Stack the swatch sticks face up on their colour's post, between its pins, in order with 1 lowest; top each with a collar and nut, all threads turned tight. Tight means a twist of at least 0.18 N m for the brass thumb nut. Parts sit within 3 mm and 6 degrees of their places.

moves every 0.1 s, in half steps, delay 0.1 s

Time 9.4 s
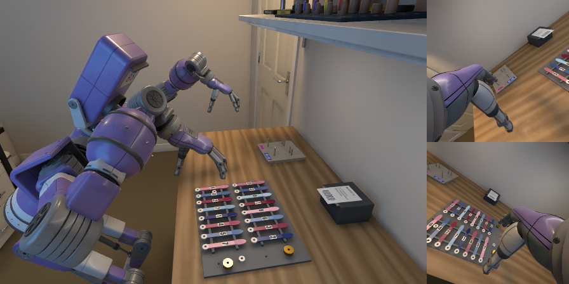C527 R488592389500600500600500502096t515488623i521606624m504606625r487607622e435576326 L509593506500600500400500497096t515512623i521394624m504394625r487393622e440585551

hold
B500501497
B498505488
B497510475
B495515462
B494520451
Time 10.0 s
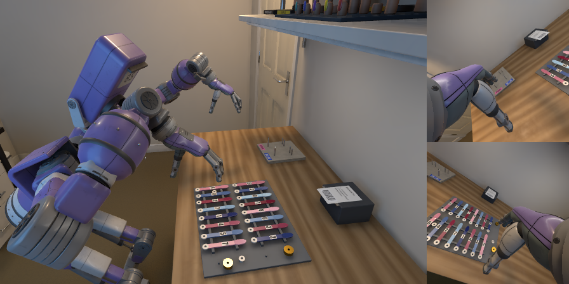C527 R484592386500600500600500498096t515488623i521606624m504606625r487607622e431576326 L511593502500600500400500502096t515512623i521394624m504394625r487393622e443585551

B493524441
B492527433
B492530426
B491532422
B491532422
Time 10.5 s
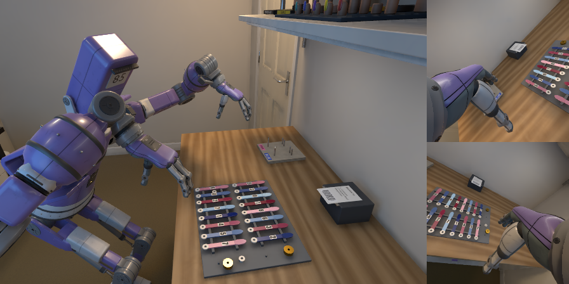C527 R465592376500600500597500474096t515488623i521606624m504606625r487607622e401576329 L518593482500600500403500526096t515512623i521394624m504394625r487393622e462585545

B491532421
B492532422
B492530425
B493527433
B493524442
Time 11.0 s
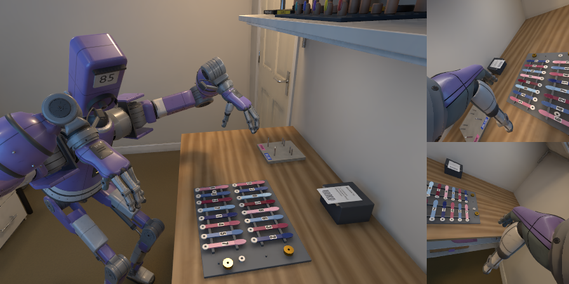C527 R438592369500600500585500447096t515488623i521606624m504606625r487607622e360576345 L520593454500600500415500553096t515512623i521394624m504394625r487393622e488585530

B494520450
B495515462
B497510474
B498505486
hold
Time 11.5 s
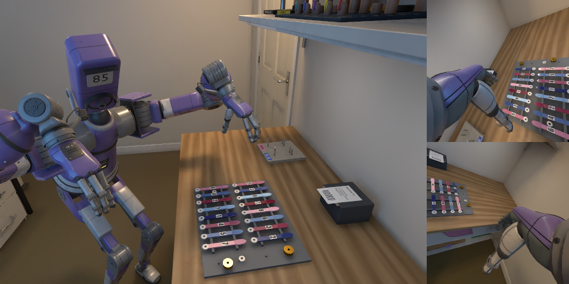C527 R427592368500600500577500436096t515488623i521606624m504606625r487607622e346576355 L519593443500600500423500564096t515512623i521394624m504394625r487393622e496585522

hold
hold
hold
hold
R500496500 L500494500
R498484501e511502495 L498482501e503502488
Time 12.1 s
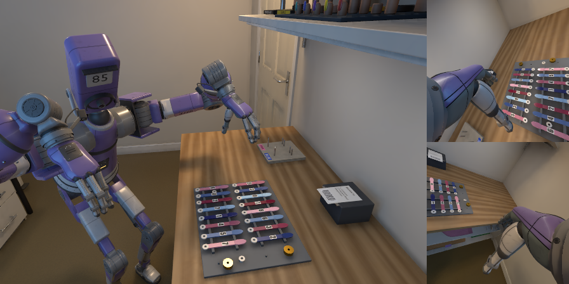C527 R426592368500600500577500436096t515488623i521606624m504606625r487607622e346576355 L518593443500600500423500564096t515512623i521394624m504394625r487393622e496585522

R498468501e517496495 L498468501e503496481
R500456500e520486496 L500458500e502486480
R500450500500500500500e521478498 L500450500e501480478
R500448500e515472500 L500446500499500498500e498472481
R500452500e512468502 L500452500e498470486
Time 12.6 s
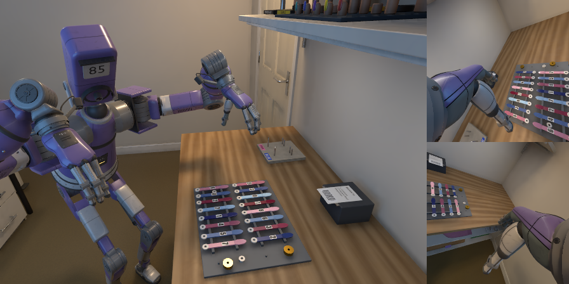C527 R426583368500600500577500436096t515488623i521606624m504606625r487607622e350574354 L518583443500600499423500564096t515512623i521394624m504394625r487393622e497582517

R500464500e507474501 L500464500e498474490
R500464500e507474501 L500464500e498474490
R500464500e505472502 L500464500e497474493
R500462500e505470502 L500464500e497472493
R500460500e505468502 L500460500e497470488
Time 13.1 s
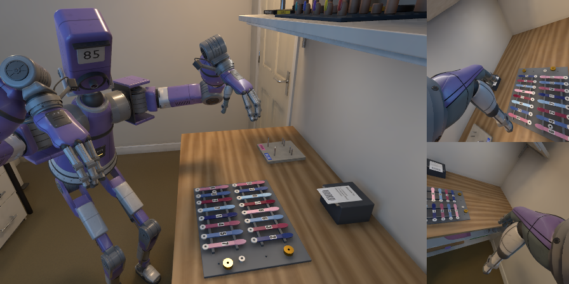C527 R426572368500600500577500436096t515488623i521606624m504606625r487607622e352566354 L518573443501600499423501564096t515512623i521394624m504394625r487393622e496575514

R500460500e507468501 L500460500e496470486
R500460500e505468502 L502460499e496470486
R502466499e503470503 L502466499e495472489
R502480499e501480502 L501482497501500502500e495486489
R502494499e503496501 Le498500490
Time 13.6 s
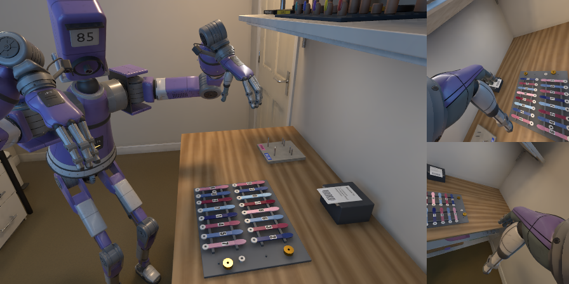C527 R426562368500600500577500436096t515488623i521606624m504606625r487607622e353558355 L518562443501600499423501564096t515512623i521394624m504394625r487393622e495567511

L500504500
hold
hold
hold
hold
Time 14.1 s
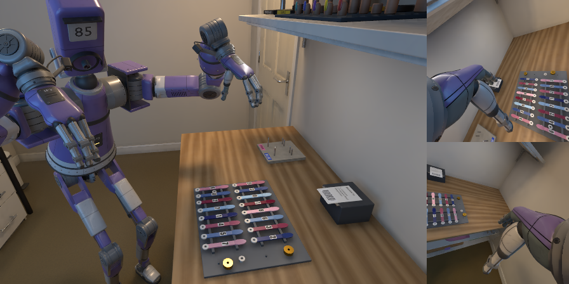C527 R426561368500600500577500436096t515488623i521606624m504606625r487607622e354557355 L518562443500600499423500564096t515512623i521394624m504394625r487393622e495567510

Li499500500m500510500r500504501
R500500500 Li497500500m500534493r500524499
Li495500500m501555471r501558481
Li495500500m502549457r502560455
Lm502527461r503539450
Lm501508479
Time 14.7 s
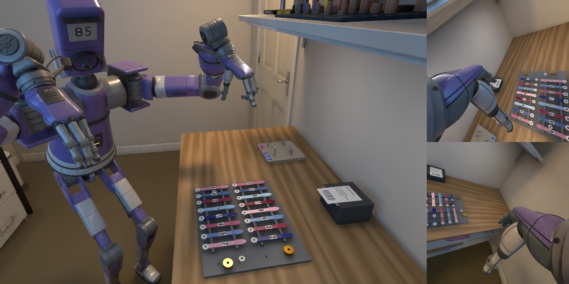C527 R426561368500600500577500436096t515488623i521606624m504606625r487607622e354557355 L518562443500600499423500564073t515512623i516395624m505453591r489457591e495567510

Lm500502493r501501485
Lm500501495r500499494
hold
hold
Lm500500499r500500499
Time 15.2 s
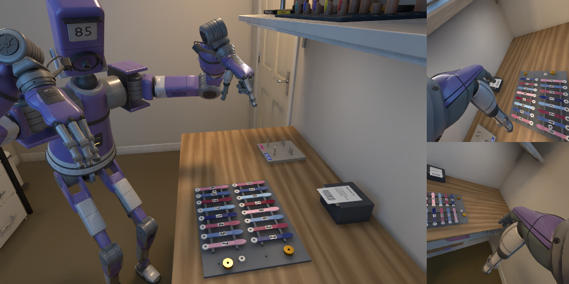C527 R426561368500600500577500436096t515488623i521606624m504606625r487607622e354557355 L518562443500600499423500564072t515512623i515395624m506457575r490460567e495567510

hold
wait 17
L497512493502502499500t500495502i500510502e500500504
L491526484503506497500t500490502i500516502e499498513
L486540478504508494500t500489501i500516501e499498522
L484548474503510492500t500488500i500511500e499504518
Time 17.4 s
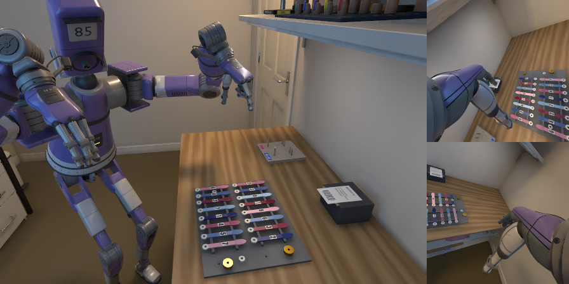C527 R426561368500600500577500436096t515488623i521606624m504606625r487607622e354557355 L517567440503600501425501566055t515503625i515409626m506457574r490460566e495567513

L482556469503514492500t500490500i500511500e499518507
L479562466504516489500t500489500i500512500
L478566464506518489500t500489500i500511500
L477570462508520488500t500490500i500512500
L477570462507522486500t500490500i500512500
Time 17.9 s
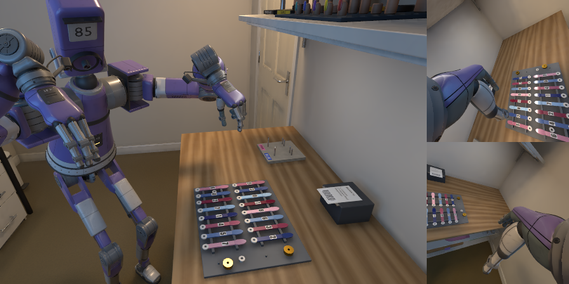C527 R426561368500600500577500436096t515488623i521606624m504606625r487607622e354557355 L512581432511599505434504575033t515488625i515424626m506457574r490460566e494572513

L475568463507524486500t500491500i500506500
L475568463507524486500t500490500i500505500
L475566463507522486500t500496500
L478566464506522484500t500491498i501513497m500500499r500500499
L479566466506522484500t500498500i500501500m500499500r500500501
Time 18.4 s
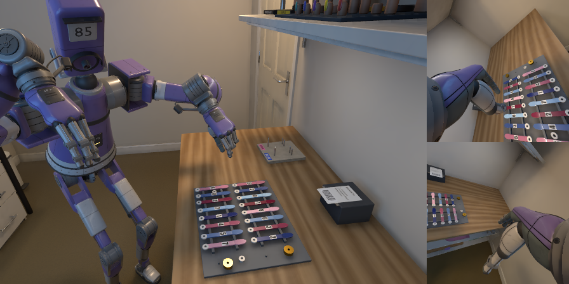C527 R426561368500600500577500436096t515488623i521606624m504606625r487607622e354557355 L507599422526596508452506587016t515476625i515435626m506457574r490460566e493581509

L477568466509522485500t500495499i500503499r500500501
L476570465509522485500t501485496i502510496m500500498r500500498
L479572466507522486500t500499500i500497500m500501500r500500499
L479574468505522487500m500500501
L481576471506520489500i498490503r500500501
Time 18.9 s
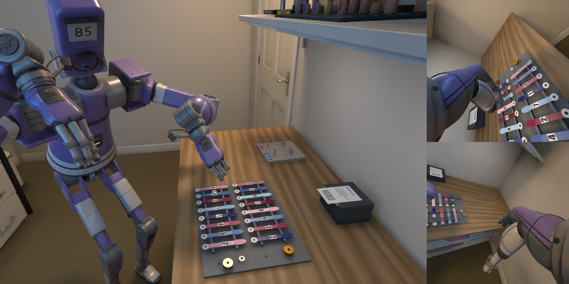C527 R426561368500600500577500436096t515488623i521606624m504606625r487607622e354557355 L501617413540591508471504596002t516467623i517442624m506457573r490460565e491589505

L483576475506518489500r500500501
L488572481504514489500
L489566485503512492500
L494556492502508495500
L498544494501504497500
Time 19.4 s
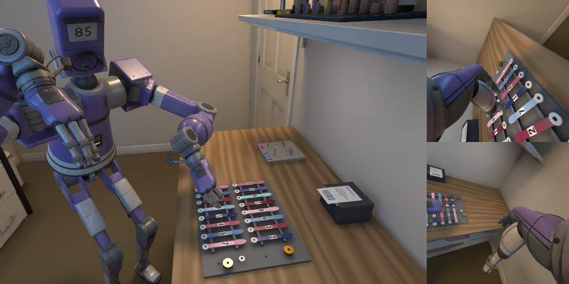C527 R426561368500600500577500436096t515488623i521606624m504606625r487607622e354557355 L498635408549587506485502599012t515472624i515435626m506456575r490460566e487598502

L498534496
L497522499500502500500
hold
hold
hold
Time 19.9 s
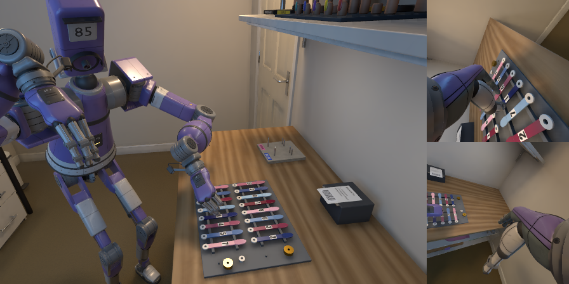C527 R426561368500600500577500436096t515488623i521606624m504606625r487607622e354557355 L498642407550587506487501599012t515472624i515435626m506456575r490460566e486601502

L502518499
L503534497e495508498
L501536497
L501524497
L500514500
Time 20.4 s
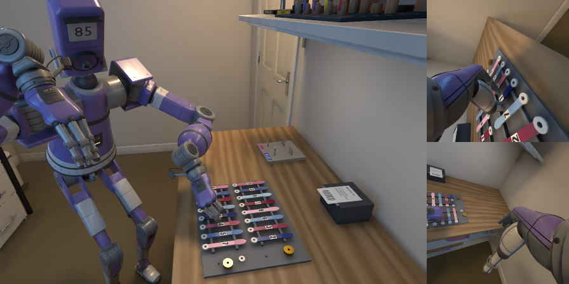C527 R426561368500600500577500436096t515488623i521606624m504606625r487607622e354557355 L498647407550587506487501599012t515472624i515435626m506456575r490460566e485602502

hold
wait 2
Lt500495500i501506500
hold
Li501506500
Lt499496500i500506500
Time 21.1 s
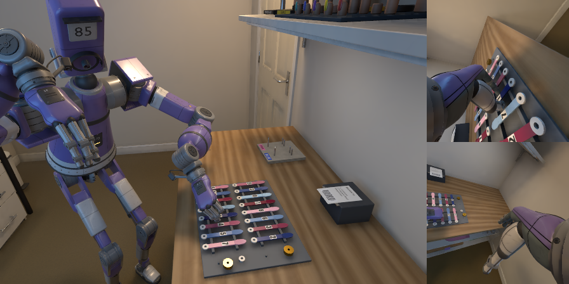C527 R426561368500600500577500436096t515488623i521606624m504606625r487607622e354557355 L498648407550587505487501599006t515469624i516439626m506456575r490460566e484603502

Lt500496500i500506500
Lt500498499i500504498m500500499
Lt501497499i501505498m500500497r500500498
Li501504498r500500497
L500494500t501495499m500500497
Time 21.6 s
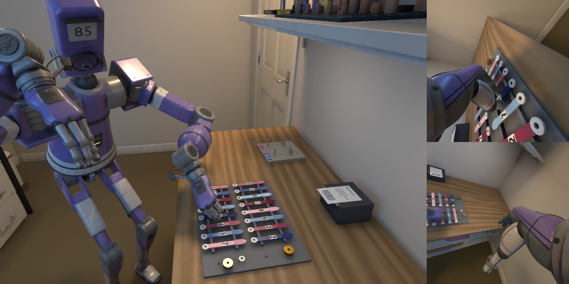C527 R426561368500600500577500436096t515488623i521606624m504606625r487607622e354557355 L498648407550587505487501599004t515468624i516442626m506456573r490460565e484603502

L500482500i500503499m500500497r500500497
L500464500
L500448500
L500452500t500496499m500500498r500499499
L500474500
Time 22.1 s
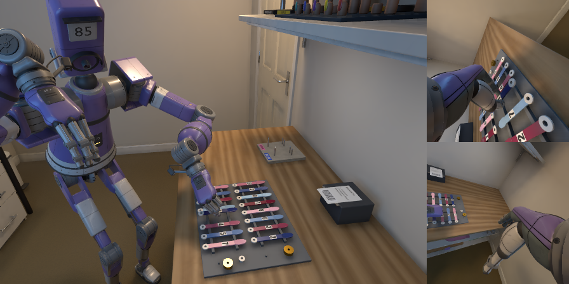C527 R426561368500600500577500436096t515488623i521606624m504606625r487607622e354557355 L498642407550587505486502599004t515468624i516442626m506456570r490460561e486601502

hold
L500500500
hold
L505494507
L514482518
L529472536
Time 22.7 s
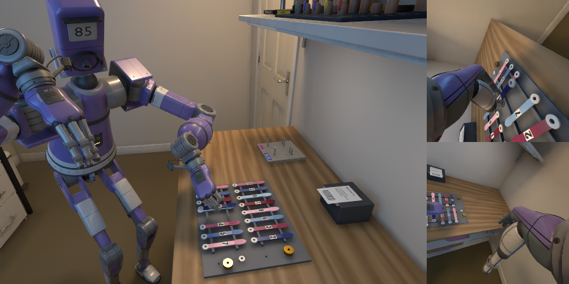C527 R426561368500600500577500436096t515488623i521606624m504606625r487607622e354557355 L498638407550587505487501599004t515468624i516442626m506456568r490459561e487599502

L543466553e516466556
L557466567e514460572
L564470577e506462580
L568478582e499466583
L568488582500498500500e495466583
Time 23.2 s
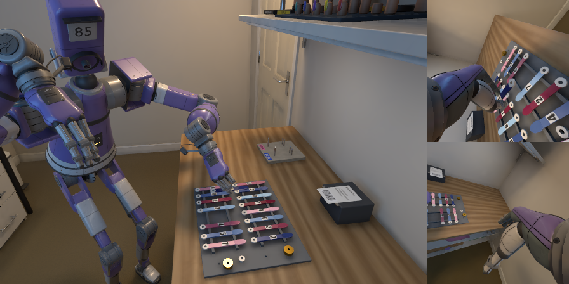C527 R426561368500600500577500436096t515488623i521606624m504606625r487607622e354557355 L510630422550587505487502599004t515468624i516442626m506456568r490459561e489591518

L571494583
L569498583
L570500585
L570500585
L568500582
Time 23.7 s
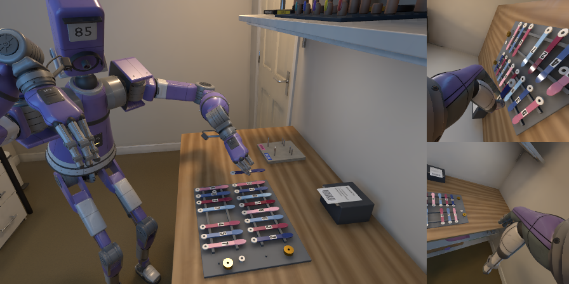C527 R426561368500600500577500436096t515488623i521606624m504606625r487607622e354557355 L529628444550586506486502599004t515468624i516442626m506456568r490459561e486583537

L572500585
L569500583
L569500583
L567502580
L571500583
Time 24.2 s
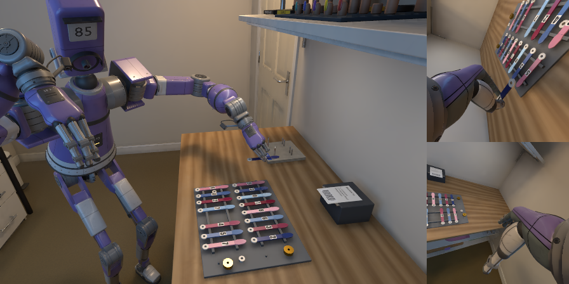C527 R426561368500600500577500436096t515488623i521606624m504606625r487607622e354557355 L546628465550587506486502599004t515468624i516442626m506456568r490459561e482577549

L572500585
L569500583
L568502582
L565504581e505502491
L560508572e510504483
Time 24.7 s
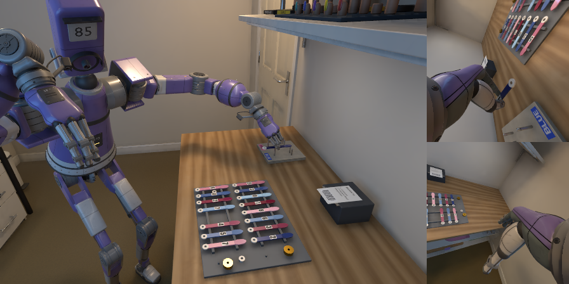C527 R426561368500600500577500436096t515488623i521606624m504606625r487607622e354557355 L565628487550587506485502599004t515468624i516442626m506456568r490459561e481576551

L553510562
L539514544
L527518532500498500500
L515516520
L509512511
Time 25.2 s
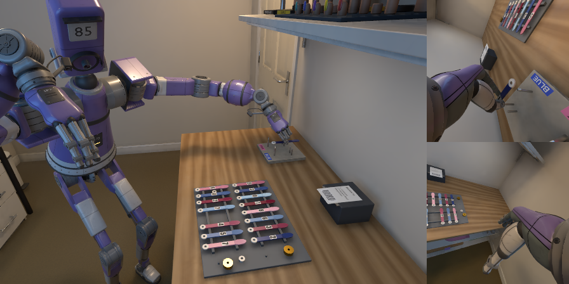C527 R426561368500600500577500436096t515488623i521606624m504606625r487607622e354557355 L578632502549587506485502599004t515468624i516442626m506456568r490459561e484579545

L505506507
hold
hold
hold
L504504498
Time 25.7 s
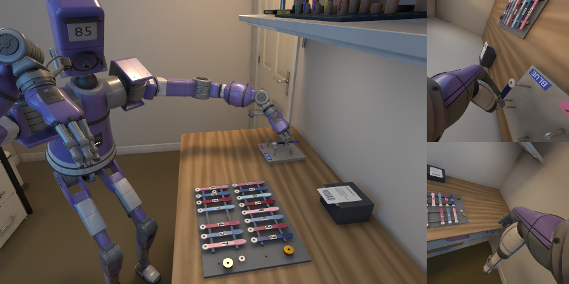C527 R426561368500600500577500436096t515488623i521606624m504606625r487607622e354557355 L579633503550587506485502599004t515468624i516442626m506456568r490459561e484580544

L507510497
L505514496
L502514499
L500516500
L500516500
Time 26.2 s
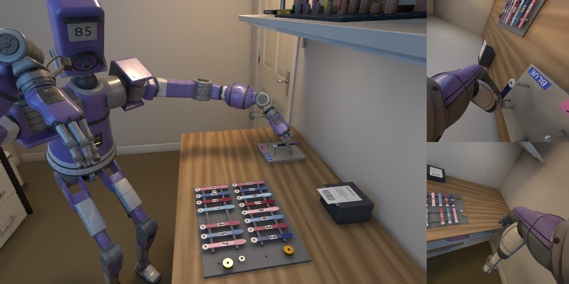C527 R426561368500600500577500436096t515488623i521606624m504606625r487607622e354557355 L579636503550587506485502599004t515468624i516442626m506456568r490459561e485581542

L500510500
hold
L500500500
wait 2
L500506500
L501512502
L501520502
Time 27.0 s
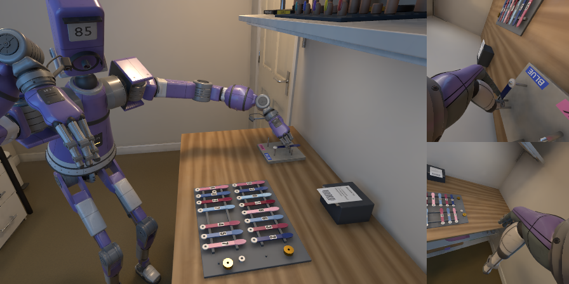C527 R426561368500600500577500436096t515488623i521606624m504606625r487607622e354557355 L579639503550587506485502599004t515468624i516442626m506456568r490459561e485583541

L500526500
L499534498
L500536500
L500522500
hold
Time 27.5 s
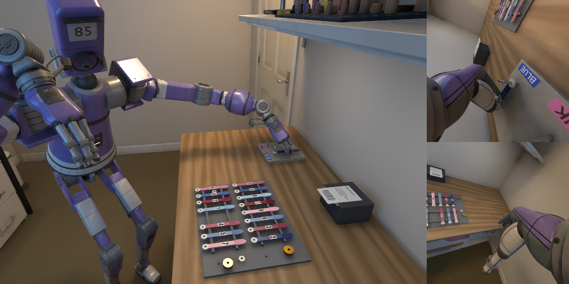C527 R426561368500600500577500436096t515488623i521606624m504606625r487607622e354557355 L580646503550587506485502599004t515468624i516442626m506456568r490459561e485586538

L498500501
hold
hold
Lt499497499i500502499
Lt500499500i500501500
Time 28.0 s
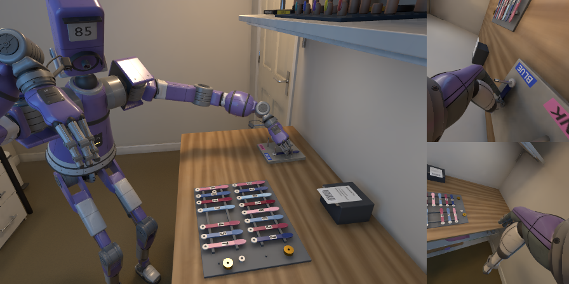C527 R426561368500600500577500436096t515488623i521606624m504606625r487607622e354557355 L579647503550587506485502599004t515468624i516442626m506456568r490459561e485586539

Lt500501500i500499500
Lt501502500i500499500
Lt501502500i500498500
Lt500503500i499497500
Lt500504500i499494500m500500501r500500501
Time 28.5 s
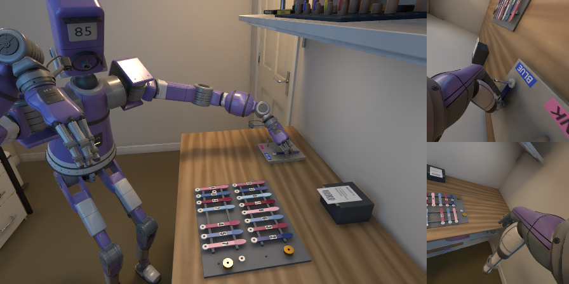C527 R426561368500600500577500436096t515488623i521606624m504606625r487607622e354557355 L579647503550587506485502599006t515470624i516441626m506456568r490459561e485586539

Lt500502500m500501503r500501503
Lm500501504r500501504
Lm500501504
L502496499m500500502r500500502
L500478500m500500502
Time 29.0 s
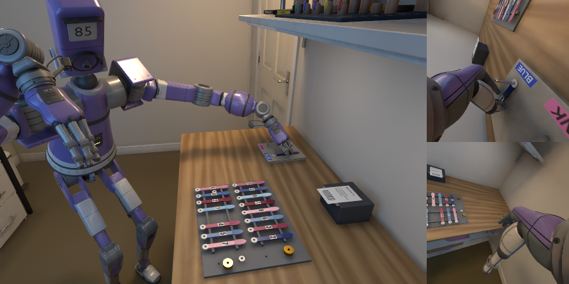C527 R426561368500600500577500436096t515488623i521606624m504606625r487607622e354557355 L579646503550587506485502599012t515472624i515435626m506457572r490460564e485586539

L499458498r500500501
L497434493
L492424477
L481438445500502500500e499466518
L469468413
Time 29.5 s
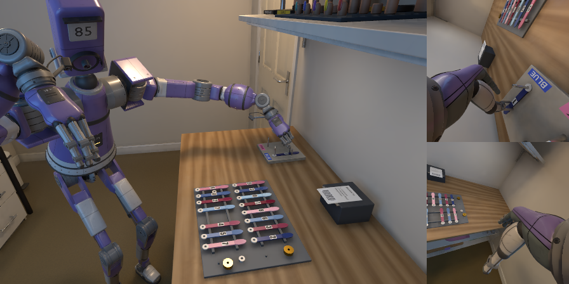C527 R426561368500600500577500436096t515488623i521606624m504606625r487607622e354557355 L578632500550586506485502599012t515472624i515435626m506457574r490460566e484579544

L464486398
L464496391
L462500392
L463500394
L462500392
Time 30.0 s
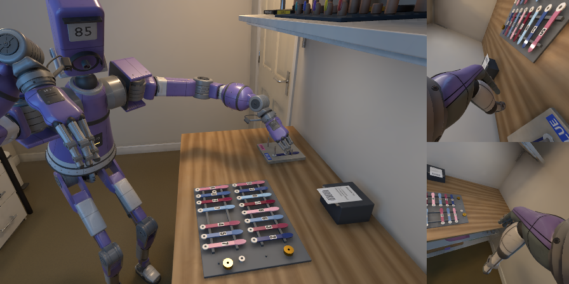C527 R426561368500600500577500436096t515488623i521606624m504606625r487607622e354557355 L569629473550586506485502599012t515472624i515434626m506457574r490460566e487579539

L463500394e519504453
L464500396
L464500396
L463502394
L463500394500502500500
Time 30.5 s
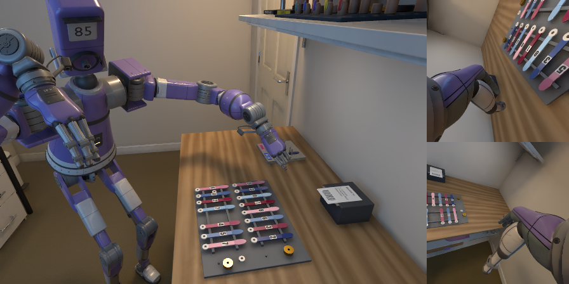C527 R426561368500600500577500436096t515488623i521606624m504606625r487607622e354557355 L559630445550587506485502599012t515472624i515434626m506457574r490460566e491582524

L464500396
L464500396e508506422
L463500394e504504418
L463500394e499504413
L464504396
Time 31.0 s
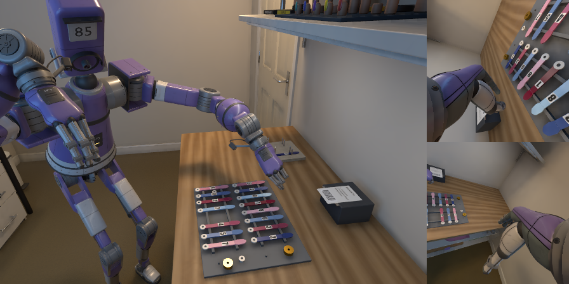C527 R426561368500600500577500436096t515488623i521606624m504606625r487607622e354557355 L550629419550587505486502599012t515472624i515434626m506457574r490460566e492583508

L462508392
L463518394
L465526400
L471538419
L478546440
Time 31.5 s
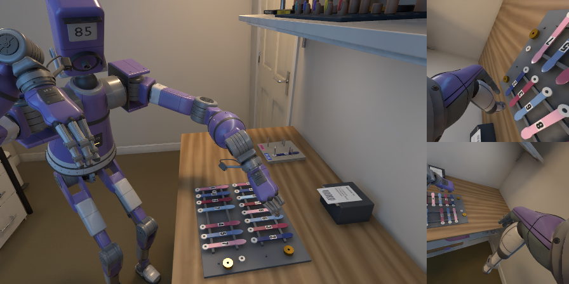C527 R426561368500600500577500436096t515488623i521606624m504606625r487607622e354557355 L540634390549587505486502599012t515472624i515434626m506457574r490460566e486587478

L489540470
L494528487
L499514498
L500506500
hold
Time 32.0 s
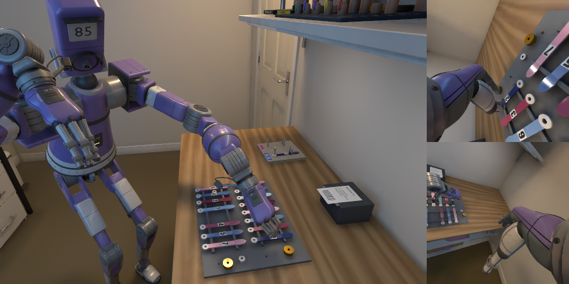C527 R426561368500600500577500436096t515488623i521606624m504606625r487607622e354557355 L537641384550587505486502599012t515472624i515434626m506457574r490460566e482589473

hold
L501518497
L503536497
L501538497
L502524499502502499500
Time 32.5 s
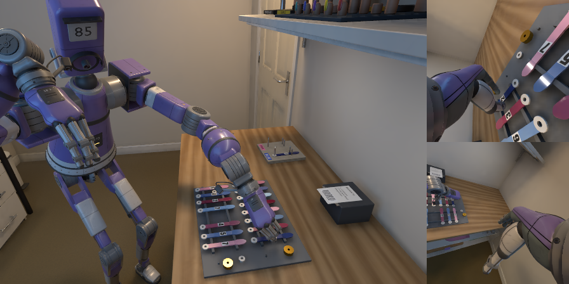C527 R426561368500600500577500436096t515488623i521606624m504606625r487607622e354557355 L538647383550587505486502599012t515472624i515434626m506457574r490460566e480591471

L500512500
L500504500500500500500
hold
hold
Lt500495500i501506500
hold
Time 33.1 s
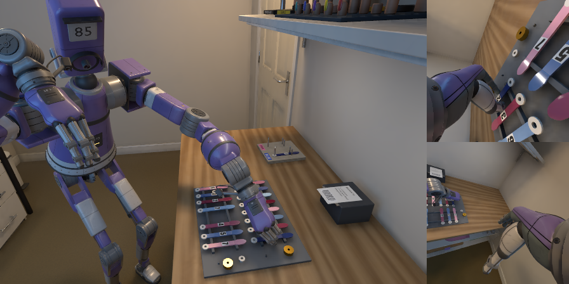C527 R426561368500600500577500436096t515488623i521606624m504606625r487607622e354557355 L538649383550587505487501599012t515472624i515435626m506457574r490460566e480592470

Lt500495500i501507500
Lt500495500i501506500
Lt500495500i501506500
Lt500496499i500505498m500500499
L500494500t500496498m500500497r500500498
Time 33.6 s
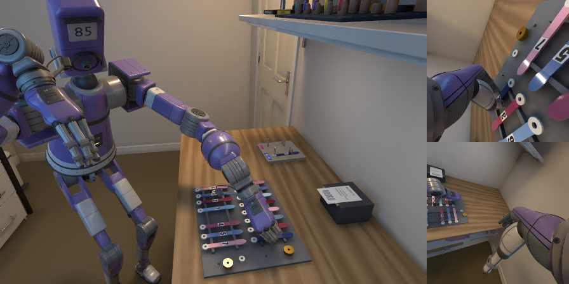C527 R426561368500600500577500436096t515488623i521606624m504606625r487607622e354557355 L538648383550586505487501599003t515467625i516442627m506457574r490460566e480592470

L500482500r500500497
L500464500m500500497
L500448500m500500497r500500497e518472512
L500452500
L500474500
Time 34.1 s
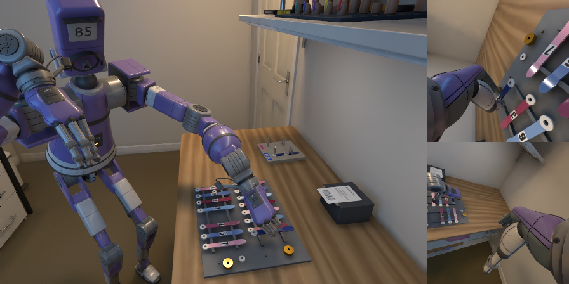C527 R426561368500600500577500436096t515488623i521606624m504606625r487607622e354557355 L538640383550586505487502599003t515467624i516442625m507456570r490460562e482589472

hold
hold
L500500500m500500499r500499499
L504494509
L508482523
L516472543
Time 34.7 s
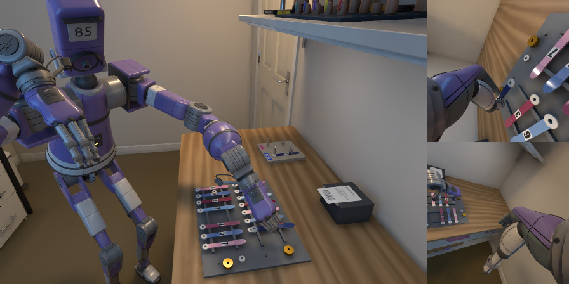C527 R426561368500600500577500436096t515488623i521606624m504606625r487607622e354557355 L538638384550586505487501599003t515467624i516442625m507456568r490459560e483587473

L524466566
L530466583
L533472597
L535480600
L535488600501498502500
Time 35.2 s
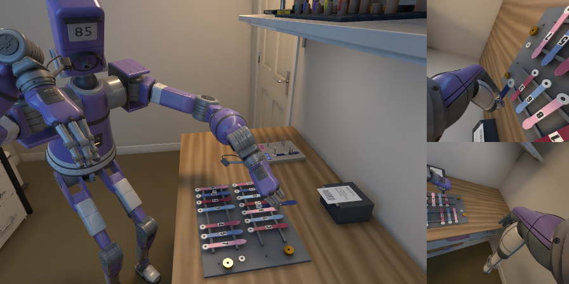C527 R426561368500600500577500436096t515488623i521606624m504606625r487607622e354557355 L544630402550586505487502599003t515467624i516442625m507456568r490459560e491585492

L536496604e508488588
L536498602e504488583
L536498602e498488581
L536502602e493490579
L535500600e492488571
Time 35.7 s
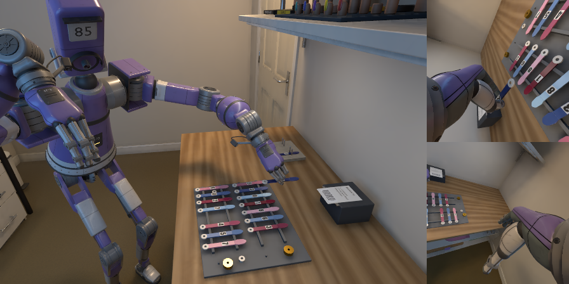C527 R426561368500600500577500436096t515488623i521606624m504606625r487607622e354557355 L554628429550587506486501599003t515467624i516442625m507456568r490459560e492582515

L536502602500498500500
L536500604
L536500604
L536500602
L535500600
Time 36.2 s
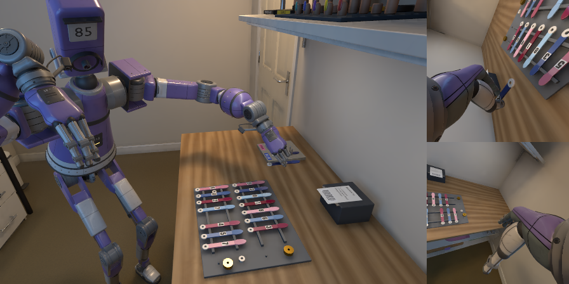C527 R426561368500600500577500436096t515488623i521606624m504606625r487607622e354557355 L563629456550586506485502599003t515467624i516442625m507456568r490459560e489580532

L535502600
L535500600500498500500
L536502602
L535504600
L533506590
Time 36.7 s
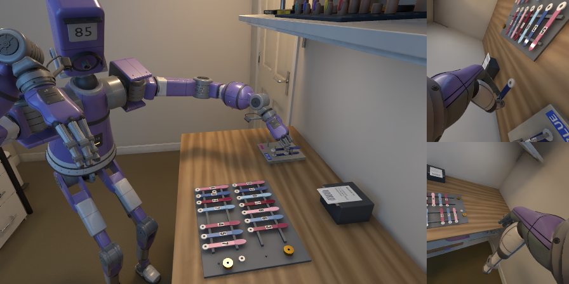C527 R426561368500600500577500436096t515488623i521606624m504606625r487607622e354557355 L573629485550587506484502599003t515467624i516442625m507456568r490459560e485578543

L527512578e499498503
L520516557
L515518539
L508518523
L504512514
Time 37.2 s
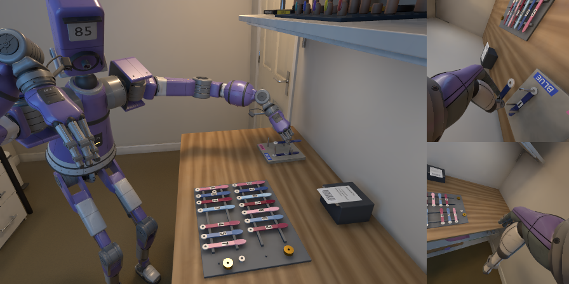C527 R426561368500600500577500436096t515488623i521606624m504606625r487607622e354557355 L579632502550587506485502599003t515467624i516442625m507456568r490459560e485579543

L502506506
hold
L500502500
hold
hold
L498504501
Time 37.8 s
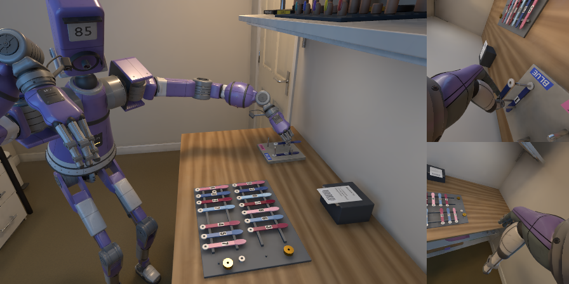C527 R426561368500600500577500436096t515488623i521606624m504606625r487607622e354557355 L580634503550586507484501599003t515467624i516442625m507456568r490459560e485580543

L498510501
L498514501
L500514500
L500516500
L500516500
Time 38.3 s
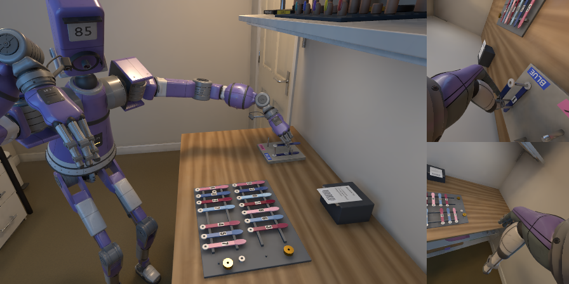C527 R426561368500600500577500436096t515488623i521606624m504606625r487607622e354557355 L579636503550587507484501599003t515467624i516442625m507456568r490459560e485581542

hold
hold
hold
L500506500t502496499
L500514500
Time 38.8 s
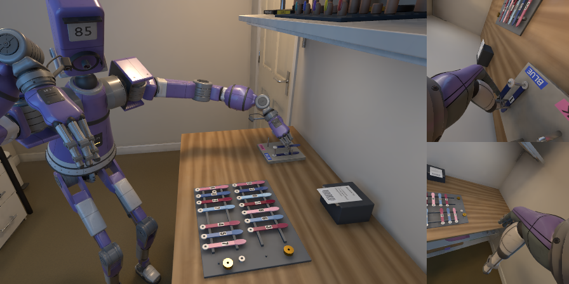C527 R426561368500600500577500436096t515488623i521606624m504606625r487607622e354557355 L579638503550586507484501599003t515467624i516442625m507456568r490459560e485582542

L500522500
L500526500
L500530500
L500532500
L500520500
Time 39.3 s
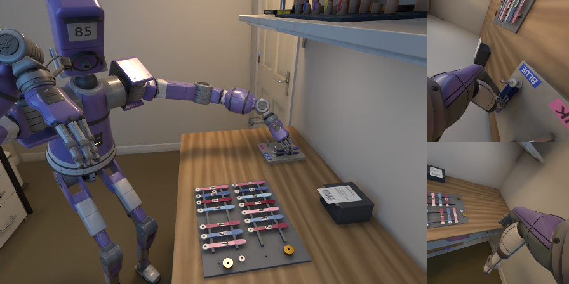C527 R426561368500600500577500436096t515488623i521606624m504606625r487607622e354557355 L579644503550587507484501599003t516467624i516442625m507456568r490459560e485585540

Lt500495499
hold
hold
Lt500498499i500502499
Lt501500500i500501500
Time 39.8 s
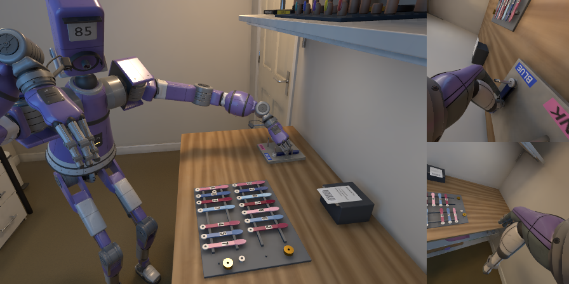C527 R426561368500600500577500436096t515488623i521606624m504606625r487607622e354557355 L579647503550587507484501599003t516467624i516442625m507456568r490459560e485586539

Lt500501500i500499500
Lt500502500i500498500
Lt500502500i500498500
Lt500503500i499497500
Lt500503500i499495500m500500502r500500502
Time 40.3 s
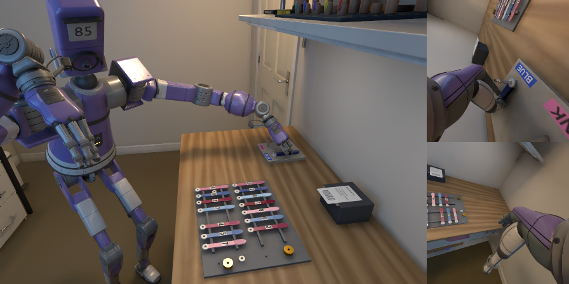C527 R426561368500600500577500436096t515488623i521606624m504606625r487607622e354557355 L579646503550586507484501599007t516470624i516440626m507456568r490459560e485586539

Lt499501500m500501503r500501504
Lm500501503r500501504
Lm500500502r500501503
L500488500i500499500m500500502r500500502
L500468500m500500502
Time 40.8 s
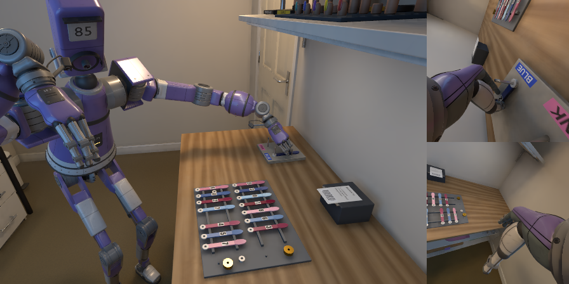C527 R426561368500600500577500436096t515488623i521606624m504606625r487607622e354557355 L579646503550586507484501599010t515471624i515435625m507457572r490460564e485586539

L496444495
L491424489m499499501
L475430467
L452454440e489466535
L436480419m500500501e489472529
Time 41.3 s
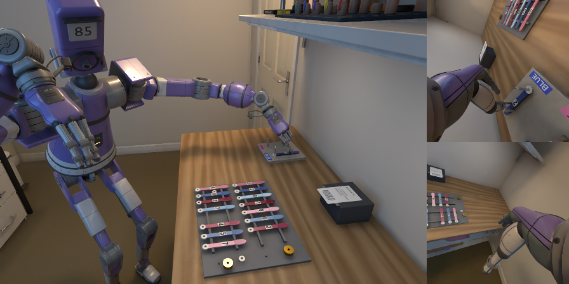C527 R426561368500600500577500436096t515488623i521606624m504606625r487607622e354557355 L577632500550586507484501599011t515471624i515435625m506457574r490460566e483579545

L431492410
L431498410498502501500
L431500410
L431500410
L430500408
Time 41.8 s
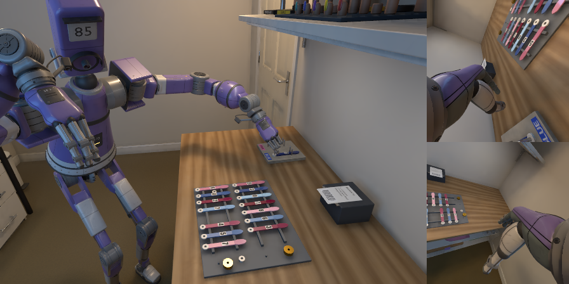C527 R426561368500600500577500436096t515488623i521606624m504606625r487607622e354557355 L557629475550586506485502599011t515471624i515434626m506457574r490460566e482576549

L431502410
L430506408
L431512412501502502500
L432522414e518524455
L441532423
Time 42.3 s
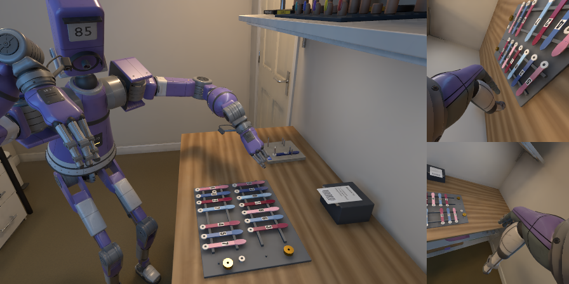C527 R426561368500600500577500436096t515488623i521606624m504606625r487607622e354557355 L539631452550587506486501599011t515471624i515434626m506457574r490460566e486581540

L454542439
L467546460
L483536481
L496522495
L500510500
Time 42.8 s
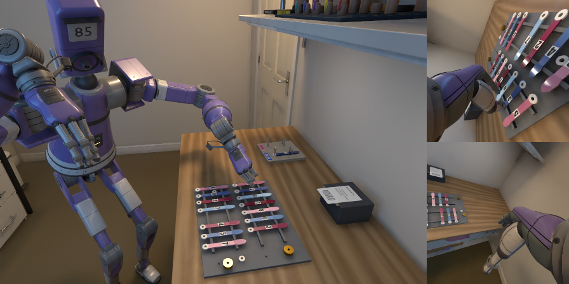C527 R426561368500600500577500436096t515488623i521606624m504606625r487607622e354557355 L530641440549587506486501599011t515471624i515434626m506457574r490460566e487588533

hold
hold
hold
L503518501499500498500
L503536501
L501538502
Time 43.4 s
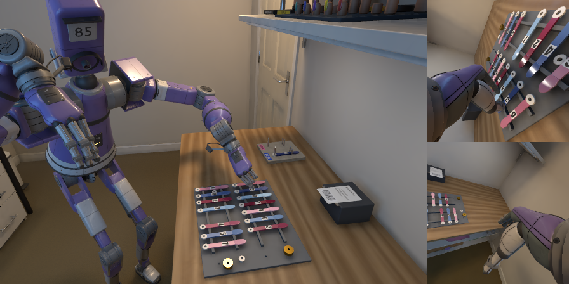C527 R426561368500600500577500436096t515488623i521606624m504606625r487607622e354557355 L530643440550587505486502599011t515471624i515434626m506457574r490460566e487588533

L500526500
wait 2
L500500500
hold
Lt500497500i500503500
Lt500495500i500505500
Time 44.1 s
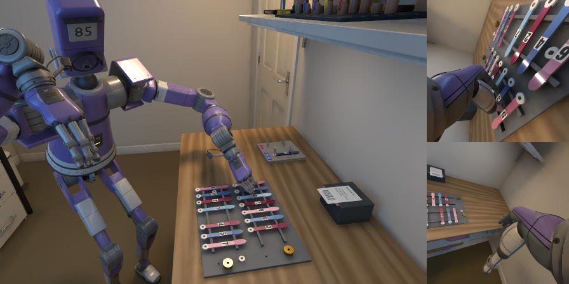C527 R426561368500600500577500436096t515488623i521606624m504606625r487607622e354557355 L530648440550586505486502599010t515471624i515435626m506457574r490460566e486591532

Li500505500
Lt500495500i501506500
Lt500496500i501506500
Lt500499500i500502500
Lt500496498i500505498m500500498r500500499
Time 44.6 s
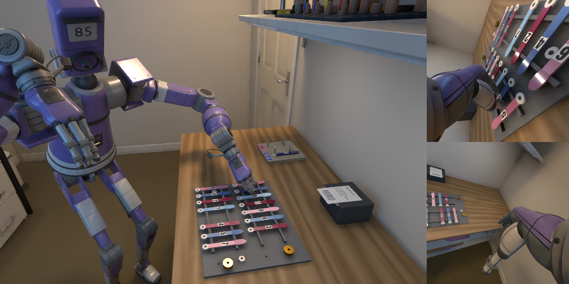C527 R426561368500600500577500436096t515488623i521606624m504606625r487607622e354557355 L530648440550586505486502599003t515466625i516440626m506457574r490460566e486591532

Lm500500497r500500497
L500498500t501493498i501506498
L500488500m500500497r500500497
L500474500m500500497r500499498
L500456500m500500497r500499498
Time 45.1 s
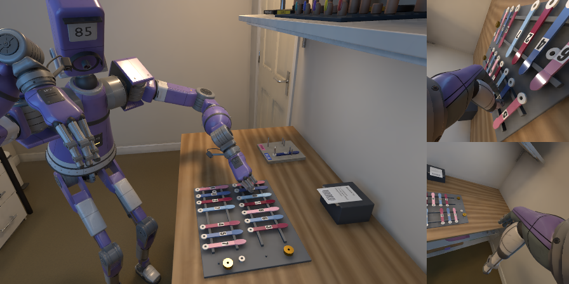C527 R426561368500600500577500436096t515488623i521606624m504606625r487607622e354557355 L530647440550586505486502599002t515466624i516441626m506456571r490460562e486590532

L500446500
L500462500
hold
L500500500
hold
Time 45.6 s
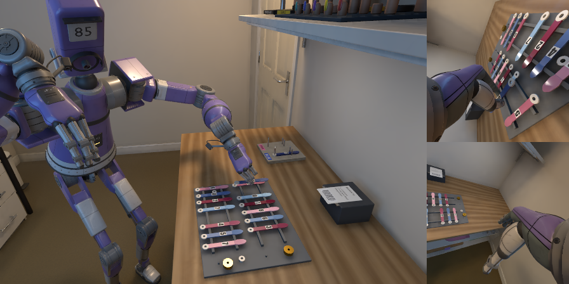C527 R426561368500600500577500436096t515488623i521606624m504606625r487607622e354557355 L530638440550586505486502599002t515466624i516441626m506456569r490459561e487587534

L503498501
L510488513
L521476528
L535468546
L549466562e492460541
L559470575
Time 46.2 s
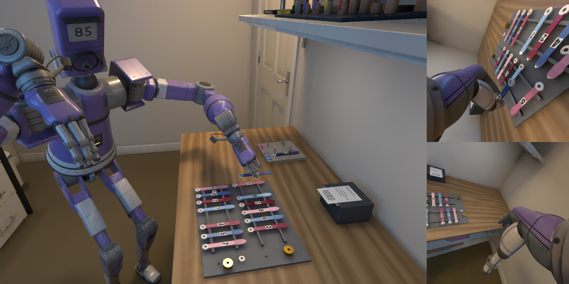C527 R426561368500600500577500436096t515488623i521606624m504606625r487607622e354557355 L537633449550586505486502599002t515466624i516441626m506456569r490459561e486581540

L564474581
L565484585
L568490586
L568496586
L567500584
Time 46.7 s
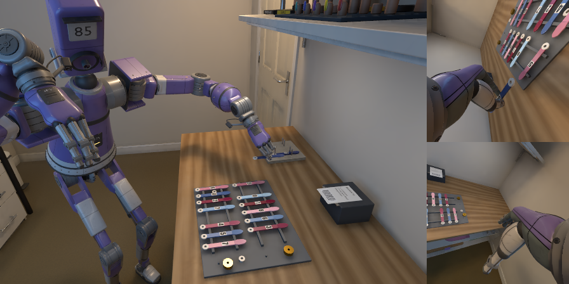C527 R426561368500600500577500436096t515488623i521606624m504606625r487607622e354557355 L552628469550586505486502599002t515466624i516441626m506456569r490459561e483576547

L566502587
L564502583
L564502583
L563504580
L554508568
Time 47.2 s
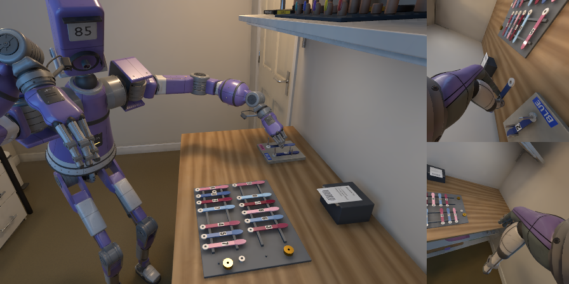C527 R426561368500600500577500436096t515488623i521606624m504606625r487607622e354557355 L570629491550587505486502599002t515466624i516441626m506456569r490459561e482576549

L544514555
L532518538500500500500
L521518528
L511512515
L506508508
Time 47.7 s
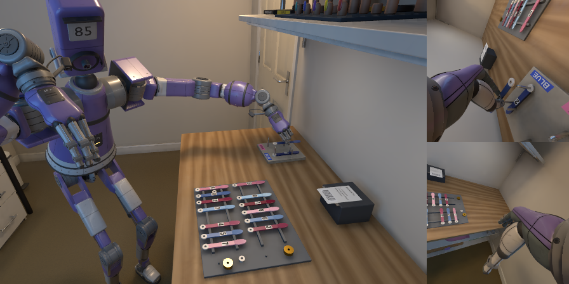C527 R427561368500600500577500436096t515488623i521606624m504606625r487607622e354557355 L579633503549587505486502599002t515466624i516441626m506456569r490459561e484580543

Le504494498
hold
hold
L500500500
hold
L500506500
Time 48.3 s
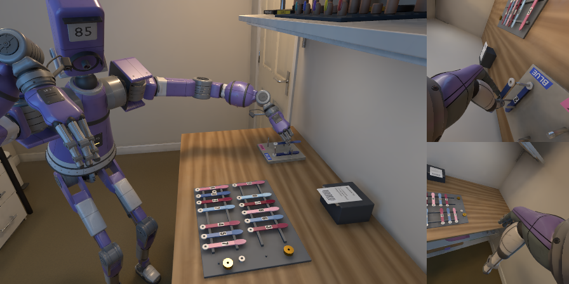C527 R426561368500600500577500436096t515488623i521606624m504606625r487607622e354557355 L579633503550587505486502599002t515466624i516441626m506456569r490459561e485579543

L499510503
L499514503
L500514500
L501516497
L500516500
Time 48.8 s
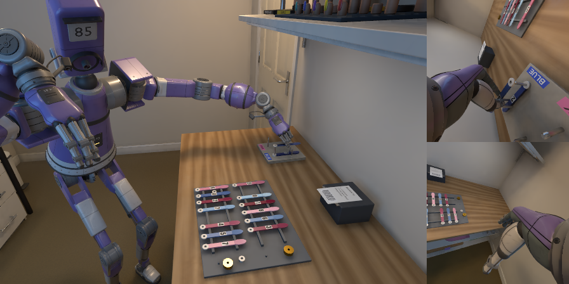C527 R426561368500600500577500436096t515488623i521606624m504606625r487607622e354557355 L579636503550587505486502599002t515466624i516441626m506456569r490459561e485580542

L500510500
hold
hold
hold
L500506500
L500512500
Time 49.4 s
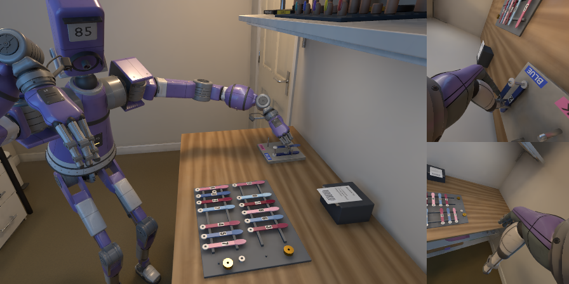C527 R426561368500600500577500436096t515488623i521606624m504606625r487607622e354557355 L579638503550587505486502599002t515466624i516441626m506456569r490459561e485581541

L500520500
L500526500
L500532500
L500532500
L500520500
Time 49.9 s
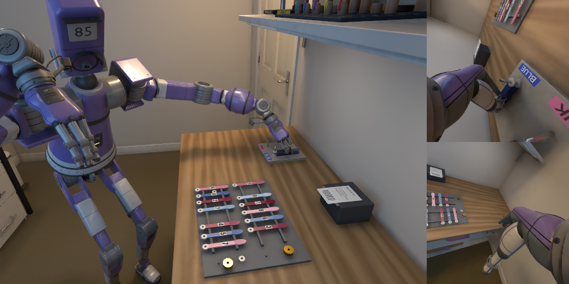C527 R426561368500600500577500436096t515488623i521606624m504606625r487607622e354557355 L579645503550587505486502599002t515466624i516441626m506456569r490459561e485585539

hold
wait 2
L500500500t500497499i500503499
Lt500501500i500501500
Li500499500
Lt500501500i500498500
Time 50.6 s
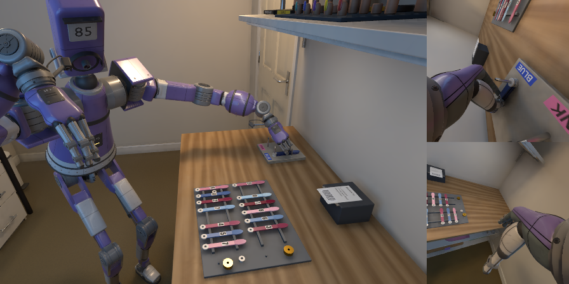C527 R426561368500600500577500436096t515488623i521606624m504606625r487607622e354557355 L579646503550587505486502599003t515467624i516441626m506456569r490459561e485585538

Lt500502500i500497500
Lt500503500i499497500
Lt500504500i499495500m500500502r500501502
Lr500501504
Li500498500m500500502
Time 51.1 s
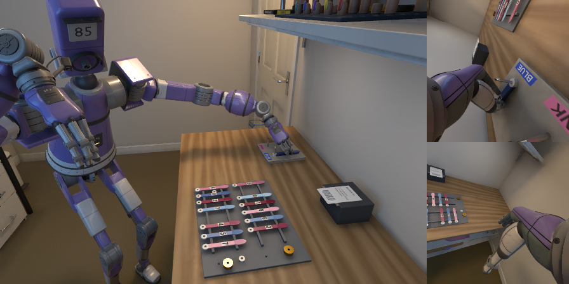C527 R426561368500600500577500436096t515488623i521606624m504606625r487607622e354557355 L579646503550587505486502599009t515470624i515437626m506456569r490459561e485585538

Lm500500502r500500503
L500490500m500500502
L500470500m500500502
L497446497m500500502r500500501
L488426492
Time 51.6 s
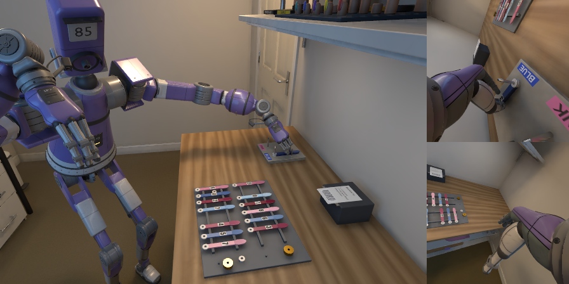C527 R427561368500600500577500436096t515488623i521606624m504606625r487607622e354557355 L579643503550587505486502599011t515472624i515435626m506456572r490460565e485584539

L468430477
L442456456
L421478438
L414492433
L411498430
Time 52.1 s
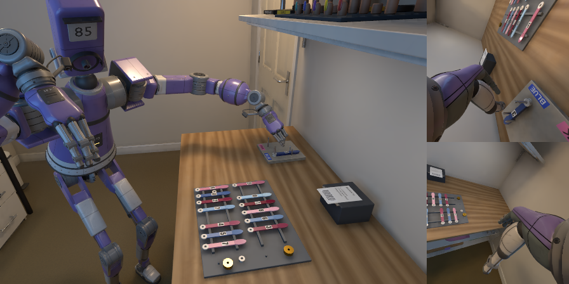C527 R426561368500600500577500436096t515488623i521606624m504606625r487607622e354557355 L568630495550586506486502599011t515472624i515435626m506456574r490460566e480575552

L411500430
L414500433
L411500432
L414500433
L411502432e506502493
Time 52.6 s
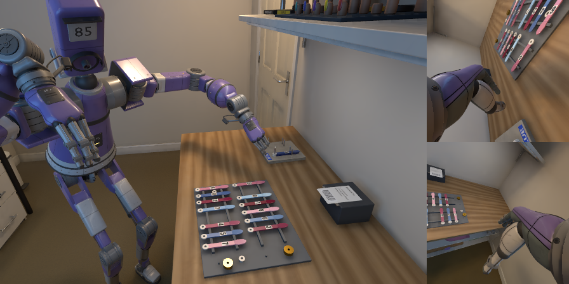C527 R426561368500600500577500436096t515488623i521606624m504606625r487607622e354557355 L545629477550586505486502599011t515472624i515435626m506456574r490460566e477572557

L411502432e511508484
L413498431e515514478
L414500433e518524471
L414502433e522530460
L415504434e524532455
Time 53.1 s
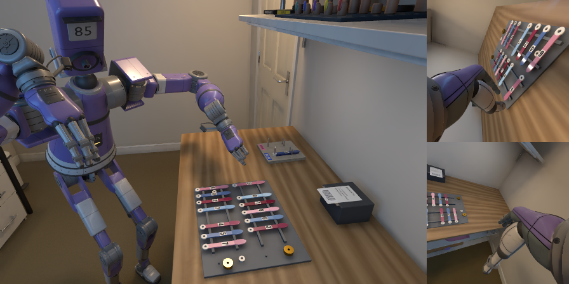C527 R426561368500600500577500436096t515488623i521606624m504606625r487607622e354557355 L522629459550586505486502599011t515472624i515435626m506456574r490460566e480575552

L414506433
L414512433
L417522434
L427534442
L442544456
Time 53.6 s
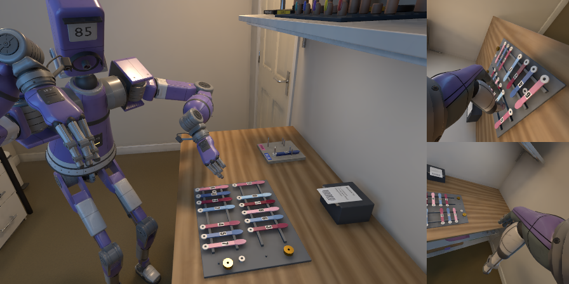C527 R426561368500600500577500436096t515488623i521606624m504606625r487607622e354557355 L497633440550587505486502599011t515472624i515435626m506456574r490460566e486589534

L464544472
L483534486
L494522496
hold
hold
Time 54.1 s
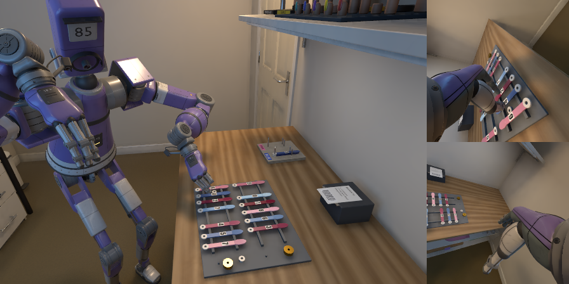C527 R426561368500600500577500436096t515488623i521606624m504606625r487607622e354557355 L491642435550587505486502599011t515472624i515435626m506456574r490460566e485596529

hold
L502520499
L504536500502500499500
L503536501
L500522500e499502498
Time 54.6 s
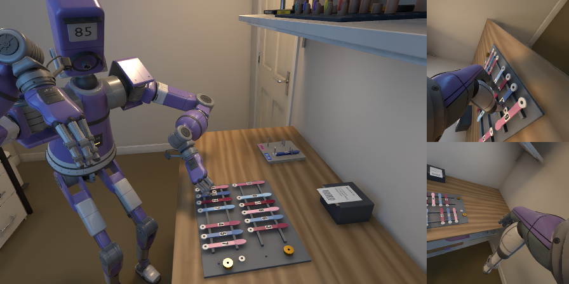C527 R426561368500600500577500436096t515488623i521606624m504606625r487607622e354557355 L491645435550587506486502599011t515472624i515435626m506456574r490460566e484597529

L500512500
L502504499
hold
hold
Lt500497500i500504500
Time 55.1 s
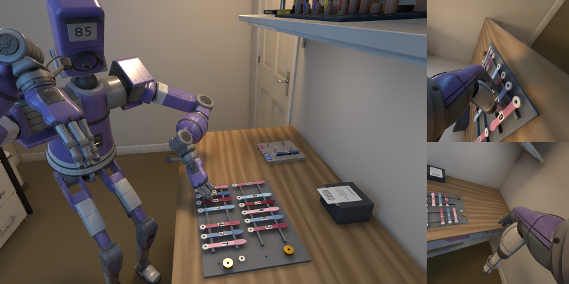C527 R426561368500600500577500436096t515488623i521606624m504606625r487607622e354557355 L491649435550586506486501599011t515472624i515435626m506456574r490460566e484598528

Lt500495500i500506500
Lt500495500i500506500
Lt500495500i501507500
Lt500495500i501507500
Lt501497499i501505498
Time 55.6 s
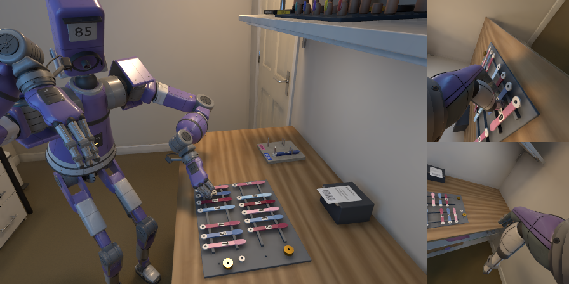C527 R426561368500600500577500436096t515488623i521606624m504606625r487607622e354557355 L491649435550586506486501599004t515467625i516441626m506456574r490460566e484598528

L500498500t501496498i501505497m500500498r500500497
L500488500m500500497
L500474500i500504499m500500497r500500497
L500456500t500496499m500500497r500500497
L500446500
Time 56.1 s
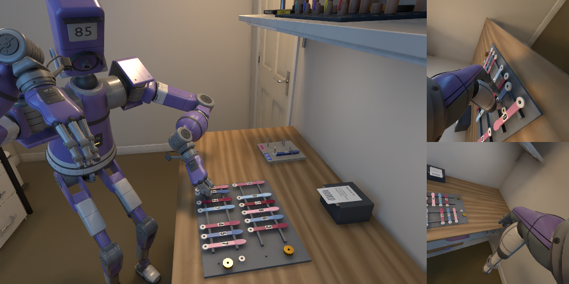C527 R426561368500600500577500436096t515488623i521606624m504606625r487607622e354557355 L491645435550586506486501599003t515467624i516442626m506456571r490460563e485597528

L500460500
hold
hold
hold
L514488511
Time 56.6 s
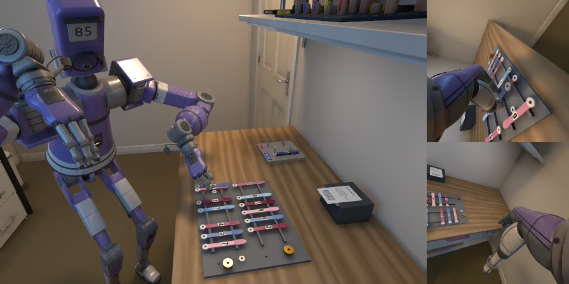C527 R426561368500600500577500436096t515488623i521606624m504606625r487607622e354557355 L491638435550586506486501599004t515468624i516442626m506456569r490460561e486594528

L530476524
L550466539
L565464550499500498500
L579470562
L583478566501500497500
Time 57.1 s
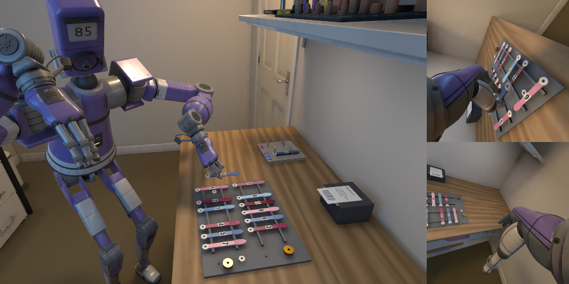C527 R426561368500600500577500436096t515488623i521606624m504606625r487607622e354557355 L505631446551586505486502599004t515468624i516442626m506456569r490460561e484584542

L587484569
L589490570501500497500
L590496572
L587500571498500496500
L589500570500500496500
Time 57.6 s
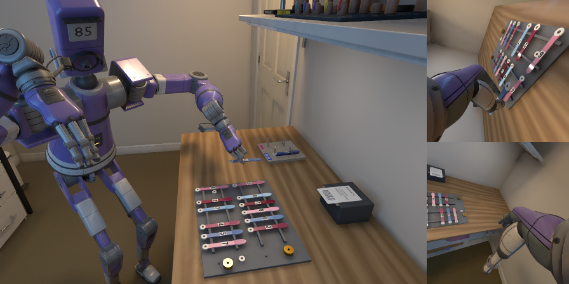C527 R426561368500600500577500436096t515488623i521606624m504606625r487607622e354557355 L528628464553585506487502599004t515468624i516442626m506456569r490460561e478574555

L587502569
L589502568501500497500
L589500568
L589500568500500496500
L587500569
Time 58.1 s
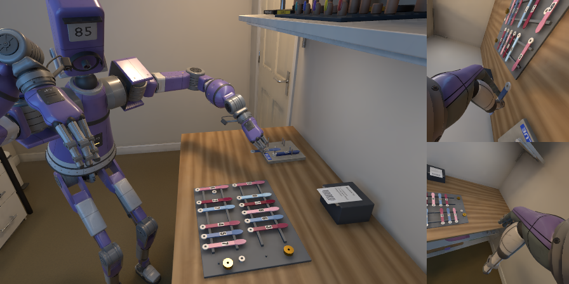C527 R426561368500600500577500436096t515488623i521606624m504606625r487607622e354557355 L549629480554584506486502599004t515468624i516442626m506456569r490460561e476571557

L587502571e511502486
L586504567
L576506559
L561516550501502497500
L544518536
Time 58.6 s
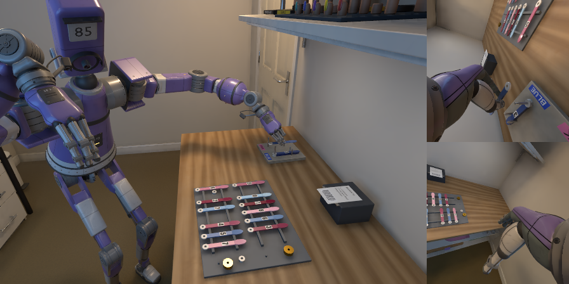C527 R426561368500600500577500436096t515488623i521606624m504606625r487607622e354557355 L572630498556583506487502599004t515468624i516442626m506456569r490460561e480575552

L530516524
L519514514
L509510507
L503506503
hold
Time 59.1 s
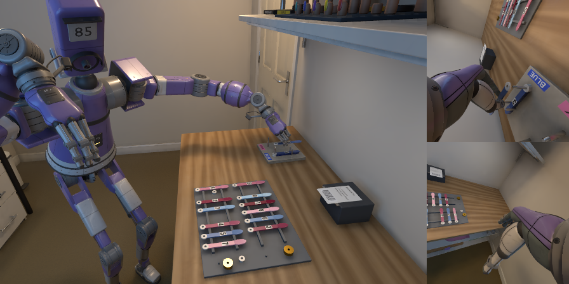C527 R426561368500600500577500436096t515488623i521606624m504606625r487607622e354557355 L577633502556583506487501599004t515468624i516442626m506456569r490460561e482577548

L500500500
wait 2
L498502501500498500500
L497506503500496500500
L497512503
L498514501
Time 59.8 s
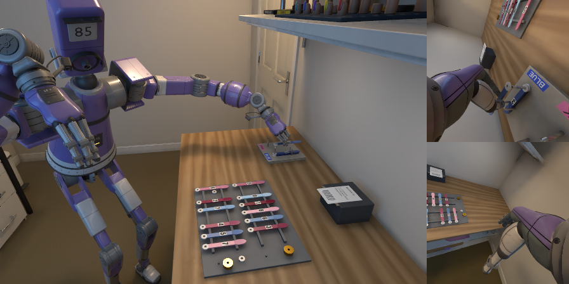C527 R426561368500600500577500436096t515488623i521606624m504606625r487607622e354557355 L577634503556582507485501599004t515468624i516442626m506456569r490460561e482577549

L500516500
L500516500
hold
hold
L500500500
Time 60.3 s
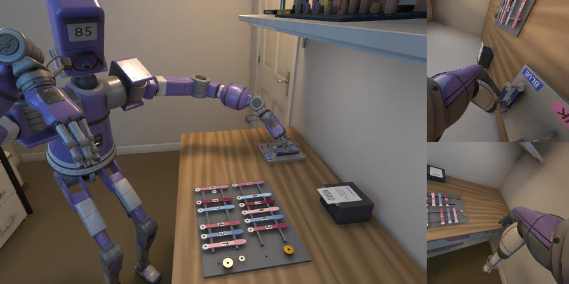C527 R426561368500600500577500436096t515488623i521606624m504606625r487607622e354557355 L576637503556582507485501599004t515468624i516442626m506456569r490460561e482579548

hold
L500502500
L499506498
L499512498
L500520500
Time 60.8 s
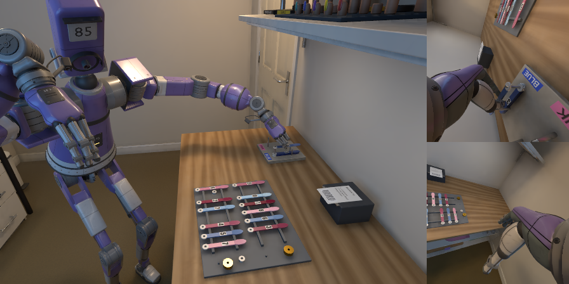C527 R426561368500600500577500436096t515488623i521606624m504606625r487607622e354557355 L576638502556582507485501599004t515468624i516442626m506456569r490460561e482579548

L501526502
L500530500
L500530500
L500520500
hold
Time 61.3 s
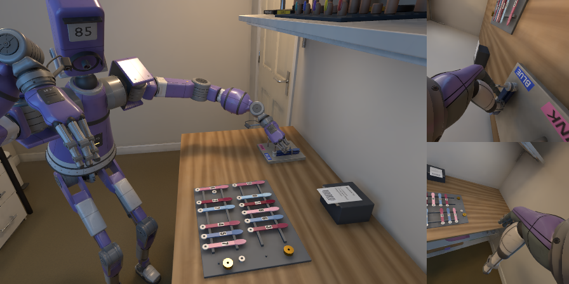C527 R426561368500600500577500436096t515488623i521606624m504606625r487607622e354557355 L576645502556582507485501599004t515468624i516442626m506456569r490460561e482583546

hold
Lt501497499i501503499m500500499r500499500
Lt500499500i500501500r500499500
Lt500501500i500499500m500500501r500501500
Lt500501500i500499500m500500501r500501500
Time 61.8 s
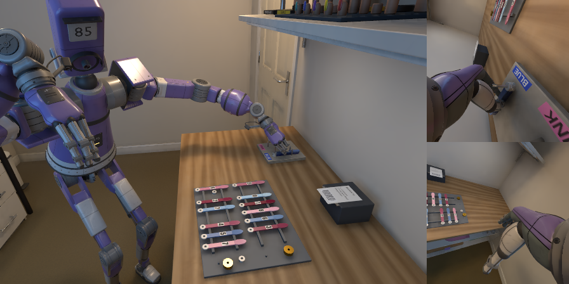C527 R426561368500600500577500436096t515488623i521606624m504606625r487607622e354557355 L576646503556582507485501599004t515468624i516442626m507456569r490459561e482583546

Lt500502500i500498500
Lt500503500i499497500
Lt500505500i499494500r500500501
Lt500503500m500500502r500500503
Lt501500500m500501503r500500504
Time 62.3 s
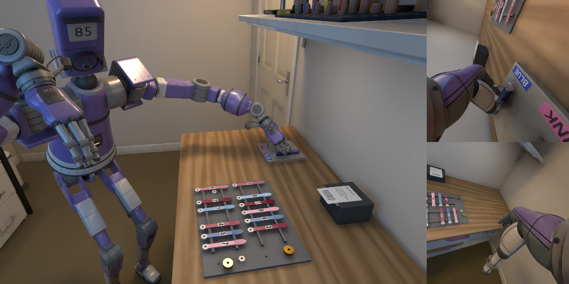C527 R426561368500600500577500436096t515488623i521606624m504606625r487607622e354557355 L576645503556582507485501599011t515472624i515437626m507456570r490460561e482583546

Lt500499500m500501503
L500496500m500500502r500500502
L500480500
L499458498i500500499
L493436490m500500501
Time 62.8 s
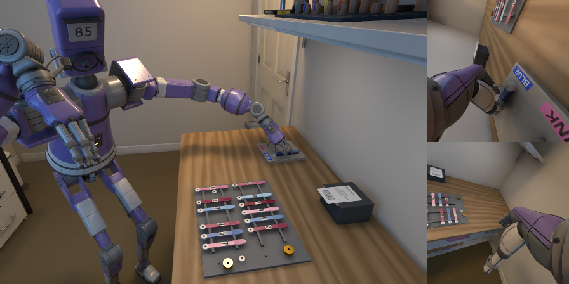C527 R426561368500600500577500436096t515488623i521606624m504606625r487607622e354557355 L576644502556582507485501599012t515472624i515435626m507456573r490460565e482582546

L483426475
L467444449499500503500
L450468424
L441488408e500484504
L438496407
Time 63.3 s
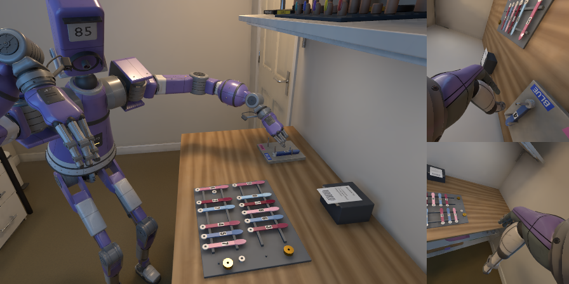C527 R426561368500600500577500436096t515488623i521606624m504606625r487607622e354557355 L570630492555583507485502599011t515472624i515435625m507456574r490460566e481575551

L438498407499500503500
L438500407
L439500404499500503500
L441500408499500503500
L438500407
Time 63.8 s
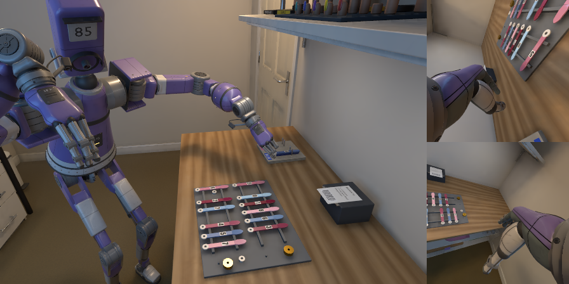C527 R426561368500600500577500436096t515488623i521606624m504606625r487607622e354557355 L552629466554584506486502599011t515472624i515435625m507456574r490460566e484576546

L438500407499500503500e521516454
L437500405
L440498406499502503500
L441500408
L441500408501500502500
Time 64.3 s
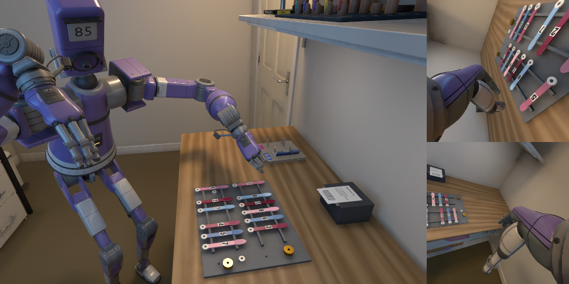C527 R426561368500600500577500436096t515488623i521606624m504606625r487607622e354557355 L537629444553585506486502599011t515472624i515435625m507456574r490460566e488581535

L438500407501500502500
L441498408499500503500e511518421
L439500409e508514418
L439502409
L437506405501502502500
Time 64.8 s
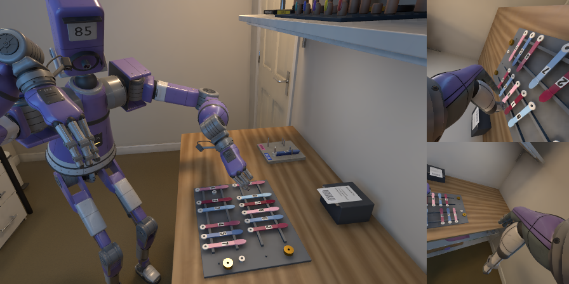C527 R426561368500600500577500436096t515488623i521606624m504606625r487607622e354557355 L521629419551586506486502599011t515472624i515435625m507456574r490460566e491586515

L440508406499502503500
L441516408
L444526415e480518413
L453538431
L465544450500500500500
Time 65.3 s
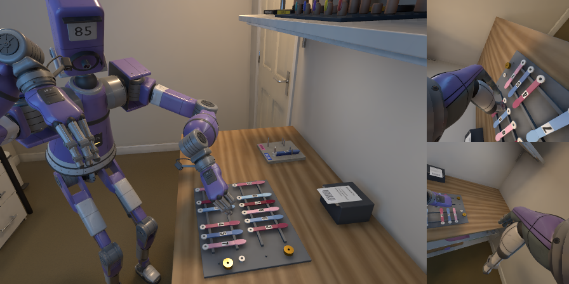C527 R426561368500600500577500436096t515488623i521606624m504606625r487607622e354557355 L504634393550586505487502599011t515472624i515435625m507456574r490460566e487593488

L479540472
L493528488
L499516498498500501500
hold
hold
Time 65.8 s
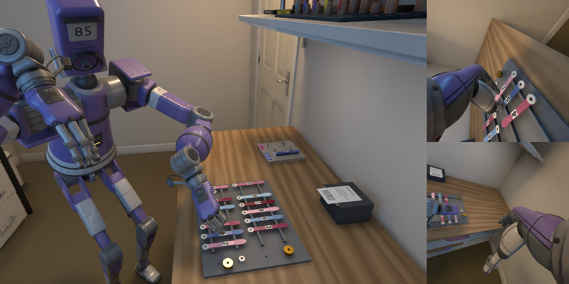C527 R426561368500600500577500436096t515488623i521606624m504606625r487607622e354557355 L500641388550587505486502599011t515472624i515435625m507456574r490460566e484597484

hold
L500518500
L502538499
L502538499
L500524500
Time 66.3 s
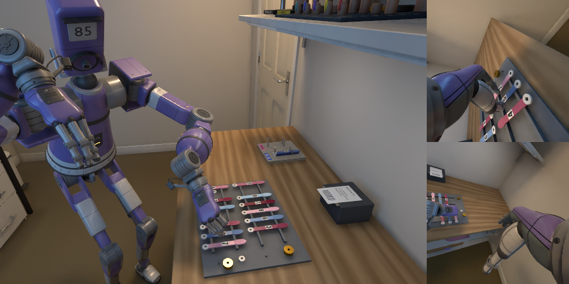C527 R426561368500600500577500436096t515488623i521606624m504606625r487607622e354557355 L500646388549587505486502599011t515472624i515435625m507456574r490460566e483599484

L500510500
L500504500
hold
hold
Lt500495500i500503500
hold
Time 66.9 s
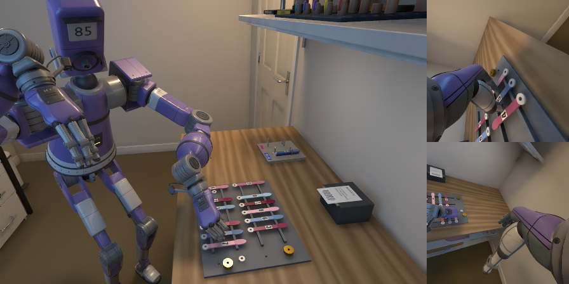C527 R426561368500600500577500436096t515488623i521606624m504606625r487607622e354557355 L500648388550587505486502599011t515472624i515435625m507456574r490460566e482600484

Lt500495500i500503500
L501500502502500499500t500496500i500504500
Lt500496500
L500500500t500496500i501504500
Lt500498499i500502499
Lt500497499i500503499m500500497r500499498
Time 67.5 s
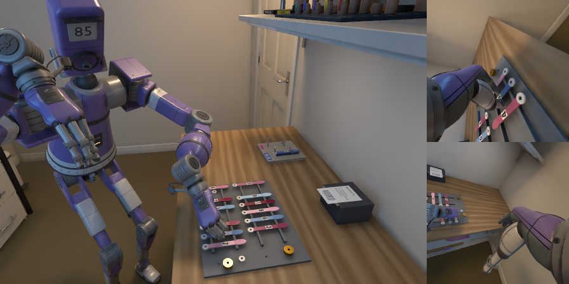C527 R426561368500600500577500436096t515488623i521606624m504606625r487607622e354557355 L500648388550587506486501599003t515466625i516439626m507456574r490460566e482600484

L500494500t501494498i501505498r500500497
L500484500i501505499m500500497
L500466500m500500497r500500497
L500446500e515472500
L500450500e513472501
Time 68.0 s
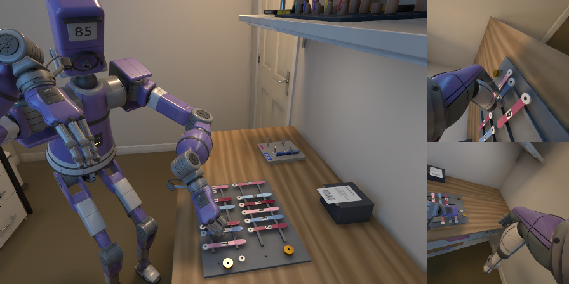C527 R426561368500600500577500436096t515488623i521606624m504606625r487607622e354557355 L500641388550586506486501599002t515465624i516440625m507456570r490460561e484597484

L499474498
hold
hold
hold
L509488516
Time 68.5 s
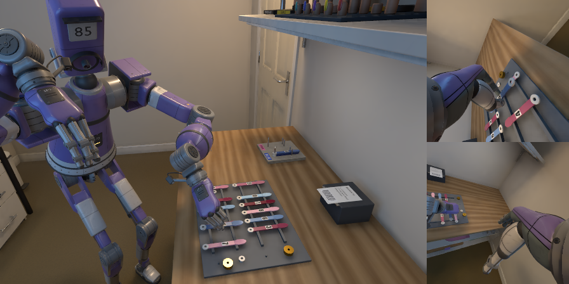C527 R426561368500600500577500436096t515488623i521606624m504606625r487607622e354557355 L500638388550587506486501599002t515465624i516440625m507456570r490459561e485595483

L520476531
L535468550
L546466565
L554470579
L560476587e519474590
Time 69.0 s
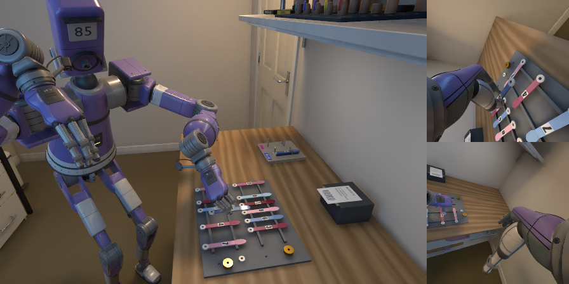C527 R426561368500600500577500436096t515488623i521606624m504606625r487607622e354557355 L508631399550586505487502599002t515465624i516440625m507456569r490459561e488592493

L561486591e514474592
L563492590e507476591
L563496590e499480588
L561500589e495480583
L561502591e490480578
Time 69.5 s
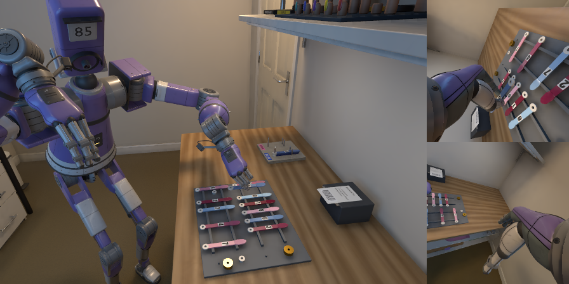C527 R426561368500600500577500436096t515488623i521606624m504606625r487607622e354557355 L526628425550586505487502599002t515465624i516440625m507456569r490459561e491585521

L561502591e487478575
L562498588e486474567
L563500590
L564500592
L561502591
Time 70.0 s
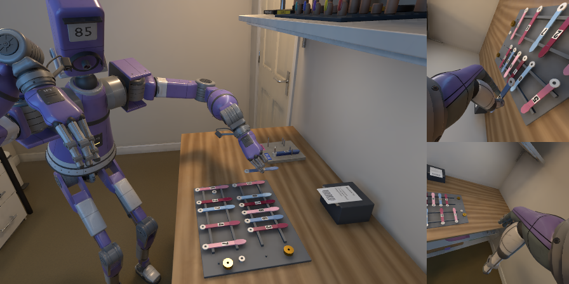C527 R426561368500600500577500436096t515488623i521606624m504606625r487607622e354557355 L543629449550587506487501599002t515465624i516440625m507456569r490459561e487579538

L561500591
L563500590
L562500587
L561500589
L561500591
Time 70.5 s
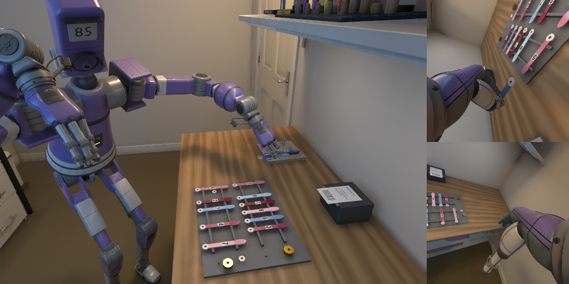C527 R426561368500600500577500436096t515488623i521606624m504606625r487607622e354557355 L559629473550587506486501599002t515465624i516440625m507456569r490459561e483576547

L561500591
L561504589
L559504586
L552508574e510506483
L543512560e510506478
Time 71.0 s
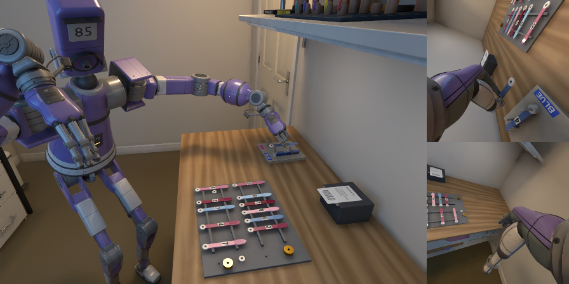C527 R426561368500600500577500436096t515488623i521606624m504606625r487607622e354557355 L573629494550587506486502599002t515465624i516440625m507456569r490459561e483576547

L532516545
L519518529
L512514519
L506508508
L502504504500500500500
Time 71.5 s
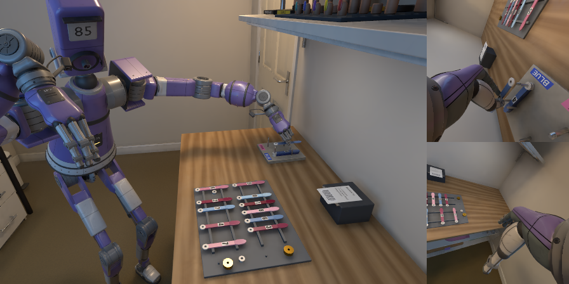C527 R426561368500600500577500436096t515488623i521606624m504606625r487607622e354557355 L580633503550587506486501599002t515465624i516440625m507456569r490459561e485579542

hold
hold
hold
L498504501
L498506501
L498510501
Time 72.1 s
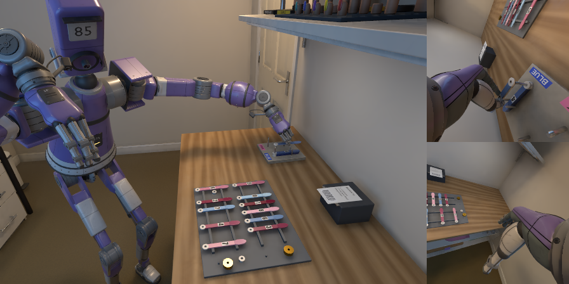C527 R426561368500600500577500436096t515488623i521606624m504606625r487607622e354557355 L579634503550587506486501599002t515465624i516440625m507456569r490459561e485579542

L498514501
L500518500
L500516500
hold
L500504500
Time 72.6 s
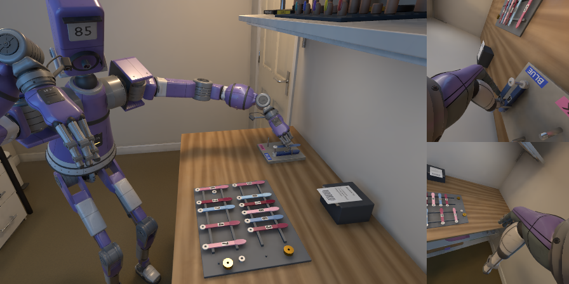C527 R426561368500600500577500436096t515488623i521606624m504606625r487607622e354557355 L579637504550587506486501599002t515465624i516440625m507456569r490459561e485581542

hold
Lt501496499m500500499r500499500
hold
L500504500
L501512502
L500520500
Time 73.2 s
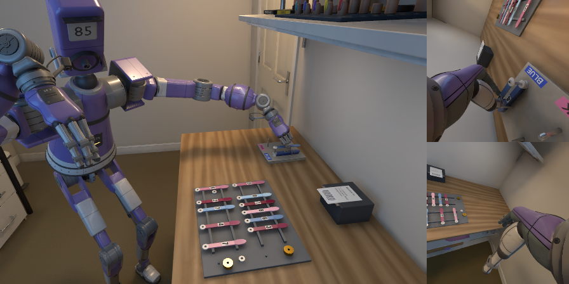C527 R426561368500600500577500436096t515488623i521606624m504606625r487607622e354557355 L579638503550587506486501599002t516465624i516440625m507456569r490459561e485581541

L500524500
L499524498
L500520500
L500510500
hold
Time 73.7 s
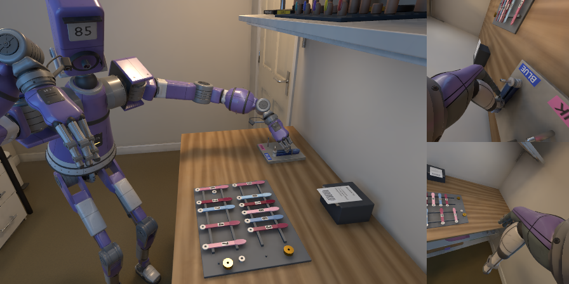C527 R426561368500600500577500436096t515488623i521606624m504606625r487607622e354557355 L579644504550587506486501599002t516465624i516440625m507456569r490459561e485584539

hold
hold
Lt500498499i500503499
Lt499500500i500501500
Lt500501500i500499500
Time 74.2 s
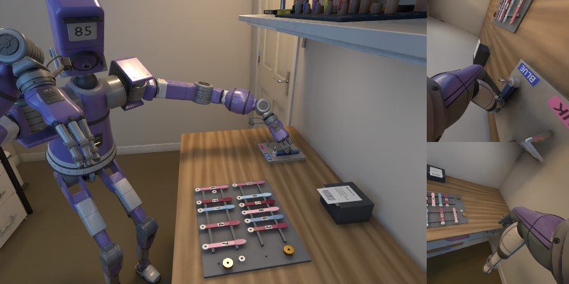C527 R426561368500600500577500436096t515488623i521606624m504606625r487607622e354557355 L579644503550587506486501599003t516466624i516440625m507456569r490459561e485584539

Lt500501500i500498500
Lt501502500i500497500
Lt501503500i500497500
Lt500504500i500497500m500500501r500500501
Li499498500m500500502r500501503
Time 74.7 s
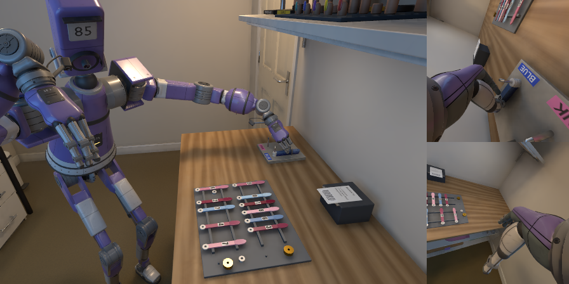C527 R426561368500600500577500436096t515488623i521606624m504606625r487607622e354557355 L579644503550587506486501599008t516469624i516437626m507456569r490459561e485584539

Lt499502500m500501503r500501504
Lm499501503
L500488500m499500502r500500502
L500466500m500500502
L496446491
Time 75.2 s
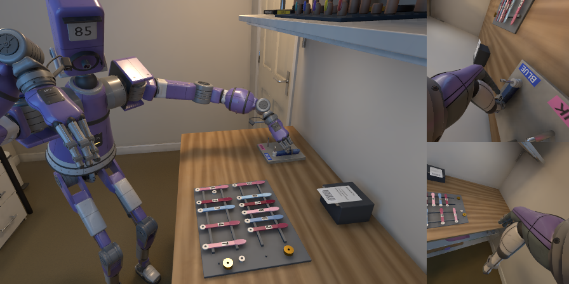C527 R427561368500600500577500436096t515488623i521606624m504606625r487607622e354557355 L579641503550587506486501599011t515471624i515435626m506457572r490459565e485583540

L487434471m500500502
L473442444
L462464416e498474516
L455486397
L452496390
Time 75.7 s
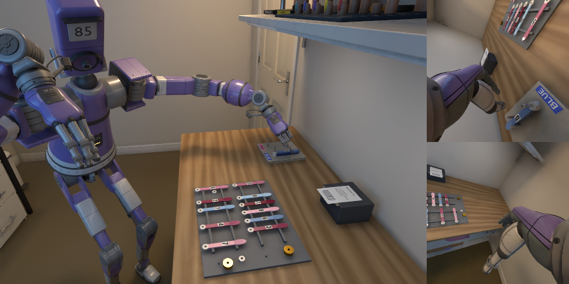C527 R426561368500600500577500436096t515488623i521606624m504606625r487607622e354557355 L573630490550586506486501599010t515471624i515435626m506457574r490459565e484577545

L454498394
L451500393
L452500394
L452502394
L454500394e518506451
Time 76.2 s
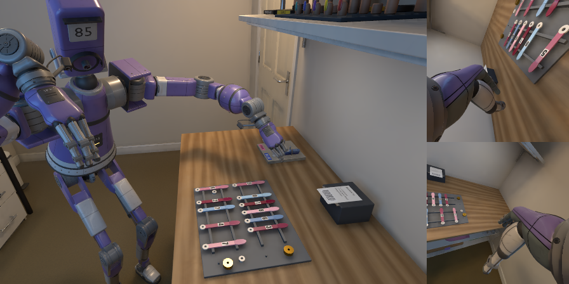C527 R426561368500600500577500436096t515488623i521606624m504606625r487607622e354557355 L560629462550587506487501599010t515471624i515435626m506457574r490459566e487577539

L454498394e519506444
L453498392e517510438
L455502395
L453502392
L452506394
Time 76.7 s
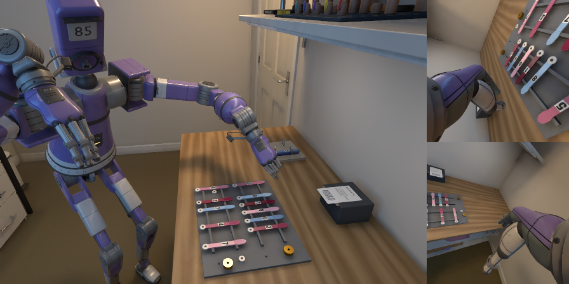C527 R426561368500600500577500436096t515488623i521606624m504606625r487607622e354557355 L547629431550587506487501599010t515471624i515435626m506457574r490459566e492581520

L453510396
L455518397
L459532405e494520420
L467546425e491520434
L479546452
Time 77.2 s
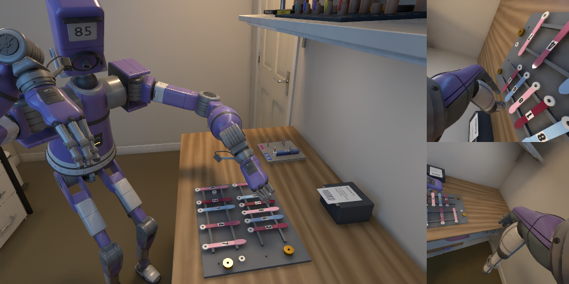C527 R426561368500600500577500436096t515488623i521606624m504606625r487607622e354557355 L537635408549587506486501599010t515471624i515435626m506457574r490459566e492586502

L488536477
L495522493
hold
hold
hold
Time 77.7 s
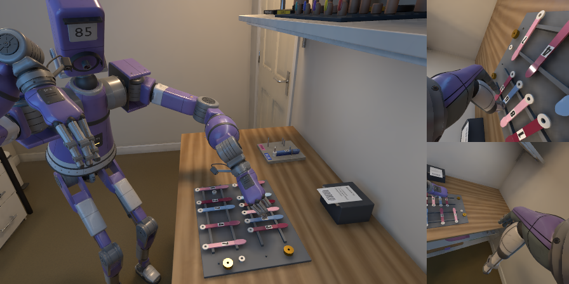C527 R426561368500600500577500436096t515488623i521606624m504606625r487607622e354557355 L534641403550587505487502599010t515471624i515435626m506457574r490459566e490589496

L504520498
L507538497497500499500
L506538498
L502524499
L500512500
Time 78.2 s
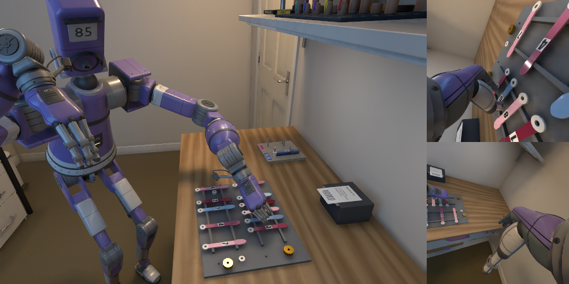C527 R427561368500600500577500436096t515488623i521606624m504606625r487607622e354557355 L535647402550586505487503599010t515471624i515435626m506457574r490459566e489592495

hold
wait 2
Lt500495500i501506500
hold
Lt500495500i501506500
Lt500495500i501506500
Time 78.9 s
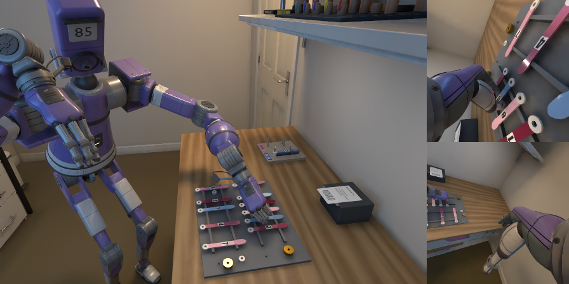C527 R426561368500600500577500436096t515488623i521606624m504606625r487607622e354557355 L535648402550586504487503599004t515468625i516440626m506457574r490459566e489593494

Lt500498499i500502499
Lt500496498i500505498m500500498r500500499
L500494500m500500497r500500497
L500482500t500494499i501506499m500500497
L500464500m500500497r500500497
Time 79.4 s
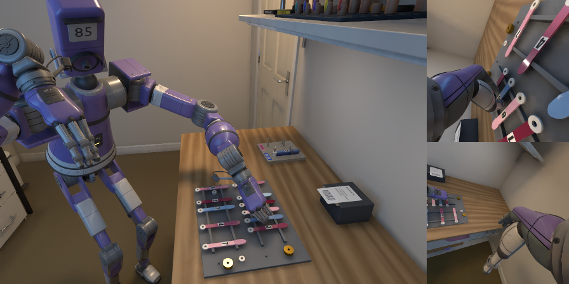C527 R426561368500600500577500436096t515488623i521606624m504606625r487607622e354557355 L535648402550586504487503599003t515467624i516441625m506457573r490459564e489593494

L500448500
L500450500m500500497r500499498
L500474500
hold
hold
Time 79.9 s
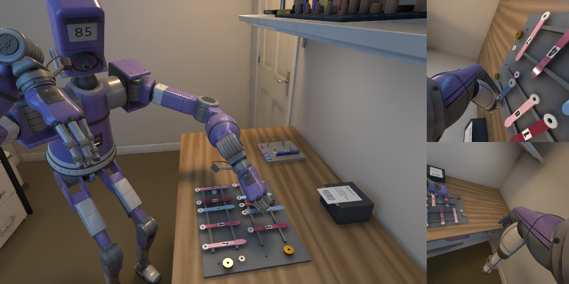C527 R426561368500600500577500436096t515488623i521606624m504606625r487607622e354557355 L535638402550586504487503599003t515467625i516442626m506457569r490459561e490589496

L506488515
L515474535
L528464560e512472554
L534464579
L541470594
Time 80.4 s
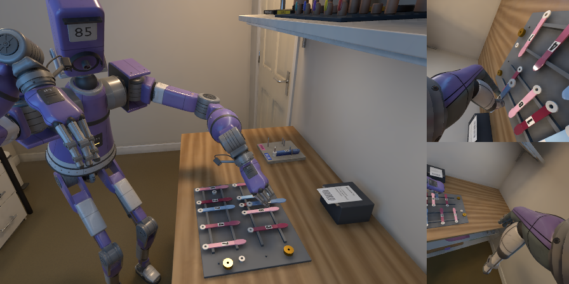C527 R426561368500600500577500436096t515488623i521606624m504606625r487607622e354557355 L538634409550586504487503599003t515467625i516442626m506457568r490458561e492586502

L542478597501500502500
L546486600
L547490604
L546496606500498500500
L545500605
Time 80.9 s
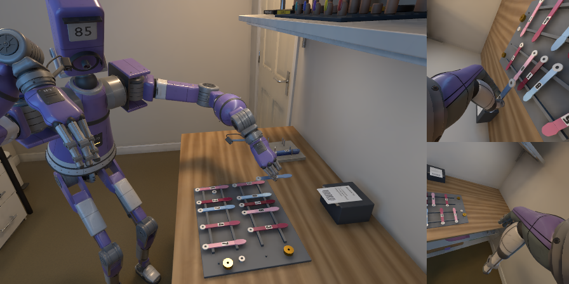C527 R426561368500600500577500436096t515488623i521606624m504606625r487607622e354557355 L551628437550587505486503599003t515467625i516442626m506457568r490458561e491580527

L545500603t502494498e486480558
L547500604500498500500
L546500602
L545500603
L545500605
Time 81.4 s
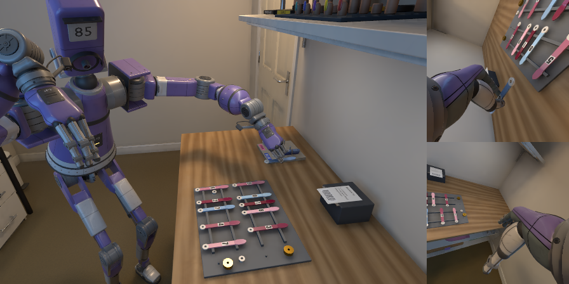C527 R426561368500600500577500436096t515488623i521606624m504606625r487607622e354557355 L562628462550587505485503599002t516466624i516442626m506457568r490458561e487577538

L545500605500498500500
L545500605
L543502599
L537508586
L533514571
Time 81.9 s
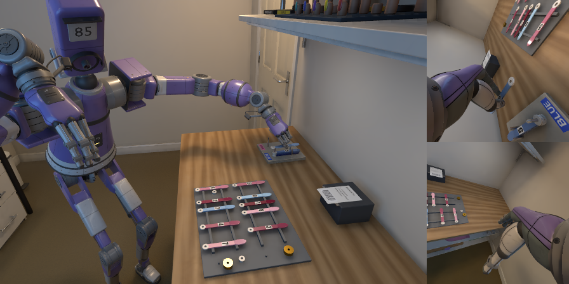C527 R426561368500600500577500436096t515488623i521606624m504606625r487607622e354557355 L574628489550587506484503599002t516466624i516442626m506457568r490458561e484576545

L524516551502500499500
L516516537t500495499
L509514520
L505510511
hold
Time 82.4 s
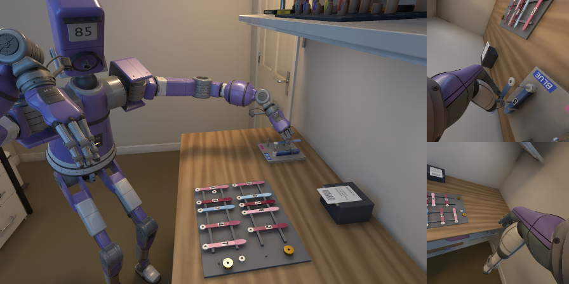C527 R426561368500600500577500436096t515488623i521606624m504606625r487607622e354557355 L580632503550587506484502599003t516467625i516442626m506457568r490458561e485579543

L501502502
hold
hold
L500506500500504500500
L498512501500508500500
L498516501500508500500
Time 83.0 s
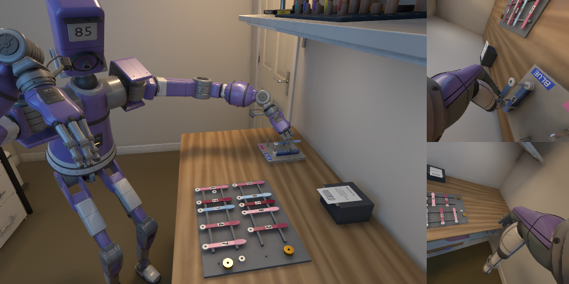C527 R426561368500600500577500436096t515488623i521606624m504606625r487607622e354557355 L580633503550586506485502599003t516467625i516442626m506457568r490458561e485579543

L498516501e504500494
L500516500
L500514500
L499512498
hold
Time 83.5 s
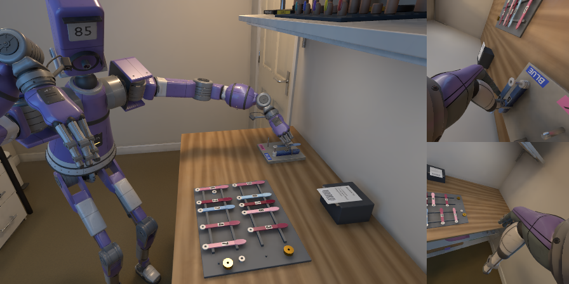C527 R426561368500600500577500436096t515488623i521606624m504606625r487607622e354557355 L579637503550586504488502599003t516467625i516442626m506457568r490458561e485580541

hold
hold
L501504502
L499512503
L498520501
L500524500
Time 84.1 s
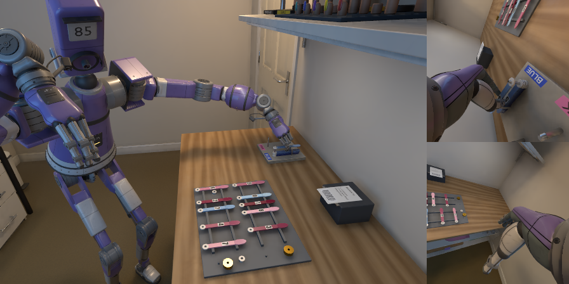C527 R426561368500600500577500436096t515488623i521606624m504606625r487607622e354557355 L579639503550586504488502599003t516467625i516442626m506457568r490458561e485581540

L500522500
L500512500
L501506502
hold
hold
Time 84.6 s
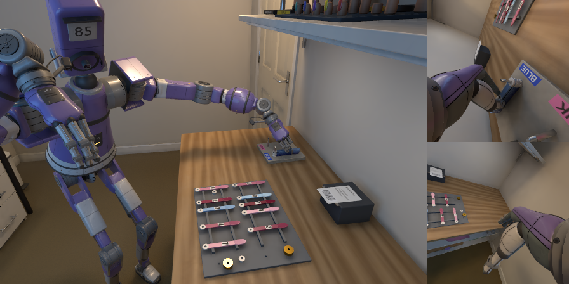C527 R426561368500600500577500436096t515488623i521606624m504606625r487607622e354557355 L579643503550586504488502599003t516467625i516442626m506457568r490458561e486583539

hold
Lt500497499i500503499
Lt501500500i500500501
Lt500501500i500499500
Lt500502500i500499500
Lt500503500i500498499
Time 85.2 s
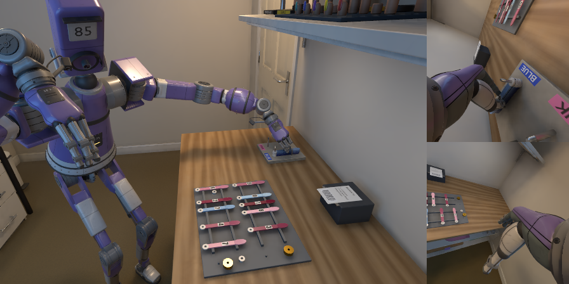C527 R426561368500600500577500436096t515488623i521606624m504606625r487607622e354557355 L579643503550586504488502599005t516468625i516441626m506457568r490458561e486583539

Lt500503500i500497500
Lt500504500i499493500m500500502r500501502
Lt499502500i499495500m500501503r500501504
Li499497499m500501503r500501504
Lm500500502r500500503
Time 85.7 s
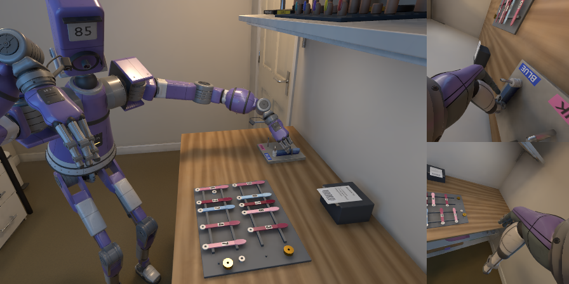C527 R426561368500600500577500436096t515488623i521606624m504606625r487607622e354557355 L579643503550586504488502599011t515472625i515435626m506457571r490459563e486583539

Lm500500502r500500502
hold
L500488500m500499502
L500468500
L492448491
L475438474
L456446454
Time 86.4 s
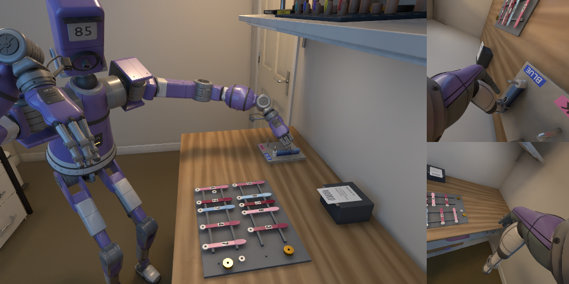C527 R427561368500600500577500436096t515488623i521606624m504606625r487607622e354557355 L578636502550586504488502599012t515472625i515434625m507456574r490460566e484579544

L437468436
L425488422
L420496417
L420498415
L420500415
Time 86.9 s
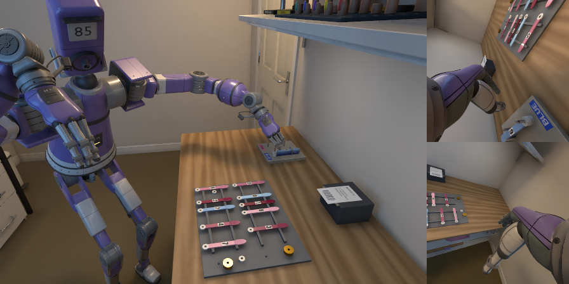C527 R426561368500600500577500436096t515488623i521606624m504606625r487607622e354557355 L561629484551586504488502599012t515472625i515434625m507456574r490460566e480574552

L422500416499498503500e506496493
L420502417
L422498416
L423500418
L422500416
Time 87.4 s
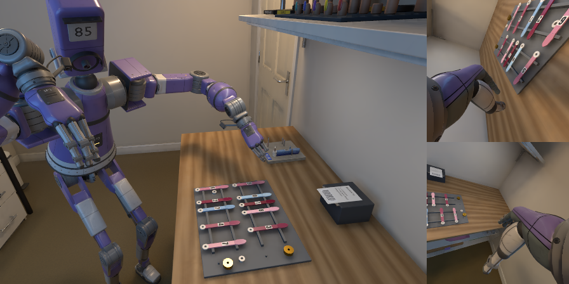C527 R426561368500600500577500436096t515488623i521606624m504606625r487607622e354557355 L542629464550587504488502599012t515472625i515434625m507456574r490460566e482574550

L421500419
L420500417500498500500
L421500414e524526439
L423502418
L423504418
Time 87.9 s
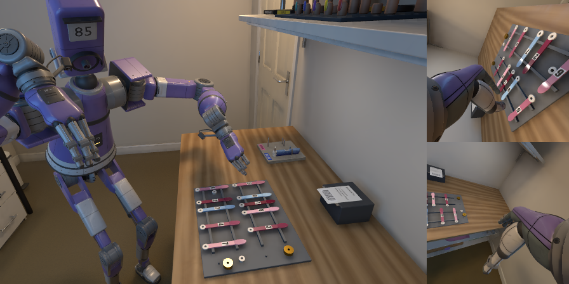C527 R426561368500600500577500436096t515488623i521606624m504606625r487607622e354557355 L519629440550587505487502599012t515472625i515434625m507456574r490460566e488582534

L421512419
L423520418
L432532429e502536419
L444544441
L464544463
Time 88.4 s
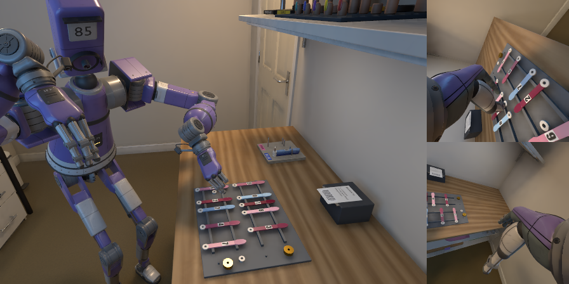C527 R426561368500600500577500436096t515488623i521606624m504606625r487607622e354557355 L500634420550587505487502599012t515472625i515434625m507456574r490460566e489592513

L481538482
L496522495500500500500
L500510500
L500502500
hold
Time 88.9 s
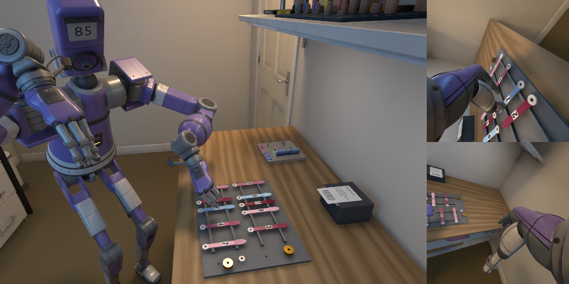C527 R426561368500600500577500436096t515488623i521606624m504606625r487607622e354557355 L496641416550587505486502599012t515472625i515434625m507456574r490460566e488596511

hold
L502520499
L502538499
L501538502
L501524502
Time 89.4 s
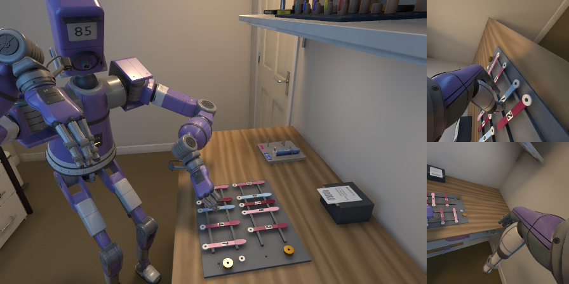C527 R426561368500600500577500436096t515488623i521606624m504606625r487607622e354557355 L496646416549587505487502599012t515472625i515434625m507456574r490460566e487598511

L500512500
hold
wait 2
Lt500494500i500505500
hold
Lt500494500i500505500
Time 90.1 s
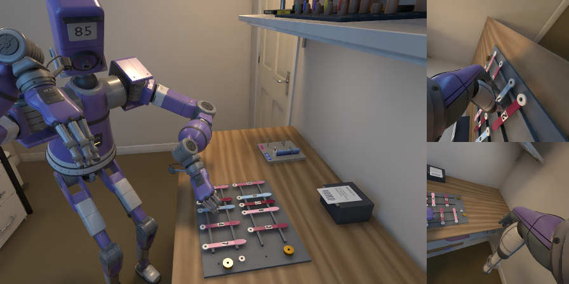C527 R426561368500600500577500436096t515488623i521606624m504606625r487607622e354557355 L497648416550587505487502599011t515471625i515435625m507456574r490460566e486599511

Lt500494500i501505500
Lt500494500i501505500
Lt500497499i500503499
Lt501496498i501504498m500500498r500500498
Lm500500497r500500497
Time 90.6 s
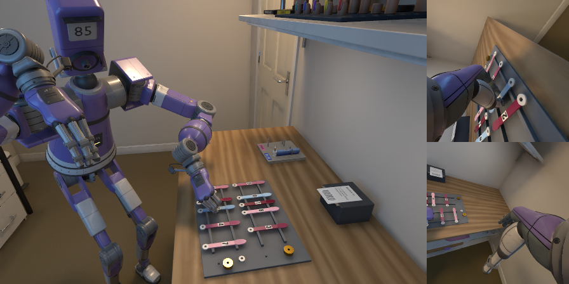C527 R426561368500600500577500436096t515488623i521606624m504606625r487607622e354557355 L496648416550587505487502599003t515466625i515440626m507456574r490460566e486599511

L500494500m500500497
L500484500i500504499m500500497r500500497
L500466500
L500448500
L500450500e514474496
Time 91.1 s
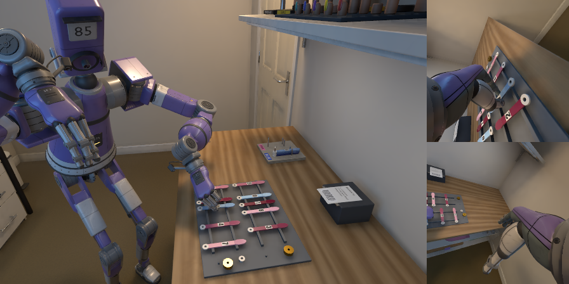C527 R426561368500600500577500436096t515488623i521606624m504606625r487607622e354557355 L496643416550587505487502599003t515466624i516440625m507456570r490459562e488597511

L500474500
L500494500
Lm500500498r500499499
hold
L507494506
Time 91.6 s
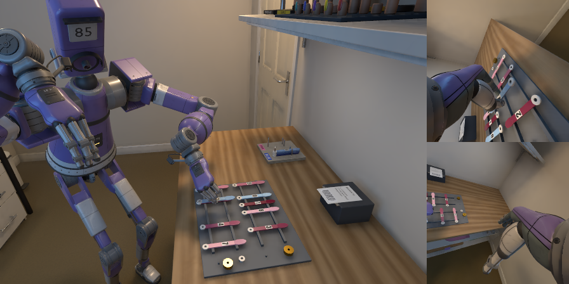C527 R426561368500600500577500436096t515488623i521606624m504606625r487607622e354557355 L497638416550587505487502599003t515466624i516440625m507456569r490459561e489595511

L517482519
L533470536
L549466553
L564466566
L573472577
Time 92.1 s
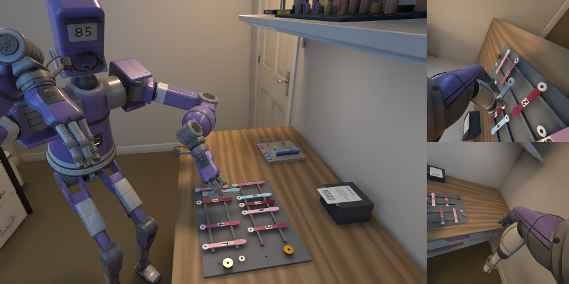C527 R426561368500600500577500436096t515488623i521606624m504606625r487607622e354557355 L503633423550587505487502599003t515466624i516440625m507456568r490459560e490590518

L576480580e489456579
L577488582e484454579
L577494582e480462570
L577498582
L577498582
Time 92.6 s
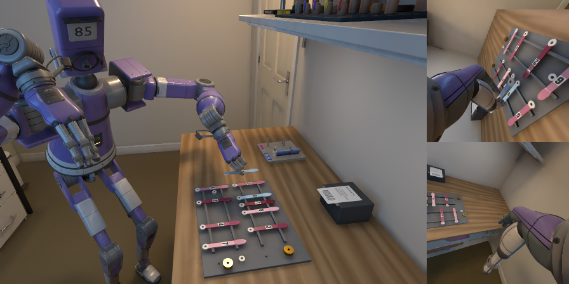C527 R426561368500600500577500436096t515488623i521606624m504606625r487607622e354557355 L524628446550587505487502599003t515466624i516440625m507456568r490459560e485578542

L577500582
L577502582
L576500580
L578500584502502499500
L577500582
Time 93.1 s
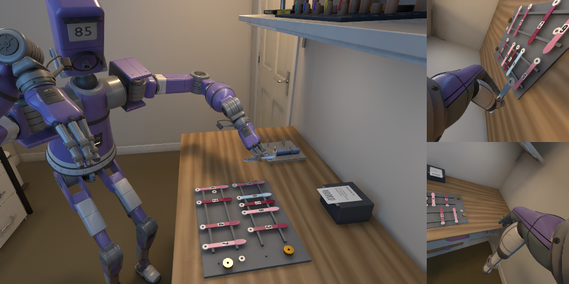C527 R426561368500600500577500436096t515488623i521606624m504606625r487607622e354557355 L543628465549587505487502599003t515466624i516440625m507456568r490459560e481574550

L576500580
L577500582
L577500582
L575502578
L568506571
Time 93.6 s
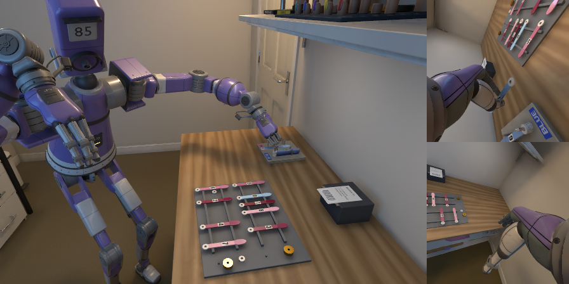C527 R426561368500600500577500436096t515488623i521606624m504606625r487607622e354557355 L564628487550587505487502599003t515466624i516440625m507456568r490459560e480573552

L560510563e518510471
L545514548
L533514536
L520516522
L511512510
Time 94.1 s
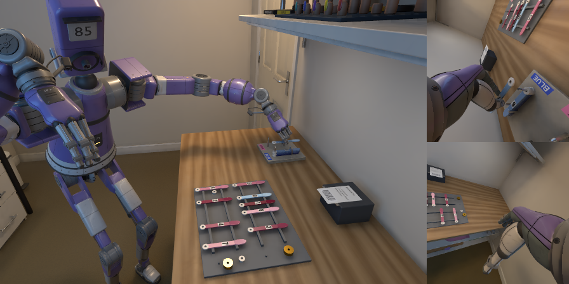C527 R426561368500600500577500436096t515488623i521606624m504606625r487607622e354557355 L578631502550587505488502599003t515466624i516440625m507456568r490459560e485577544

L505508507
L501504502500500500500
hold
hold
hold
L502506499
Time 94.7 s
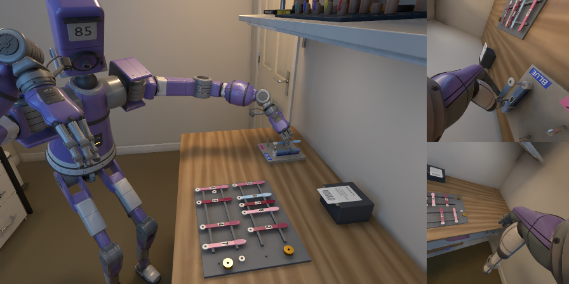C527 R426561368500600500577500436096t515488623i521606624m504606625r487607622e354557355 L579633503550587505487502599003t515466624i516440625m507456568r490459560e485578543

L502512499
L502516499
L501516502
L500516500
L500516500
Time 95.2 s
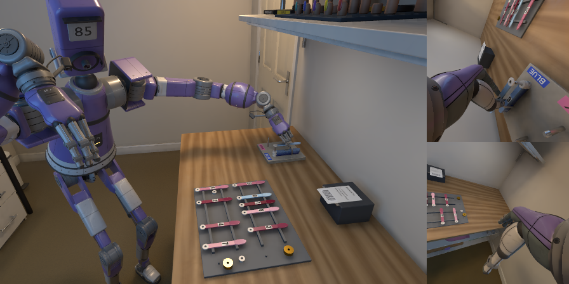C527 R426561368500600500577500436096t515488623i521606624m504606625r487607622e354557355 L579636504550587505487501599003t515466624i516440625m507456568r490459560e485580542

hold
hold
hold
L500506500
L500512500
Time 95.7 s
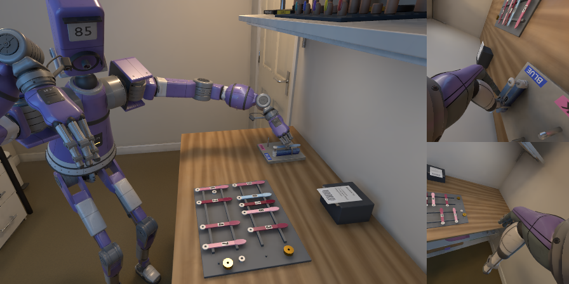C527 R426561368500600500577500436096t515488623i521606624m504606625r487607622e354557355 L579638503550587505487501599003t515466624i516440625m507456568r490459560e485580541

L499520498
L500522500
L500516500
L500506500
hold
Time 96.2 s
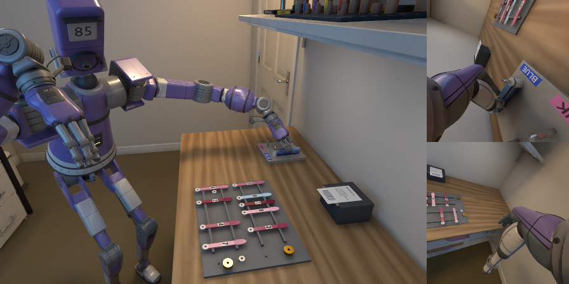C527 R426561368500600500577500436096t515488623i521606624m504606625r487607622e354557355 L579642503550587505487501599003t515466624i516440625m507456568r490459560e485583540

hold
L500500500t499498499i500502499
Lt500499500i500501500
Lt500501500i500499500
Lt501502500i500498500
Lt501502500i500497500
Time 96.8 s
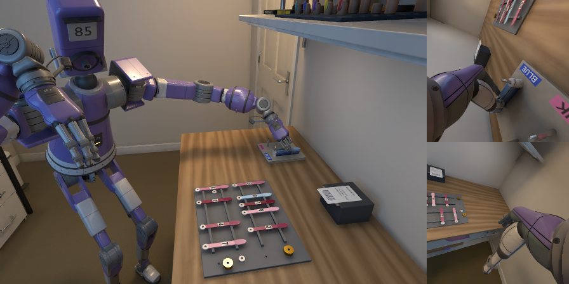C527 R426561368500600500577500436096t515488623i521606624m504606625r487607622e354557355 L579642503550587505487501599004t515467625i516439625m507456568r490459560e485583540

Lt500503500i499497500
Lt500504500i500497500m500500502r500501502
Li500498500r500501503
Lt500502500r500501504
Lm500500502r500500503
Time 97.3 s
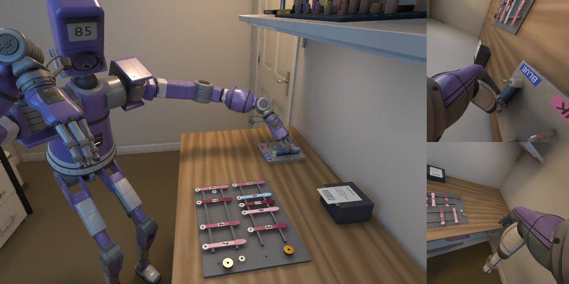C527 R426561368500600500577500436096t515488623i521606624m504606625r487607622e354557355 L579642503550587505487501599011t515471624i516436625m507456570r490459563e485583540

L500488500r500500502
L500466500m499500502r500500502
L493450488m499500502
L476444465m500500502
L459454440m500500502
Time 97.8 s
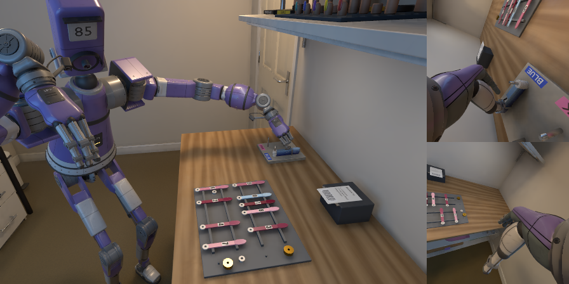C527 R427561368500600500577500436096t515488623i521606624m504606625r487607622e354557355 L579636502550587505487501599011t515472625i516435625m506456572r490460566e485580542

L444470417m500500502
L440488406e497482512
L435498402e500484504
L436500403
L434500404
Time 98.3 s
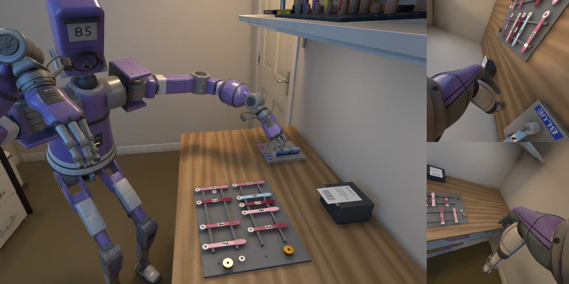C527 R426561368500600500577500436096t515488623i521606624m504606625r487607622e354557355 L565629482550586505488501599011t515472625i516435625m506456574r490460566e483574548

L436500403498498501500
L436500403
L435502402
L436504403
L439512404
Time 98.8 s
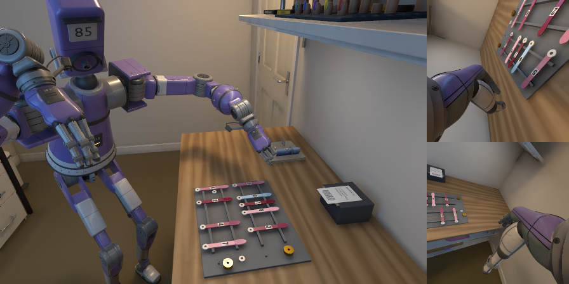C527 R426561368500600500577500436096t515488623i521606624m504606625r487607622e354557355 L548629456550586505487502599011t515472625i516435625m506456574r490460566e486576541

L437520405
L443532414e515528439
L455544430
L472546455
L485536480
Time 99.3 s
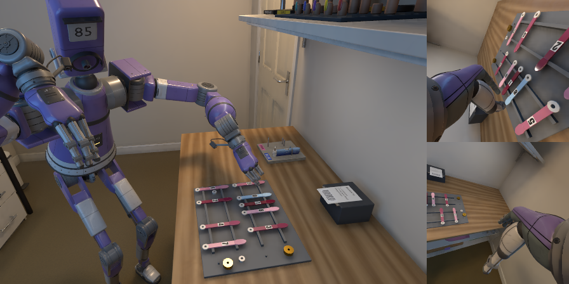C527 R426561368500600500577500436096t515488623i521606624m504606625r487607622e354557355 L533636433550587505487502599011t515472625i516435625m506456574r490460566e490583527

L495522493
hold
hold
hold
L500520500
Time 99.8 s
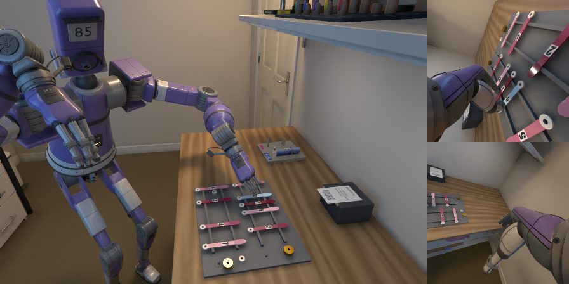C527 R426561368500600500577500436096t515488623i521606624m504606625r487607622e354557355 L531641431550587505487502599011t515472625i516435625m506456574r490460566e490587524

L503538501500498500500
L500538500
L500524500
L500512500
hold
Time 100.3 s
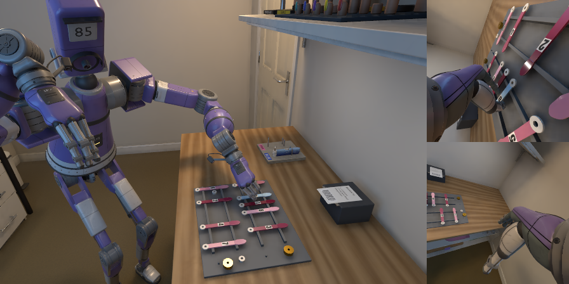C527 R426561368500600500577500436096t515488623i521606624m504606625r487607622e354557355 L531648431550587505486502599011t515472625i516435625m506456574r490460566e489590523

L500500500
L500500500
Lt500497500i500502500
Lt500494500i500505500
hold
Lt500495500i500505500
Lt499495500i500505500
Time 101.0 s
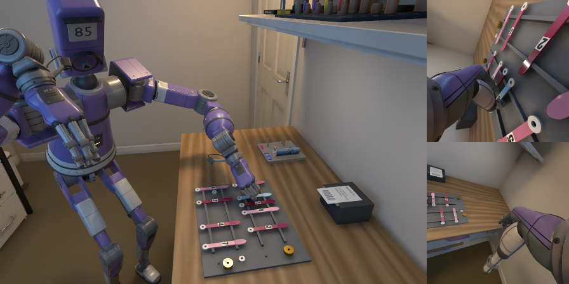C527 R426561368500600500577500436096t515488623i521606624m504606625r487607622e354557355 L531648431550587505486502599004t515467625i516439626m506456574r490460566e489590523

Lt500498499i500503499
L500498500t500496498i501504498m500500498r500500498
L500488500m500500497r500500497
L500476500t501493499i501506499
L500456500m500500497r500500497
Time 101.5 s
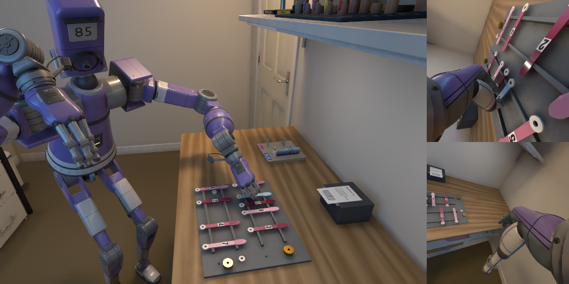C527 R426561368500600500577500436096t515488623i521606624m504606625r487607622e354557355 L531646431550587505486502599003t515466624i516440625m506456572r490460564e489589524

L500446500
L500462500m500500497r500499498
hold
hold
hold
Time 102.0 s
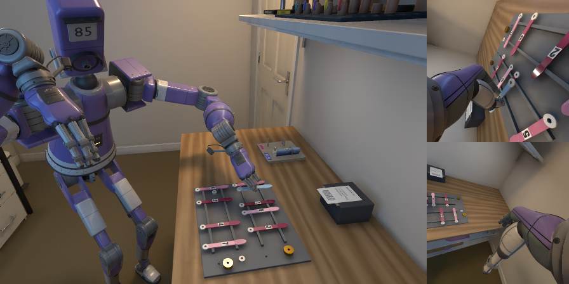C527 R426561368500600500577500436096t515488623i521606624m504606625r487607622e354557355 L531638431550587505486502599002t515466625i516441626m506456569r490459561e490586524

L510486513
L522474532
L536464554e497464543
L546466571
L554468585
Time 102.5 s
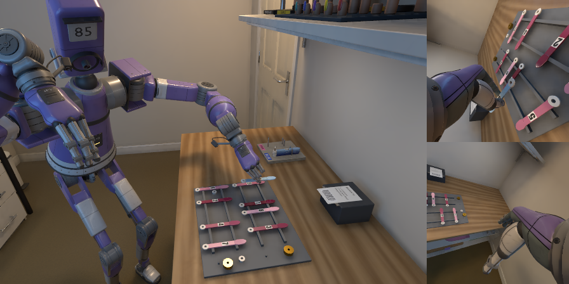C527 R426561368500600500577500436096t515488623i521606624m504606625r487607622e354557355 L537633439550586505486502599002t515466625i516441626m506456568r490459561e490582529

L559476592
L562484593
L566492596501498502500
L564498597
L564500597
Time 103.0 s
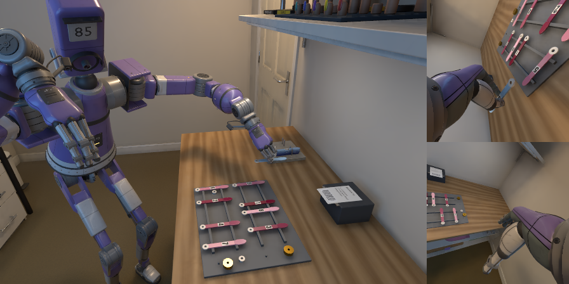C527 R426561368500600500577500436096t515488623i521606624m504606625r487607622e354557355 L554628465549587506485502599002t515466625i516441626m506456568r490459561e485575545

L565500598
L564500597
L563502595
L561502591501498497500e503502497
L552508580e505502491
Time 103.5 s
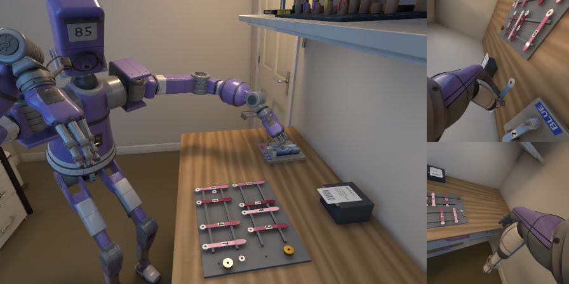C527 R426561368500600500577500436096t515488623i521606624m504606625r487607622e354557355 L570628488549587506485502599002t515466625i516441626m506456568r490459561e483575548

L544512566
L531516547
L523516534
L512514519
L507510510
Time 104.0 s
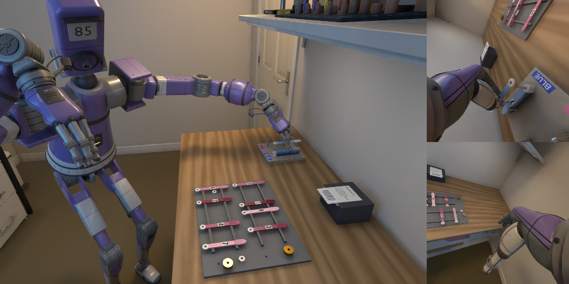C527 R426561368500600500577500436096t515488623i521606624m504606625r487607622e354557355 L579632502550587506484502599002t515466625i516441626m506456568r490459561e484577544

hold
L500502500
hold
hold
L498506501
L498512501
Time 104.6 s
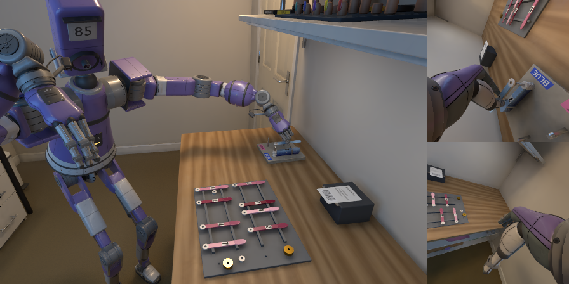C527 R426561368500600500577500436096t515488623i521606624m504606625r487607622e354557355 L579633503550586507484501599002t515466625i516441626m506456568r490459561e485578543

L498514501
L500516500
L500516500
L500514500
L500510500
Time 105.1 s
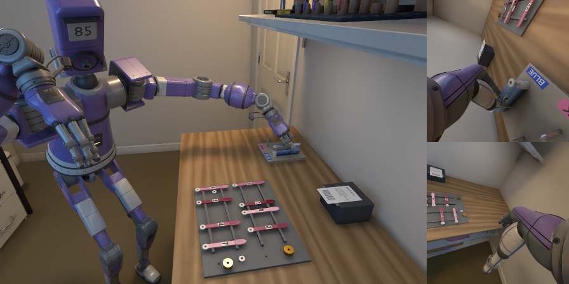C527 R426561368500600500577500436096t515488623i521606624m504606625r487607622e354557355 L579637503550586507484501599002t515466625i516441626m506456568r490459561e485579543

L500504500
hold
hold
L500506500
L500512500
L500516500
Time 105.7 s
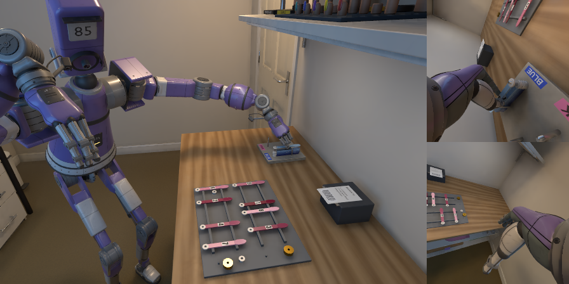C527 R426561368500600500577500436096t515488623i521606624m504606625r487607622e354557355 L579638503550586507484501599002t515466625i516441626m506456568r490459561e485580542

L500516500
hold
L500504500
hold
hold
L500500500498502501500t501495499i500505499
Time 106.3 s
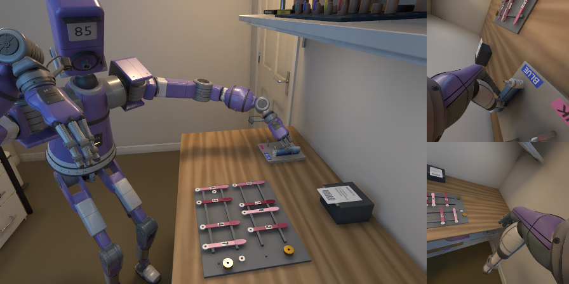C527 R426561368500600500577500436096t515488623i521606624m504606625r487607622e354557355 L579641503550586507484501599002t515466625i516441626m506456568r490459561e485581541

Lt500498500i500502500
L500500500500500500500t500501500i500499500
Lt500501500
Lt500502499i500498499
Lt500502500i500497500
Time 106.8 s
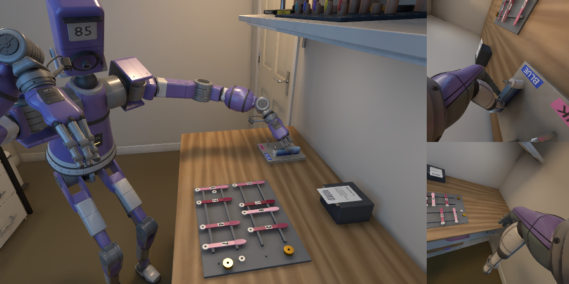C527 R426561368500600500577500436096t515488623i521606624m504606625r487607622e354557355 L579641503550587506485502599004t515467625i516439626m506456568r490459561e485581541

Lt500505500i499494500m500500501r500500501
Lt500505500i499495500m500500502r500501503
Lt500503499i499498499m500501503r500501504
Lm500501504
Lr500500502
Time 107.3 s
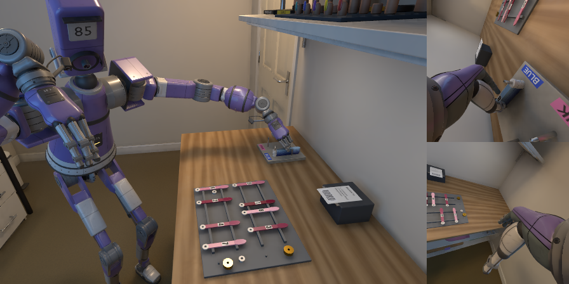C527 R426561368500600500577500436096t515488623i521606624m504606625r487607622e354557355 L579641503550587506484502599011t515472625i515435625m506457571r490460564e485581541

Lm500500502
L500498500m500499501
L500480500m500499501
L498460496
L485448476
L471450449
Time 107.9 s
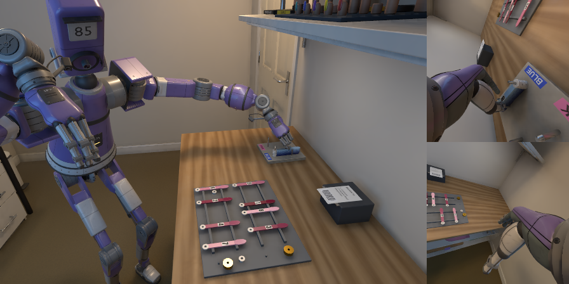C527 R426561368500600500577500436096t515488623i521606624m504606625r487607622e354557355 L579636503550587506484502599012t515472624i515434625m507456574r490460566e484578544

L457466425e492472523
L450482410e497480512
L445494404e501490502
L444498400e505496491
L445500404499502503500
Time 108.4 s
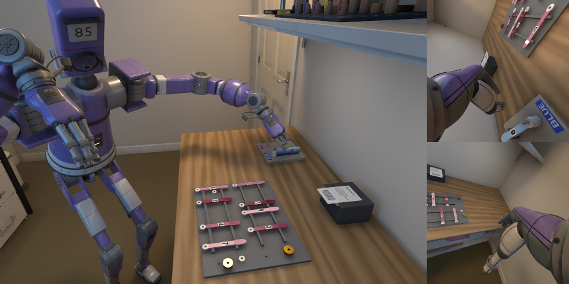C527 R426561368500600500577500436096t515488623i521606624m504606625r487607622e354557355 L568629484550586506485502599012t515472624i515434625m507456574r490460566e483574547

L443502403
L444500402
L444498402
L445498404
L446500406500502500500
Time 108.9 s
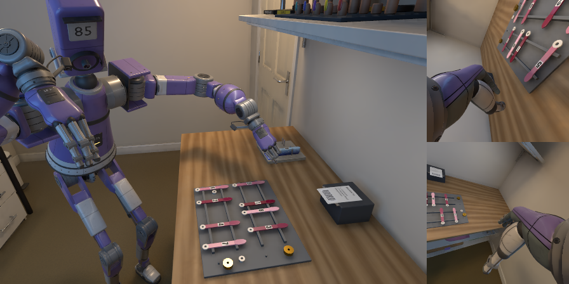C527 R426561368500600500577500436096t515488623i521606624m504606625r487607622e354557355 L553629459549587506486502599012t515472624i515434625m507456574r490460566e487576540

L446504406e518514446
L445510404e518514440
L446516406e515518435
L448526409e511526434
L457538425e505530441
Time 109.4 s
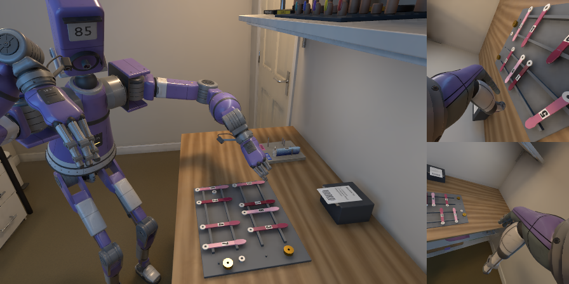C527 R426561368500600500577500436096t515488623i521606624m504606625r487607622e354557355 L538632431549587505487502599012t515472624i515434625m507456574r490460566e492581522

L471546447
L484538472
L493528488
L497514499
L500506500
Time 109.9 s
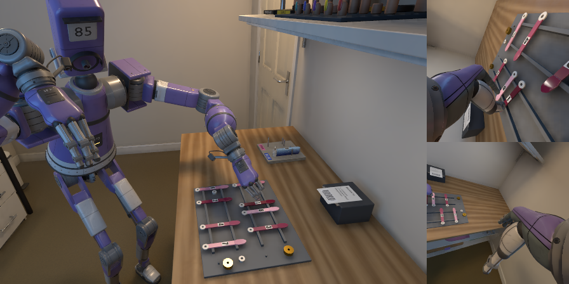C527 R426561368500600500577500436096t515488623i521606624m504606625r487607622e354557355 L532640422549587505486502599012t515472624i515434625m506456574r490460566e491586515

hold
L500500500
L500504500
L502520499499500498500
L504538498
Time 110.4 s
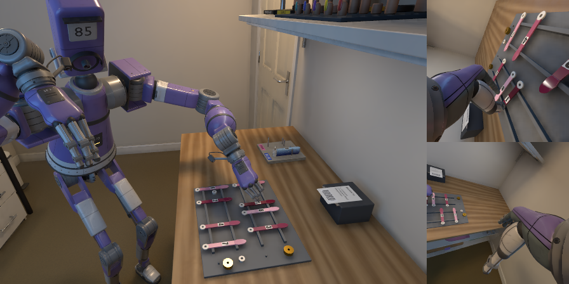C527 R426561368500600500577500436096t515488623i521606624m504606625r487607622e354557355 L532641421549587505487502599012t515472624i515434625m506456574r490460566e491587515

L504540498
L502524499
L500512500
hold
hold
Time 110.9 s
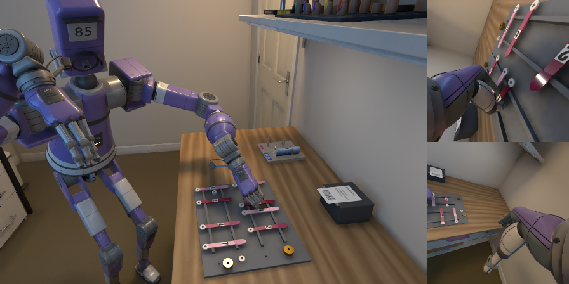C527 R426561368500600500577500436096t515488623i521606624m504606625r487607622e354557355 L533648421550587505487502599012t515472624i515434625m507456574r490460566e490590514

Lt500498500i500502500
Lt500496500i501504500
hold
Lt500496500i501504500
Lt500496500i500504500
Li500504500
Lt500499500i500502500
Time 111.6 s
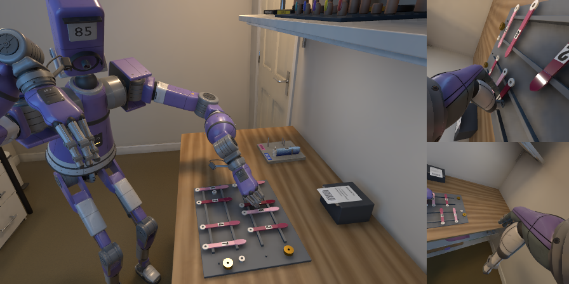C527 R426561368500600500577500436096t515488623i521606624m504606625r487607622e354557355 L533648421550587505487502599004t515467624i516440625m506456574r490460566e490590514

Lt500497499i500503499m500500499r500500499
L500498500m500500497r500500498
L500488500t500495499i500505499r500500497
L500476500m500500497r500500497
L500456500m500500497
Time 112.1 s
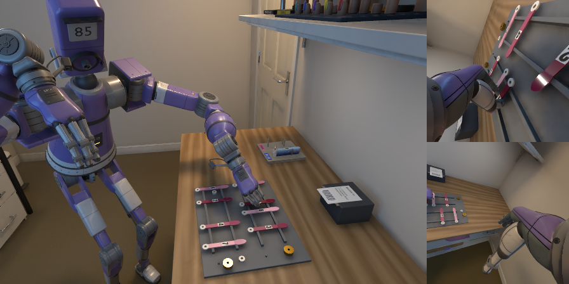C527 R426561368500600500577500436096t515488623i521606624m504606625r487607622e354557355 L533647421550587505487502599003t515466624i516441626m507456571r490460563e490590514

L500446500r500499498
L500460500
L500484500
hold
hold
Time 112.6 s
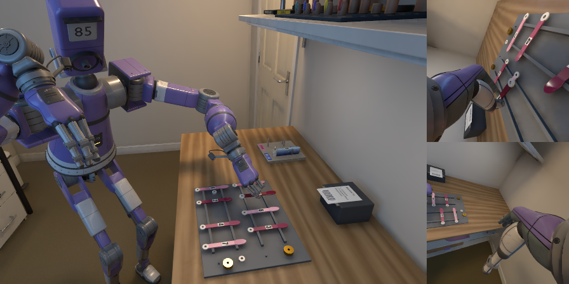C527 R426561368500600500577500436096t515488623i521606624m504606625r487607622e354557355 L533638421550587505487502599003t515466624i516441626m507456569r490459561e491586515

L507488517
L516476537e502476534
L527466562
L532464580
L539468594
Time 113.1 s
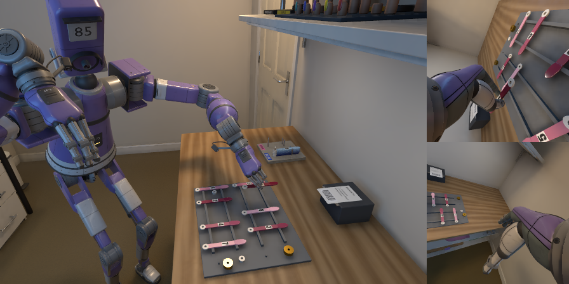C527 R426561368500600500577500436096t515488623i521606624m504606625r487607622e354557355 L537632433550586505487502599003t515466624i516441626m507456569r490459561e491581525

L543474604
L544486607
L544494607
L545498605
L547498608
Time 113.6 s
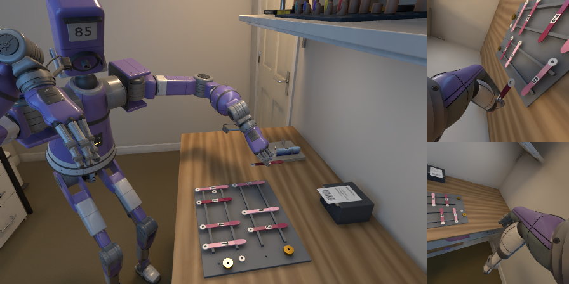C527 R426561368500600500577500436096t515488623i521606624m504606625r487607622e354557355 L548629457550586505487502599003t515466624i516441626m507456569r490459561e486576541

L545500609
L544500605
L544500605
L544500607
L545498605
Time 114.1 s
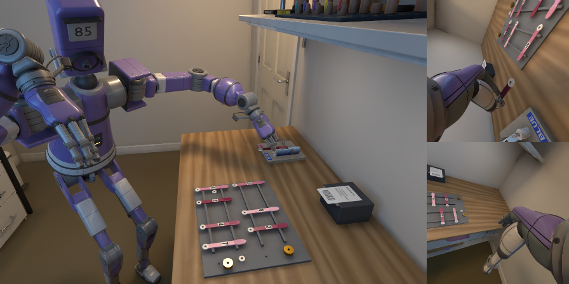C527 R426561368500600500577500436096t515488623i521606624m504606625r487607622e354557355 L560628486550587505486502599003t515466624i516441626m507456569r490459561e480572553

L544500607
L544502605
L544502605
L539508590e510504487
L533512577
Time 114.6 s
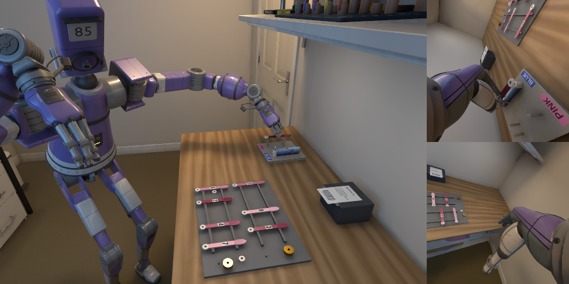C527 R426561368500600500577500436096t515488623i521606624m504606625r487607622e354557355 L572629516550587505486502599003t515466624i516441626m507456569r490459561e478572555

L524514555
L515518539
L510514522
L506510513
hold
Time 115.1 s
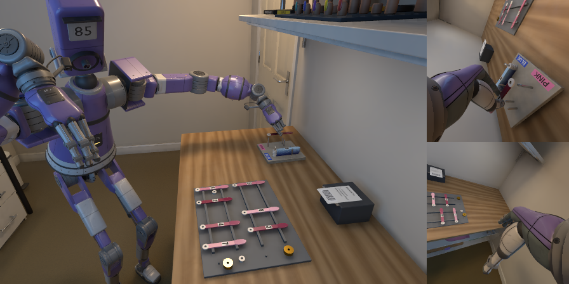C527 R426561368500600500577500436096t515488623i521606624m504606625r487607622e354557355 L576632525550587505486502599003t515466624i516441626m507456569r490459561e481574551

hold
hold
L499508503
L499514503
L498518501
L500516500
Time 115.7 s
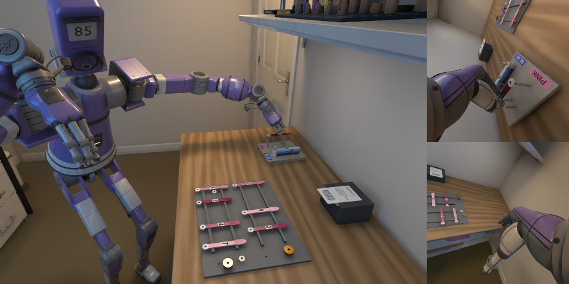C527 R426561368500600500577500436096t515488623i521606624m504606625r487607622e354557355 L576634526550587505486502599003t515466624i516441626m507456569r490459561e481575551

L500516500
L500514500
L500510500
hold
hold
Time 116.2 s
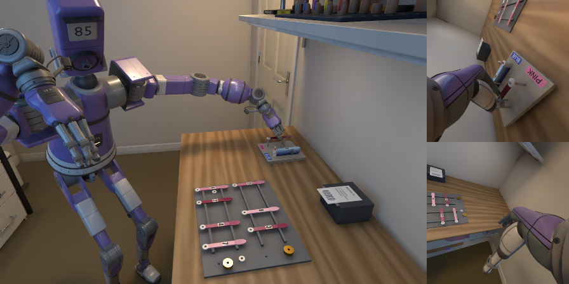C527 R426561368500600500577500436096t515488623i521606624m504606625r487607622e354557355 L576638526550587505486502599003t515466624i516441626m507456569r490459561e481577550

hold
L499506498
L499512498
L500520500
L501526502
L500532500
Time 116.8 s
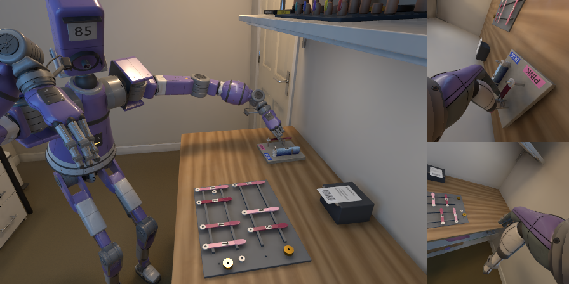C527 R426561368500600500577500436096t515488623i521606624m504606625r487607622e354557355 L576641526550587505486502599003t515466624i516441626m507456569r490459561e482579548

L499534498
L500524500
hold
hold
hold
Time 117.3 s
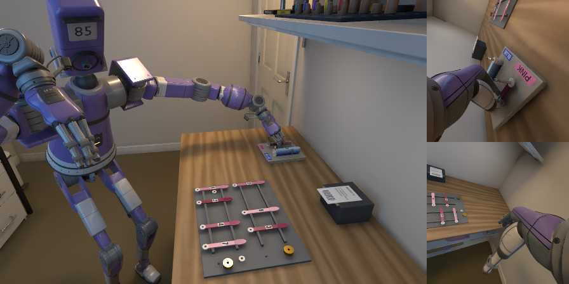C527 R426561368500600500577500436096t515488623i521606624m504606625r487607622e354557355 L576647525550587505486502599003t515466624i516441626m507456569r490459561e482582546

Lt500498499i500502499
Lt499500500i500501500
Lt500501500i500499500
Lt500502500i500498500
Lt501502500i500497500
Lt500503500i499497500
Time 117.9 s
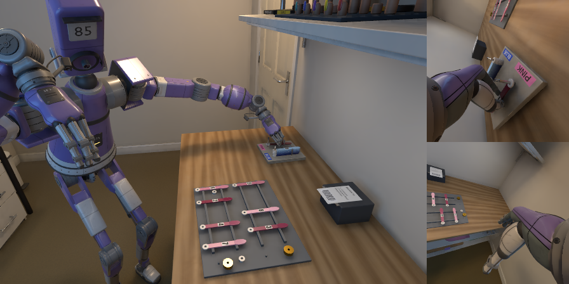C527 R426561368500600500577500436096t515488623i521606624m504606625r487607622e354557355 L576647525550587505486502599006t515468625i516440626m507456569r490459561e482582546

Lt500503500i499495500m500500502r500501502
Lr500501503
Lm500500502r500501504
Li500499500m500500502
L500488500m500500502r500500502
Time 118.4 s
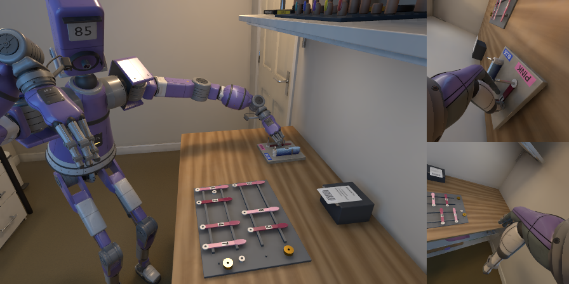C527 R426561368500600500577500436096t515488623i521606624m504606625r487607622e354557355 L576646525550587505486502599011t515471624i515434626m507456571r490460565e482582546

L500468500
L497442497m499500502
L490424487
L473430468
L452454440
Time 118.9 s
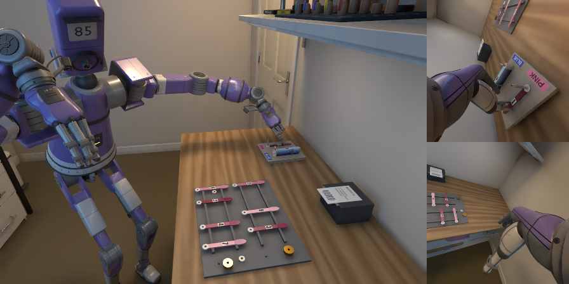C527 R426561368500600500577500436096t515488623i521606624m504606625r487607622e354557355 L573632522550586505486502599011t515471624i515434626m506456574r490460566e479573554

L435476419
L426492410
L425498408
L425500408
L429500411
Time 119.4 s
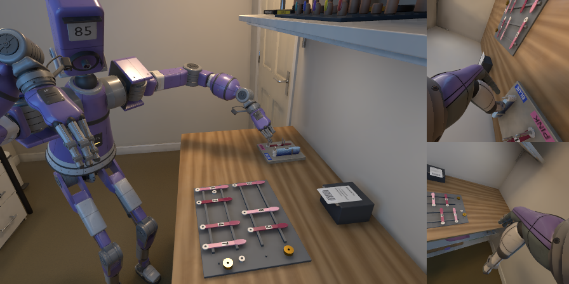C527 R426561368500600500577500436096t515488623i521606624m504606625r487607622e354557355 L557629503550586506486502599011t515471624i515434626m506456574r490460566e473567562

L429500411
L428502409
L429502411
L430502413
L429500411500500500500e524518474
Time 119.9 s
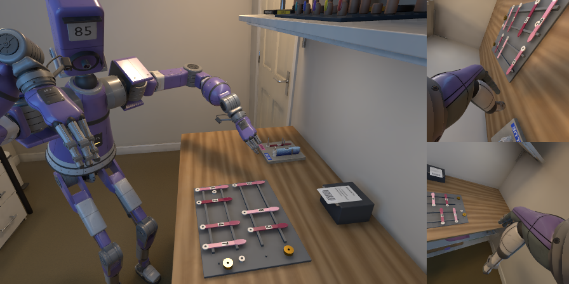C527 R426561368500600500577500436096t515488623i521606624m504606625r487607622e354557355 L536630477550586505487502599011t515471624i515434626m506456574r490460566e474569560

L430500413e527520467
L428498409e532522458
L430502413
L429500411
L427502412
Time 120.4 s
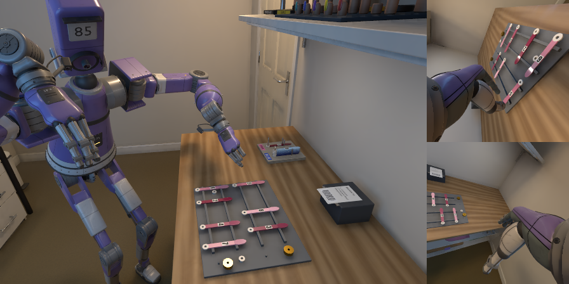C527 R426561368500600500577500436096t515488623i521606624m504606625r487607622e354557355 L517630454550586505487502599011t515471624i515434626m506456574r490460566e482576548

L429506411
L430514413
L430522413e526544408
L439532424
L451542438
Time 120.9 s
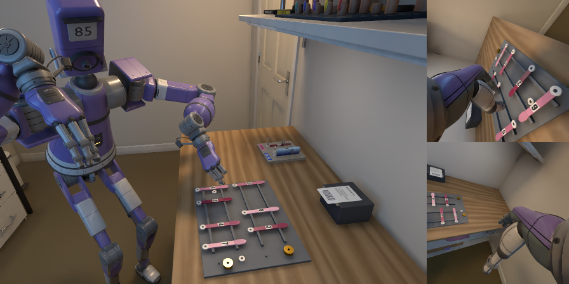C527 R426561368500600500577500436096t515488623i521606624m504606625r487607622e354557355 L501633433550586505487502599011t515471624i515434626m506456574r490460566e488585531

L468544462
L483536481
L494524496
hold
L500502500
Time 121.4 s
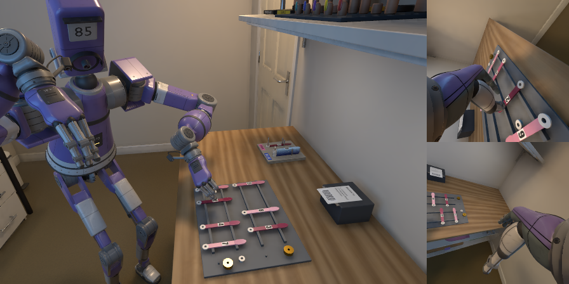C527 R426561368500600500577500436096t515488623i521606624m504606625r487607622e354557355 L495642426550586505487502599011t515471624i515434626m506456574r490460566e488594520

hold
hold
L503518501
L503536501501500502500
L503538501
L500524500
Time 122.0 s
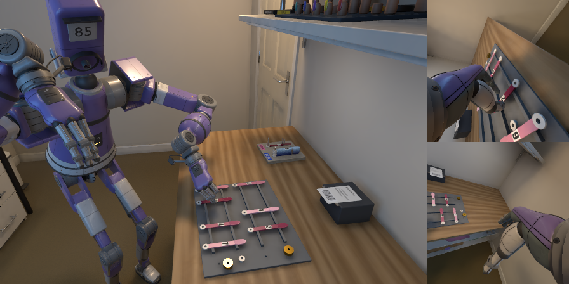C527 R426561368500600500577500436096t515488623i521606624m504606625r487607622e354557355 L495646426549587505487501599011t515471624i515434626m506456574r490460566e487595520

hold
L500504500
hold
L500500500
Lt500497500i500504500
Lt500495500i500507500
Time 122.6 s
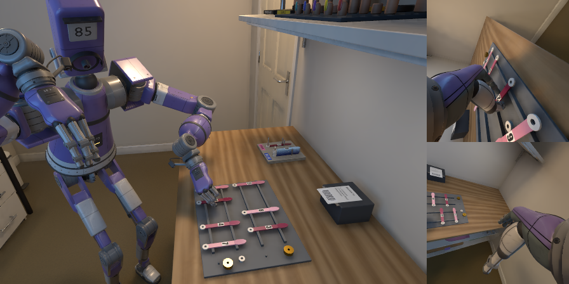C527 R426561368500600500577500436096t515488623i521606624m504606625r487607622e354557355 L495649426549587505487501599011t515471624i515434626m506456574r490460566e487597520

Lt500495500
Lt500495500i501507500
Lt500495500i501507500
Lt501496499i501506498
L500498500t501496498m500500497r500500498
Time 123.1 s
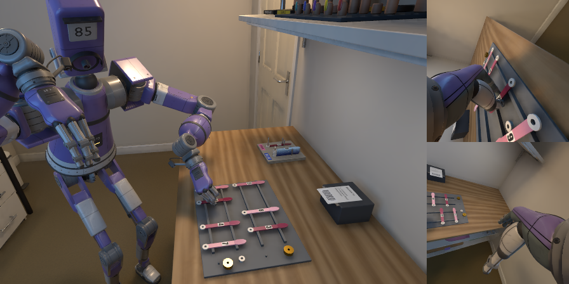C527 R426561368500600500577500436096t515488623i521606624m504606625r487607622e354557355 L495648426549587505487502599003t515467625i516441627m506456574r490460566e487597520

L500490500r500500497
L500476500m501500497
L500456500m501500497r500500497e510476498
L500446500e512472497
L500460500
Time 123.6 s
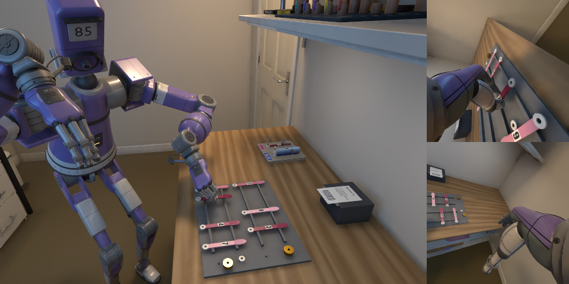C527 R426561368500600500577500436096t515488623i521606624m504606625r487607622e354557355 L495643426549587505487501599004t515467624i516442626m507456571r490460562e488594520

hold
hold
hold
L509488511
L523476527
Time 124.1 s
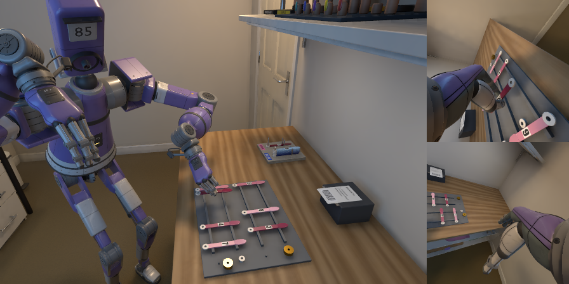C527 R426561368500600500577500436096t515488623i521606624m504606625r487607622e354557355 L495638426549587505487501599004t515467624i516442626m507456569r490460561e489591521

L540468546
L551464563
L559468575500498500500
L565476581
L569486583
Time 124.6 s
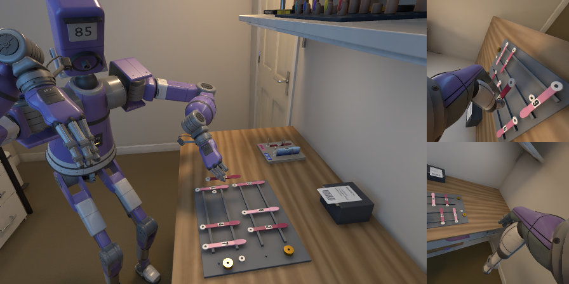C527 R426561368500600500577500436096t515488623i521606624m504606625r487607622e354557355 L506631439550587505486502599004t515467624i516442626m507456569r490460561e487583535

L570490587
L567496584
L570498585
L570500585
L569500583
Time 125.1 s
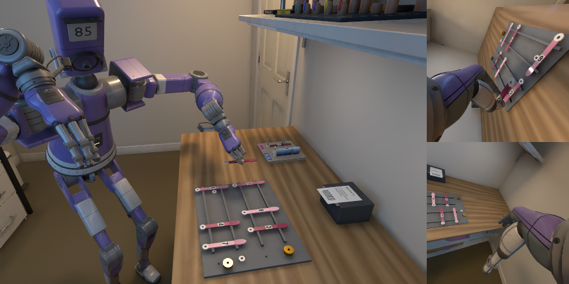C527 R426561368500600500577500436096t515488623i521606624m504606625r487607622e354557355 L524628462549587506486501599004t515467624i516442626m507456569r490460561e479573554

L569500583
L570500587
L568500586
L570500585
L568498582500498500500
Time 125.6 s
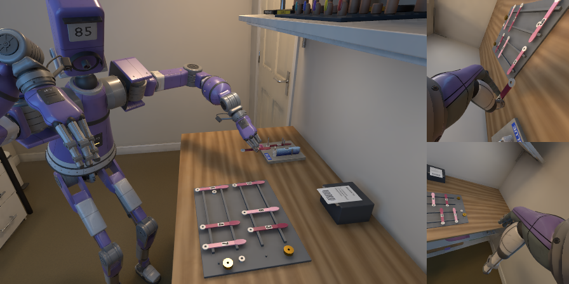C527 R426561368500600500577500436096t515488623i521606624m504606625r487607622e354557355 L544628486549587506486502599004t515467624i516442626m507456569r490460561e472567562

L570500585
L567500584
L570500585
L568500582
L568504582
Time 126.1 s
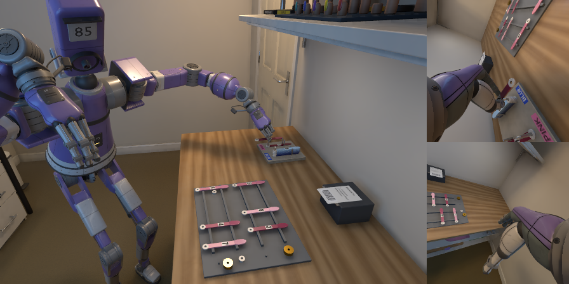C527 R426561368500600500577500436096t515488623i521606624m504606625r487607622e354557355 L562628508549587506485502599004t515467624i516442626m507456569r490460561e474569560

L557510571e527516471
L546514556
L535514541
L522518530
L514514518
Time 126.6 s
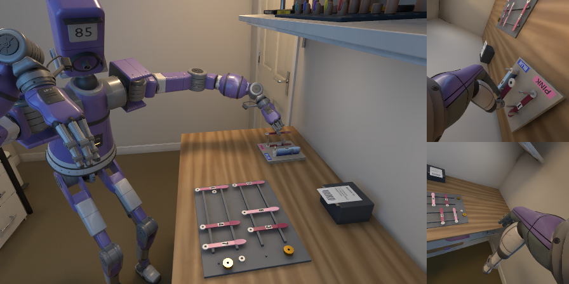C527 R426561368500600500577500436096t515488623i521606624m504606625r487607622e354557355 L575631524549587506485502599004t515467624i516442626m507456569r490460561e480573553

L506510508
L502506504
L501502502
hold
hold
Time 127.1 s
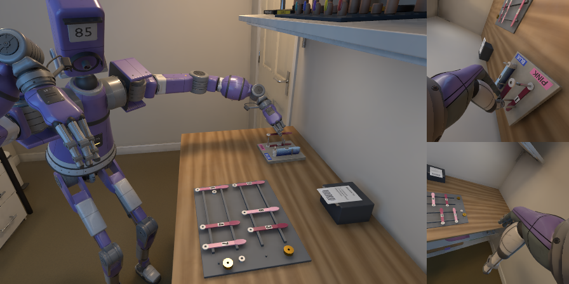C527 R426561368500600500577500436096t515488623i521606624m504606625r487607622e354557355 L576633526549587506485501599004t515467624i516442626m507456569r490460561e481574551

L502506499
L502512499
L501516497
L500516500
L500516500
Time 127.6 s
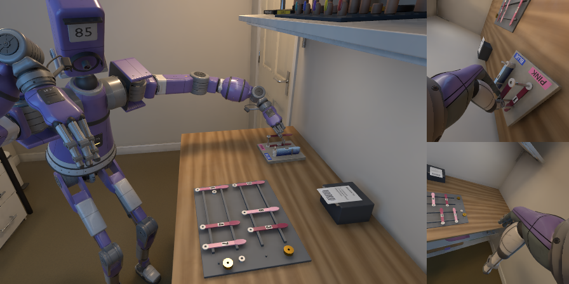C527 R426561368500600500577500436096t515488623i521606624m504606625r487607622e354557355 L576635525549587507485501599004t515467624i516442626m507456569r490460561e481575550

L500516500
hold
L500504500
hold
hold
L500506500
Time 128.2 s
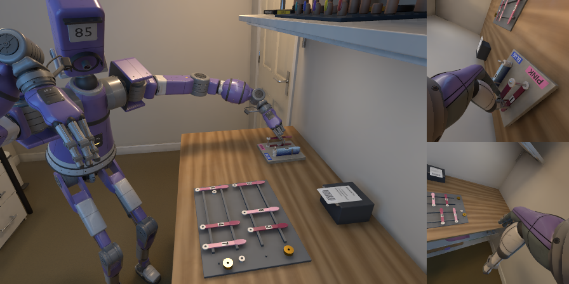C527 R426561368500600500577500436096t515488623i521606624m504606625r487607622e354557355 L576638525549587507485501599004t515467624i516442626m507456569r490460561e481577550

L500512500
L500520500
L500526500
L500532500
L501532502
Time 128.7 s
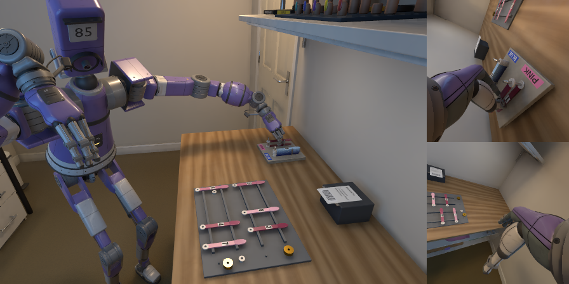C527 R426561368500600500577500436096t515488623i521606624m504606625r487607622e354557355 L576644525549587507485501599004t515467624i516442626m507456569r490460561e482579548

L500522500
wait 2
L500500500
Lt500497499i500503499m500500499r500499500
Lt500499500i500501500r500499500
Lt500501500i500499500m500500501r500501500
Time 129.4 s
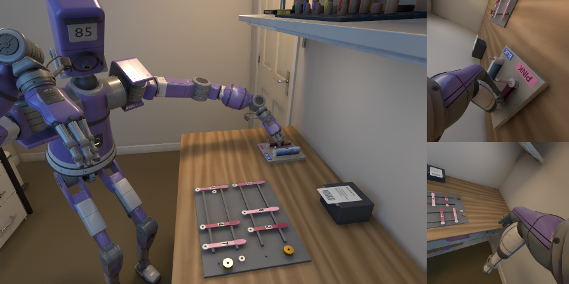C527 R426561368500600500577500436096t515488623i521606624m504606625r487607622e354557355 L576646525549587507485501599004t515468624i516442626m507456569r490459561e482581546

Lt500501500i500499500m500500501r500501500
Lt500502500i500498500
Lt500503500i500497500
Lt500504500i499496500
Lt500502500i499495500m500500502r500500502
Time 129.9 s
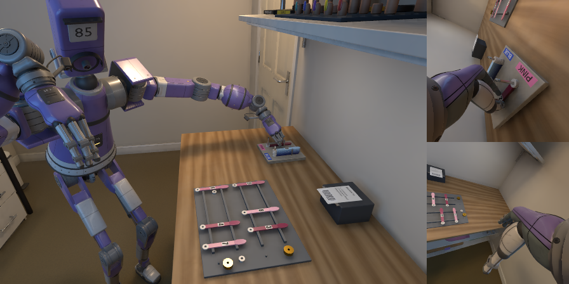C527 R426561368500600500577500436096t515488623i521606624m504606625r487607622e354557355 L576646525549587507485501599008t515471624i516439626m507456570r490460561e482581546

Lr500500504
Lm499500502
L500496500m499500502r500500503
L500478500
L499458498
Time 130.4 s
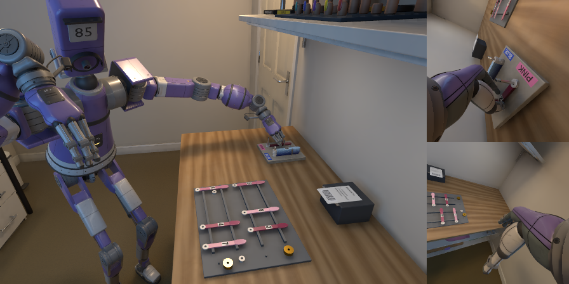C527 R427561368500600500577500436096t515488623i521606624m504606625r487607622e354557355 L576645525549587507485501599012t515472624i515435626m506456573r490460566e482580547

L497434493m500501501
L492424477
L482440444
L473468413m500500501
L470486395
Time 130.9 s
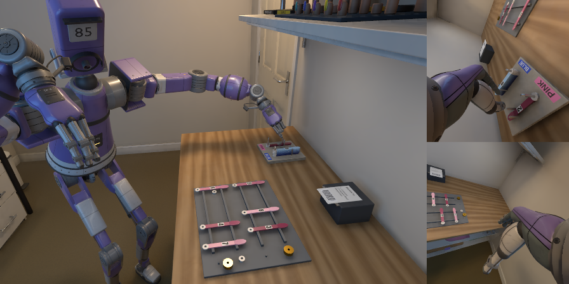C527 R426561368500600500577500436096t515488623i521606624m504606625r487607622e354557355 L573630514549587507485501599011t515472624i515435626m506457574r490460566e479572554

L469494394e503490497
L466500392e511496486
L467500394e514498481
L466502391500502500500
L468498392
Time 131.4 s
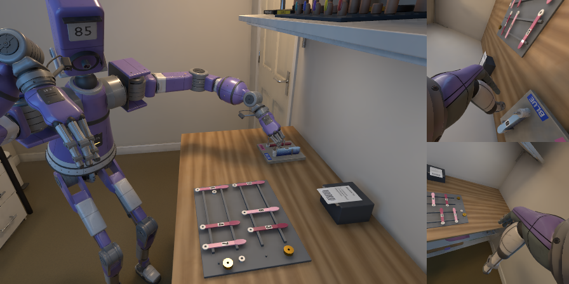C527 R426561368500600500577500436096t515488623i521606624m504606625r487607622e354557355 L565629489550587507485501599012t515472624i515435626m506457574r490460566e481571552

L469500394
L469500394
L466502392
L466500392e524508446
L466500391e526506439
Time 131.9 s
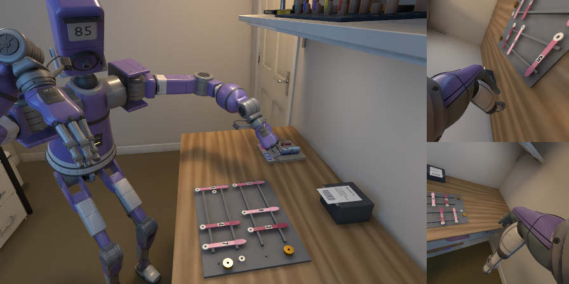C527 R426561368500600500577500436096t515488623i521606624m504606625r487607622e354557355 L556629458550587506486501599012t515472624i515435626m506456574r490460566e488574538

L469498394
L468500392
L468498392
L467500394497502499500
L466502391
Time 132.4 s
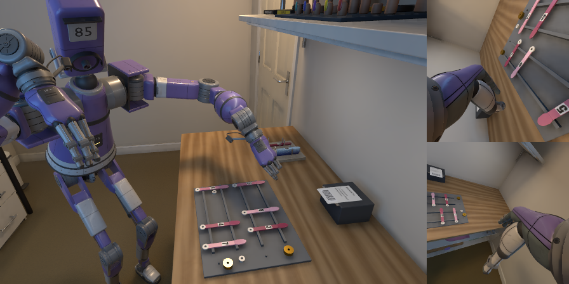C527 R426561368500600500577500436096t515488623i521606624m504606625r487607622e354557355 L547629430550587505486502599012t515472624i515435626m506456574r490460566e493578519

L466506392e506506413
L468508392e501504406
L470516395
L469528402
L474538420
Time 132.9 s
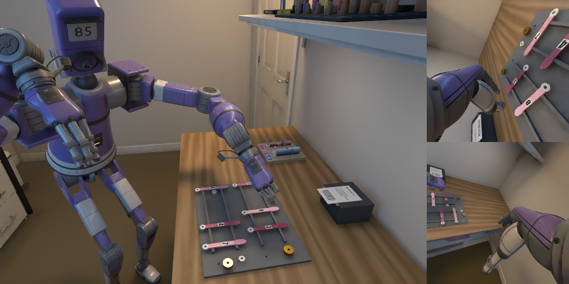C527 R426561368500600500577500436096t515488623i521606624m504606625r487607622e354557355 L540632404550587505486502599012t515472624i515435626m506456574r490460566e493580499

L482544438
L490540467
L495528489
L499514498
hold
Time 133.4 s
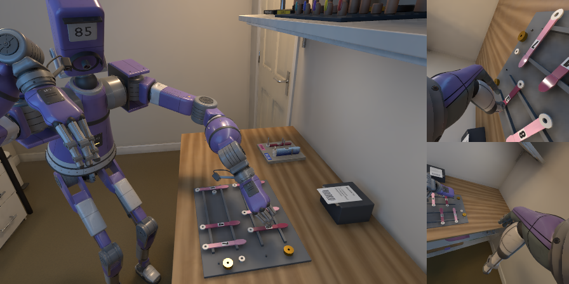C527 R426561368500600500577500436096t515488623i521606624m504606625r487607622e354557355 L536641393550587505486502599012t515472624i515435626m506456574r490460566e489585485

hold
hold
L502520499
L504536498503500501500
L502538499
L502524499500500500500
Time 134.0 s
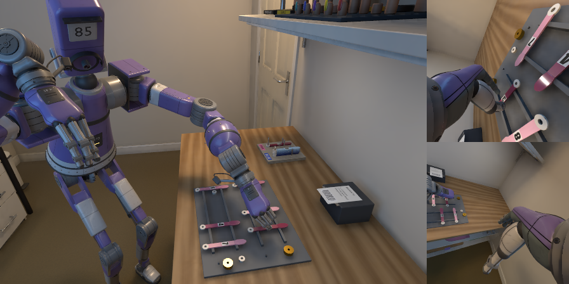C527 R426561368500600500577500436096t515488623i521606624m504606625r487607622e354557355 L537646393550587506486501599012t515472624i515435626m506456574r490460566e487588483

L500512500
hold
hold
Lt500497500i500504500
Lt500495500i501507500
Lt500495500
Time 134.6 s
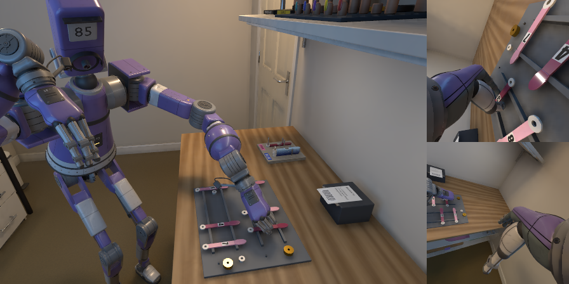C527 R426561368500600500577500436096t515488623i521606624m504606625r487607622e354557355 L536648393550587505487501599011t515471624i515435626m506456574r490460566e487589483

Lt500495500i501507500
Lt500496500i501507500
Lt500497499i500505498m500500499
L500498500t501496498i501505497m500500497r500499498
L500490500r500500497
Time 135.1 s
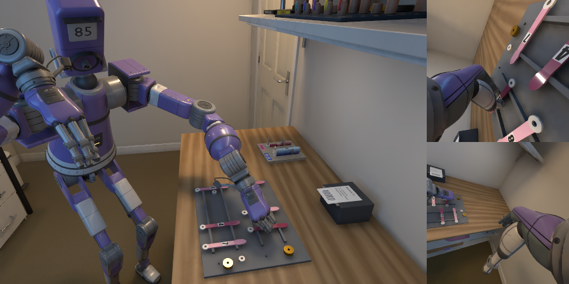C527 R426561368500600500577500436096t515488623i521606624m504606625r487607622e354557355 L536648393550587505487501599004t515468625i516443626m506456574r490460566e487589483

L500476500i501503499m500500497
L500456500t500496499m500500497r500500497
L500444500
L500460500e509476505
hold
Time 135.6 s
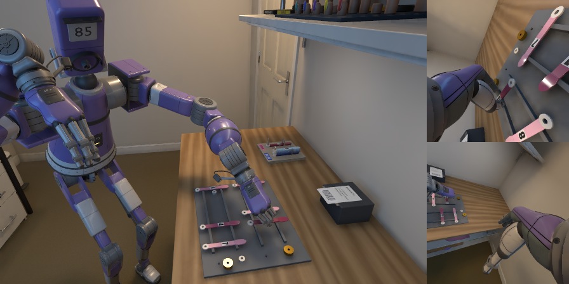C527 R426561368500600500577500436096t515488623i521606624m504606625r487607622e354557355 L536640393550587505487502599004t515468624i516442626m506456570r490459562e488585484

hold
hold
L505490515
L510476533
L518466557
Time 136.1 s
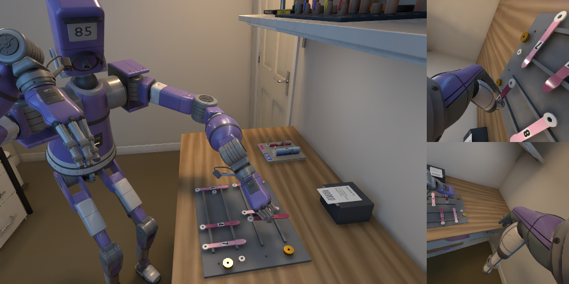C527 R426561368500600500577500436096t515488623i521606624m504606625r487607622e354557355 L537638394550587506487501599004t515468624i516442626m506456569r490459561e489584486

L522466576
L527470593
L530476598e511476591
L532484604500498500500
L531490602
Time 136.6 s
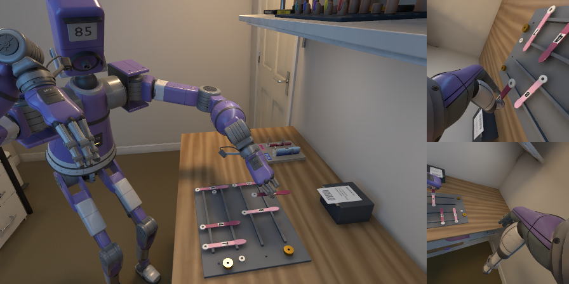C527 R426561368500600500577500436096t515488623i521606624m504606625r487607622e354557355 L544629417550586505486502599004t515468624i516442626m506456569r490459561e494578511

L531498602
L533498606501498502500
L532500604
L531500602
L531502606t502496499m500500499r500499499
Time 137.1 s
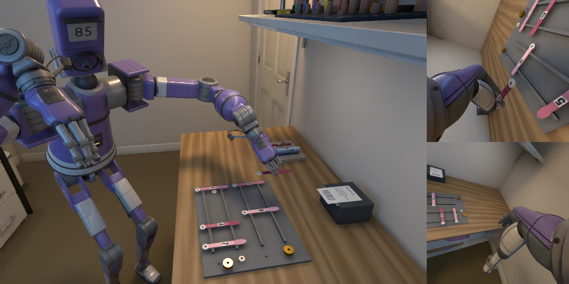C527 R426561368500600500577500436096t515488623i521606624m504606625r487607622e354557355 L551628441550587506485502599004t515468624i516442626m506456569r490459561e491576528

L529500603
L532500604500498500500
L532500604e477482552
L531500602
L533500606500498500500
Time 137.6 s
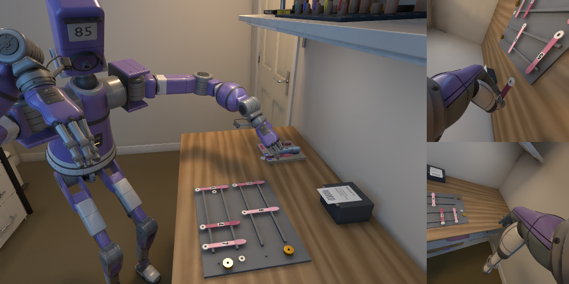C527 R426561368500600500577500436096t515488623i521606624m504606625r487607622e354557355 L559629469549587506484502599004t516468624i516442626m506456569r490458560e485573544

L531502606
L533500606
L531500602
L533500606502498499500t499496499
L530502600
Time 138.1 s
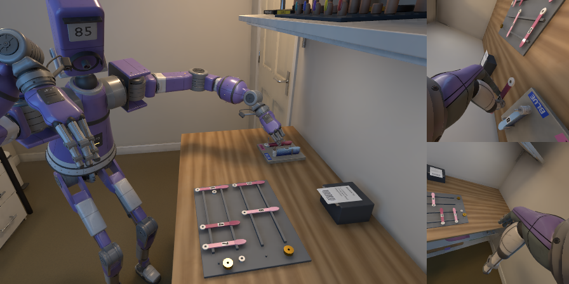C527 R426561368500600500577500436096t515488623i521606624m504606625r487607622e354557355 L569628499549587507483502599004t516468624i516442626m506456569r490458560e479571554

L530504598
L526510585
L521514569
L515518550
L510516533
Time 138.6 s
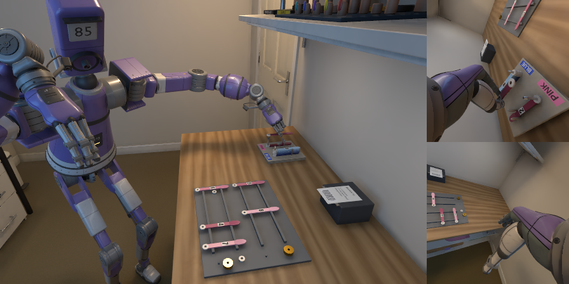C527 R426561368500600500577500436096t515488623i521606624m504606625r487607622e354557355 L575630520549587507482502598003t515467624i516442626m506456569r490458560e479573553

L506514519
L504510509
hold
L500502500
hold
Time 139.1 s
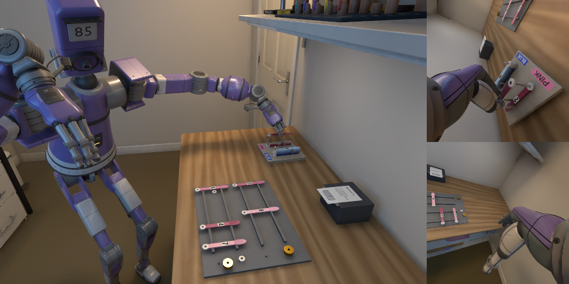C527 R426561368500600500577500436096t515488623i521606624m504606625r487607622e354557355 L577633525550587508482501598003t515467624i516442626m506456569r490458560e480575551

hold
L498504501500502500500
L496510502500504500500
L498514501
L500514500
L500516500
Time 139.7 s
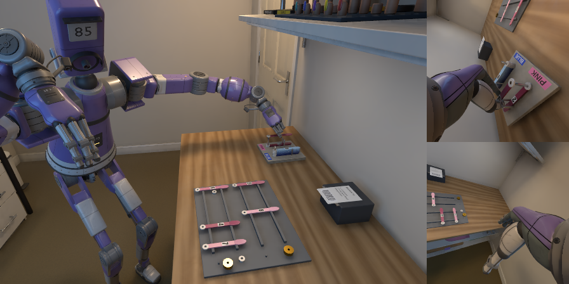C527 R426561368500600500577500436096t515488623i521606624m504606625r487607622e354557355 L576635525550586507484501599003t515467624i516442626m506456569r490458560e480575551

L500516500
hold
Lt501496499
L500500500
hold
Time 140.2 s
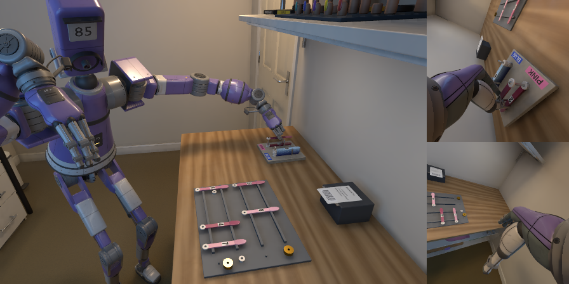C527 R426561368500600500577500436096t515488623i521606624m504606625r487607622e354557355 L576638525550586507484501599003t515467624i516442626m506456569r490458560e481577550

L500502500
L500506500
L501512502
L500520500e503504492
L500528500e506506489
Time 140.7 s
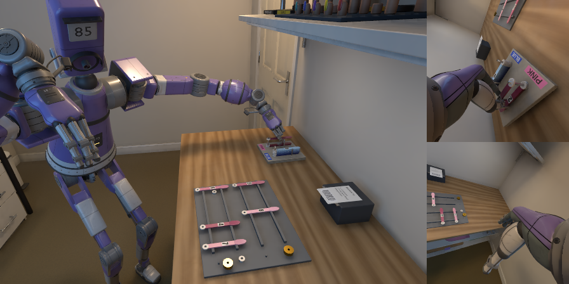C527 R426561368500600500577500436096t515488623i521606624m504606625r487607622e354557355 L576640526550586507484501599003t515467624i516442626m506456569r490458560e481578549

L500530500
L498532501
L498522501
L500510500
hold
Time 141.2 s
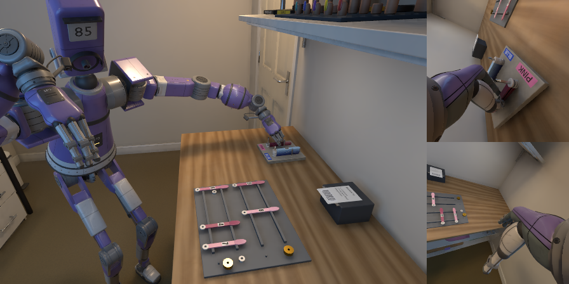C527 R426561368500600500577500436096t515488623i521606624m504606625r487607622e354557355 L576646525550587507484501599003t515467624i516442626m506456569r490458560e482580547

hold
Lt501497500
Lt500499500i500501500
Lt500501500i500499500
Lt500501500i500499500
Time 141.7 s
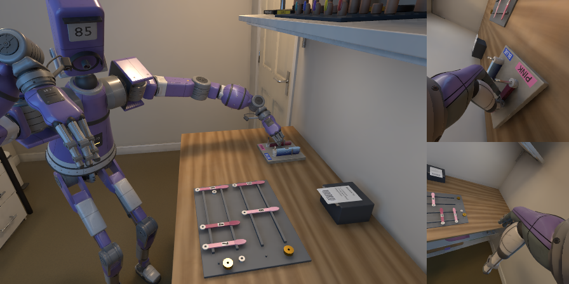C527 R426561368500600500577500436096t515488623i521606624m504606625r487607622e354557355 L576646525550586507484501599004t515468624i516442626m506456569r490458560e482580547

Lt500502500i500498500
Lt500503500i500497500
Lt500504500i499496500
Lt500502500i499495500m500500502r500501502
Lr500501504
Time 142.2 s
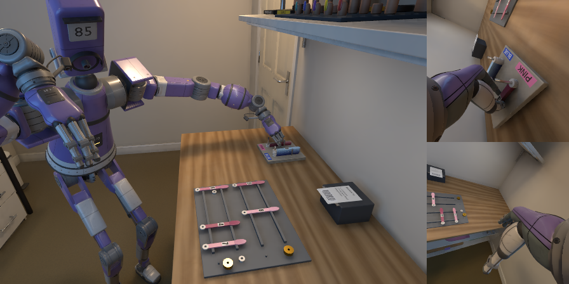C527 R426561368500600500577500436096t515488623i521606624m504606625r487607622e354557355 L576646525550586507484501599009t515471624i516438626m506456569r490458560e482580547

Lm500500502r500501504
L500496500m500500502r500500503
L500478500m500500502r500500502
L499456498m500500502
L495434493m500500502
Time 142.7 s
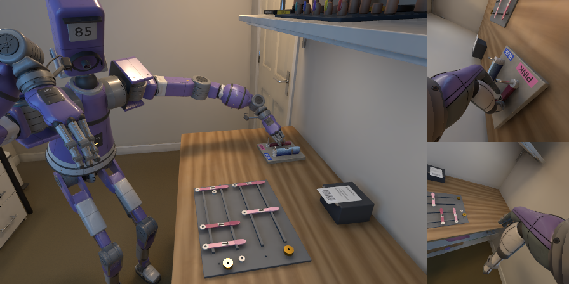C527 R427561368500600500577500436096t515488623i521606624m504606625r487607622e354557355 L576645525550586507484501599012t515472624i516435626m506456572r490459565e482579548

L489424479
L470438452
L453466422m500500501
L444486406
L443494403498502501500
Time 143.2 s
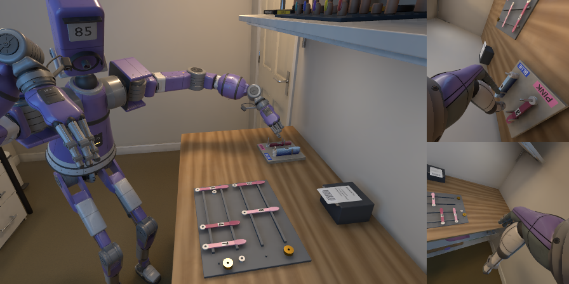C527 R426561368500600500577500436096t515488623i521606624m504606625r487607622e354557355 L570630516550586507484501599012t515472624i515435626m506456574r490460566e477570557

L441498404
L442500405
L440500402
L443500405
L443500405
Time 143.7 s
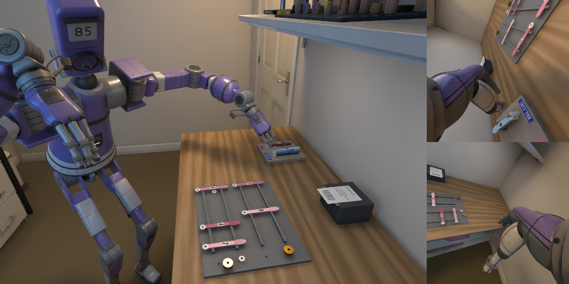C527 R426561368500600500577500436096t515488623i521606624m504606625r487607622e354557355 L553629488550586506485501599012t515472624i515435626m506456574r490460566e476570558

L443500405e521508473
L444500406e522508471
L443500405
L441502404
L443500403500502500500
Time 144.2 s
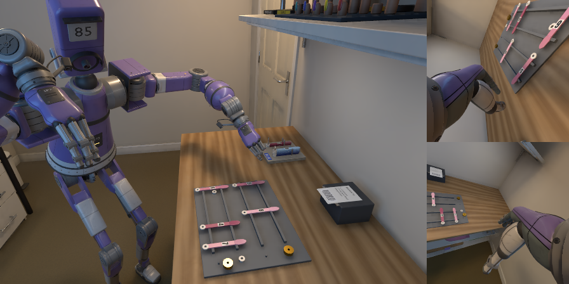C527 R426561368500600500577500436096t515488623i521606624m504606625r487607622e354557355 L540629466550587506485502599012t515472624i515435626m506456574r490460566e481572551

L443500405
L444500406
L442500405e527524427
L442500405e526520419
L443498403e522520416
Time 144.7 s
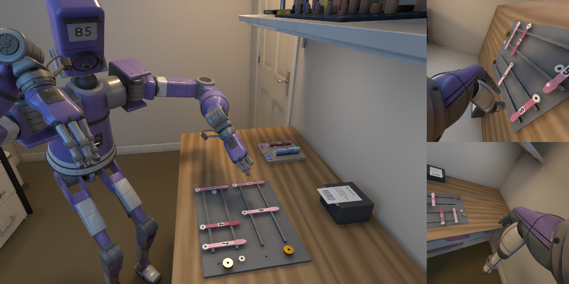C527 R426561368500600500577500436096t515488623i521606624m504606625r487607622e354557355 L525629440550587506486501599012t515472624i515435626m506456574r490460566e488579535

L443502403e517524410
L443504405e510524408
L442508405e504524404
L442516407e496526406
L446526410500502500500e490528406
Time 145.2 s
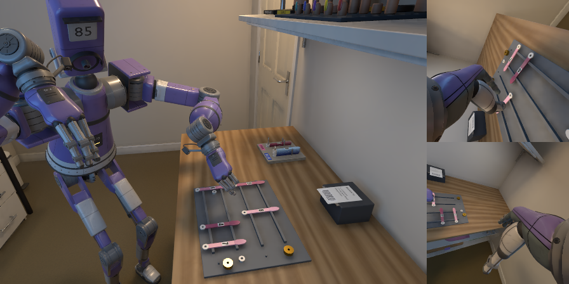C527 R426561368500600500577500436096t515488623i521606624m504606625r487607622e354557355 L509630415550587506486502599012t515472624i515435626m506456574r490460566e492585511

L456538428e485528426
L468546446e483528446
L480542469
L493530488
L499514498
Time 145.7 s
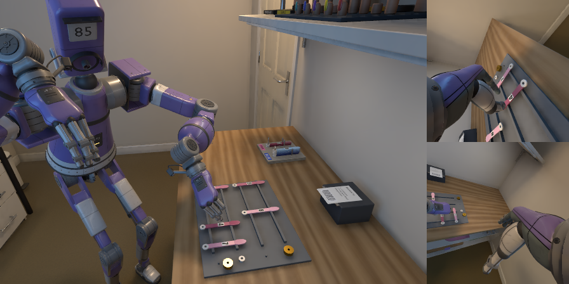C527 R426561368500600500577500436096t515488623i521606624m504606625r487607622e354557355 L499639398550587506487501599012t515472624i515435626m506456574r490460566e489592493

hold
hold
L502522499498500501500
L504540498
L502540499
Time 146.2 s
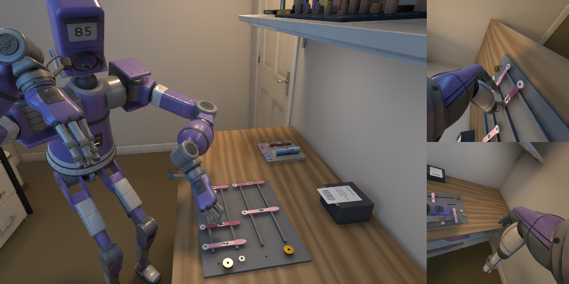C527 R426561368500600500577500436096t515488623i521606624m504606625r487607622e354557355 L499644398549587505487502599012t515472624i515435626m506456574r490460566e487595493

L499526498
hold
L500502500
hold
hold
Lt500495500i500507500
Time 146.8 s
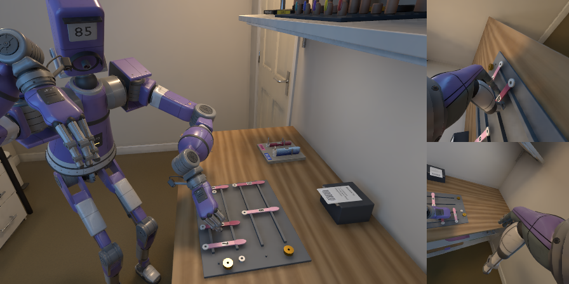C527 R426561368500600500577500436096t515488623i521606624m504606625r487607622e354557355 L499648397549587505487502599012t515472624i515435626m506456574r490460566e486597492

hold
Li501507499
Lt500496500i501508499
Lt500499499i501504499
Lt500496499i500505499m500500498r500500499
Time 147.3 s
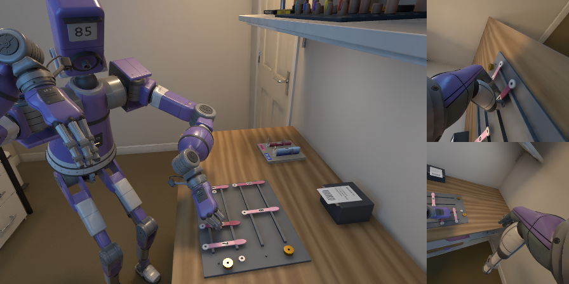C527 R426561368500600500577500436096t515488623i521606624m504606625r487607622e354557355 L499648398549587505487502599004t515468625i516442626m506456574r490460566e486597493

L500496500t500495498m500500497r500500497
L500484500t501493499i501505499m500500497
L500466500m500500497r500500497
L500446500
L500450500t500495499m500500497r500499498e511472500
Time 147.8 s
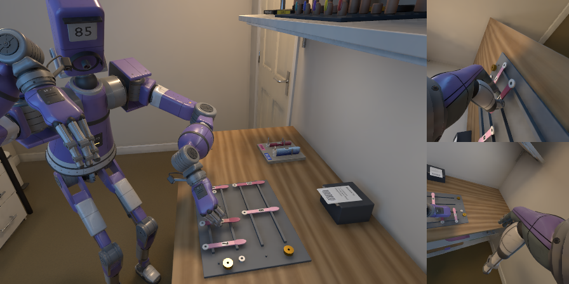C527 R426561368500600500577500436096t515488623i521606624m504606625r487607622e354557355 L499644398549587505487502599003t515467625i516442626m506456571r490459562e487595493

L500474500
hold
hold
hold
L509488516
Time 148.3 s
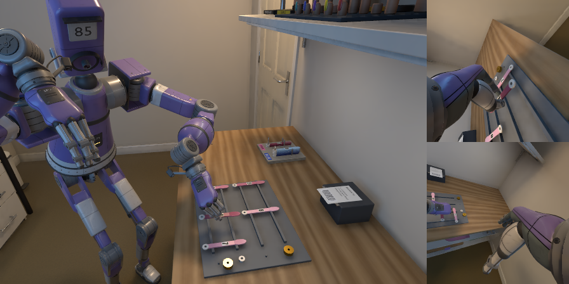C527 R426561368500600500577500436096t515488623i521606624m504606625r487607622e354557355 L499638398549587505487502599003t515467625i516442626m506456568r490458561e488592493

L521474532
L535464557
L543464575500498500500
L553468588e512468588
L556478594e505468598
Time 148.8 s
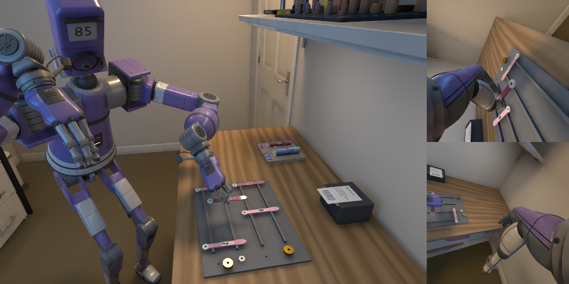C527 R426561368500600500577500436096t515488623i521606624m504606625r487607622e354557355 L508630413550587505486502599003t515467625i516442626m506456568r490458561e492586509

L557486597t501495499i500506498e497470599
L559492601e488472599
L560496598e483474590
L559500596500498500500e478474586
L558500599
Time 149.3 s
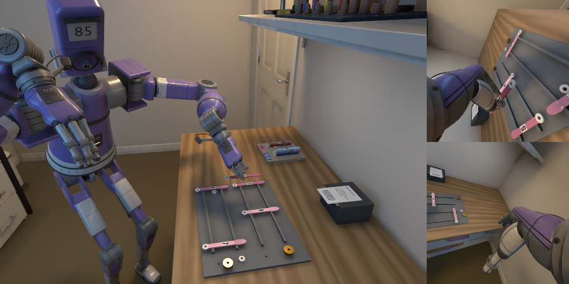C527 R426561368500600500577500436096t515488623i521606624m504606625r487607622e354557355 L524628439550587505485502599003t515468625i516443626m506456568r490458561e489578534

L558500599
L561500600
L561500600
L558500599500498500500
L559500601
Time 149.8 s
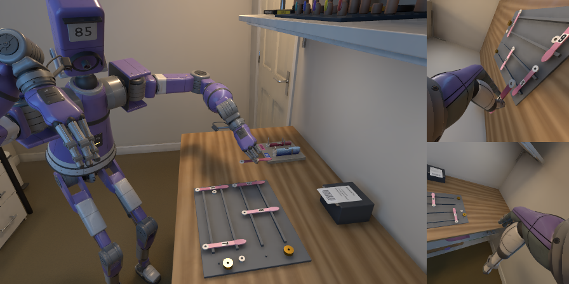C527 R426561368500600500577500436096t515488623i521606624m504606625r487607622e354557355 L538628462550587505485503599003t515468625i516443626m506456568r490458561e482573549

L560500598
L560500598
L558500599
L559500601
L558500599500498500500
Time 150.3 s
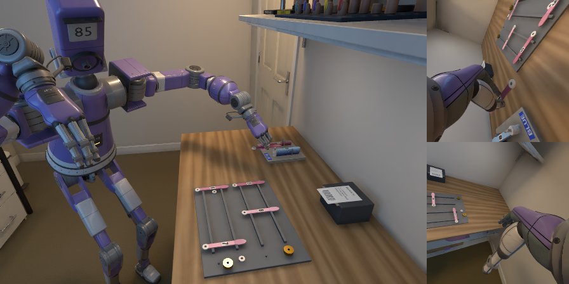C527 R426561368500600500577500436096t515488623i521606624m504606625r487607622e354557355 L555628491550587506484503599003t515468625i516443626m506456568r490458561e475569559

L558500599
L561502600
L559504596
L551508583
L542510571
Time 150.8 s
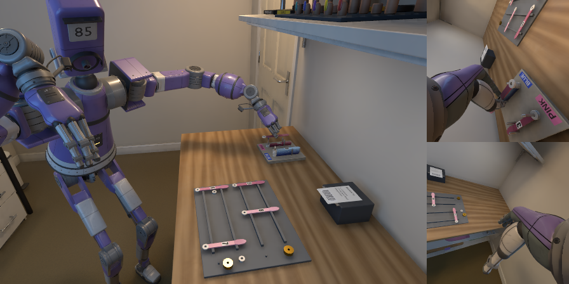C527 R426561368500600500577500436096t515488623i521606624m504606625r487607622e354557355 L570629516549587506483503599003t515468625i516443626m507456568r490458561e477570557

L531516552e520510476
L521516534
L513512520
L506510513
L502506506
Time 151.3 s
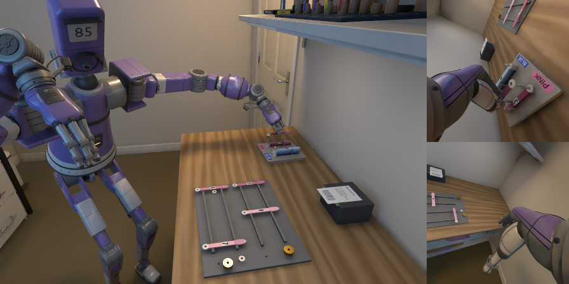C527 R426561368500600500577500436096t515488623i521606624m504606625r487607622e354557355 L576632525550587506483503599003t515468625i516443626m506456568r490458561e480573553

hold
hold
hold
L501506497
L501510497500502500500
L501514497
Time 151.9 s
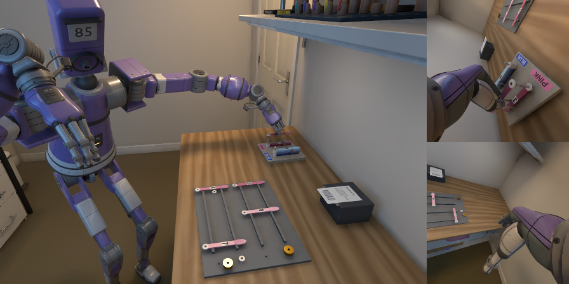C527 R426561368500600500577500436096t515488623i521606624m504606625r487607622e354557355 L576634525550587506483502599003t515468625i516443626m506456568r490458561e480574552

L500514500
L500516500
L500516500
L500510500
hold
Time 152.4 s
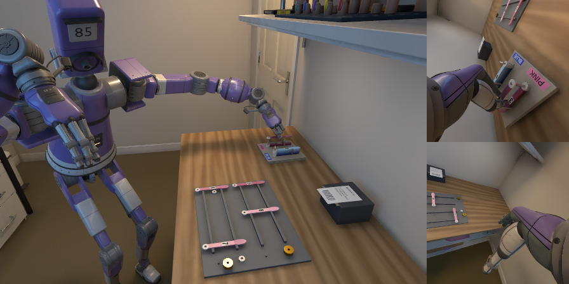C527 R426561368500600500577500436096t515488623i521606624m504606625r487607622e354557355 L576637525550587506484502599003t515468625i516443626m506456568r490458561e481575551

L500500500
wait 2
L500506500
L500512500
L500520500
L501526502
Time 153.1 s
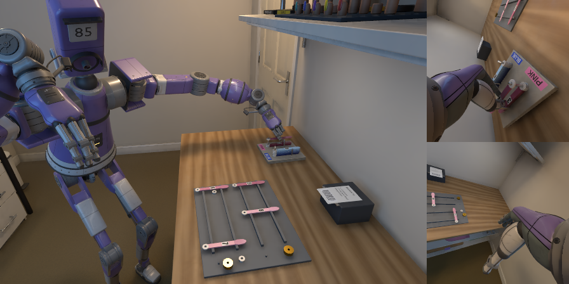C527 R426561368500600500577500436096t515488623i521606624m504606625r487607622e354557355 L576639525550587506484502599003t515468625i516443626m506456568r490458561e481576550

L501528502
L500528500
L500516500
L500506500
hold
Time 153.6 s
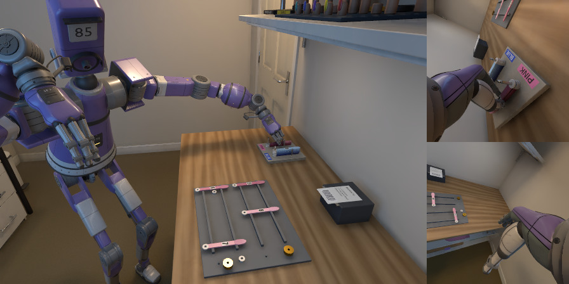C527 R426561368500600500577500436096t515488623i521606624m504606625r487607622e354557355 L576645525550587506484502599003t515468625i516443626m506456568r490458561e482579548

hold
Lt501496499i501503499
Lt500499500i500501500
Lt500501500i500499500
Lt500502500
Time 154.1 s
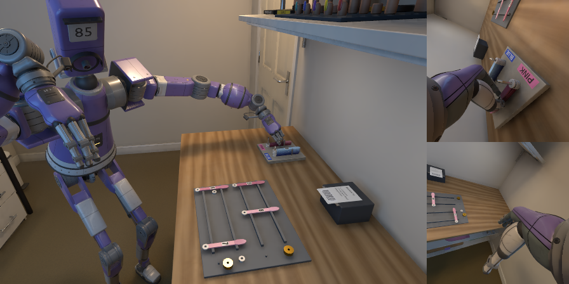C527 R426561368500600500577500436096t515488623i521606624m504606625r487607622e354557355 L576645525550587506484502599005t515469625i516442626m507456568r490458561e482579548

Lt500502500i500498500
Lt500502500i500497500
Lt500505500i499493500m500500501r500500501
Lt500503499i499494499m500500502r500501503
Lt500501499m500501504r500501504
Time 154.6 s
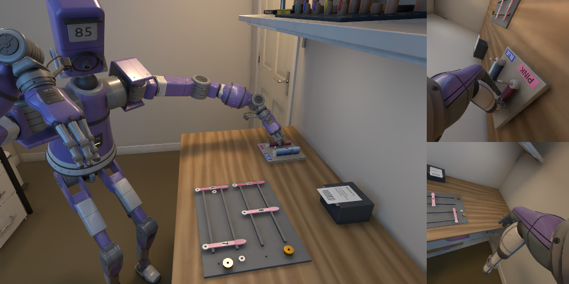C527 R426561368500600500577500436096t515488623i521606624m504606625r487607622e354557355 L576645525550587506484502599012t515473625i515436626m507456569r490459562e482579548

hold
L500496500t500499500m500500503r500500502
L500480500m500500502
L499460498r500500501
L493438490
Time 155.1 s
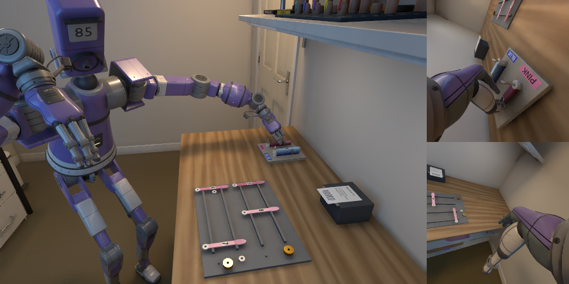C527 R427561368500600500577500436096t515488623i521606624m504606625r487607622e354557355 L576642525550587506484502599012t515472624i515434625m507457573r490459565e482578549

L484430474
L467446449
L451470423500502500500
L443488409
L442496405
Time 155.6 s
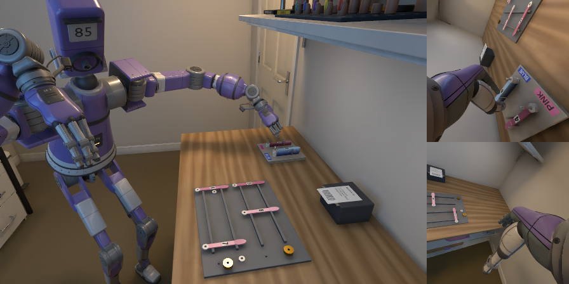C527 R426561368500600500577500436096t515488623i521606624m504606625r487607622e354557355 L568630513550586506484502599012t515472624i515434625m507457574r490459566e476570557

L442500405
L439500404501502502500
L440500406
L442500405
L442502407e516502482
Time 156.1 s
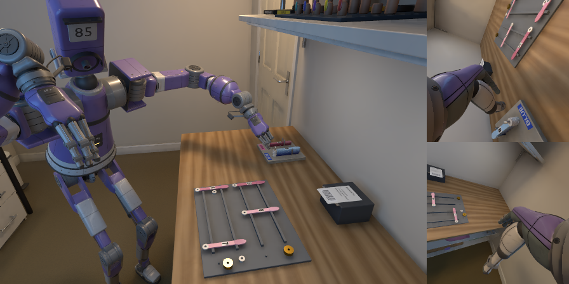C527 R426561368500600500577500436096t515488623i521606624m504606625r487607622e354557355 L552629488550587506486501599012t515472624i515434625m507457574r490459566e475569559

L442502405
L442504407
L443512409500502500500
L446518410
L445526413
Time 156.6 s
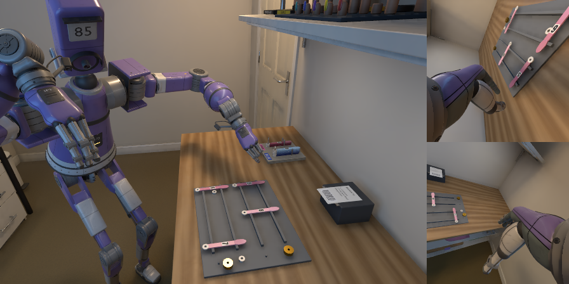C527 R426561368500600500577500436096t515488623i521606624m504606625r487607622e354557355 L537631464550586505487502599012t515472624i515434625m507457574r490459566e480572552

L455538430
L469544448
L484540472
L493528490
L497514499
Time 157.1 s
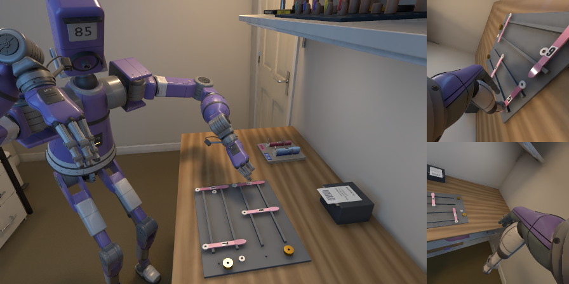C527 R427561368500600500577500436096t515488623i521606624m504606625r487607622e354557355 L528640450550587505486502599012t515472624i515434625m507457574r490459566e485580541

hold
L500500500
hold
L503502501
L503520501
L504536500
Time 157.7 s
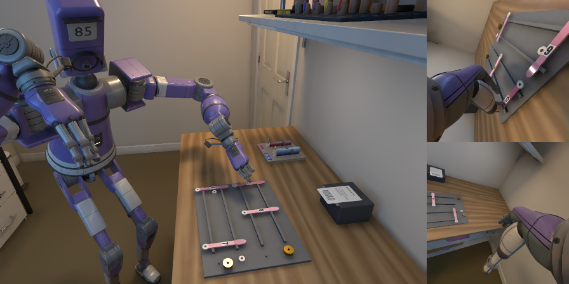C527 R426561368500600500577500436096t515488623i521606624m504606625r487607622e354557355 L529643450550587505487502599012t515472624i515434625m507457574r490459566e485581541

L502536499
L502524499e502504495
L500512500
hold
hold
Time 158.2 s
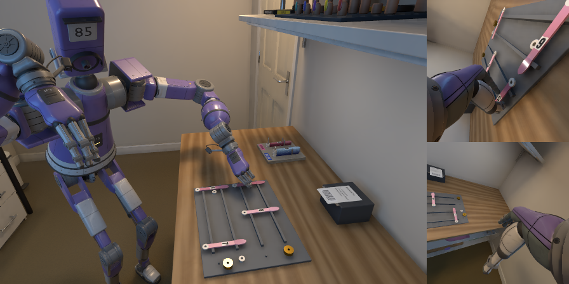C527 R426561368500600500577500436096t515488623i521606624m504606625r487607622e354557355 L529648450550587505487502599012t515472624i515434625m507457574r490459566e486583540

hold
Lt499495500i500504500
hold
Lt500495500i501505500
Lt500496500i500505500
Lt500496500i500505500
Lt500498500i500503500
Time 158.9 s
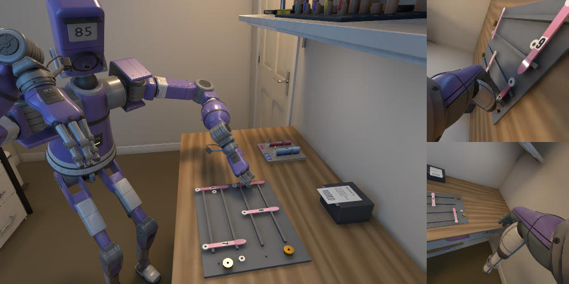C527 R426561368500600500577500436096t515488623i521606624m504606625r487607622e354557355 L529648450550587505487502599003t515467625i515439626m507457574r490459566e486583540

Lt501496499i501504499r500500499
Li501504498m500500498r500500497
L500494500t501494498i501506498m500500497
L500484500m500500497r500500497
L500466500m500500497
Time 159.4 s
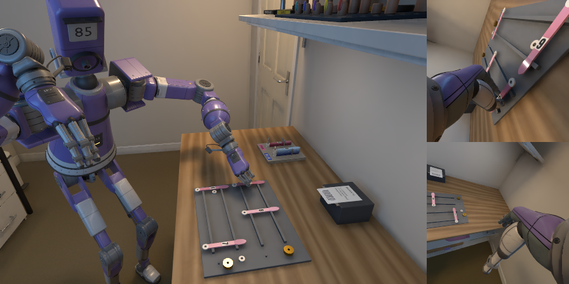C527 R426561368500600500577500436096t515488623i521606624m504606625r487607622e354557355 L529648450550587505487502599002t515466624i516441625m507457572r490459563e486582540

L500448500r500499498
L500450500
L500472500
hold
hold
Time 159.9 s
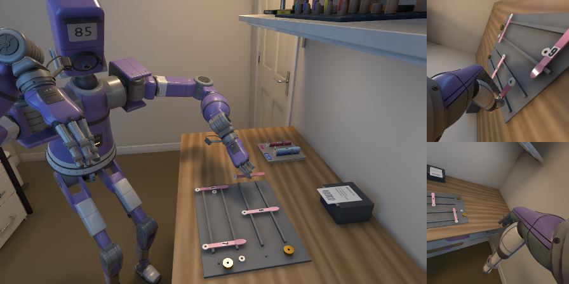C527 R426561368500600500577500436096t515488623i521606624m504606625r487607622e354557355 L529638450550587505487502599002t515466624i516441625m507457569r490458561e486579541

L510490513
L519478529
L532468549
L539466566
L547470578
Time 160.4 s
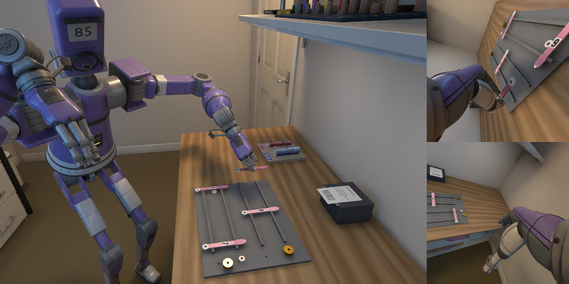C527 R426561368500600500577500436096t515488623i521606624m504606625r487607622e354557355 L534634457550587505487502599002t515466624i516441625m507457569r490458561e484576546

L553474586
L556482589
L556490589
L557496591
L556500589
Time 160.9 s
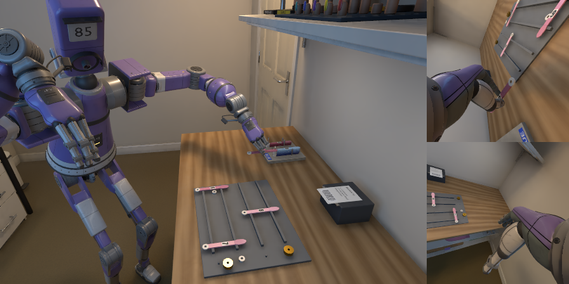C527 R426561368500600500577500436096t515488623i521606624m504606625r487607622e354557355 L548628480550587505486502599002t515466624i516441625m507457569r490458561e477570556

L557500591
L557500591
L554500590
L553500588
L554502585
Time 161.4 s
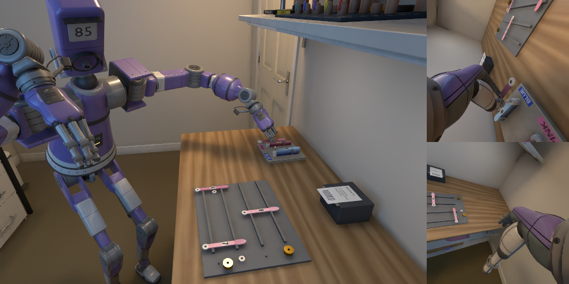C527 R426561368500600500577500436096t515488623i521606624m504606625r487607622e354557355 L563628504550587505486502599002t515466624i516441625m507457569r490458561e475569559

L554506585
L546510571e521510473
L536512558
L526512541
L517518530
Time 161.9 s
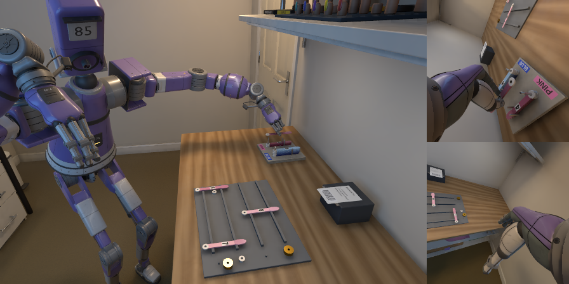C527 R426561368500600500577500436096t515488623i521606624m504606625r487607622e354557355 L574631522550587505487502599002t515466624i516441625m507457569r490458561e479571554

L512514517
L506510508
L502504504
hold
hold
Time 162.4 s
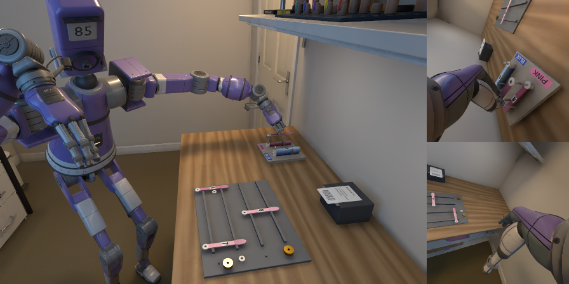C527 R426561368500600500577500436096t515488623i521606624m504606625r487607622e354557355 L576633526550587506486502599002t515466624i516441625m507457569r490458561e481574550

hold
L499504498
L499510498
L500514500
L500516500
L500516500
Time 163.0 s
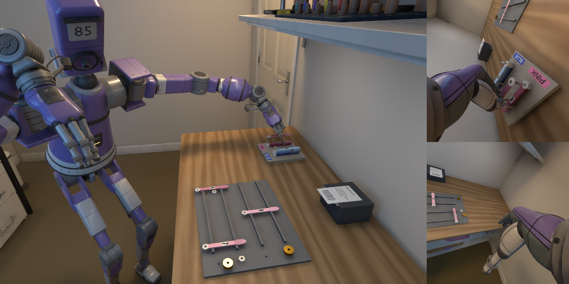C527 R426561368500600500577500436096t515488623i521606624m504606625r487607622e354557355 L576635526550587506486501599002t515466624i516441625m507457569r490458561e481575550

L500514500t500495499m500499499
L500510500
hold
hold
hold
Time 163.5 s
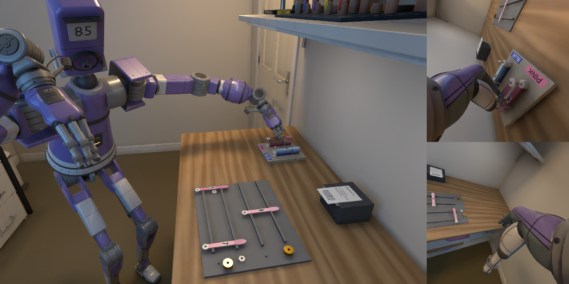C527 R426561368500600500577500436096t515488623i521606624m504606625r487607622e354557355 L576638526550587506486501599003t515466625i516441625m507456568r490458561e482576549

L500504500
L500512500
L500520500
L498526501
L498524501
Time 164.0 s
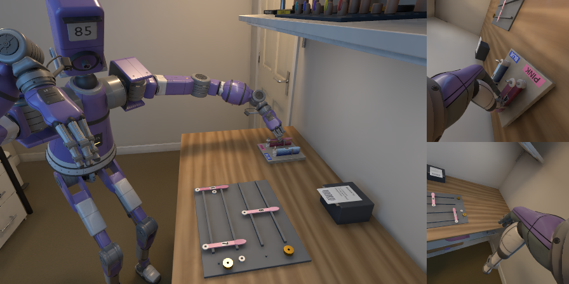C527 R426561368500600500577500436096t515488623i521606624m504606625r487607622e354557355 L576641526550587506486501599003t515466625i516441625m507456568r490458561e482578548

L500518500
hold
L500502500
hold
L500500500
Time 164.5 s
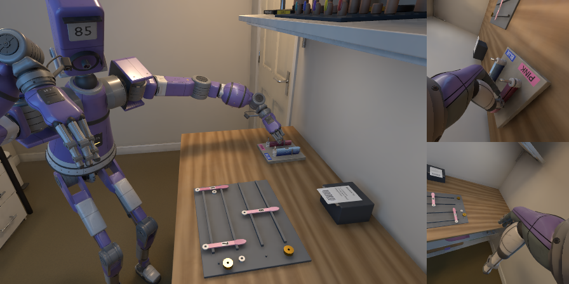C527 R426561368500600500577500436096t515488623i521606624m504606625r487607622e354557355 L576644526550587506486501599003t515466625i516441625m507456568r490458561e482579547

Lt500496499i501504499
Lt500499500i500501500
Lt500501500i500499500
Lt500501500i500499500
Lt500502500i500498500
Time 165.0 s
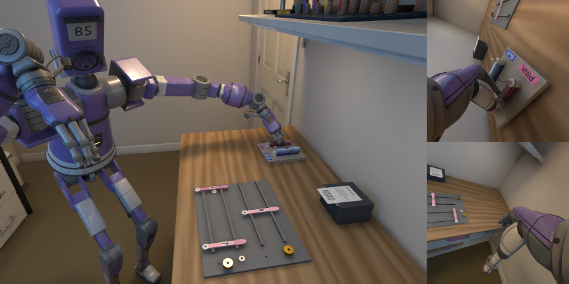C527 R426561368500600500577500436096t515488623i521606624m504606625r487607622e354557355 L576644526550587506486501599004t515467625i516440626m507456568r490458561e482579547

Lt500503500i499497500
Lt500505500i499496500m500500501r500500501
Lm500500502r500501503
Lr500501504
Lt501500500m499500502
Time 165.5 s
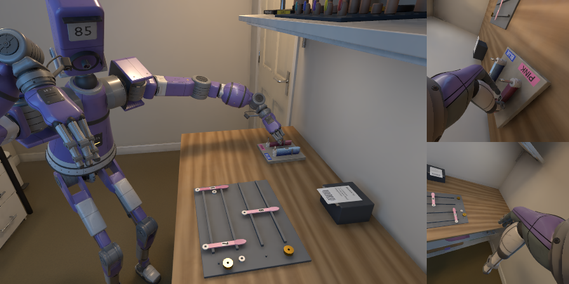C527 R426561368500600500577500436096t515488623i521606624m504606625r487607622e354557355 L576644526550587506486501599011t515472625i515436626m507456570r490459563e482579547

L500496500m499500502r500500502
L500478500m500500502
L499458498m500500502r500500501
L485440487m500500502
L468434470
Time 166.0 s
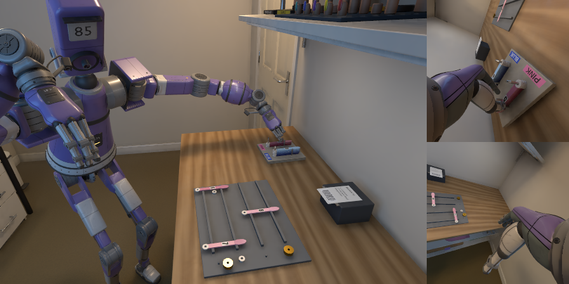C527 R427561368500600500577500436096t515488623i521606624m504606625r487607622e354557355 L576638525550587506486501599011t515472625i515435626m506456573r490459565e482577549

L446452451
L427474433
L418492422
L415498419
L415500419
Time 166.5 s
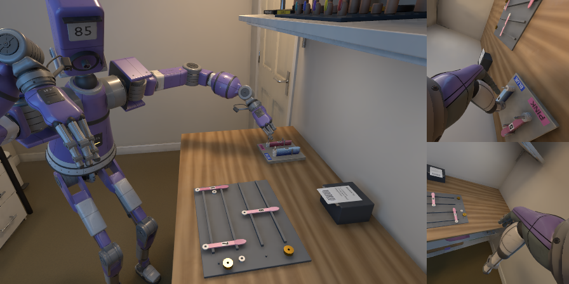C527 R426561368500600500577500436096t515488623i521606624m504606625r487607622e354557355 L557629508550586506486501599011t515472625i515435626m506456574r490459566e471566564

L415500419
L417500418
L418500422
L417500420
L416500421
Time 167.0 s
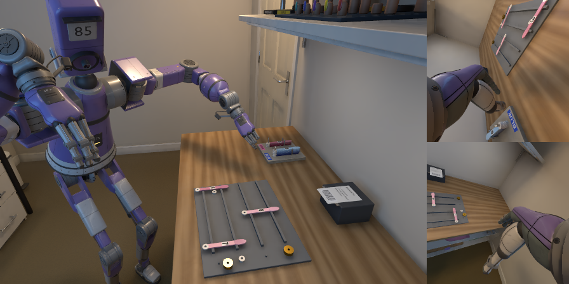C527 R426561368500600500577500436096t515488623i521606624m504606625r487607622e354557355 L537629489550586505487502599011t515472625i515435626m506456574r490459566e468564566

L418500422
L418498422
L419500424
L419500424e535526465
L418504422
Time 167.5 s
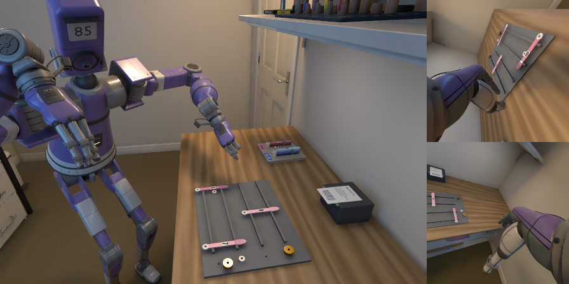C527 R426561368500600500577500436096t515488623i521606624m504606625r487607622e354557355 L513629467550587505487502599011t515472625i515435626m506456574r490459566e474569560

L419506419
L419518424
L420526426
L437538440
L452546455e518546442
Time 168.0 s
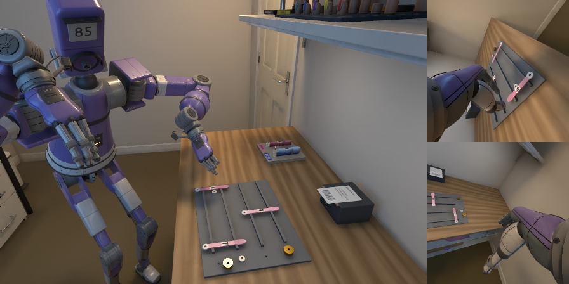C527 R426561368500600500577500436096t515488623i521606624m504606625r487607622e354557355 L493634448550587505487502599011t515472625i515435626m506456574r490459566e485582542

L472542475e509528466
L487528490
L497516499
hold
hold
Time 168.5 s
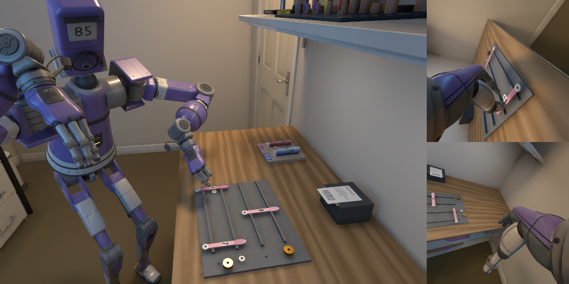C527 R426561368500600500577500436096t515488623i521606624m504606625r487607622e354557355 L489641445550587505487502599011t515472625i515435626m506456574r490459566e486586537

hold
L502520499
L503540497
L501540497
L499524498
L500512500
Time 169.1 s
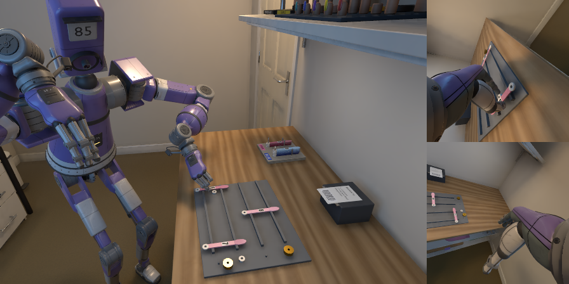C527 R426561368500600500577500436096t515488623i521606624m504606625r487607622e354557355 L490647444550587505487502599011t515472625i515435626m506456574r490459566e485589536

hold
hold
hold
Lt500494500i501506500
hold
Lt500494500i501507500
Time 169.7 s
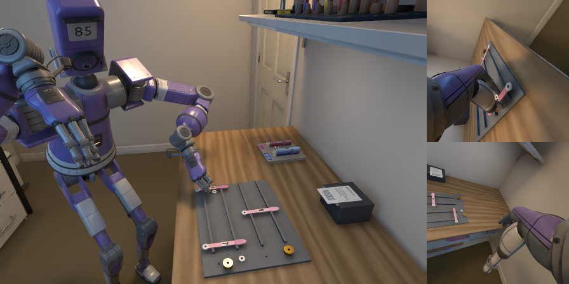C527 R426561368500600500577500436096t515488623i521606624m504606625r487607622e354557355 L490648444550587505487502599007t516469625i516438626m506456574r490459566e485589536

Lt499494500i500507500
Lt500497499i500504499
Lt500495498i501505498m500501498r500500498
L501494502m500500497r500500497
L501484502
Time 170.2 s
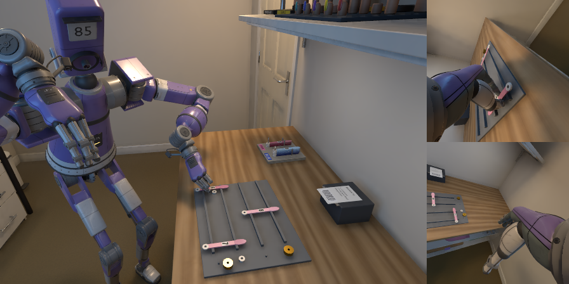C527 R426561368500600500577500436096t515488623i521606624m504606625r487607622e354557355 L490648444550587505487502599003t515467625i516441626m506456573r490459565e485589536

L500466500m500500497r500500497
L502448499
L500450500
L500474500
hold
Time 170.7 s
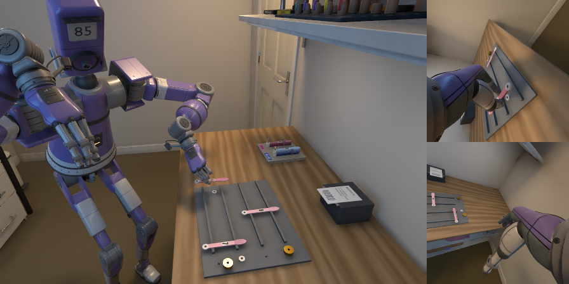C527 R426561368500600500577500436096t515488623i521606624m504606625r487607622e354557355 L490638444550587505487502599003t515466624i516441626m506456569r490459561e486585537

hold
L500500500
L503498501
L512488512
L526476524
L542468541
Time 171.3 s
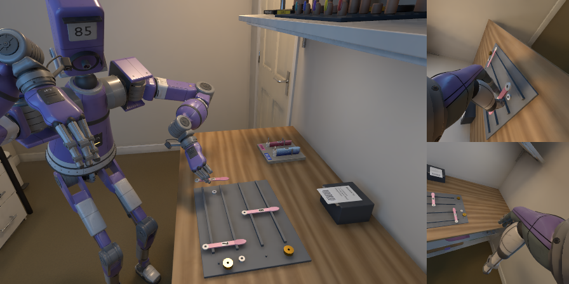C527 R426561368500600500577500436096t515488623i521606624m504606625r487607622e354557355 L491638445550587505487502599003t515466624i516441626m506456569r490459561e486584538

L556466554
L569468568
L576474574499498498500
L577484578
L576492576
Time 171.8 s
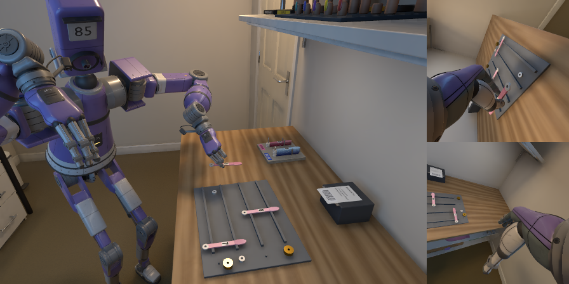C527 R426561368500600500577500436096t515488623i521606624m504606625r487607622e354557355 L508629462550586505486502599003t515466624i516441626m506456569r490459561e476570558

L578498575501500497500t502495499m500500499r500499499
L579500577
L576500574501498497500
L579500577
L576502576
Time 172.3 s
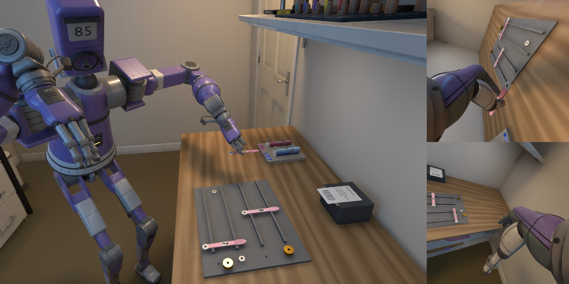C527 R426561368500600500577500436096t515488623i521606624m504606625r487607622e354557355 L527628480552585506485502599003t516466625i516441626m506456569r490458560e469565565

L580502579501500497500
L579500577500500496500
L576500576
L576500576
L579502577
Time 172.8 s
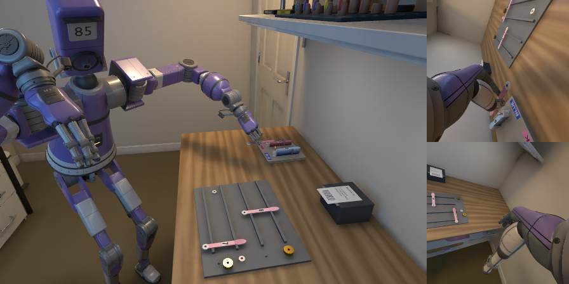C527 R426561368500600500577500436096t515488623i521606624m504606625r487607622e354557355 L547629500553584506485502599003t516466625i516441626m506456569r490458560e467563567

L578502575501500497500
L573504568
L564508562t499496498
L554512553
L539516540
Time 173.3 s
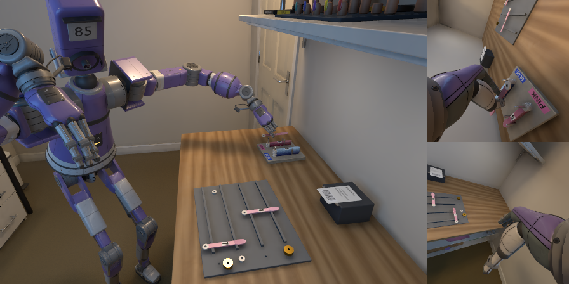C527 R426561368500600500577500436096t515488623i521606624m504606625r487607622e354557355 L566630518554584507485502599003t516466625i516441626m506456569r490458560e473568562

L526516526
L515512515e510504487
L508510508
hold
Lt501495499
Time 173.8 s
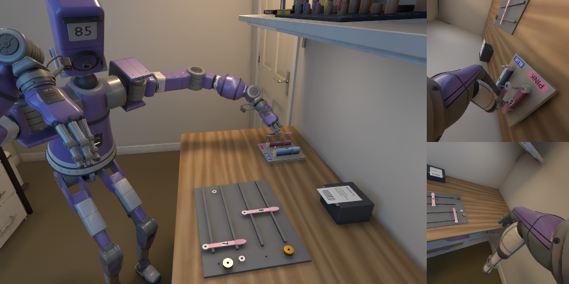C527 R426561368500600500577500436096t515488623i521606624m504606625r487607622e354557355 L573633525554584507485502599003t515467624i516441626m506456569r490458560e477571557

hold
hold
L500504500500502500500
L499508503500506500500
L500512500
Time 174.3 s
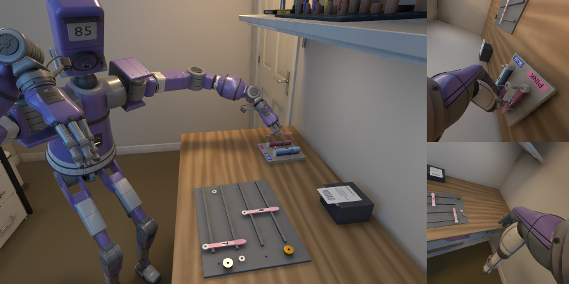C527 R426561368500600500577500436096t515488623i521606624m504606625r487607622e354557355 L573634525554584507486502599003t516466624i516441626m506456569r490458560e477571556

L500514500
L500516500
L501516502
L500510500
hold
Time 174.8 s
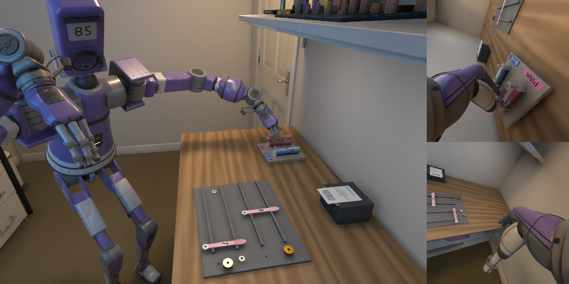C527 R426561368500600500577500436096t515488623i521606624m504606625r487607622e354557355 L573638525554584506487502599003t516466624i516441626m506456569r490458560e478573555

hold
hold
L500506500
L500512500
L500522500
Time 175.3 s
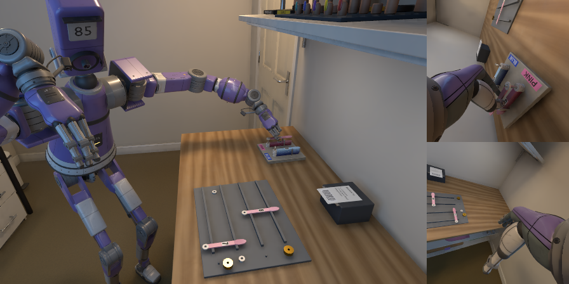C527 R426561368500600500577500436096t515488623i521606624m504606625r487607622e354557355 L573639525554584506487501599003t516466624i516441626m506456569r490458560e478573555

L500524500
L500522500
L500512500
L500506500
L500502500
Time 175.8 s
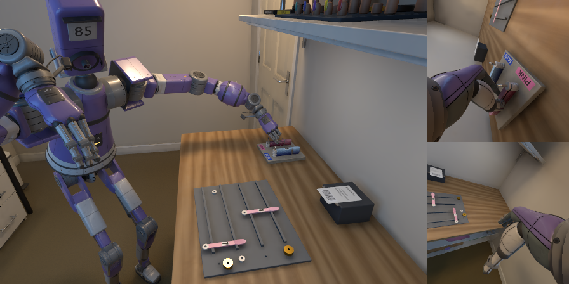C527 R426561368500600500577500436096t515488623i521606624m504606625r487607622e354557355 L573643525554584506487501599003t516466624i516441626m506456569r490458560e479575554

hold
hold
Lt501497500i500504499
Lt500499500i500501500
Lt500501500i500499500
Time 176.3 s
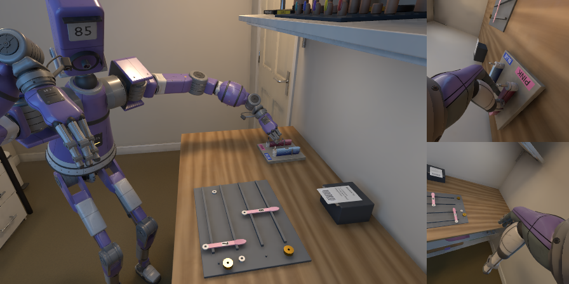C527 R426561368500600500577500436096t515488623i521606624m504606625r487607622e354557355 L573643525554584506487502599003t516467624i516441626m506456569r490458560e479576554

Li500499500
Lt500502500i500498500
Lt500502500i500497500
Lt500504500i500494500m500500501r500500501
Li499495500m500500502r500501503
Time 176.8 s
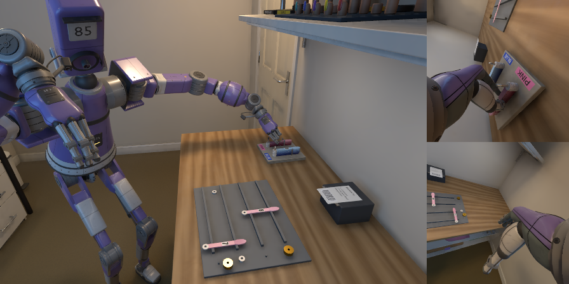C527 R426561368500600500577500436096t515488623i521606624m504606625r487607622e354557355 L573643525554584506487502599007t516469624i516438626m506456569r490458560e479576554

Lt500502500r500501504
Lm500500502r500501504
L500496500i500500499m500500502
L500480500m500500502r500500502
L498460496m500500502
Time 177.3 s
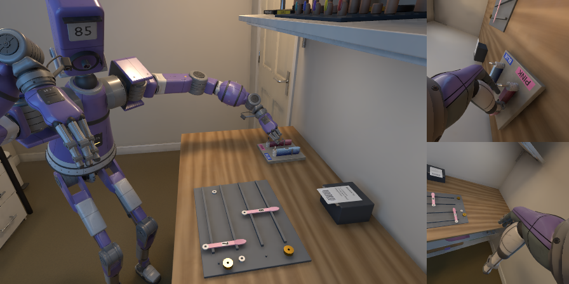C527 R426561368500600500577500436096t515488623i521606624m504606625r487607622e354557355 L573643525554584506487502599012t515472624i515434625m506456572r490460565e479575554

L490442482m500500502
L481436462
L467452434
L457476412498500501500
L453492403
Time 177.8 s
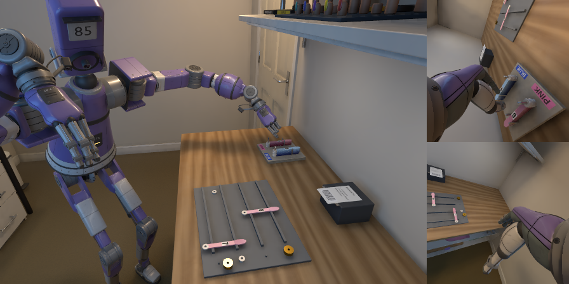C527 R426561368500600500577500436096t515488623i521606624m504606625r487607622e354557355 L568630515554584506487501599012t515472624i516434625m506456574r490460566e475569559

L452498399
L452500399
L452500399499500503500
L453498401
L452500399e522506475
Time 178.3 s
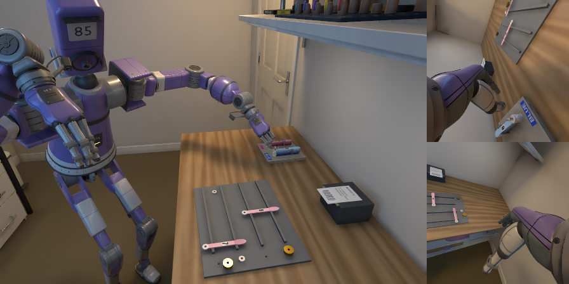C527 R426561368500600500577500436096t515488623i521606624m504606625r487607622e354557355 L555629489553584505487502599012t515472624i516434625m506456574r490460566e475569559

L453500403e527504467
L452498399501498502500e530510459
L453500403
L453502401
L453500401498500501500
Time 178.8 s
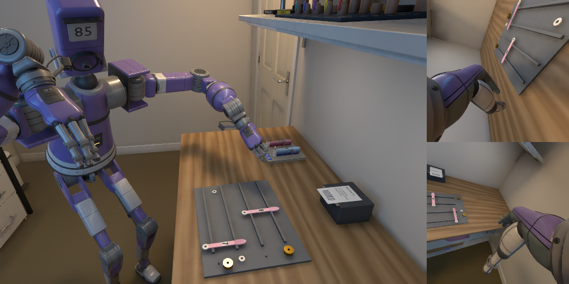C527 R426561368500600500577500436096t515488623i521606624m504606625r487607622e354557355 L542629462553585506486501599012t515472624i516434625m506456574r490460566e482572550

L453500401
L453500401499500503500
L453498401e528516425
L453500403
L453500403
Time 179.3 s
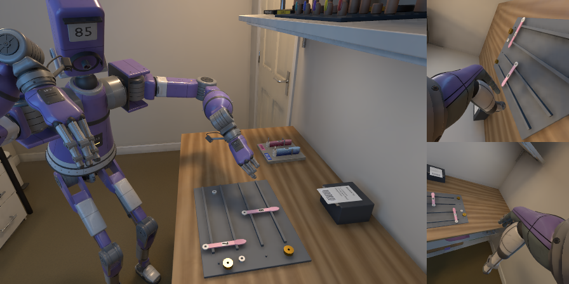C527 R426561368500600500577500436096t515488623i521606624m504606625r487607622e354557355 L530629436551586505486502599012t515472624i516434625m506456574r490460566e490577532

L452500399
L452498399499500503500
L450500400e504510403
L453500401
L453504401
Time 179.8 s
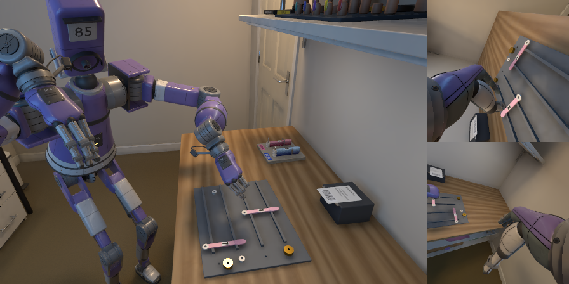C527 R426561368500600500577500436096t515488623i521606624m504606625r487607622e354557355 L517629410550586505486502599012t515472624i516434625m506456574r490460566e493582508

L451510401
L452516403
L454526404e469516404
L463538425500500500500e469514424
L473544444
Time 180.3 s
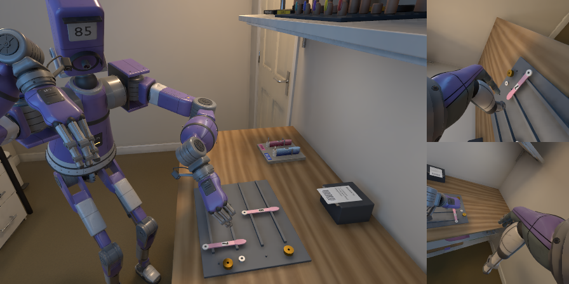C527 R426561368500600500577500436096t515488623i521606624m504606625r487607622e354557355 L505633384550586505486502599012t515472624i516434625m506456574r490460566e488586482

L485540471
L495528489
L499514498
hold
L500500500
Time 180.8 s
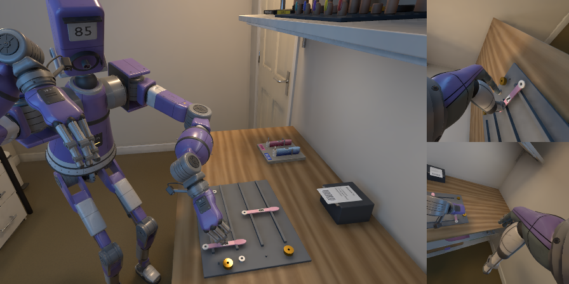C527 R426561368500600500577500436096t515488623i521606624m504606625r487607622e354557355 L502641379550586505486502599012t515472624i516434625m506456574r490460566e483590474

hold
L500504500
L500522500499500503500
L498540501
L498538501
L500526500
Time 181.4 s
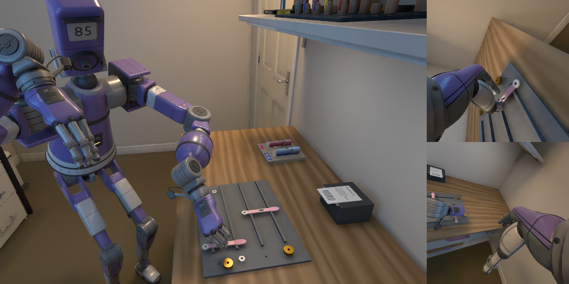C527 R426561368500600500577500436096t515488623i521606624m504606625r487607622e354557355 L502647379549587505486502599012t515472624i516434625m506456574r490460566e481593474

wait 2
L500500500
hold
Lt500497500i500501500
Lt500495500i500503500
hold
Lt500495500i500504500
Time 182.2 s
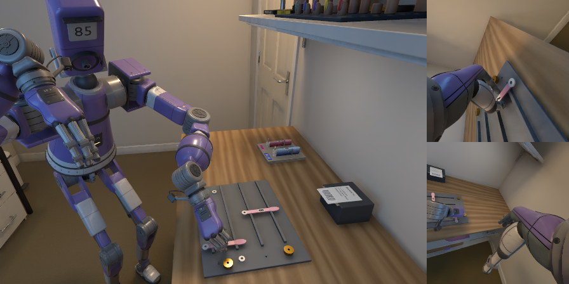C527 R426561368500600500577500436096t515488623i521606624m504606625r487607622e354557355 L502648379549587505486502599008t516469624i516436625m506456574r490460566e481594474

Lt500496500i500504500
Lt499496500i500504500
Lt500499500i499500500
Lt500496499i500503499m500500499r500500499
L500498500m500500497r500500497
L500490500t500495499i501505499
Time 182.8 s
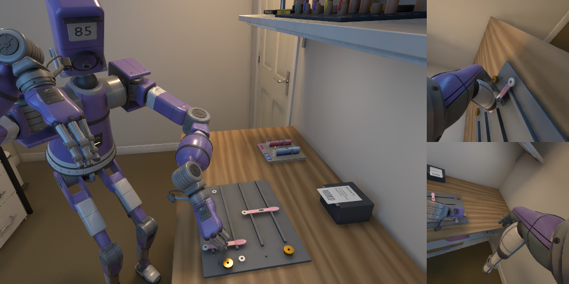C527 R426561368500600500577500436096t515488623i521606624m504606625r487607622e354557355 L502648379549587505486502599003t515465625i515438625m506456574r490460566e481594474

L500476500m500500497r500500497
L500456500m500500497r500500498
L500444500r500499498e513468501
L500460500
hold
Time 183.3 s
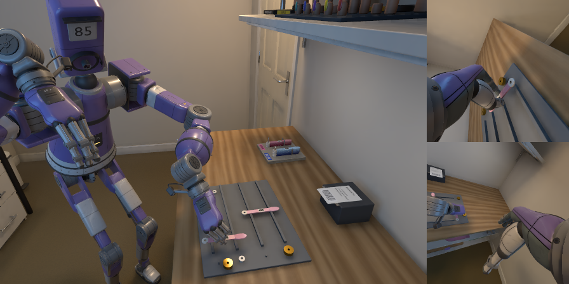C527 R426561368500600500577500436096t515488623i521606624m504606625r487607622e354557355 L502640379549587505486502599002t515465625i516439625m507456569r490459562e483590475

hold
hold
L508488514
L516474532
L528464555
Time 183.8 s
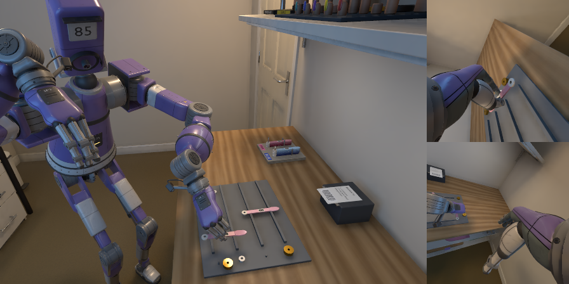C527 R426561368500600500577500436096t515488623i521606624m504606625r487607622e354557355 L502638380549587505486502599002t515465625i516439626m507456569r490459561e484588475

L536464574
L544470586
L549476592e527476593
L550484596
L550490600
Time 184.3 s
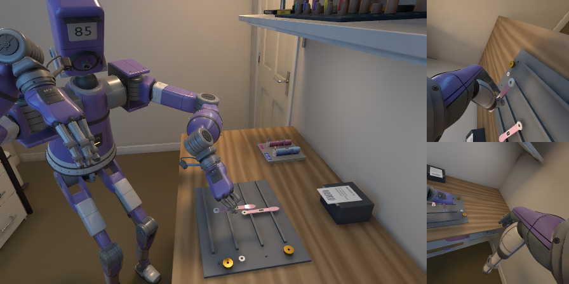C527 R426561368500600500577500436096t515488623i521606624m504606625r487607622e354557355 L513629401549587505486503599002t515465625i516439626m507456569r490459561e492582500

L550496600
L550500600
L548500597
L551498598e489474585
L552500600
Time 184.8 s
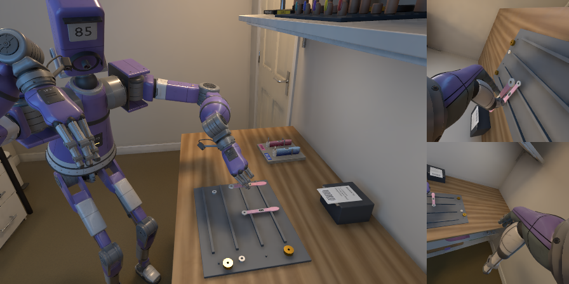C527 R426561368500600500577500436096t515488623i521606624m504606625r487607622e354557355 L525628425549587505486502599002t515465625i516439626m507456569r490459561e492580520

L548500597t501495498
L550500600502498499500
L551500598
L552500600
L549500599
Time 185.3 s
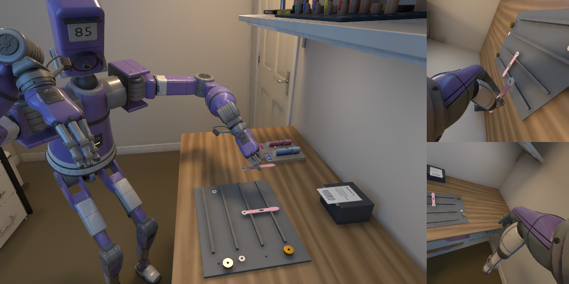C527 R426561368500600500577500436096t515488623i521606624m504606625r487607622e354557355 L538628451550587506486502599002t516464624i516439626m507456569r490459561e487575541

L551500602501498502500
L549500599
L552500600
L549500599
L549500599
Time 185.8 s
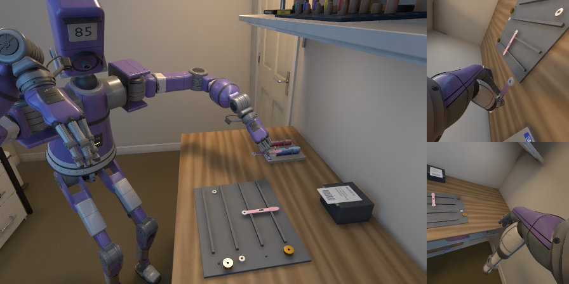C527 R426561368500600500577500436096t515488623i521606624m504606625r487607622e354557355 L552628477549587506485502599002t516464624i516439626m507456569r490459561e480571553

L548500597
L550500596
L551500598
L550500600
L547502593499500498500
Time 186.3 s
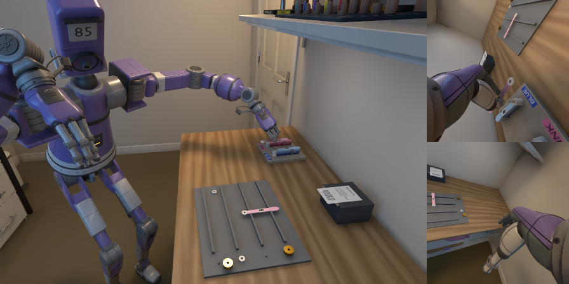C527 R426561368500600500577500436096t515488623i521606624m504606625r487607622e354557355 L565628503549587506484502599002t516464624i516439626m507456569r490459561e477570557

L542508582e511506484
L536514567e516508478
L526514550
L516518532
L509514520
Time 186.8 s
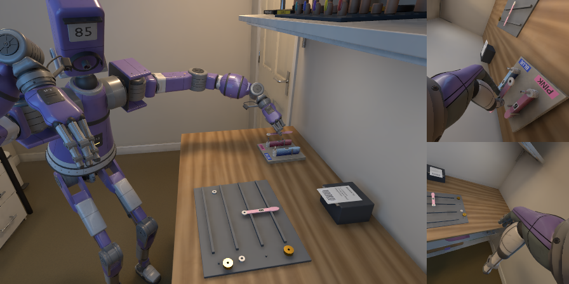C527 R427561368500600500577500436096t515488623i521606624m504606625r487607622e354557355 L575631523549587506484502599002t516464624i516439626m507456569r490459561e480572552

L506510508
L502504504
L501502502
hold
hold
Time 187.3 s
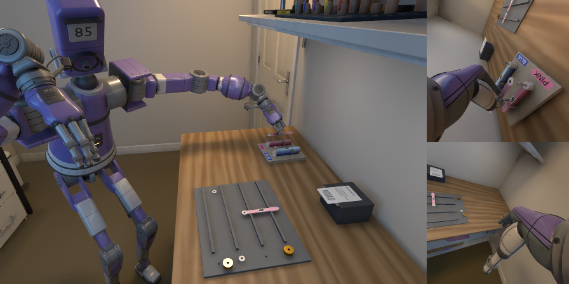C527 R426561368500600500577500436096t515488623i521606624m504606625r487607622e354557355 L576632526549587506484502599002t516464624i516439626m507456569r490459561e481573551

L498508501500504500500
L497514503500508500500
L497518503
L498516501
L500516500
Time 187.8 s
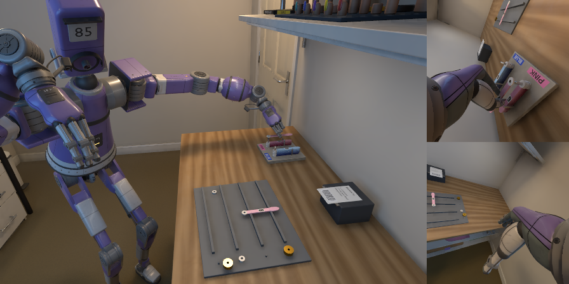C527 R427561368500600500577500436096t515488623i521606624m504606625r487607622e354557355 L576635526550587504488502599002t516464624i516439626m507456569r490459561e481575550

L500516500
hold
hold
hold
L500506500
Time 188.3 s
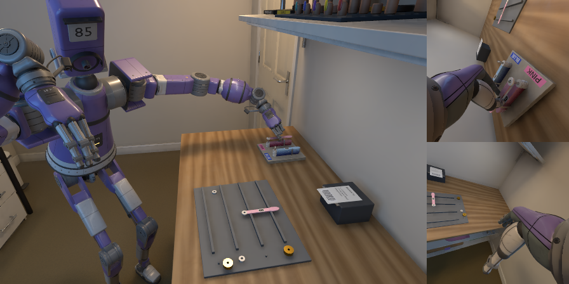C527 R426561368500600500577500436096t515488623i521606624m504606625r487607622e354557355 L576638526550587504488502599002t516464624i516439626m507456569r490459561e482576549

L501514502
L501522502
L500524500
L500516500
hold
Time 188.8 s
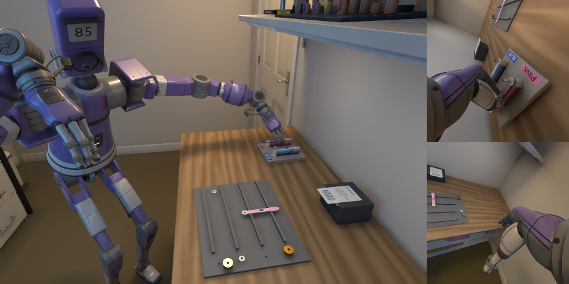C527 R426561368500600500577500436096t515488623i521606624m504606625r487607622e354557355 L576642526550587504488502599002t516464624i516439626m507456569r490459561e482579547

hold
hold
Lt500498499i500502499
Lt500499500i500501500
Lt500501500i500499500
Lt500502500i500498500
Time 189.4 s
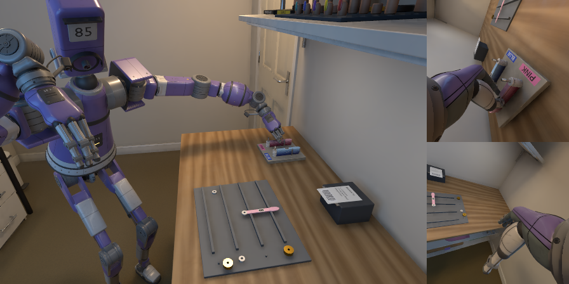C527 R426561368500600500577500436096t515488623i521606624m504606625r487607622e354557355 L576642526550587504488502599003t515465624i516438626m507456569r490459561e482579547

Lt500502500i500497500
Lt500503500i500497500
Lt500505500m500500502r500500501
Li499499500m500501503r500501503
Lm500501503r500501504
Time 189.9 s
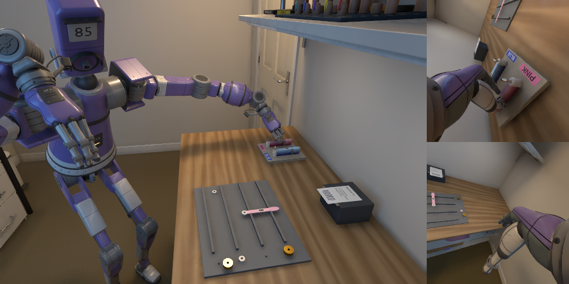C527 R426561368500600500577500436096t515488623i521606624m504606625r487607622e354557355 L576642526550587504488502599008t515469624i516435626m507456569r490459561e482579547

Lm500500502
L500488500m500500502r500500502
L500466500
L494450487m500500502
L486442463
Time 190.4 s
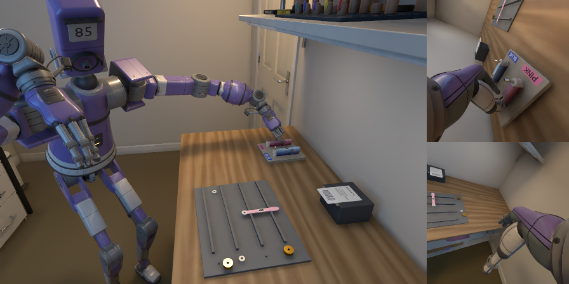C527 R427561368500600500577500436096t515488623i521606624m504606625r487607622e354557355 L576639526550587505488502599010t515471624i515435626m507457573r490459565e482577549

L475450432
L466472412
L462490397
L461496390
L459498391
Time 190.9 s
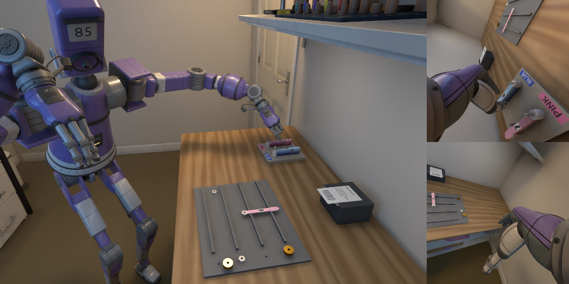C527 R426561368500600500577500436096t515488623i521606624m504606625r487607622e354557355 L569629508550587505488502599011t515471624i515435626m507457574r490459566e478571555

L460500393e514498483
L459500389e516496478
L460500389
L459502391
L459500391
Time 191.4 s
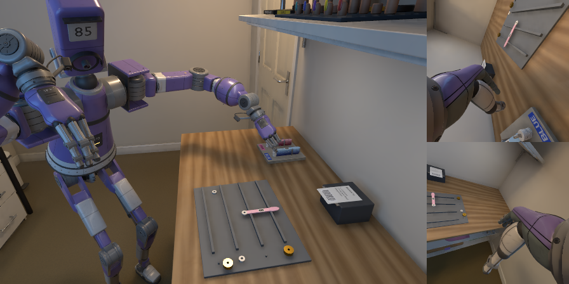C527 R426561368500600500577500436096t515488623i521606624m504606625r487607622e354557355 L558629477550587504488502599011t515471624i515435626m507457574r490459566e483571549

L461500395500498500500
L459500391
L460500393e527508441
L460500393
L462502392
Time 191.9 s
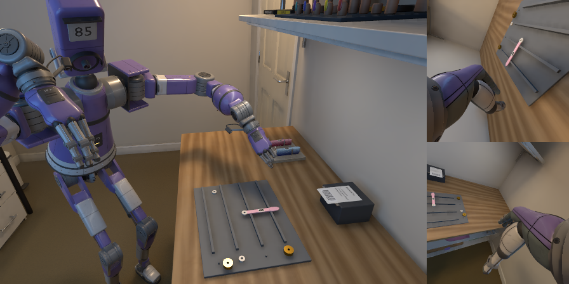C527 R426561368500600500577500436096t515488623i521606624m504606625r487607622e354557355 L547629449550587505487502599011t515471624i515435626m507457574r490459566e490574534

L460506393
L461512395500498500500
L462520397e512518412
L467532408
L473542427
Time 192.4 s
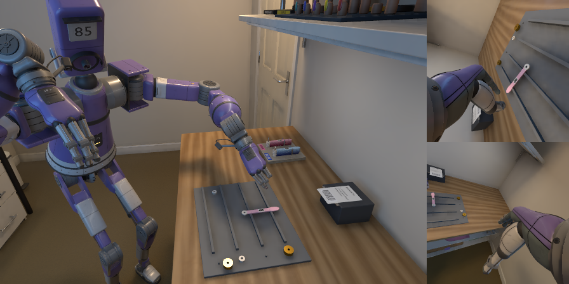C527 R426561368500600500577500436096t515488623i521606624m504606625r487607622e354557355 L538632423549587505486502599011t515471624i515435626m507457574r490459566e493578516

L481546451
L490536476
L498520494
L500508500
L500502500
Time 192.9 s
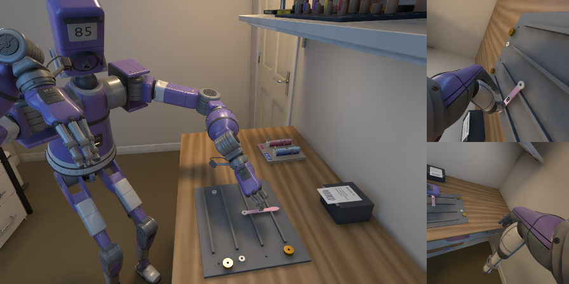C527 R426561368500600500577500436096t515488623i521606624m504606625r487607622e354557355 L533641412549587505486502599011t515471624i515435626m507457574r490459566e492584505

hold
hold
L503520501
L504538500
L502540499
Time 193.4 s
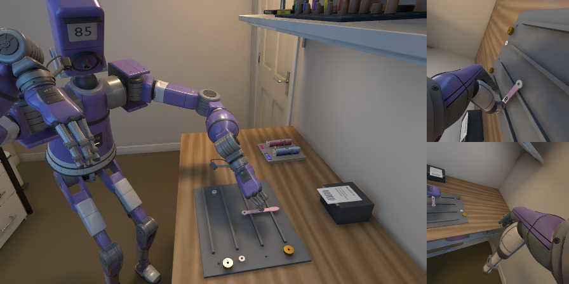C527 R426561368500600500577500436096t515488623i521606624m504606625r487607622e354557355 L534644412550587505486502599011t515471624i515435626m507457574r490459566e492585505

L502526499
L500512500
hold
hold
Lt500498500i501504500
Lt500495500i501506500
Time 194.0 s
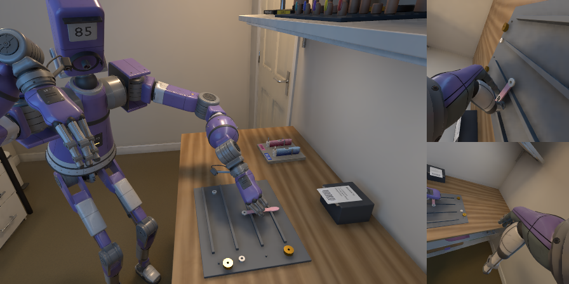C527 R426561368500600500577500436096t515488623i521606624m504606625r487607622e354557355 L534648412550587505487502599010t515471624i515435626m507457574r490459566e491588504

Li501506500
Lt500496500i501506500
Lt500496500i501506500
Lt500497499i500504498
L500498500t500496499i500504498m500500497r500500498
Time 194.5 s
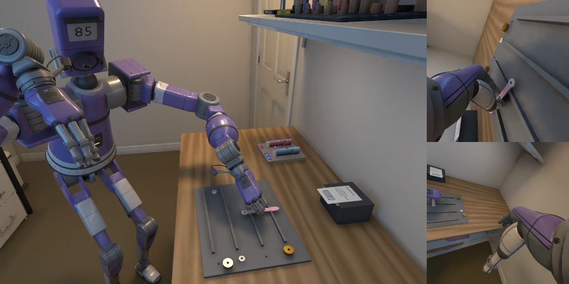C527 R426561368500600500577500436096t515488623i521606624m504606625r487607622e354557355 L534648412550587505487502599003t515467625i516441627m507457574r490459566e491588504

L501490502r500500497
L500476500m500500497
L500456500m500500497r500500497
L500444500e508466509
L500460500e506476504
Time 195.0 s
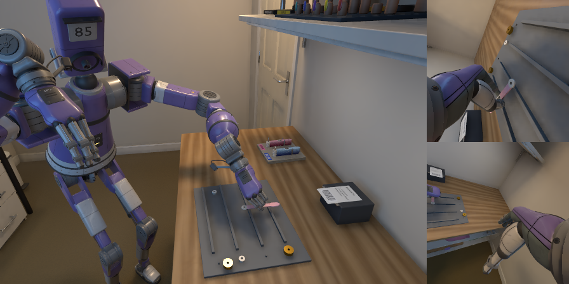C527 R426561368500600500577500436096t515488623i521606624m504606625r487607622e354557355 L534640412550587505487502599003t515467625i516442625m507457570r490459561e492584505

Le503492501
hold
hold
L507486517
L513474536
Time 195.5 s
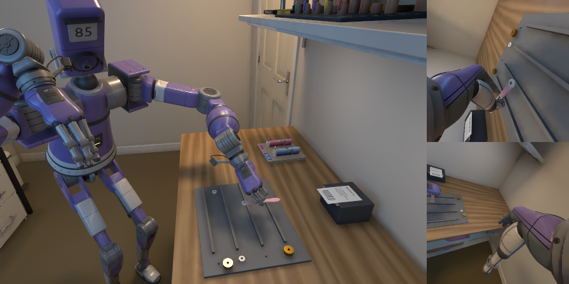C527 R426561368500600500577500436096t515488623i521606624m504606625r487607622e354557355 L534638413549587505487502599003t515467625i516442625m507457569r490459561e493582506

L522464560
L530464579
L536468593
L537478600500498500500e489472581
L539486605
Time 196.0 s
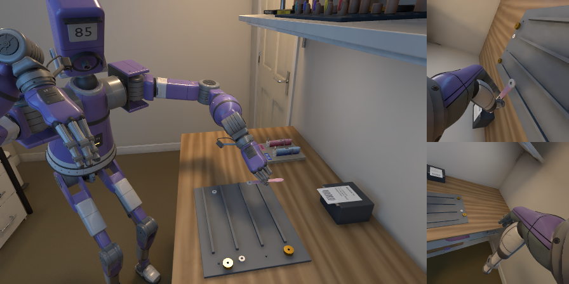C527 R426561368500600500577500436096t515488623i521606624m504606625r487607622e354557355 L541630431550587505486502599003t515467625i516442625m507457569r490459561e493578520

L540490607
L541498609
L539500605
L540500607501498502500
L540500607
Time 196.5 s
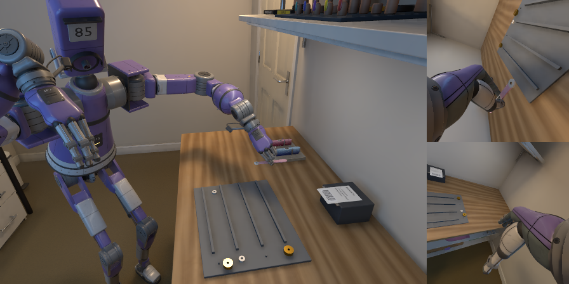C527 R426561368500600500577500436096t515488623i521606624m504606625r487607622e354557355 L552628462550587506485502599003t515467625i516442625m507457569r490459561e486572543

L539500605500498500500
L540500607
L540500607
L540500607500498500500
L538500603
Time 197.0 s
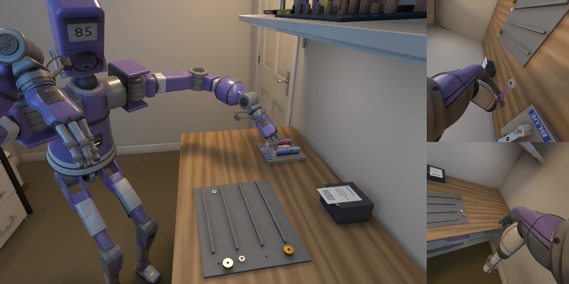C527 R426561368500600500577500436096t515488623i521606624m504606625r487607622e354557355 L563628490549587506484502599003t515467625i516442625m507457569r490459561e480570553

L539500605
L538502603
L538504603
L535508590
L528514575e507504486
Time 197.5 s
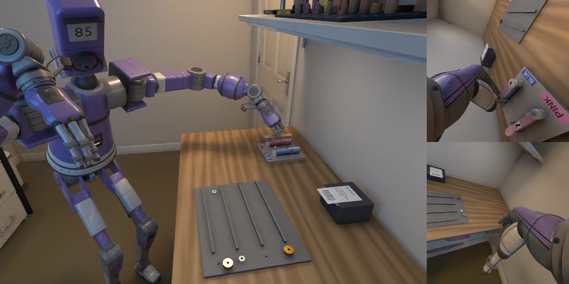C527 R426561368500600500577500436096t515488623i521606624m504606625r487607622e354557355 L573629516549587506483502599003t515467625i516442625m507457569r490459561e478571555

L520518552
L514516533
L507516521502498499500
L505510511
hold
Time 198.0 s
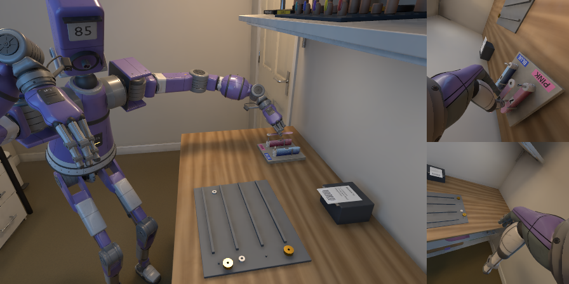C527 R426561368500600500577500436096t515488623i521606624m504606625r487607622e354557355 L576633525550587507483502598003t515467625i516442625m507457569r490459561e480573552

L500502500
hold
hold
L498506501
L498510501
L498514501
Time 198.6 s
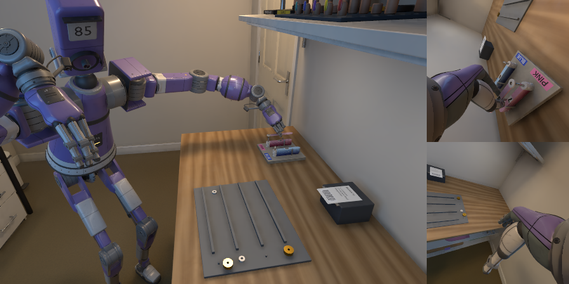C527 R426561368500600500577500436096t515488623i521606624m504606625r487607622e354557355 L576634526550587507482502598003t515467625i516442625m507457569r490459561e480573552

L500516500
L500516500
L500514500
L500510500
hold
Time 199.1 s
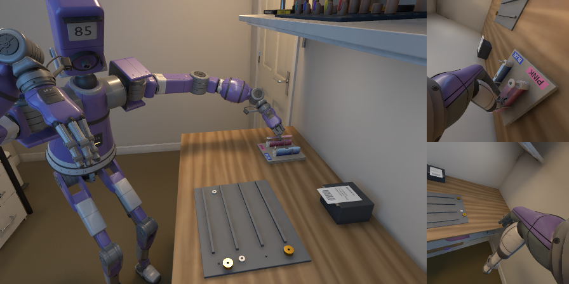C527 R426561368500600500577500436096t515488623i521606624m504606625r487607622e354557355 L576638526550587507482502598003t515467625i516442625m507457569r490459561e481575551

hold
hold
L499504498
L501510497
L501516497
L500516500
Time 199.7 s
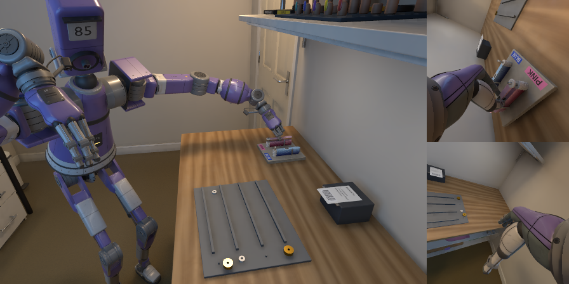C527 R426561368500600500577500436096t515488623i521606624m504606625r487607622e354557355 L576639525550587507483502598003t515467625i516442625m507457569r490459561e481576550

L500510500
L500504500
hold
hold
Lt501495498i501502499m500500499r500499499
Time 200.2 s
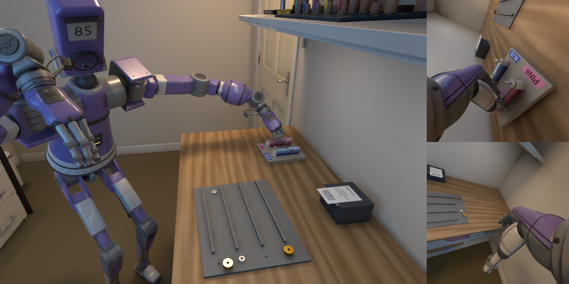C527 R426561368500600500577500436096t515488623i521606624m504606625r487607622e354557355 L576641525550586507482502598003t515467625i516442625m507457569r490459561e481577550

Lt500501500i499495501
Lt500514502i498479503m500500501r500500501
Lt499531502i498467501m499500502r500501503
Lt500537500i498464498m499500505r500501505
Lt500532497i501479498r500501504
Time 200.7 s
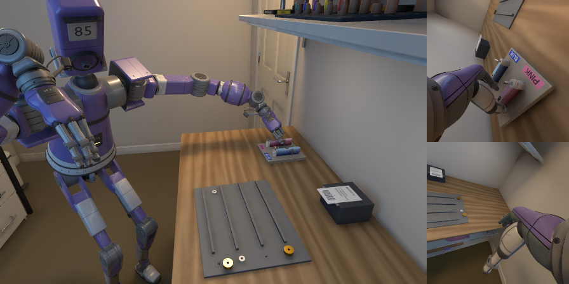C527 R426561368500600500577500436096t515488623i521606624m504606625r487607622e354557355 L576641525550587507483502598036t515487627i514416628m506457570r490459562e481577550

Li502485496m500500503
hold
Lt500503499
Lt500498500i500499500
L500486500t500490501i499512502
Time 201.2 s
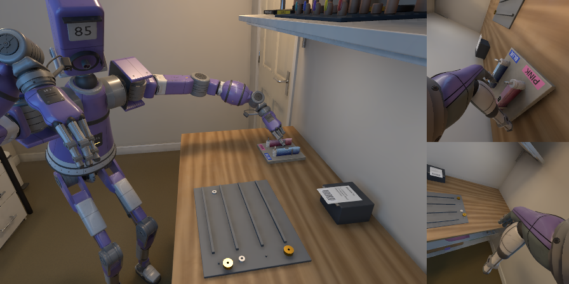C527 R426561368500600500577500436096t515488623i521606624m504606625r487607622e354557355 L576641525550587507483502598071t515511623i516395623m506457574r490460566e481577550

L500466500t500486501i499518497
L485452487500502500500t500486498
L465448465499502503500t500488491i500511488
L445458443501502506500t501487483i501511486
L434474428500504509500t501491485i502511488
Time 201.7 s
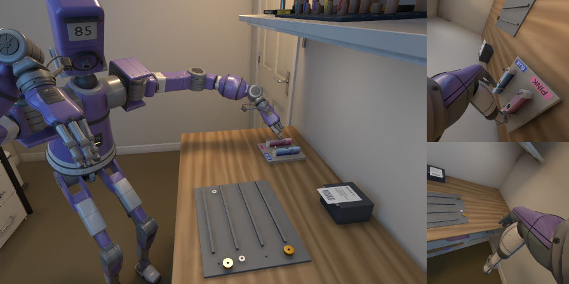C527 R426561368500600500577500436096t515488623i521606624m504606625r487607622e354557355 L569630519548587507483501599036t516489616i515419614m506457574r490460566e476570557

L426490421498506512500t501490490i502510494
L422498416499508513500t501491497i501505499
L421500414498508516500t500492498i501505498m500500499r500499499
L423498418498508516500t500499500i500502500m500500501r500500501
L423498418499508518500t500499500i500502500
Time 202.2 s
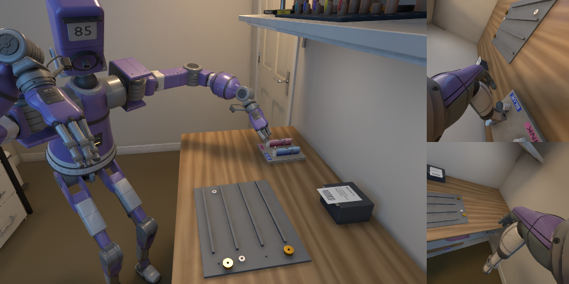C527 R426561368500600500577500436096t515488623i521606624m504606625r487607622e354557355 L551629499539592504489500599019t517477606i517429607m506457574r490460565e473567561

L425500417499508518500i500501501m500500501
L425500417499508518500t500498500
L424498415499510518500t501491497i502509497m500500498r500499498
L425498417499510518500t500498500i500501500m500499500r499500500e521508478
L425498417499508518500e526504469
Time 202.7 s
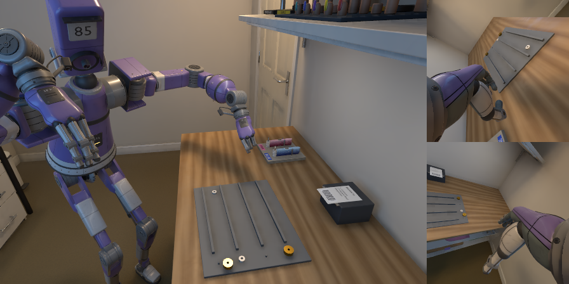C527 R426561368500600500577500436096t515488623i521606624m504606625r487607622e354557355 L531629478525597502497499600012t517473605i518435606m506457574r490460565e475568559

L423500418499508518500m500500501r500500501
L423502418499508518500
L423508418499508518500t500501500i500499500
L425512417500508515500
L428524420499508513500
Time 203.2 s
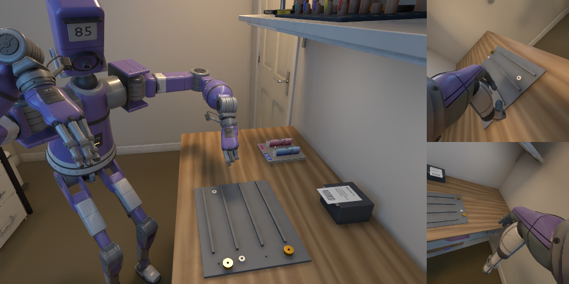C527 R426561368500600500577500436096t515488623i521606624m504606625r487607622e354557355 L510630456510600500504499600016t517475607i517431608m506456574r490460566e482571549

L430538424499506513500
L447554442498504512500e520526450
L468568466500504509500e513524464
L488562488
L497544497
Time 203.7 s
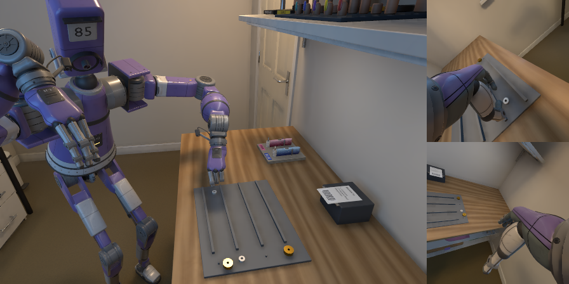C527 R426561368500600500577500436096t515488623i521606624m504606625r487607622e354557355 L496643441500600500509500600016t517475606i517431608m506456574r490460566e488577537

L500522500
hold
hold
L501504502
L504520500
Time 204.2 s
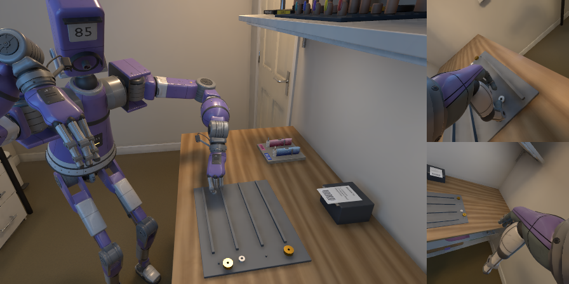C527 R426561368500600500577500436096t515488623i521606624m504606625r487607622e354557355 L496647441500600500509500600016t517475606i517431608m506456574r490460566e488580535

L506536499
L504536498
L502522499
L500512500
hold
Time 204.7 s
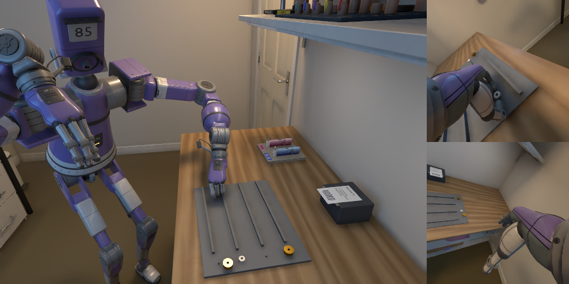C527 R426561368500600500577500436096t515488623i521606624m504606625r487607622e354557355 L497654441500600500509500600016t517475606i517431608m506456574r490460566e488583534

L500500500
hold
Lt501497500i500502500
Lt501495500i500505500
hold
Li500505500
Lt500498500i501505500
Li501505500
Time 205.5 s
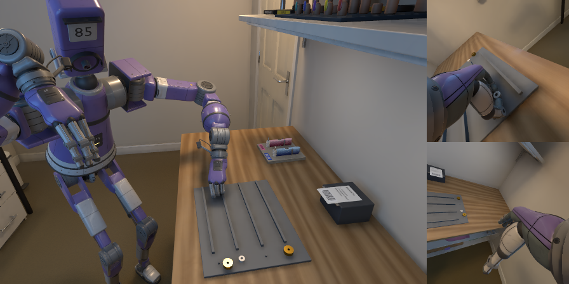C527 R426561368500600500577500436096t515488623i521606624m504606625r487607622e354557355 L497654441500600500509500600009t518470606i518436608m506457574r490460566e488583534

Lt500498500i501505500
Lt500497500i500505500
Lt500499499i500501499m500500499r500500499
Lt500497498i500502498m500500497r500500497
L500500500
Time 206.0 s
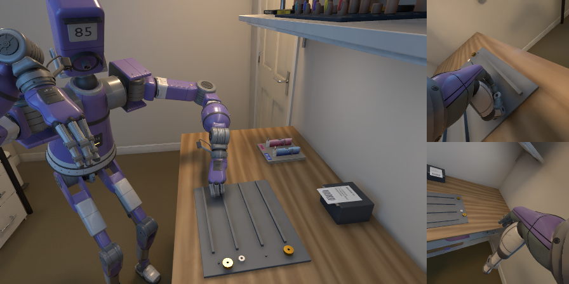C527 R426561368500600500577500436096t515488623i521606624m504606625r487607622e354557355 L497654441500600500509500600006t518469607i518441608m506457574r490460566e488583534

L500494500t501496498i501505498m500500497r500500497
L500488500t500497499m500500497r500500497
L500480500m500500497r500500497
L499472498m500500497r500500497
L500462500
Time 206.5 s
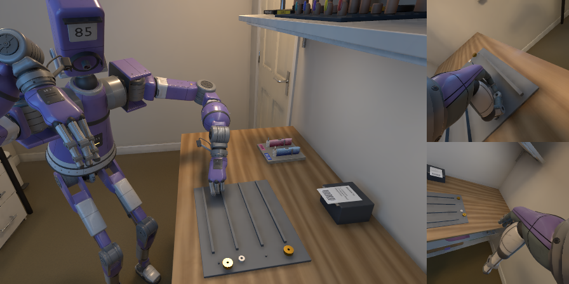C527 R426561368500600500577500436096t515488623i521606624m504606625r487607622e354557355 L497652441500600500509500600004t518468606i518440608m506456569r490460561e488582534

L500458500m500500497r500499498
L500470500
hold
Lm500499498r500499499
L500500500
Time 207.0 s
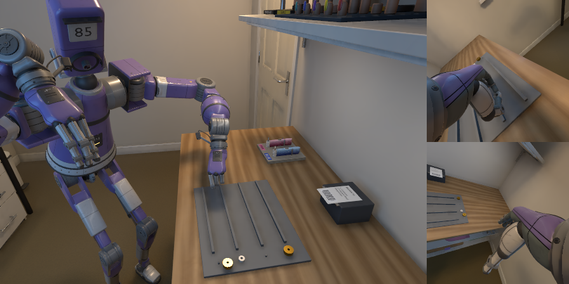C527 R426561368500600500577500436096t515488623i521606624m504606625r487607622e354557355 L497644441500600500509500600005t518468606i518440608m506456565r490458558e488579536

L501498502
L508482508500496500500
L514466518500492500500
L528450534500488500500
L539444549500482500500
L552448565500476500500
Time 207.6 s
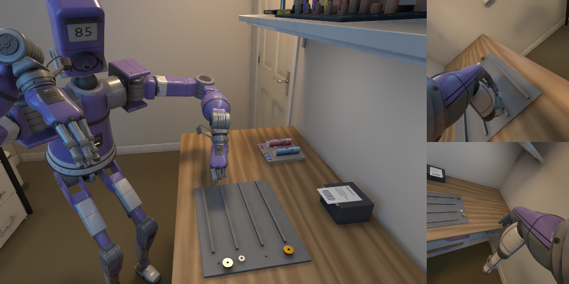C527 R426561368500600500577500436096t515488623i521606624m504606625r487607622e354557355 L500638445500600500504500600005t518468606i518440608m506455564r490458558e487576540

L560458574499472498500
L565472581499470498500
L567484584497468499500
L567494584500466500500
L569498583500464500500
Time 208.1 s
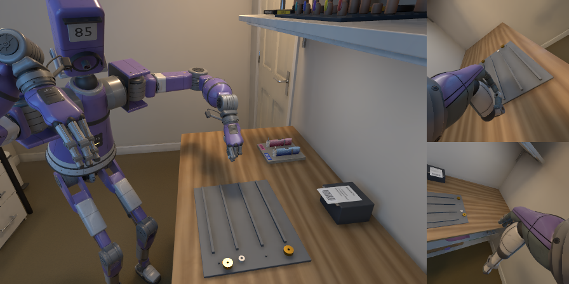C527 R426561368500600500577500436096t515488623i521606624m504606625r487607622e354557355 L515628464501600499479502598005t518468606i518440608m506455564r490458558e479570554

L569500583499464498500
L567502584499466498500
L567500584499466498500
L570500585499464498500
L568500582499466498500
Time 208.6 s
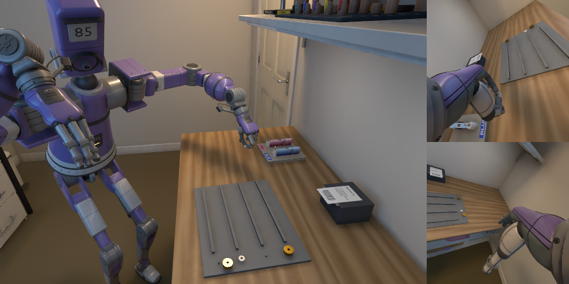C527 R426561368500600500577500436096t515488623i521606624m504606625r487607622e354557355 L535628488502600498446503584005t518468606i518440608m506455564r490458558e472566563

L566502582501468497500
L568502586501468497500
L567502584499470498500
L567506584499474498500
L566514582499476498500
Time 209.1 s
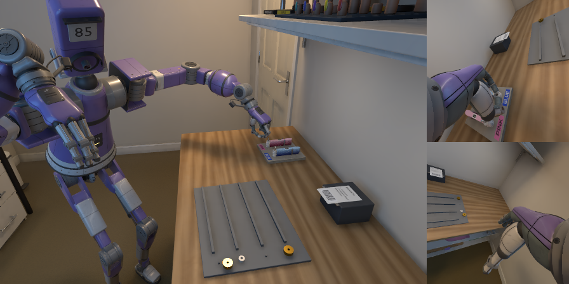C527 R426561368500600500577500436096t515488623i521606624m504606625r487607622e354557355 L551628508504600498426504567005t518468606i518440608m506455564r490458558e471566564

L555526566499484498500
L540536548502492499500
L523534527502498499500
L510526513
L504514505e503498497
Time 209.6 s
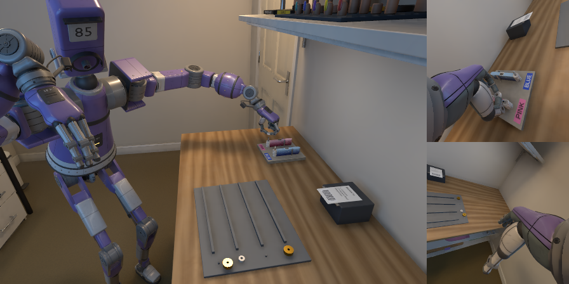C527 R427561368500600500577500436096t515488623i521606624m504606625r487607622e354557355 L564635524504600498418504558005t518468606i518440608m506455564r490458558e475570559

Le503496497
hold
hold
L497500499
L496504500
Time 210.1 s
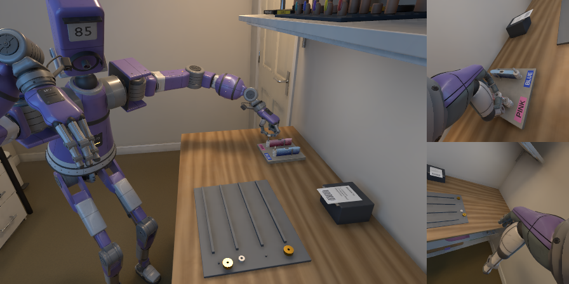C527 R426561368500600500577500436096t515488623i521606624m504606625r487607622e354557355 L565637524505600499418505558005t518468606i518440608m506455564r490458558e475569559

L496508500
L497510499
L498510501
L500512500
L500512500
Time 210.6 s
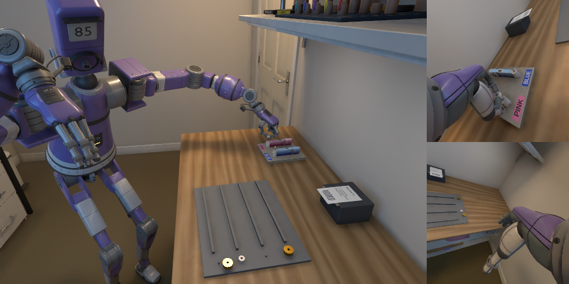C527 R426561368500600500577500436096t515488623i521606624m504606625r487607622e354557355 L564638524505600499418505558005t518468606i518440608m506455564r490458558e475569559

L500512500
L500512500
L500512500
L500512500
L500512500
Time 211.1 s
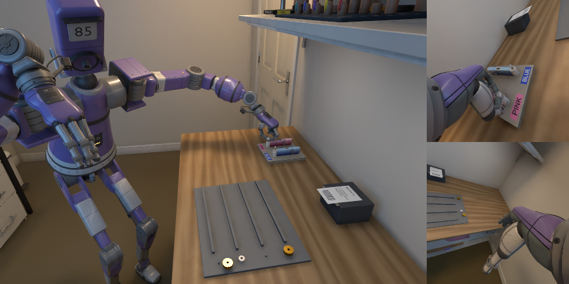C527 R426561368500600500577500436096t515488623i521606624m504606625r487607622e354557355 L564642524505600499418505558005t518468606i518440608m506455564r490458558e476571558

L500512500
hold
hold
hold
Lt500499500i501503499
Lt501500500i500501500
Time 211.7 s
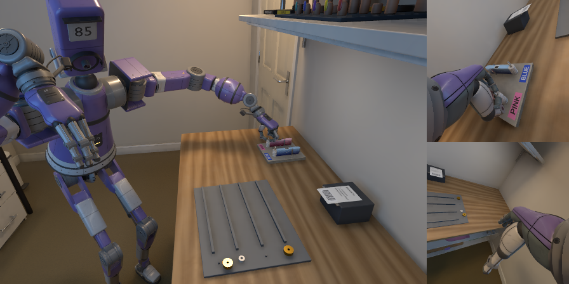C527 R426561368500600500577500436096t515488623i521606624m504606625r487607622e354557355 L564644524505600499418505558005t518468606i518440608m506455564r490458558e476571558

Lt500501500i500499500
Lt500502500i500498500
Lt500503500i500498499
Lt500504501i500497500
Lt499506501i499493500m500501504r500501503
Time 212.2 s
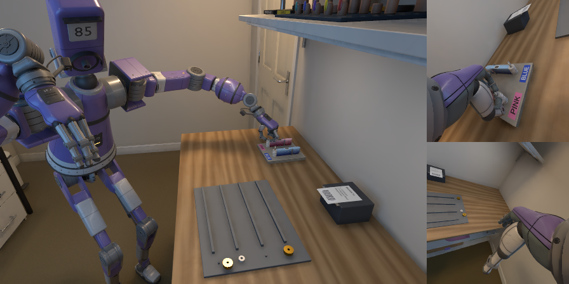C527 R426561368500600500577500436096t515488623i521606624m504606625r487607622e354557355 L564644524505600499418505558009t518470607i518438608m506455564r490458558e476571558

Lt499504500m500500506r500501505
Lm500500506r500501506
Lm500500506r500501505
L500494500
L500482500m500500503
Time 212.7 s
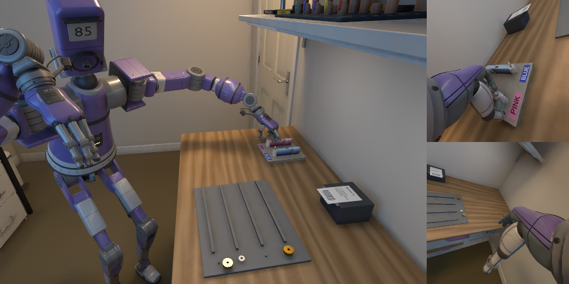C527 R426561368500600500577500436096t515488623i521606624m504606625r487607622e354557355 L564644524505600499418505558016t517475607i518431608m506456571r490459564e476571558

L500464500r500500501
L499452498m500500501
L499444498
L500442500
L500454500
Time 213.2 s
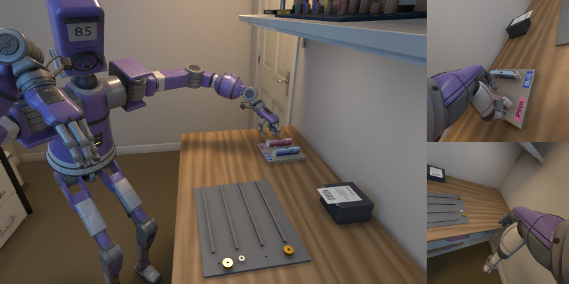C527 R426561368500600500577500436096t515488623i521606624m504606625r487607622e354557355 L564634524505600499418505558017t517475607i518431608m506456574r490460566e474568560

L498478501500500500500
L500494500
hold
hold
L500490500
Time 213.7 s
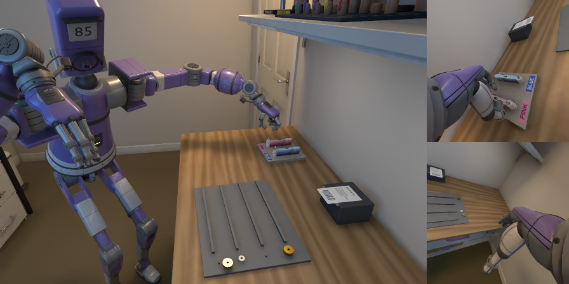C527 R426561368500600500577500436096t515488623i521606624m504606625r487607622e354557355 L564628524505600499418505558017t517475607i518431608m506456574r490460566e473567561

L500480500
L500470500
L500470500
L500478500
hold
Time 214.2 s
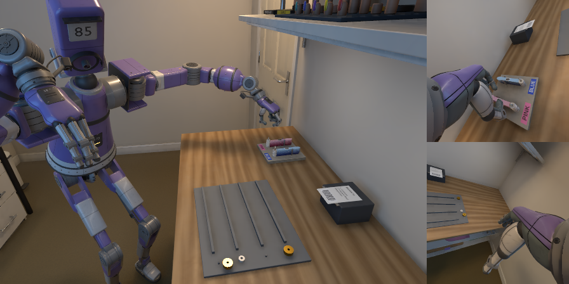C527 R426561368500600500577500436096t515488623i521606624m504606625r487607622e354557355 L564622524505600499418505558017t517475607i518431608m506456574r490460566e473566562

hold
hold
B504501500
B516503499
B532506497
B546509496
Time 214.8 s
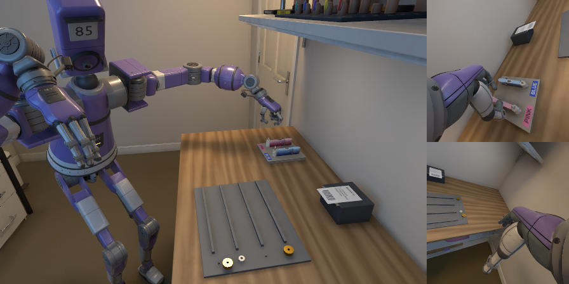C527 R430560366501600500577499436096t515488623i521606624m504606625r487607622e359557352 L568621521506600498419505558017t517475607i518431608m506456574r490460566e479566558

B551510495
B547510496
B535507497
B518504498
hold
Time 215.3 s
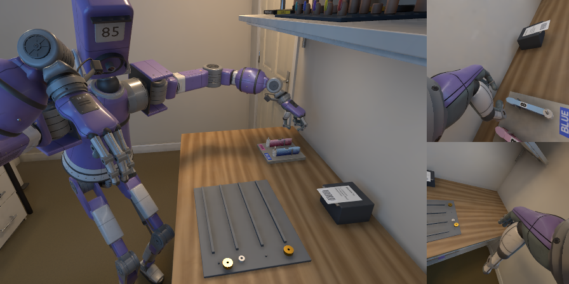C527 R449561354500600500576500435096t515488623i521606624m504606625r487607622e375557343 L589622508505600499419504559017t517475607i518431608m506456574r490460566e497566548

hold
hold
hold
hold
hold
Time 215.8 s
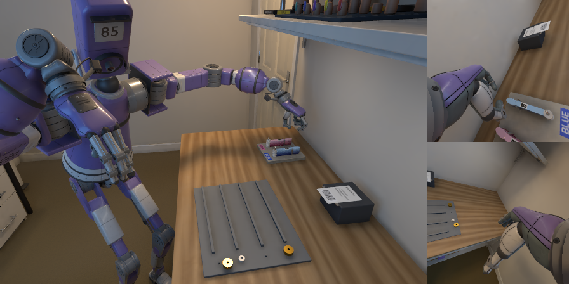C527 R448561354500600500576500435096t515488623i521606624m504606625r487607622e375557343 L588622508505600499419505559017t517475607i518431608m506456574r490460566e498566547

hold
L489500481
L479502457
L465504434
L456504419
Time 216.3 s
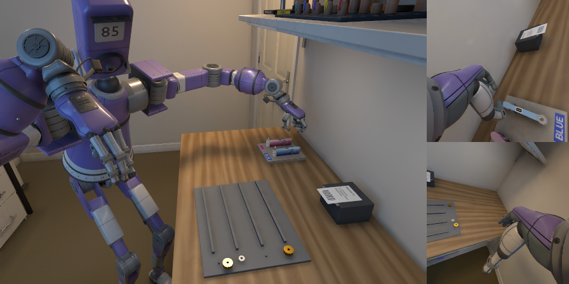C527 R448561354500600500576500435096t515488623i521606624m504606625r487607622e375557343 L585622502505600499419505559016t517475607i518431608m506456574r490460566e497566548

L450504406
L448506400
L447506397501500502500
L447506399
L447506399
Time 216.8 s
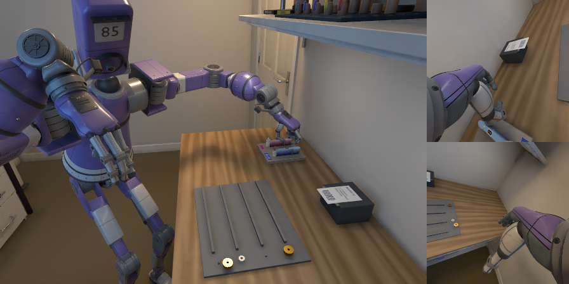C527 R448561354500600500576500435096t515488623i521606624m504606625r487607622e375557343 L572623477505600499419504559016t517475607i518431608m506456574r490460566e499567546

L447506397
L447504397499500503500
L447506397e534518448
L447506399e535516441
L447504397501500502500e537516434
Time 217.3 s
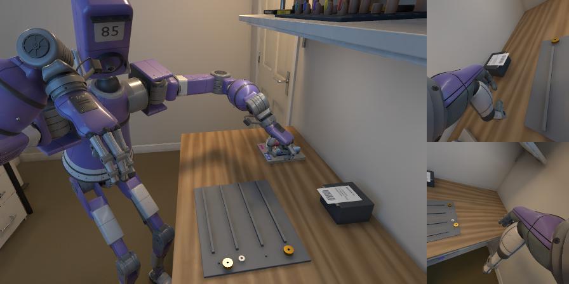C527 R448561354500600500576500435096t515488623i521606624m504606625r487607622e375557343 L556625447504600499419504559016t517475607i518431608m506456574r490460566e508572533

L447506399
L447504399
L448506400
L447506399501500502500
L447506397
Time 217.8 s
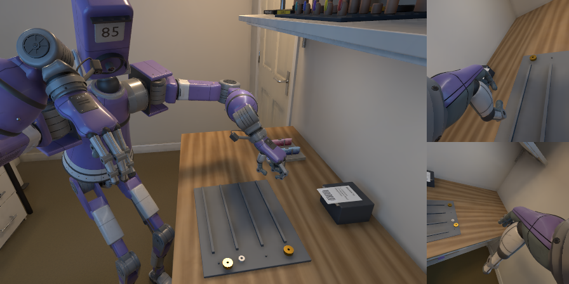C527 R448561355500600500576500435096t515488623i521606624m504606625r487607622e376557343 L542626421502600500419502559016t517475607i518431608m506456574r490460566e516579511

L447504399e512514401
L447506399e505510402
L447504397498500501500e498510396
L447506397e491512395
L447506399501500502500e483510396
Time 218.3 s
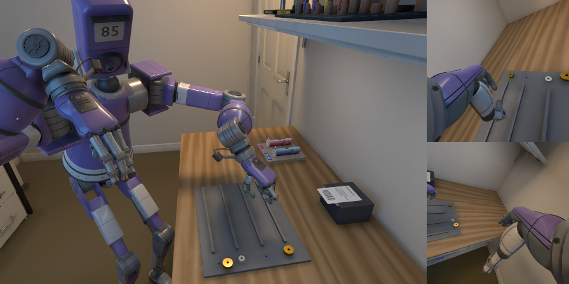C527 R448561354500600500576500435096t515488623i521606624m504606625r487607622e375557343 L530627396501600500419501559016t517475607i518431608m506456574r490460566e517581490

L447506399e476508395
L448508400e470506400
L454530415e465516415
L463556429e462526432
L478576459498500501500e471534463
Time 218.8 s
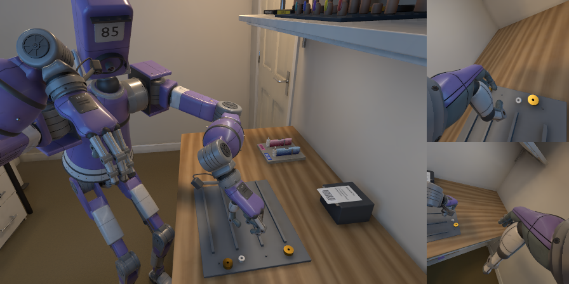C527 R448561354500600500576500435096t515488623i521606624m504606625r487607622e375557342 L516632372501600501419500559016t517475607i518431608m506456574r490460566e510584463

L490576482
L498562496
L500536500
L501518502
hold
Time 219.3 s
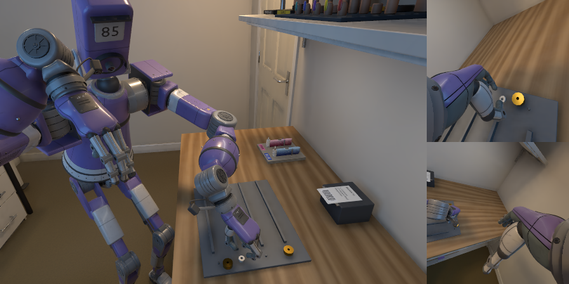C527 R448561354500600500576500435096t515488623i521606624m504606625r487607622e375557343 L514647368500600500419500559016t517475607i518431608m506456574r490460566e505592458

hold
hold
L500516500
L502532499
L500534500
L500524500
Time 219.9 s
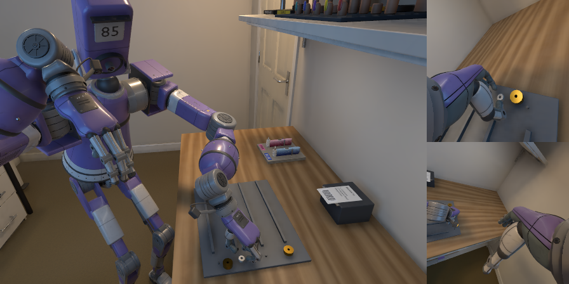C527 R448561354500600500576500435096t515488623i521606624m504606625r487607622e375557343 L515651368500600500419500559016t517475607i518431608m506456574r490460566e504594458

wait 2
L500500500
hold
Lt500497500i500503500
Lt500495500i500505500
Li500505500
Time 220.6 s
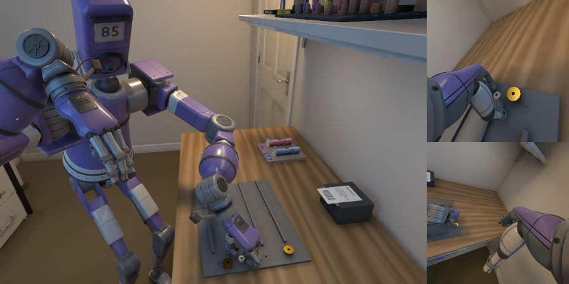C527 R448561354500600500576500435096t515488623i521606624m504606625r487607622e375557343 L515654368500600500419500559014t517474607i518433608m506456574r490460566e503595458

Li500505500
Lt500498500i500505500
Li501505500
Lt500498500i501506500
Lt500500499i500502499
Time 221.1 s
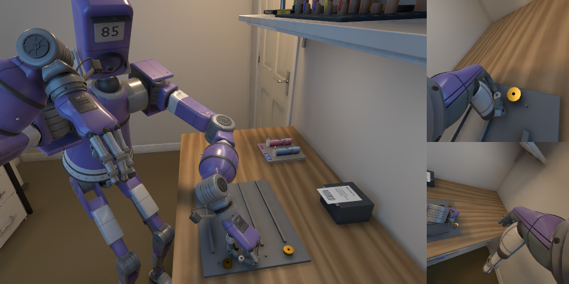C527 R448561354500600500576500435096t515488623i521606624m504606625r487607622e375557343 L515654368500600500419500559007t517470607i518439609m506456574r490460566e503595458

Lt501497498i501503498m500500497r500500498
Lr500500497
Lt501495498i501504498m500500497
L500494500i500505498m500500497r500500497
L500488500m500500497r500500497
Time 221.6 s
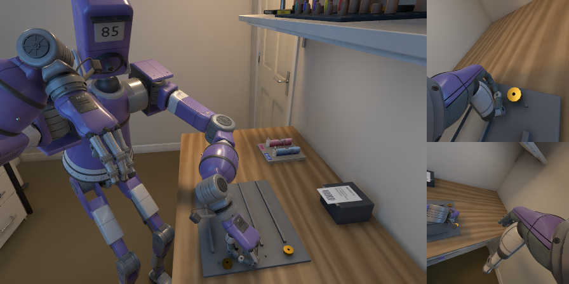C527 R448561354500600500576500435096t515488623i521606624m504606625r487607622e375557343 L515654368500600500419500559005t518468606i518440608m506456570r490460563e503595458

L500480500m500500497
L500472500503500501500m500500497r500500497
L502462499
L500456500m500500497r500499498e511474500
L500468500
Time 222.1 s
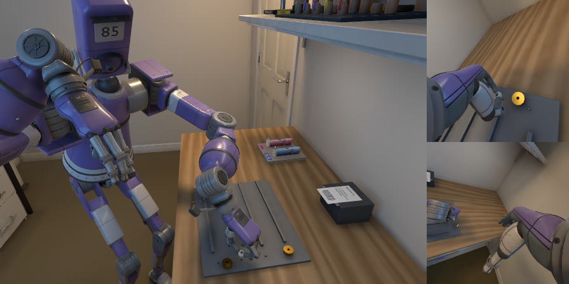C527 R448561354500600500576500435096t515488623i521606624m504606625r487607622e375557343 L515647368500600501419499559005t518468606i518440608m506456566r490460559e504592458

hold
Lm500499499r499499499
hold
L501498502
L505482511
L510466522
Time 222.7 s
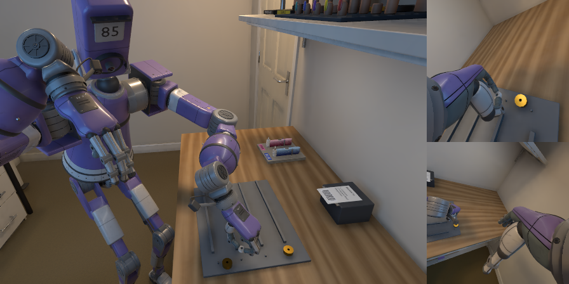C527 R448561354500600500576500435096t515488623i521606624m504606625r487607622e375557343 L515643368500600501419499559005t518468606i518440608m506455564r489458557e505590458

L516450541
L524444561
L532448580e539472579
L535460590e535476590
L539474599500500500500e527482597
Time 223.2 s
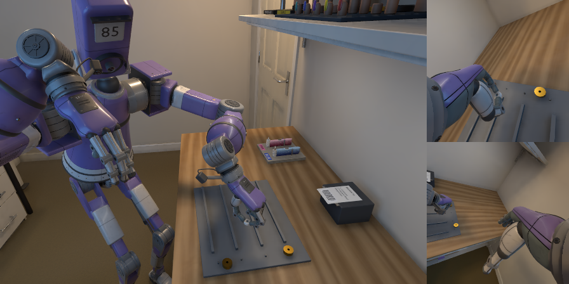C527 R448561354500600500576500435096t515488623i521606624m504606625r487607622e375557342 L521631383500600500419500559005t518468606i518440608m506455564r489458557e513585470

L539484601e519488605
L541494604e512488608
L541500604e503488608
L540500603e495486605
L539502601e489484605
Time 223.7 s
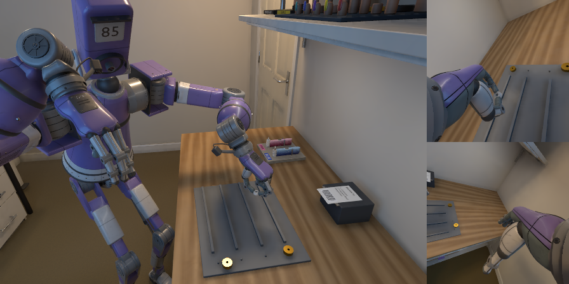C527 R448561354500600500576500435096t515488623i521606624m504606625r487607622e375557343 L531628410500600500419500559005t518468606i518440608m506455564r489458557e517581498

L539502601e483480601
L540500603
L540500603
L540500603
L540502603
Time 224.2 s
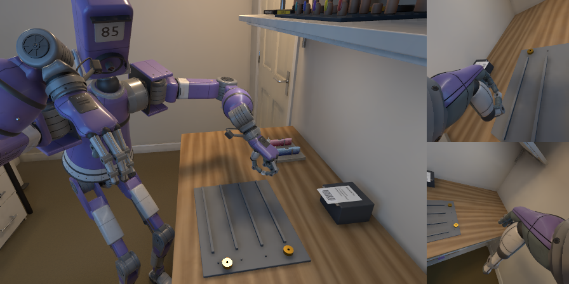C527 R448561354500600500576500435096t515488623i521606624m504606625r487607622e375557343 L542628436500600500419500559005t518468606i518440608m506455564r489458557e512576524

L540500603
L542500602
L542500602
L540502603t499498499
L540500603
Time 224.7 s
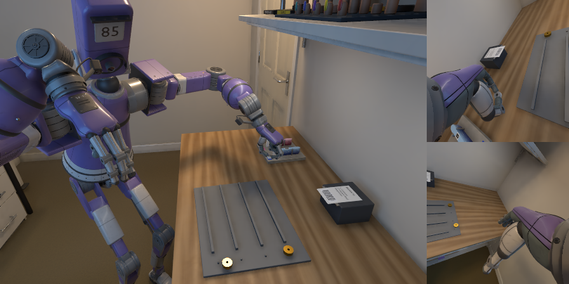C527 R448561354500600500576500435096t515488623i521606624m504606625r487607622e375557343 L553628464500600500419500559005t518468606i518440608m506455564r489458557e501569543

L539500601
L540502603
L540508603
L538514597498500501500
L533526582
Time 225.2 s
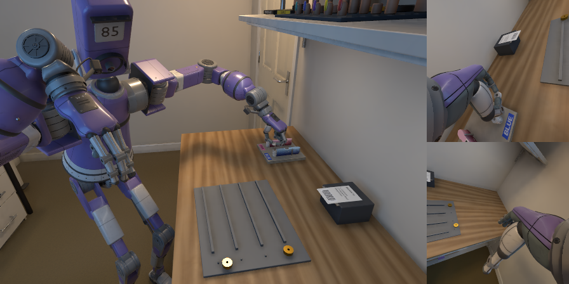C527 R448561354500600500576500435096t515488623i521606624m504606625r487607622e375557343 L564630493500600499419500559005t517468607i518440608m506455564r489458557e490561554

L524534560
L513534536
L507526517
L502514506
hold
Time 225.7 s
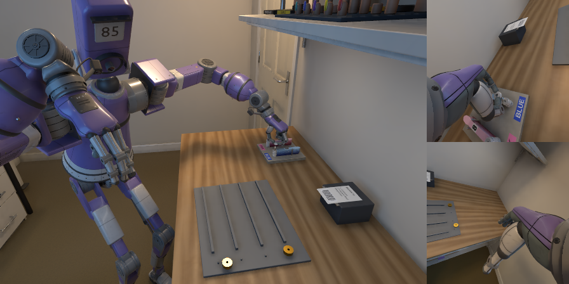C527 R448561354500600500576500435096t515488623i521606624m504606625r487607622e375557343 L568636502500600499419500559005t517468607i518440608m506455564r489458557e490562554

hold
L499500498
L499502498502500499500
L497504499506500498500
L497504497507500497500
L497508499506500498500
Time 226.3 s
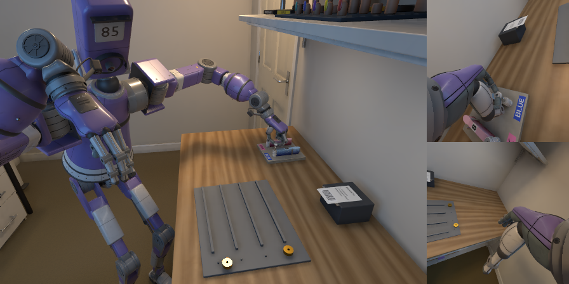C527 R448561354500600500576500435096t515488623i521606624m504606625r487607622e375557343 L567637502501600502419500559005t517468607i518440608m506455564r489458557e490562554

L497510499
L500512500
L500512500
L500512500
L500510500
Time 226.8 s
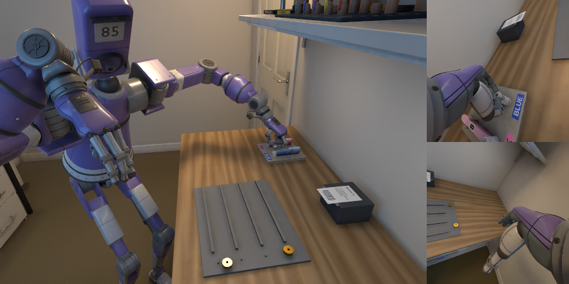C527 R448561354500600500576500435096t515488623i521606624m504606625r487607622e375557343 L567640502502600503419499559005t517468607i518440608m506455564r489458557e491562554

L500512500
L500512500
L500512500
L500500500
hold
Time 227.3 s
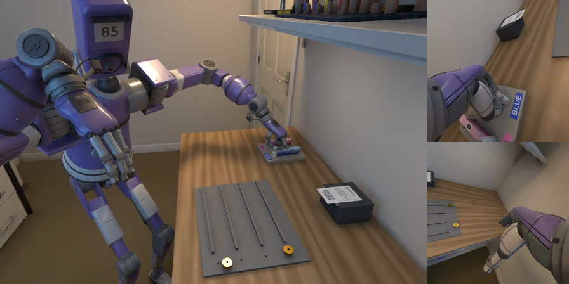C527 R448561354500600500576500435096t515488623i521606624m504606625r487607622e375557343 L567642502502600503419499559005t517468607i518440608m506455564r489458557e492563553

Lt502498499
hold
hold
hold
hold
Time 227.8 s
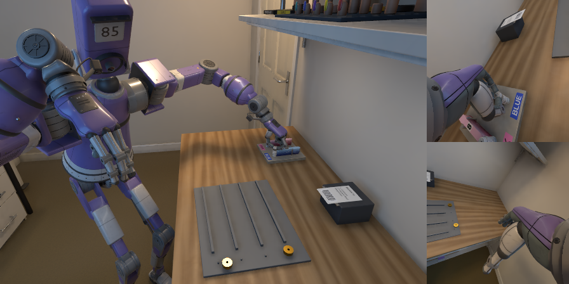C527 R448561354500600500576500435096t515488623i521606624m504606625r487607622e375557343 L567642502502600503419499559005t518468607i518440608m506455564r489458557e491563553

L498502501
L498504501
L498506501
L500506500
L500506500
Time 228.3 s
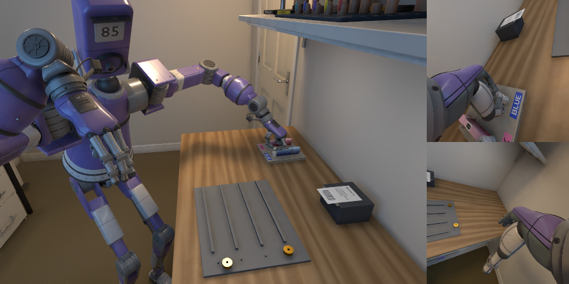C527 R448561354500600500576500435096t515488623i521606624m504606625r487607622e375557343 L567642502502600503419499559005t518468607i518440608m506455564r489458557e491563553

L500506500
hold
L500502500
hold
hold
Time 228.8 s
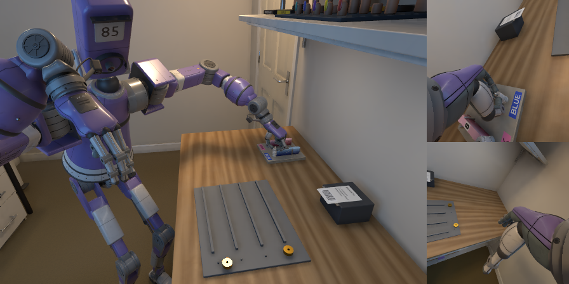C527 R448561354500600500576500435096t515488623i521606624m504606625r487607622e375557343 L567643502502600503419499559005t518468607i518440608m506455564r489458557e492563553

Lt500499499i501503499
Lt499500500i500501500
Lt500501500i500499500
Lt500502500i499498500
Lt501503500i500498499
Lt501504501i500497500
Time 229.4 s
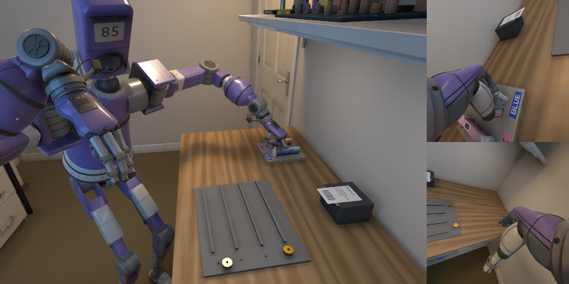C527 R448561354500600500576500435096t515488623i521606624m504606625r487607622e375557343 L567643502502600503419499559008t518470607i518438609m506455564r489458557e492563553

Lt499507499i499493499m500501504r500501503
Lt499504500m500501507r500501505
Lt499502499m500501507r501502506
Lm500500506r501501505
L500488500r500501504
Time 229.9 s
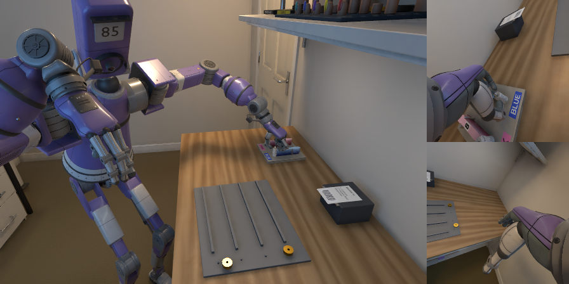C527 R448561354500600500576500435096t515488623i521606624m504606625r487607622e375557343 L567643502502600503419499559017t518476607i517431608m506456572r490460564e492563553

L500466500r500500502
L500442500m500500501r500500501
L500424500501502502500
L500434500
L500466500500500500500
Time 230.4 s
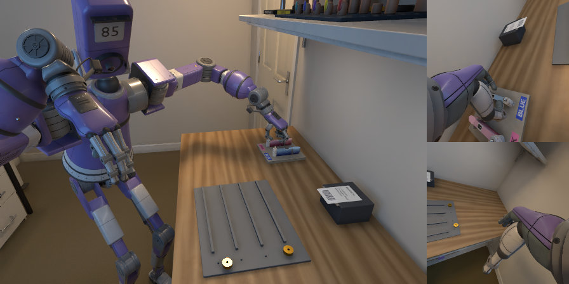C527 R448561354500600500576500435096t515488623i521606624m504606625r487607622e375557343 L567629502501600504420499559017t518476607i517431608m506456574r490460566e489560555

hold
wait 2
L500500500t500500501i500499502m500500501
Lt500505509i500491511m499499512
Lt502518516i501478517m498486535
Lt499529516i504469514m499463547
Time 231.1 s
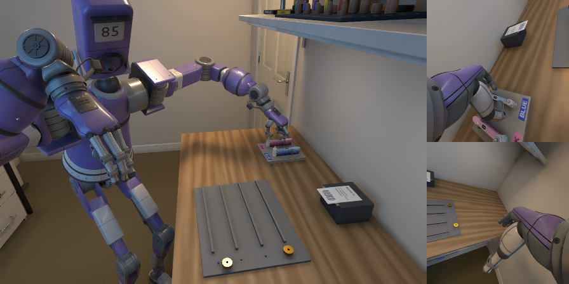C527 R448561354500600500576500435096t515488623i521606624m504606625r487607622e375557343 L567628502501600504419499559023t518478612i517425615m506457581r490460566e488559556

Lt498530508i505477506m501443537
Lt498519501i506489500m502457518
Lt498509498i504495499m501472502
Lm500488499
Lm500493499
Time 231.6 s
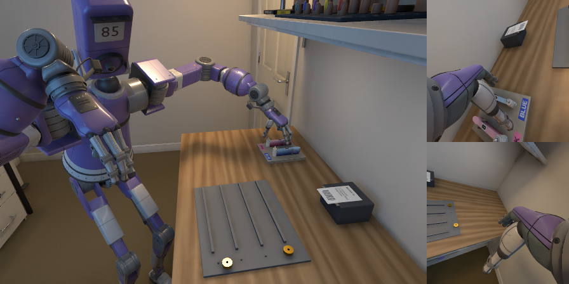C527 R448561354500600500576500435096t515488623i521606624m504606625r487607622e375557343 L567628502501600504419499559096t516511623i523397625m506401626r490460566e488559556

L495500489t499493501i500506501m500507500
L487500471t500489501i500513501m500512500
L476500445t500488501i500514501m500511500
L466502421t500488500i500511500m500511500
L458502407500502500500t500488500i500511500m500512500
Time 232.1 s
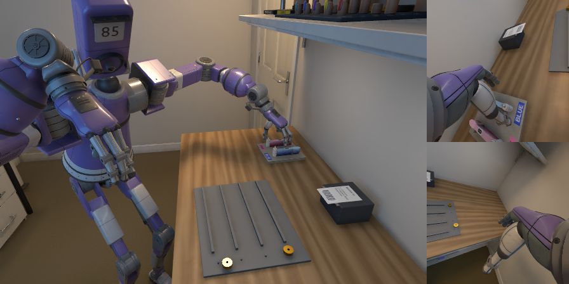C527 R448561354500600500576500435096t515488623i521606624m504606625r487607622e375557343 L564628496501600503419499559081t515502624i524407626m506405625r490460566e489560555

L454500398500504500500t500487500i500511500m500512500
L452500394498504501500t500487500i500511500m500512500
L453500392498506501500t500489500i500510500m500510500
L455500395500506500500t500491499i500504499m500505499
L454500394500506500500t500502500i500502500m500502500
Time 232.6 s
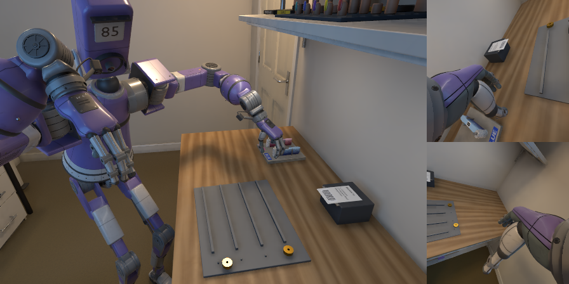C527 R448561354500600500576500435096t515488623i521606624m504606625r487607622e375557343 L551628467501600503422499562043t515482624i524425626m506424626r490460566e499568546

L451502393498506501500t500499500i500501500m500502500e545534439
L452502394498506501500t501488498i499508499m500507498r500500499e544534431
L454500394498508501500t500499500i500502500m500501500r500500501e542536425
L452502394499508503500t500493499i500504499m500504499r500499500e539538418
L452502394498508501500t499505501i501497500m500497501r500500501e535536409
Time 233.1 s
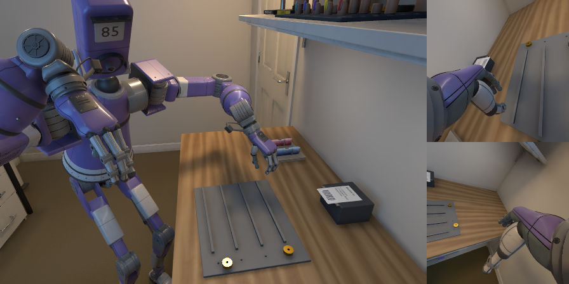C527 R448561354500600500576500435096t515488623i521606624m504606625r487607622e375557343 L540629442501600502425499566030t516474623i523430625m506429624r490460565e508576532

L452500394500508500500e529532407
L453500396500506500500i500497501e524528405
L452500394498506501500
L455502395498508501500
L454500394497508499500
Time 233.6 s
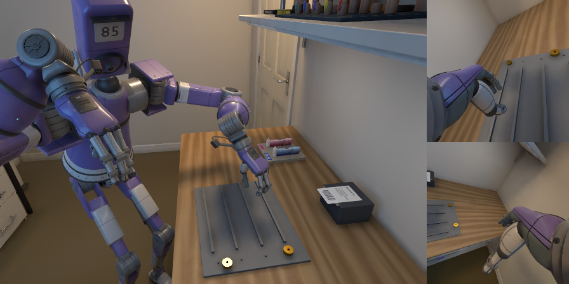C527 R448561354500600500576500435096t515488623i521606624m504606625r487607622e375557342 L526629411500600502430499571037t515479624i524427626m506427625r490460566e516585501

L451502393498508501500e497514392
L452500394498506501500e491508395
L453500396498506501500e483506396
L452502394499506498500e476504395
L455504395499506498500e469502398
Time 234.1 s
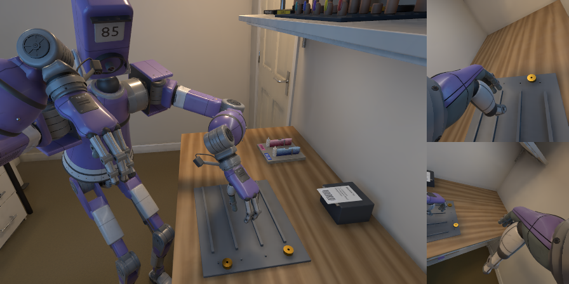C527 R448561354500600500576500435096t515488623i521606624m504606625r487607622e375557342 L515629386499600501434499575037t515479624i524427626m506427625r490460566e514588478

L454514400498506501500e462504403
L463530420
L477558451497502499500
L491566480
L500548496
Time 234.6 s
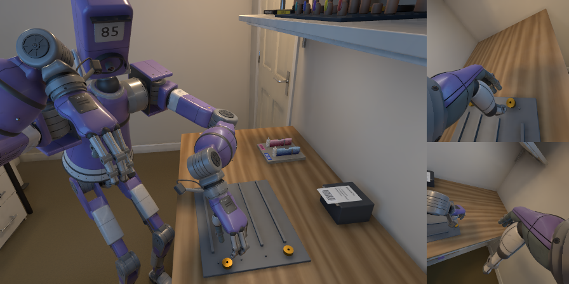C527 R448561354500600500576500435096t515488623i521606624m504606625r487607622e375557342 L504638363500600501437499578038t515479624i524427626m506427625r490460566e504592457

L500528500
L500512500500502500500
L500502500
hold
hold
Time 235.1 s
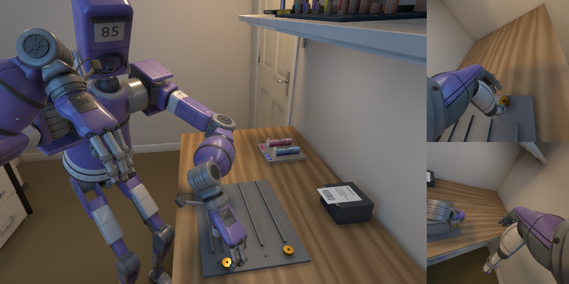C527 R448561354500600500576500435096t515488623i521606624m504606625r487607622e375557343 L504642363500600500438500578038t515479624i524427626m506427625r490460566e503594457

L499518503
L497534503
L499536503
L500524500498500501500
L500512500
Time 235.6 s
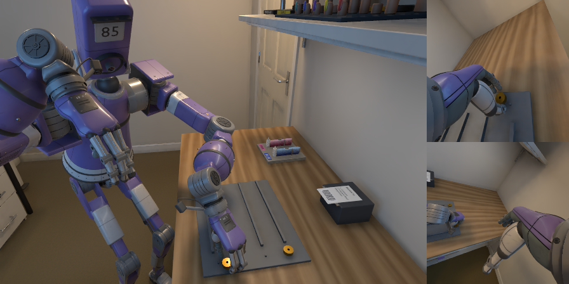C527 R448561354500600500576500435096t515488623i521606624m504606625r487607622e375557343 L504648363500600500438500578038t515479624i524427626m506427625r490460566e502597458

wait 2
Lt500497500i500504500m500502500
Lt500494500i500506500m500505500
Li500506500
Lt500495500i500506500m500505500
Lt500496500i500506500m500505500
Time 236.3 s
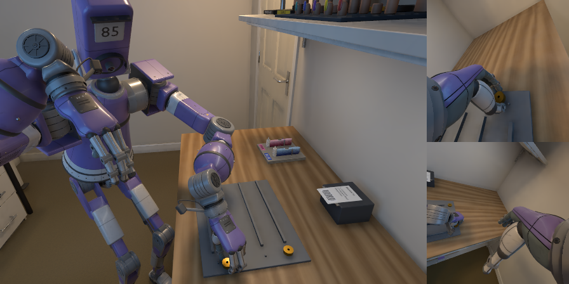C527 R448561354500600500576500435096t515488623i521606624m504606625r487607622e375557343 L504649363500600500438500578028t515474624i524432626m506431625r490460566e502597458

Lt500496500i500506500m500505500
Lt500501500i500501499m500505500
Lm500505500
Lt501496499i499504499m501500500
Lt501490498i499507499m500501499r500500498
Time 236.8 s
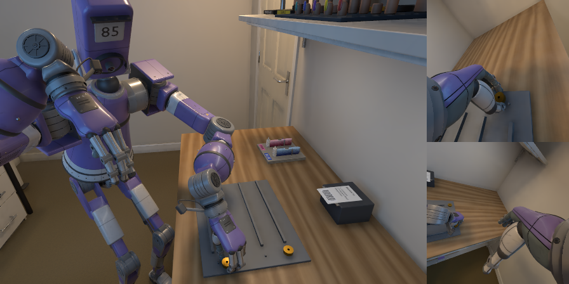C527 R448561354500600500576500435096t515488623i521606624m504606625r487607622e375557343 L504649363500600500438500578024t515475625i524435625m506437626r490460566e502597458

Lm500500499r500500497
L500494500t501490498m500502499
L500488500t501490498m500503499r500500497
L500480500r500500497e507484495
L500472500i499507498
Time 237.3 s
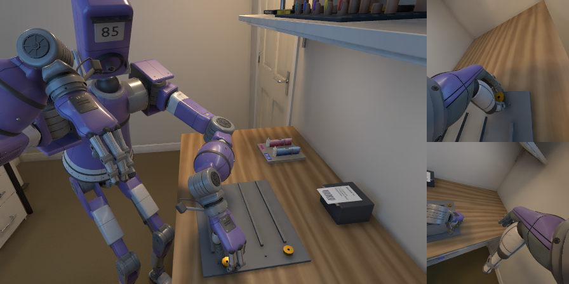C527 R448561354500600500576500435096t515488623i521606624m504606625r487607622e375557343 L504648363500600500438500578021t515473625i524436626m506436625r490460563e502597458

L500460500t501490498r500500497
L500456500
L500468500t501489497r500499497
L500488500i499508498m500504498
Lt501488497r500499498
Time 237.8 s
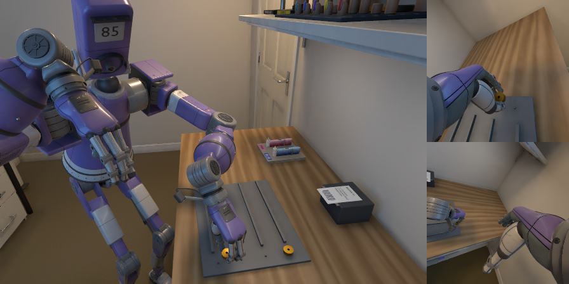C527 R448561354500600500576500435096t515488623i521606624m504606625r487607622e375557343 L504639363500600499438500578021t515472625i524437626m506436625r490460559e504593458

Lr500499498
L501498502t502487497
L506486515r500499499
L514472531
L523462553500502500500
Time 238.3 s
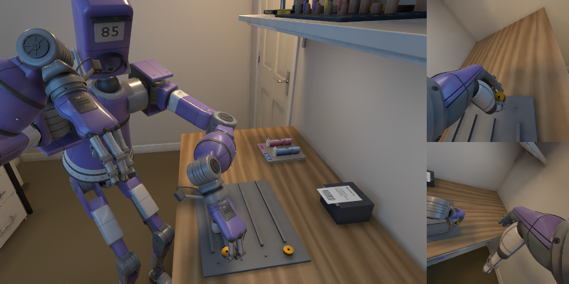C527 R448561354500600500576500435096t515488623i521606624m504606625r487607622e375557343 L505637365500600500438500578020t515472624i525437626m506436625r490458556e506592461

L532458569500504500500
L539464585500504500500e537480586
L542474593500506500500e533478597
L545484598503506501500e527482602
L546492602503506501500e518486608
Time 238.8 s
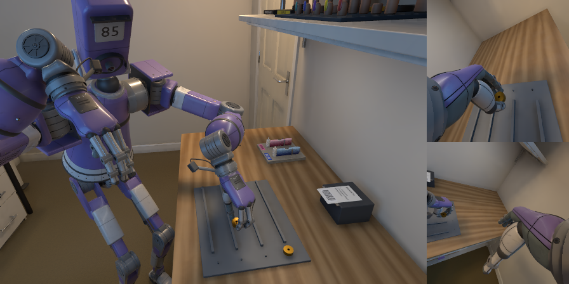C527 R448561354500600500576500435096t515488623i521606624m504606625r487607622e375557343 L513629383500600499440501580020t515472624i525437626m506436625r490458556e514588478

L545498603501506502500t502488497i498509497r500499500e509484607
L546496602500506500500
L546500602500506500500
L545502603501506502500
L546500602503506501500
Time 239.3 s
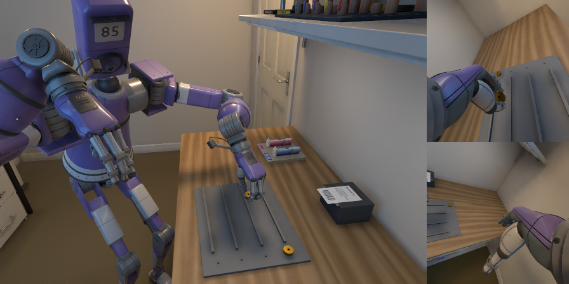C527 R448561354500600500576500435096t515488623i521606624m504606625r487607622e375557343 L525628410500600499445501583020t515472624i524437626m506437625r490457556e516584506

L546498600502508499500
L545498598500508500500
L544500601500506500500
L547500604500506500500
L546500602501506502500
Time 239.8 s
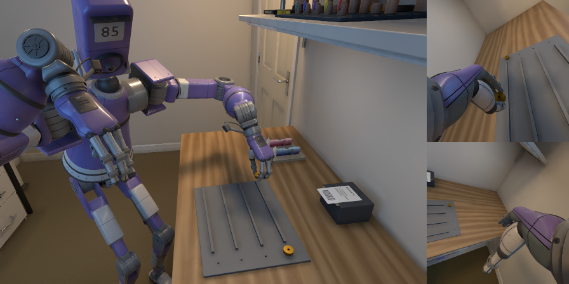C527 R448561354500600500576500435096t515488623i521606624m504606625r487607622e375557343 L537628437500600500450500587020t515472624i524437626m506437625r490457556e508576531

L546500600501506502500
L546500602500506500500
L546500600500506500500
L546500600502506499500
L546500600502506499500
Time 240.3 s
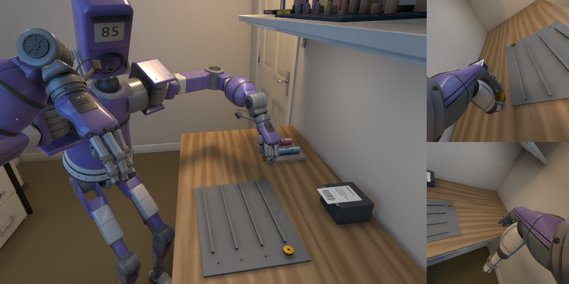C527 R448561354500600500576500435096t515488623i521606624m504606625r487607622e375557343 L549628463500600500455500589020t515472624i524437626m506437625r490457556e499568546

L543500599500506500500
L544500601500506500500
L545502598
L541508589
L531514572502502499500
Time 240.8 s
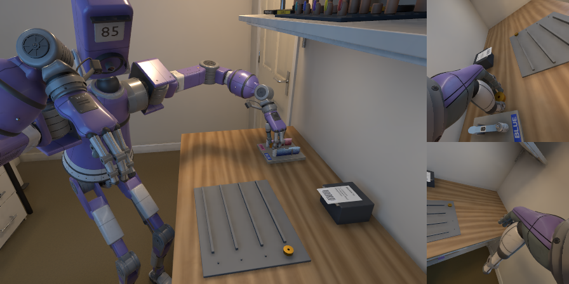C527 R448561354500600500576500435096t515488623i521606624m504606625r487607622e375557343 L561628490500600500459500591020t515472624i524437626m506437625r490457556e493563552

L521516548t501488497m500503499
L511514526
L504508509
hold
hold
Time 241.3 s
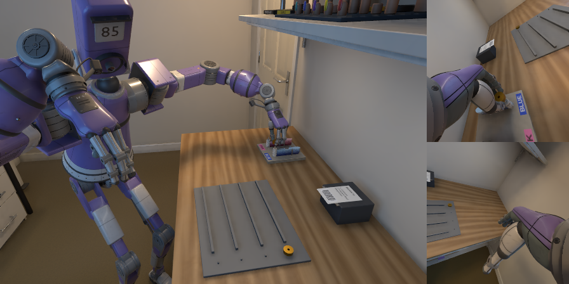C527 R448561354500600500576500435096t515488623i521606624m504606625r487607622e375557343 L566631501501600501460500591020t515472624i524437626m506436625r490457556e494563551

L500502500
L502506499498500501500
L502510499
L502510499
L502510499501500502500
L500510500
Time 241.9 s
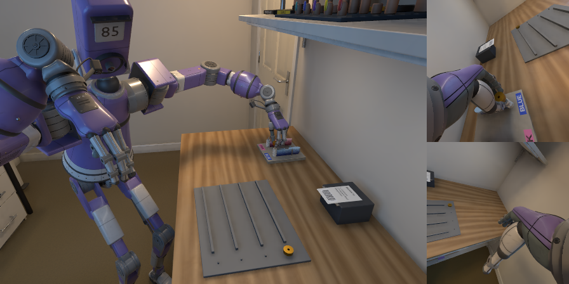C527 R448561354500600500576500435096t515488623i521606624m504606625r487607622e375557343 L567633501500600500460500591020t515472624i524437626m506436625r490457556e494564551

L500510500
L500512500
L500500500
hold
hold
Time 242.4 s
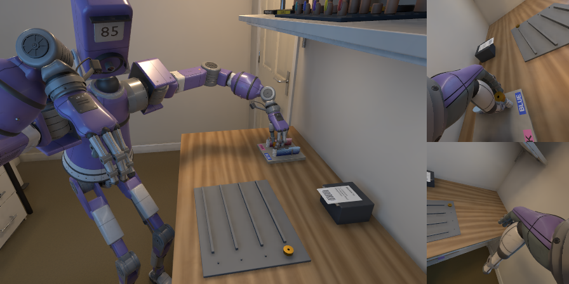C527 R448561354500600500576500435096t515488623i521606624m504606625r487607622e375557343 L567634501499600500460500591020t514472624i524437626m506436625r490457556e495565550

hold
hold
hold
L500500500t503488497i498509497
L500494500
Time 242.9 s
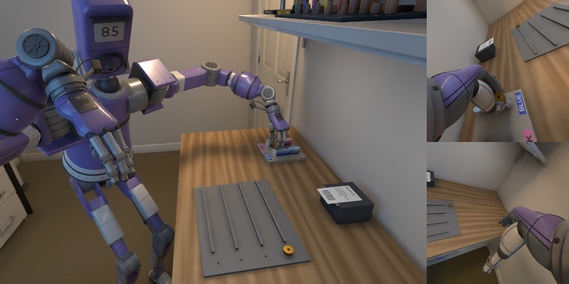C527 R448561354500600500576500435096t515488623i521606624m504606625r487607622e375557343 L567634501499600500460500591020t514472624i524437626m506436625r490457556e495565550

L500490500
hold
L500496500
hold
hold
hold
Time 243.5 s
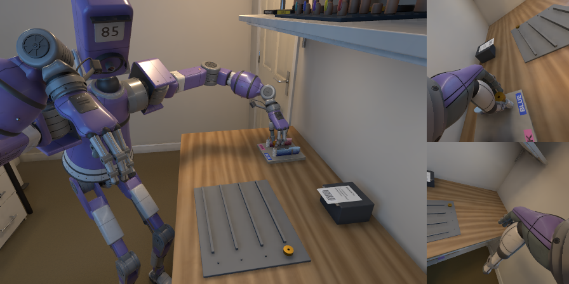C527 R448561354500600500576500435096t515488623i521606624m504606625r487607622e375557343 L567632501499600500460500592021t515472624i524437626m506436625r490457556e495564551

L501500502499500498500
L501502502m500502500
L498506501
L498510501
L500512500
L500512500
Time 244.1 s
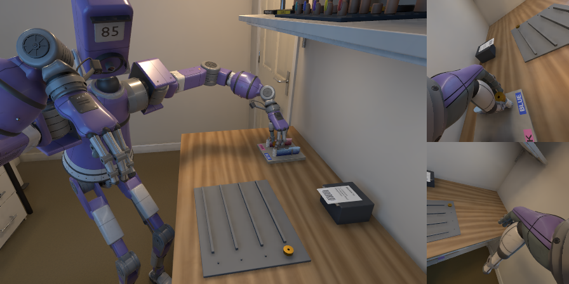C527 R448561354500600500576500435096t515488623i521606624m504606625r487607622e375557343 L567634501500600500460500591021t515472624i524437626m506436625r490457556e494564551

L500510500
L500508500
L502506499
hold
Lt500488497
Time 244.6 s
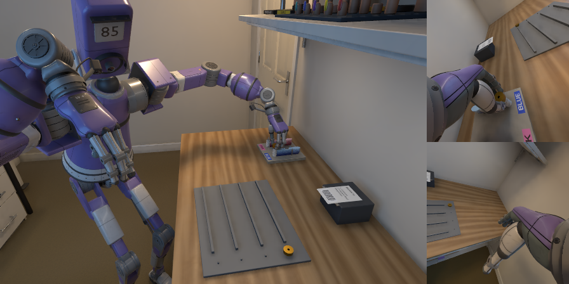C527 R448561354500600500576500435096t515488623i521606624m504606625r487607622e375557343 L567636501500600500460500592021t515472625i524437625m506437625r490457556e495565550

L500500500
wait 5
L503500501500544500500t501486496i499510497m500503499
L503500501500588500500t501485496
L502500499500608500500i498511497m500504499
L502500499500602500500
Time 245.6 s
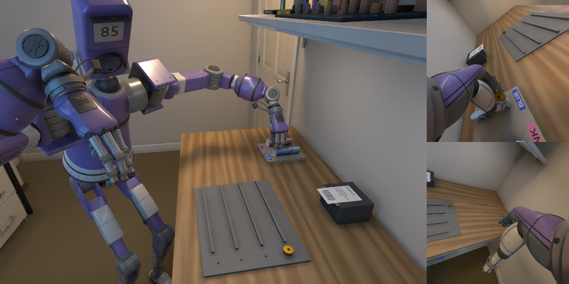C527 R448561354500600500576500435096t515488623i521606624m504606625r487607622e375557343 L567636502500600500498500600020t516472624i525437626m506436625r490457556e503573541

L500498500500566500500
Lt499487496i498512496
hold
hold
Lt500490498i498509498m500503499
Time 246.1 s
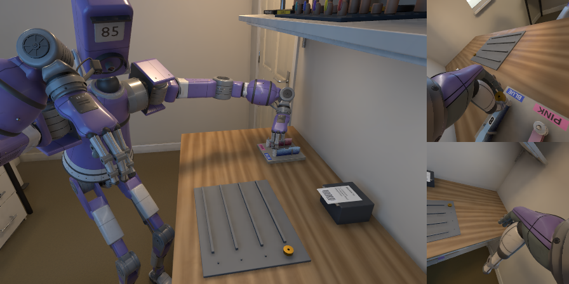C527 R448561354500600500576500435096t515488623i521606624m504606625r487607622e375557343 L567636501500600499536500593020t515472624i525437626m507436626r490457556e508577531

Lt500496499i499503499m500501499
Lt501500500i500499500m500499500
Lt500501500i500499500m500499500
Lt500502500i500498500m500498500
Lt500503500i500498500m500498500
Lt500504500i500494500m500495500r500501502
Lt500502500i499496500r500501505
Lr500503507
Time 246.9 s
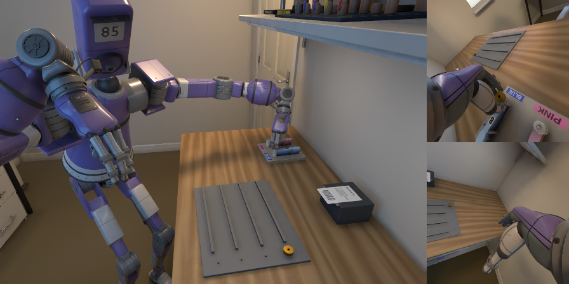C527 R448561354500600500576500435096t515488623i521606624m504606625r487607622e375557343 L567636502500600500536500593028t515475625i525432626m507433626r490457556e508577531

Lr500502507
L500502500500494500500i500501499m500500499
L500502500500458500500r500500503
L500500500500418500500
L498498501500396500500
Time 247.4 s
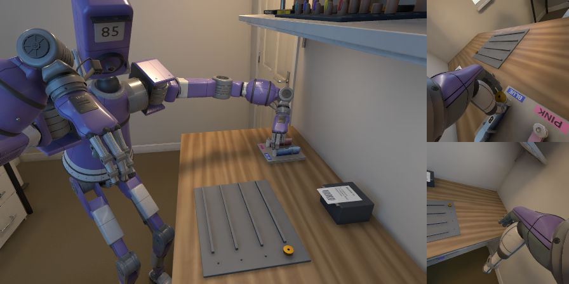C527 R448561354500600500576500435096t515488623i521606624m504606625r487607622e375557342 L567636501500600500516499599031t515476625i524430625m507430625r490460565e503573541

L498498501498394501500
L498500501498406501500
L500500500499420498500
L500500500499428498500e476470521
L499498498497434499500
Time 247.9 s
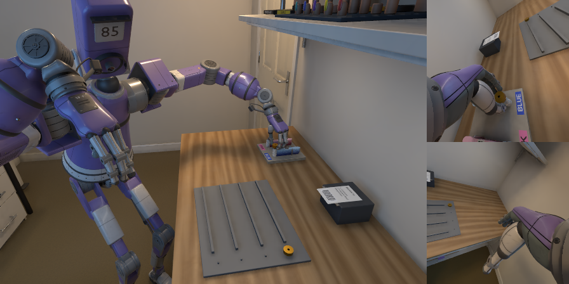C527 R448561354500600500576500435096t515488623i521606624m504606625r487607622e375557342 L567636502500600501438499578031t515476625i524430625m507430625r490460566e492560553

L499498498498438501500
L499500498500438500500
L500500500500436500500
L502500499500430500500
L503500501499424498500
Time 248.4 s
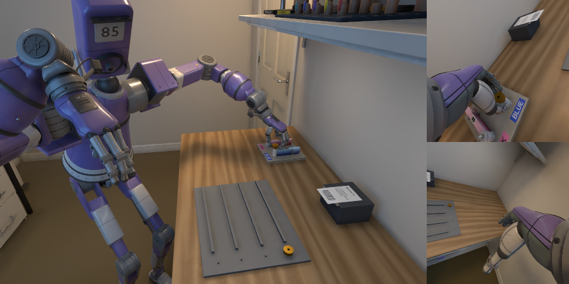C527 R448561354500600500576500435096t515488623i521606624m504606625r487607622e375557342 L566636501499600500408499538031t515476625i524430625m507430625r490460566e491558554

L503498501499414498500
L503498501500402500500
L502498499500416500500
L500500500502456499500
L500502500502486499500
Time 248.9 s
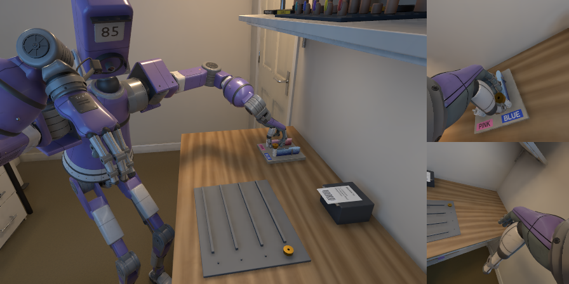C527 R448561354500600500576500435096t515488623i521606624m504606625r487607622e375557343 L567635501500600499406500465031t515476625i524430625m507430625r490460566e496566549

hold
L500500500
L497500499t500495500i500504500m500504500
L495500498
Lt500495500i500504500m500504500
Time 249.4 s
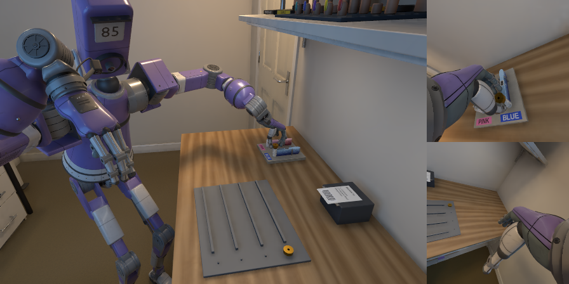C527 R448561354500600500576500435096t515488623i521606624m504606625r487607622e375557342 L567636501501600500408500460027t515474625i524432625m507432625r490460566e497567548

Lt500495500i500504500m500504500
L500500500500504500500t499500500i500504500m499500500
L500500500500510500500t500497499i499501500m500501500
L499502498500532500500t500491497i499502499m500503498r500500499
L499502498501568502500t500488497i499503499m500505499r500500497
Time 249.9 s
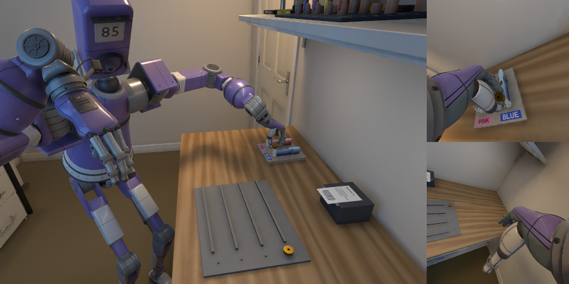C527 R448561354500600500576500435096t515488623i521606624m504606625r487607622e375557342 L566636501501600500407501463023t516473625i524435626m506433625r490460566e496566549

L498500501501590502500t500491498m500504499
L499500503498586501500t500491498i499504499m500505499r500500497e471464523
L501500502498576501500t500490498m500506498r500500497
L500500500498570501500t499489497i499506499
L500500500499564498500t499487496i499506498m500507497r500500497
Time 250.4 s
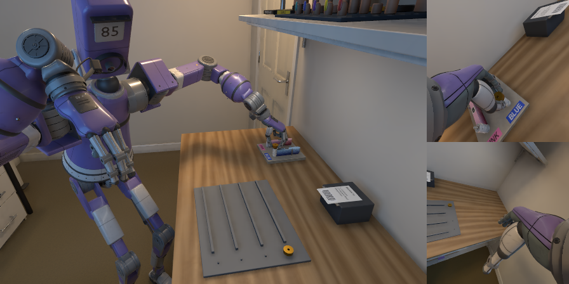C527 R448561354500600500576500435096t515488623i521606624m504606625r487607622e375557343 L566636501499600500404499528021t516470624i523435625m506434625r490459562e491558554

L502500499499560498500
L503500501500558500500r500499497
L502500499500562500500
L502500499500568500500
L501498497497574499500r500499498
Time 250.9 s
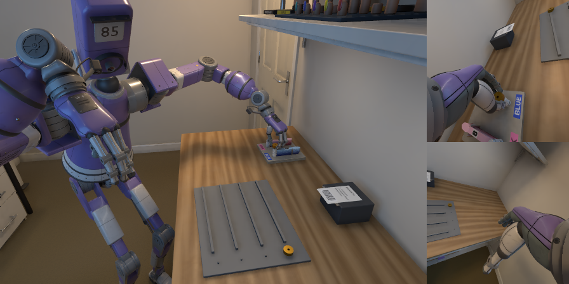C527 R448561354500600500576500435096t515488623i521606624m504606625r487607622e375557343 L566636501500600501433500575020t516471624i523436625m506435625r490459558e492560553

L501498497498586501500
L501498497500598500500
L503498497500606500500
L501500497500602500500
L500498496500570500500
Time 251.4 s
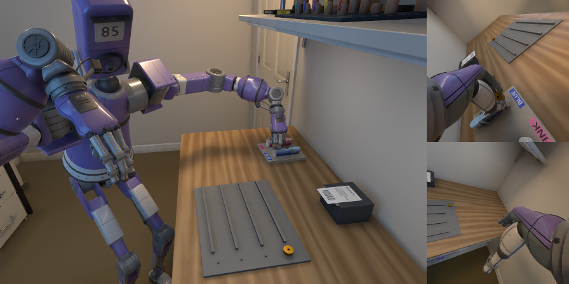C527 R448561355500600500576500435096t515488623i521606624m504606625r487607622e375557343 L566636502501600500506500600020t517471624i523436625m506435625r490458556e502573542

L500498496501528502500t497486496i500505499m499505499r500499500
hold
hold
L500500500500500500500
hold
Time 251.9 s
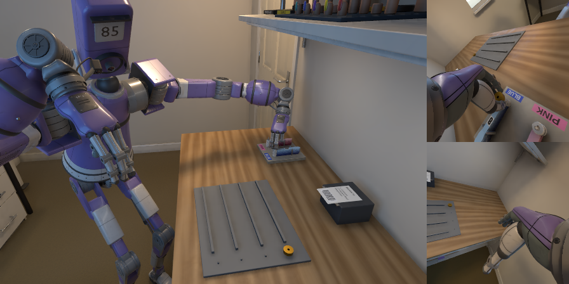C527 R448561355500600500576500435096t515488623i521606624m504606625r487607622e375557343 L566636502500600500536500593020t517471624i524436625m506435625r490457556e508578532

Lt496486496i499504499
L501500497
Lt497488497
Lt499495499i500502500m500502499
Lt501500500i501500500m500500499
Lt500501500i500499500m500499500
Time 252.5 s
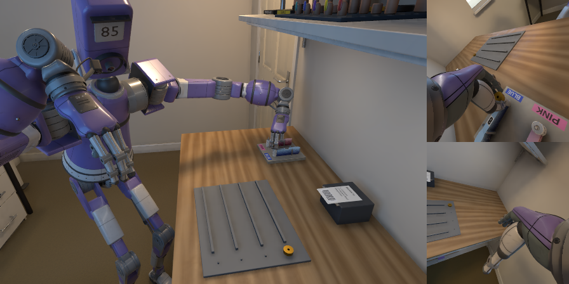C527 R448561354500600500576500435096t515488623i521606624m504606625r487607622e375557343 L566636502501600499536501593022t517471625i525436625m506434625r490457556e508578532

Lt500501500i500498500m500498500
Lt499502500i499497500m500497501
Lt499503499i500496499m500496500
Li500497500m500498500
hold
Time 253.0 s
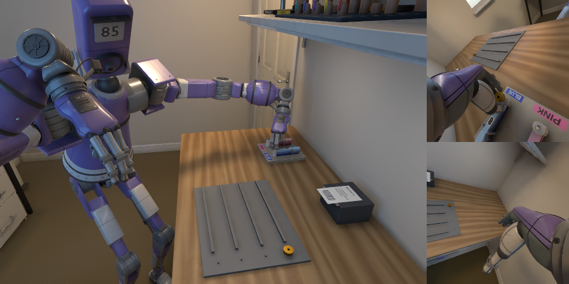C527 R448561354500600500576500435096t515488623i521606624m504606625r487607622e375557343 L566636501500600499536500593029t517475624i524432625m506430625r490457556e508578532

Lt499501500r500502504
Lr500501505
L500500500500470500500r500501505
L501500497500428500500i499500500m501500500r500501506
L497498499500400500500
L497496497500392500500t499500500r500501504
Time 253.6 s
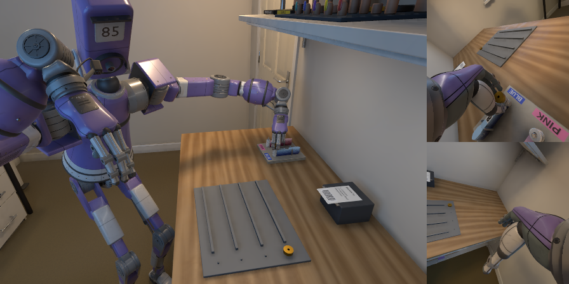C527 R448561354500600500576500435096t515488623i521606624m504606625r487607622e375557343 L567636501501600500504500600031t516476624i524431625m506430625r490459563e500571544

L497498497498402501500
L499500498498418501500
L498502501498428501500
L500500500499434498500e480470515
L499498498499440498500
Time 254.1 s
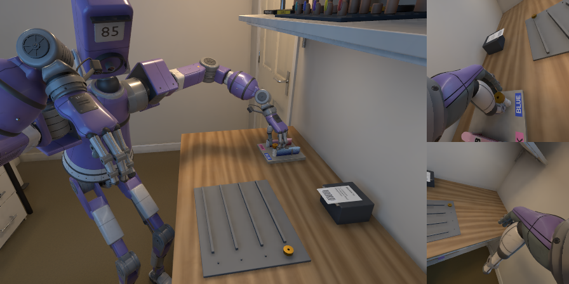C527 R448561354500600500576500435096t515488623i521606624m504606625r487607622e375557342 L566636501500600501436499577031t515476624i523431625m507430625r490460566e492559552

L501498497498444501500
L500502500499444503500
L500500500500438500500
L500500500499428498500
L502498499499418498500
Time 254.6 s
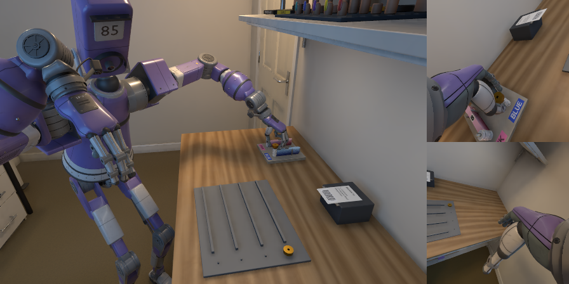C527 R448561354500600500576500435096t515488623i521606624m504606625r487607622e375557343 L566636501499600500406499535031t515476624i523431625m507430625r490460566e491556553

L504498500502408499500
L503498501502404499500
L500500500500430500500
L500500500500472500500
hold
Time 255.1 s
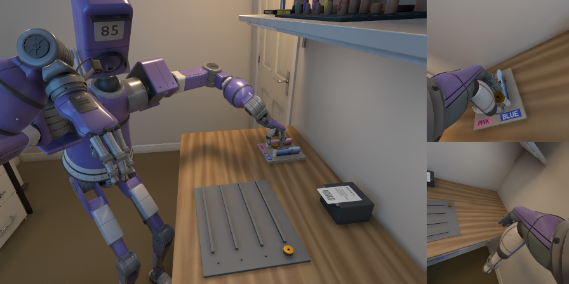C527 R448561354500600500576500435096t515488623i521606624m504606625r487607622e375557343 L566636501500600499408500461031t515476624i523431625m507430625r490460566e497567548

hold
Lt500499500i500502500m500502500
Lt500496500i500505500m500505500
Lm500505500
Li500505500m500502500
Lt500497501i500501500m500500499
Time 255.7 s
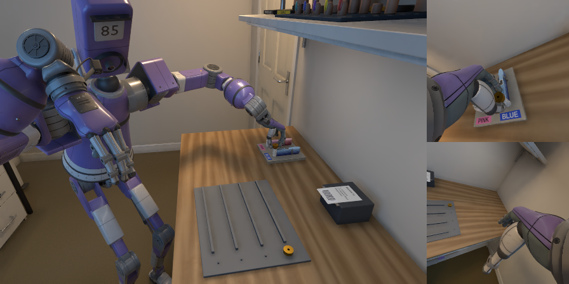C527 R448561354500600500576500435096t515488623i521606624m504606625r487607622e375557343 L566636501500600499408500460025t515473624i523434625m507433626r490460566e497567548

hold
Lt500501500i500502500m500501500
Lt500496498i500505499m500504499
Lt501491497i499508498m499507498r500500497
Lt501486496i499509497m499508497
L498500501500504500500r500500497
L500500500500538500500r500500497
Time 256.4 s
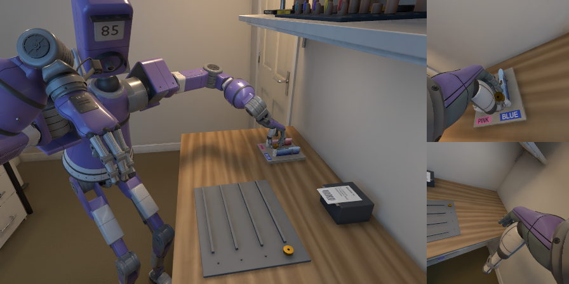C527 R448561354500600500576500435096t515488623i521606624m504606625r487607622e375557343 L566636501500600499408500461020t515471624i524436625m506434625r490459563e497567548

L500500500500578500500
L498500501500594500500r500500497
L498502501500592500500r500500497
L497502499498582501500
L500500500498568501500r500499498e496478500
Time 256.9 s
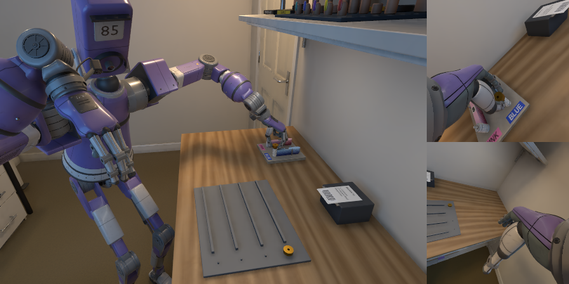C527 R448561354500600500576500435096t515488623i521606624m504606625r487607622e375557343 L566636501500600500404500526020t515471624i524436625m506435625r490459559e492557553

L500500500500558500500
L500500500499554498500
L500500500500556500500r500499499
L500500500500560500500
L501500497500566500500
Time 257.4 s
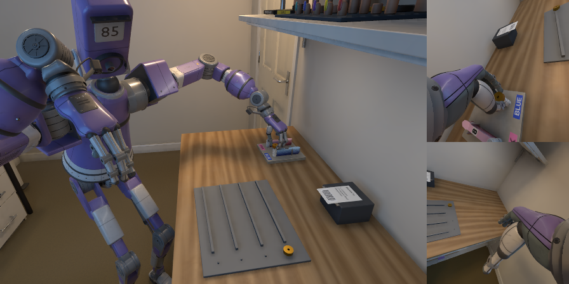C527 R448561354500600500576500435096t515488623i521606624m504606625r487607622e375557342 L566636501500600500430500571020t515471624i524437625m506435625r490458557e492556553

L501500497497572499500
L501500497497586499500
L501500497500600500500
L501500497502608499500
L499500498500604500500
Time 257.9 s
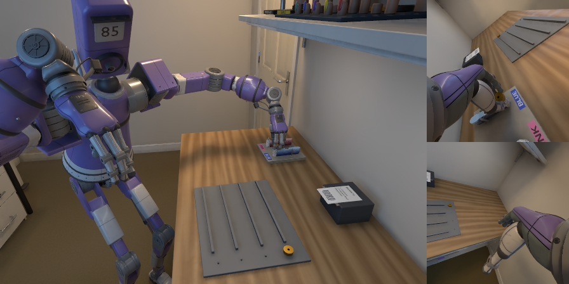C527 R448561355500600500576500435096t515488623i521606624m504606625r487607622e375557343 L566636501501600500507500600020t516472624i524437625m506436624r490458556e502575542

L498500496500568500500t499487496m501504499r499499499
hold
hold
hold
Lt499489497i499504499m500503499
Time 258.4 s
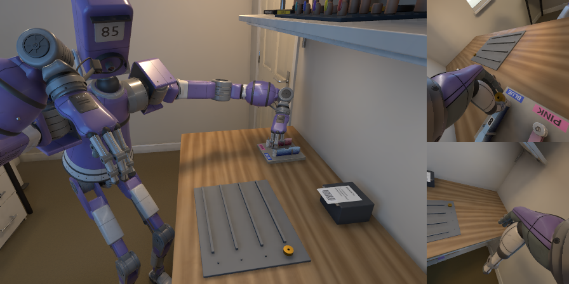C527 R448561355500600500576500435096t515488623i521606624m504606625r487607622e375557343 L566636501501600499536501593021t516472624i524438625m507436625r489457556e507579532

Lt500496500i500501500m500501500
Lt500501500i500499500m500499500
Li500499500m500498500
Lt500501500i500498500m500498500
Lt500501500i500497500m500497500
Lt500502500i500497500m500497500
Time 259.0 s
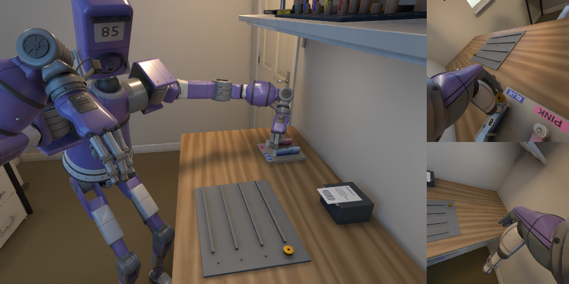C527 R448561354500600500576500435096t515488623i521606624m504606625r487607622e375557342 L566636501501600499536500593026t516476625i524436625m507434625r489457556e507579532

Lt500501499
Lt500501499
hold
L501500502500494500500t500499500i500498500r500501502
L501500502500458500500m500499500r500501505
L501500502500418500500i500498500
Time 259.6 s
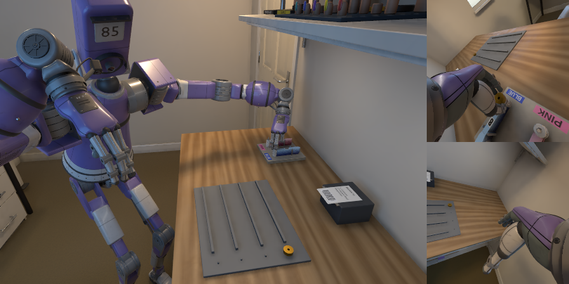C527 R448561354500600500576500435096t515488623i521606624m504606625r487607622e375557343 L566636501500600500534500594030t516477624i524433625m507432625r489457556e507579533

L498498501500396500500t499500500i500498500r501501505
L497498499498394501500r501501505
L497498499498406501500
L500500500498420501500r500501503
L501500502500428500500r500501502e481452512
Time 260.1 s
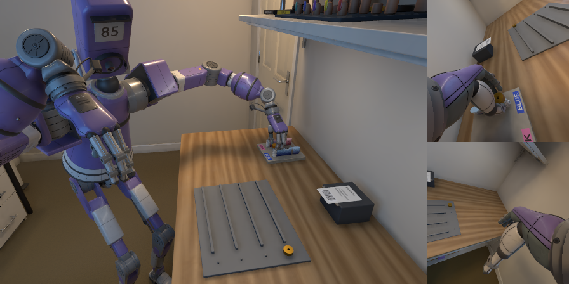C527 R448561354500600500576500435096t515488623i521606624m504606625r487607622e375557343 L566636501500600501455499589031t515476624i524430625m507431625r490459564e495562550

L500500500499436498500
L499498498499444498500
L499500498498448501500
L499500498498450501500
L500500500500444500500
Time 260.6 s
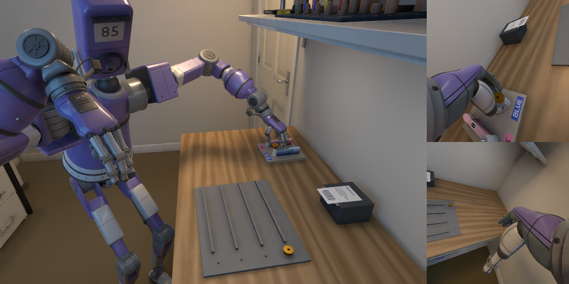C527 R448561354500600500576500435096t515488623i521606624m504606625r487607622e375557343 L566636501500600500415500553031t515476624i524430625m507431625r490460566e492551551

L503500501500434500500
L504498500499426498500
L503498501499418498500
L502500499500404500500
L500500500500420500500
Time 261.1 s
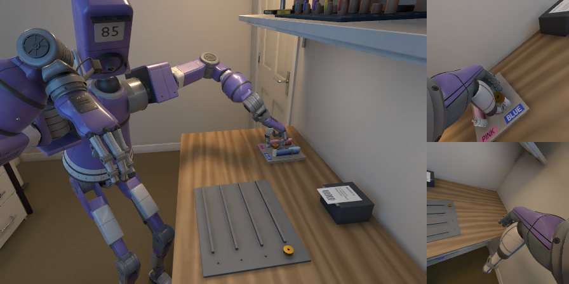C527 R448561354500600500576500435096t515488623i521606624m504606625r487607622e375557343 L566636501500600499401500486031t515476624i524430625m507430625r490460566e495562550

L498500501502460499500
hold
hold
Lt500501500
Lt500497500i500504500m500504500
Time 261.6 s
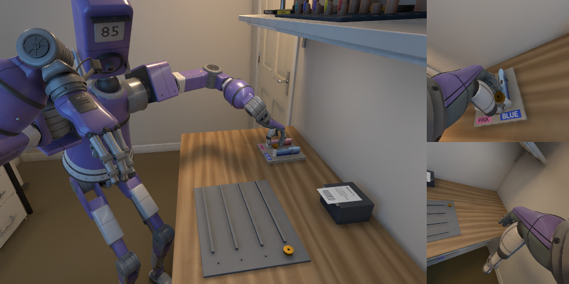C527 R448561354500600500576500435096t515488623i521606624m504606625r487607622e375557343 L566636501501600500408500460031t515476624i524430625m507430625r490460566e497567548

hold
Li499504500m500504500
Lt500497500i499504500m499500500
Li499500500
Lt500497501i500499500
hold
Lt500496500
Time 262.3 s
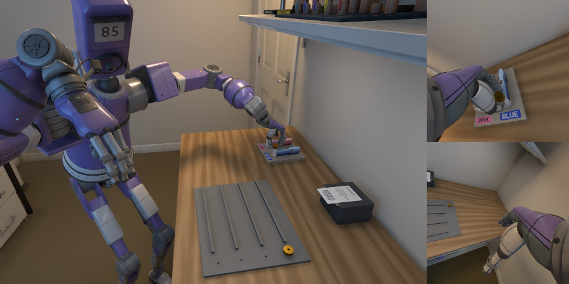C527 R448561354500600500576500435096t515488623i521606624m504606625r487607622e375557343 L566636501500600500408500460024t515472625i524433625m506432625r490460566e497567548

Lt500497499i500503499m500502499
Lt500492497i499506498m500505498r500500498
Lt501487496i499508498m500507498r500500497
hold
L502500499500526500500r500500497
L502500499500570500500m500506498r500500497
L500500500500590500500
L500500500498586501500t501487496r500500497
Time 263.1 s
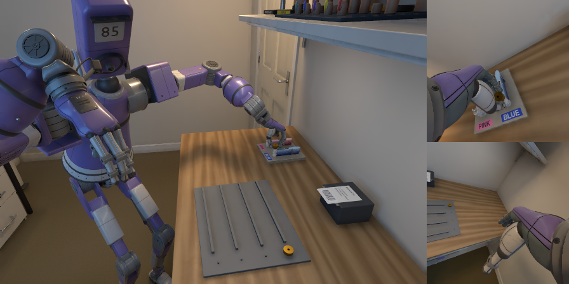C527 R448561354500600500576500435096t515488623i521606624m504606625r487607622e375557343 L566636501500600500402500482021t515471624i524435625m506435625r490460562e495560550

L500502500498580501500
L499500498498566501500r500499497
L499500498500554500500
L501500497500548500500
L502500499500544500500r500499499
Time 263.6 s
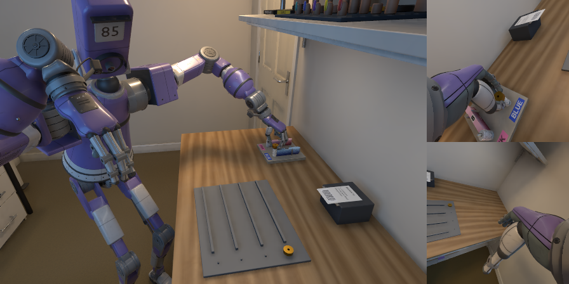C527 R448561354500600500576500435096t515488623i521606624m504606625r487607622e375557343 L566636501500600500411500546020t516470624i524435625m506435625r490459558e493549550

L501500497498546501500
L499500498500556500500
L501500497500566500500t499487496i499505499m500504499r499499499
L500500496498574501500
L500500496498584501500
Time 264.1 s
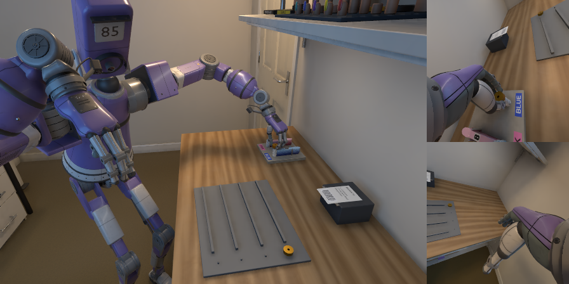C527 R448561354500600500576500435096t515488623i521606624m504606625r487607622e375557343 L566636502500600500447500585020t516471624i524435625m506435625r490457556e494561551

L500500496499598498500
L501500497499608498500
L499500498500606500500
L498500496501574502500
L498500494
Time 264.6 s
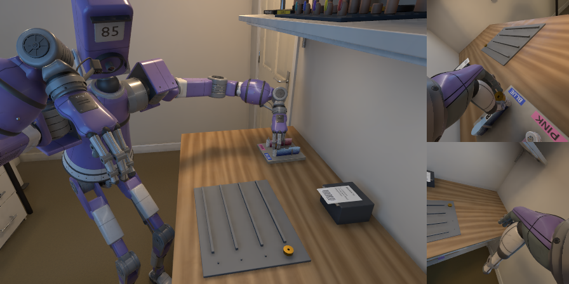C527 R448561355500600500576500435096t515488623i521606624m504606625r487607622e375557343 L567636502501600499522501598020t517471624i523435625m506436625r489457556e504579537

L498500494503508501500
Lt497486496m500502499
L500500500500500500500
hold
hold
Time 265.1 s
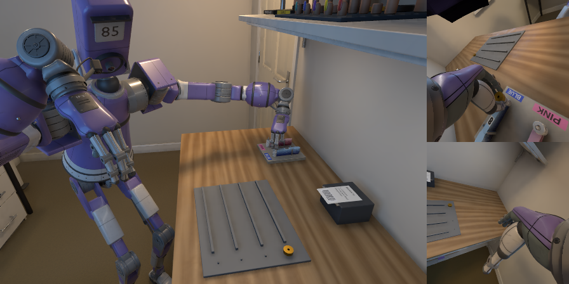C527 R448561354500600500576500435096t515488623i521606624m504606625r487607622e375557343 L566636502501600498536501593021t516471624i523435625m506435625r489457556e507581532

hold
Lt498487497
Lt499494498i500502499m500502499
Lt500501500i500499500m500499500
hold
Lt500501500i500498500m500498500
Lt500501500i500498500m500497500
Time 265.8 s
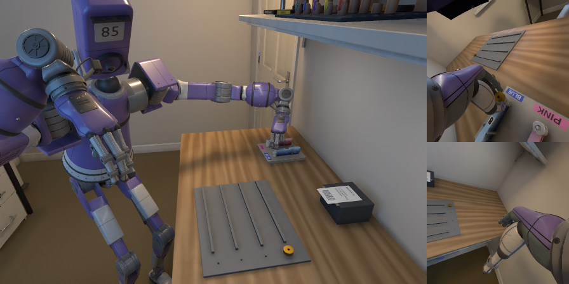C527 R448561354500600500576500435096t515488623i521606624m504606625r487607622e375557343 L567636501501600499536501593024t516473624i524434625m506434625r489457556e507581532

Lt500502500i500498500
Li500498500
hold
L500500500503474501500r500501503
L499500498503432501500t499501500i500499500m500499500r501502506
L497498499501402502500r501502506
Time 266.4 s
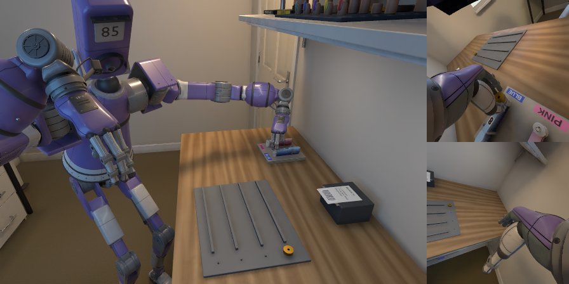C527 R448561354500600500576500435096t515488623i521606624m504606625r487607622e375557343 L567636501501600500530500595029t516475624i524431625m506431625r489457556e506581534

L497498497498390501500r500501505
L498498496497402499500r500501504
L500500500498414501500e470414526
L501502502500422500500r500500502
L501500502499436498500
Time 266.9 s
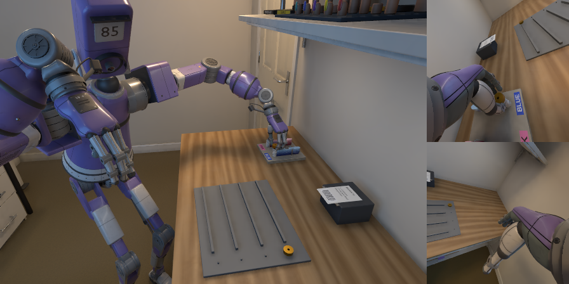C527 R448561354500600500576500435096t515488623i521606624m504606625r487607622e375557343 L566636501500600501448499585030t515476624i524431625m506430625r490460564e494559551

L499498498497456499500r500500501
L499498498498466501500
L501500502500466500500
L500500500500468500500
L496502495498470501500m501500500e511468476
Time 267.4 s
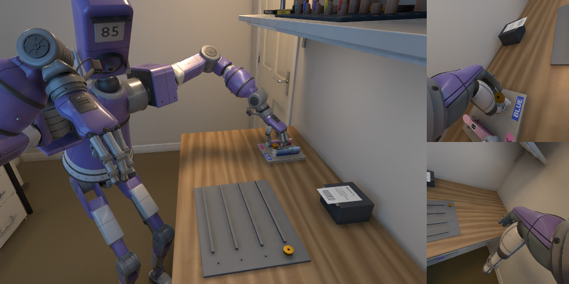C527 R448561354500600500576500435096t515488623i521606624m504606625r487607622e375557343 L566636502500600500415500553030t515476624i524431625m506430625r490460566e496542545

L498500496498470501500e495508509
L501500502500454500500e486544532
L503500501500432500500
L504500498499416498500
L504498498501404497500
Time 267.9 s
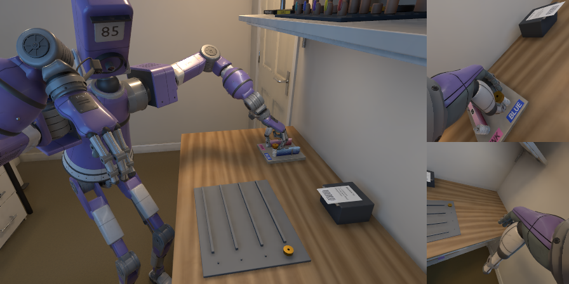C527 R448561355500600500576500435096t515488623i521606624m504606625r487607622e375557343 L566636501499600500402499520030t515476624i524431625m507430625r490460566e494548549

L501498502502404499500
L499500503501438502500
L499502503501476502500
L498500501
hold
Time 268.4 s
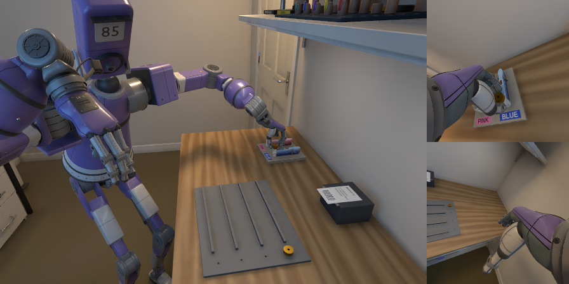C527 R448561354500600500576500435096t515488623i521606624m504606625r487607622e375557343 L566636501500600499408500460030t515476624i524431625m507430625r490460566e497568548

Lt500498500i500502500m500502500
Lt500496500i500504500m500504500
hold
Lt500496500i500504500m500499500
Lt500497500i500499500
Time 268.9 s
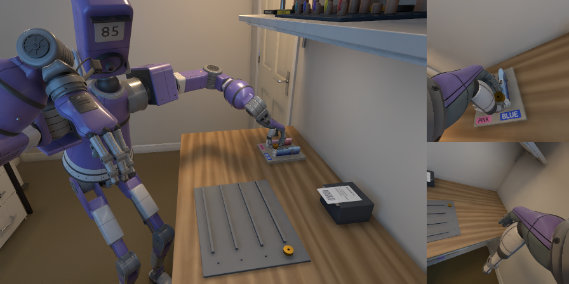C527 R448561354500600500576500435096t515488623i521606624m504606625r487607622e375557343 L566636501500600500408500460024t515471624i524433625m507431625r490460566e497568548

Lt499500500i499500500m500501500
Lt500495498i499503499m499504499r500500499
Lt501490497i499507498m499507498r500500497
L500502500500510500500
L500502500500546500500t501493499i500505499m500504499r500500497
L500500500500580500500r500500497
L498500501500592500500t500492498
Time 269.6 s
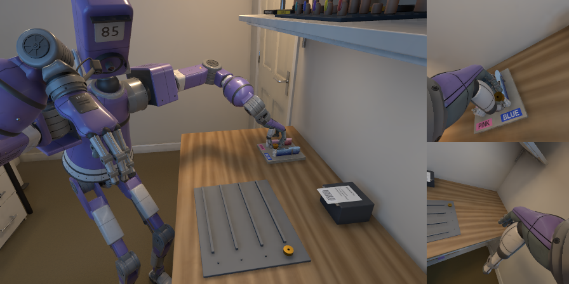C527 R448561354500600500576500435096t515488623i521606624m504606625r487607622e375557343 L566636501500600500401500488021t516471624i524435625m506434625r490460562e495556549

L498502501498588501500t499490497m500504499r500500497
L500502500498576501500t499489496i499505498m500506498r500499497
L500500500498558501500t499489497e507468482
L502500499499542498500r500499498
L503500501499538498500i499505499r500499498
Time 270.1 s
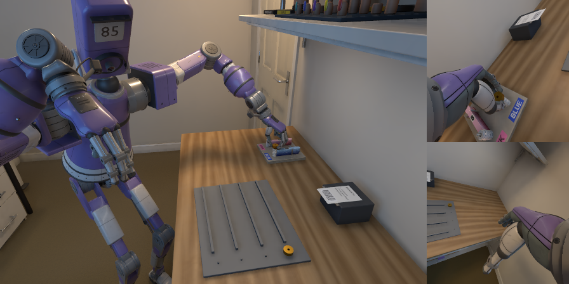C527 R448561354500600500576500435096t515488623i521606624m504606625r487607622e375557343 L566636501500600500412500547021t515470624i524436624m506434625r490459558e495543546

L503500501500538500500
L502500499500538500500
L502500499500544500500r500498499
L501500497500558500500
L501500497498570501500
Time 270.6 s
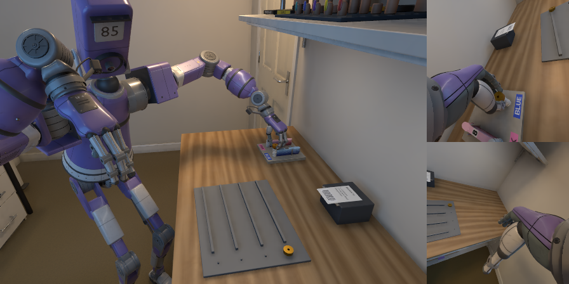C527 R448561354500600500576500435096t515488623i521606624m504606625r487607622e375557343 L566636501500600500437500577021t516471624i524436625m506434625r490457556e493556551

L501500497498580501500
L501500497500594500500
L503500497500606500500
L503500497500608500500
L500500496500592500500t497488497m500504499
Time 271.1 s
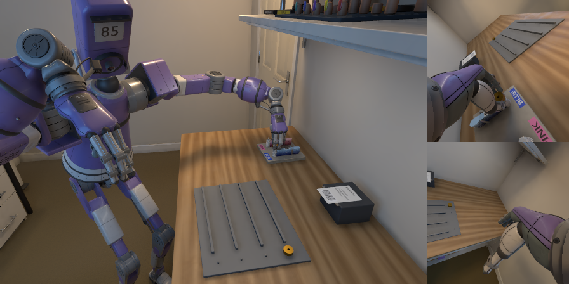C527 R448561355500600500576500435096t515488623i521606624m504606625r487607622e375557343 L566636502501600500506500600021t517471624i524435625m506435625r490456555e500574544

L498500494501550502500
hold
hold
hold
L500500500500500500500
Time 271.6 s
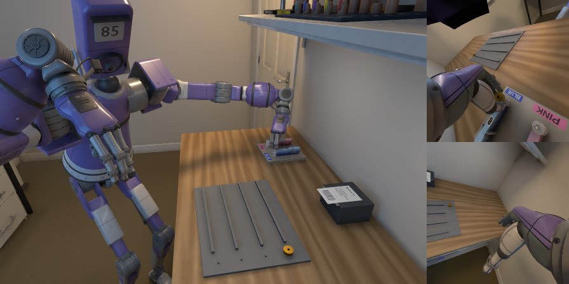C527 R448561355500600500576500435096t515488623i521606624m504606625r487607622e375557343 L566636502501600499536500593021t516471624i524436625m506435625r490456555e507582531

Lt497487496i499504499
hold
hold
Lt498492498i500503499m500503499
Lt500498500i500501500m500501500
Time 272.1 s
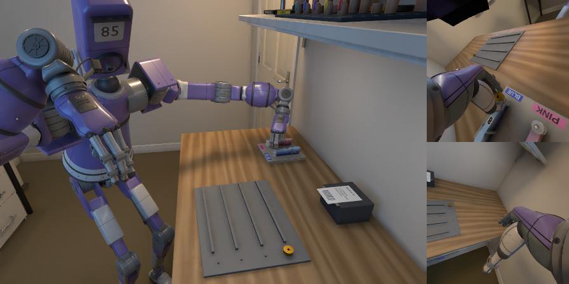C527 R448561354500600500576500435096t515488623i521606624m504606625r487607622e375557343 L566636502501600499536501593021t515471624i524435625m506434625r490456555e507582532

Lt500501500i500499500m500499500
Lt500502500m500499500
Lt500502500i500498500m500498500
Lt500502500i500497500m500497500
Lm500498500
Li500499500
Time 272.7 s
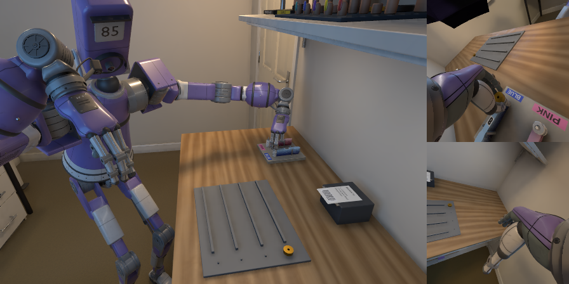C527 R448561354500600500576500435096t515488623i521606624m504606625r487607622e375557343 L566636502501600499536500593028t515474624i524432625m506431625r490456555e507582531

L500500500t500501500r500501502
Li500499500r500502505e502512495
Lt500501500r500503506e500520491
Lt500501500r500502507e500524489
Lr500501505e502524488
Lr500500504e501524487
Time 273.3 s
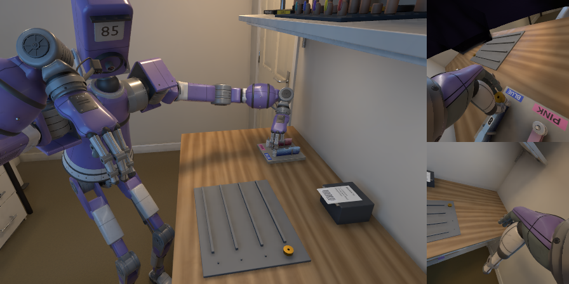C527 R448561354500600500576500435096t515488623i521606624m504606625r487607622e375557343 L566636502501600499536501593030t515475624i524431625m506431625r490460563e507586529

Lr500500502e502526484
Le503526481
Le504526479
Le504520479
Le505520476
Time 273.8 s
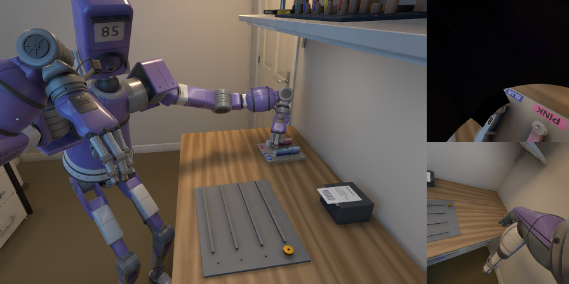C527 R448561354500600500576500435096t515488623i521606624m504606625r487607622e375557343 L566636502501600499536501593030t515476624i524431625m506431625r490460566e507592526

L500500500e503520472
Le505518472
Le505514472
L501500497503470501500e481532506
L501500497503426501500e444554557
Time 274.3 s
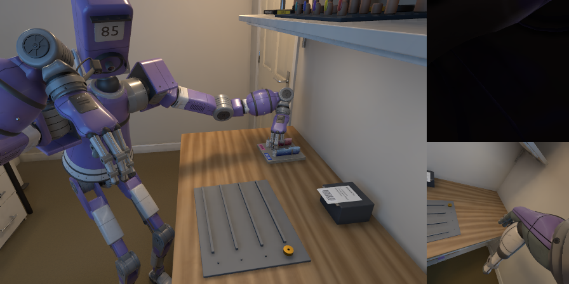C527 R448561354500600500576500435096t515488623i521606624m504606625r487607622e375557343 L566636501500600499535501594030t515476624i524431625m506431625r490460566e506599520

L497500499500400500500e422566571
L497498497497394499500
L498500496498392501500
L499502498498390501500
L500500500500390500500e443562485
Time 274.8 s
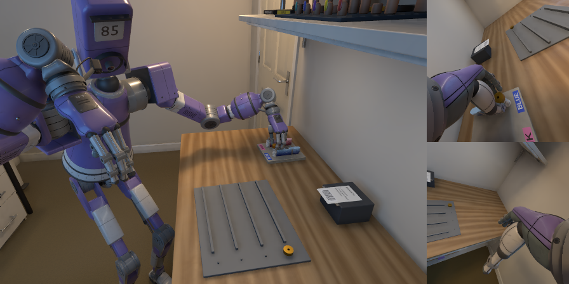C527 R448561354500600500576500435096t515488623i521606624m504606625r487607622e375557343 L566636501500600500447500585030t515476624i524431625m506431625r490460566e487616530

L500498500500392500500
L501498497500392500500
L501500497500392500500e488536446
L501502497500392500500
L500500496500392500500
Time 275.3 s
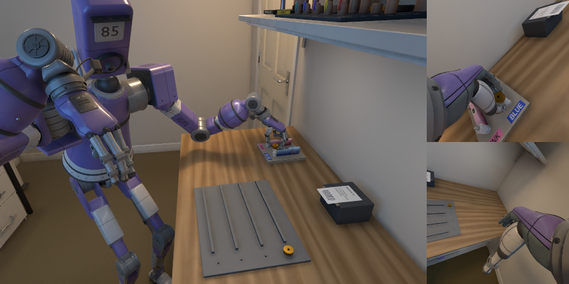C527 R448561354500600500576500435096t515488623i521606624m504606625r487607622e375557343 L566636501500600500401500514030t515476624i524431625m506431625r490460566e481625523

L500498496500420500500
hold
L500502500501492502500
hold
Lt500499500m500501500
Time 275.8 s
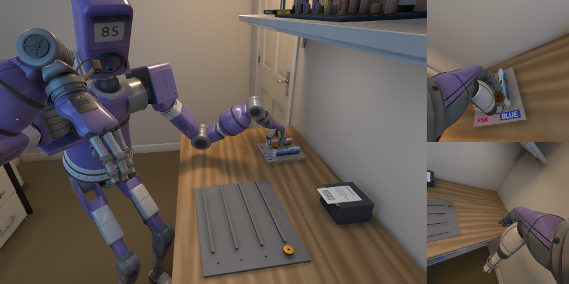C527 R448561354500600500576500435096t515488623i521606624m504606625r487607622e375557343 L566636501501600499409500460030t515476624i524431625m506431625r490460566e483628512

Lt500496500i500504500m500505500
hold
Lt500496500i500504500m500505500
Lt500496500i500504500m500500499
Lt500501500i500502500
Lt500496499m500504499
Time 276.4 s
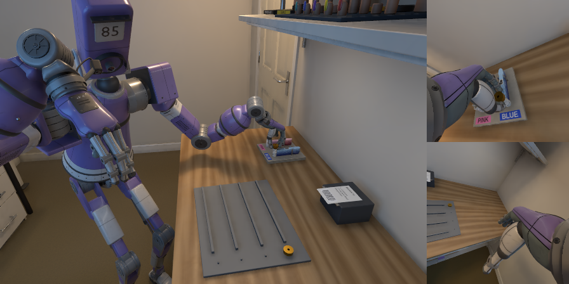C527 R448561354500600500576500435096t515488623i521606624m504606625r487607622e375557343 L566636501500600499408500460023t515472624i524435625m506433625r490460566e483628512

Lt501491498i499503499m500507499r500500497
L500500500500502500500i499504499
L500500500500532500500t500491498i499505499m500506498r500500497
L500500500500574500500r500500497
L500500500500600500500m500506498
L500500500500606500500t500490497r500500497
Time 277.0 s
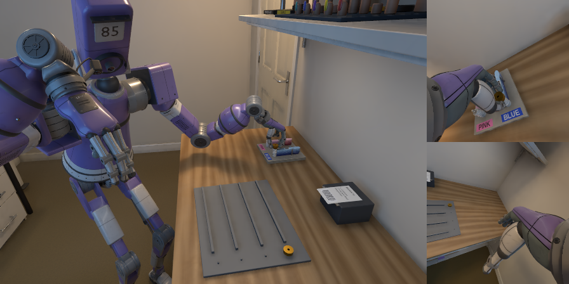C527 R448561354500600500576500435096t515488623i521606624m504606625r487607622e375557343 L566636501500600500400500493021t515471624i524435625m506435626r490460561e481626521

L499500498500608500500t500488496i499505498m500507497r500499497
L499500498498610501500t501486496i499506498m500508497e524458544
L499500498497610499500r500499497
L499500498497608499500r500499498
L499500498499608498500e562436502
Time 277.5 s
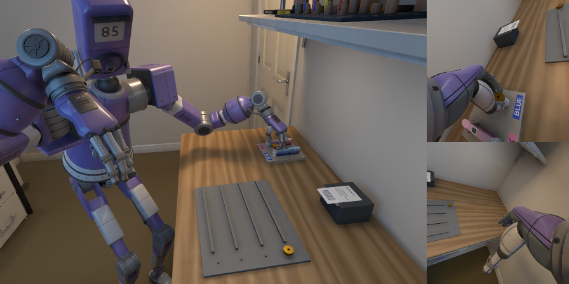C527 R448561355500600500576500435096t515488623i521606624m504606625r487607622e375557343 L566636501500600500439500579020t515471624i523436625m506436625r490458557e488614532

L499500498500608500500r500499499
L500500496500608500500
L501500497500608500500
L499498498498578501500
L499498498498536501500
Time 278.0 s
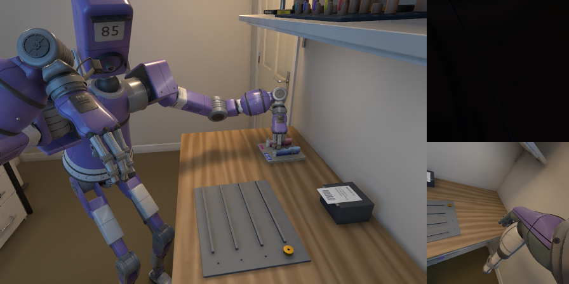C527 R448561355500600500576500435096t515488623i521606624m504606625r487607622e375557343 L566636501500600500529500596020t516472624i523437625m506437625r490457556e506595523

Lt499485496i500504499m500506498
hold
L498500496502500499500t499486496m500505498
Lt500494499i499502500m500503499
Lt501500500i499500500m500500499
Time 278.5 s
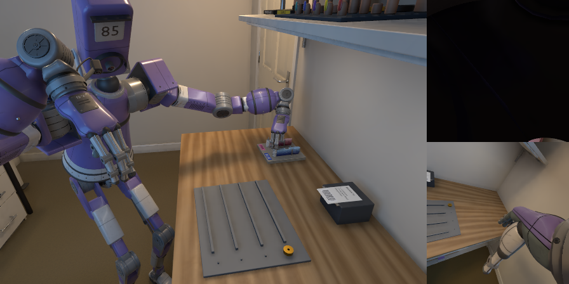C527 R448561355500600500576500435096t515488623i521606624m504606625r487607622e375557343 L566636501500600500536500593020t515472624i524437625m506436625r490457556e507594523

Lt501501500i500499500m500499500
L499500498t501501500i500498500m500498500
Lt500501500i500497500m500497500
Lt500502500i500496500m500496500
hold
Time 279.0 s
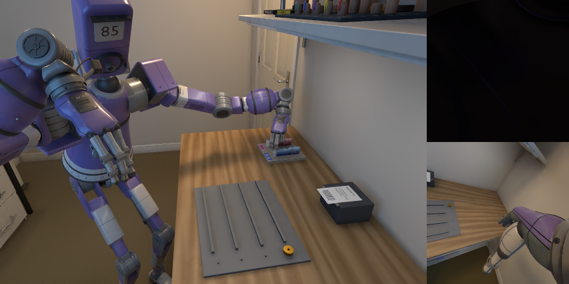C527 R448561354500600500576500435096t515488623i521606624m504606625r487607622e375557343 L566636501500600500536500593026t516475625i523434625m506434625r490457556e507594523

Lt500502499i500499500
Lt500501500i500499500m500498500r500501503
Lt499500500r500502506
L502502499500470500500i500499500r500503507
L502502499500428500500i500499500r500501506e447556545
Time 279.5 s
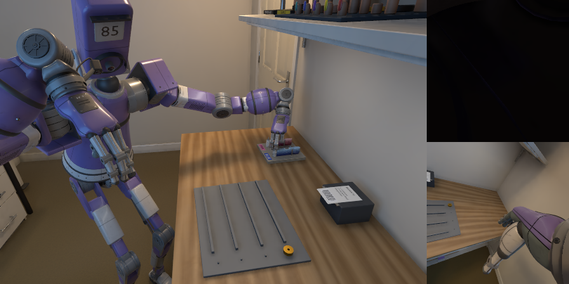C527 R448561354500600500576500435096t515488623i521606624m504606625r487607622e375557343 L566636501500600500529500596031t515477625i524431625m506430625r490459561e505596524

L498500501500402500500r500500504
L498498501500390500500
L498498501500384500500e420576522
L500500500498384501500m501500500r500500501
L500502500498382501500
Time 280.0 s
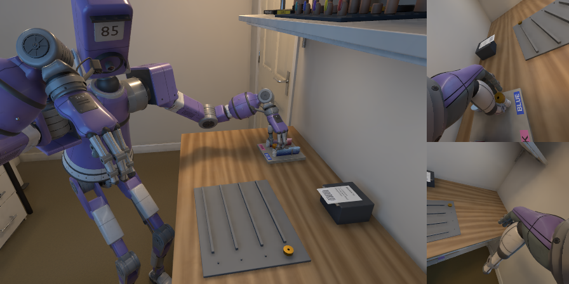C527 R448561354500600500576500435096t515488623i521606624m504606625r487607622e375557343 L566636501500600500437500578032t515477625i524431625m506430625r490459565e486615532

L499500498500384500500e459554472
L499498498500386500500
L501498497500386500500
L501498497500410500500
L501500497500454500500
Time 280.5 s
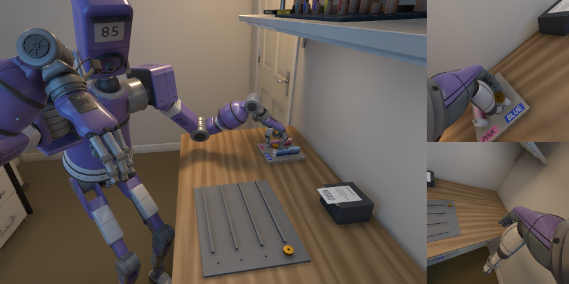C527 R448561354500600500576500435096t515488623i521606624m504606625r487607622e375557342 L566636501500600499400500496031t515477625i524431625m507430625r490460566e481624525

hold
hold
L499500498
Lt500494500i500504500m500505500
hold
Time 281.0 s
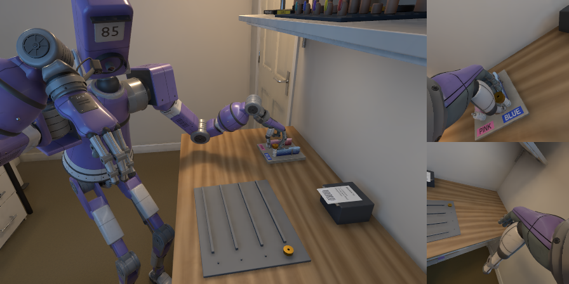C527 R448561354500600500576500435096t515488623i521606624m504606625r487607622e375557343 L566636501500600499401500484031t515477625i524431625m507430625r490460566e481625521

Lt500494500i500504500m500505500
Lt500495500i500504500m499500500
Lt500500499i500504500
Lt500497499i500501500m500503499
Lt501492498i499502499m500506498r500500499
Lt501491498r500500497
L500502500500520500500t501490498i499504499m500506498
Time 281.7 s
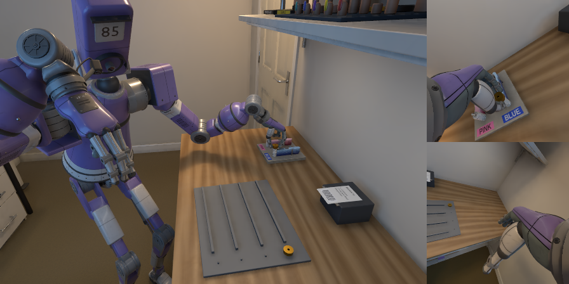C527 R448561354500600500576500435096t515488623i521606624m504606625r487607622e375557343 L566636501500600499401500485022t515471624i523435625m506434625r490459565e482625521

L500502500500558500500t501490497r500500497
L500500500500588500500r500500497e495478544
L500500500500596500500t500489497i500505499m500506498
L500500500500596500500t500488497m500507498r500500497
L500500500499596498500t500486496i499506498r500499497
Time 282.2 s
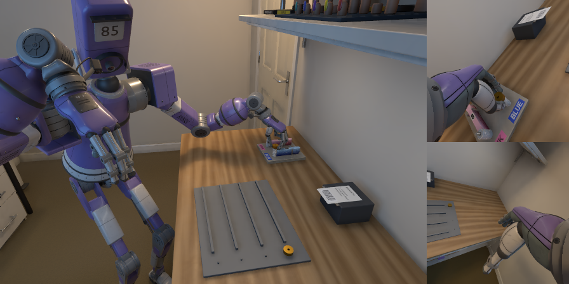C527 R448561354500600500576500435096t515488623i521606624m504606625r487607622e375557343 L566636501500600500415499553021t516471624i524436625m506434625r490459560e482619532

L499500498497596499500e541456515
L501500497498596501500i499505498r500499498
L501500497500598500500r500499498
L501500497499598498500
L501500497499596498500
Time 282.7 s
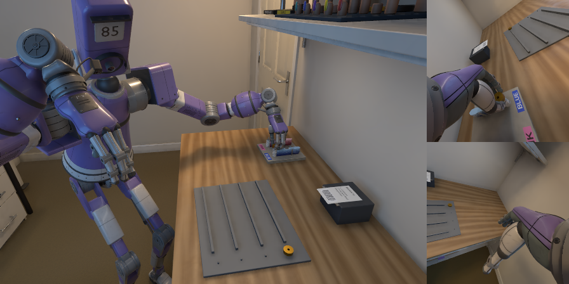C527 R448561355500600500576500435096t515488623i521606624m504606625r487607622e375557343 L566636501500600500478500597021t516471624i523436625m506435625r490458557e492608533

L501500497500596500500
L499498498500578500500
L499498498500542500500t498485496r500499499
hold
hold
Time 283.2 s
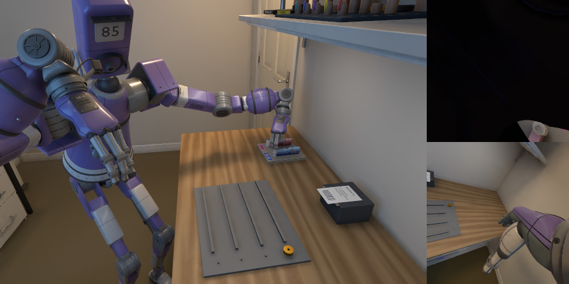C527 R448561354500600500576500435096t515488623i521606624m504606625r487607622e375557343 L566636501500600499537501593021t516471624i523436625m506435625r490457556e507594524

hold
Lt500492498i500502500m500503499
Lt501500500i500499500m500501500
Lt500501500m500499500
Lt500501500i500498500m500498500
Lt500501500i500497500m500497500
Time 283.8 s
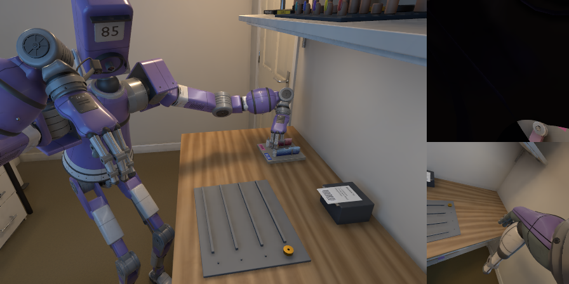C527 R448561354500600500576500435096t515488623i521606624m504606625r487607622e375557343 L566636501500600499537500593024t516474625i523435625m506434626r490457555e507594523

Lt500502500i500497500m500497500
Li500499500m500497500
Lt499502499
Lt500501500m500499500
Li500499500r500501503
L502502499500478500500i500498500r500503506
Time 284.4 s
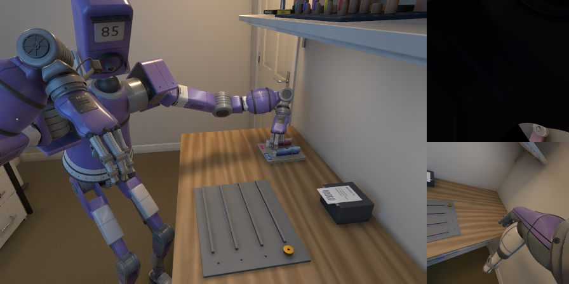C527 R448561354500600500576500435096t515488623i521606624m504606625r487607622e375557343 L566636501500600500537500593030t516477624i523433625m507430626r490457555e507594523

L502502499500438500500t499500500r500502507e453548542
L498500501500406500500r500502506
L496498502500396500500i500499501r500500504
L498498501498392501500r500500503e424568531
L500500500498392501500r500500502
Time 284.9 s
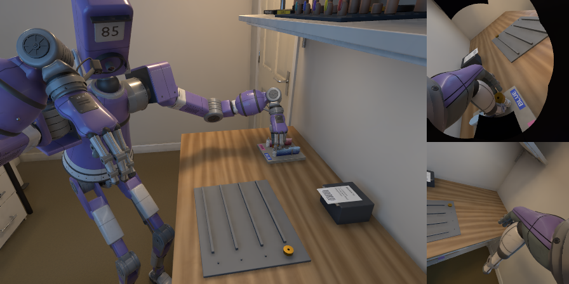C527 R448561355500600500576500435096t515488623i521606624m504606625r487607622e375557343 L566636501500600500480500598031t515477625i523431625m507430626r490460564e495605533

L500502500500390500500
L499500498500390500500e454552485
L499500498500390500500
L501500497498394501500
L501500497500390500500e504532444
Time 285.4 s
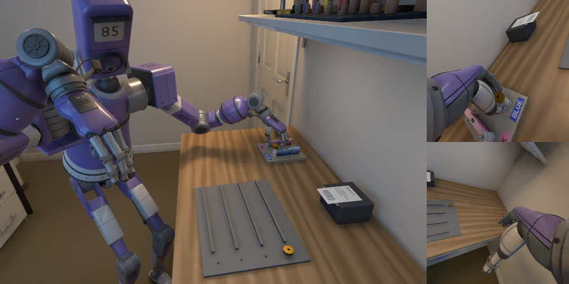C527 R448561354500600500576500435096t515488623i521606624m504606625r487607622e375557343 L566636501500600500404500529031t515477625i523430626m507430626r490460566e480621530

L501500497501390502500
L500500496501410502500
L501500497500450500500
hold
hold
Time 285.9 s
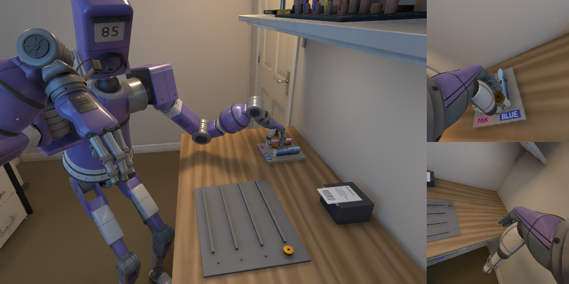C527 R448561354500600500576500435096t515488623i521606624m504606625r487607622e375557342 L566636501501600499409501459031t515477625i523430626m507430626r490460566e483625519

hold
L499500498t500494500i500506500m500506500
hold
Li500507500m500506500
Lt500495500i500502499m500501499
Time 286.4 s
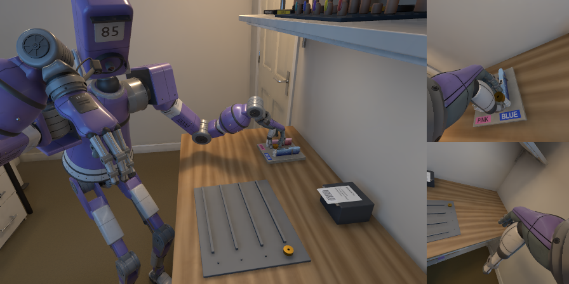C527 R448561354500600500576500435096t515488623i521606624m504606625r487607622e375557343 L566636501501600499409500459023t515472625i524435626m507434626r490460566e484625519

Lt500495499i500504499m500504499
Lt501490497i499506498m499506497r500500498
Lt502486495i499509497m499509496r500500497
hold
L500500500500520500500t501486496i499509498m500509497r500500497
L500500500501560502500r500500497
L498500501500594500500
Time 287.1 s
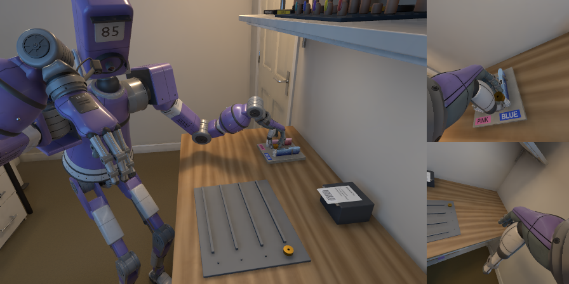C527 R448561354500600500576500435096t515488623i521606624m504606625r487607622e375557343 L566636501500600499407500464020t515471624i524436625m506435625r490460563e483625520

L498500501500608500500r500499497
L500500500500610500500
L500500500498608501500
L499500498497608499500r500499498e530456524
L499500498497608499500
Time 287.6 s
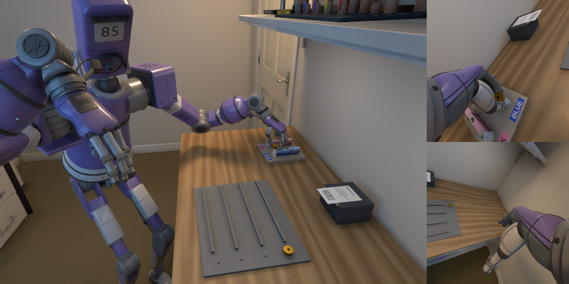C527 R448561354500600500576500435096t515488623i521606624m504606625r487607622e375557343 L566636501500600500415499553020t515471624i524437626m506436625r490459559e482617535

L499500498500610500500
L499500498500610500500i498506498m500506498r500499498
L499500498497606499500e577438460
L501500497497602499500
L501500497500588500500
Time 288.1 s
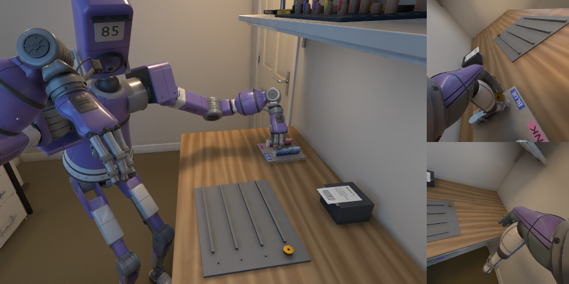C527 R448561355500600500576500435096t515488623i521606624m504606625r487607622e375557343 L566637501500600500496500600020t515472624i524438625m506436625r490457556e498601532

L499498498500552500500
hold
hold
L500500496502500499500t500486496m500505498
Lt500494498i500503499m500502499
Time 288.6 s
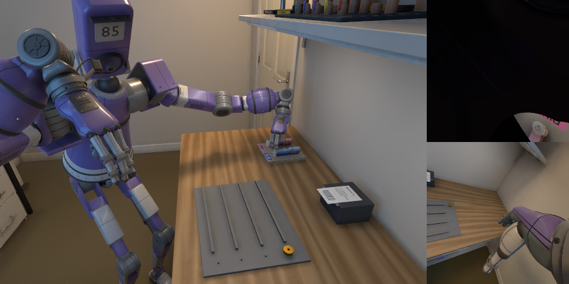C527 R448561355500600500576500435096t515488623i521606624m504606625r487607622e375557343 L566636501500600499537501593020t516472624i523437625m506436625r490457555e507593524

Lt500501500i500499500m500499500
hold
Lt500501500i500498500m500498500
Lt500501500i500497500m500497500
Lt500503500i500496500m500496500
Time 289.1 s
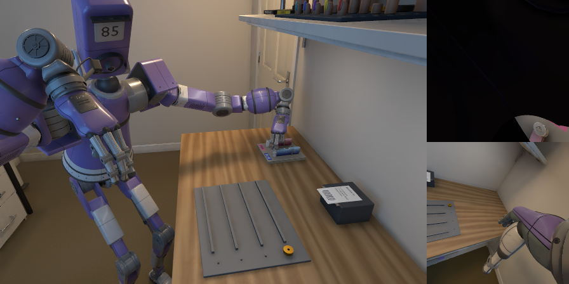C527 R448561354500600500576500435096t515488623i521606624m504606625r487607622e375557343 L566636501500600500537500593025t516475625i524436625m506435625r490457555e507593524

Li500496500m500496500
Lt500502500
Lt499500500i500498500r500501503
L501500502500498500500t499499500r500503506
L501502502500472500500r500502508
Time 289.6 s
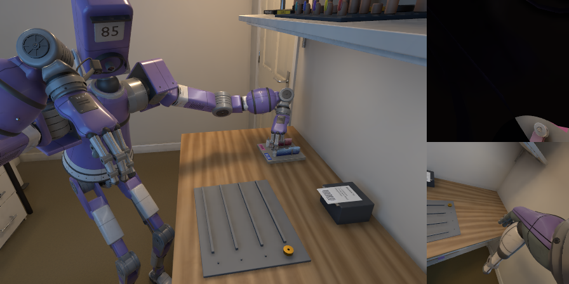C527 R448561354500600500576500435096t515488623i521606624m504606625r487607622e375557343 L566636501500600500537500593032t516478625i524431625m506431625r490458557e507593524

L500502500500432500500r500502506
L498500501500404500500r500500505e425562568
L498498501500392500500
L498498501500388500500
L500500500498386501500e429560518
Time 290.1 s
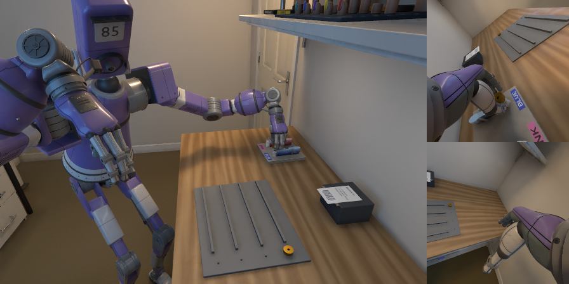C527 R448561355500600500576500435096t515488623i521606624m504606625r487607622e375557343 L566637501500600501476499597031t515477625i524431625m506431625r490460565e494604535

L500500500498384501500
L499500498500386500500e458552483
L499500498500382500500
L499500498500386500500
L501500497500404500500
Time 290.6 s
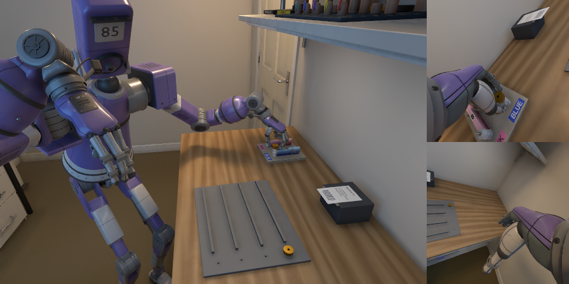C527 R448561354500600500576500435096t515488623i521606624m504606625r487607622e375557342 L566636501500600500404500528031t515477625i524431625m506430625r490460566e480618535

L501500497500448500500
L499500498500484500500
L500500500
hold
Lt500494500i500505500m500505500
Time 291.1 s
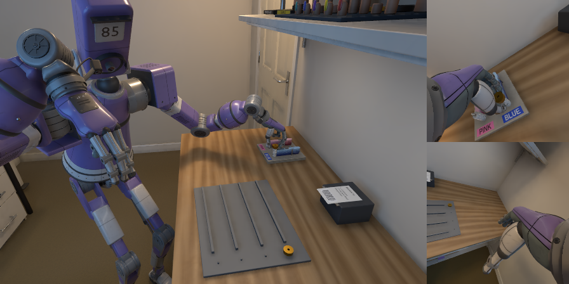C527 R448561354500600500576500435096t515488623i521606624m504606625r487607622e375557343 L566636501501600499401500485031t515477625i524431625m506430625r490460566e482621529

hold
Lt500494500i500505500m500505500
Li500505500m500501500
Lt500497499i500502499m500502499
Lt500492498i499503499m500504498r500500499
Lt501487496i499505498m500507497r500500497
Lt501489497m500505498
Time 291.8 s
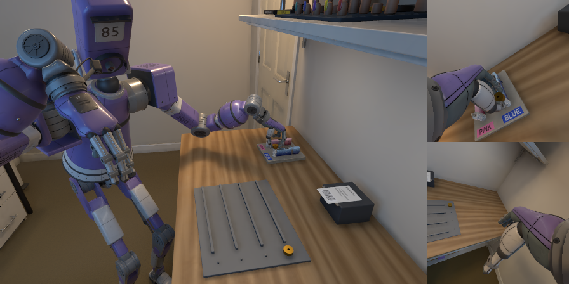C527 R448561354500600500576500435096t515488623i521606624m504606625r487607622e375557342 L566636501500600499401500486022t515472625i524436625m506435625r490460565e482621529

L500500500500520500500m500505498r500500497
L500500500500564500500r500500497
L500502500500600500500e493472544
L500500500500614500500m500506499r500500497
L499500498500616500500t500488497i499506499r500499497e525454528
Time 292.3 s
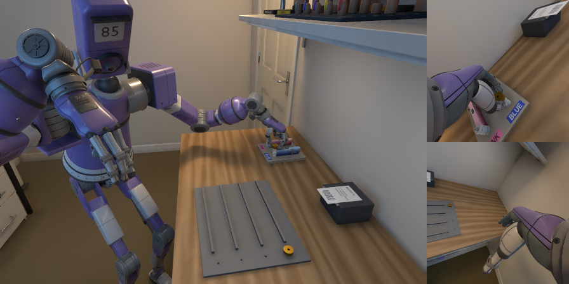C527 R448561355500600500576500435096t515488623i521606624m504606625r487607622e375557343 L566636501500600500411500545021t516471624i524436625m506435625r490460560e481615537

L499500498500614500500t500486496i499507498m500507498
L499500498497616499500t500485496r500499498
L499500498497616499500r500499498e572440475
L501500497497612499500
L501500497500604500500r500499499
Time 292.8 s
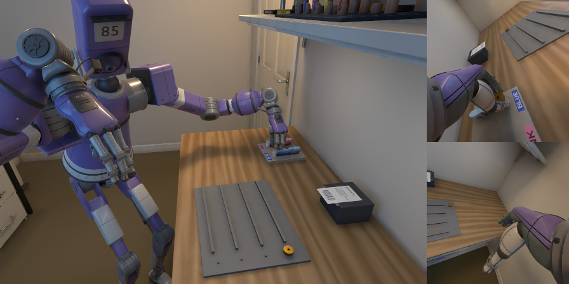C527 R448561355500600500576500435096t515488623i521606624m504606625r487607622e375557343 L566637501500600500493500600020t516472625i523437625m506436625r490458557e497600534

L499500498500592500500
L499498498500560500500
L500500496500524500500
L498500496
hold
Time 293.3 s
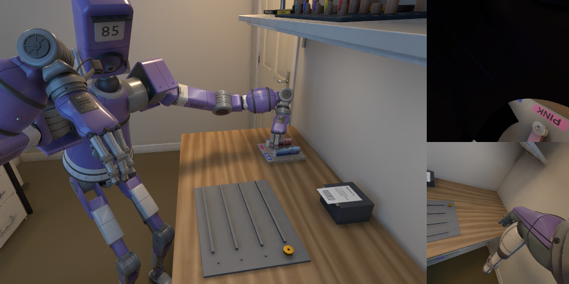C527 R448561354500600500576500435096t515488623i521606624m504606625r487607622e375557343 L566636501500600499536501593020t516472625i524437625m506436625r490457556e507592525

hold
Lt499488497i500504499m500504498
Lt500496499i500501500m500501500
Lt500501500i500499500m500499500
Lt500501500i500499500m500499500
Lt500501500i500498500m500498500
Lt500501500i500497500m500497500
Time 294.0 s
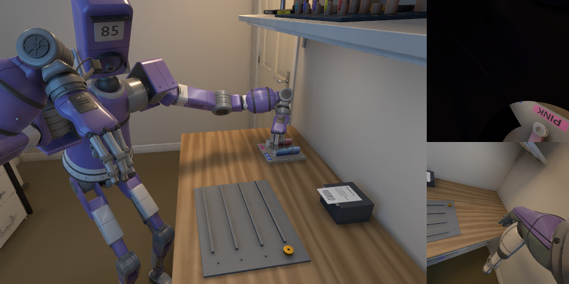C527 R448561354500600500576500435096t515488623i521606624m504606625r487607622e375557343 L566636501500600499536501593025t516475625i524436625m506435625r490457556e507592525

Lt500503500i500496500m500496500
hold
Lt500502499
Lt500500499i500499500m500499500r500501503
L500500500500494500500t499499500i500499500r500502506
L500502500500462500500i500499500r500502507
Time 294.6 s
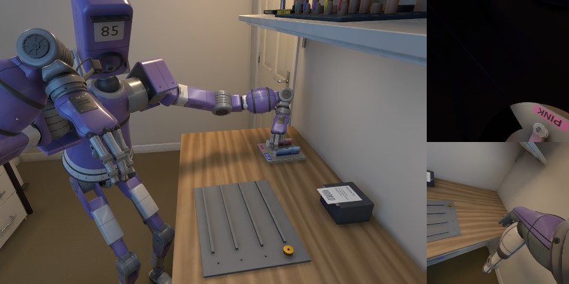C527 R448561354500600500576500435096t515488623i521606624m504606625r487607622e375557343 L566636501500600500536500593031t516477624i524432625m506431625r490458557e507592525

L501502502502426499500r500501506
L499500503500402500500e423554573
L500498500500390500500r500500502
L500500500498386501500e420560541
L499500498498382501500r500500501
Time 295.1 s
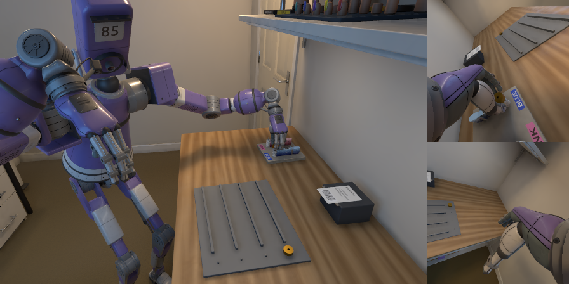C527 R448561354500600500576500435096t515488623i521606624m504606625r487607622e375557343 L566637501500600501462499593031t515477625i524431625m506431625r490460565e489605540

L498500501500384500500e445552504
L499498498500384500500
L499500498500384500500
L501500497500384500500e503536453
L501500497499412498500
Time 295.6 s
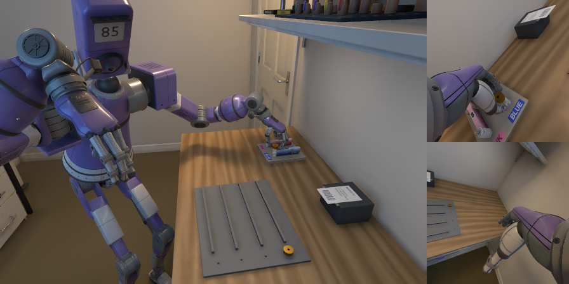C527 R448561354500600500576500435096t515488623i521606624m504606625r487607622e375557342 L566636501500600500403500524031t515477625i524431625m506430625r490460566e480615539

L501500497500456500500
L500502500501488502500
hold
Lt500498500
Lt500494500i500504500m500505500
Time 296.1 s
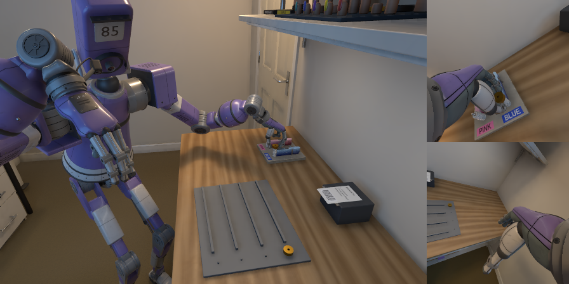C527 R448561354500600500576500435096t515488623i521606624m504606625r487607622e375557343 L566636501500600499401500484031t515477625i524431625m506430625r490460566e482618532

Lt500494500
Lt500494500i500504500m500505500
Lt500499499i500504500m500500499
Li500504500
Lt500495499i500501500m500503499
Lt501490498i499502499m500506499r500500499
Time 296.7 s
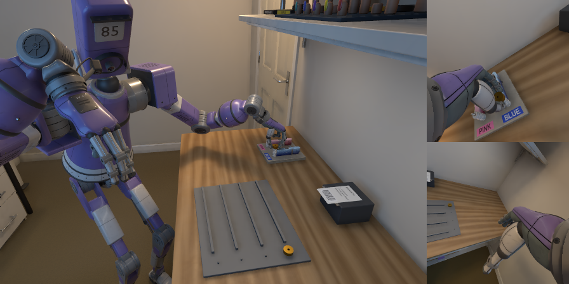C527 R448561354500600500576500435096t515488623i521606624m504606625r487607622e375557343 L566636501500600499401500484023t515472624i524436626m506433625r490460566e482618532

Lt501487497i499503499m500506499r500500497
L500500500500526500500
L500500500500562500500i499504499m500506498r500500497
L500500500500588500500r500500497
L500500500500594500500t500488497i499505499
L500500500499596498500t500487496i499506498r500500497
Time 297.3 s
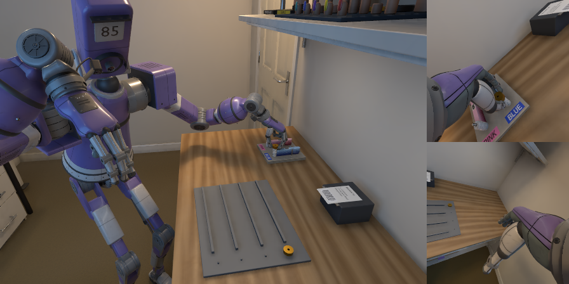C527 R448561354500600500576500435096t515488623i521606624m504606625r487607622e375557343 L566636501500600500402500522021t516470624i524435625m506434625r490460562e481615538

L499500498499596498500t500485496m500507498r500499497
L501500497500598500500e541460500
L501500497498598501500r500499498
L501500497498598501500r500499498
L501500497500598500500
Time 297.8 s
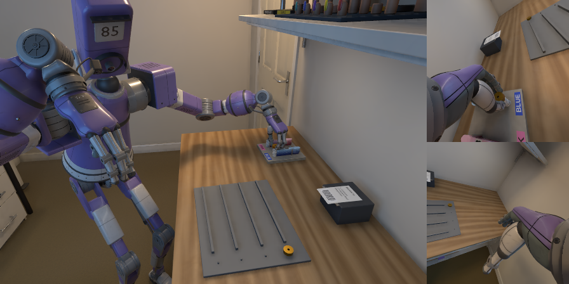C527 R448561355500600500576500435096t515488623i521606624m504606625r487607622e375557343 L566637501500600500453500588020t515471625i523436625m506436625r490458558e489604541

L501500497500596500500
L499502498500594500500
L498500496500572500500
L498498496500538500500
hold
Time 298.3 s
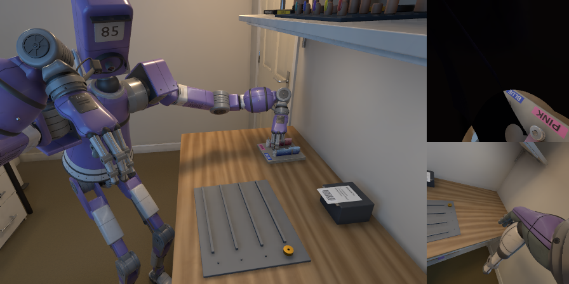C527 R448561354500600500576500435096t515488623i521606624m504606625r487607622e375557343 L566637501500600499531500595020t516471625i523436625m506436625r490458556e506592527

hold
Lt498484495r500499499
Lt499492498i500503499m500503499
Lt501500500i500499500m500501500r500501500
Lt500501500m500499500r500501501
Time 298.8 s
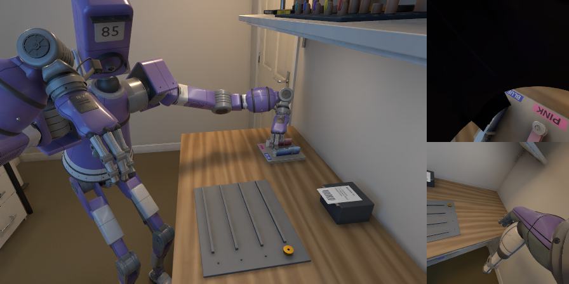C527 R448561355500600500576500435096t515488623i521606624m504606625r487607622e375557343 L566636502500600499536500593021t516471625i523436625m506436626r490457556e507592526

Lt500501500i500498500m500498500
Lt500501500i500497500m500497500
Lt500502500i500497500m500497500
Lt500503499m500496500
hold
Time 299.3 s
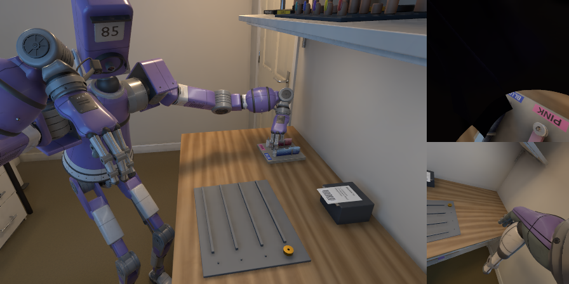C527 R448561354500600500576500435096t515488623i521606624m504606625r487607622e375557343 L566636501500600500536500593028t517475625i523432625m506432626r490458556e507592526

Lr500500501
Lt499500500i500499500r500501505
L500502500500480500500r500501505
L500502500500446500500r500501506
L501500502500418500500i500499500r500501505
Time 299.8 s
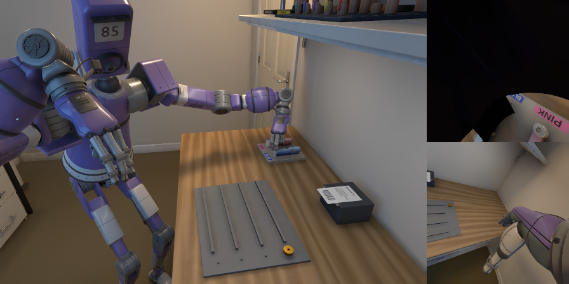C527 R448561354500600500576500435096t515488623i521606624m504606625r487607622e375557343 L566637501500600500526500596032t516477624i523431625m506430626r490459561e503594531

L500498500500406500500
L500498500500400500500
L500500500500394500500r500500501
L498502501498388501500
L497500499498386501500e450538515
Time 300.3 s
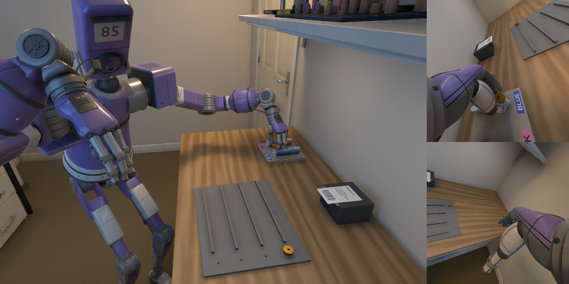C527 R448561354500600500576500435096t515488623i521606624m504606625r487607622e375557343 L566637501500600501442499582032t516477624i524430625m506430626r490460566e485602546

L499500498500384500500
L501500497500386500500
L500500500499384498500e510532463
L500500500499416498500
L501500497500462500500
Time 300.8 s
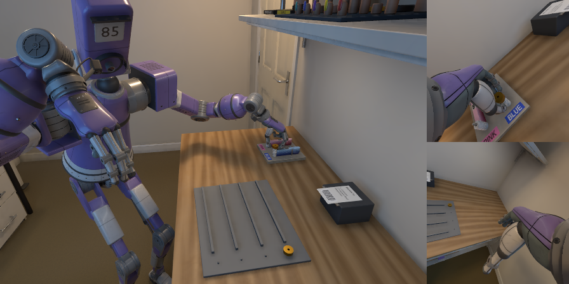C527 R448561354500600500576500435096t515488623i521606624m504606625r487607622e375557343 L566636501501600499400501494032t516477624i524430625m506430626r490460566e483610541

L500502500
hold
hold
hold
Lt499496500i500502501m500505500
Lt499495500i500503501m500506500
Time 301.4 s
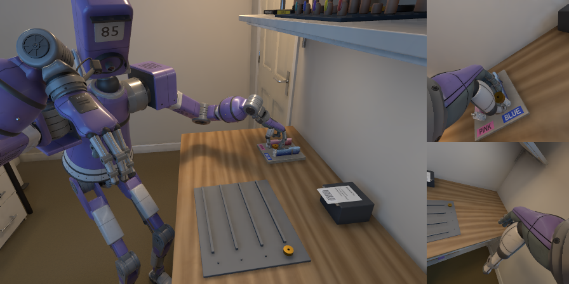C527 R448561354500600500576500435096t515488623i521606624m504606625r487607622e375557343 L566636501500600500401500485032t516477624i524430625m506430626r490460566e483611541

Lt500495500i500504500m500506499
Lt500495500i500506500m500501500
Lt500498500i500506500
Lt500499500i500501500m500502500
Lt500494498i500502498m500505498r500500499
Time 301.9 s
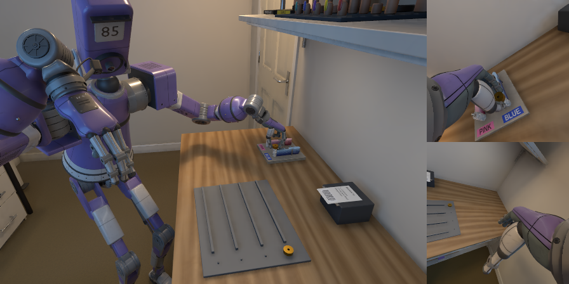C527 R448561354500600500576500435096t515488623i521606624m504606625r487607622e375557343 L566636501500600500401500485023t515472625i524435626m506433626r490460566e483610541

Lt501489497i499504498m500507497r500500497
L499502498500514500500i499505498
L499500498500556500500i499505499r500500497
L499500498500596500500r500500497
L500500500500612500500t501490497
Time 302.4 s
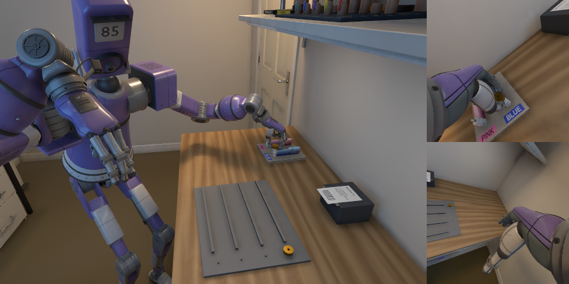C527 R448561355500600500576500435096t515488623i521606624m504606625r487607622e375557343 L566637501500600500402500521021t515471624i524435625m506435625r490460562e481607545

L500500500500616500500t501488497i499506499m500507498r500500497e514462518
L499500498498614501500t501486496i499507498m500508497r500499497
L499500498497616499500
L499500498497606499500r500499498
L499500498499602498500m500507498r500499498
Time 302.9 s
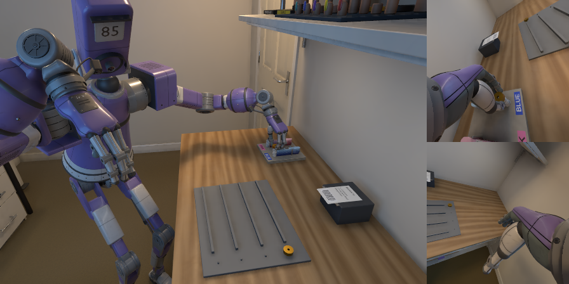C527 R448561355500600500576500435096t515488623i521606624m504606625r487607622e375557343 L566637501500600500458500591020t515471624i523437625m506436625r490459558e488599546

L499500498500596500500i499505499m500506498
L501500497500592500500
L501500497500580500500r500499499
L498498496500548500500
L498500496500518500500
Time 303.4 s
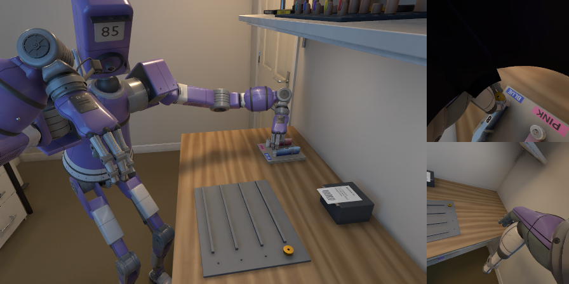C527 R448561354500600500576500435096t515488623i521606624m504606625r487607622e375557343 L566637501500600499533501594021t516472624i523436625m506436625r490457556e505591530

L498500496
hold
Lt500490498i500504499m500504499
Lt500498500i500501500m500501500
Lt500501500i500499500m500499500
Lt500501500i500498500m500498500
Lt500501500i500497500m500497500
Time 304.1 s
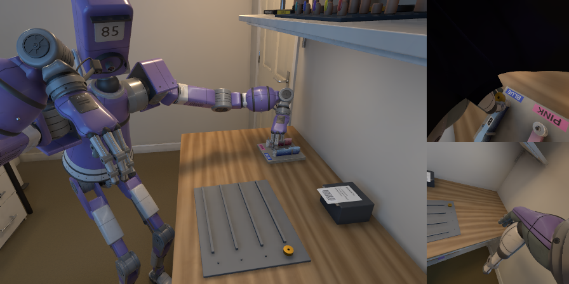C527 R448561354500600500576500435096t515488623i521606624m504606625r487607622e375557343 L566636501500600499536501593023t516474625i524436626m506435626r490457556e507590527

Lt500501499i500497500m500497500
Lt500502499i500496500m500497500
hold
hold
Lm500499500r500501502
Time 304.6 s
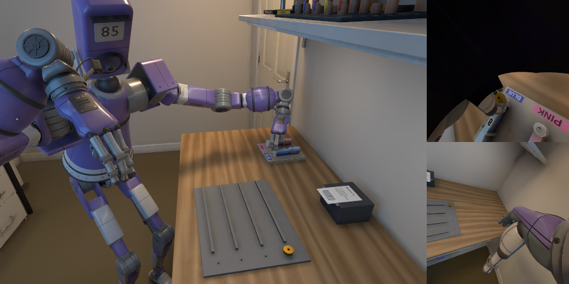C527 R448561354500600500576500435096t515488623i521606624m504606625r487607622e375557343 L566637501500600499536501593031t516477624i524431625m506431626r490457556e507590527

L501500502502490499500r500501505
L501502502502460499500t499500501r500501505
L498502501500432500500r500501505
L497500499498418501500t499499500r500501505e436526574
L499498498498410501500r500501505e432536560
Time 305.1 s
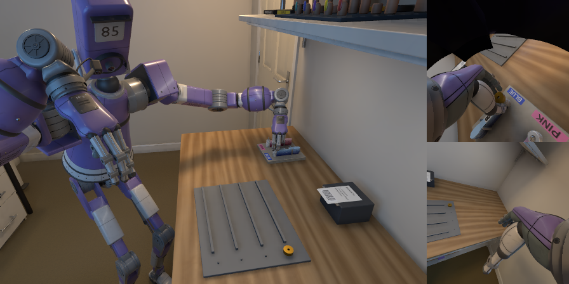C527 R448561354500600500576500435096t515488623i521606624m504606625r487607622e375557343 L566637501500600501511499599032t515477625i524431625m506430626r490458561e501592535

L500498500500402500500
L501498502500398500500e432536540
L498500501500394500500
L500502500498390501500
L499500498498390501500e476532495
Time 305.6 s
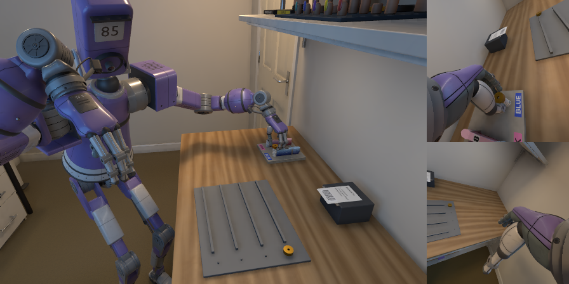C527 R448561354500600500576500435096t515488623i521606624m504606625r487607622e375557343 L566637501500600501424499565031t515476624i524431625m506430626r490459566e482602548

L500500500500388500500
L500500500500388500500
L502500499501422497500
L502500499502464499500
hold
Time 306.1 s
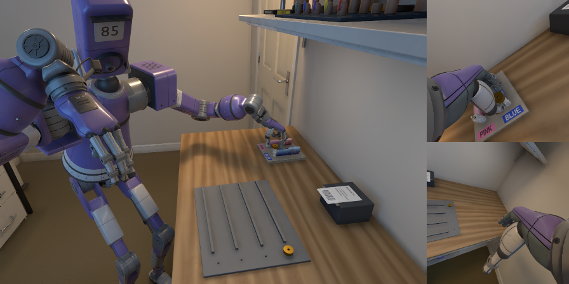C527 R448561354500600500576500435096t515488623i521606624m504606625r487607622e375557343 L566636501501600500401501486031t515476624i524431625m506430626r490459566e484608542

hold
hold
hold
Lt500496500i500505500m500505500
hold
Lt500496500i500505500m500506500
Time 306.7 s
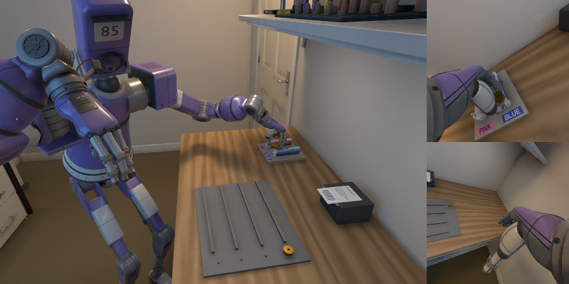C527 R448561354500600500576500435096t515488623i521606624m504606625r487607622e375557343 L566637501500600500401500485027t515474624i524433626m506433626r490459566e484608542

Lt500496501i500506500m500501500
Lt500499500i500502500m500502499
Lt501494498i499503499m500504498r500500499
Lt501491497i499504498m500506497r500500497
Li499505498m500506498
L500500500500514500500t500491498i499506498m500507498r500500497
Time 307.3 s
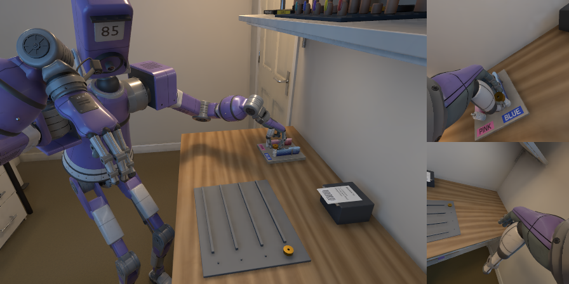C527 R448561354500600500576500435096t515488623i521606624m504606625r487607622e375557343 L566637501500600500401500485021t515471624i524436625m506435625r490459564e484608542

L499500498500550500500r500500497
L497500499500582500500
L498500501498596501500t501490498r500500497
L498500501498598501500t501489497i500507499m500507498e503474518
L499500498498598501500t501487496i499507498m500508497r500499497
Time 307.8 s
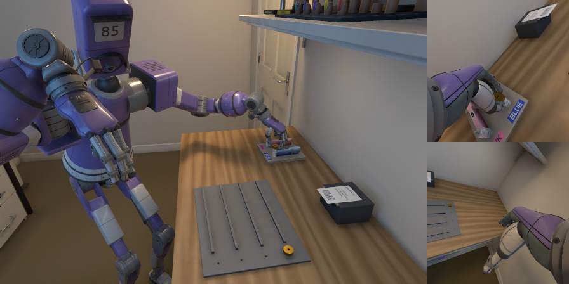C527 R448561354500600500576500435096t515488623i521606624m504606625r487607622e375557343 L566637501500600500413500549021t515471624i524436625m506435626r490459559e482602549

L499500498499598498500i499508498
L499500498499596498500t501486496i499507498r500499498
L499500498500596500500r500499498
L500500500500594500500i499506498e564474451
L500500500500590500500
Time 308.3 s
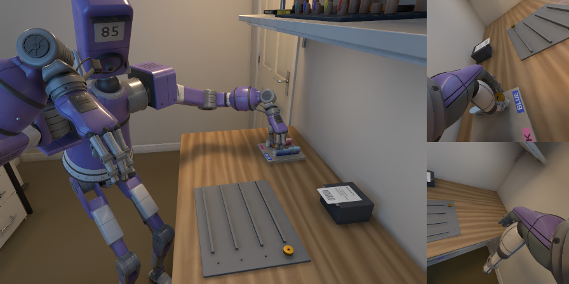C527 R448561355500600500576500435096t515488623i521606624m504606625r487607622e375557343 L566637501500600500473500596021t515472624i524437625m507436625r490458556e491595546

L499500498500586500500
L500500500500584500500
L501500497500558500500
L501498497500526500500
hold
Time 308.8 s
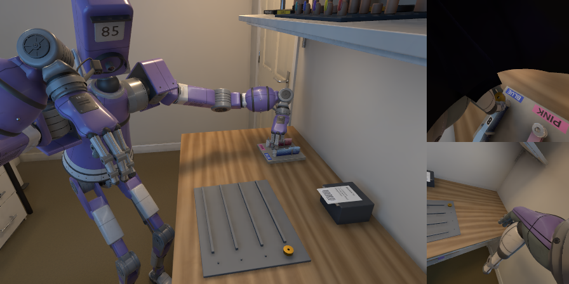C527 R448561354500600500576500435096t515488623i521606624m504606625r487607622e375557343 L566637501500600499536501593021t516472624i523437625m507436625r490458556e506590528

L499500498
Lt498489497i500504499m499504499r500499500
Lt499491498i500503499
Lt499496500i500501500m500502500
Lt501500500i499500500m501500500r500501500
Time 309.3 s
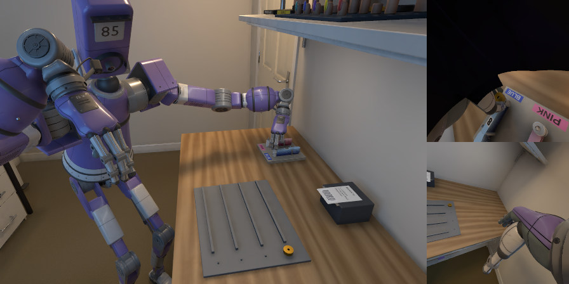C527 R448561354500600500576500435096t515488623i521606624m504606625r487607622e375557343 L566637501500600500536500593023t516474625i523437625m506436626r490457556e507590527

Lt501501500i500499500m501499500
Li500498500m500498500
Lt500501500i500497500m500497500
Lt500502500i500496500m500496500
hold
Lt500502499
Lt499500500i500498500m500499500r500501503
L500500500500498500500r500501505
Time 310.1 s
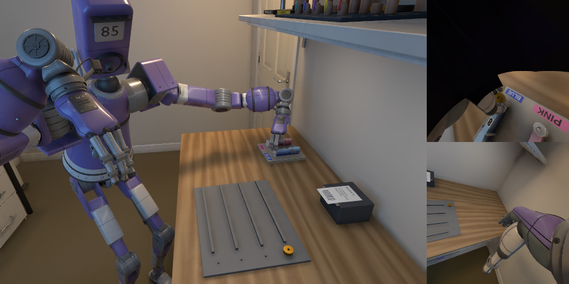C527 R448561354500600500576500435096t515488623i521606624m504606625r487607622e375557343 L566637501500600500536500593030t516477624i524432625m507431626r490458556e507590527

L501500502500474500500r500502508
L501500502500444500500m500499500r500501506e456506569
L498500501500424500500r500500505e439510585
L498500496500416500500e434530568
L499500498500412500500e431554543
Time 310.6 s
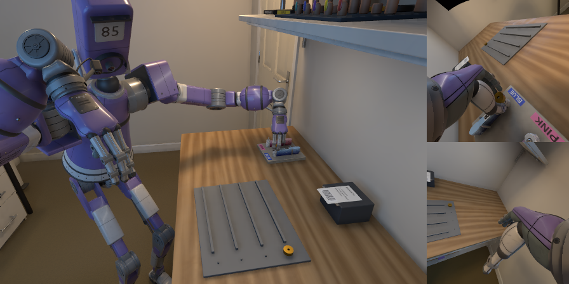C527 R448561354500600500576500435096t515488623i521606624m504606625r487607622e375557343 L566637501500600500504500600031t516477625i524431625m507430626r490460564e499591538

L500500500500404500500r500500501
L501498502500392500500e434546529
L499500503500388500500
L500500500497386499500
L501500497499386498500
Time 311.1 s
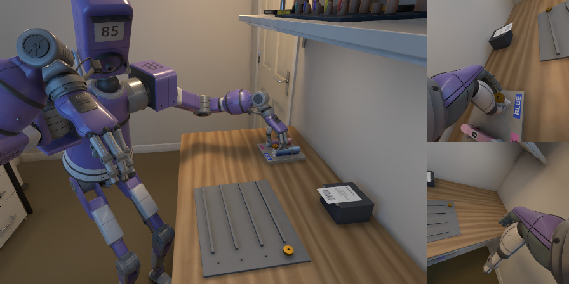C527 R448561354500600500576500435096t515488623i521606624m504606625r487607622e375557343 L566637501500600501423499564031t516477625i524431625m507430626r490459566e483603547

L502500499500384500500e507534466
L502500499500406500500
L500498500500446500500
L500500500
L500502500500498500500
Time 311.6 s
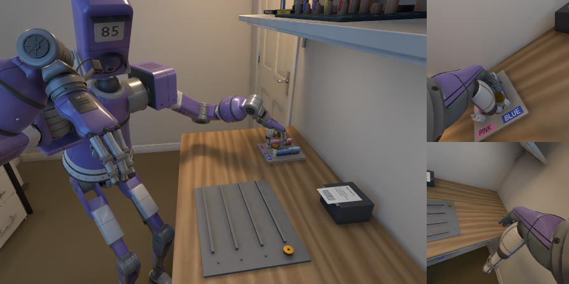C527 R448561354500600500576500435096t515488623i521606624m504606625r487607622e375557343 L566636501501600499401500486031t516477625i524431625m507430626r490459566e483610541

hold
hold
Lt499494500i500504500m500506500
hold
Lt500494500i500505500m500506500
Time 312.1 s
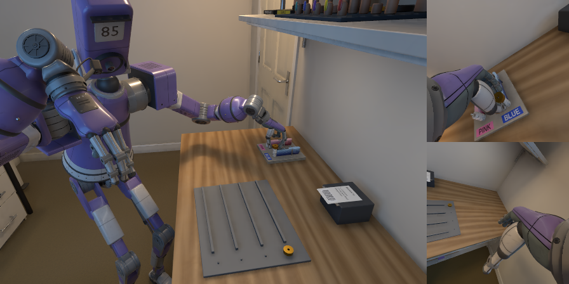C527 R448561354500600500576500435096t515488623i521606624m504606625r487607622e375557343 L566637501501600499401501485027t515474625i524432625m507433626r490459566e483610541

Lt500499500i500505500m500501499
Li500505500
Lt500495499i500501500m499504499
Lt501489497i499502499m499507498r500500498
Lt501488497i499503498m499508498r500500497
L498500501500516500500t501488497i499505498
L500500500500546500500r500500497
L500500500501572502500t500489497r500500497
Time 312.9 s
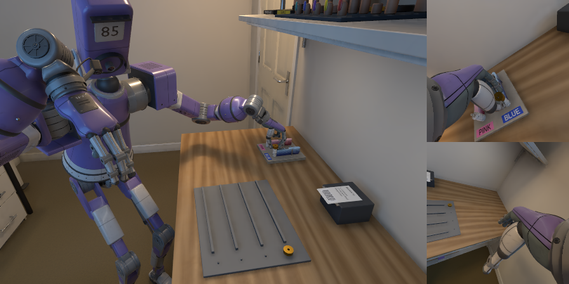C527 R448561354500600500576500435096t515488623i521606624m504606625r487607622e375557343 L566637501501600499401500489021t515471624i524435625m506435626r490459564e483610541

L498500501500580500500
L500500500500582500500r500500497
L500500500500584500500t498487496i499506498m501508497
L500500500499568498500t498486496r500499497
L500500500497536499500t498485496i499506499m500508497r500499497
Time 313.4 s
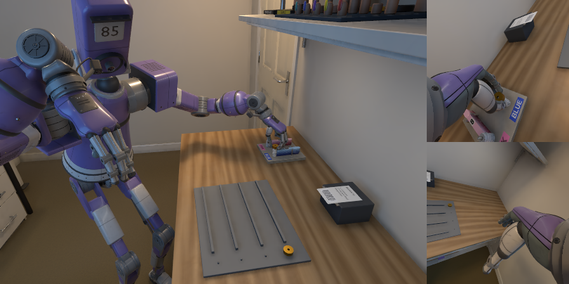C527 R448561354500600500576500435096t515488623i521606624m504606625r487607622e375557343 L566637501500600500420500560020t516471624i523436625m506435626r490459559e483602548

Lt498487496i499505499
L502498499500502500500t497488497i500504499m500506498r500499498
Lt497487497i500505499m500507498
Lt497485496r500499499
Lt499476492i498509497m500511496r500499501
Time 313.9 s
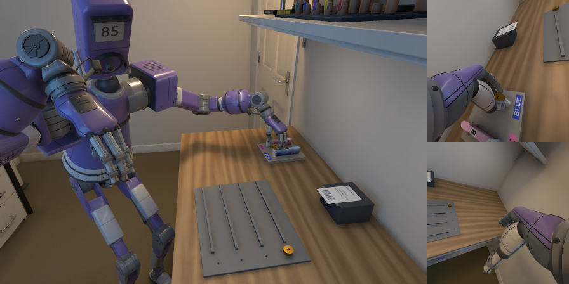C527 R448561354500600500576500435096t515488623i521606624m504606625r487607622e375557343 L566637501500600499426501568020t516472625i524437625m506436626r490458556e483602548

L500500500t500466485i497514494m500517492
L500500500500508500500t501464484i497515494
L500500500500526500500i498515495m499518492
L502500499500542500500i498515495r500500499
L502500499500548500500
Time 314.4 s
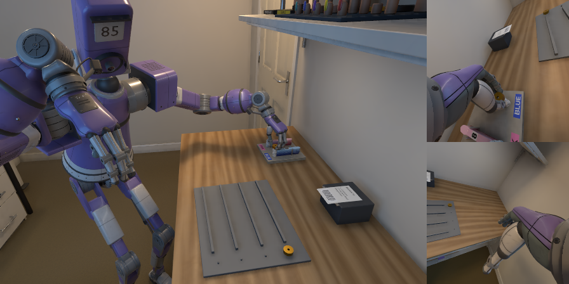C527 R448561354500600500576500435096t515488623i521606624m504606625r487607622e375557343 L566637501500600499435501576018t517470624i524438625m506436626r490457557e484601548

L502500499500548500500
L502500499500548500500
L502500499500548500500t499465485
L501500497500548500500
L501500497500548500500
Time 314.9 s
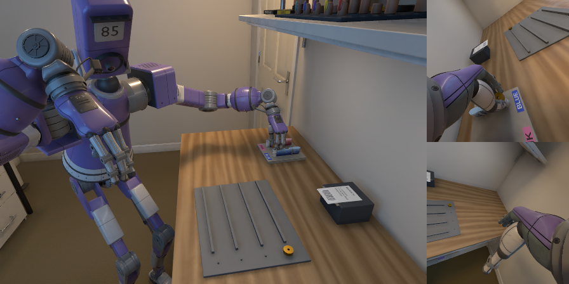C527 R448561355500600500576500435096t515488623i521606624m504606625r487607622e375557343 L566637501500600500472500596018t518470625i524438625m506437626r490457556e491596544

L501500497500548500500t497465484
L501500497499548498500
L501500497499548498500
L501500497500548500500
L500500500500490500500
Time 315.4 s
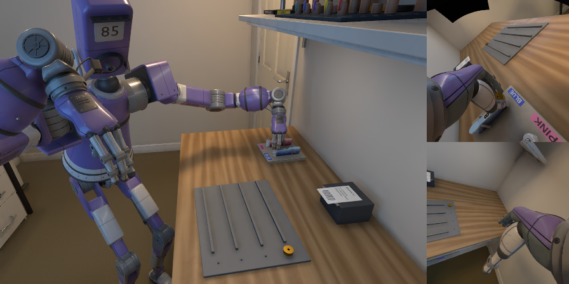C527 R448561355500600500576500435096t515488623i521606624m504606625r487607622e375557343 L566637502501600499514501599018t518470625i524438625m505437626r490457556e500593536

hold
hold
hold
hold
L501500497500510500500
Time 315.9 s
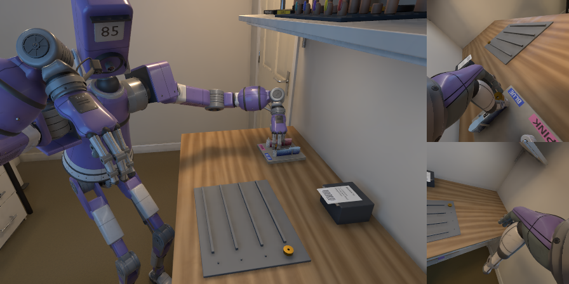C527 R448561354500600500576500435096t515488623i521606624m504606625r487607622e375557343 L566637502501600499505501600018t515470624i524438625m506435626r490457556e499593537

L502500499500518500500
L502500499500522500500
L501500497502522499500t498466485m500519491
L501500497502520499500
L499500498500516500500
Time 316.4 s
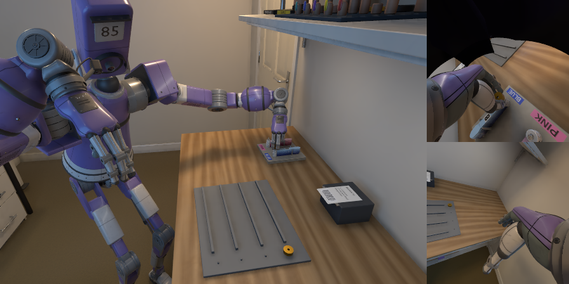C527 R448561354500600500576500435096t515488623i521606624m504606625r487607622e375557343 L566637502501600499522501598018t517470624i524438625m506436626r490457556e503592532

L499500498500510500500
hold
L499500498501504502500t495466484
hold
L499500498500504500500
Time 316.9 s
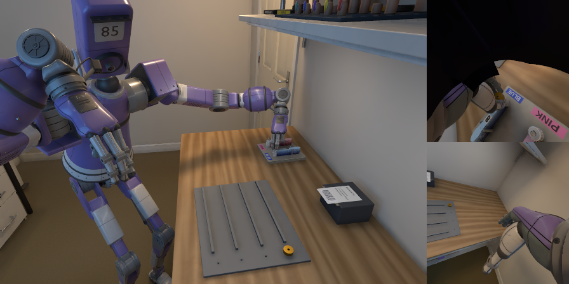C527 R448561354500600500576500435096t515488623i521606624m504606625r487607622e375557343 L566637502500600499526501597018t517470624i524438625m506436626r490457556e504591531

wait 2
Lt497474490i498511496m500514494
Lt498491498i499504499m500505499
Lt500501500i500499500m500499500
Lt500501500i500499500
Lt499501500i500498500m500498500
L500500500500502500500t499501500i500498500m500498500
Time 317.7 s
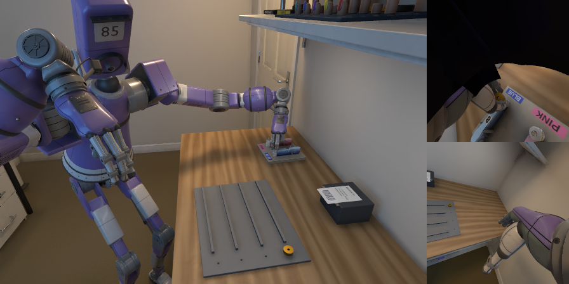C527 R448561354500600500576500435096t515488623i521606624m504606625r487607622e375557343 L566637501501600499527501596023t517473625i524437625m506434626r490457556e504591531

Lt499505499i500494500m500494499r500501502
Lt498506499i500494500r500501505
Lm500497499r500503506
Lt499501500r500502507
hold
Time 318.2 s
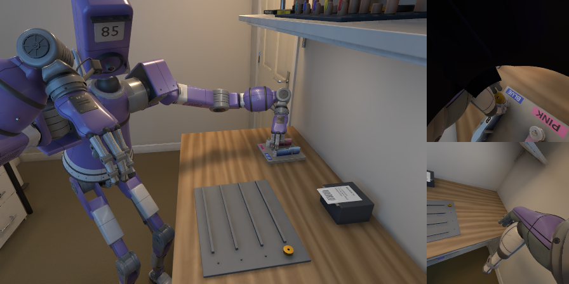C527 R448561354500600500576500435096t515488623i521606624m504606625r487607622e375557343 L566637501501600499528501596035t516479624i524430625m506429625r490460562e504591530

L503502501r500500504
hold
L503500501
hold
hold
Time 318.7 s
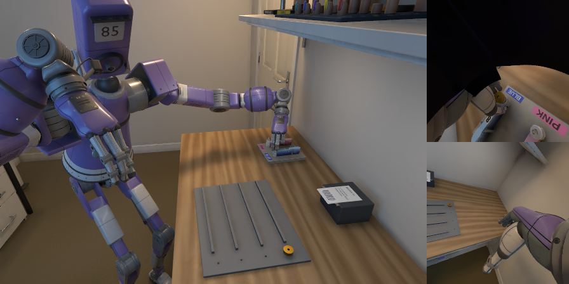C527 R448561354500600500576500435096t515488623i521606624m504606625r487607622e375557343 L567637502501600499528501596034t516478624i524430625m506429625r490460566e505591530

hold
L500502500500464500500t500498500m500501500
L500502500501430502500t500491498i499504499m500504499r500500498
L498498501501414502500t500497500i500501500m500501500r500501500
L500496500500414500500t500491498i499504499m500504499r500500498e433516566
L499498498499412498500t499504501i500498501m500499501r500500501
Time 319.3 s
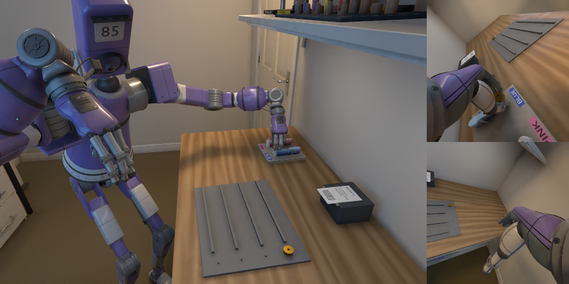C527 R448561355500600500576500435096t515488623i521606624m504606625r487607622e375557343 L567637502500600500489500599026t516472623i523432625m506431625r490460565e496593541

L500500500497418499500
L500498500497448499500t500505501
Lm500499500
Lt500501500
hold
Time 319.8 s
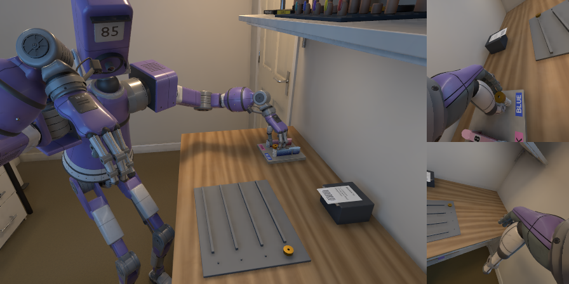C527 R448561354500600500576500435096t515488623i521606624m504606625r487607622e375557343 L567636501501600499438501579031t515476624i523430626m506430626r490460566e485597549

hold
hold
L500502500
L498502501
hold
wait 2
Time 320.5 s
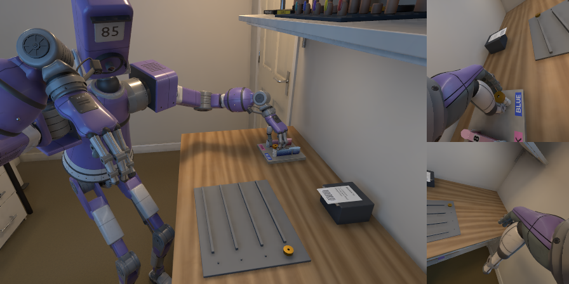C527 R448561354500600500576500435096t515488623i521606624m504606625r487607622e375557343 L566637502501600499438501579032t515477624i523430626m506430625r490460566e485597549

Lt500495500i500506500m500505500
hold
Li500506500m500505500
Lt500496500i500501500m500501500
Lt500496500
Lt501494498i499506498m500504498
L500502500t502482494i498513496m499511496r500500497
Lt503470488i498519494m499517493
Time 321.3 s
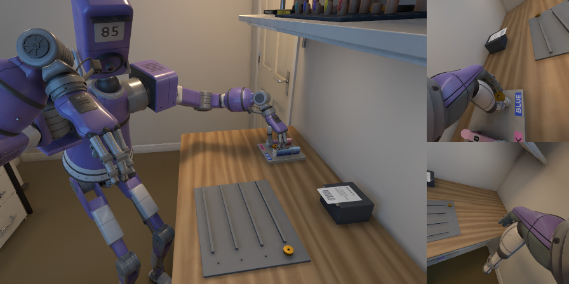C527 R448561354500600500576500435096t515488623i521606624m504606625r487607622e375557343 L566637502501600499438501579022t515471624i524434626m506434626r490460566e485597549

L500500500500504500500t504468486i497520493m499517492r500500497
L500500500500514500500t504468486i497519493m500516493r500500497
L500500500500520500500t504468486r500500497
L500500500500522500500r500500497
L498500501501520502500r500500497
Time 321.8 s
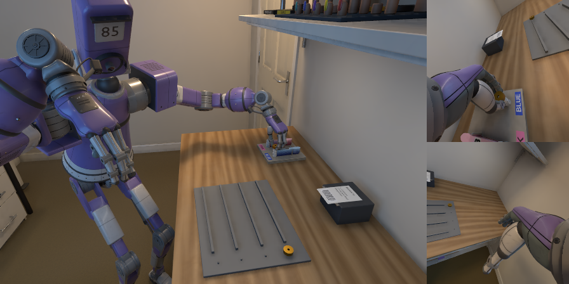C527 R448561354500600500576500435096t515488623i521606624m504606625r487607622e375557343 L567637502501600499445501583019t516470624i524436625m506436625r490460561e487597548

L498500501500518500500
L497500499500514500500t500468486r500499498
L497500499500510500500
hold
Lt499468486r500499499
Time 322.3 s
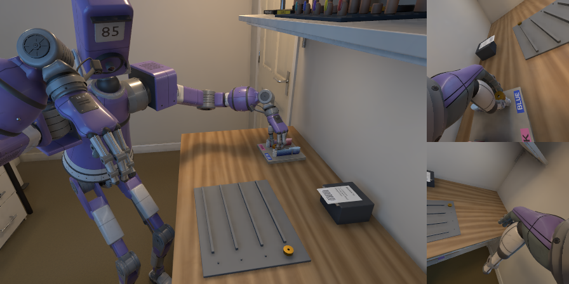C527 R448561354500600500576500435096t515488623i521606624m504606625r487607622e375557343 L567637502501600499457501590019t518470624i523436626m506437625r490459558e489595547

hold
hold
L497500499500512500500t498468486r500499499
L497500499500522500500
L497500499500524500500
L497500499500524500500
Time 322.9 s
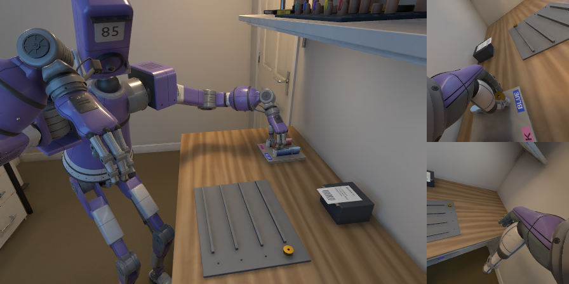C527 R448561354500600500576500435096t515488623i521606624m504606625r487607622e375557343 L567637502501600499464501593019t517470624i523436626m506437625r490457556e491595546

L497500499501520502500
L497500499501516502500
L497500499500512500500
L497500499500510500500
hold
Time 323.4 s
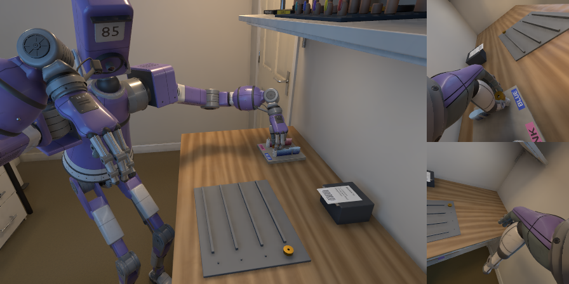C527 R448561354500600500576500435096t515488623i521606624m504606625r487607622e375557342 L567637502501600499480501598019t517470624i523436626m506437625r490457556e494593543

hold
L497500499500510500500t498468486m499515494
L497500499500520500500
L497500499500522500500
L497500499500516500500
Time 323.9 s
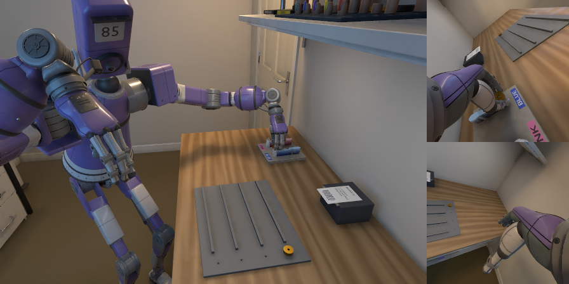C527 R448561354500600500576500435096t515488623i521606624m504606625r487607622e375557343 L567637502501600499487501599018t516470624i523436626m505437625r490457556e496593542

L498500501500512500500
L498500501500508500500
Lt497468486
hold
hold
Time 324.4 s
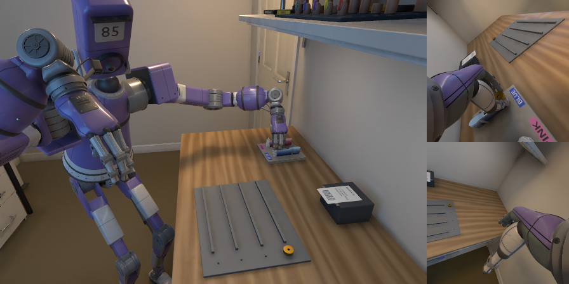C527 R448561354500600500576500435096t515488623i521606624m504606625r487607622e375557342 L567637502501600499496501600019t516470624i523436626m505437625r490457556e498593540

Lt497483494i499510497m501508497
Lt501500500i500501500m500501500
Lt500501500i500499500m500499500
Lt500501500i500498500m500498500
Lt499501500i500498500m500498500
Lt499502500i500498500m500498500
Lt499509500i500493500m500492500r500501504
Lt499508500m501491499r500502506
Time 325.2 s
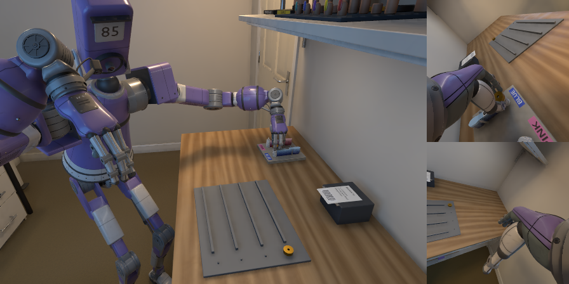C527 R448561354500600500576500435096t515488623i521606624m504606625r487607622e375557343 L566637502501600499496501600026t517473624i524432626m505433626r490457556e498593540

Lt499505500m501494499r500503507
Li500499500m501499500r500501505
L500490496r500500504
L498472490
L495462469r500500502
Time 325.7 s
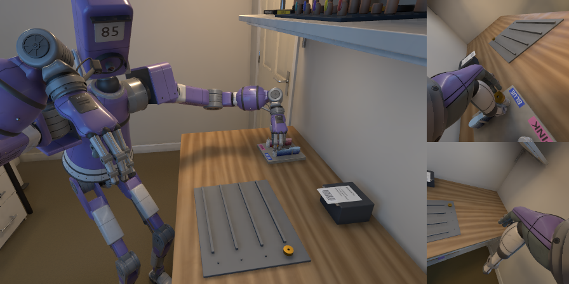C527 R448561354500600500576500435096t515488623i521606624m504606625r487607622e375557343 L566636501500600499496501600038t516480624i524426626m506426625r490460564e498592540

L491466439500498500500
L488480412500490500500
L485490395500482500500
L483496390500476500500
L484500392500472500500
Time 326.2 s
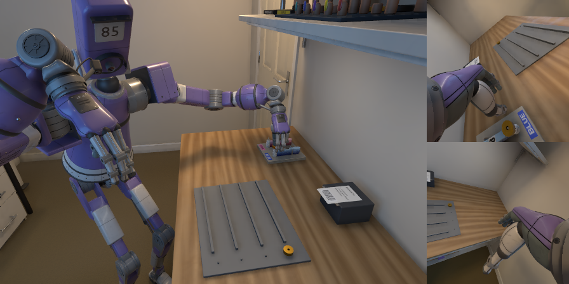C527 R448561354500600500576500435096t515488623i521606624m504606625r487607622e375557342 L564630484501600500490500599038t516480624i524427626m506427625r490460566e499593538

L482500388498468501500
L484500392498464501500
L483500390498462501500
L484500392500462500500
L484500392500462500500
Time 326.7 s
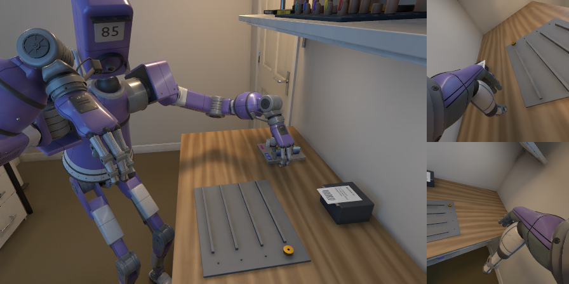C527 R448561354500600500576500435096t515488623i521606624m504606625r487607622e375557342 L559629455500600500461500592038t516480624i524427626m506427625r490460566e501600529

L484500393499462498500
L485500395499462498500
L485502400500462500500
L484502398500462500500
L483500396500462500500
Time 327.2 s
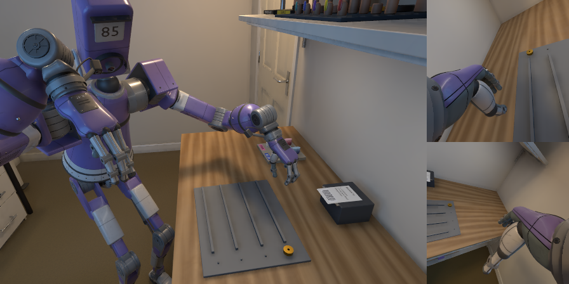C527 R448561354500600500576500435096t515488623i521606624m504606625r487607622e375557343 L555630428500600501433500574038t516480624i524427626m506427625r490460566e505607507

L484500393500462500500
L484502392499462498500
L484504392499464498500
L482508388500466500500
L484516392500468500500
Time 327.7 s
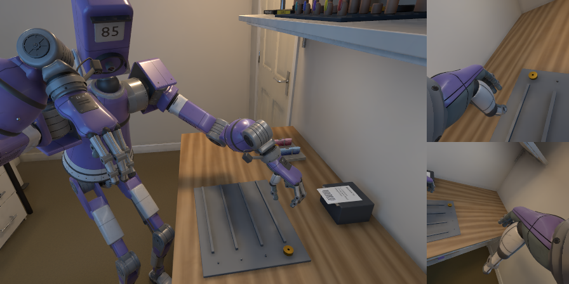C527 R448561354500600500576500435096t515488623i521606624m504606625r487607622e375557342 L551630400500600500412500547038t516480624i524427626m506427625r490460566e504608477

L482526394499470498500
L485538411499476498500
L489550430500484500500
L496550460500490500500
L499538483
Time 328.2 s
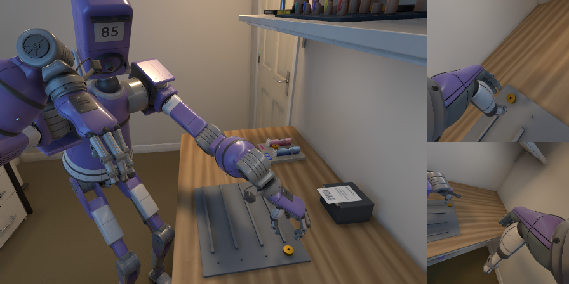C527 R448561354500600500576500435096t515488623i521606624m504606625r487607622e375557342 L546637374499600501403499525038t516480624i524427626m506427625r490460566e495601450

L501524497
L501512502
hold
hold
L500502500
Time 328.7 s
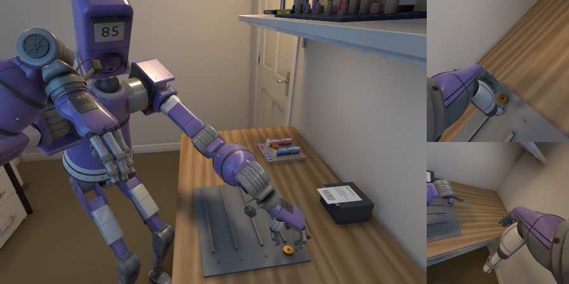C527 R448561354500600500576500435096t515488623i521606624m504606625r487607622e375557343 L546643372500600500403500523038t516480624i524427626m506427625r490460566e492601448

hold
L502510499
L506524499
L508532499499500498500
L506528499
L502516499
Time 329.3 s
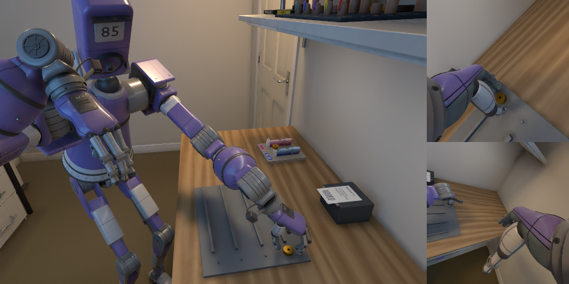C527 R448561354500600500576500435096t515488623i521606624m504606625r487607622e375557343 L547648372500600500403500523038t516480624i524427626m506427625r490460566e492601447

L500506500
hold
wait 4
L502500499
hold
hold
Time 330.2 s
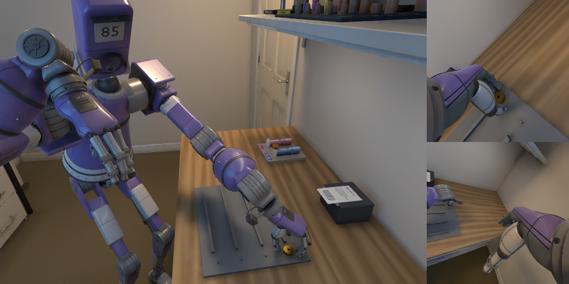C527 R448561354500600500576500435096t515488623i521606624m504606625r487607622e375557343 L548649372500600500403500523038t516480624i524427626m506427625r490460566e491602447

hold
Lt499495500i500507500m500505500
hold
Li500507500m500505500
Lt500496500i500507499m500505500
Lt500496500i500507500m500505500
Lt500496500i500506500m500505500
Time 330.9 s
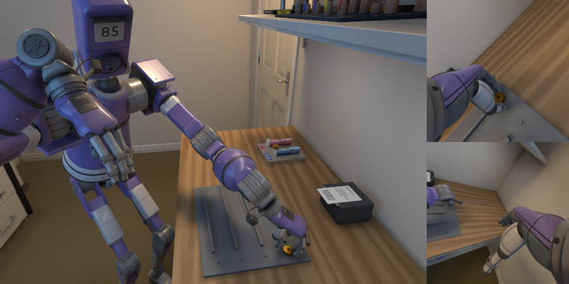C527 R448561354500600500576500435096t515488623i521606624m504606625r487607622e375557343 L548649372500600500403500523026t515475624i524435626m506433626r490460566e491601447

Lt500501500i500500499m500505500
Lm500506500
Lt501496499i499505499m500501499
Lt501490498i499508499m500502498r500500499
Lt501487498i499508499m500503498r500500497
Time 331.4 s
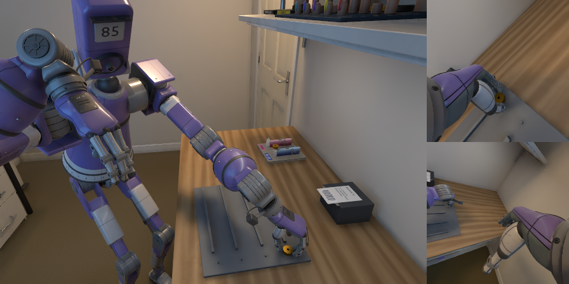C527 R448561354500600500576500435096t515488623i521606624m504606625r487607622e375557342 L548649372500600500403500523023t515475625i524437625m506438626r490460566e491601447

Lt501489498
L500496500r500500497
L501492502r500500497
L501484502
L500476500r500500497
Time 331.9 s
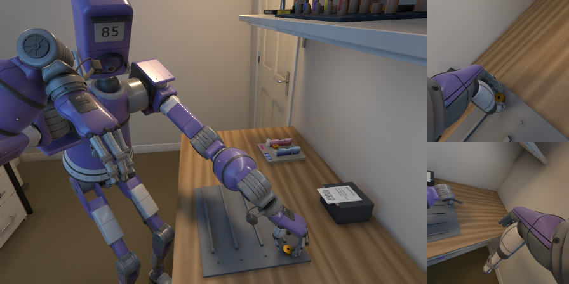C527 R448561354500600500576500435096t515488623i521606624m504606625r487607622e375557342 L548648372500600500403500523021t514473625i524438626m506437625r490460561e492601447

L500466500
L500456500t501489497m500504498r500499497
L500460500i499508497r500499497
L499476498t502487497i499509497m500505498
Lr500499498
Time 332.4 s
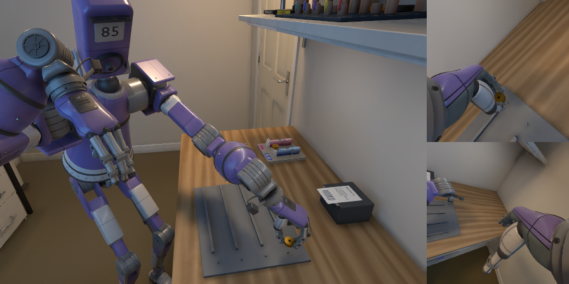C527 R448561354500600500576500435096t515488623i521606624m504606625r487607622e375557343 L548640372500600500403500523020t514473624i524439626m506437625r490459558e493599447

L500500500
Lr500499499
L501494508500498500500
L501480523500492500500
L505466546500484500500e521508532
L507460567500476500500
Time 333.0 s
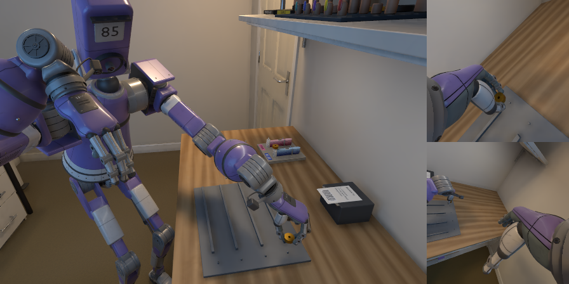C527 R448561354500600500576500435096t515488623i521606624m504606625r487607622e375557343 L548636375500600500402500519020t514473624i525439626m506438625r490457556e495600451

L509464586501470502500
L509472596501466502500
L510480598503464501500
L510486598502462499500
L511492596500460500500
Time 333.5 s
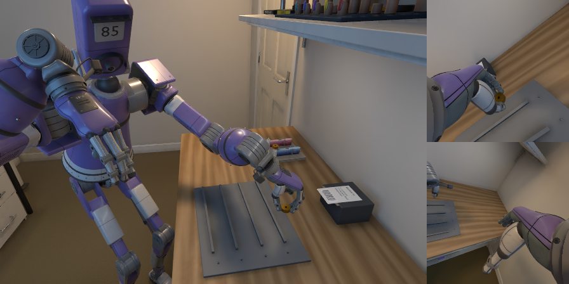C527 R448561354500600500576500435096t515488623i521606624m504606625r487607622e375557343 L550629396500600500400500494020t514473624i525439626m506438625r490457556e499605461

L509498590501460502500
L509500581503464501500
L509498566502470499500e479530507
L507498562500470500500e441552465
L505502567501468502500t504487497i497509497m500504499e428552449
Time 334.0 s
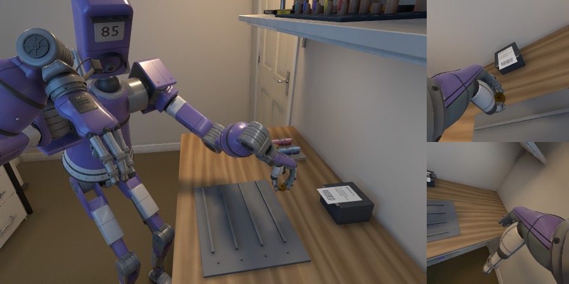C527 R448561354500600500576500435096t515488623i521606624m504606625r487607622e375557343 L553627418501600499407501462020t514473624i525439626m506438625r490457556e499611470

L506506578503464501500e438536457
L506504580504462500500e457520471
L506502580503462501500e471512478
L506502580503460501500e479506483
L507502577502462499500e488502488
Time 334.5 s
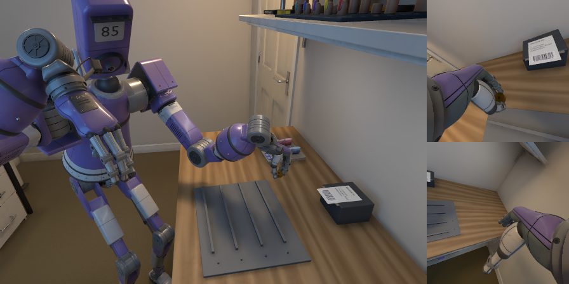C527 R448561354500600500576500435096t515488623i521606624m504606625r487607622e375557343 L555628439500600499426499433020t516474625i524439626m506438625r490457556e485620460

L507502577502462499500e494500492
L507500577502462499500t501487497m500503499e499498494
L507498577502462499500e505494496
L508500579502462499500e509492500
L509502581503462501500e513490505
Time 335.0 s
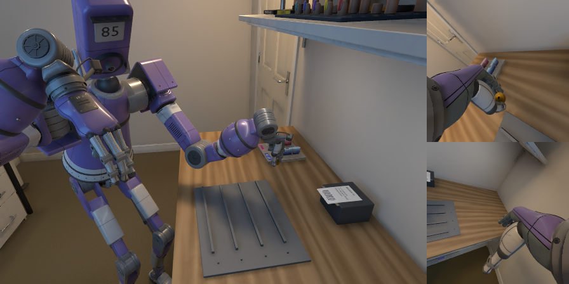C527 R448561354500600500576500435096t515488623i521606624m504606625r487607622e375557343 L557628460500600499454500411020t515474625i524439626m506438625r490457556e485619459

L509500581503462501500e518490507
L509498581500462500500e522490510
L508500584500464500500e524488516
L508498588502464499500e527486521
L509498592502462499500e530484524
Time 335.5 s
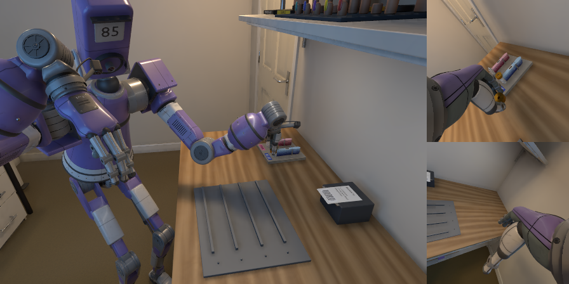C527 R448561354500600500576500435096t515488623i521606624m504606625r487607622e375557343 L559628479500600500483500401020t515474625i524439626m506438626r490457556e489617461

L510500598500462500500e534478518
L511500602500462500500e534468509
L510500604502464499500e537468521
L510502609502466499500e540470537
L510508598500476500500e533472531
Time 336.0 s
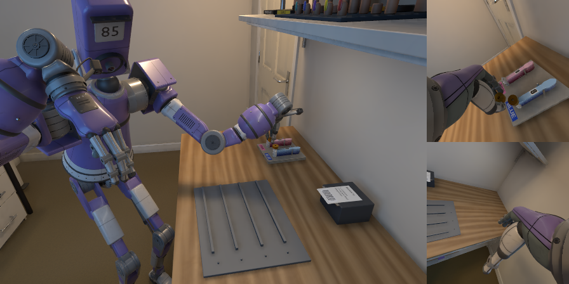C527 R448561354500600500576500435096t515488623i521606624m504606625r487607622e375557343 L562628508500600500520500402020t515474625i524439626m506438626r490457556e500609469

L510512583500486500500e525474517
L504514555e514484507
L502514534e505492502
L501508513
hold
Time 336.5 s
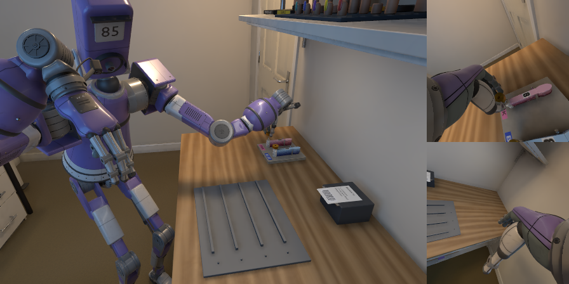C527 R448561354500600500576500435096t515488623i521606624m504606625r487607622e375557343 L563631524500600499529500404020t515474625i524439626m506438626r490457556e504605471

hold
hold
L500502500t501487497m500503499
L499506498
L498510496502500499500
L499510498
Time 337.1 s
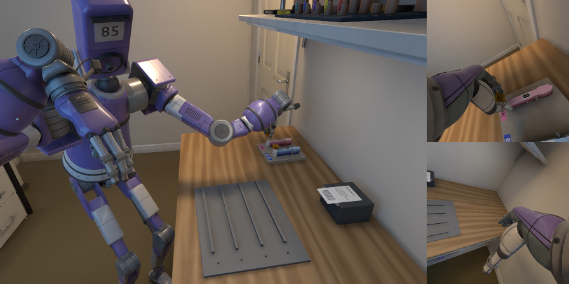C527 R448561354500600500576500435096t515488623i521606624m504606625r487607622e375557343 L563632524500600500529500404020t514473624i524439626m506438626r490457556e503605471

L500510500
L500510500
L500512500
L500512500
L500510500
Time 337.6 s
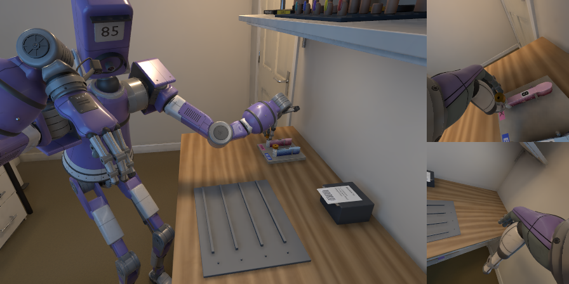C527 R448561354500600500576500435096t515488623i521606624m504606625r487607622e375557343 L563635524500600501529501404020t514473624i524439626m506437626r490457556e503606471

hold
hold
L500500500
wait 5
L498500501498544501500t503485497i499510497
L498500501498590501500t503484496m500504499
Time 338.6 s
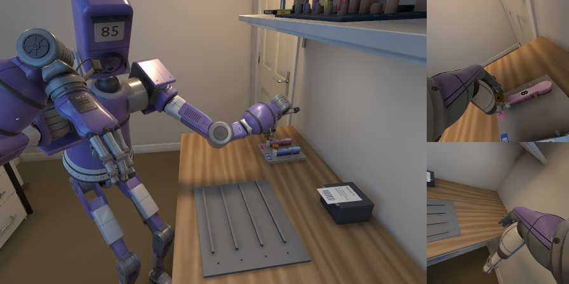C527 R448561354500600500576500435096t515488623i521606624m504606625r487607622e375557343 L563636524500600501529501404020t514474625i524439626m506438626r490457556e503607471

L498500501500612500500
L498502501502612499500
L498502501500612500500t500485496i497511496
L498500501500612500500e472542547
L499500503500614500500
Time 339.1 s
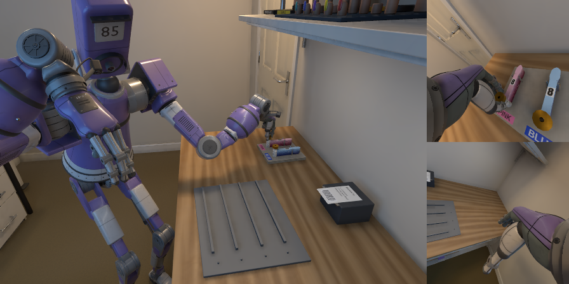C527 R448561354500600500576500435096t515488623i521606624m504606625r487607622e375557343 L563636524500600500442500419020t516473625i525438626m506438626r490457556e491620471

L499500503500616500500
L497500503500614500500
L497500503500614500500
L497500503498614501500e524484590
L497498503498616501500
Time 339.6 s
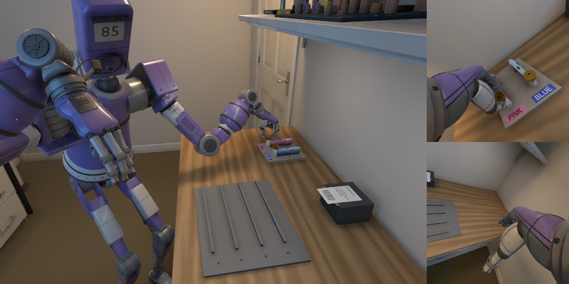C527 R448561354500600500576500435096t515488623i521606624m504606625r487607622e375557343 L564636524500600501400500506020t516472624i524438626m506437626r490457556e490625490

L497498503498614501500
L498498505498614501500
L500498504498614501500e522438615
L500498504500612500500e518424621
L497498503500602500500e522412597
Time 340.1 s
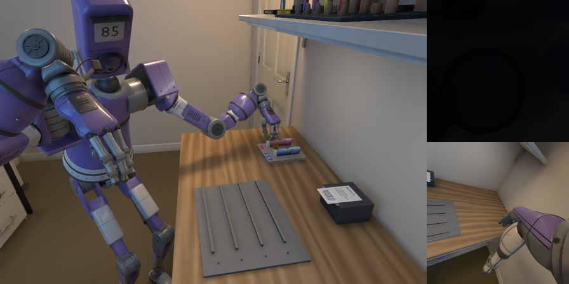C527 R448561354500600500576500435096t515488623i521606624m504606625r487607622e375557343 L564636523500600501464499593020t516472624i524437626m506437626r490457556e497611521

L499498503498590501500t499487497i498513496m500505498e535406557
L498498505499572503500
L499498507498536501500e522452510
hold
hold
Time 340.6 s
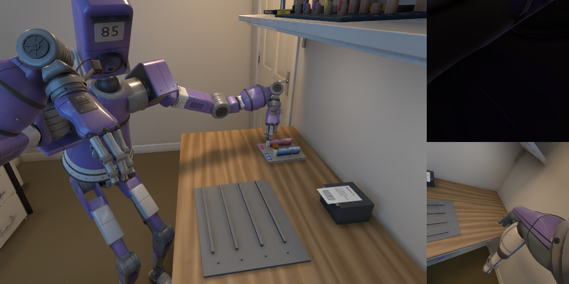C527 R448561354500600500576500435096t515488623i521606624m504606625r487607622e375557343 L563636523500600500522500597020t514472625i524438626m507436626r490457556e504596528

Lt502487497m499507497
L500500500500500500500
hold
hold
hold
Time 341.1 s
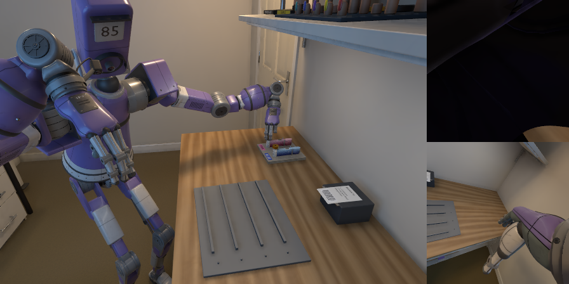C527 R448561354500600500576500435096t515488623i521606624m504606625r487607622e375557343 L563636523500600500523500597020t513472625i524439626m506437626r490457556e503596529

L500500500500500500500
Lt504486496m500505498
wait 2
Lt503489497i498509497m500504499
Lt501496499i499504499m500502499
Lt500501500i500499500m500499500
Lt500501500
Lt500501500i500498500m500498500
Lt500502500i500498500m500497500
Lt500505500i500494500m500495500r500500501
Lt501504500i499493500m500495500r500501505
Lt501501500r500502507
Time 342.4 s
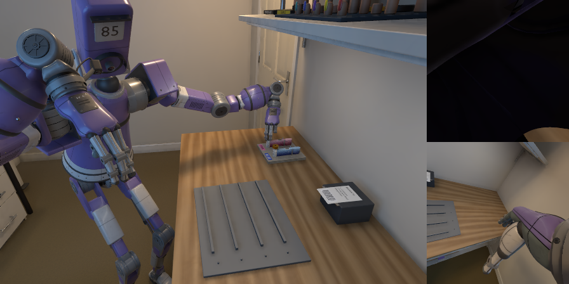C527 R448561354500600500576500435096t515488623i521606624m504606625r487607622e375557343 L563636523500600500523500597028t513476625i525435626m506433626r490457556e503596529

Lt501498500i499498500r500502507
L500500500500494500500t501498500r500501505
L501500502503458501500r500500503
L502500504503418501500r500500502e436568534
L500500504500394500500
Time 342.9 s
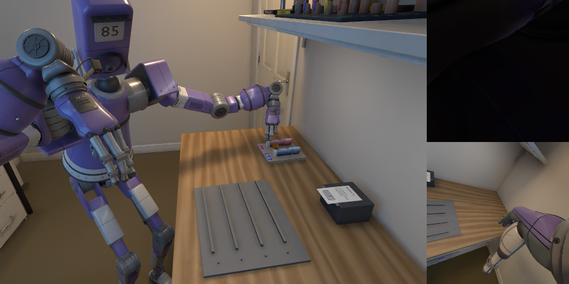C527 R448561354500600500576500435096t515488623i521606624m504606625r487607622e375557343 L563636523500600501503499600032t515477625i523430626m506430626r490460565e497603532

L499498503499390498500
L498498501499388498500
L499500498500388500500e444574461
L499500498498388501500
L501498497499388498500
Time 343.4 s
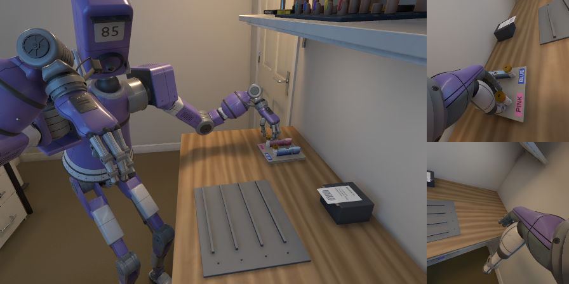C527 R448561354500600500576500435096t515488623i521606624m504606625r487607622e375557343 L563636524500600501417499556032t515477625i523430626m506430626r490460566e481623527

L502500499500386500500e480542439
L501500497500390500500
L501500497500388500500
L501500497502388499500
L501500497502390499500
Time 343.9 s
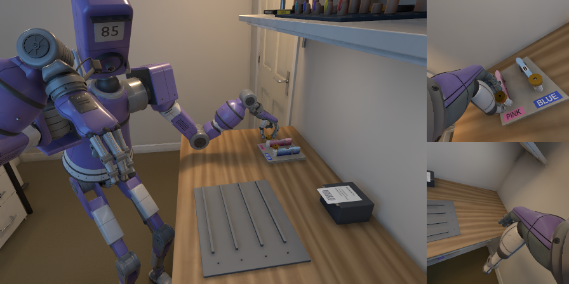C527 R448561354500600500576500435096t515488623i521606624m504606625r487607622e375557343 L563636524500600500405500468032t515477625i523430626m506430626r490460566e479630514

L501500497501388502500
L503498497501388502500e561466408
L504498498501388502500e568448381
L501500497501386502500e575424372
L500500496501394502500i500500499e573408396
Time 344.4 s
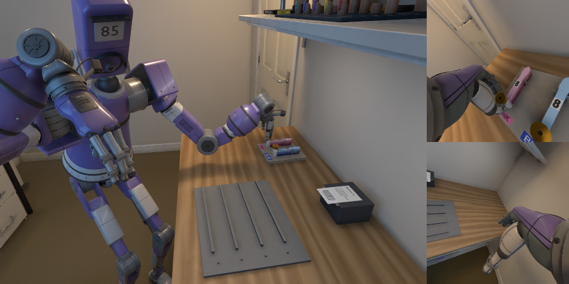C527 R448561354500600500576500435096t515488623i521606624m504606625r487607622e375557343 L563636525501600500478500402033t514478625i523430626m506430626r490460566e492624491

L501498493503430501500t501497499
Lt502497499e522468480
L502500499501496502500t501499500
hold
hold
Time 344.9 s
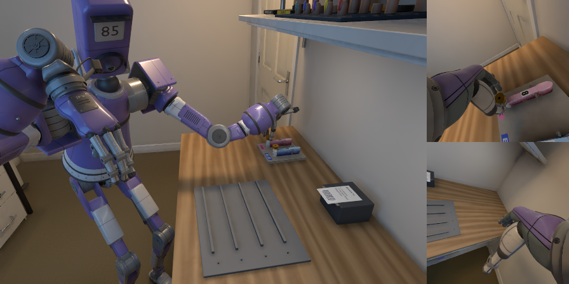C527 R448561354500600500576500435096t515488623i521606624m504606625r487607622e375557343 L563636524500600501529501404032t515476624i523430625m506430626r490460566e502610477

L503500497t500498500i500501500m501503499
L504500494t500495500i500504500m501506499e504492489
hold
Lt500495500i500504500m500505500
L500500500500506500500t500495500i500504500m499500500
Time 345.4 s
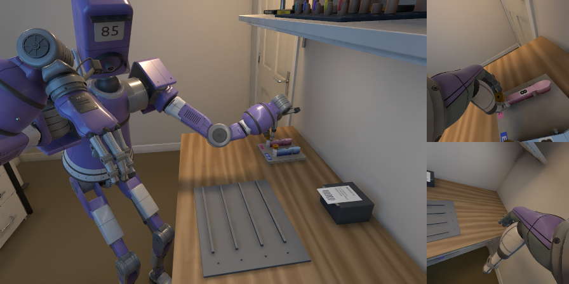C527 R448561354500600500576500435096t515488623i521606624m504606625r487607622e375557343 L564636523500600501529501404025t515473624i523433625m507433625r490460566e502609475

L500500500500518500500t500501500i500504500e491508489
L500500500500552500500t500499499i500499500m500501499
L500502500498588501500t500493498i500501499m500505499e448560501
L500502500500608500500t500487497i499504499m500507498r500500497
L500500500500612500500t500484496i499507498m500508498
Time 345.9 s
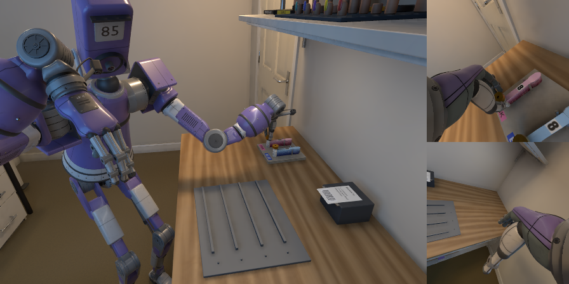C527 R448561354500600500576500435096t515488623i521606624m504606625r487607622e375557343 L564636523500600500484500401022t516472624i524435625m506434625r490460566e493619475

L500500500500612500500r500500497
L501500502500612500500t499486496r500500497e467538556
L501500502500610500500
L501500502500610500500i500504499r500500497
L502498504499610498500r500500497
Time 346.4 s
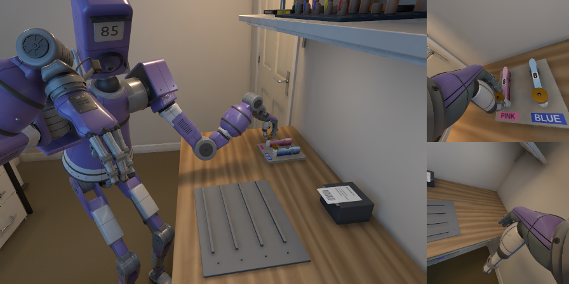C527 R448561354500600500576500435096t515488623i521606624m504606625r487607622e375557343 L564636523499600501412500452020t516471624i523437625m506435625r490460561e486627485

L502498504497612499500
L502500504498614501500r500499498
L503500503498610501500e532464580
L503498503498610501500
L504498500498612501500t497485495r500499499e528440604
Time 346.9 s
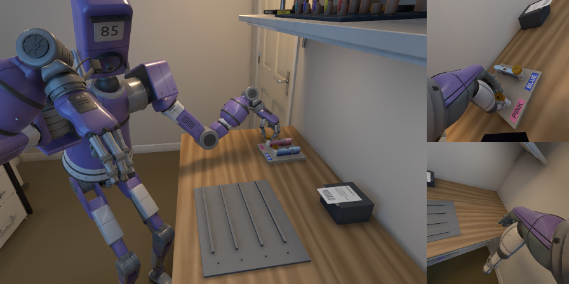C527 R448561354500600500576500435096t515488623i521606624m504606625r487607622e375557343 L563636523500600502412499548020t517472625i524437625m506436625r490459557e489624507

L504498500498610501500e519422620
L504498500498612501500e529398612
L504498498496610502500i499502499m500504498r499499499e547384573
L503498501496602502500
L502498504496564502500
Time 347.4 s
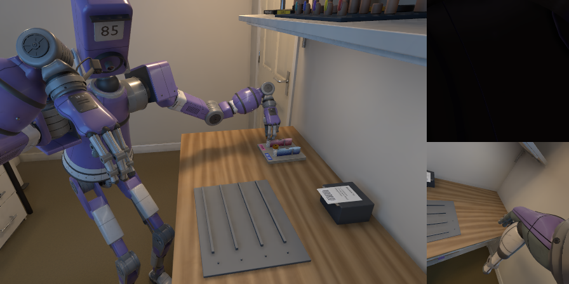C527 R448561355500600500576500435096t515488623i521606624m504606625r487607622e375557343 L563636523500600501504499600021t517473624i524437624m506437625r490457556e501598531

L503496501498526501500t495484496
hold
L502498499
L500500500500500500500
hold
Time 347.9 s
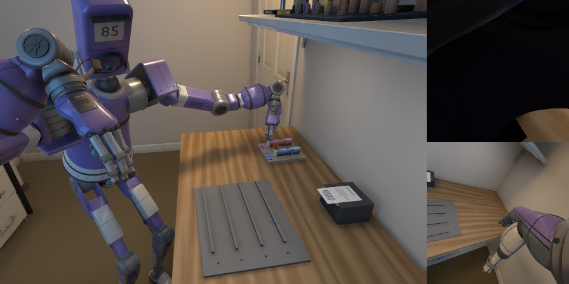C527 R448561355500600500576500435096t515488623i521606624m504606625r487607622e375557343 L564636524500600501524499597021t516471624i524436624m507435625r489457556e503594530

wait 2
Lt497487496
Lt498494499i500502500m500503499
Lt500501500i500499500m500499500
Lt500501500
Lt500501500i500498500m500498500
Lt499501500i500497500m500497500
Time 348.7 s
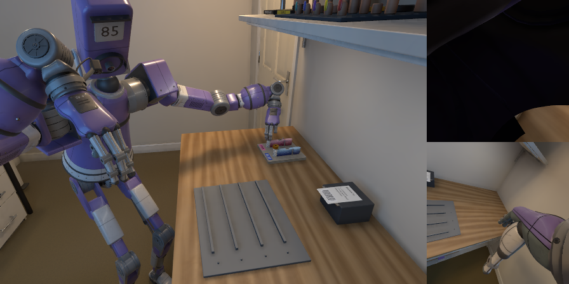C527 R448561354500600500576500435096t515488623i521606624m504606625r487607622e375557343 L564636523501600501525499597024t517473625i524435625m507434625r489457556e503594530

L500500500t499502500i500497500m500497500
Lt499502499i500498500
Li500501500m500499500
Li500501500m500499500r500501503
L500500500500498500500i500499500r500501505
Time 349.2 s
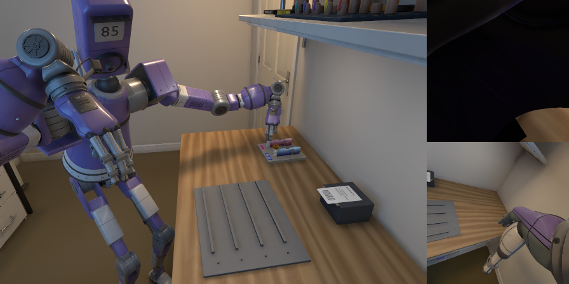C527 R448561354500600500576500435096t515488623i521606624m504606625r487607622e375557343 L564636523500600501524499597029t516476624i524433625m507431625r489457556e504594530

L500500500500472500500r501501505
L502500499500438500500i500498501r501501506
L500500500500414500500e431572532
L498498501500400500500r500501504
L498498501500392500500
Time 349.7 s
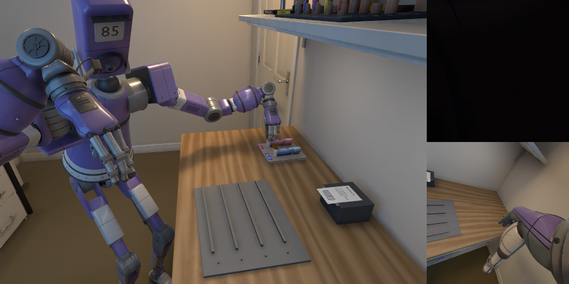C527 R448561354500600500576500435096t515488623i521606624m504606625r487607622e375557343 L564636523500600501478499598031t516476624i524431626m507430625r490459564e495603534

L500500500499386498500
L500500500499386498500e443572468
L499500498499386498500r500500501
L499500498500386500500
L501498497500390500500e491536443
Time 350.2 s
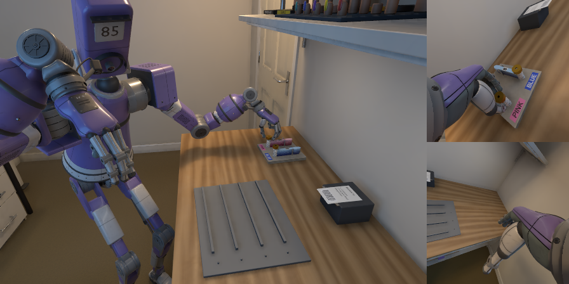C527 R448561354500600500576500435096t515488623i521606624m504606625r487607622e375557343 L564636524500600501405500531031t516476624i524431626m507430625r490459566e478623530

L501498497500390500500
L503500497500388500500e523518422
L503500497500388500500
L502500495500388500500
L501500497501386502500
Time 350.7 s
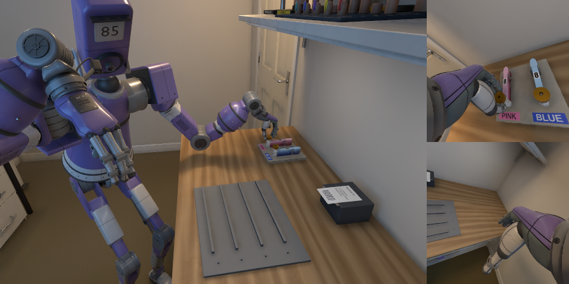C527 R448561354500600500576500435096t515488623i521606624m504606625r487607622e375557343 L564636524501600499423500436031t516476624i524431626m507430625r490459566e480629513

L502500499501388502500e564468396
L502498499501386502500e572450369
L499498494501388502500e576424369
L501498493502402504500e569412403
L501498493502446504500
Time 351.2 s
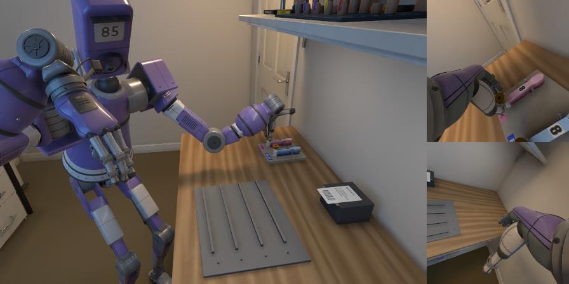C527 R448561354500600500576500435096t515488623i521606624m504606625r487607622e375557343 L563636524501600500515499401031t515477624i524431626m507430625r490459566e497619485

L502498495501482502500
hold
hold
hold
L502500499i500502500m500501500e502494490
L502500499t500496501i500506500m500505500e503490486
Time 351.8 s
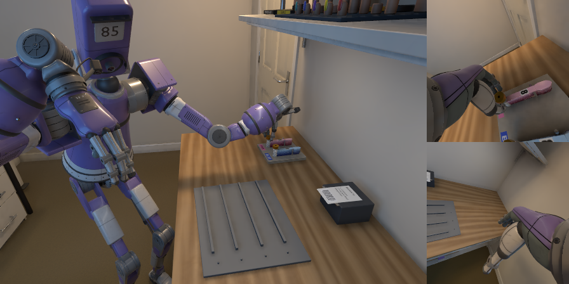C527 R448561354500600500576500435096t515488623i521606624m504606625r487607622e375557343 L564636523500600500530500405031t515477624i524431626m507430625r490459566e502611480

L504500498e502492490
L502500499t500496500i500506500m500505500
L500502500500506500500t500494500i500501500m499500500
L499500498500518500500t500499499i499503499m500501499
L501502497500554500500t500494498i499505498m500503498r500500499
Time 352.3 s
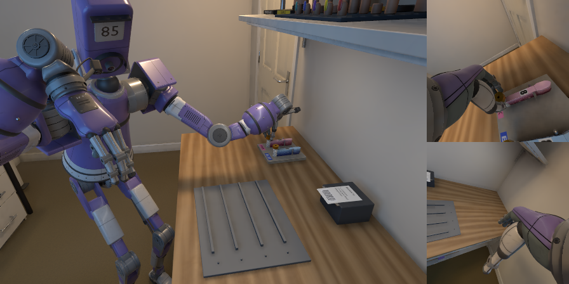C527 R448561354500600500576500435096t515488623i521606624m504606625r487607622e375557343 L564636523500600500528500404023t516473625i524435626m506434626r490459566e502610478

L500502500500588500500t500489497i499508498m500507498r500500497
L500500500500608500500t500486496i499509497m500508497
L500500500500610500500m500507498r500500497
L500500500500614500500r500500497
L500500500500612500500e464538557
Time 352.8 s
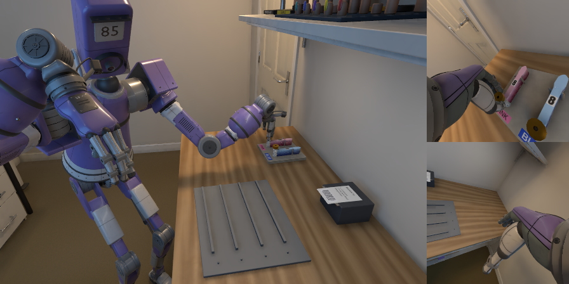C527 R448561354500600500576500435096t515488623i521606624m504606625r487607622e375557343 L564636523500600500447500415020t515471624i524437625m506435625r490459563e488626482

L500500500500612500500r500500497
L500500500500612500500
L503500501500614500500t501486496i499507498r500499497
L503498501498612501500
L503498501498612501500
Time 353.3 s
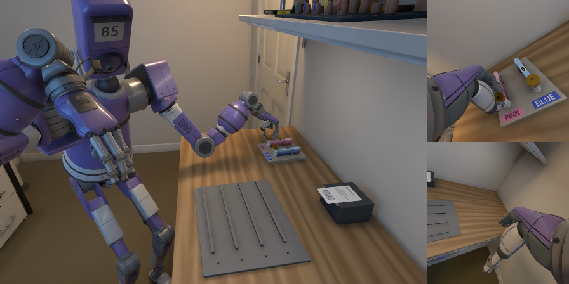C527 R448561354500600500576500435096t515488623i521606624m504606625r487607622e375557343 L564636523500600502400500500020t516472624i524438625m506436625r490459559e485628502

L502500499498610501500t500485496r500499498e530462574
L502498499498612501500
L502498499498612501500e530436598
L502498499498612501500e526416615
L502498499497612503500t498484496i499505499m500503499r500499499e535392605
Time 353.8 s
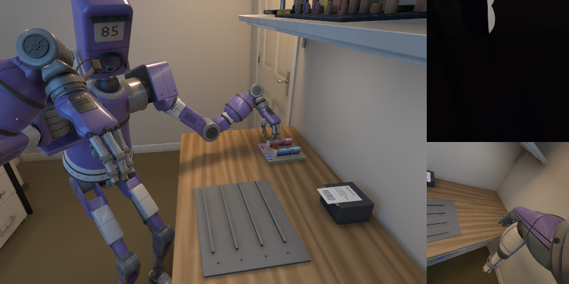C527 R448561354500600500576500435096t515488623i521606624m504606625r487607622e375557343 L564636523501600502438499579020t517473625i524439625m506437624r490458556e491619519

L504498498497604503500e549382564
L503500501496592502500
L501498502497568499500
L503498501498532501500
hold
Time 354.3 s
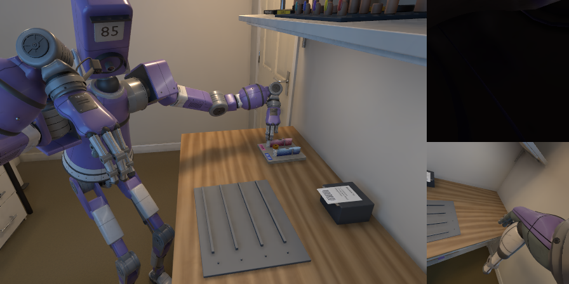C527 R448561354500600500576500435096t515488623i521606624m504606625r487607622e375557343 L564636523501600501520499598020t517473625i524438625m506437625r490457555e502594532

Lt496484495
L500500500500500500500
hold
hold
hold
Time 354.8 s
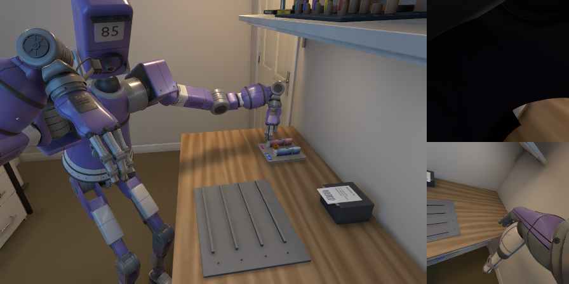C527 R448561355500600500576500435096t515488623i521606624m504606625r487607622e375557343 L564636523500600500525500597020t516472624i525437626m506437625r490457555e503593531

hold
Lt498492498i499504499m500502499
Lt500499500i500501500m500501500
Lt500501500i500499500m500499500
Lt500501500i500498500m500498500
Lt499501500i500497500m500497500
Lt499502500i500497500m500497500
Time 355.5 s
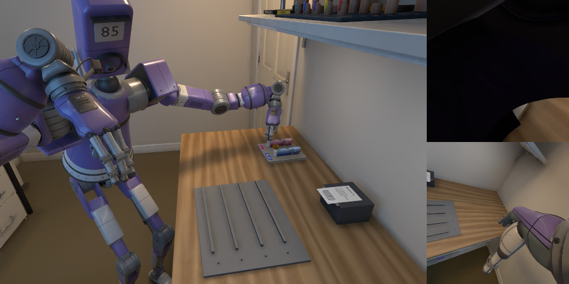C527 R448561354500600500576500435096t515488623i521606624m504606625r487607622e375557343 L564636523500600500524500597025t517475625i525435626m507435625r490457555e504593531

L500500500t499504500i500496500m500496500
Lt500503499
Lt500500499i500497500r500502504
Lt500499500i499498500r500503506
L500500500500484500500t499499500r500503507
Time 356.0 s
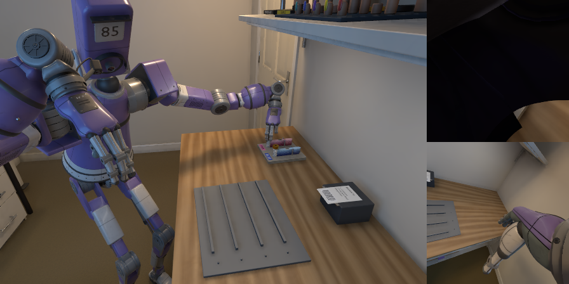C527 R448561354500600500576500435096t515488623i521606624m504606625r487607622e375557343 L564636523500600500524500597032t516477624i525431626m507431625r490458557e504593531

L500500500500454500500r500501506
L500500500500432500500t499499500r500500504
L500500500500416500500r500500503
L500500500500402500500
L499502503500390500500e430586489
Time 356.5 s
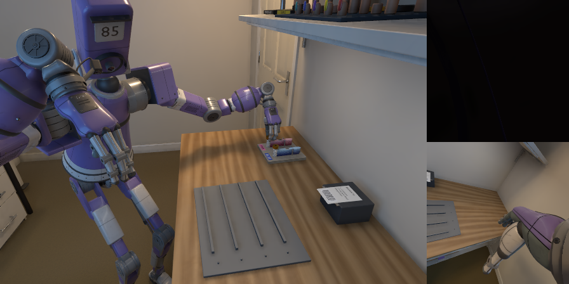C527 R448561354500600500576500435096t515488623i521606624m504606625r487607622e375557343 L564636523500600501463499593031t515476624i524430626m507431625r490460566e490608536

L498500501500388500500
L500500500500386500500
L501498497500388500500e461556456
L501500497499388498500
L501500497500386500500
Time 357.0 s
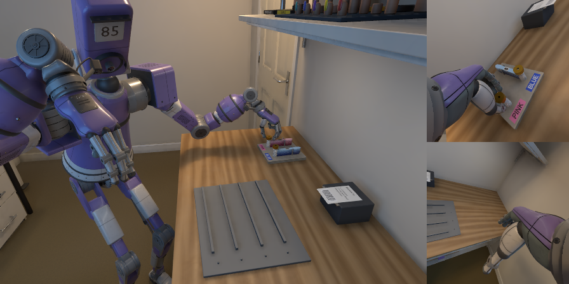C527 R448561354500600500576500435096t515488623i521606624m504606625r487607622e375557343 L564636523500600500404500526031t515476624i524430626m507431625r490460566e479623530

L501500497500388500500e509524435
L501500497502388499500
L501500497502388499500
L501500497501388502500
L501500497501390502500
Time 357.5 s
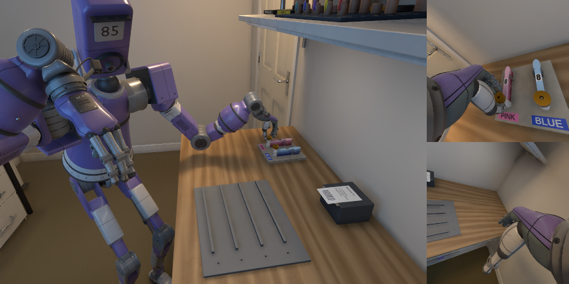C527 R448561354500600500576500435096t515488623i521606624m504606625r487607622e375557343 L564636524501600500428501431031t515476624i524430626m507431625r490460566e481629512

L501498497501388502500e567466403
L502498499501388502500e573448377
L502500495501388502500e577422375
L501498493501414502500e560422413
L501498493501456502500
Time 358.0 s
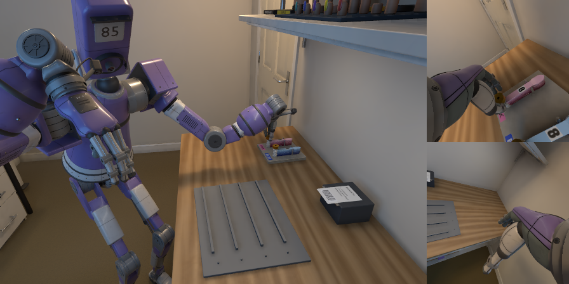C527 R448561354500600500576500435096t515488623i521606624m504606625r487607622e375557342 L564636524501600500519500402031t515476624i524430626m507431625r490460566e498618486

L501500497501488502500
hold
hold
Lt500495500i500506499m500504500
hold
Lt500495500i500506500m500504500
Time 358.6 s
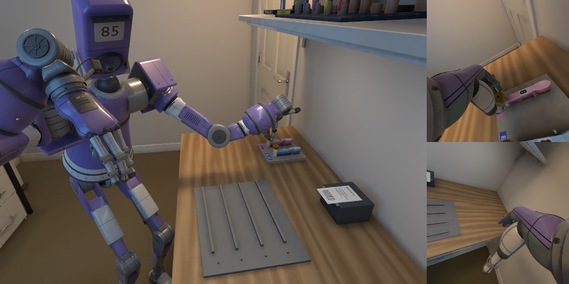C527 R448561354500600500576500435096t515488623i521606624m504606625r487607622e375557343 L564636523500600500530500404029t515475624i524431626m507431625r490460566e502612482

Lt500496500i500504500m500499500
Lt500498500i499500500m500501500
Lt501492498i499502499m500504499r500500498
Lt501488496i499505498m499506498r500500497
Lt501491497i500505498m500505498
L500500500500524500500t501490497i499506498m500506498r500500497e486516489
L500500500500568500500i499506499r500500497
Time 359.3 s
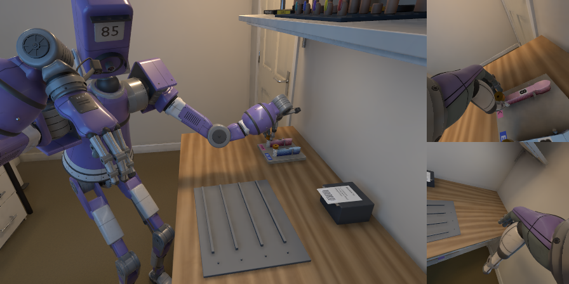C527 R448561354500600500576500435096t515488623i521606624m504606625r487607622e375557343 L564636523500600500529500404021t515470624i524435625m506434625r490460563e502612482

L500500500500600500500
L500500500500612500500t501489497r500500497
L500500500500614500500t501487497i499506498m500506498
L500500500500614500500t501486496i499506498m500507498r500499497
L501500502500614500500
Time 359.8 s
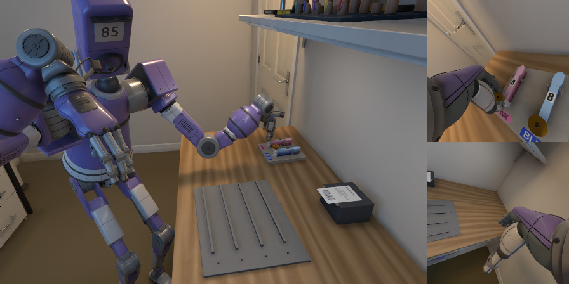C527 R448561354500600500576500435096t515488623i521606624m504606625r487607622e375557342 L564636523500600500450500413021t515471624i523436625m506435625r490460559e489626484

L501500502500614500500
L503500501500612500500m500505498r500499499
L502500499500612500500
L502500499498612501500
L503500501498614501500t499485496r500499499
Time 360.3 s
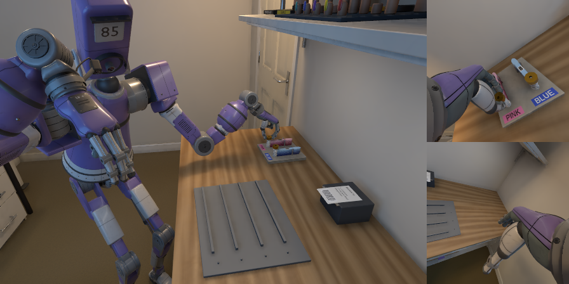C527 R448561354500600500576500435096t515488623i521606624m504606625r487607622e375557342 L564636523500600502400500507021t516472624i523437625m506436625r490458557e484628506

L503500501498614501500
L503498501498614501500e533438586
L504498498498614501500e532418604
L504498498498612501500e535398605
L504500498497608503500e546380580
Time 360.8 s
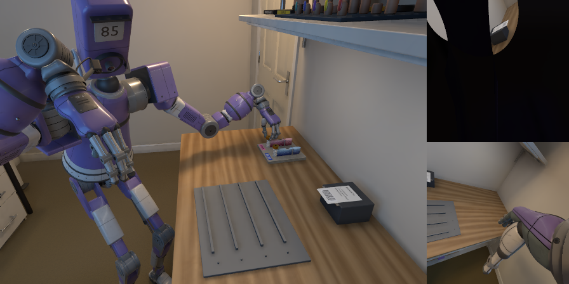C527 R448561355500600500576500435096t515488623i521606624m504606625r487607622e375557343 L564636523501600502454499589021t516473625i523437625m506437624r490457556e491611531

L502500499497598503500
L503498501498584501500t498483495i500503499m500502499
L503498501498552501500
L503498501498520501500
hold
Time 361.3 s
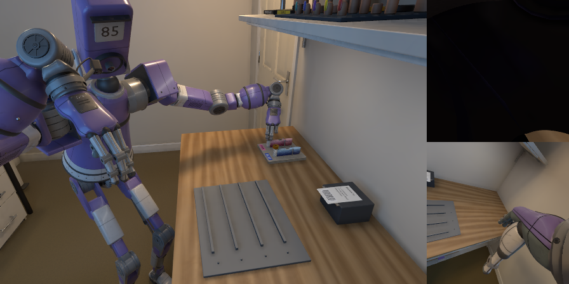C527 R448561354500600500576500435096t515488623i521606624m504606625r487607622e375557342 L564636523500600501523499597021t517472624i524436625m507436624r490457556e503592532

Lt496485495i499506498
L500500500500500500500
hold
hold
hold
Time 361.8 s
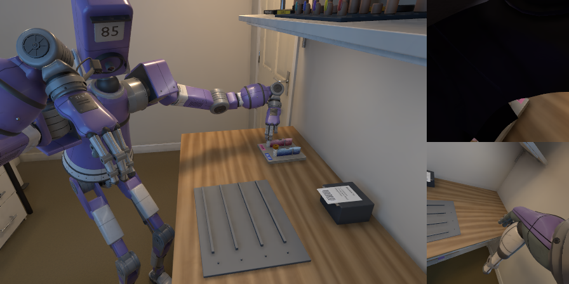C527 R448561355500600500576500435096t515488623i521606624m504606625r487607622e375557343 L564636523501600500524500597020t516471624i524436625m507435625r490457556e503593532

Lt497487497i499505499
Lt499494499i499502500m500502500
Lt500501500i500499500m500499500
hold
Lt500501500i500498500m500498500
Lt500501500i500498500m500497500
Lt499502500i500497500
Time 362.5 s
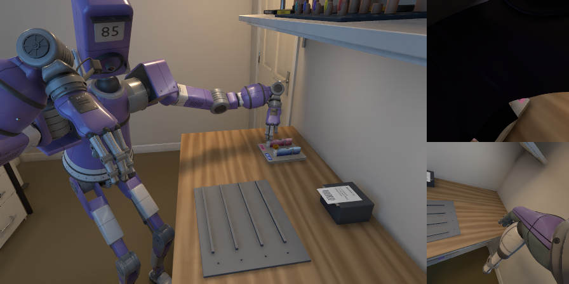C527 R448561354500600500576500435096t515488623i521606624m504606625r487607622e375557343 L564636523501600500524500597025t516474624i524434625m507434625r490457556e503593532

Li500499500
hold
L500500500i500499500m500499500r500502504
Lt500501500r500503506
L501500497501474502500r500502508
L501500497501438502500i499499500m500499500
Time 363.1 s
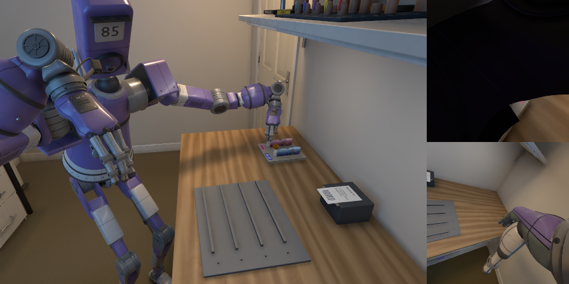C527 R448561354500600500576500435096t515488623i521606624m504606625r487607622e375557343 L564636523500600500518499598030t515476624i524431625m507431625r490460561e502594533

L500500500500412500500r500500504
L499500503499398498500e421588519
L498500501500390500500
L498500501500388500500
L500498500500388500500e441570475
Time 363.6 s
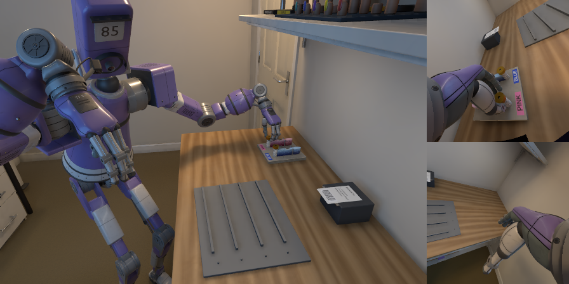C527 R448561354500600500576500435096t515488623i521606624m504606625r487607622e375557343 L564636523500600501441499581031t515476624i523431625m507430625r490460565e487611537

L500498500499388498500r500500501
L501500497499388498500
L501500497500388500500e488540446
L501498497500388500500
L501500497500386500500
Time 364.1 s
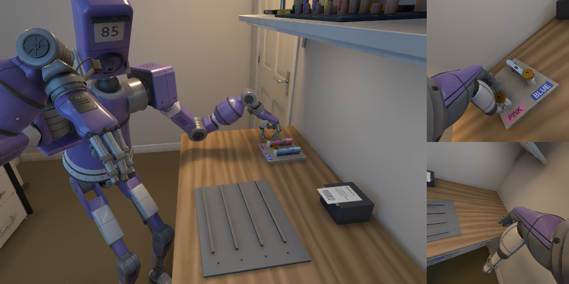C527 R448561354500600500576500435096t515488623i521606624m504606625r487607622e375557342 L564636524500600500400500492031t515476624i523431625m507430625r490460566e476625528

L501500497502388499500
L501500497501388502500
L501500497501386502500
L501498497501388502500e567472408
L502498499503388501500e569460378
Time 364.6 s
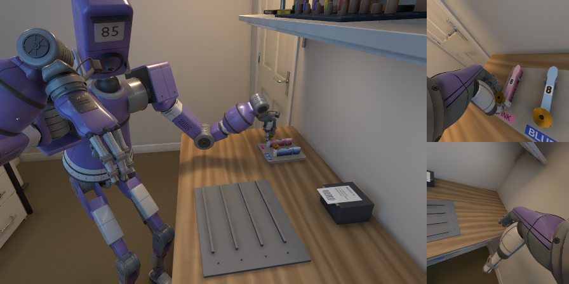C527 R448561354500600500576500435096t515488623i521606624m504606625r487607622e375557342 L564636524501600500463500407031t515476624i523431625m507430625r490460566e489625505

L501498497501386502500e575438365
L501500493501402502500e567426393
L501500493501442502500
hold
hold
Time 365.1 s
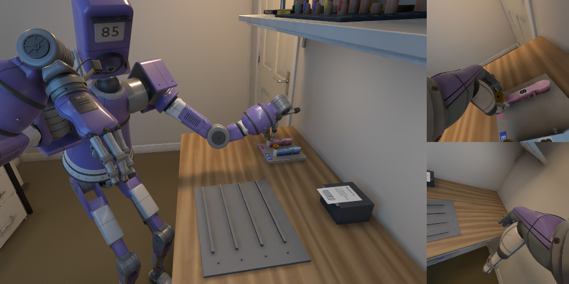C527 R448561354500600500576500435096t515488623i521606624m504606625r487607622e375557342 L564636523501600500529500404031t515476624i523431625m507430625r490460566e501613484

hold
Lt500496500i500503500m500503500
Lt500495500i500504500m500504500
Lt500495500
Lt500495500i500504500m500504500
Lt500501500i500504500m500499500
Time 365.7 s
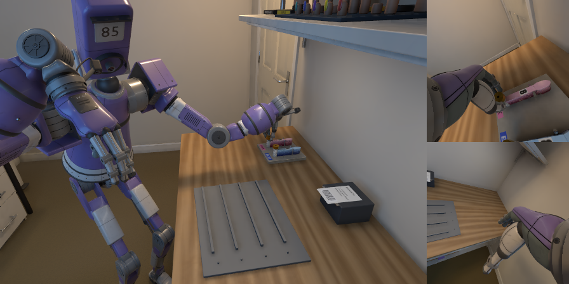C527 R448561354500600500576500435096t515488623i521606624m504606625r487607622e375557342 L564636523501600500529500404023t515472625i523434625m507434625r490460566e501613484

Lt500499499i500499500m499500500
Lt500493498i500501499m499502499r500500499
Lt501488497i499503499m500505499r500500497
L499500498500514500500t501491498m500504499e494504485
L500500500500554500500t501491498i499504499m500504499r500500497e471524464
L500500500500592500500i500505499m500505498r500500497
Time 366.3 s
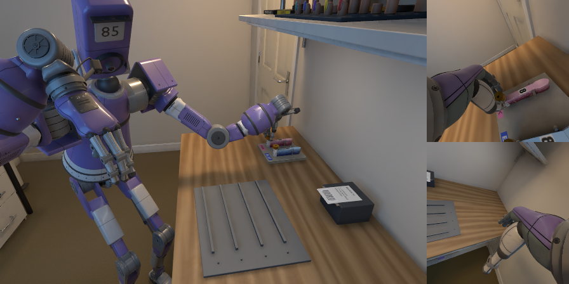C527 R448561354500600500576500435096t515488623i521606624m504606625r487607622e375557343 L564636523500600500522500402021t516470624i523434625m506434625r490460564e501614483

L498500501500610500500t500490497r500500497e440562498
L501500502501612502500t500488497i500506499m500506498r500500497
L501500502502612499500t500487496i499506498r500499497
L501500502502612499500
L501500502500612500500t501486496r500499498
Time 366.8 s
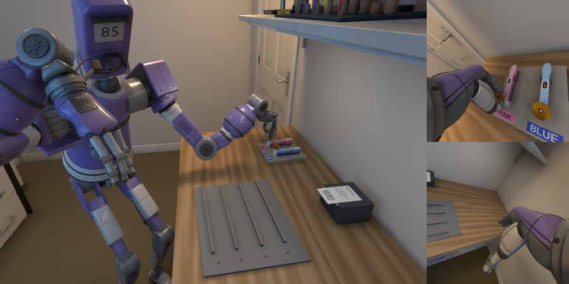C527 R448561354500600500576500435096t515488623i521606624m504606625r487607622e375557342 L564636523500600500431501428020t515471624i524436625m506435625r490459559e488627484

L503500501500614500500r500499498e484512590
L503500501498614501500
L503500501498616501500
L503500501498612501500t500486496i499504499r500499499
L502500499498614501500
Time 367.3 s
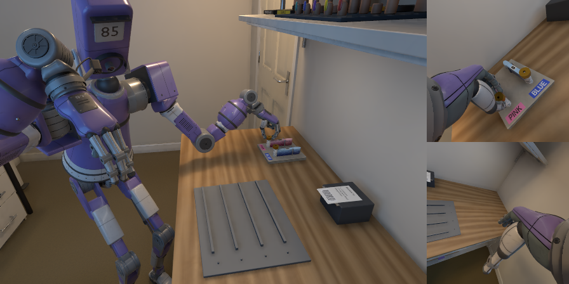C527 R448561355500600500576500435096t515488623i521606624m504606625r487607622e375557343 L564636523500600501402500521020t516471624i523436625m506436625r490458557e484629505

L502500499498616501500
L504498498498616501500e532426599
L504498498498614501500e531404611
L502500499499608503500t498485496m500502499r500499500e540386592
L502500499497598503500t497484496e552386545
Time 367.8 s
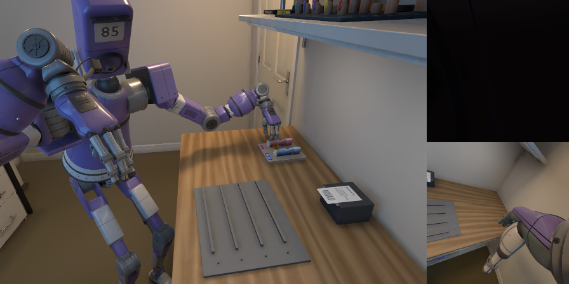C527 R448561355500600500576500435096t515488623i521606624m504606625r487607622e375557343 L564636523501600502478498598021t517473624i523437625m506437624r490457556e493606534

L502500499497588503500i500503499
L501498502498564501500
L501498502498530501500
Lt496485495
hold
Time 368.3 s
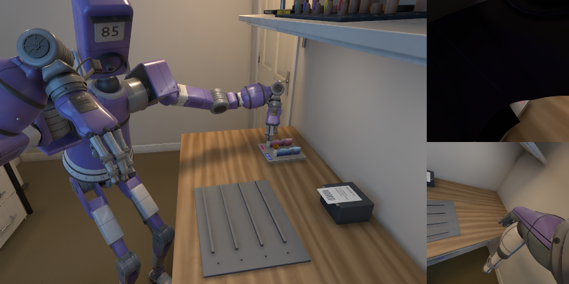C527 R448561355500600500576500435096t515488623i521606624m504606625r487607622e375557342 L564636523500600500524500597020t517471624i524436625m506436624r490456556e503592532

L500500500500500500500i499505499
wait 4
Lt498492498i499503499m500502499
Lt500499500i500501500m500501500
Lt500501500i500499500m500499500
Lt500501500i500498500m500498500
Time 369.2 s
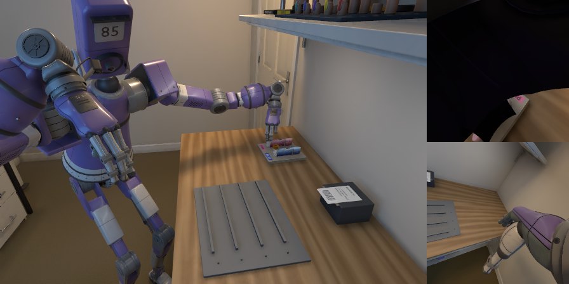C527 R448561354500600500576500435096t515488623i521606624m504606625r487607622e375557342 L564636523501600500525500597023t517473624i524435625m506436625r490456556e503592532

Lt499501500i500497500m500497500
Lt499501500i500497500m500497500
Lt499502499
hold
L500500500501484502500r500501501
L501500497501452502500t499501500m500499500r500502505
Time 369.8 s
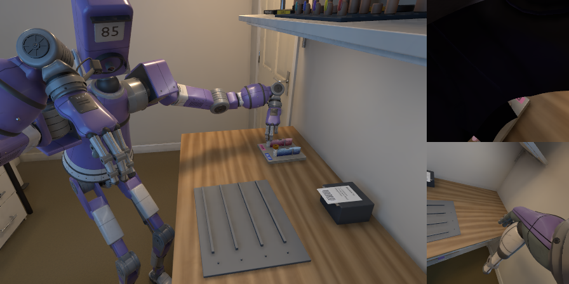C527 R448561354500600500576500435096t515488623i521606624m504606625r487607622e375557342 L564636523501600500524500597029t516475624i524431625m506432624r490456556e503592532

L499502498500426500500i500499500m500499501r500501505
L498500501500410500500t499500501m500499501r500501505
L499500503500398500500r500501504e423584509
L501498502500390500500r500501503
L500500500499384498500r500501503
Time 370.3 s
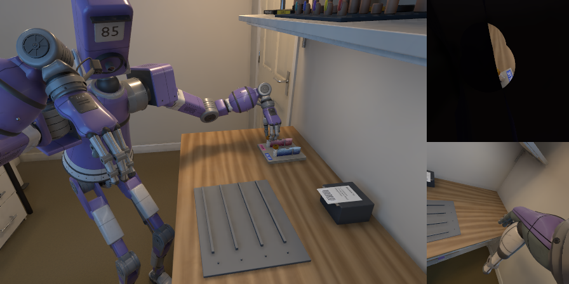C527 R448561354500600500576500435096t515488623i521606624m504606625r487607622e375557343 L564636523500600501460499592031t515476624i524430625m506431625r490459562e489608538

L499498498499386498500e445566469
L499500498500390500500m500499500
L501500497500386500500r500500501
L501500497500388500500e498536444
L501498497500390500500
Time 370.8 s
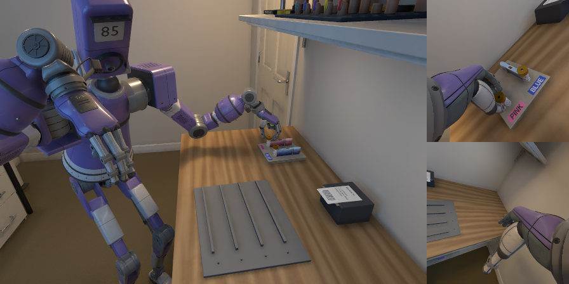C527 R448561354500600500576500435096t515488623i521606624m504606625r487607622e375557343 L564636523500600500400500502031t515476625i524430625m506430625r490460565e476626527

L501500497500388500500
L501500497502386499500
L503500497503388501500
L503500497501388502500
L502498499501388502500e569468394
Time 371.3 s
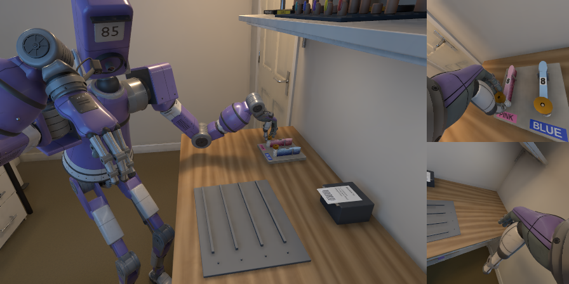C527 R448561354500600500576500435096t515488623i521606624m504606625r487607622e375557342 L564636524501600500438500422031t515476625i524430625m506430625r490460566e484627513

L500498500501388502500e571454367
L499498494501388502500e575428367
L500498491502420504500e557434414
L501498493502464504500e528462464
L500500500501492502500
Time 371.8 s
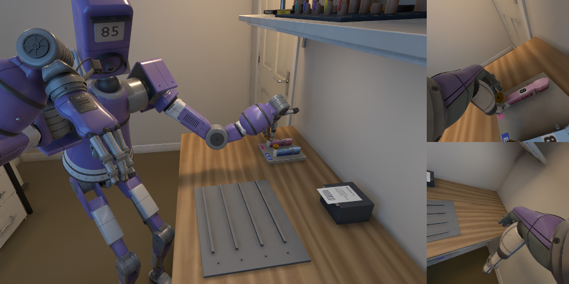C527 R448561354500600500576500435096t515488623i521606624m504606625r487607622e375557342 L564636523501600500526500403031t515476625i524430625m506430625r490460566e501614485

hold
Lt500498500m500501500
Lt500494500i500504500m500505500
hold
Lt500495500i500504500m500505500
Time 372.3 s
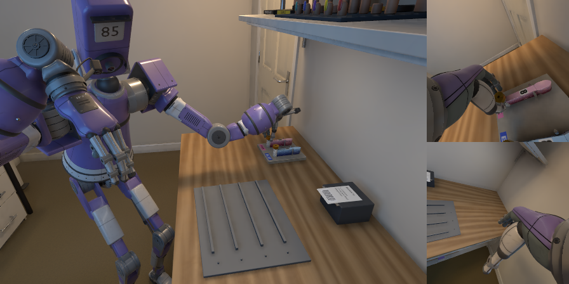C527 R448561354500600500576500435096t515488623i521606624m504606625r487607622e375557343 L564636523500600500530500404028t515474625i524431625m506431625r490460566e501613485

Lt500500499i500504500m500505500
Li500504500m500501499
Lt500498499i499500500m500502499
Lt501491498i499501499m500503498r500500499
Lt501487497i499503499m500506498r500500497
hold
L500500500500502500500t501489498i500504499r500500497
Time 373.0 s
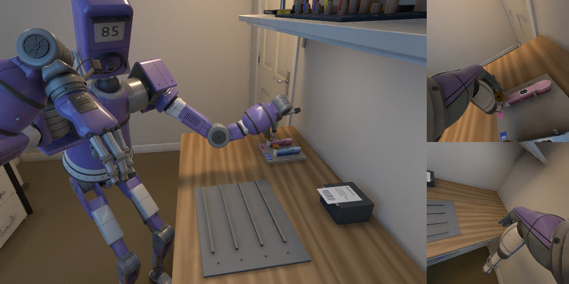C527 R448561354500600500576500435096t515488623i521606624m504606625r487607622e375557343 L564636523500600500529500404021t515471624i524435625m506435625r490460564e501613485

L502500499500532500500r500500497e482518479
L502500499500576500500e457546475
L500500500500604500500t501489497i499504499r500500497
L500502500500614500500t501488496i499506498m500508497
L501502502500612500500t501486496r500499497
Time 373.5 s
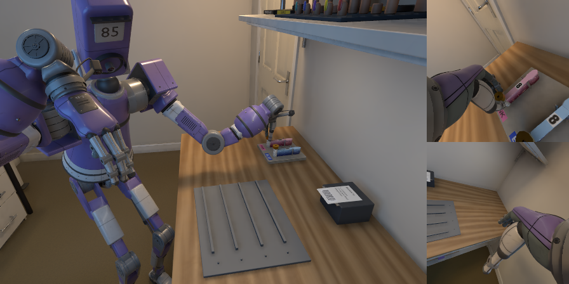C527 R448561354500600500576500435096t515488623i521606624m504606625r487607622e376557342 L564636523500600500484500401021t515471624i524435625m506435625r490460560e494621482

L501500502500612500500
L500500500500612500500t501485496i499505499r500499498
L500500500500612500500r500499498
L503500501500614500500
L503500501498614501500
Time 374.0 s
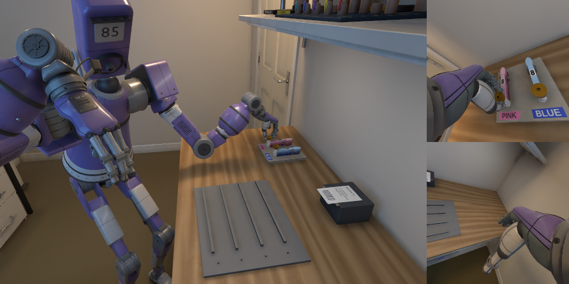C527 R448561354500600500576500435096t515488623i521606624m504606625r487607622e376557343 L564636523500600501404500471020t515471624i524436625m506436625r490458556e483630500

L503500501498614501500
L502500499498612501500
L502500499498610501500
L502500499498614501500e535436581
L502498499498616501500e535416596
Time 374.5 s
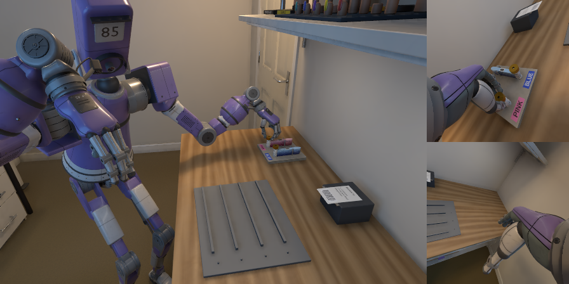C527 R448561355500600500576500435096t515488623i521606624m504606625r487607622e375557343 L564636523500600502418499558020t516472625i523437625m506437625r490458556e487624516

L503500497498612501500t499484496m500505499r500499500e538396597
L501500497497606503500e548386566
L502500499497594503500
L501500502498578501500
L501498502498546501500
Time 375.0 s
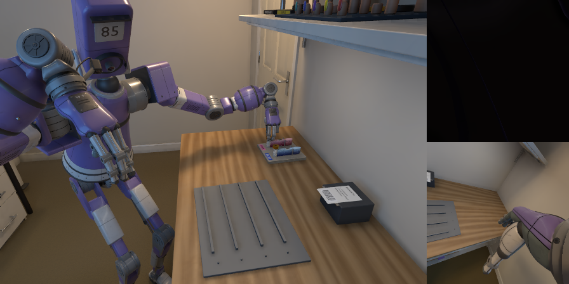C527 R448561355500600500576500435096t515488623i521606624m504606625r487607622e375557343 L564636523500600501503499600020t517473625i523437625m506438625r490457556e499599534

Lt497483495m500503498
hold
hold
L500500500500500500500
hold
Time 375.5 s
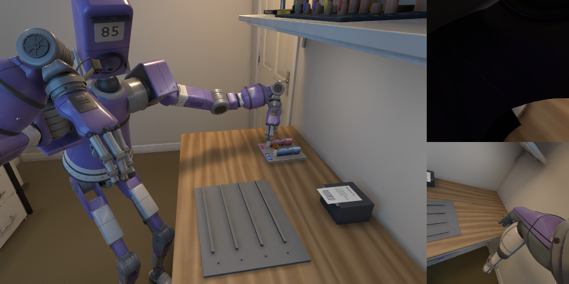C527 R448561355500600500576500435096t515488623i521606624m504606625r487607622e375557343 L564636523500600500523500597020t516471625i524436625m506436625r490457556e503593531

hold
hold
Lt497489497i500504499
Lt499496499i500501499m500502499
Lt500501500i500499500m500499500
Lt500501500i499499500m500498500
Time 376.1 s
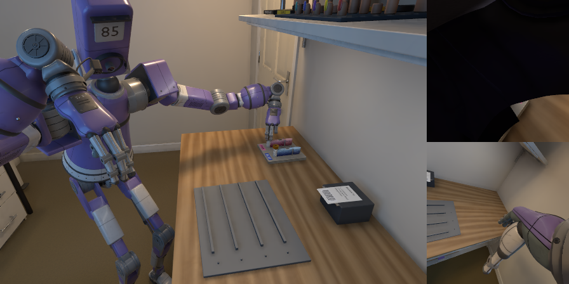C527 R448561354500600500576500435096t515488623i521606624m504606625r487607622e375557342 L564636523501600500524500597022t517473625i524435625m506436625r490457556e503593531

Lt500501500i500498500m500498500
Lt499502500i500497500m500497500
L500500500t499504500i500496500m500496500
Li500498500
Lr500501502
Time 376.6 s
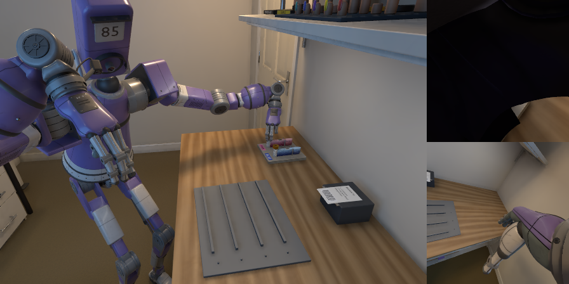C527 R448561354500600500576500435096t515488623i521606624m504606625r487607622e375557342 L564636523501600500524500597030t516476625i524431625m506432625r490457556e503593531

Lt499500499r500502506
L500500500500494500500i500499500r500503507
L499502498500462500500r500502506
L499502498501426502500r500501504
L498500501501402502500r500500503
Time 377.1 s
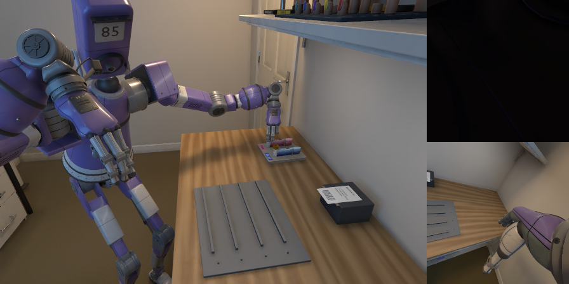C527 R448561354500600500576500435096t515488623i521606624m504606625r487607622e375557343 L564637523500600501506499600031t515477624i524430625m506431625r490460563e501596533

L499498503500390500500e421592508
L499500503499384498500
L500500500499384498500
L500498500499384498500e447566464
L501498497500386500500
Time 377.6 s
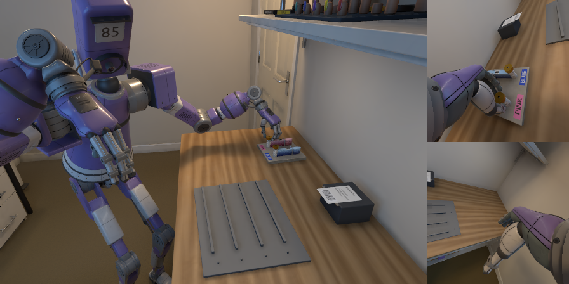C527 R448561354500600500576500435096t515488623i521606624m504606625r487607622e376557342 L564637523500600501419500558032t515477624i524430625m506430625r490460566e482618535

L501500497500386500500
L501500497500386500500e499534437
L501500497500386500500
L502498495500386500500
L502500495502386499500
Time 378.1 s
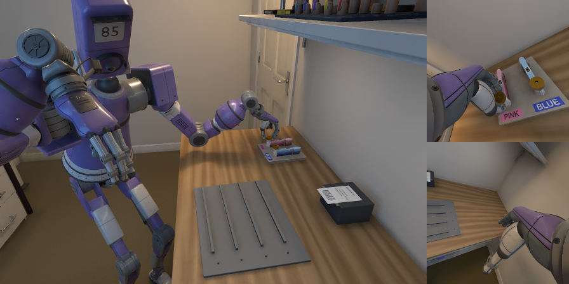C527 R448561354500600500576500435096t515488623i521606624m504606625r487607622e375557343 L564637524500600499413500451032t515477624i524430625m506430625r490460566e479629517

L503500497503382501500
L501500497501382502500e566472415
L502498499501384502500e571458388
L502498495501416502500e556458402
L500498491501462502500
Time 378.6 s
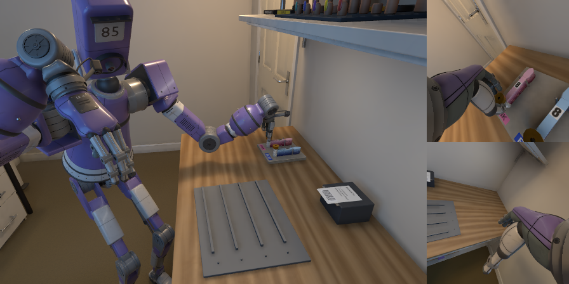C527 R448561354500600500576500435096t515488623i521606624m504606625r487607622e376557343 L564637524501600500488500401032t515477624i524430625m506430625r490460566e492624498

L500498496501490502500
hold
Lt500501500m500501500
Lt500496500i500504500m500505500
L500500500
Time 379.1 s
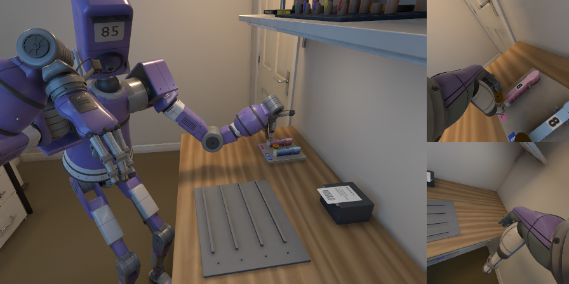C527 R448561354500600500576500435096t515488623i521606624m504606625r487607622e375557343 L564636523500600500498500400032t515477624i524430625m506431625r490460566e495621491

Li500504500m500505500
Lt500497500i500504500m500500499
Lt500497500i500504500
Lt500502500i500504500
Lt500498500i499501500m500503500
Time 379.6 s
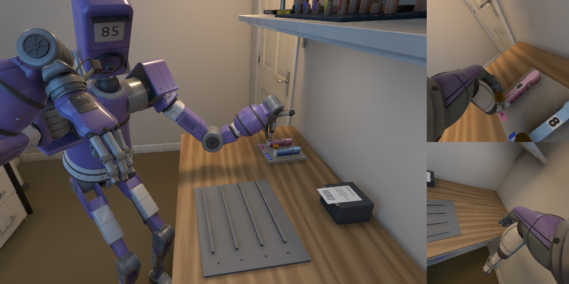C527 R448561354500600500576500435096t515488623i521606624m504606625r487607622e375557343 L564636523500600500497500400024t515473624i524436626m506433625r490460566e495621492

Lt501492498i499503499m500506499r500500498
Lt501490498r500500497
Lt500493499m500504499
L501500497500530500500t501492498i499504498m500504498r500500497e485514485
L502502499500574500500m500505498r500500497e462534477
L500502500500606500500
L500500500500614500500t501491497i500504499m500506498r500500497
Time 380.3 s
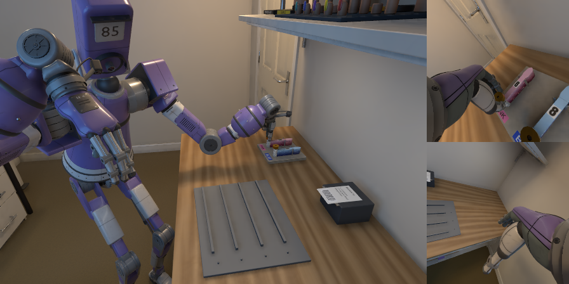C527 R448561354500600500576500435096t515488623i521606624m504606625r487607622e375557343 L564636523500600500473500404021t515472624i523436625m506435625r490460561e492624489

L500500500500616500500t500489497i500505499
L500500500500616500500m500506498r500499497
L500500500500616500500t500488497i499505499m500506498
L500500500500616500500e488490592
L502500499498616501500r500499499
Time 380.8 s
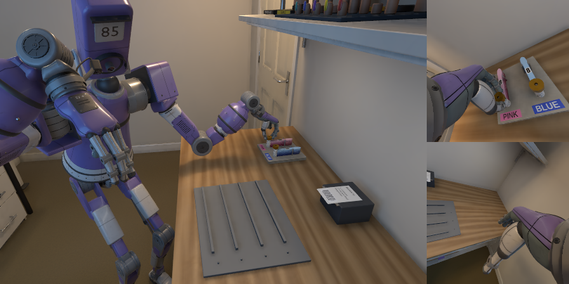C527 R448561354500600500576500435096t515488623i521606624m504606625r487607622e375557342 L564637523499600501403500474021t516472624i524437625m506436625r490459557e482630504

L500500500498616501500
L501500502497616499500
L502500499498614501500t499487497r500499499e543438558
L502498499498616501500e548418566
L503498497498616501500e549396577
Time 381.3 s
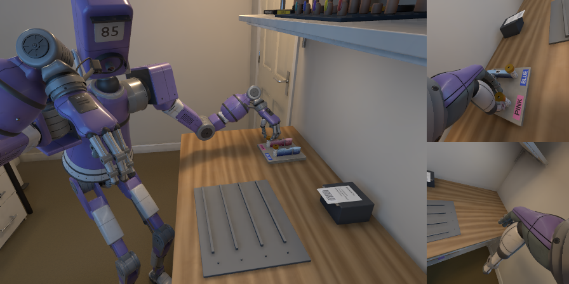C527 R448561354500600500576500435096t515488623i521606624m504606625r487607622e375557343 L564637523500600501430499571021t516472624i523437625m506437624r490458556e486620525

L502500499499610503500e555384561
L501500502499596503500t498485496i500502499m500503499
L503500501498582501500
L503498501498554501500
L501498502
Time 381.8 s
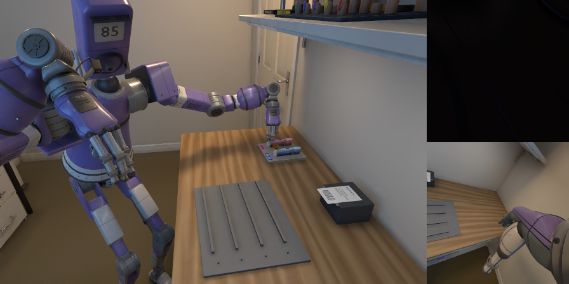C527 R448561354500600500576500435096t515488623i521606624m504606625r487607622e375557342 L564637523501600500519499598021t517473624i524437625m506438624r490457555e503593532

L500500500500504500500
Lt496487496i499505499
hold
Lt497490497i499504499
Lt499496499i500501499m500502499
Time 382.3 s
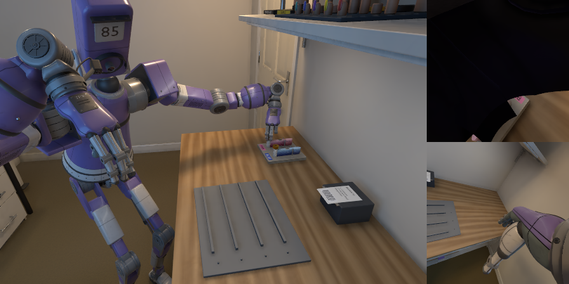C527 R448561355500600500576500435096t515488623i521606624m504606625r487607622e375557343 L564637523501600500524500597020t516472624i524436625m506437625r490457555e503593532

Lt501500500i500499500m500499500
Lt501501500i500498500
Lt500502500i500498500m500498500
Lt499502500i500497500m500497500
Lt499502500m500497500
Li500499500
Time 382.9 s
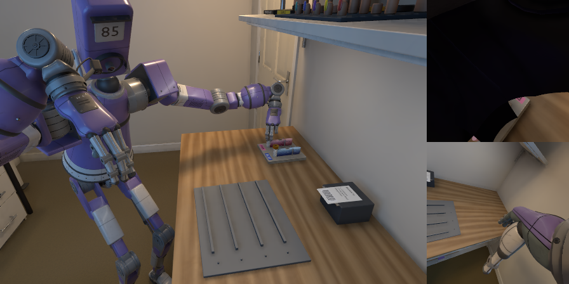C527 R448561354500600500576500435096t515488623i521606624m504606625r487607622e375557342 L564636523501600500523500597026t517475624i524433625m506434625r490457555e503592532

L500500500501496502500i500499500m500497500r500501503
L500500500501470502500t499500500r500501505
L500502500500438500500t499500500r500501505
L498502501500414500500i500499500r500501506
L498498501500400500500r500501505
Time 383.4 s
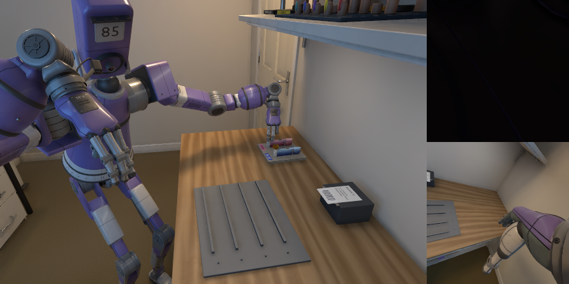C527 R448561354500600500576500435096t515488623i521606624m504606625r487607622e375557342 L564637523500600501502499600030t516476624i524431625m506431625r490458560e498598535

L498498501500394500500r500501504e425582502
L500500500499390498500
L500500500499390498500
L500500500500390500500r500500501e456558469
L499498498500390500500
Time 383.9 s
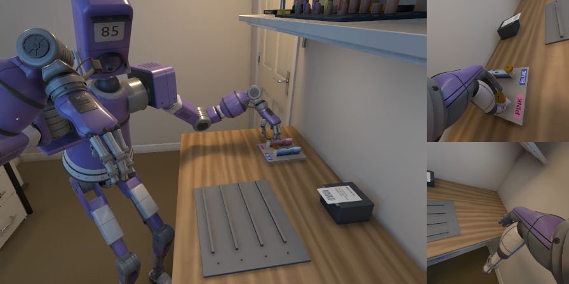C527 R448561354500600500576500435096t515488623i521606624m504606625r487607622e375557343 L564637523500600501414500551031t516476624i524431625m506430625r490460565e477620534

L501500497500390500500
L501500497500392500500e506530443
L501500497500390500500
L501500497500390500500
L503498497502390499500
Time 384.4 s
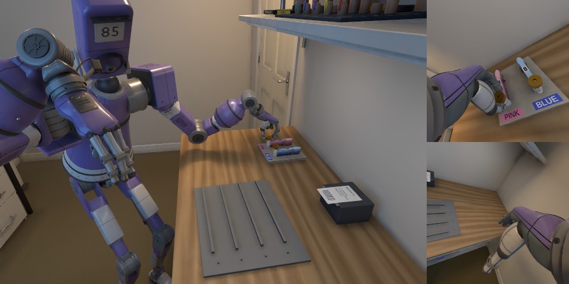C527 R448561354500600500576500435096t515488623i521606624m504606625r487607622e376557343 L564637524500600500407500464031t516476624i524431625m506430625r490460566e477627523

L503498497503406501500
L500498496501446502500
L499500498501482502500
hold
hold
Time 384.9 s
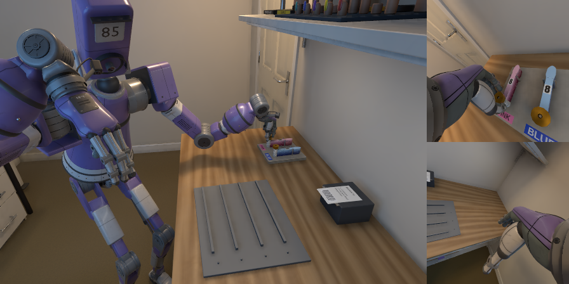C527 R448561354500600500576500435096t515488623i521606624m504606625r487607622e376557343 L564636523501600500446500416031t516476624i524431625m506430625r490460566e486626511

hold
L499500498
L499500498
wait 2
Lt499495500i499503500m500504500
hold
Lt500495500i500503500m500504500
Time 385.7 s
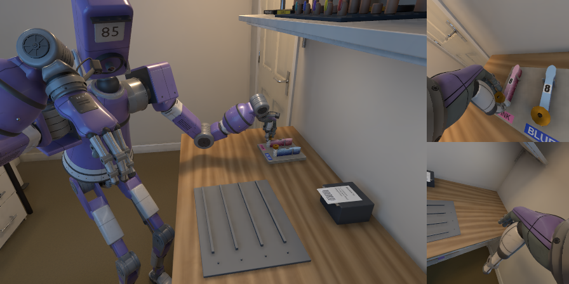C527 R448561354500600500576500435096t515488623i521606624m504606625r487607622e375557343 L564636523500600500445500416025t515473624i524433625m506433625r490460566e486626511

Lt500498500i500503500m500504500
Lt500501500i500503501m500499500
Li500503501m500499500
Lt501487497i499504499m500506498r500500499
Lt502476492i499509496m499512496r500500497
L499502498500510500500t502483495i499506497m500508497
L500500500500530500500t502481494i499507498m500509497r500500497
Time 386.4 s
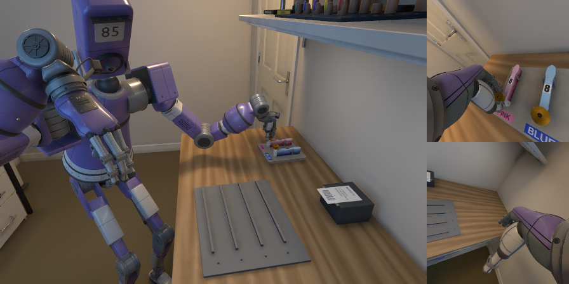C527 R448561354500600500576500435096t515488623i521606624m504606625r487607622e375557342 L564636523500600500445500417020t515470624i524436625m506435625r490460564e486626511

L500500500500546500500t502479493i498509497m500511496r500500497
L500500500500550500500t502477492i498511497m499512495
L500500500500550500500t501475491m499512495r500500497
L500500500500550500500t501474490i498512496m500512495r500500497
L502500499500550500500m500512495
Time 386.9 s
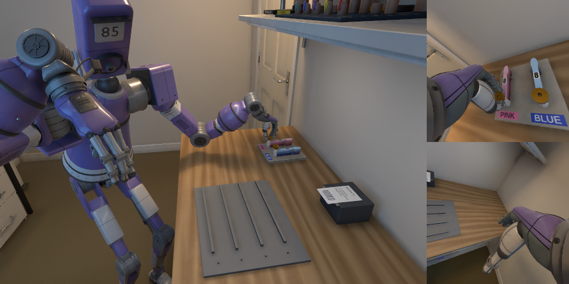C527 R448561354500600500576500435096t515488623i521606624m504606625r487607622e375557343 L564637523500600501416500445019t516470624i523435625m505435625r490459560e480628518

L502500499498548501500t501473490m500513495r500499498
L502500499498550501500t501473489i499512496r500499498
L502500499500550500500t502469487i499514495m500515494
L502500499499550498500t502467486m500515493r500499499
L502500499499548498500
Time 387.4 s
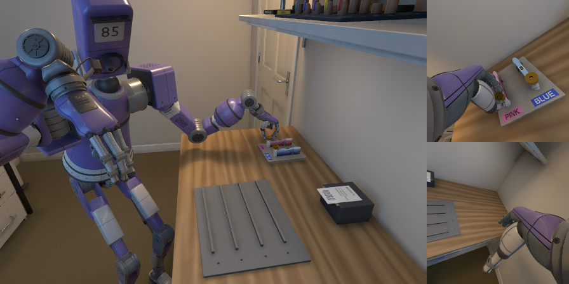C527 R448561355500600500576500435096t515488623i521606624m504606625r487607622e375557343 L564637523500600501401500487019t516470624i524436624m505436625r490458557e476626526

L502500499500550500500r499499499
L502500499498550501500
L502500499498550501500
L502498499500550500500
L501498497500550500500
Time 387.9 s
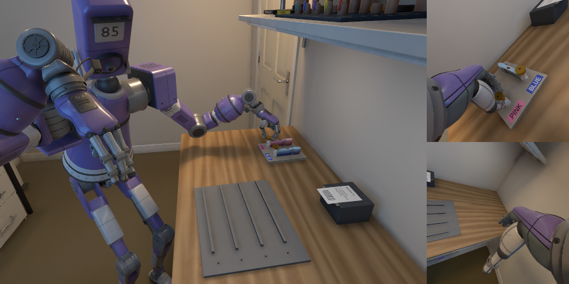C527 R448561355500600500576500435096t515488623i521606624m504606625r487607622e375557342 L564637523500600501405500532019t516470624i524437624m505436624r489457556e476623533

L503500497500550500500t500467486
L503500497498550501500
L501498497498550501500
L501498497500550500500
L503498497500550500500
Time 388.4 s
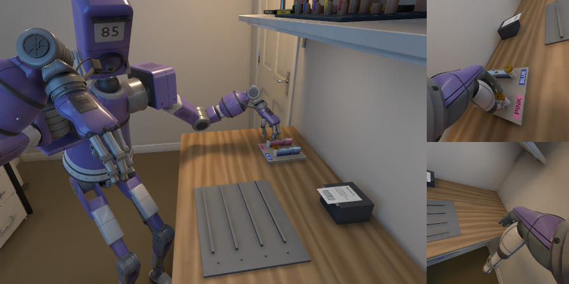C527 R448561355500600500576500435096t515488623i521606624m504606625r487607622e375557342 L564637523500600500428500570018t516470624i524437624m505437624r489457556e480616538

L503498497500540500500
hold
L501498497500506500500
L500500500500500500500t498466485i498512496m500513494
hold
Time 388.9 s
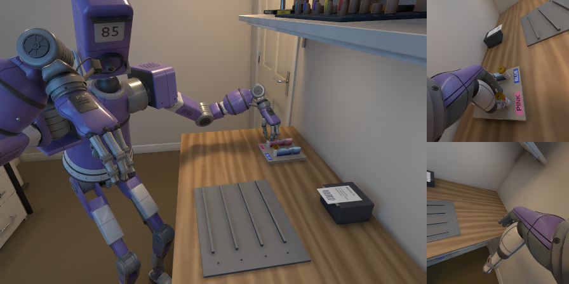C527 R448561355500600500576500435096t515488623i521606624m504606625r487607622e375557343 L564637523501600501446500584018t517470624i524437624m505437624r489457556e484611539

hold
L501500497
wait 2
L501500497500506500500t497467485
L501500497500516500500
L501500497501522502500
L501500497501522502500
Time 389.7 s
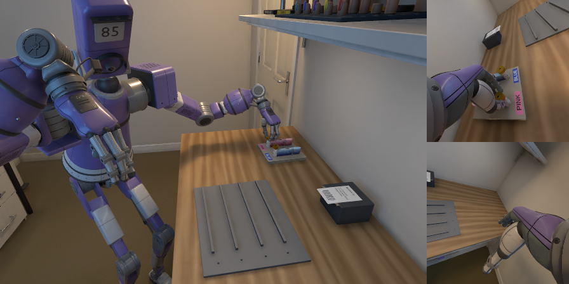C527 R448561355500600500576500435096t515488623i521606624m504606625r487607622e376557343 L564637523501600501449500586018t517470624i524437625m505437624r489457556e485610540

L501500497500518500500
L501500497500514500500
L501500497501512502500
L501500497501510502500t496467485
hold
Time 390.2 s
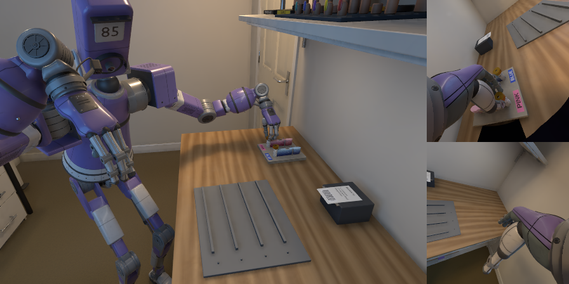C527 R448561355500600500576500435096t515488623i521606624m504606625r487607622e375557343 L564637524501600501463499593018t516470624i524437625m505437624r489457556e488607540

hold
L501500497498512501500
L501500497500522500500
L501500497501526502500
L501500497501526502500
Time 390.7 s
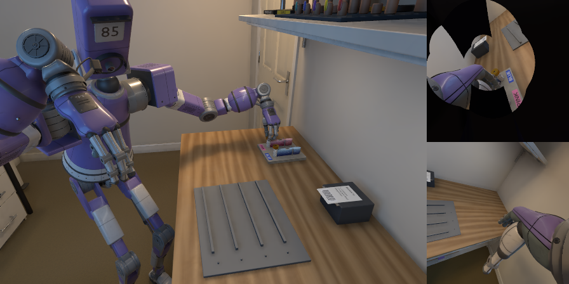C527 R448561355500600500576500435096t515488623i521606624m504606625r487607622e375557343 L564637524501600501472500596018t515470624i524436625m505437624r489457556e490605540

L501500497500522500500
L501498497500516500500
L501500497501512502500
L501500497501508502500
hold
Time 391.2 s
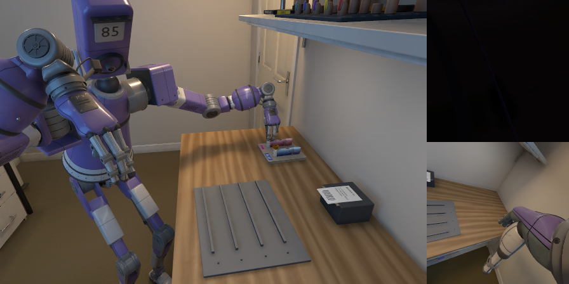C527 R448561355500600500576500435096t515488623i521606624m504606625r487607622e375557343 L564637524501600501489499599018t515470624i524436625m505437624r489457556e494600539

L499500498500502500500
hold
hold
L500500500500500500500
Lt496467485
hold
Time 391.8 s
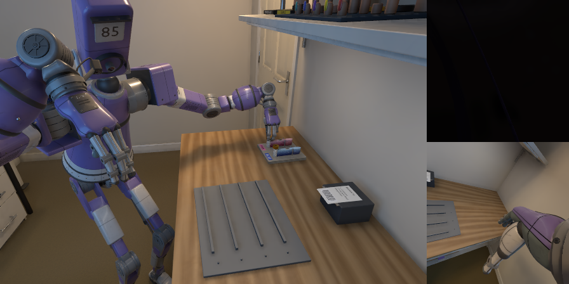C527 R448561354500600500576500435096t515488623i521606624m504606625r487607622e375557342 L564637524501600500490500599018t515469624i524436625m505437624r489457556e494600539

hold
Lt498472489i498511497m501512495
Lt498488496i499505499m501505498
Lt500501500i500499500m499500500
Lm499499500
Lt499501500i500498500m499498500
Lt499501500i500498500m500497500
Lt499504500i500496500m500495500r500500501
Lt499512499i500490500m501490500r500502505
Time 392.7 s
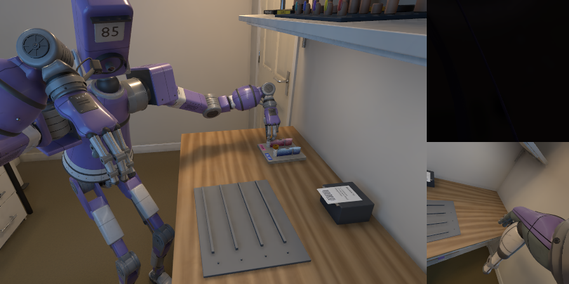C527 R448561354500600500576500435096t515488623i521606624m504606625r487607622e375557342 L564637524501600500490500600025t515473624i524433625m505433625r489457556e494600539

Lt500516499i500485500m501485500r501501505
Lt500515500i499485500m501486500r501501505
Li499492500r500501506
Lr500501505
Lt500501500
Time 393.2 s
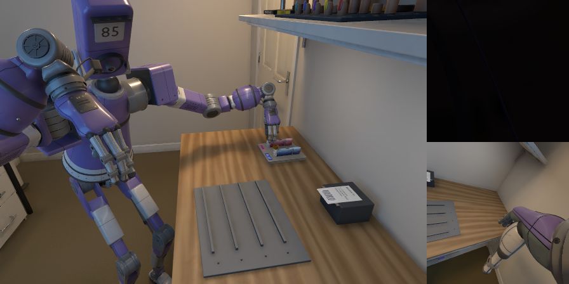C527 R448561354500600500576500435096t515488623i521606624m504606625r487607622e375557342 L564637524501600501490500600060t515491624i524416625m506416625r490460564e494600539

hold
hold
L499488498
L501472497501502502500
L501452497
L499440498e503468518
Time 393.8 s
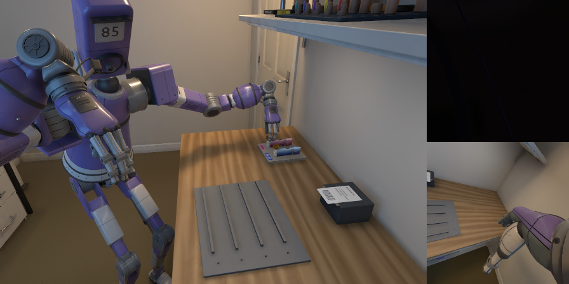C527 R448561354500600500576500435096t515488623i521606624m504606625r487607622e375557343 L564633523501600501491499600060t515491624i524416625m506416625r490460566e494599539

L500440500e500458526
L500450500e499460522
L500462500e500470515
L500478500
L500488500
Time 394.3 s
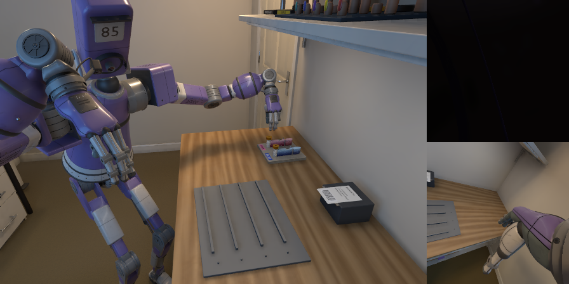C527 R448561354500600500576500435096t515488623i521606624m504606625r487607622e375557342 L564620523500600501491499600060t515491624i524416625m506416625r490460566e495590544

hold
hold
hold
L484492494500486500500
L468484488500472500500
L460480487500464500500
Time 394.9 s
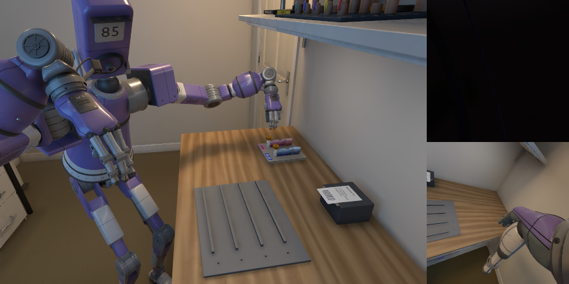C527 R448561354500600500576500435096t515488623i521606624m504606625r487607622e375557342 L563618523500600501487499599060t515491624i524416625m506416625r490460566e494591545

L460480489500462500500e452538521
L465482489500460500500e454530520
L467484490498460501500
L467484490498462501500
L467484488498460501500
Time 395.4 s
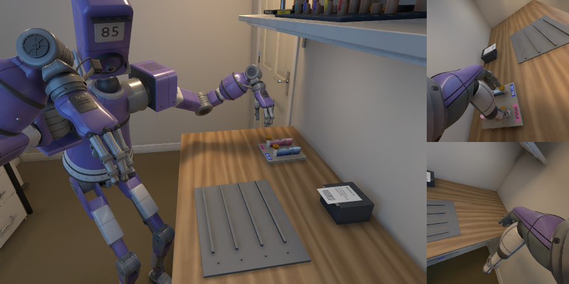C527 R448561354500600500576500435096t515488623i521606624m504606625r487607622e375557343 L553613520501600501455500589060t515491624i524416625m506416625r490460566e482602549

L468484488498460501500
L469484489498460501500
L467484490501462502500e471508513
L467482488501462502500e470500517
L464480487500460500500e472498516
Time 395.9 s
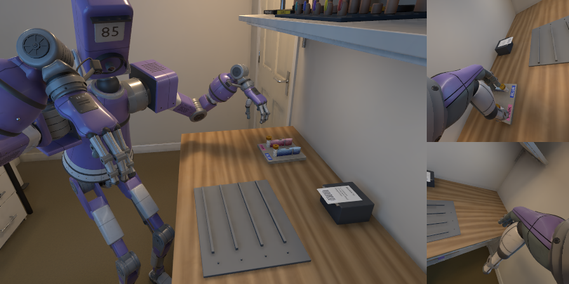C527 R448561354500600500576500435096t515488623i521606624m504606625r487607622e375557343 L544609517500600500426500567060t515491624i524416625m506416625r490460566e474608549

L462480488498462501500e474492520
L467484488498470501500e479492518
L474488491500480500500
L487494495500490500500
hold
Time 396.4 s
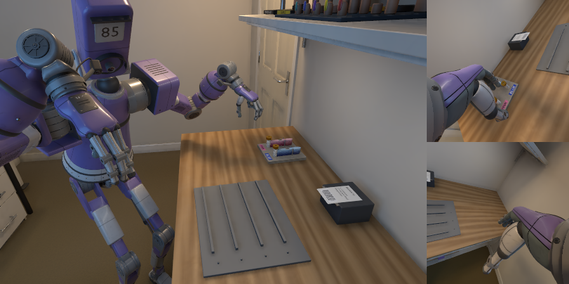C527 R448561354500600500576500435096t515488623i521606624m504606625r487607622e376557342 L536604514501600500410501543060t515491624i524416625m506416625r490460566e469607553

hold
hold
hold
hold
hold
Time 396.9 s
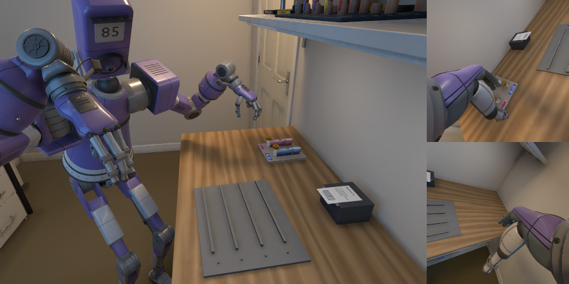C527 R448561354500600500576500435096t515488623i521606624m504606625r487607622e376557342 L535604514500600500409500542060t515491624i524416625m506416625r490460566e469607553

hold
hold
hold
hold
hold
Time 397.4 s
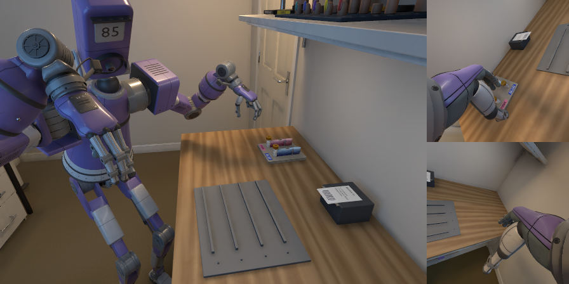C527 R448561354500600500576500435096t515488623i521606624m504606625r487607622e376557342 L535604514500600500409500542060t515491624i524416625m506416625r490460566e469607553

done
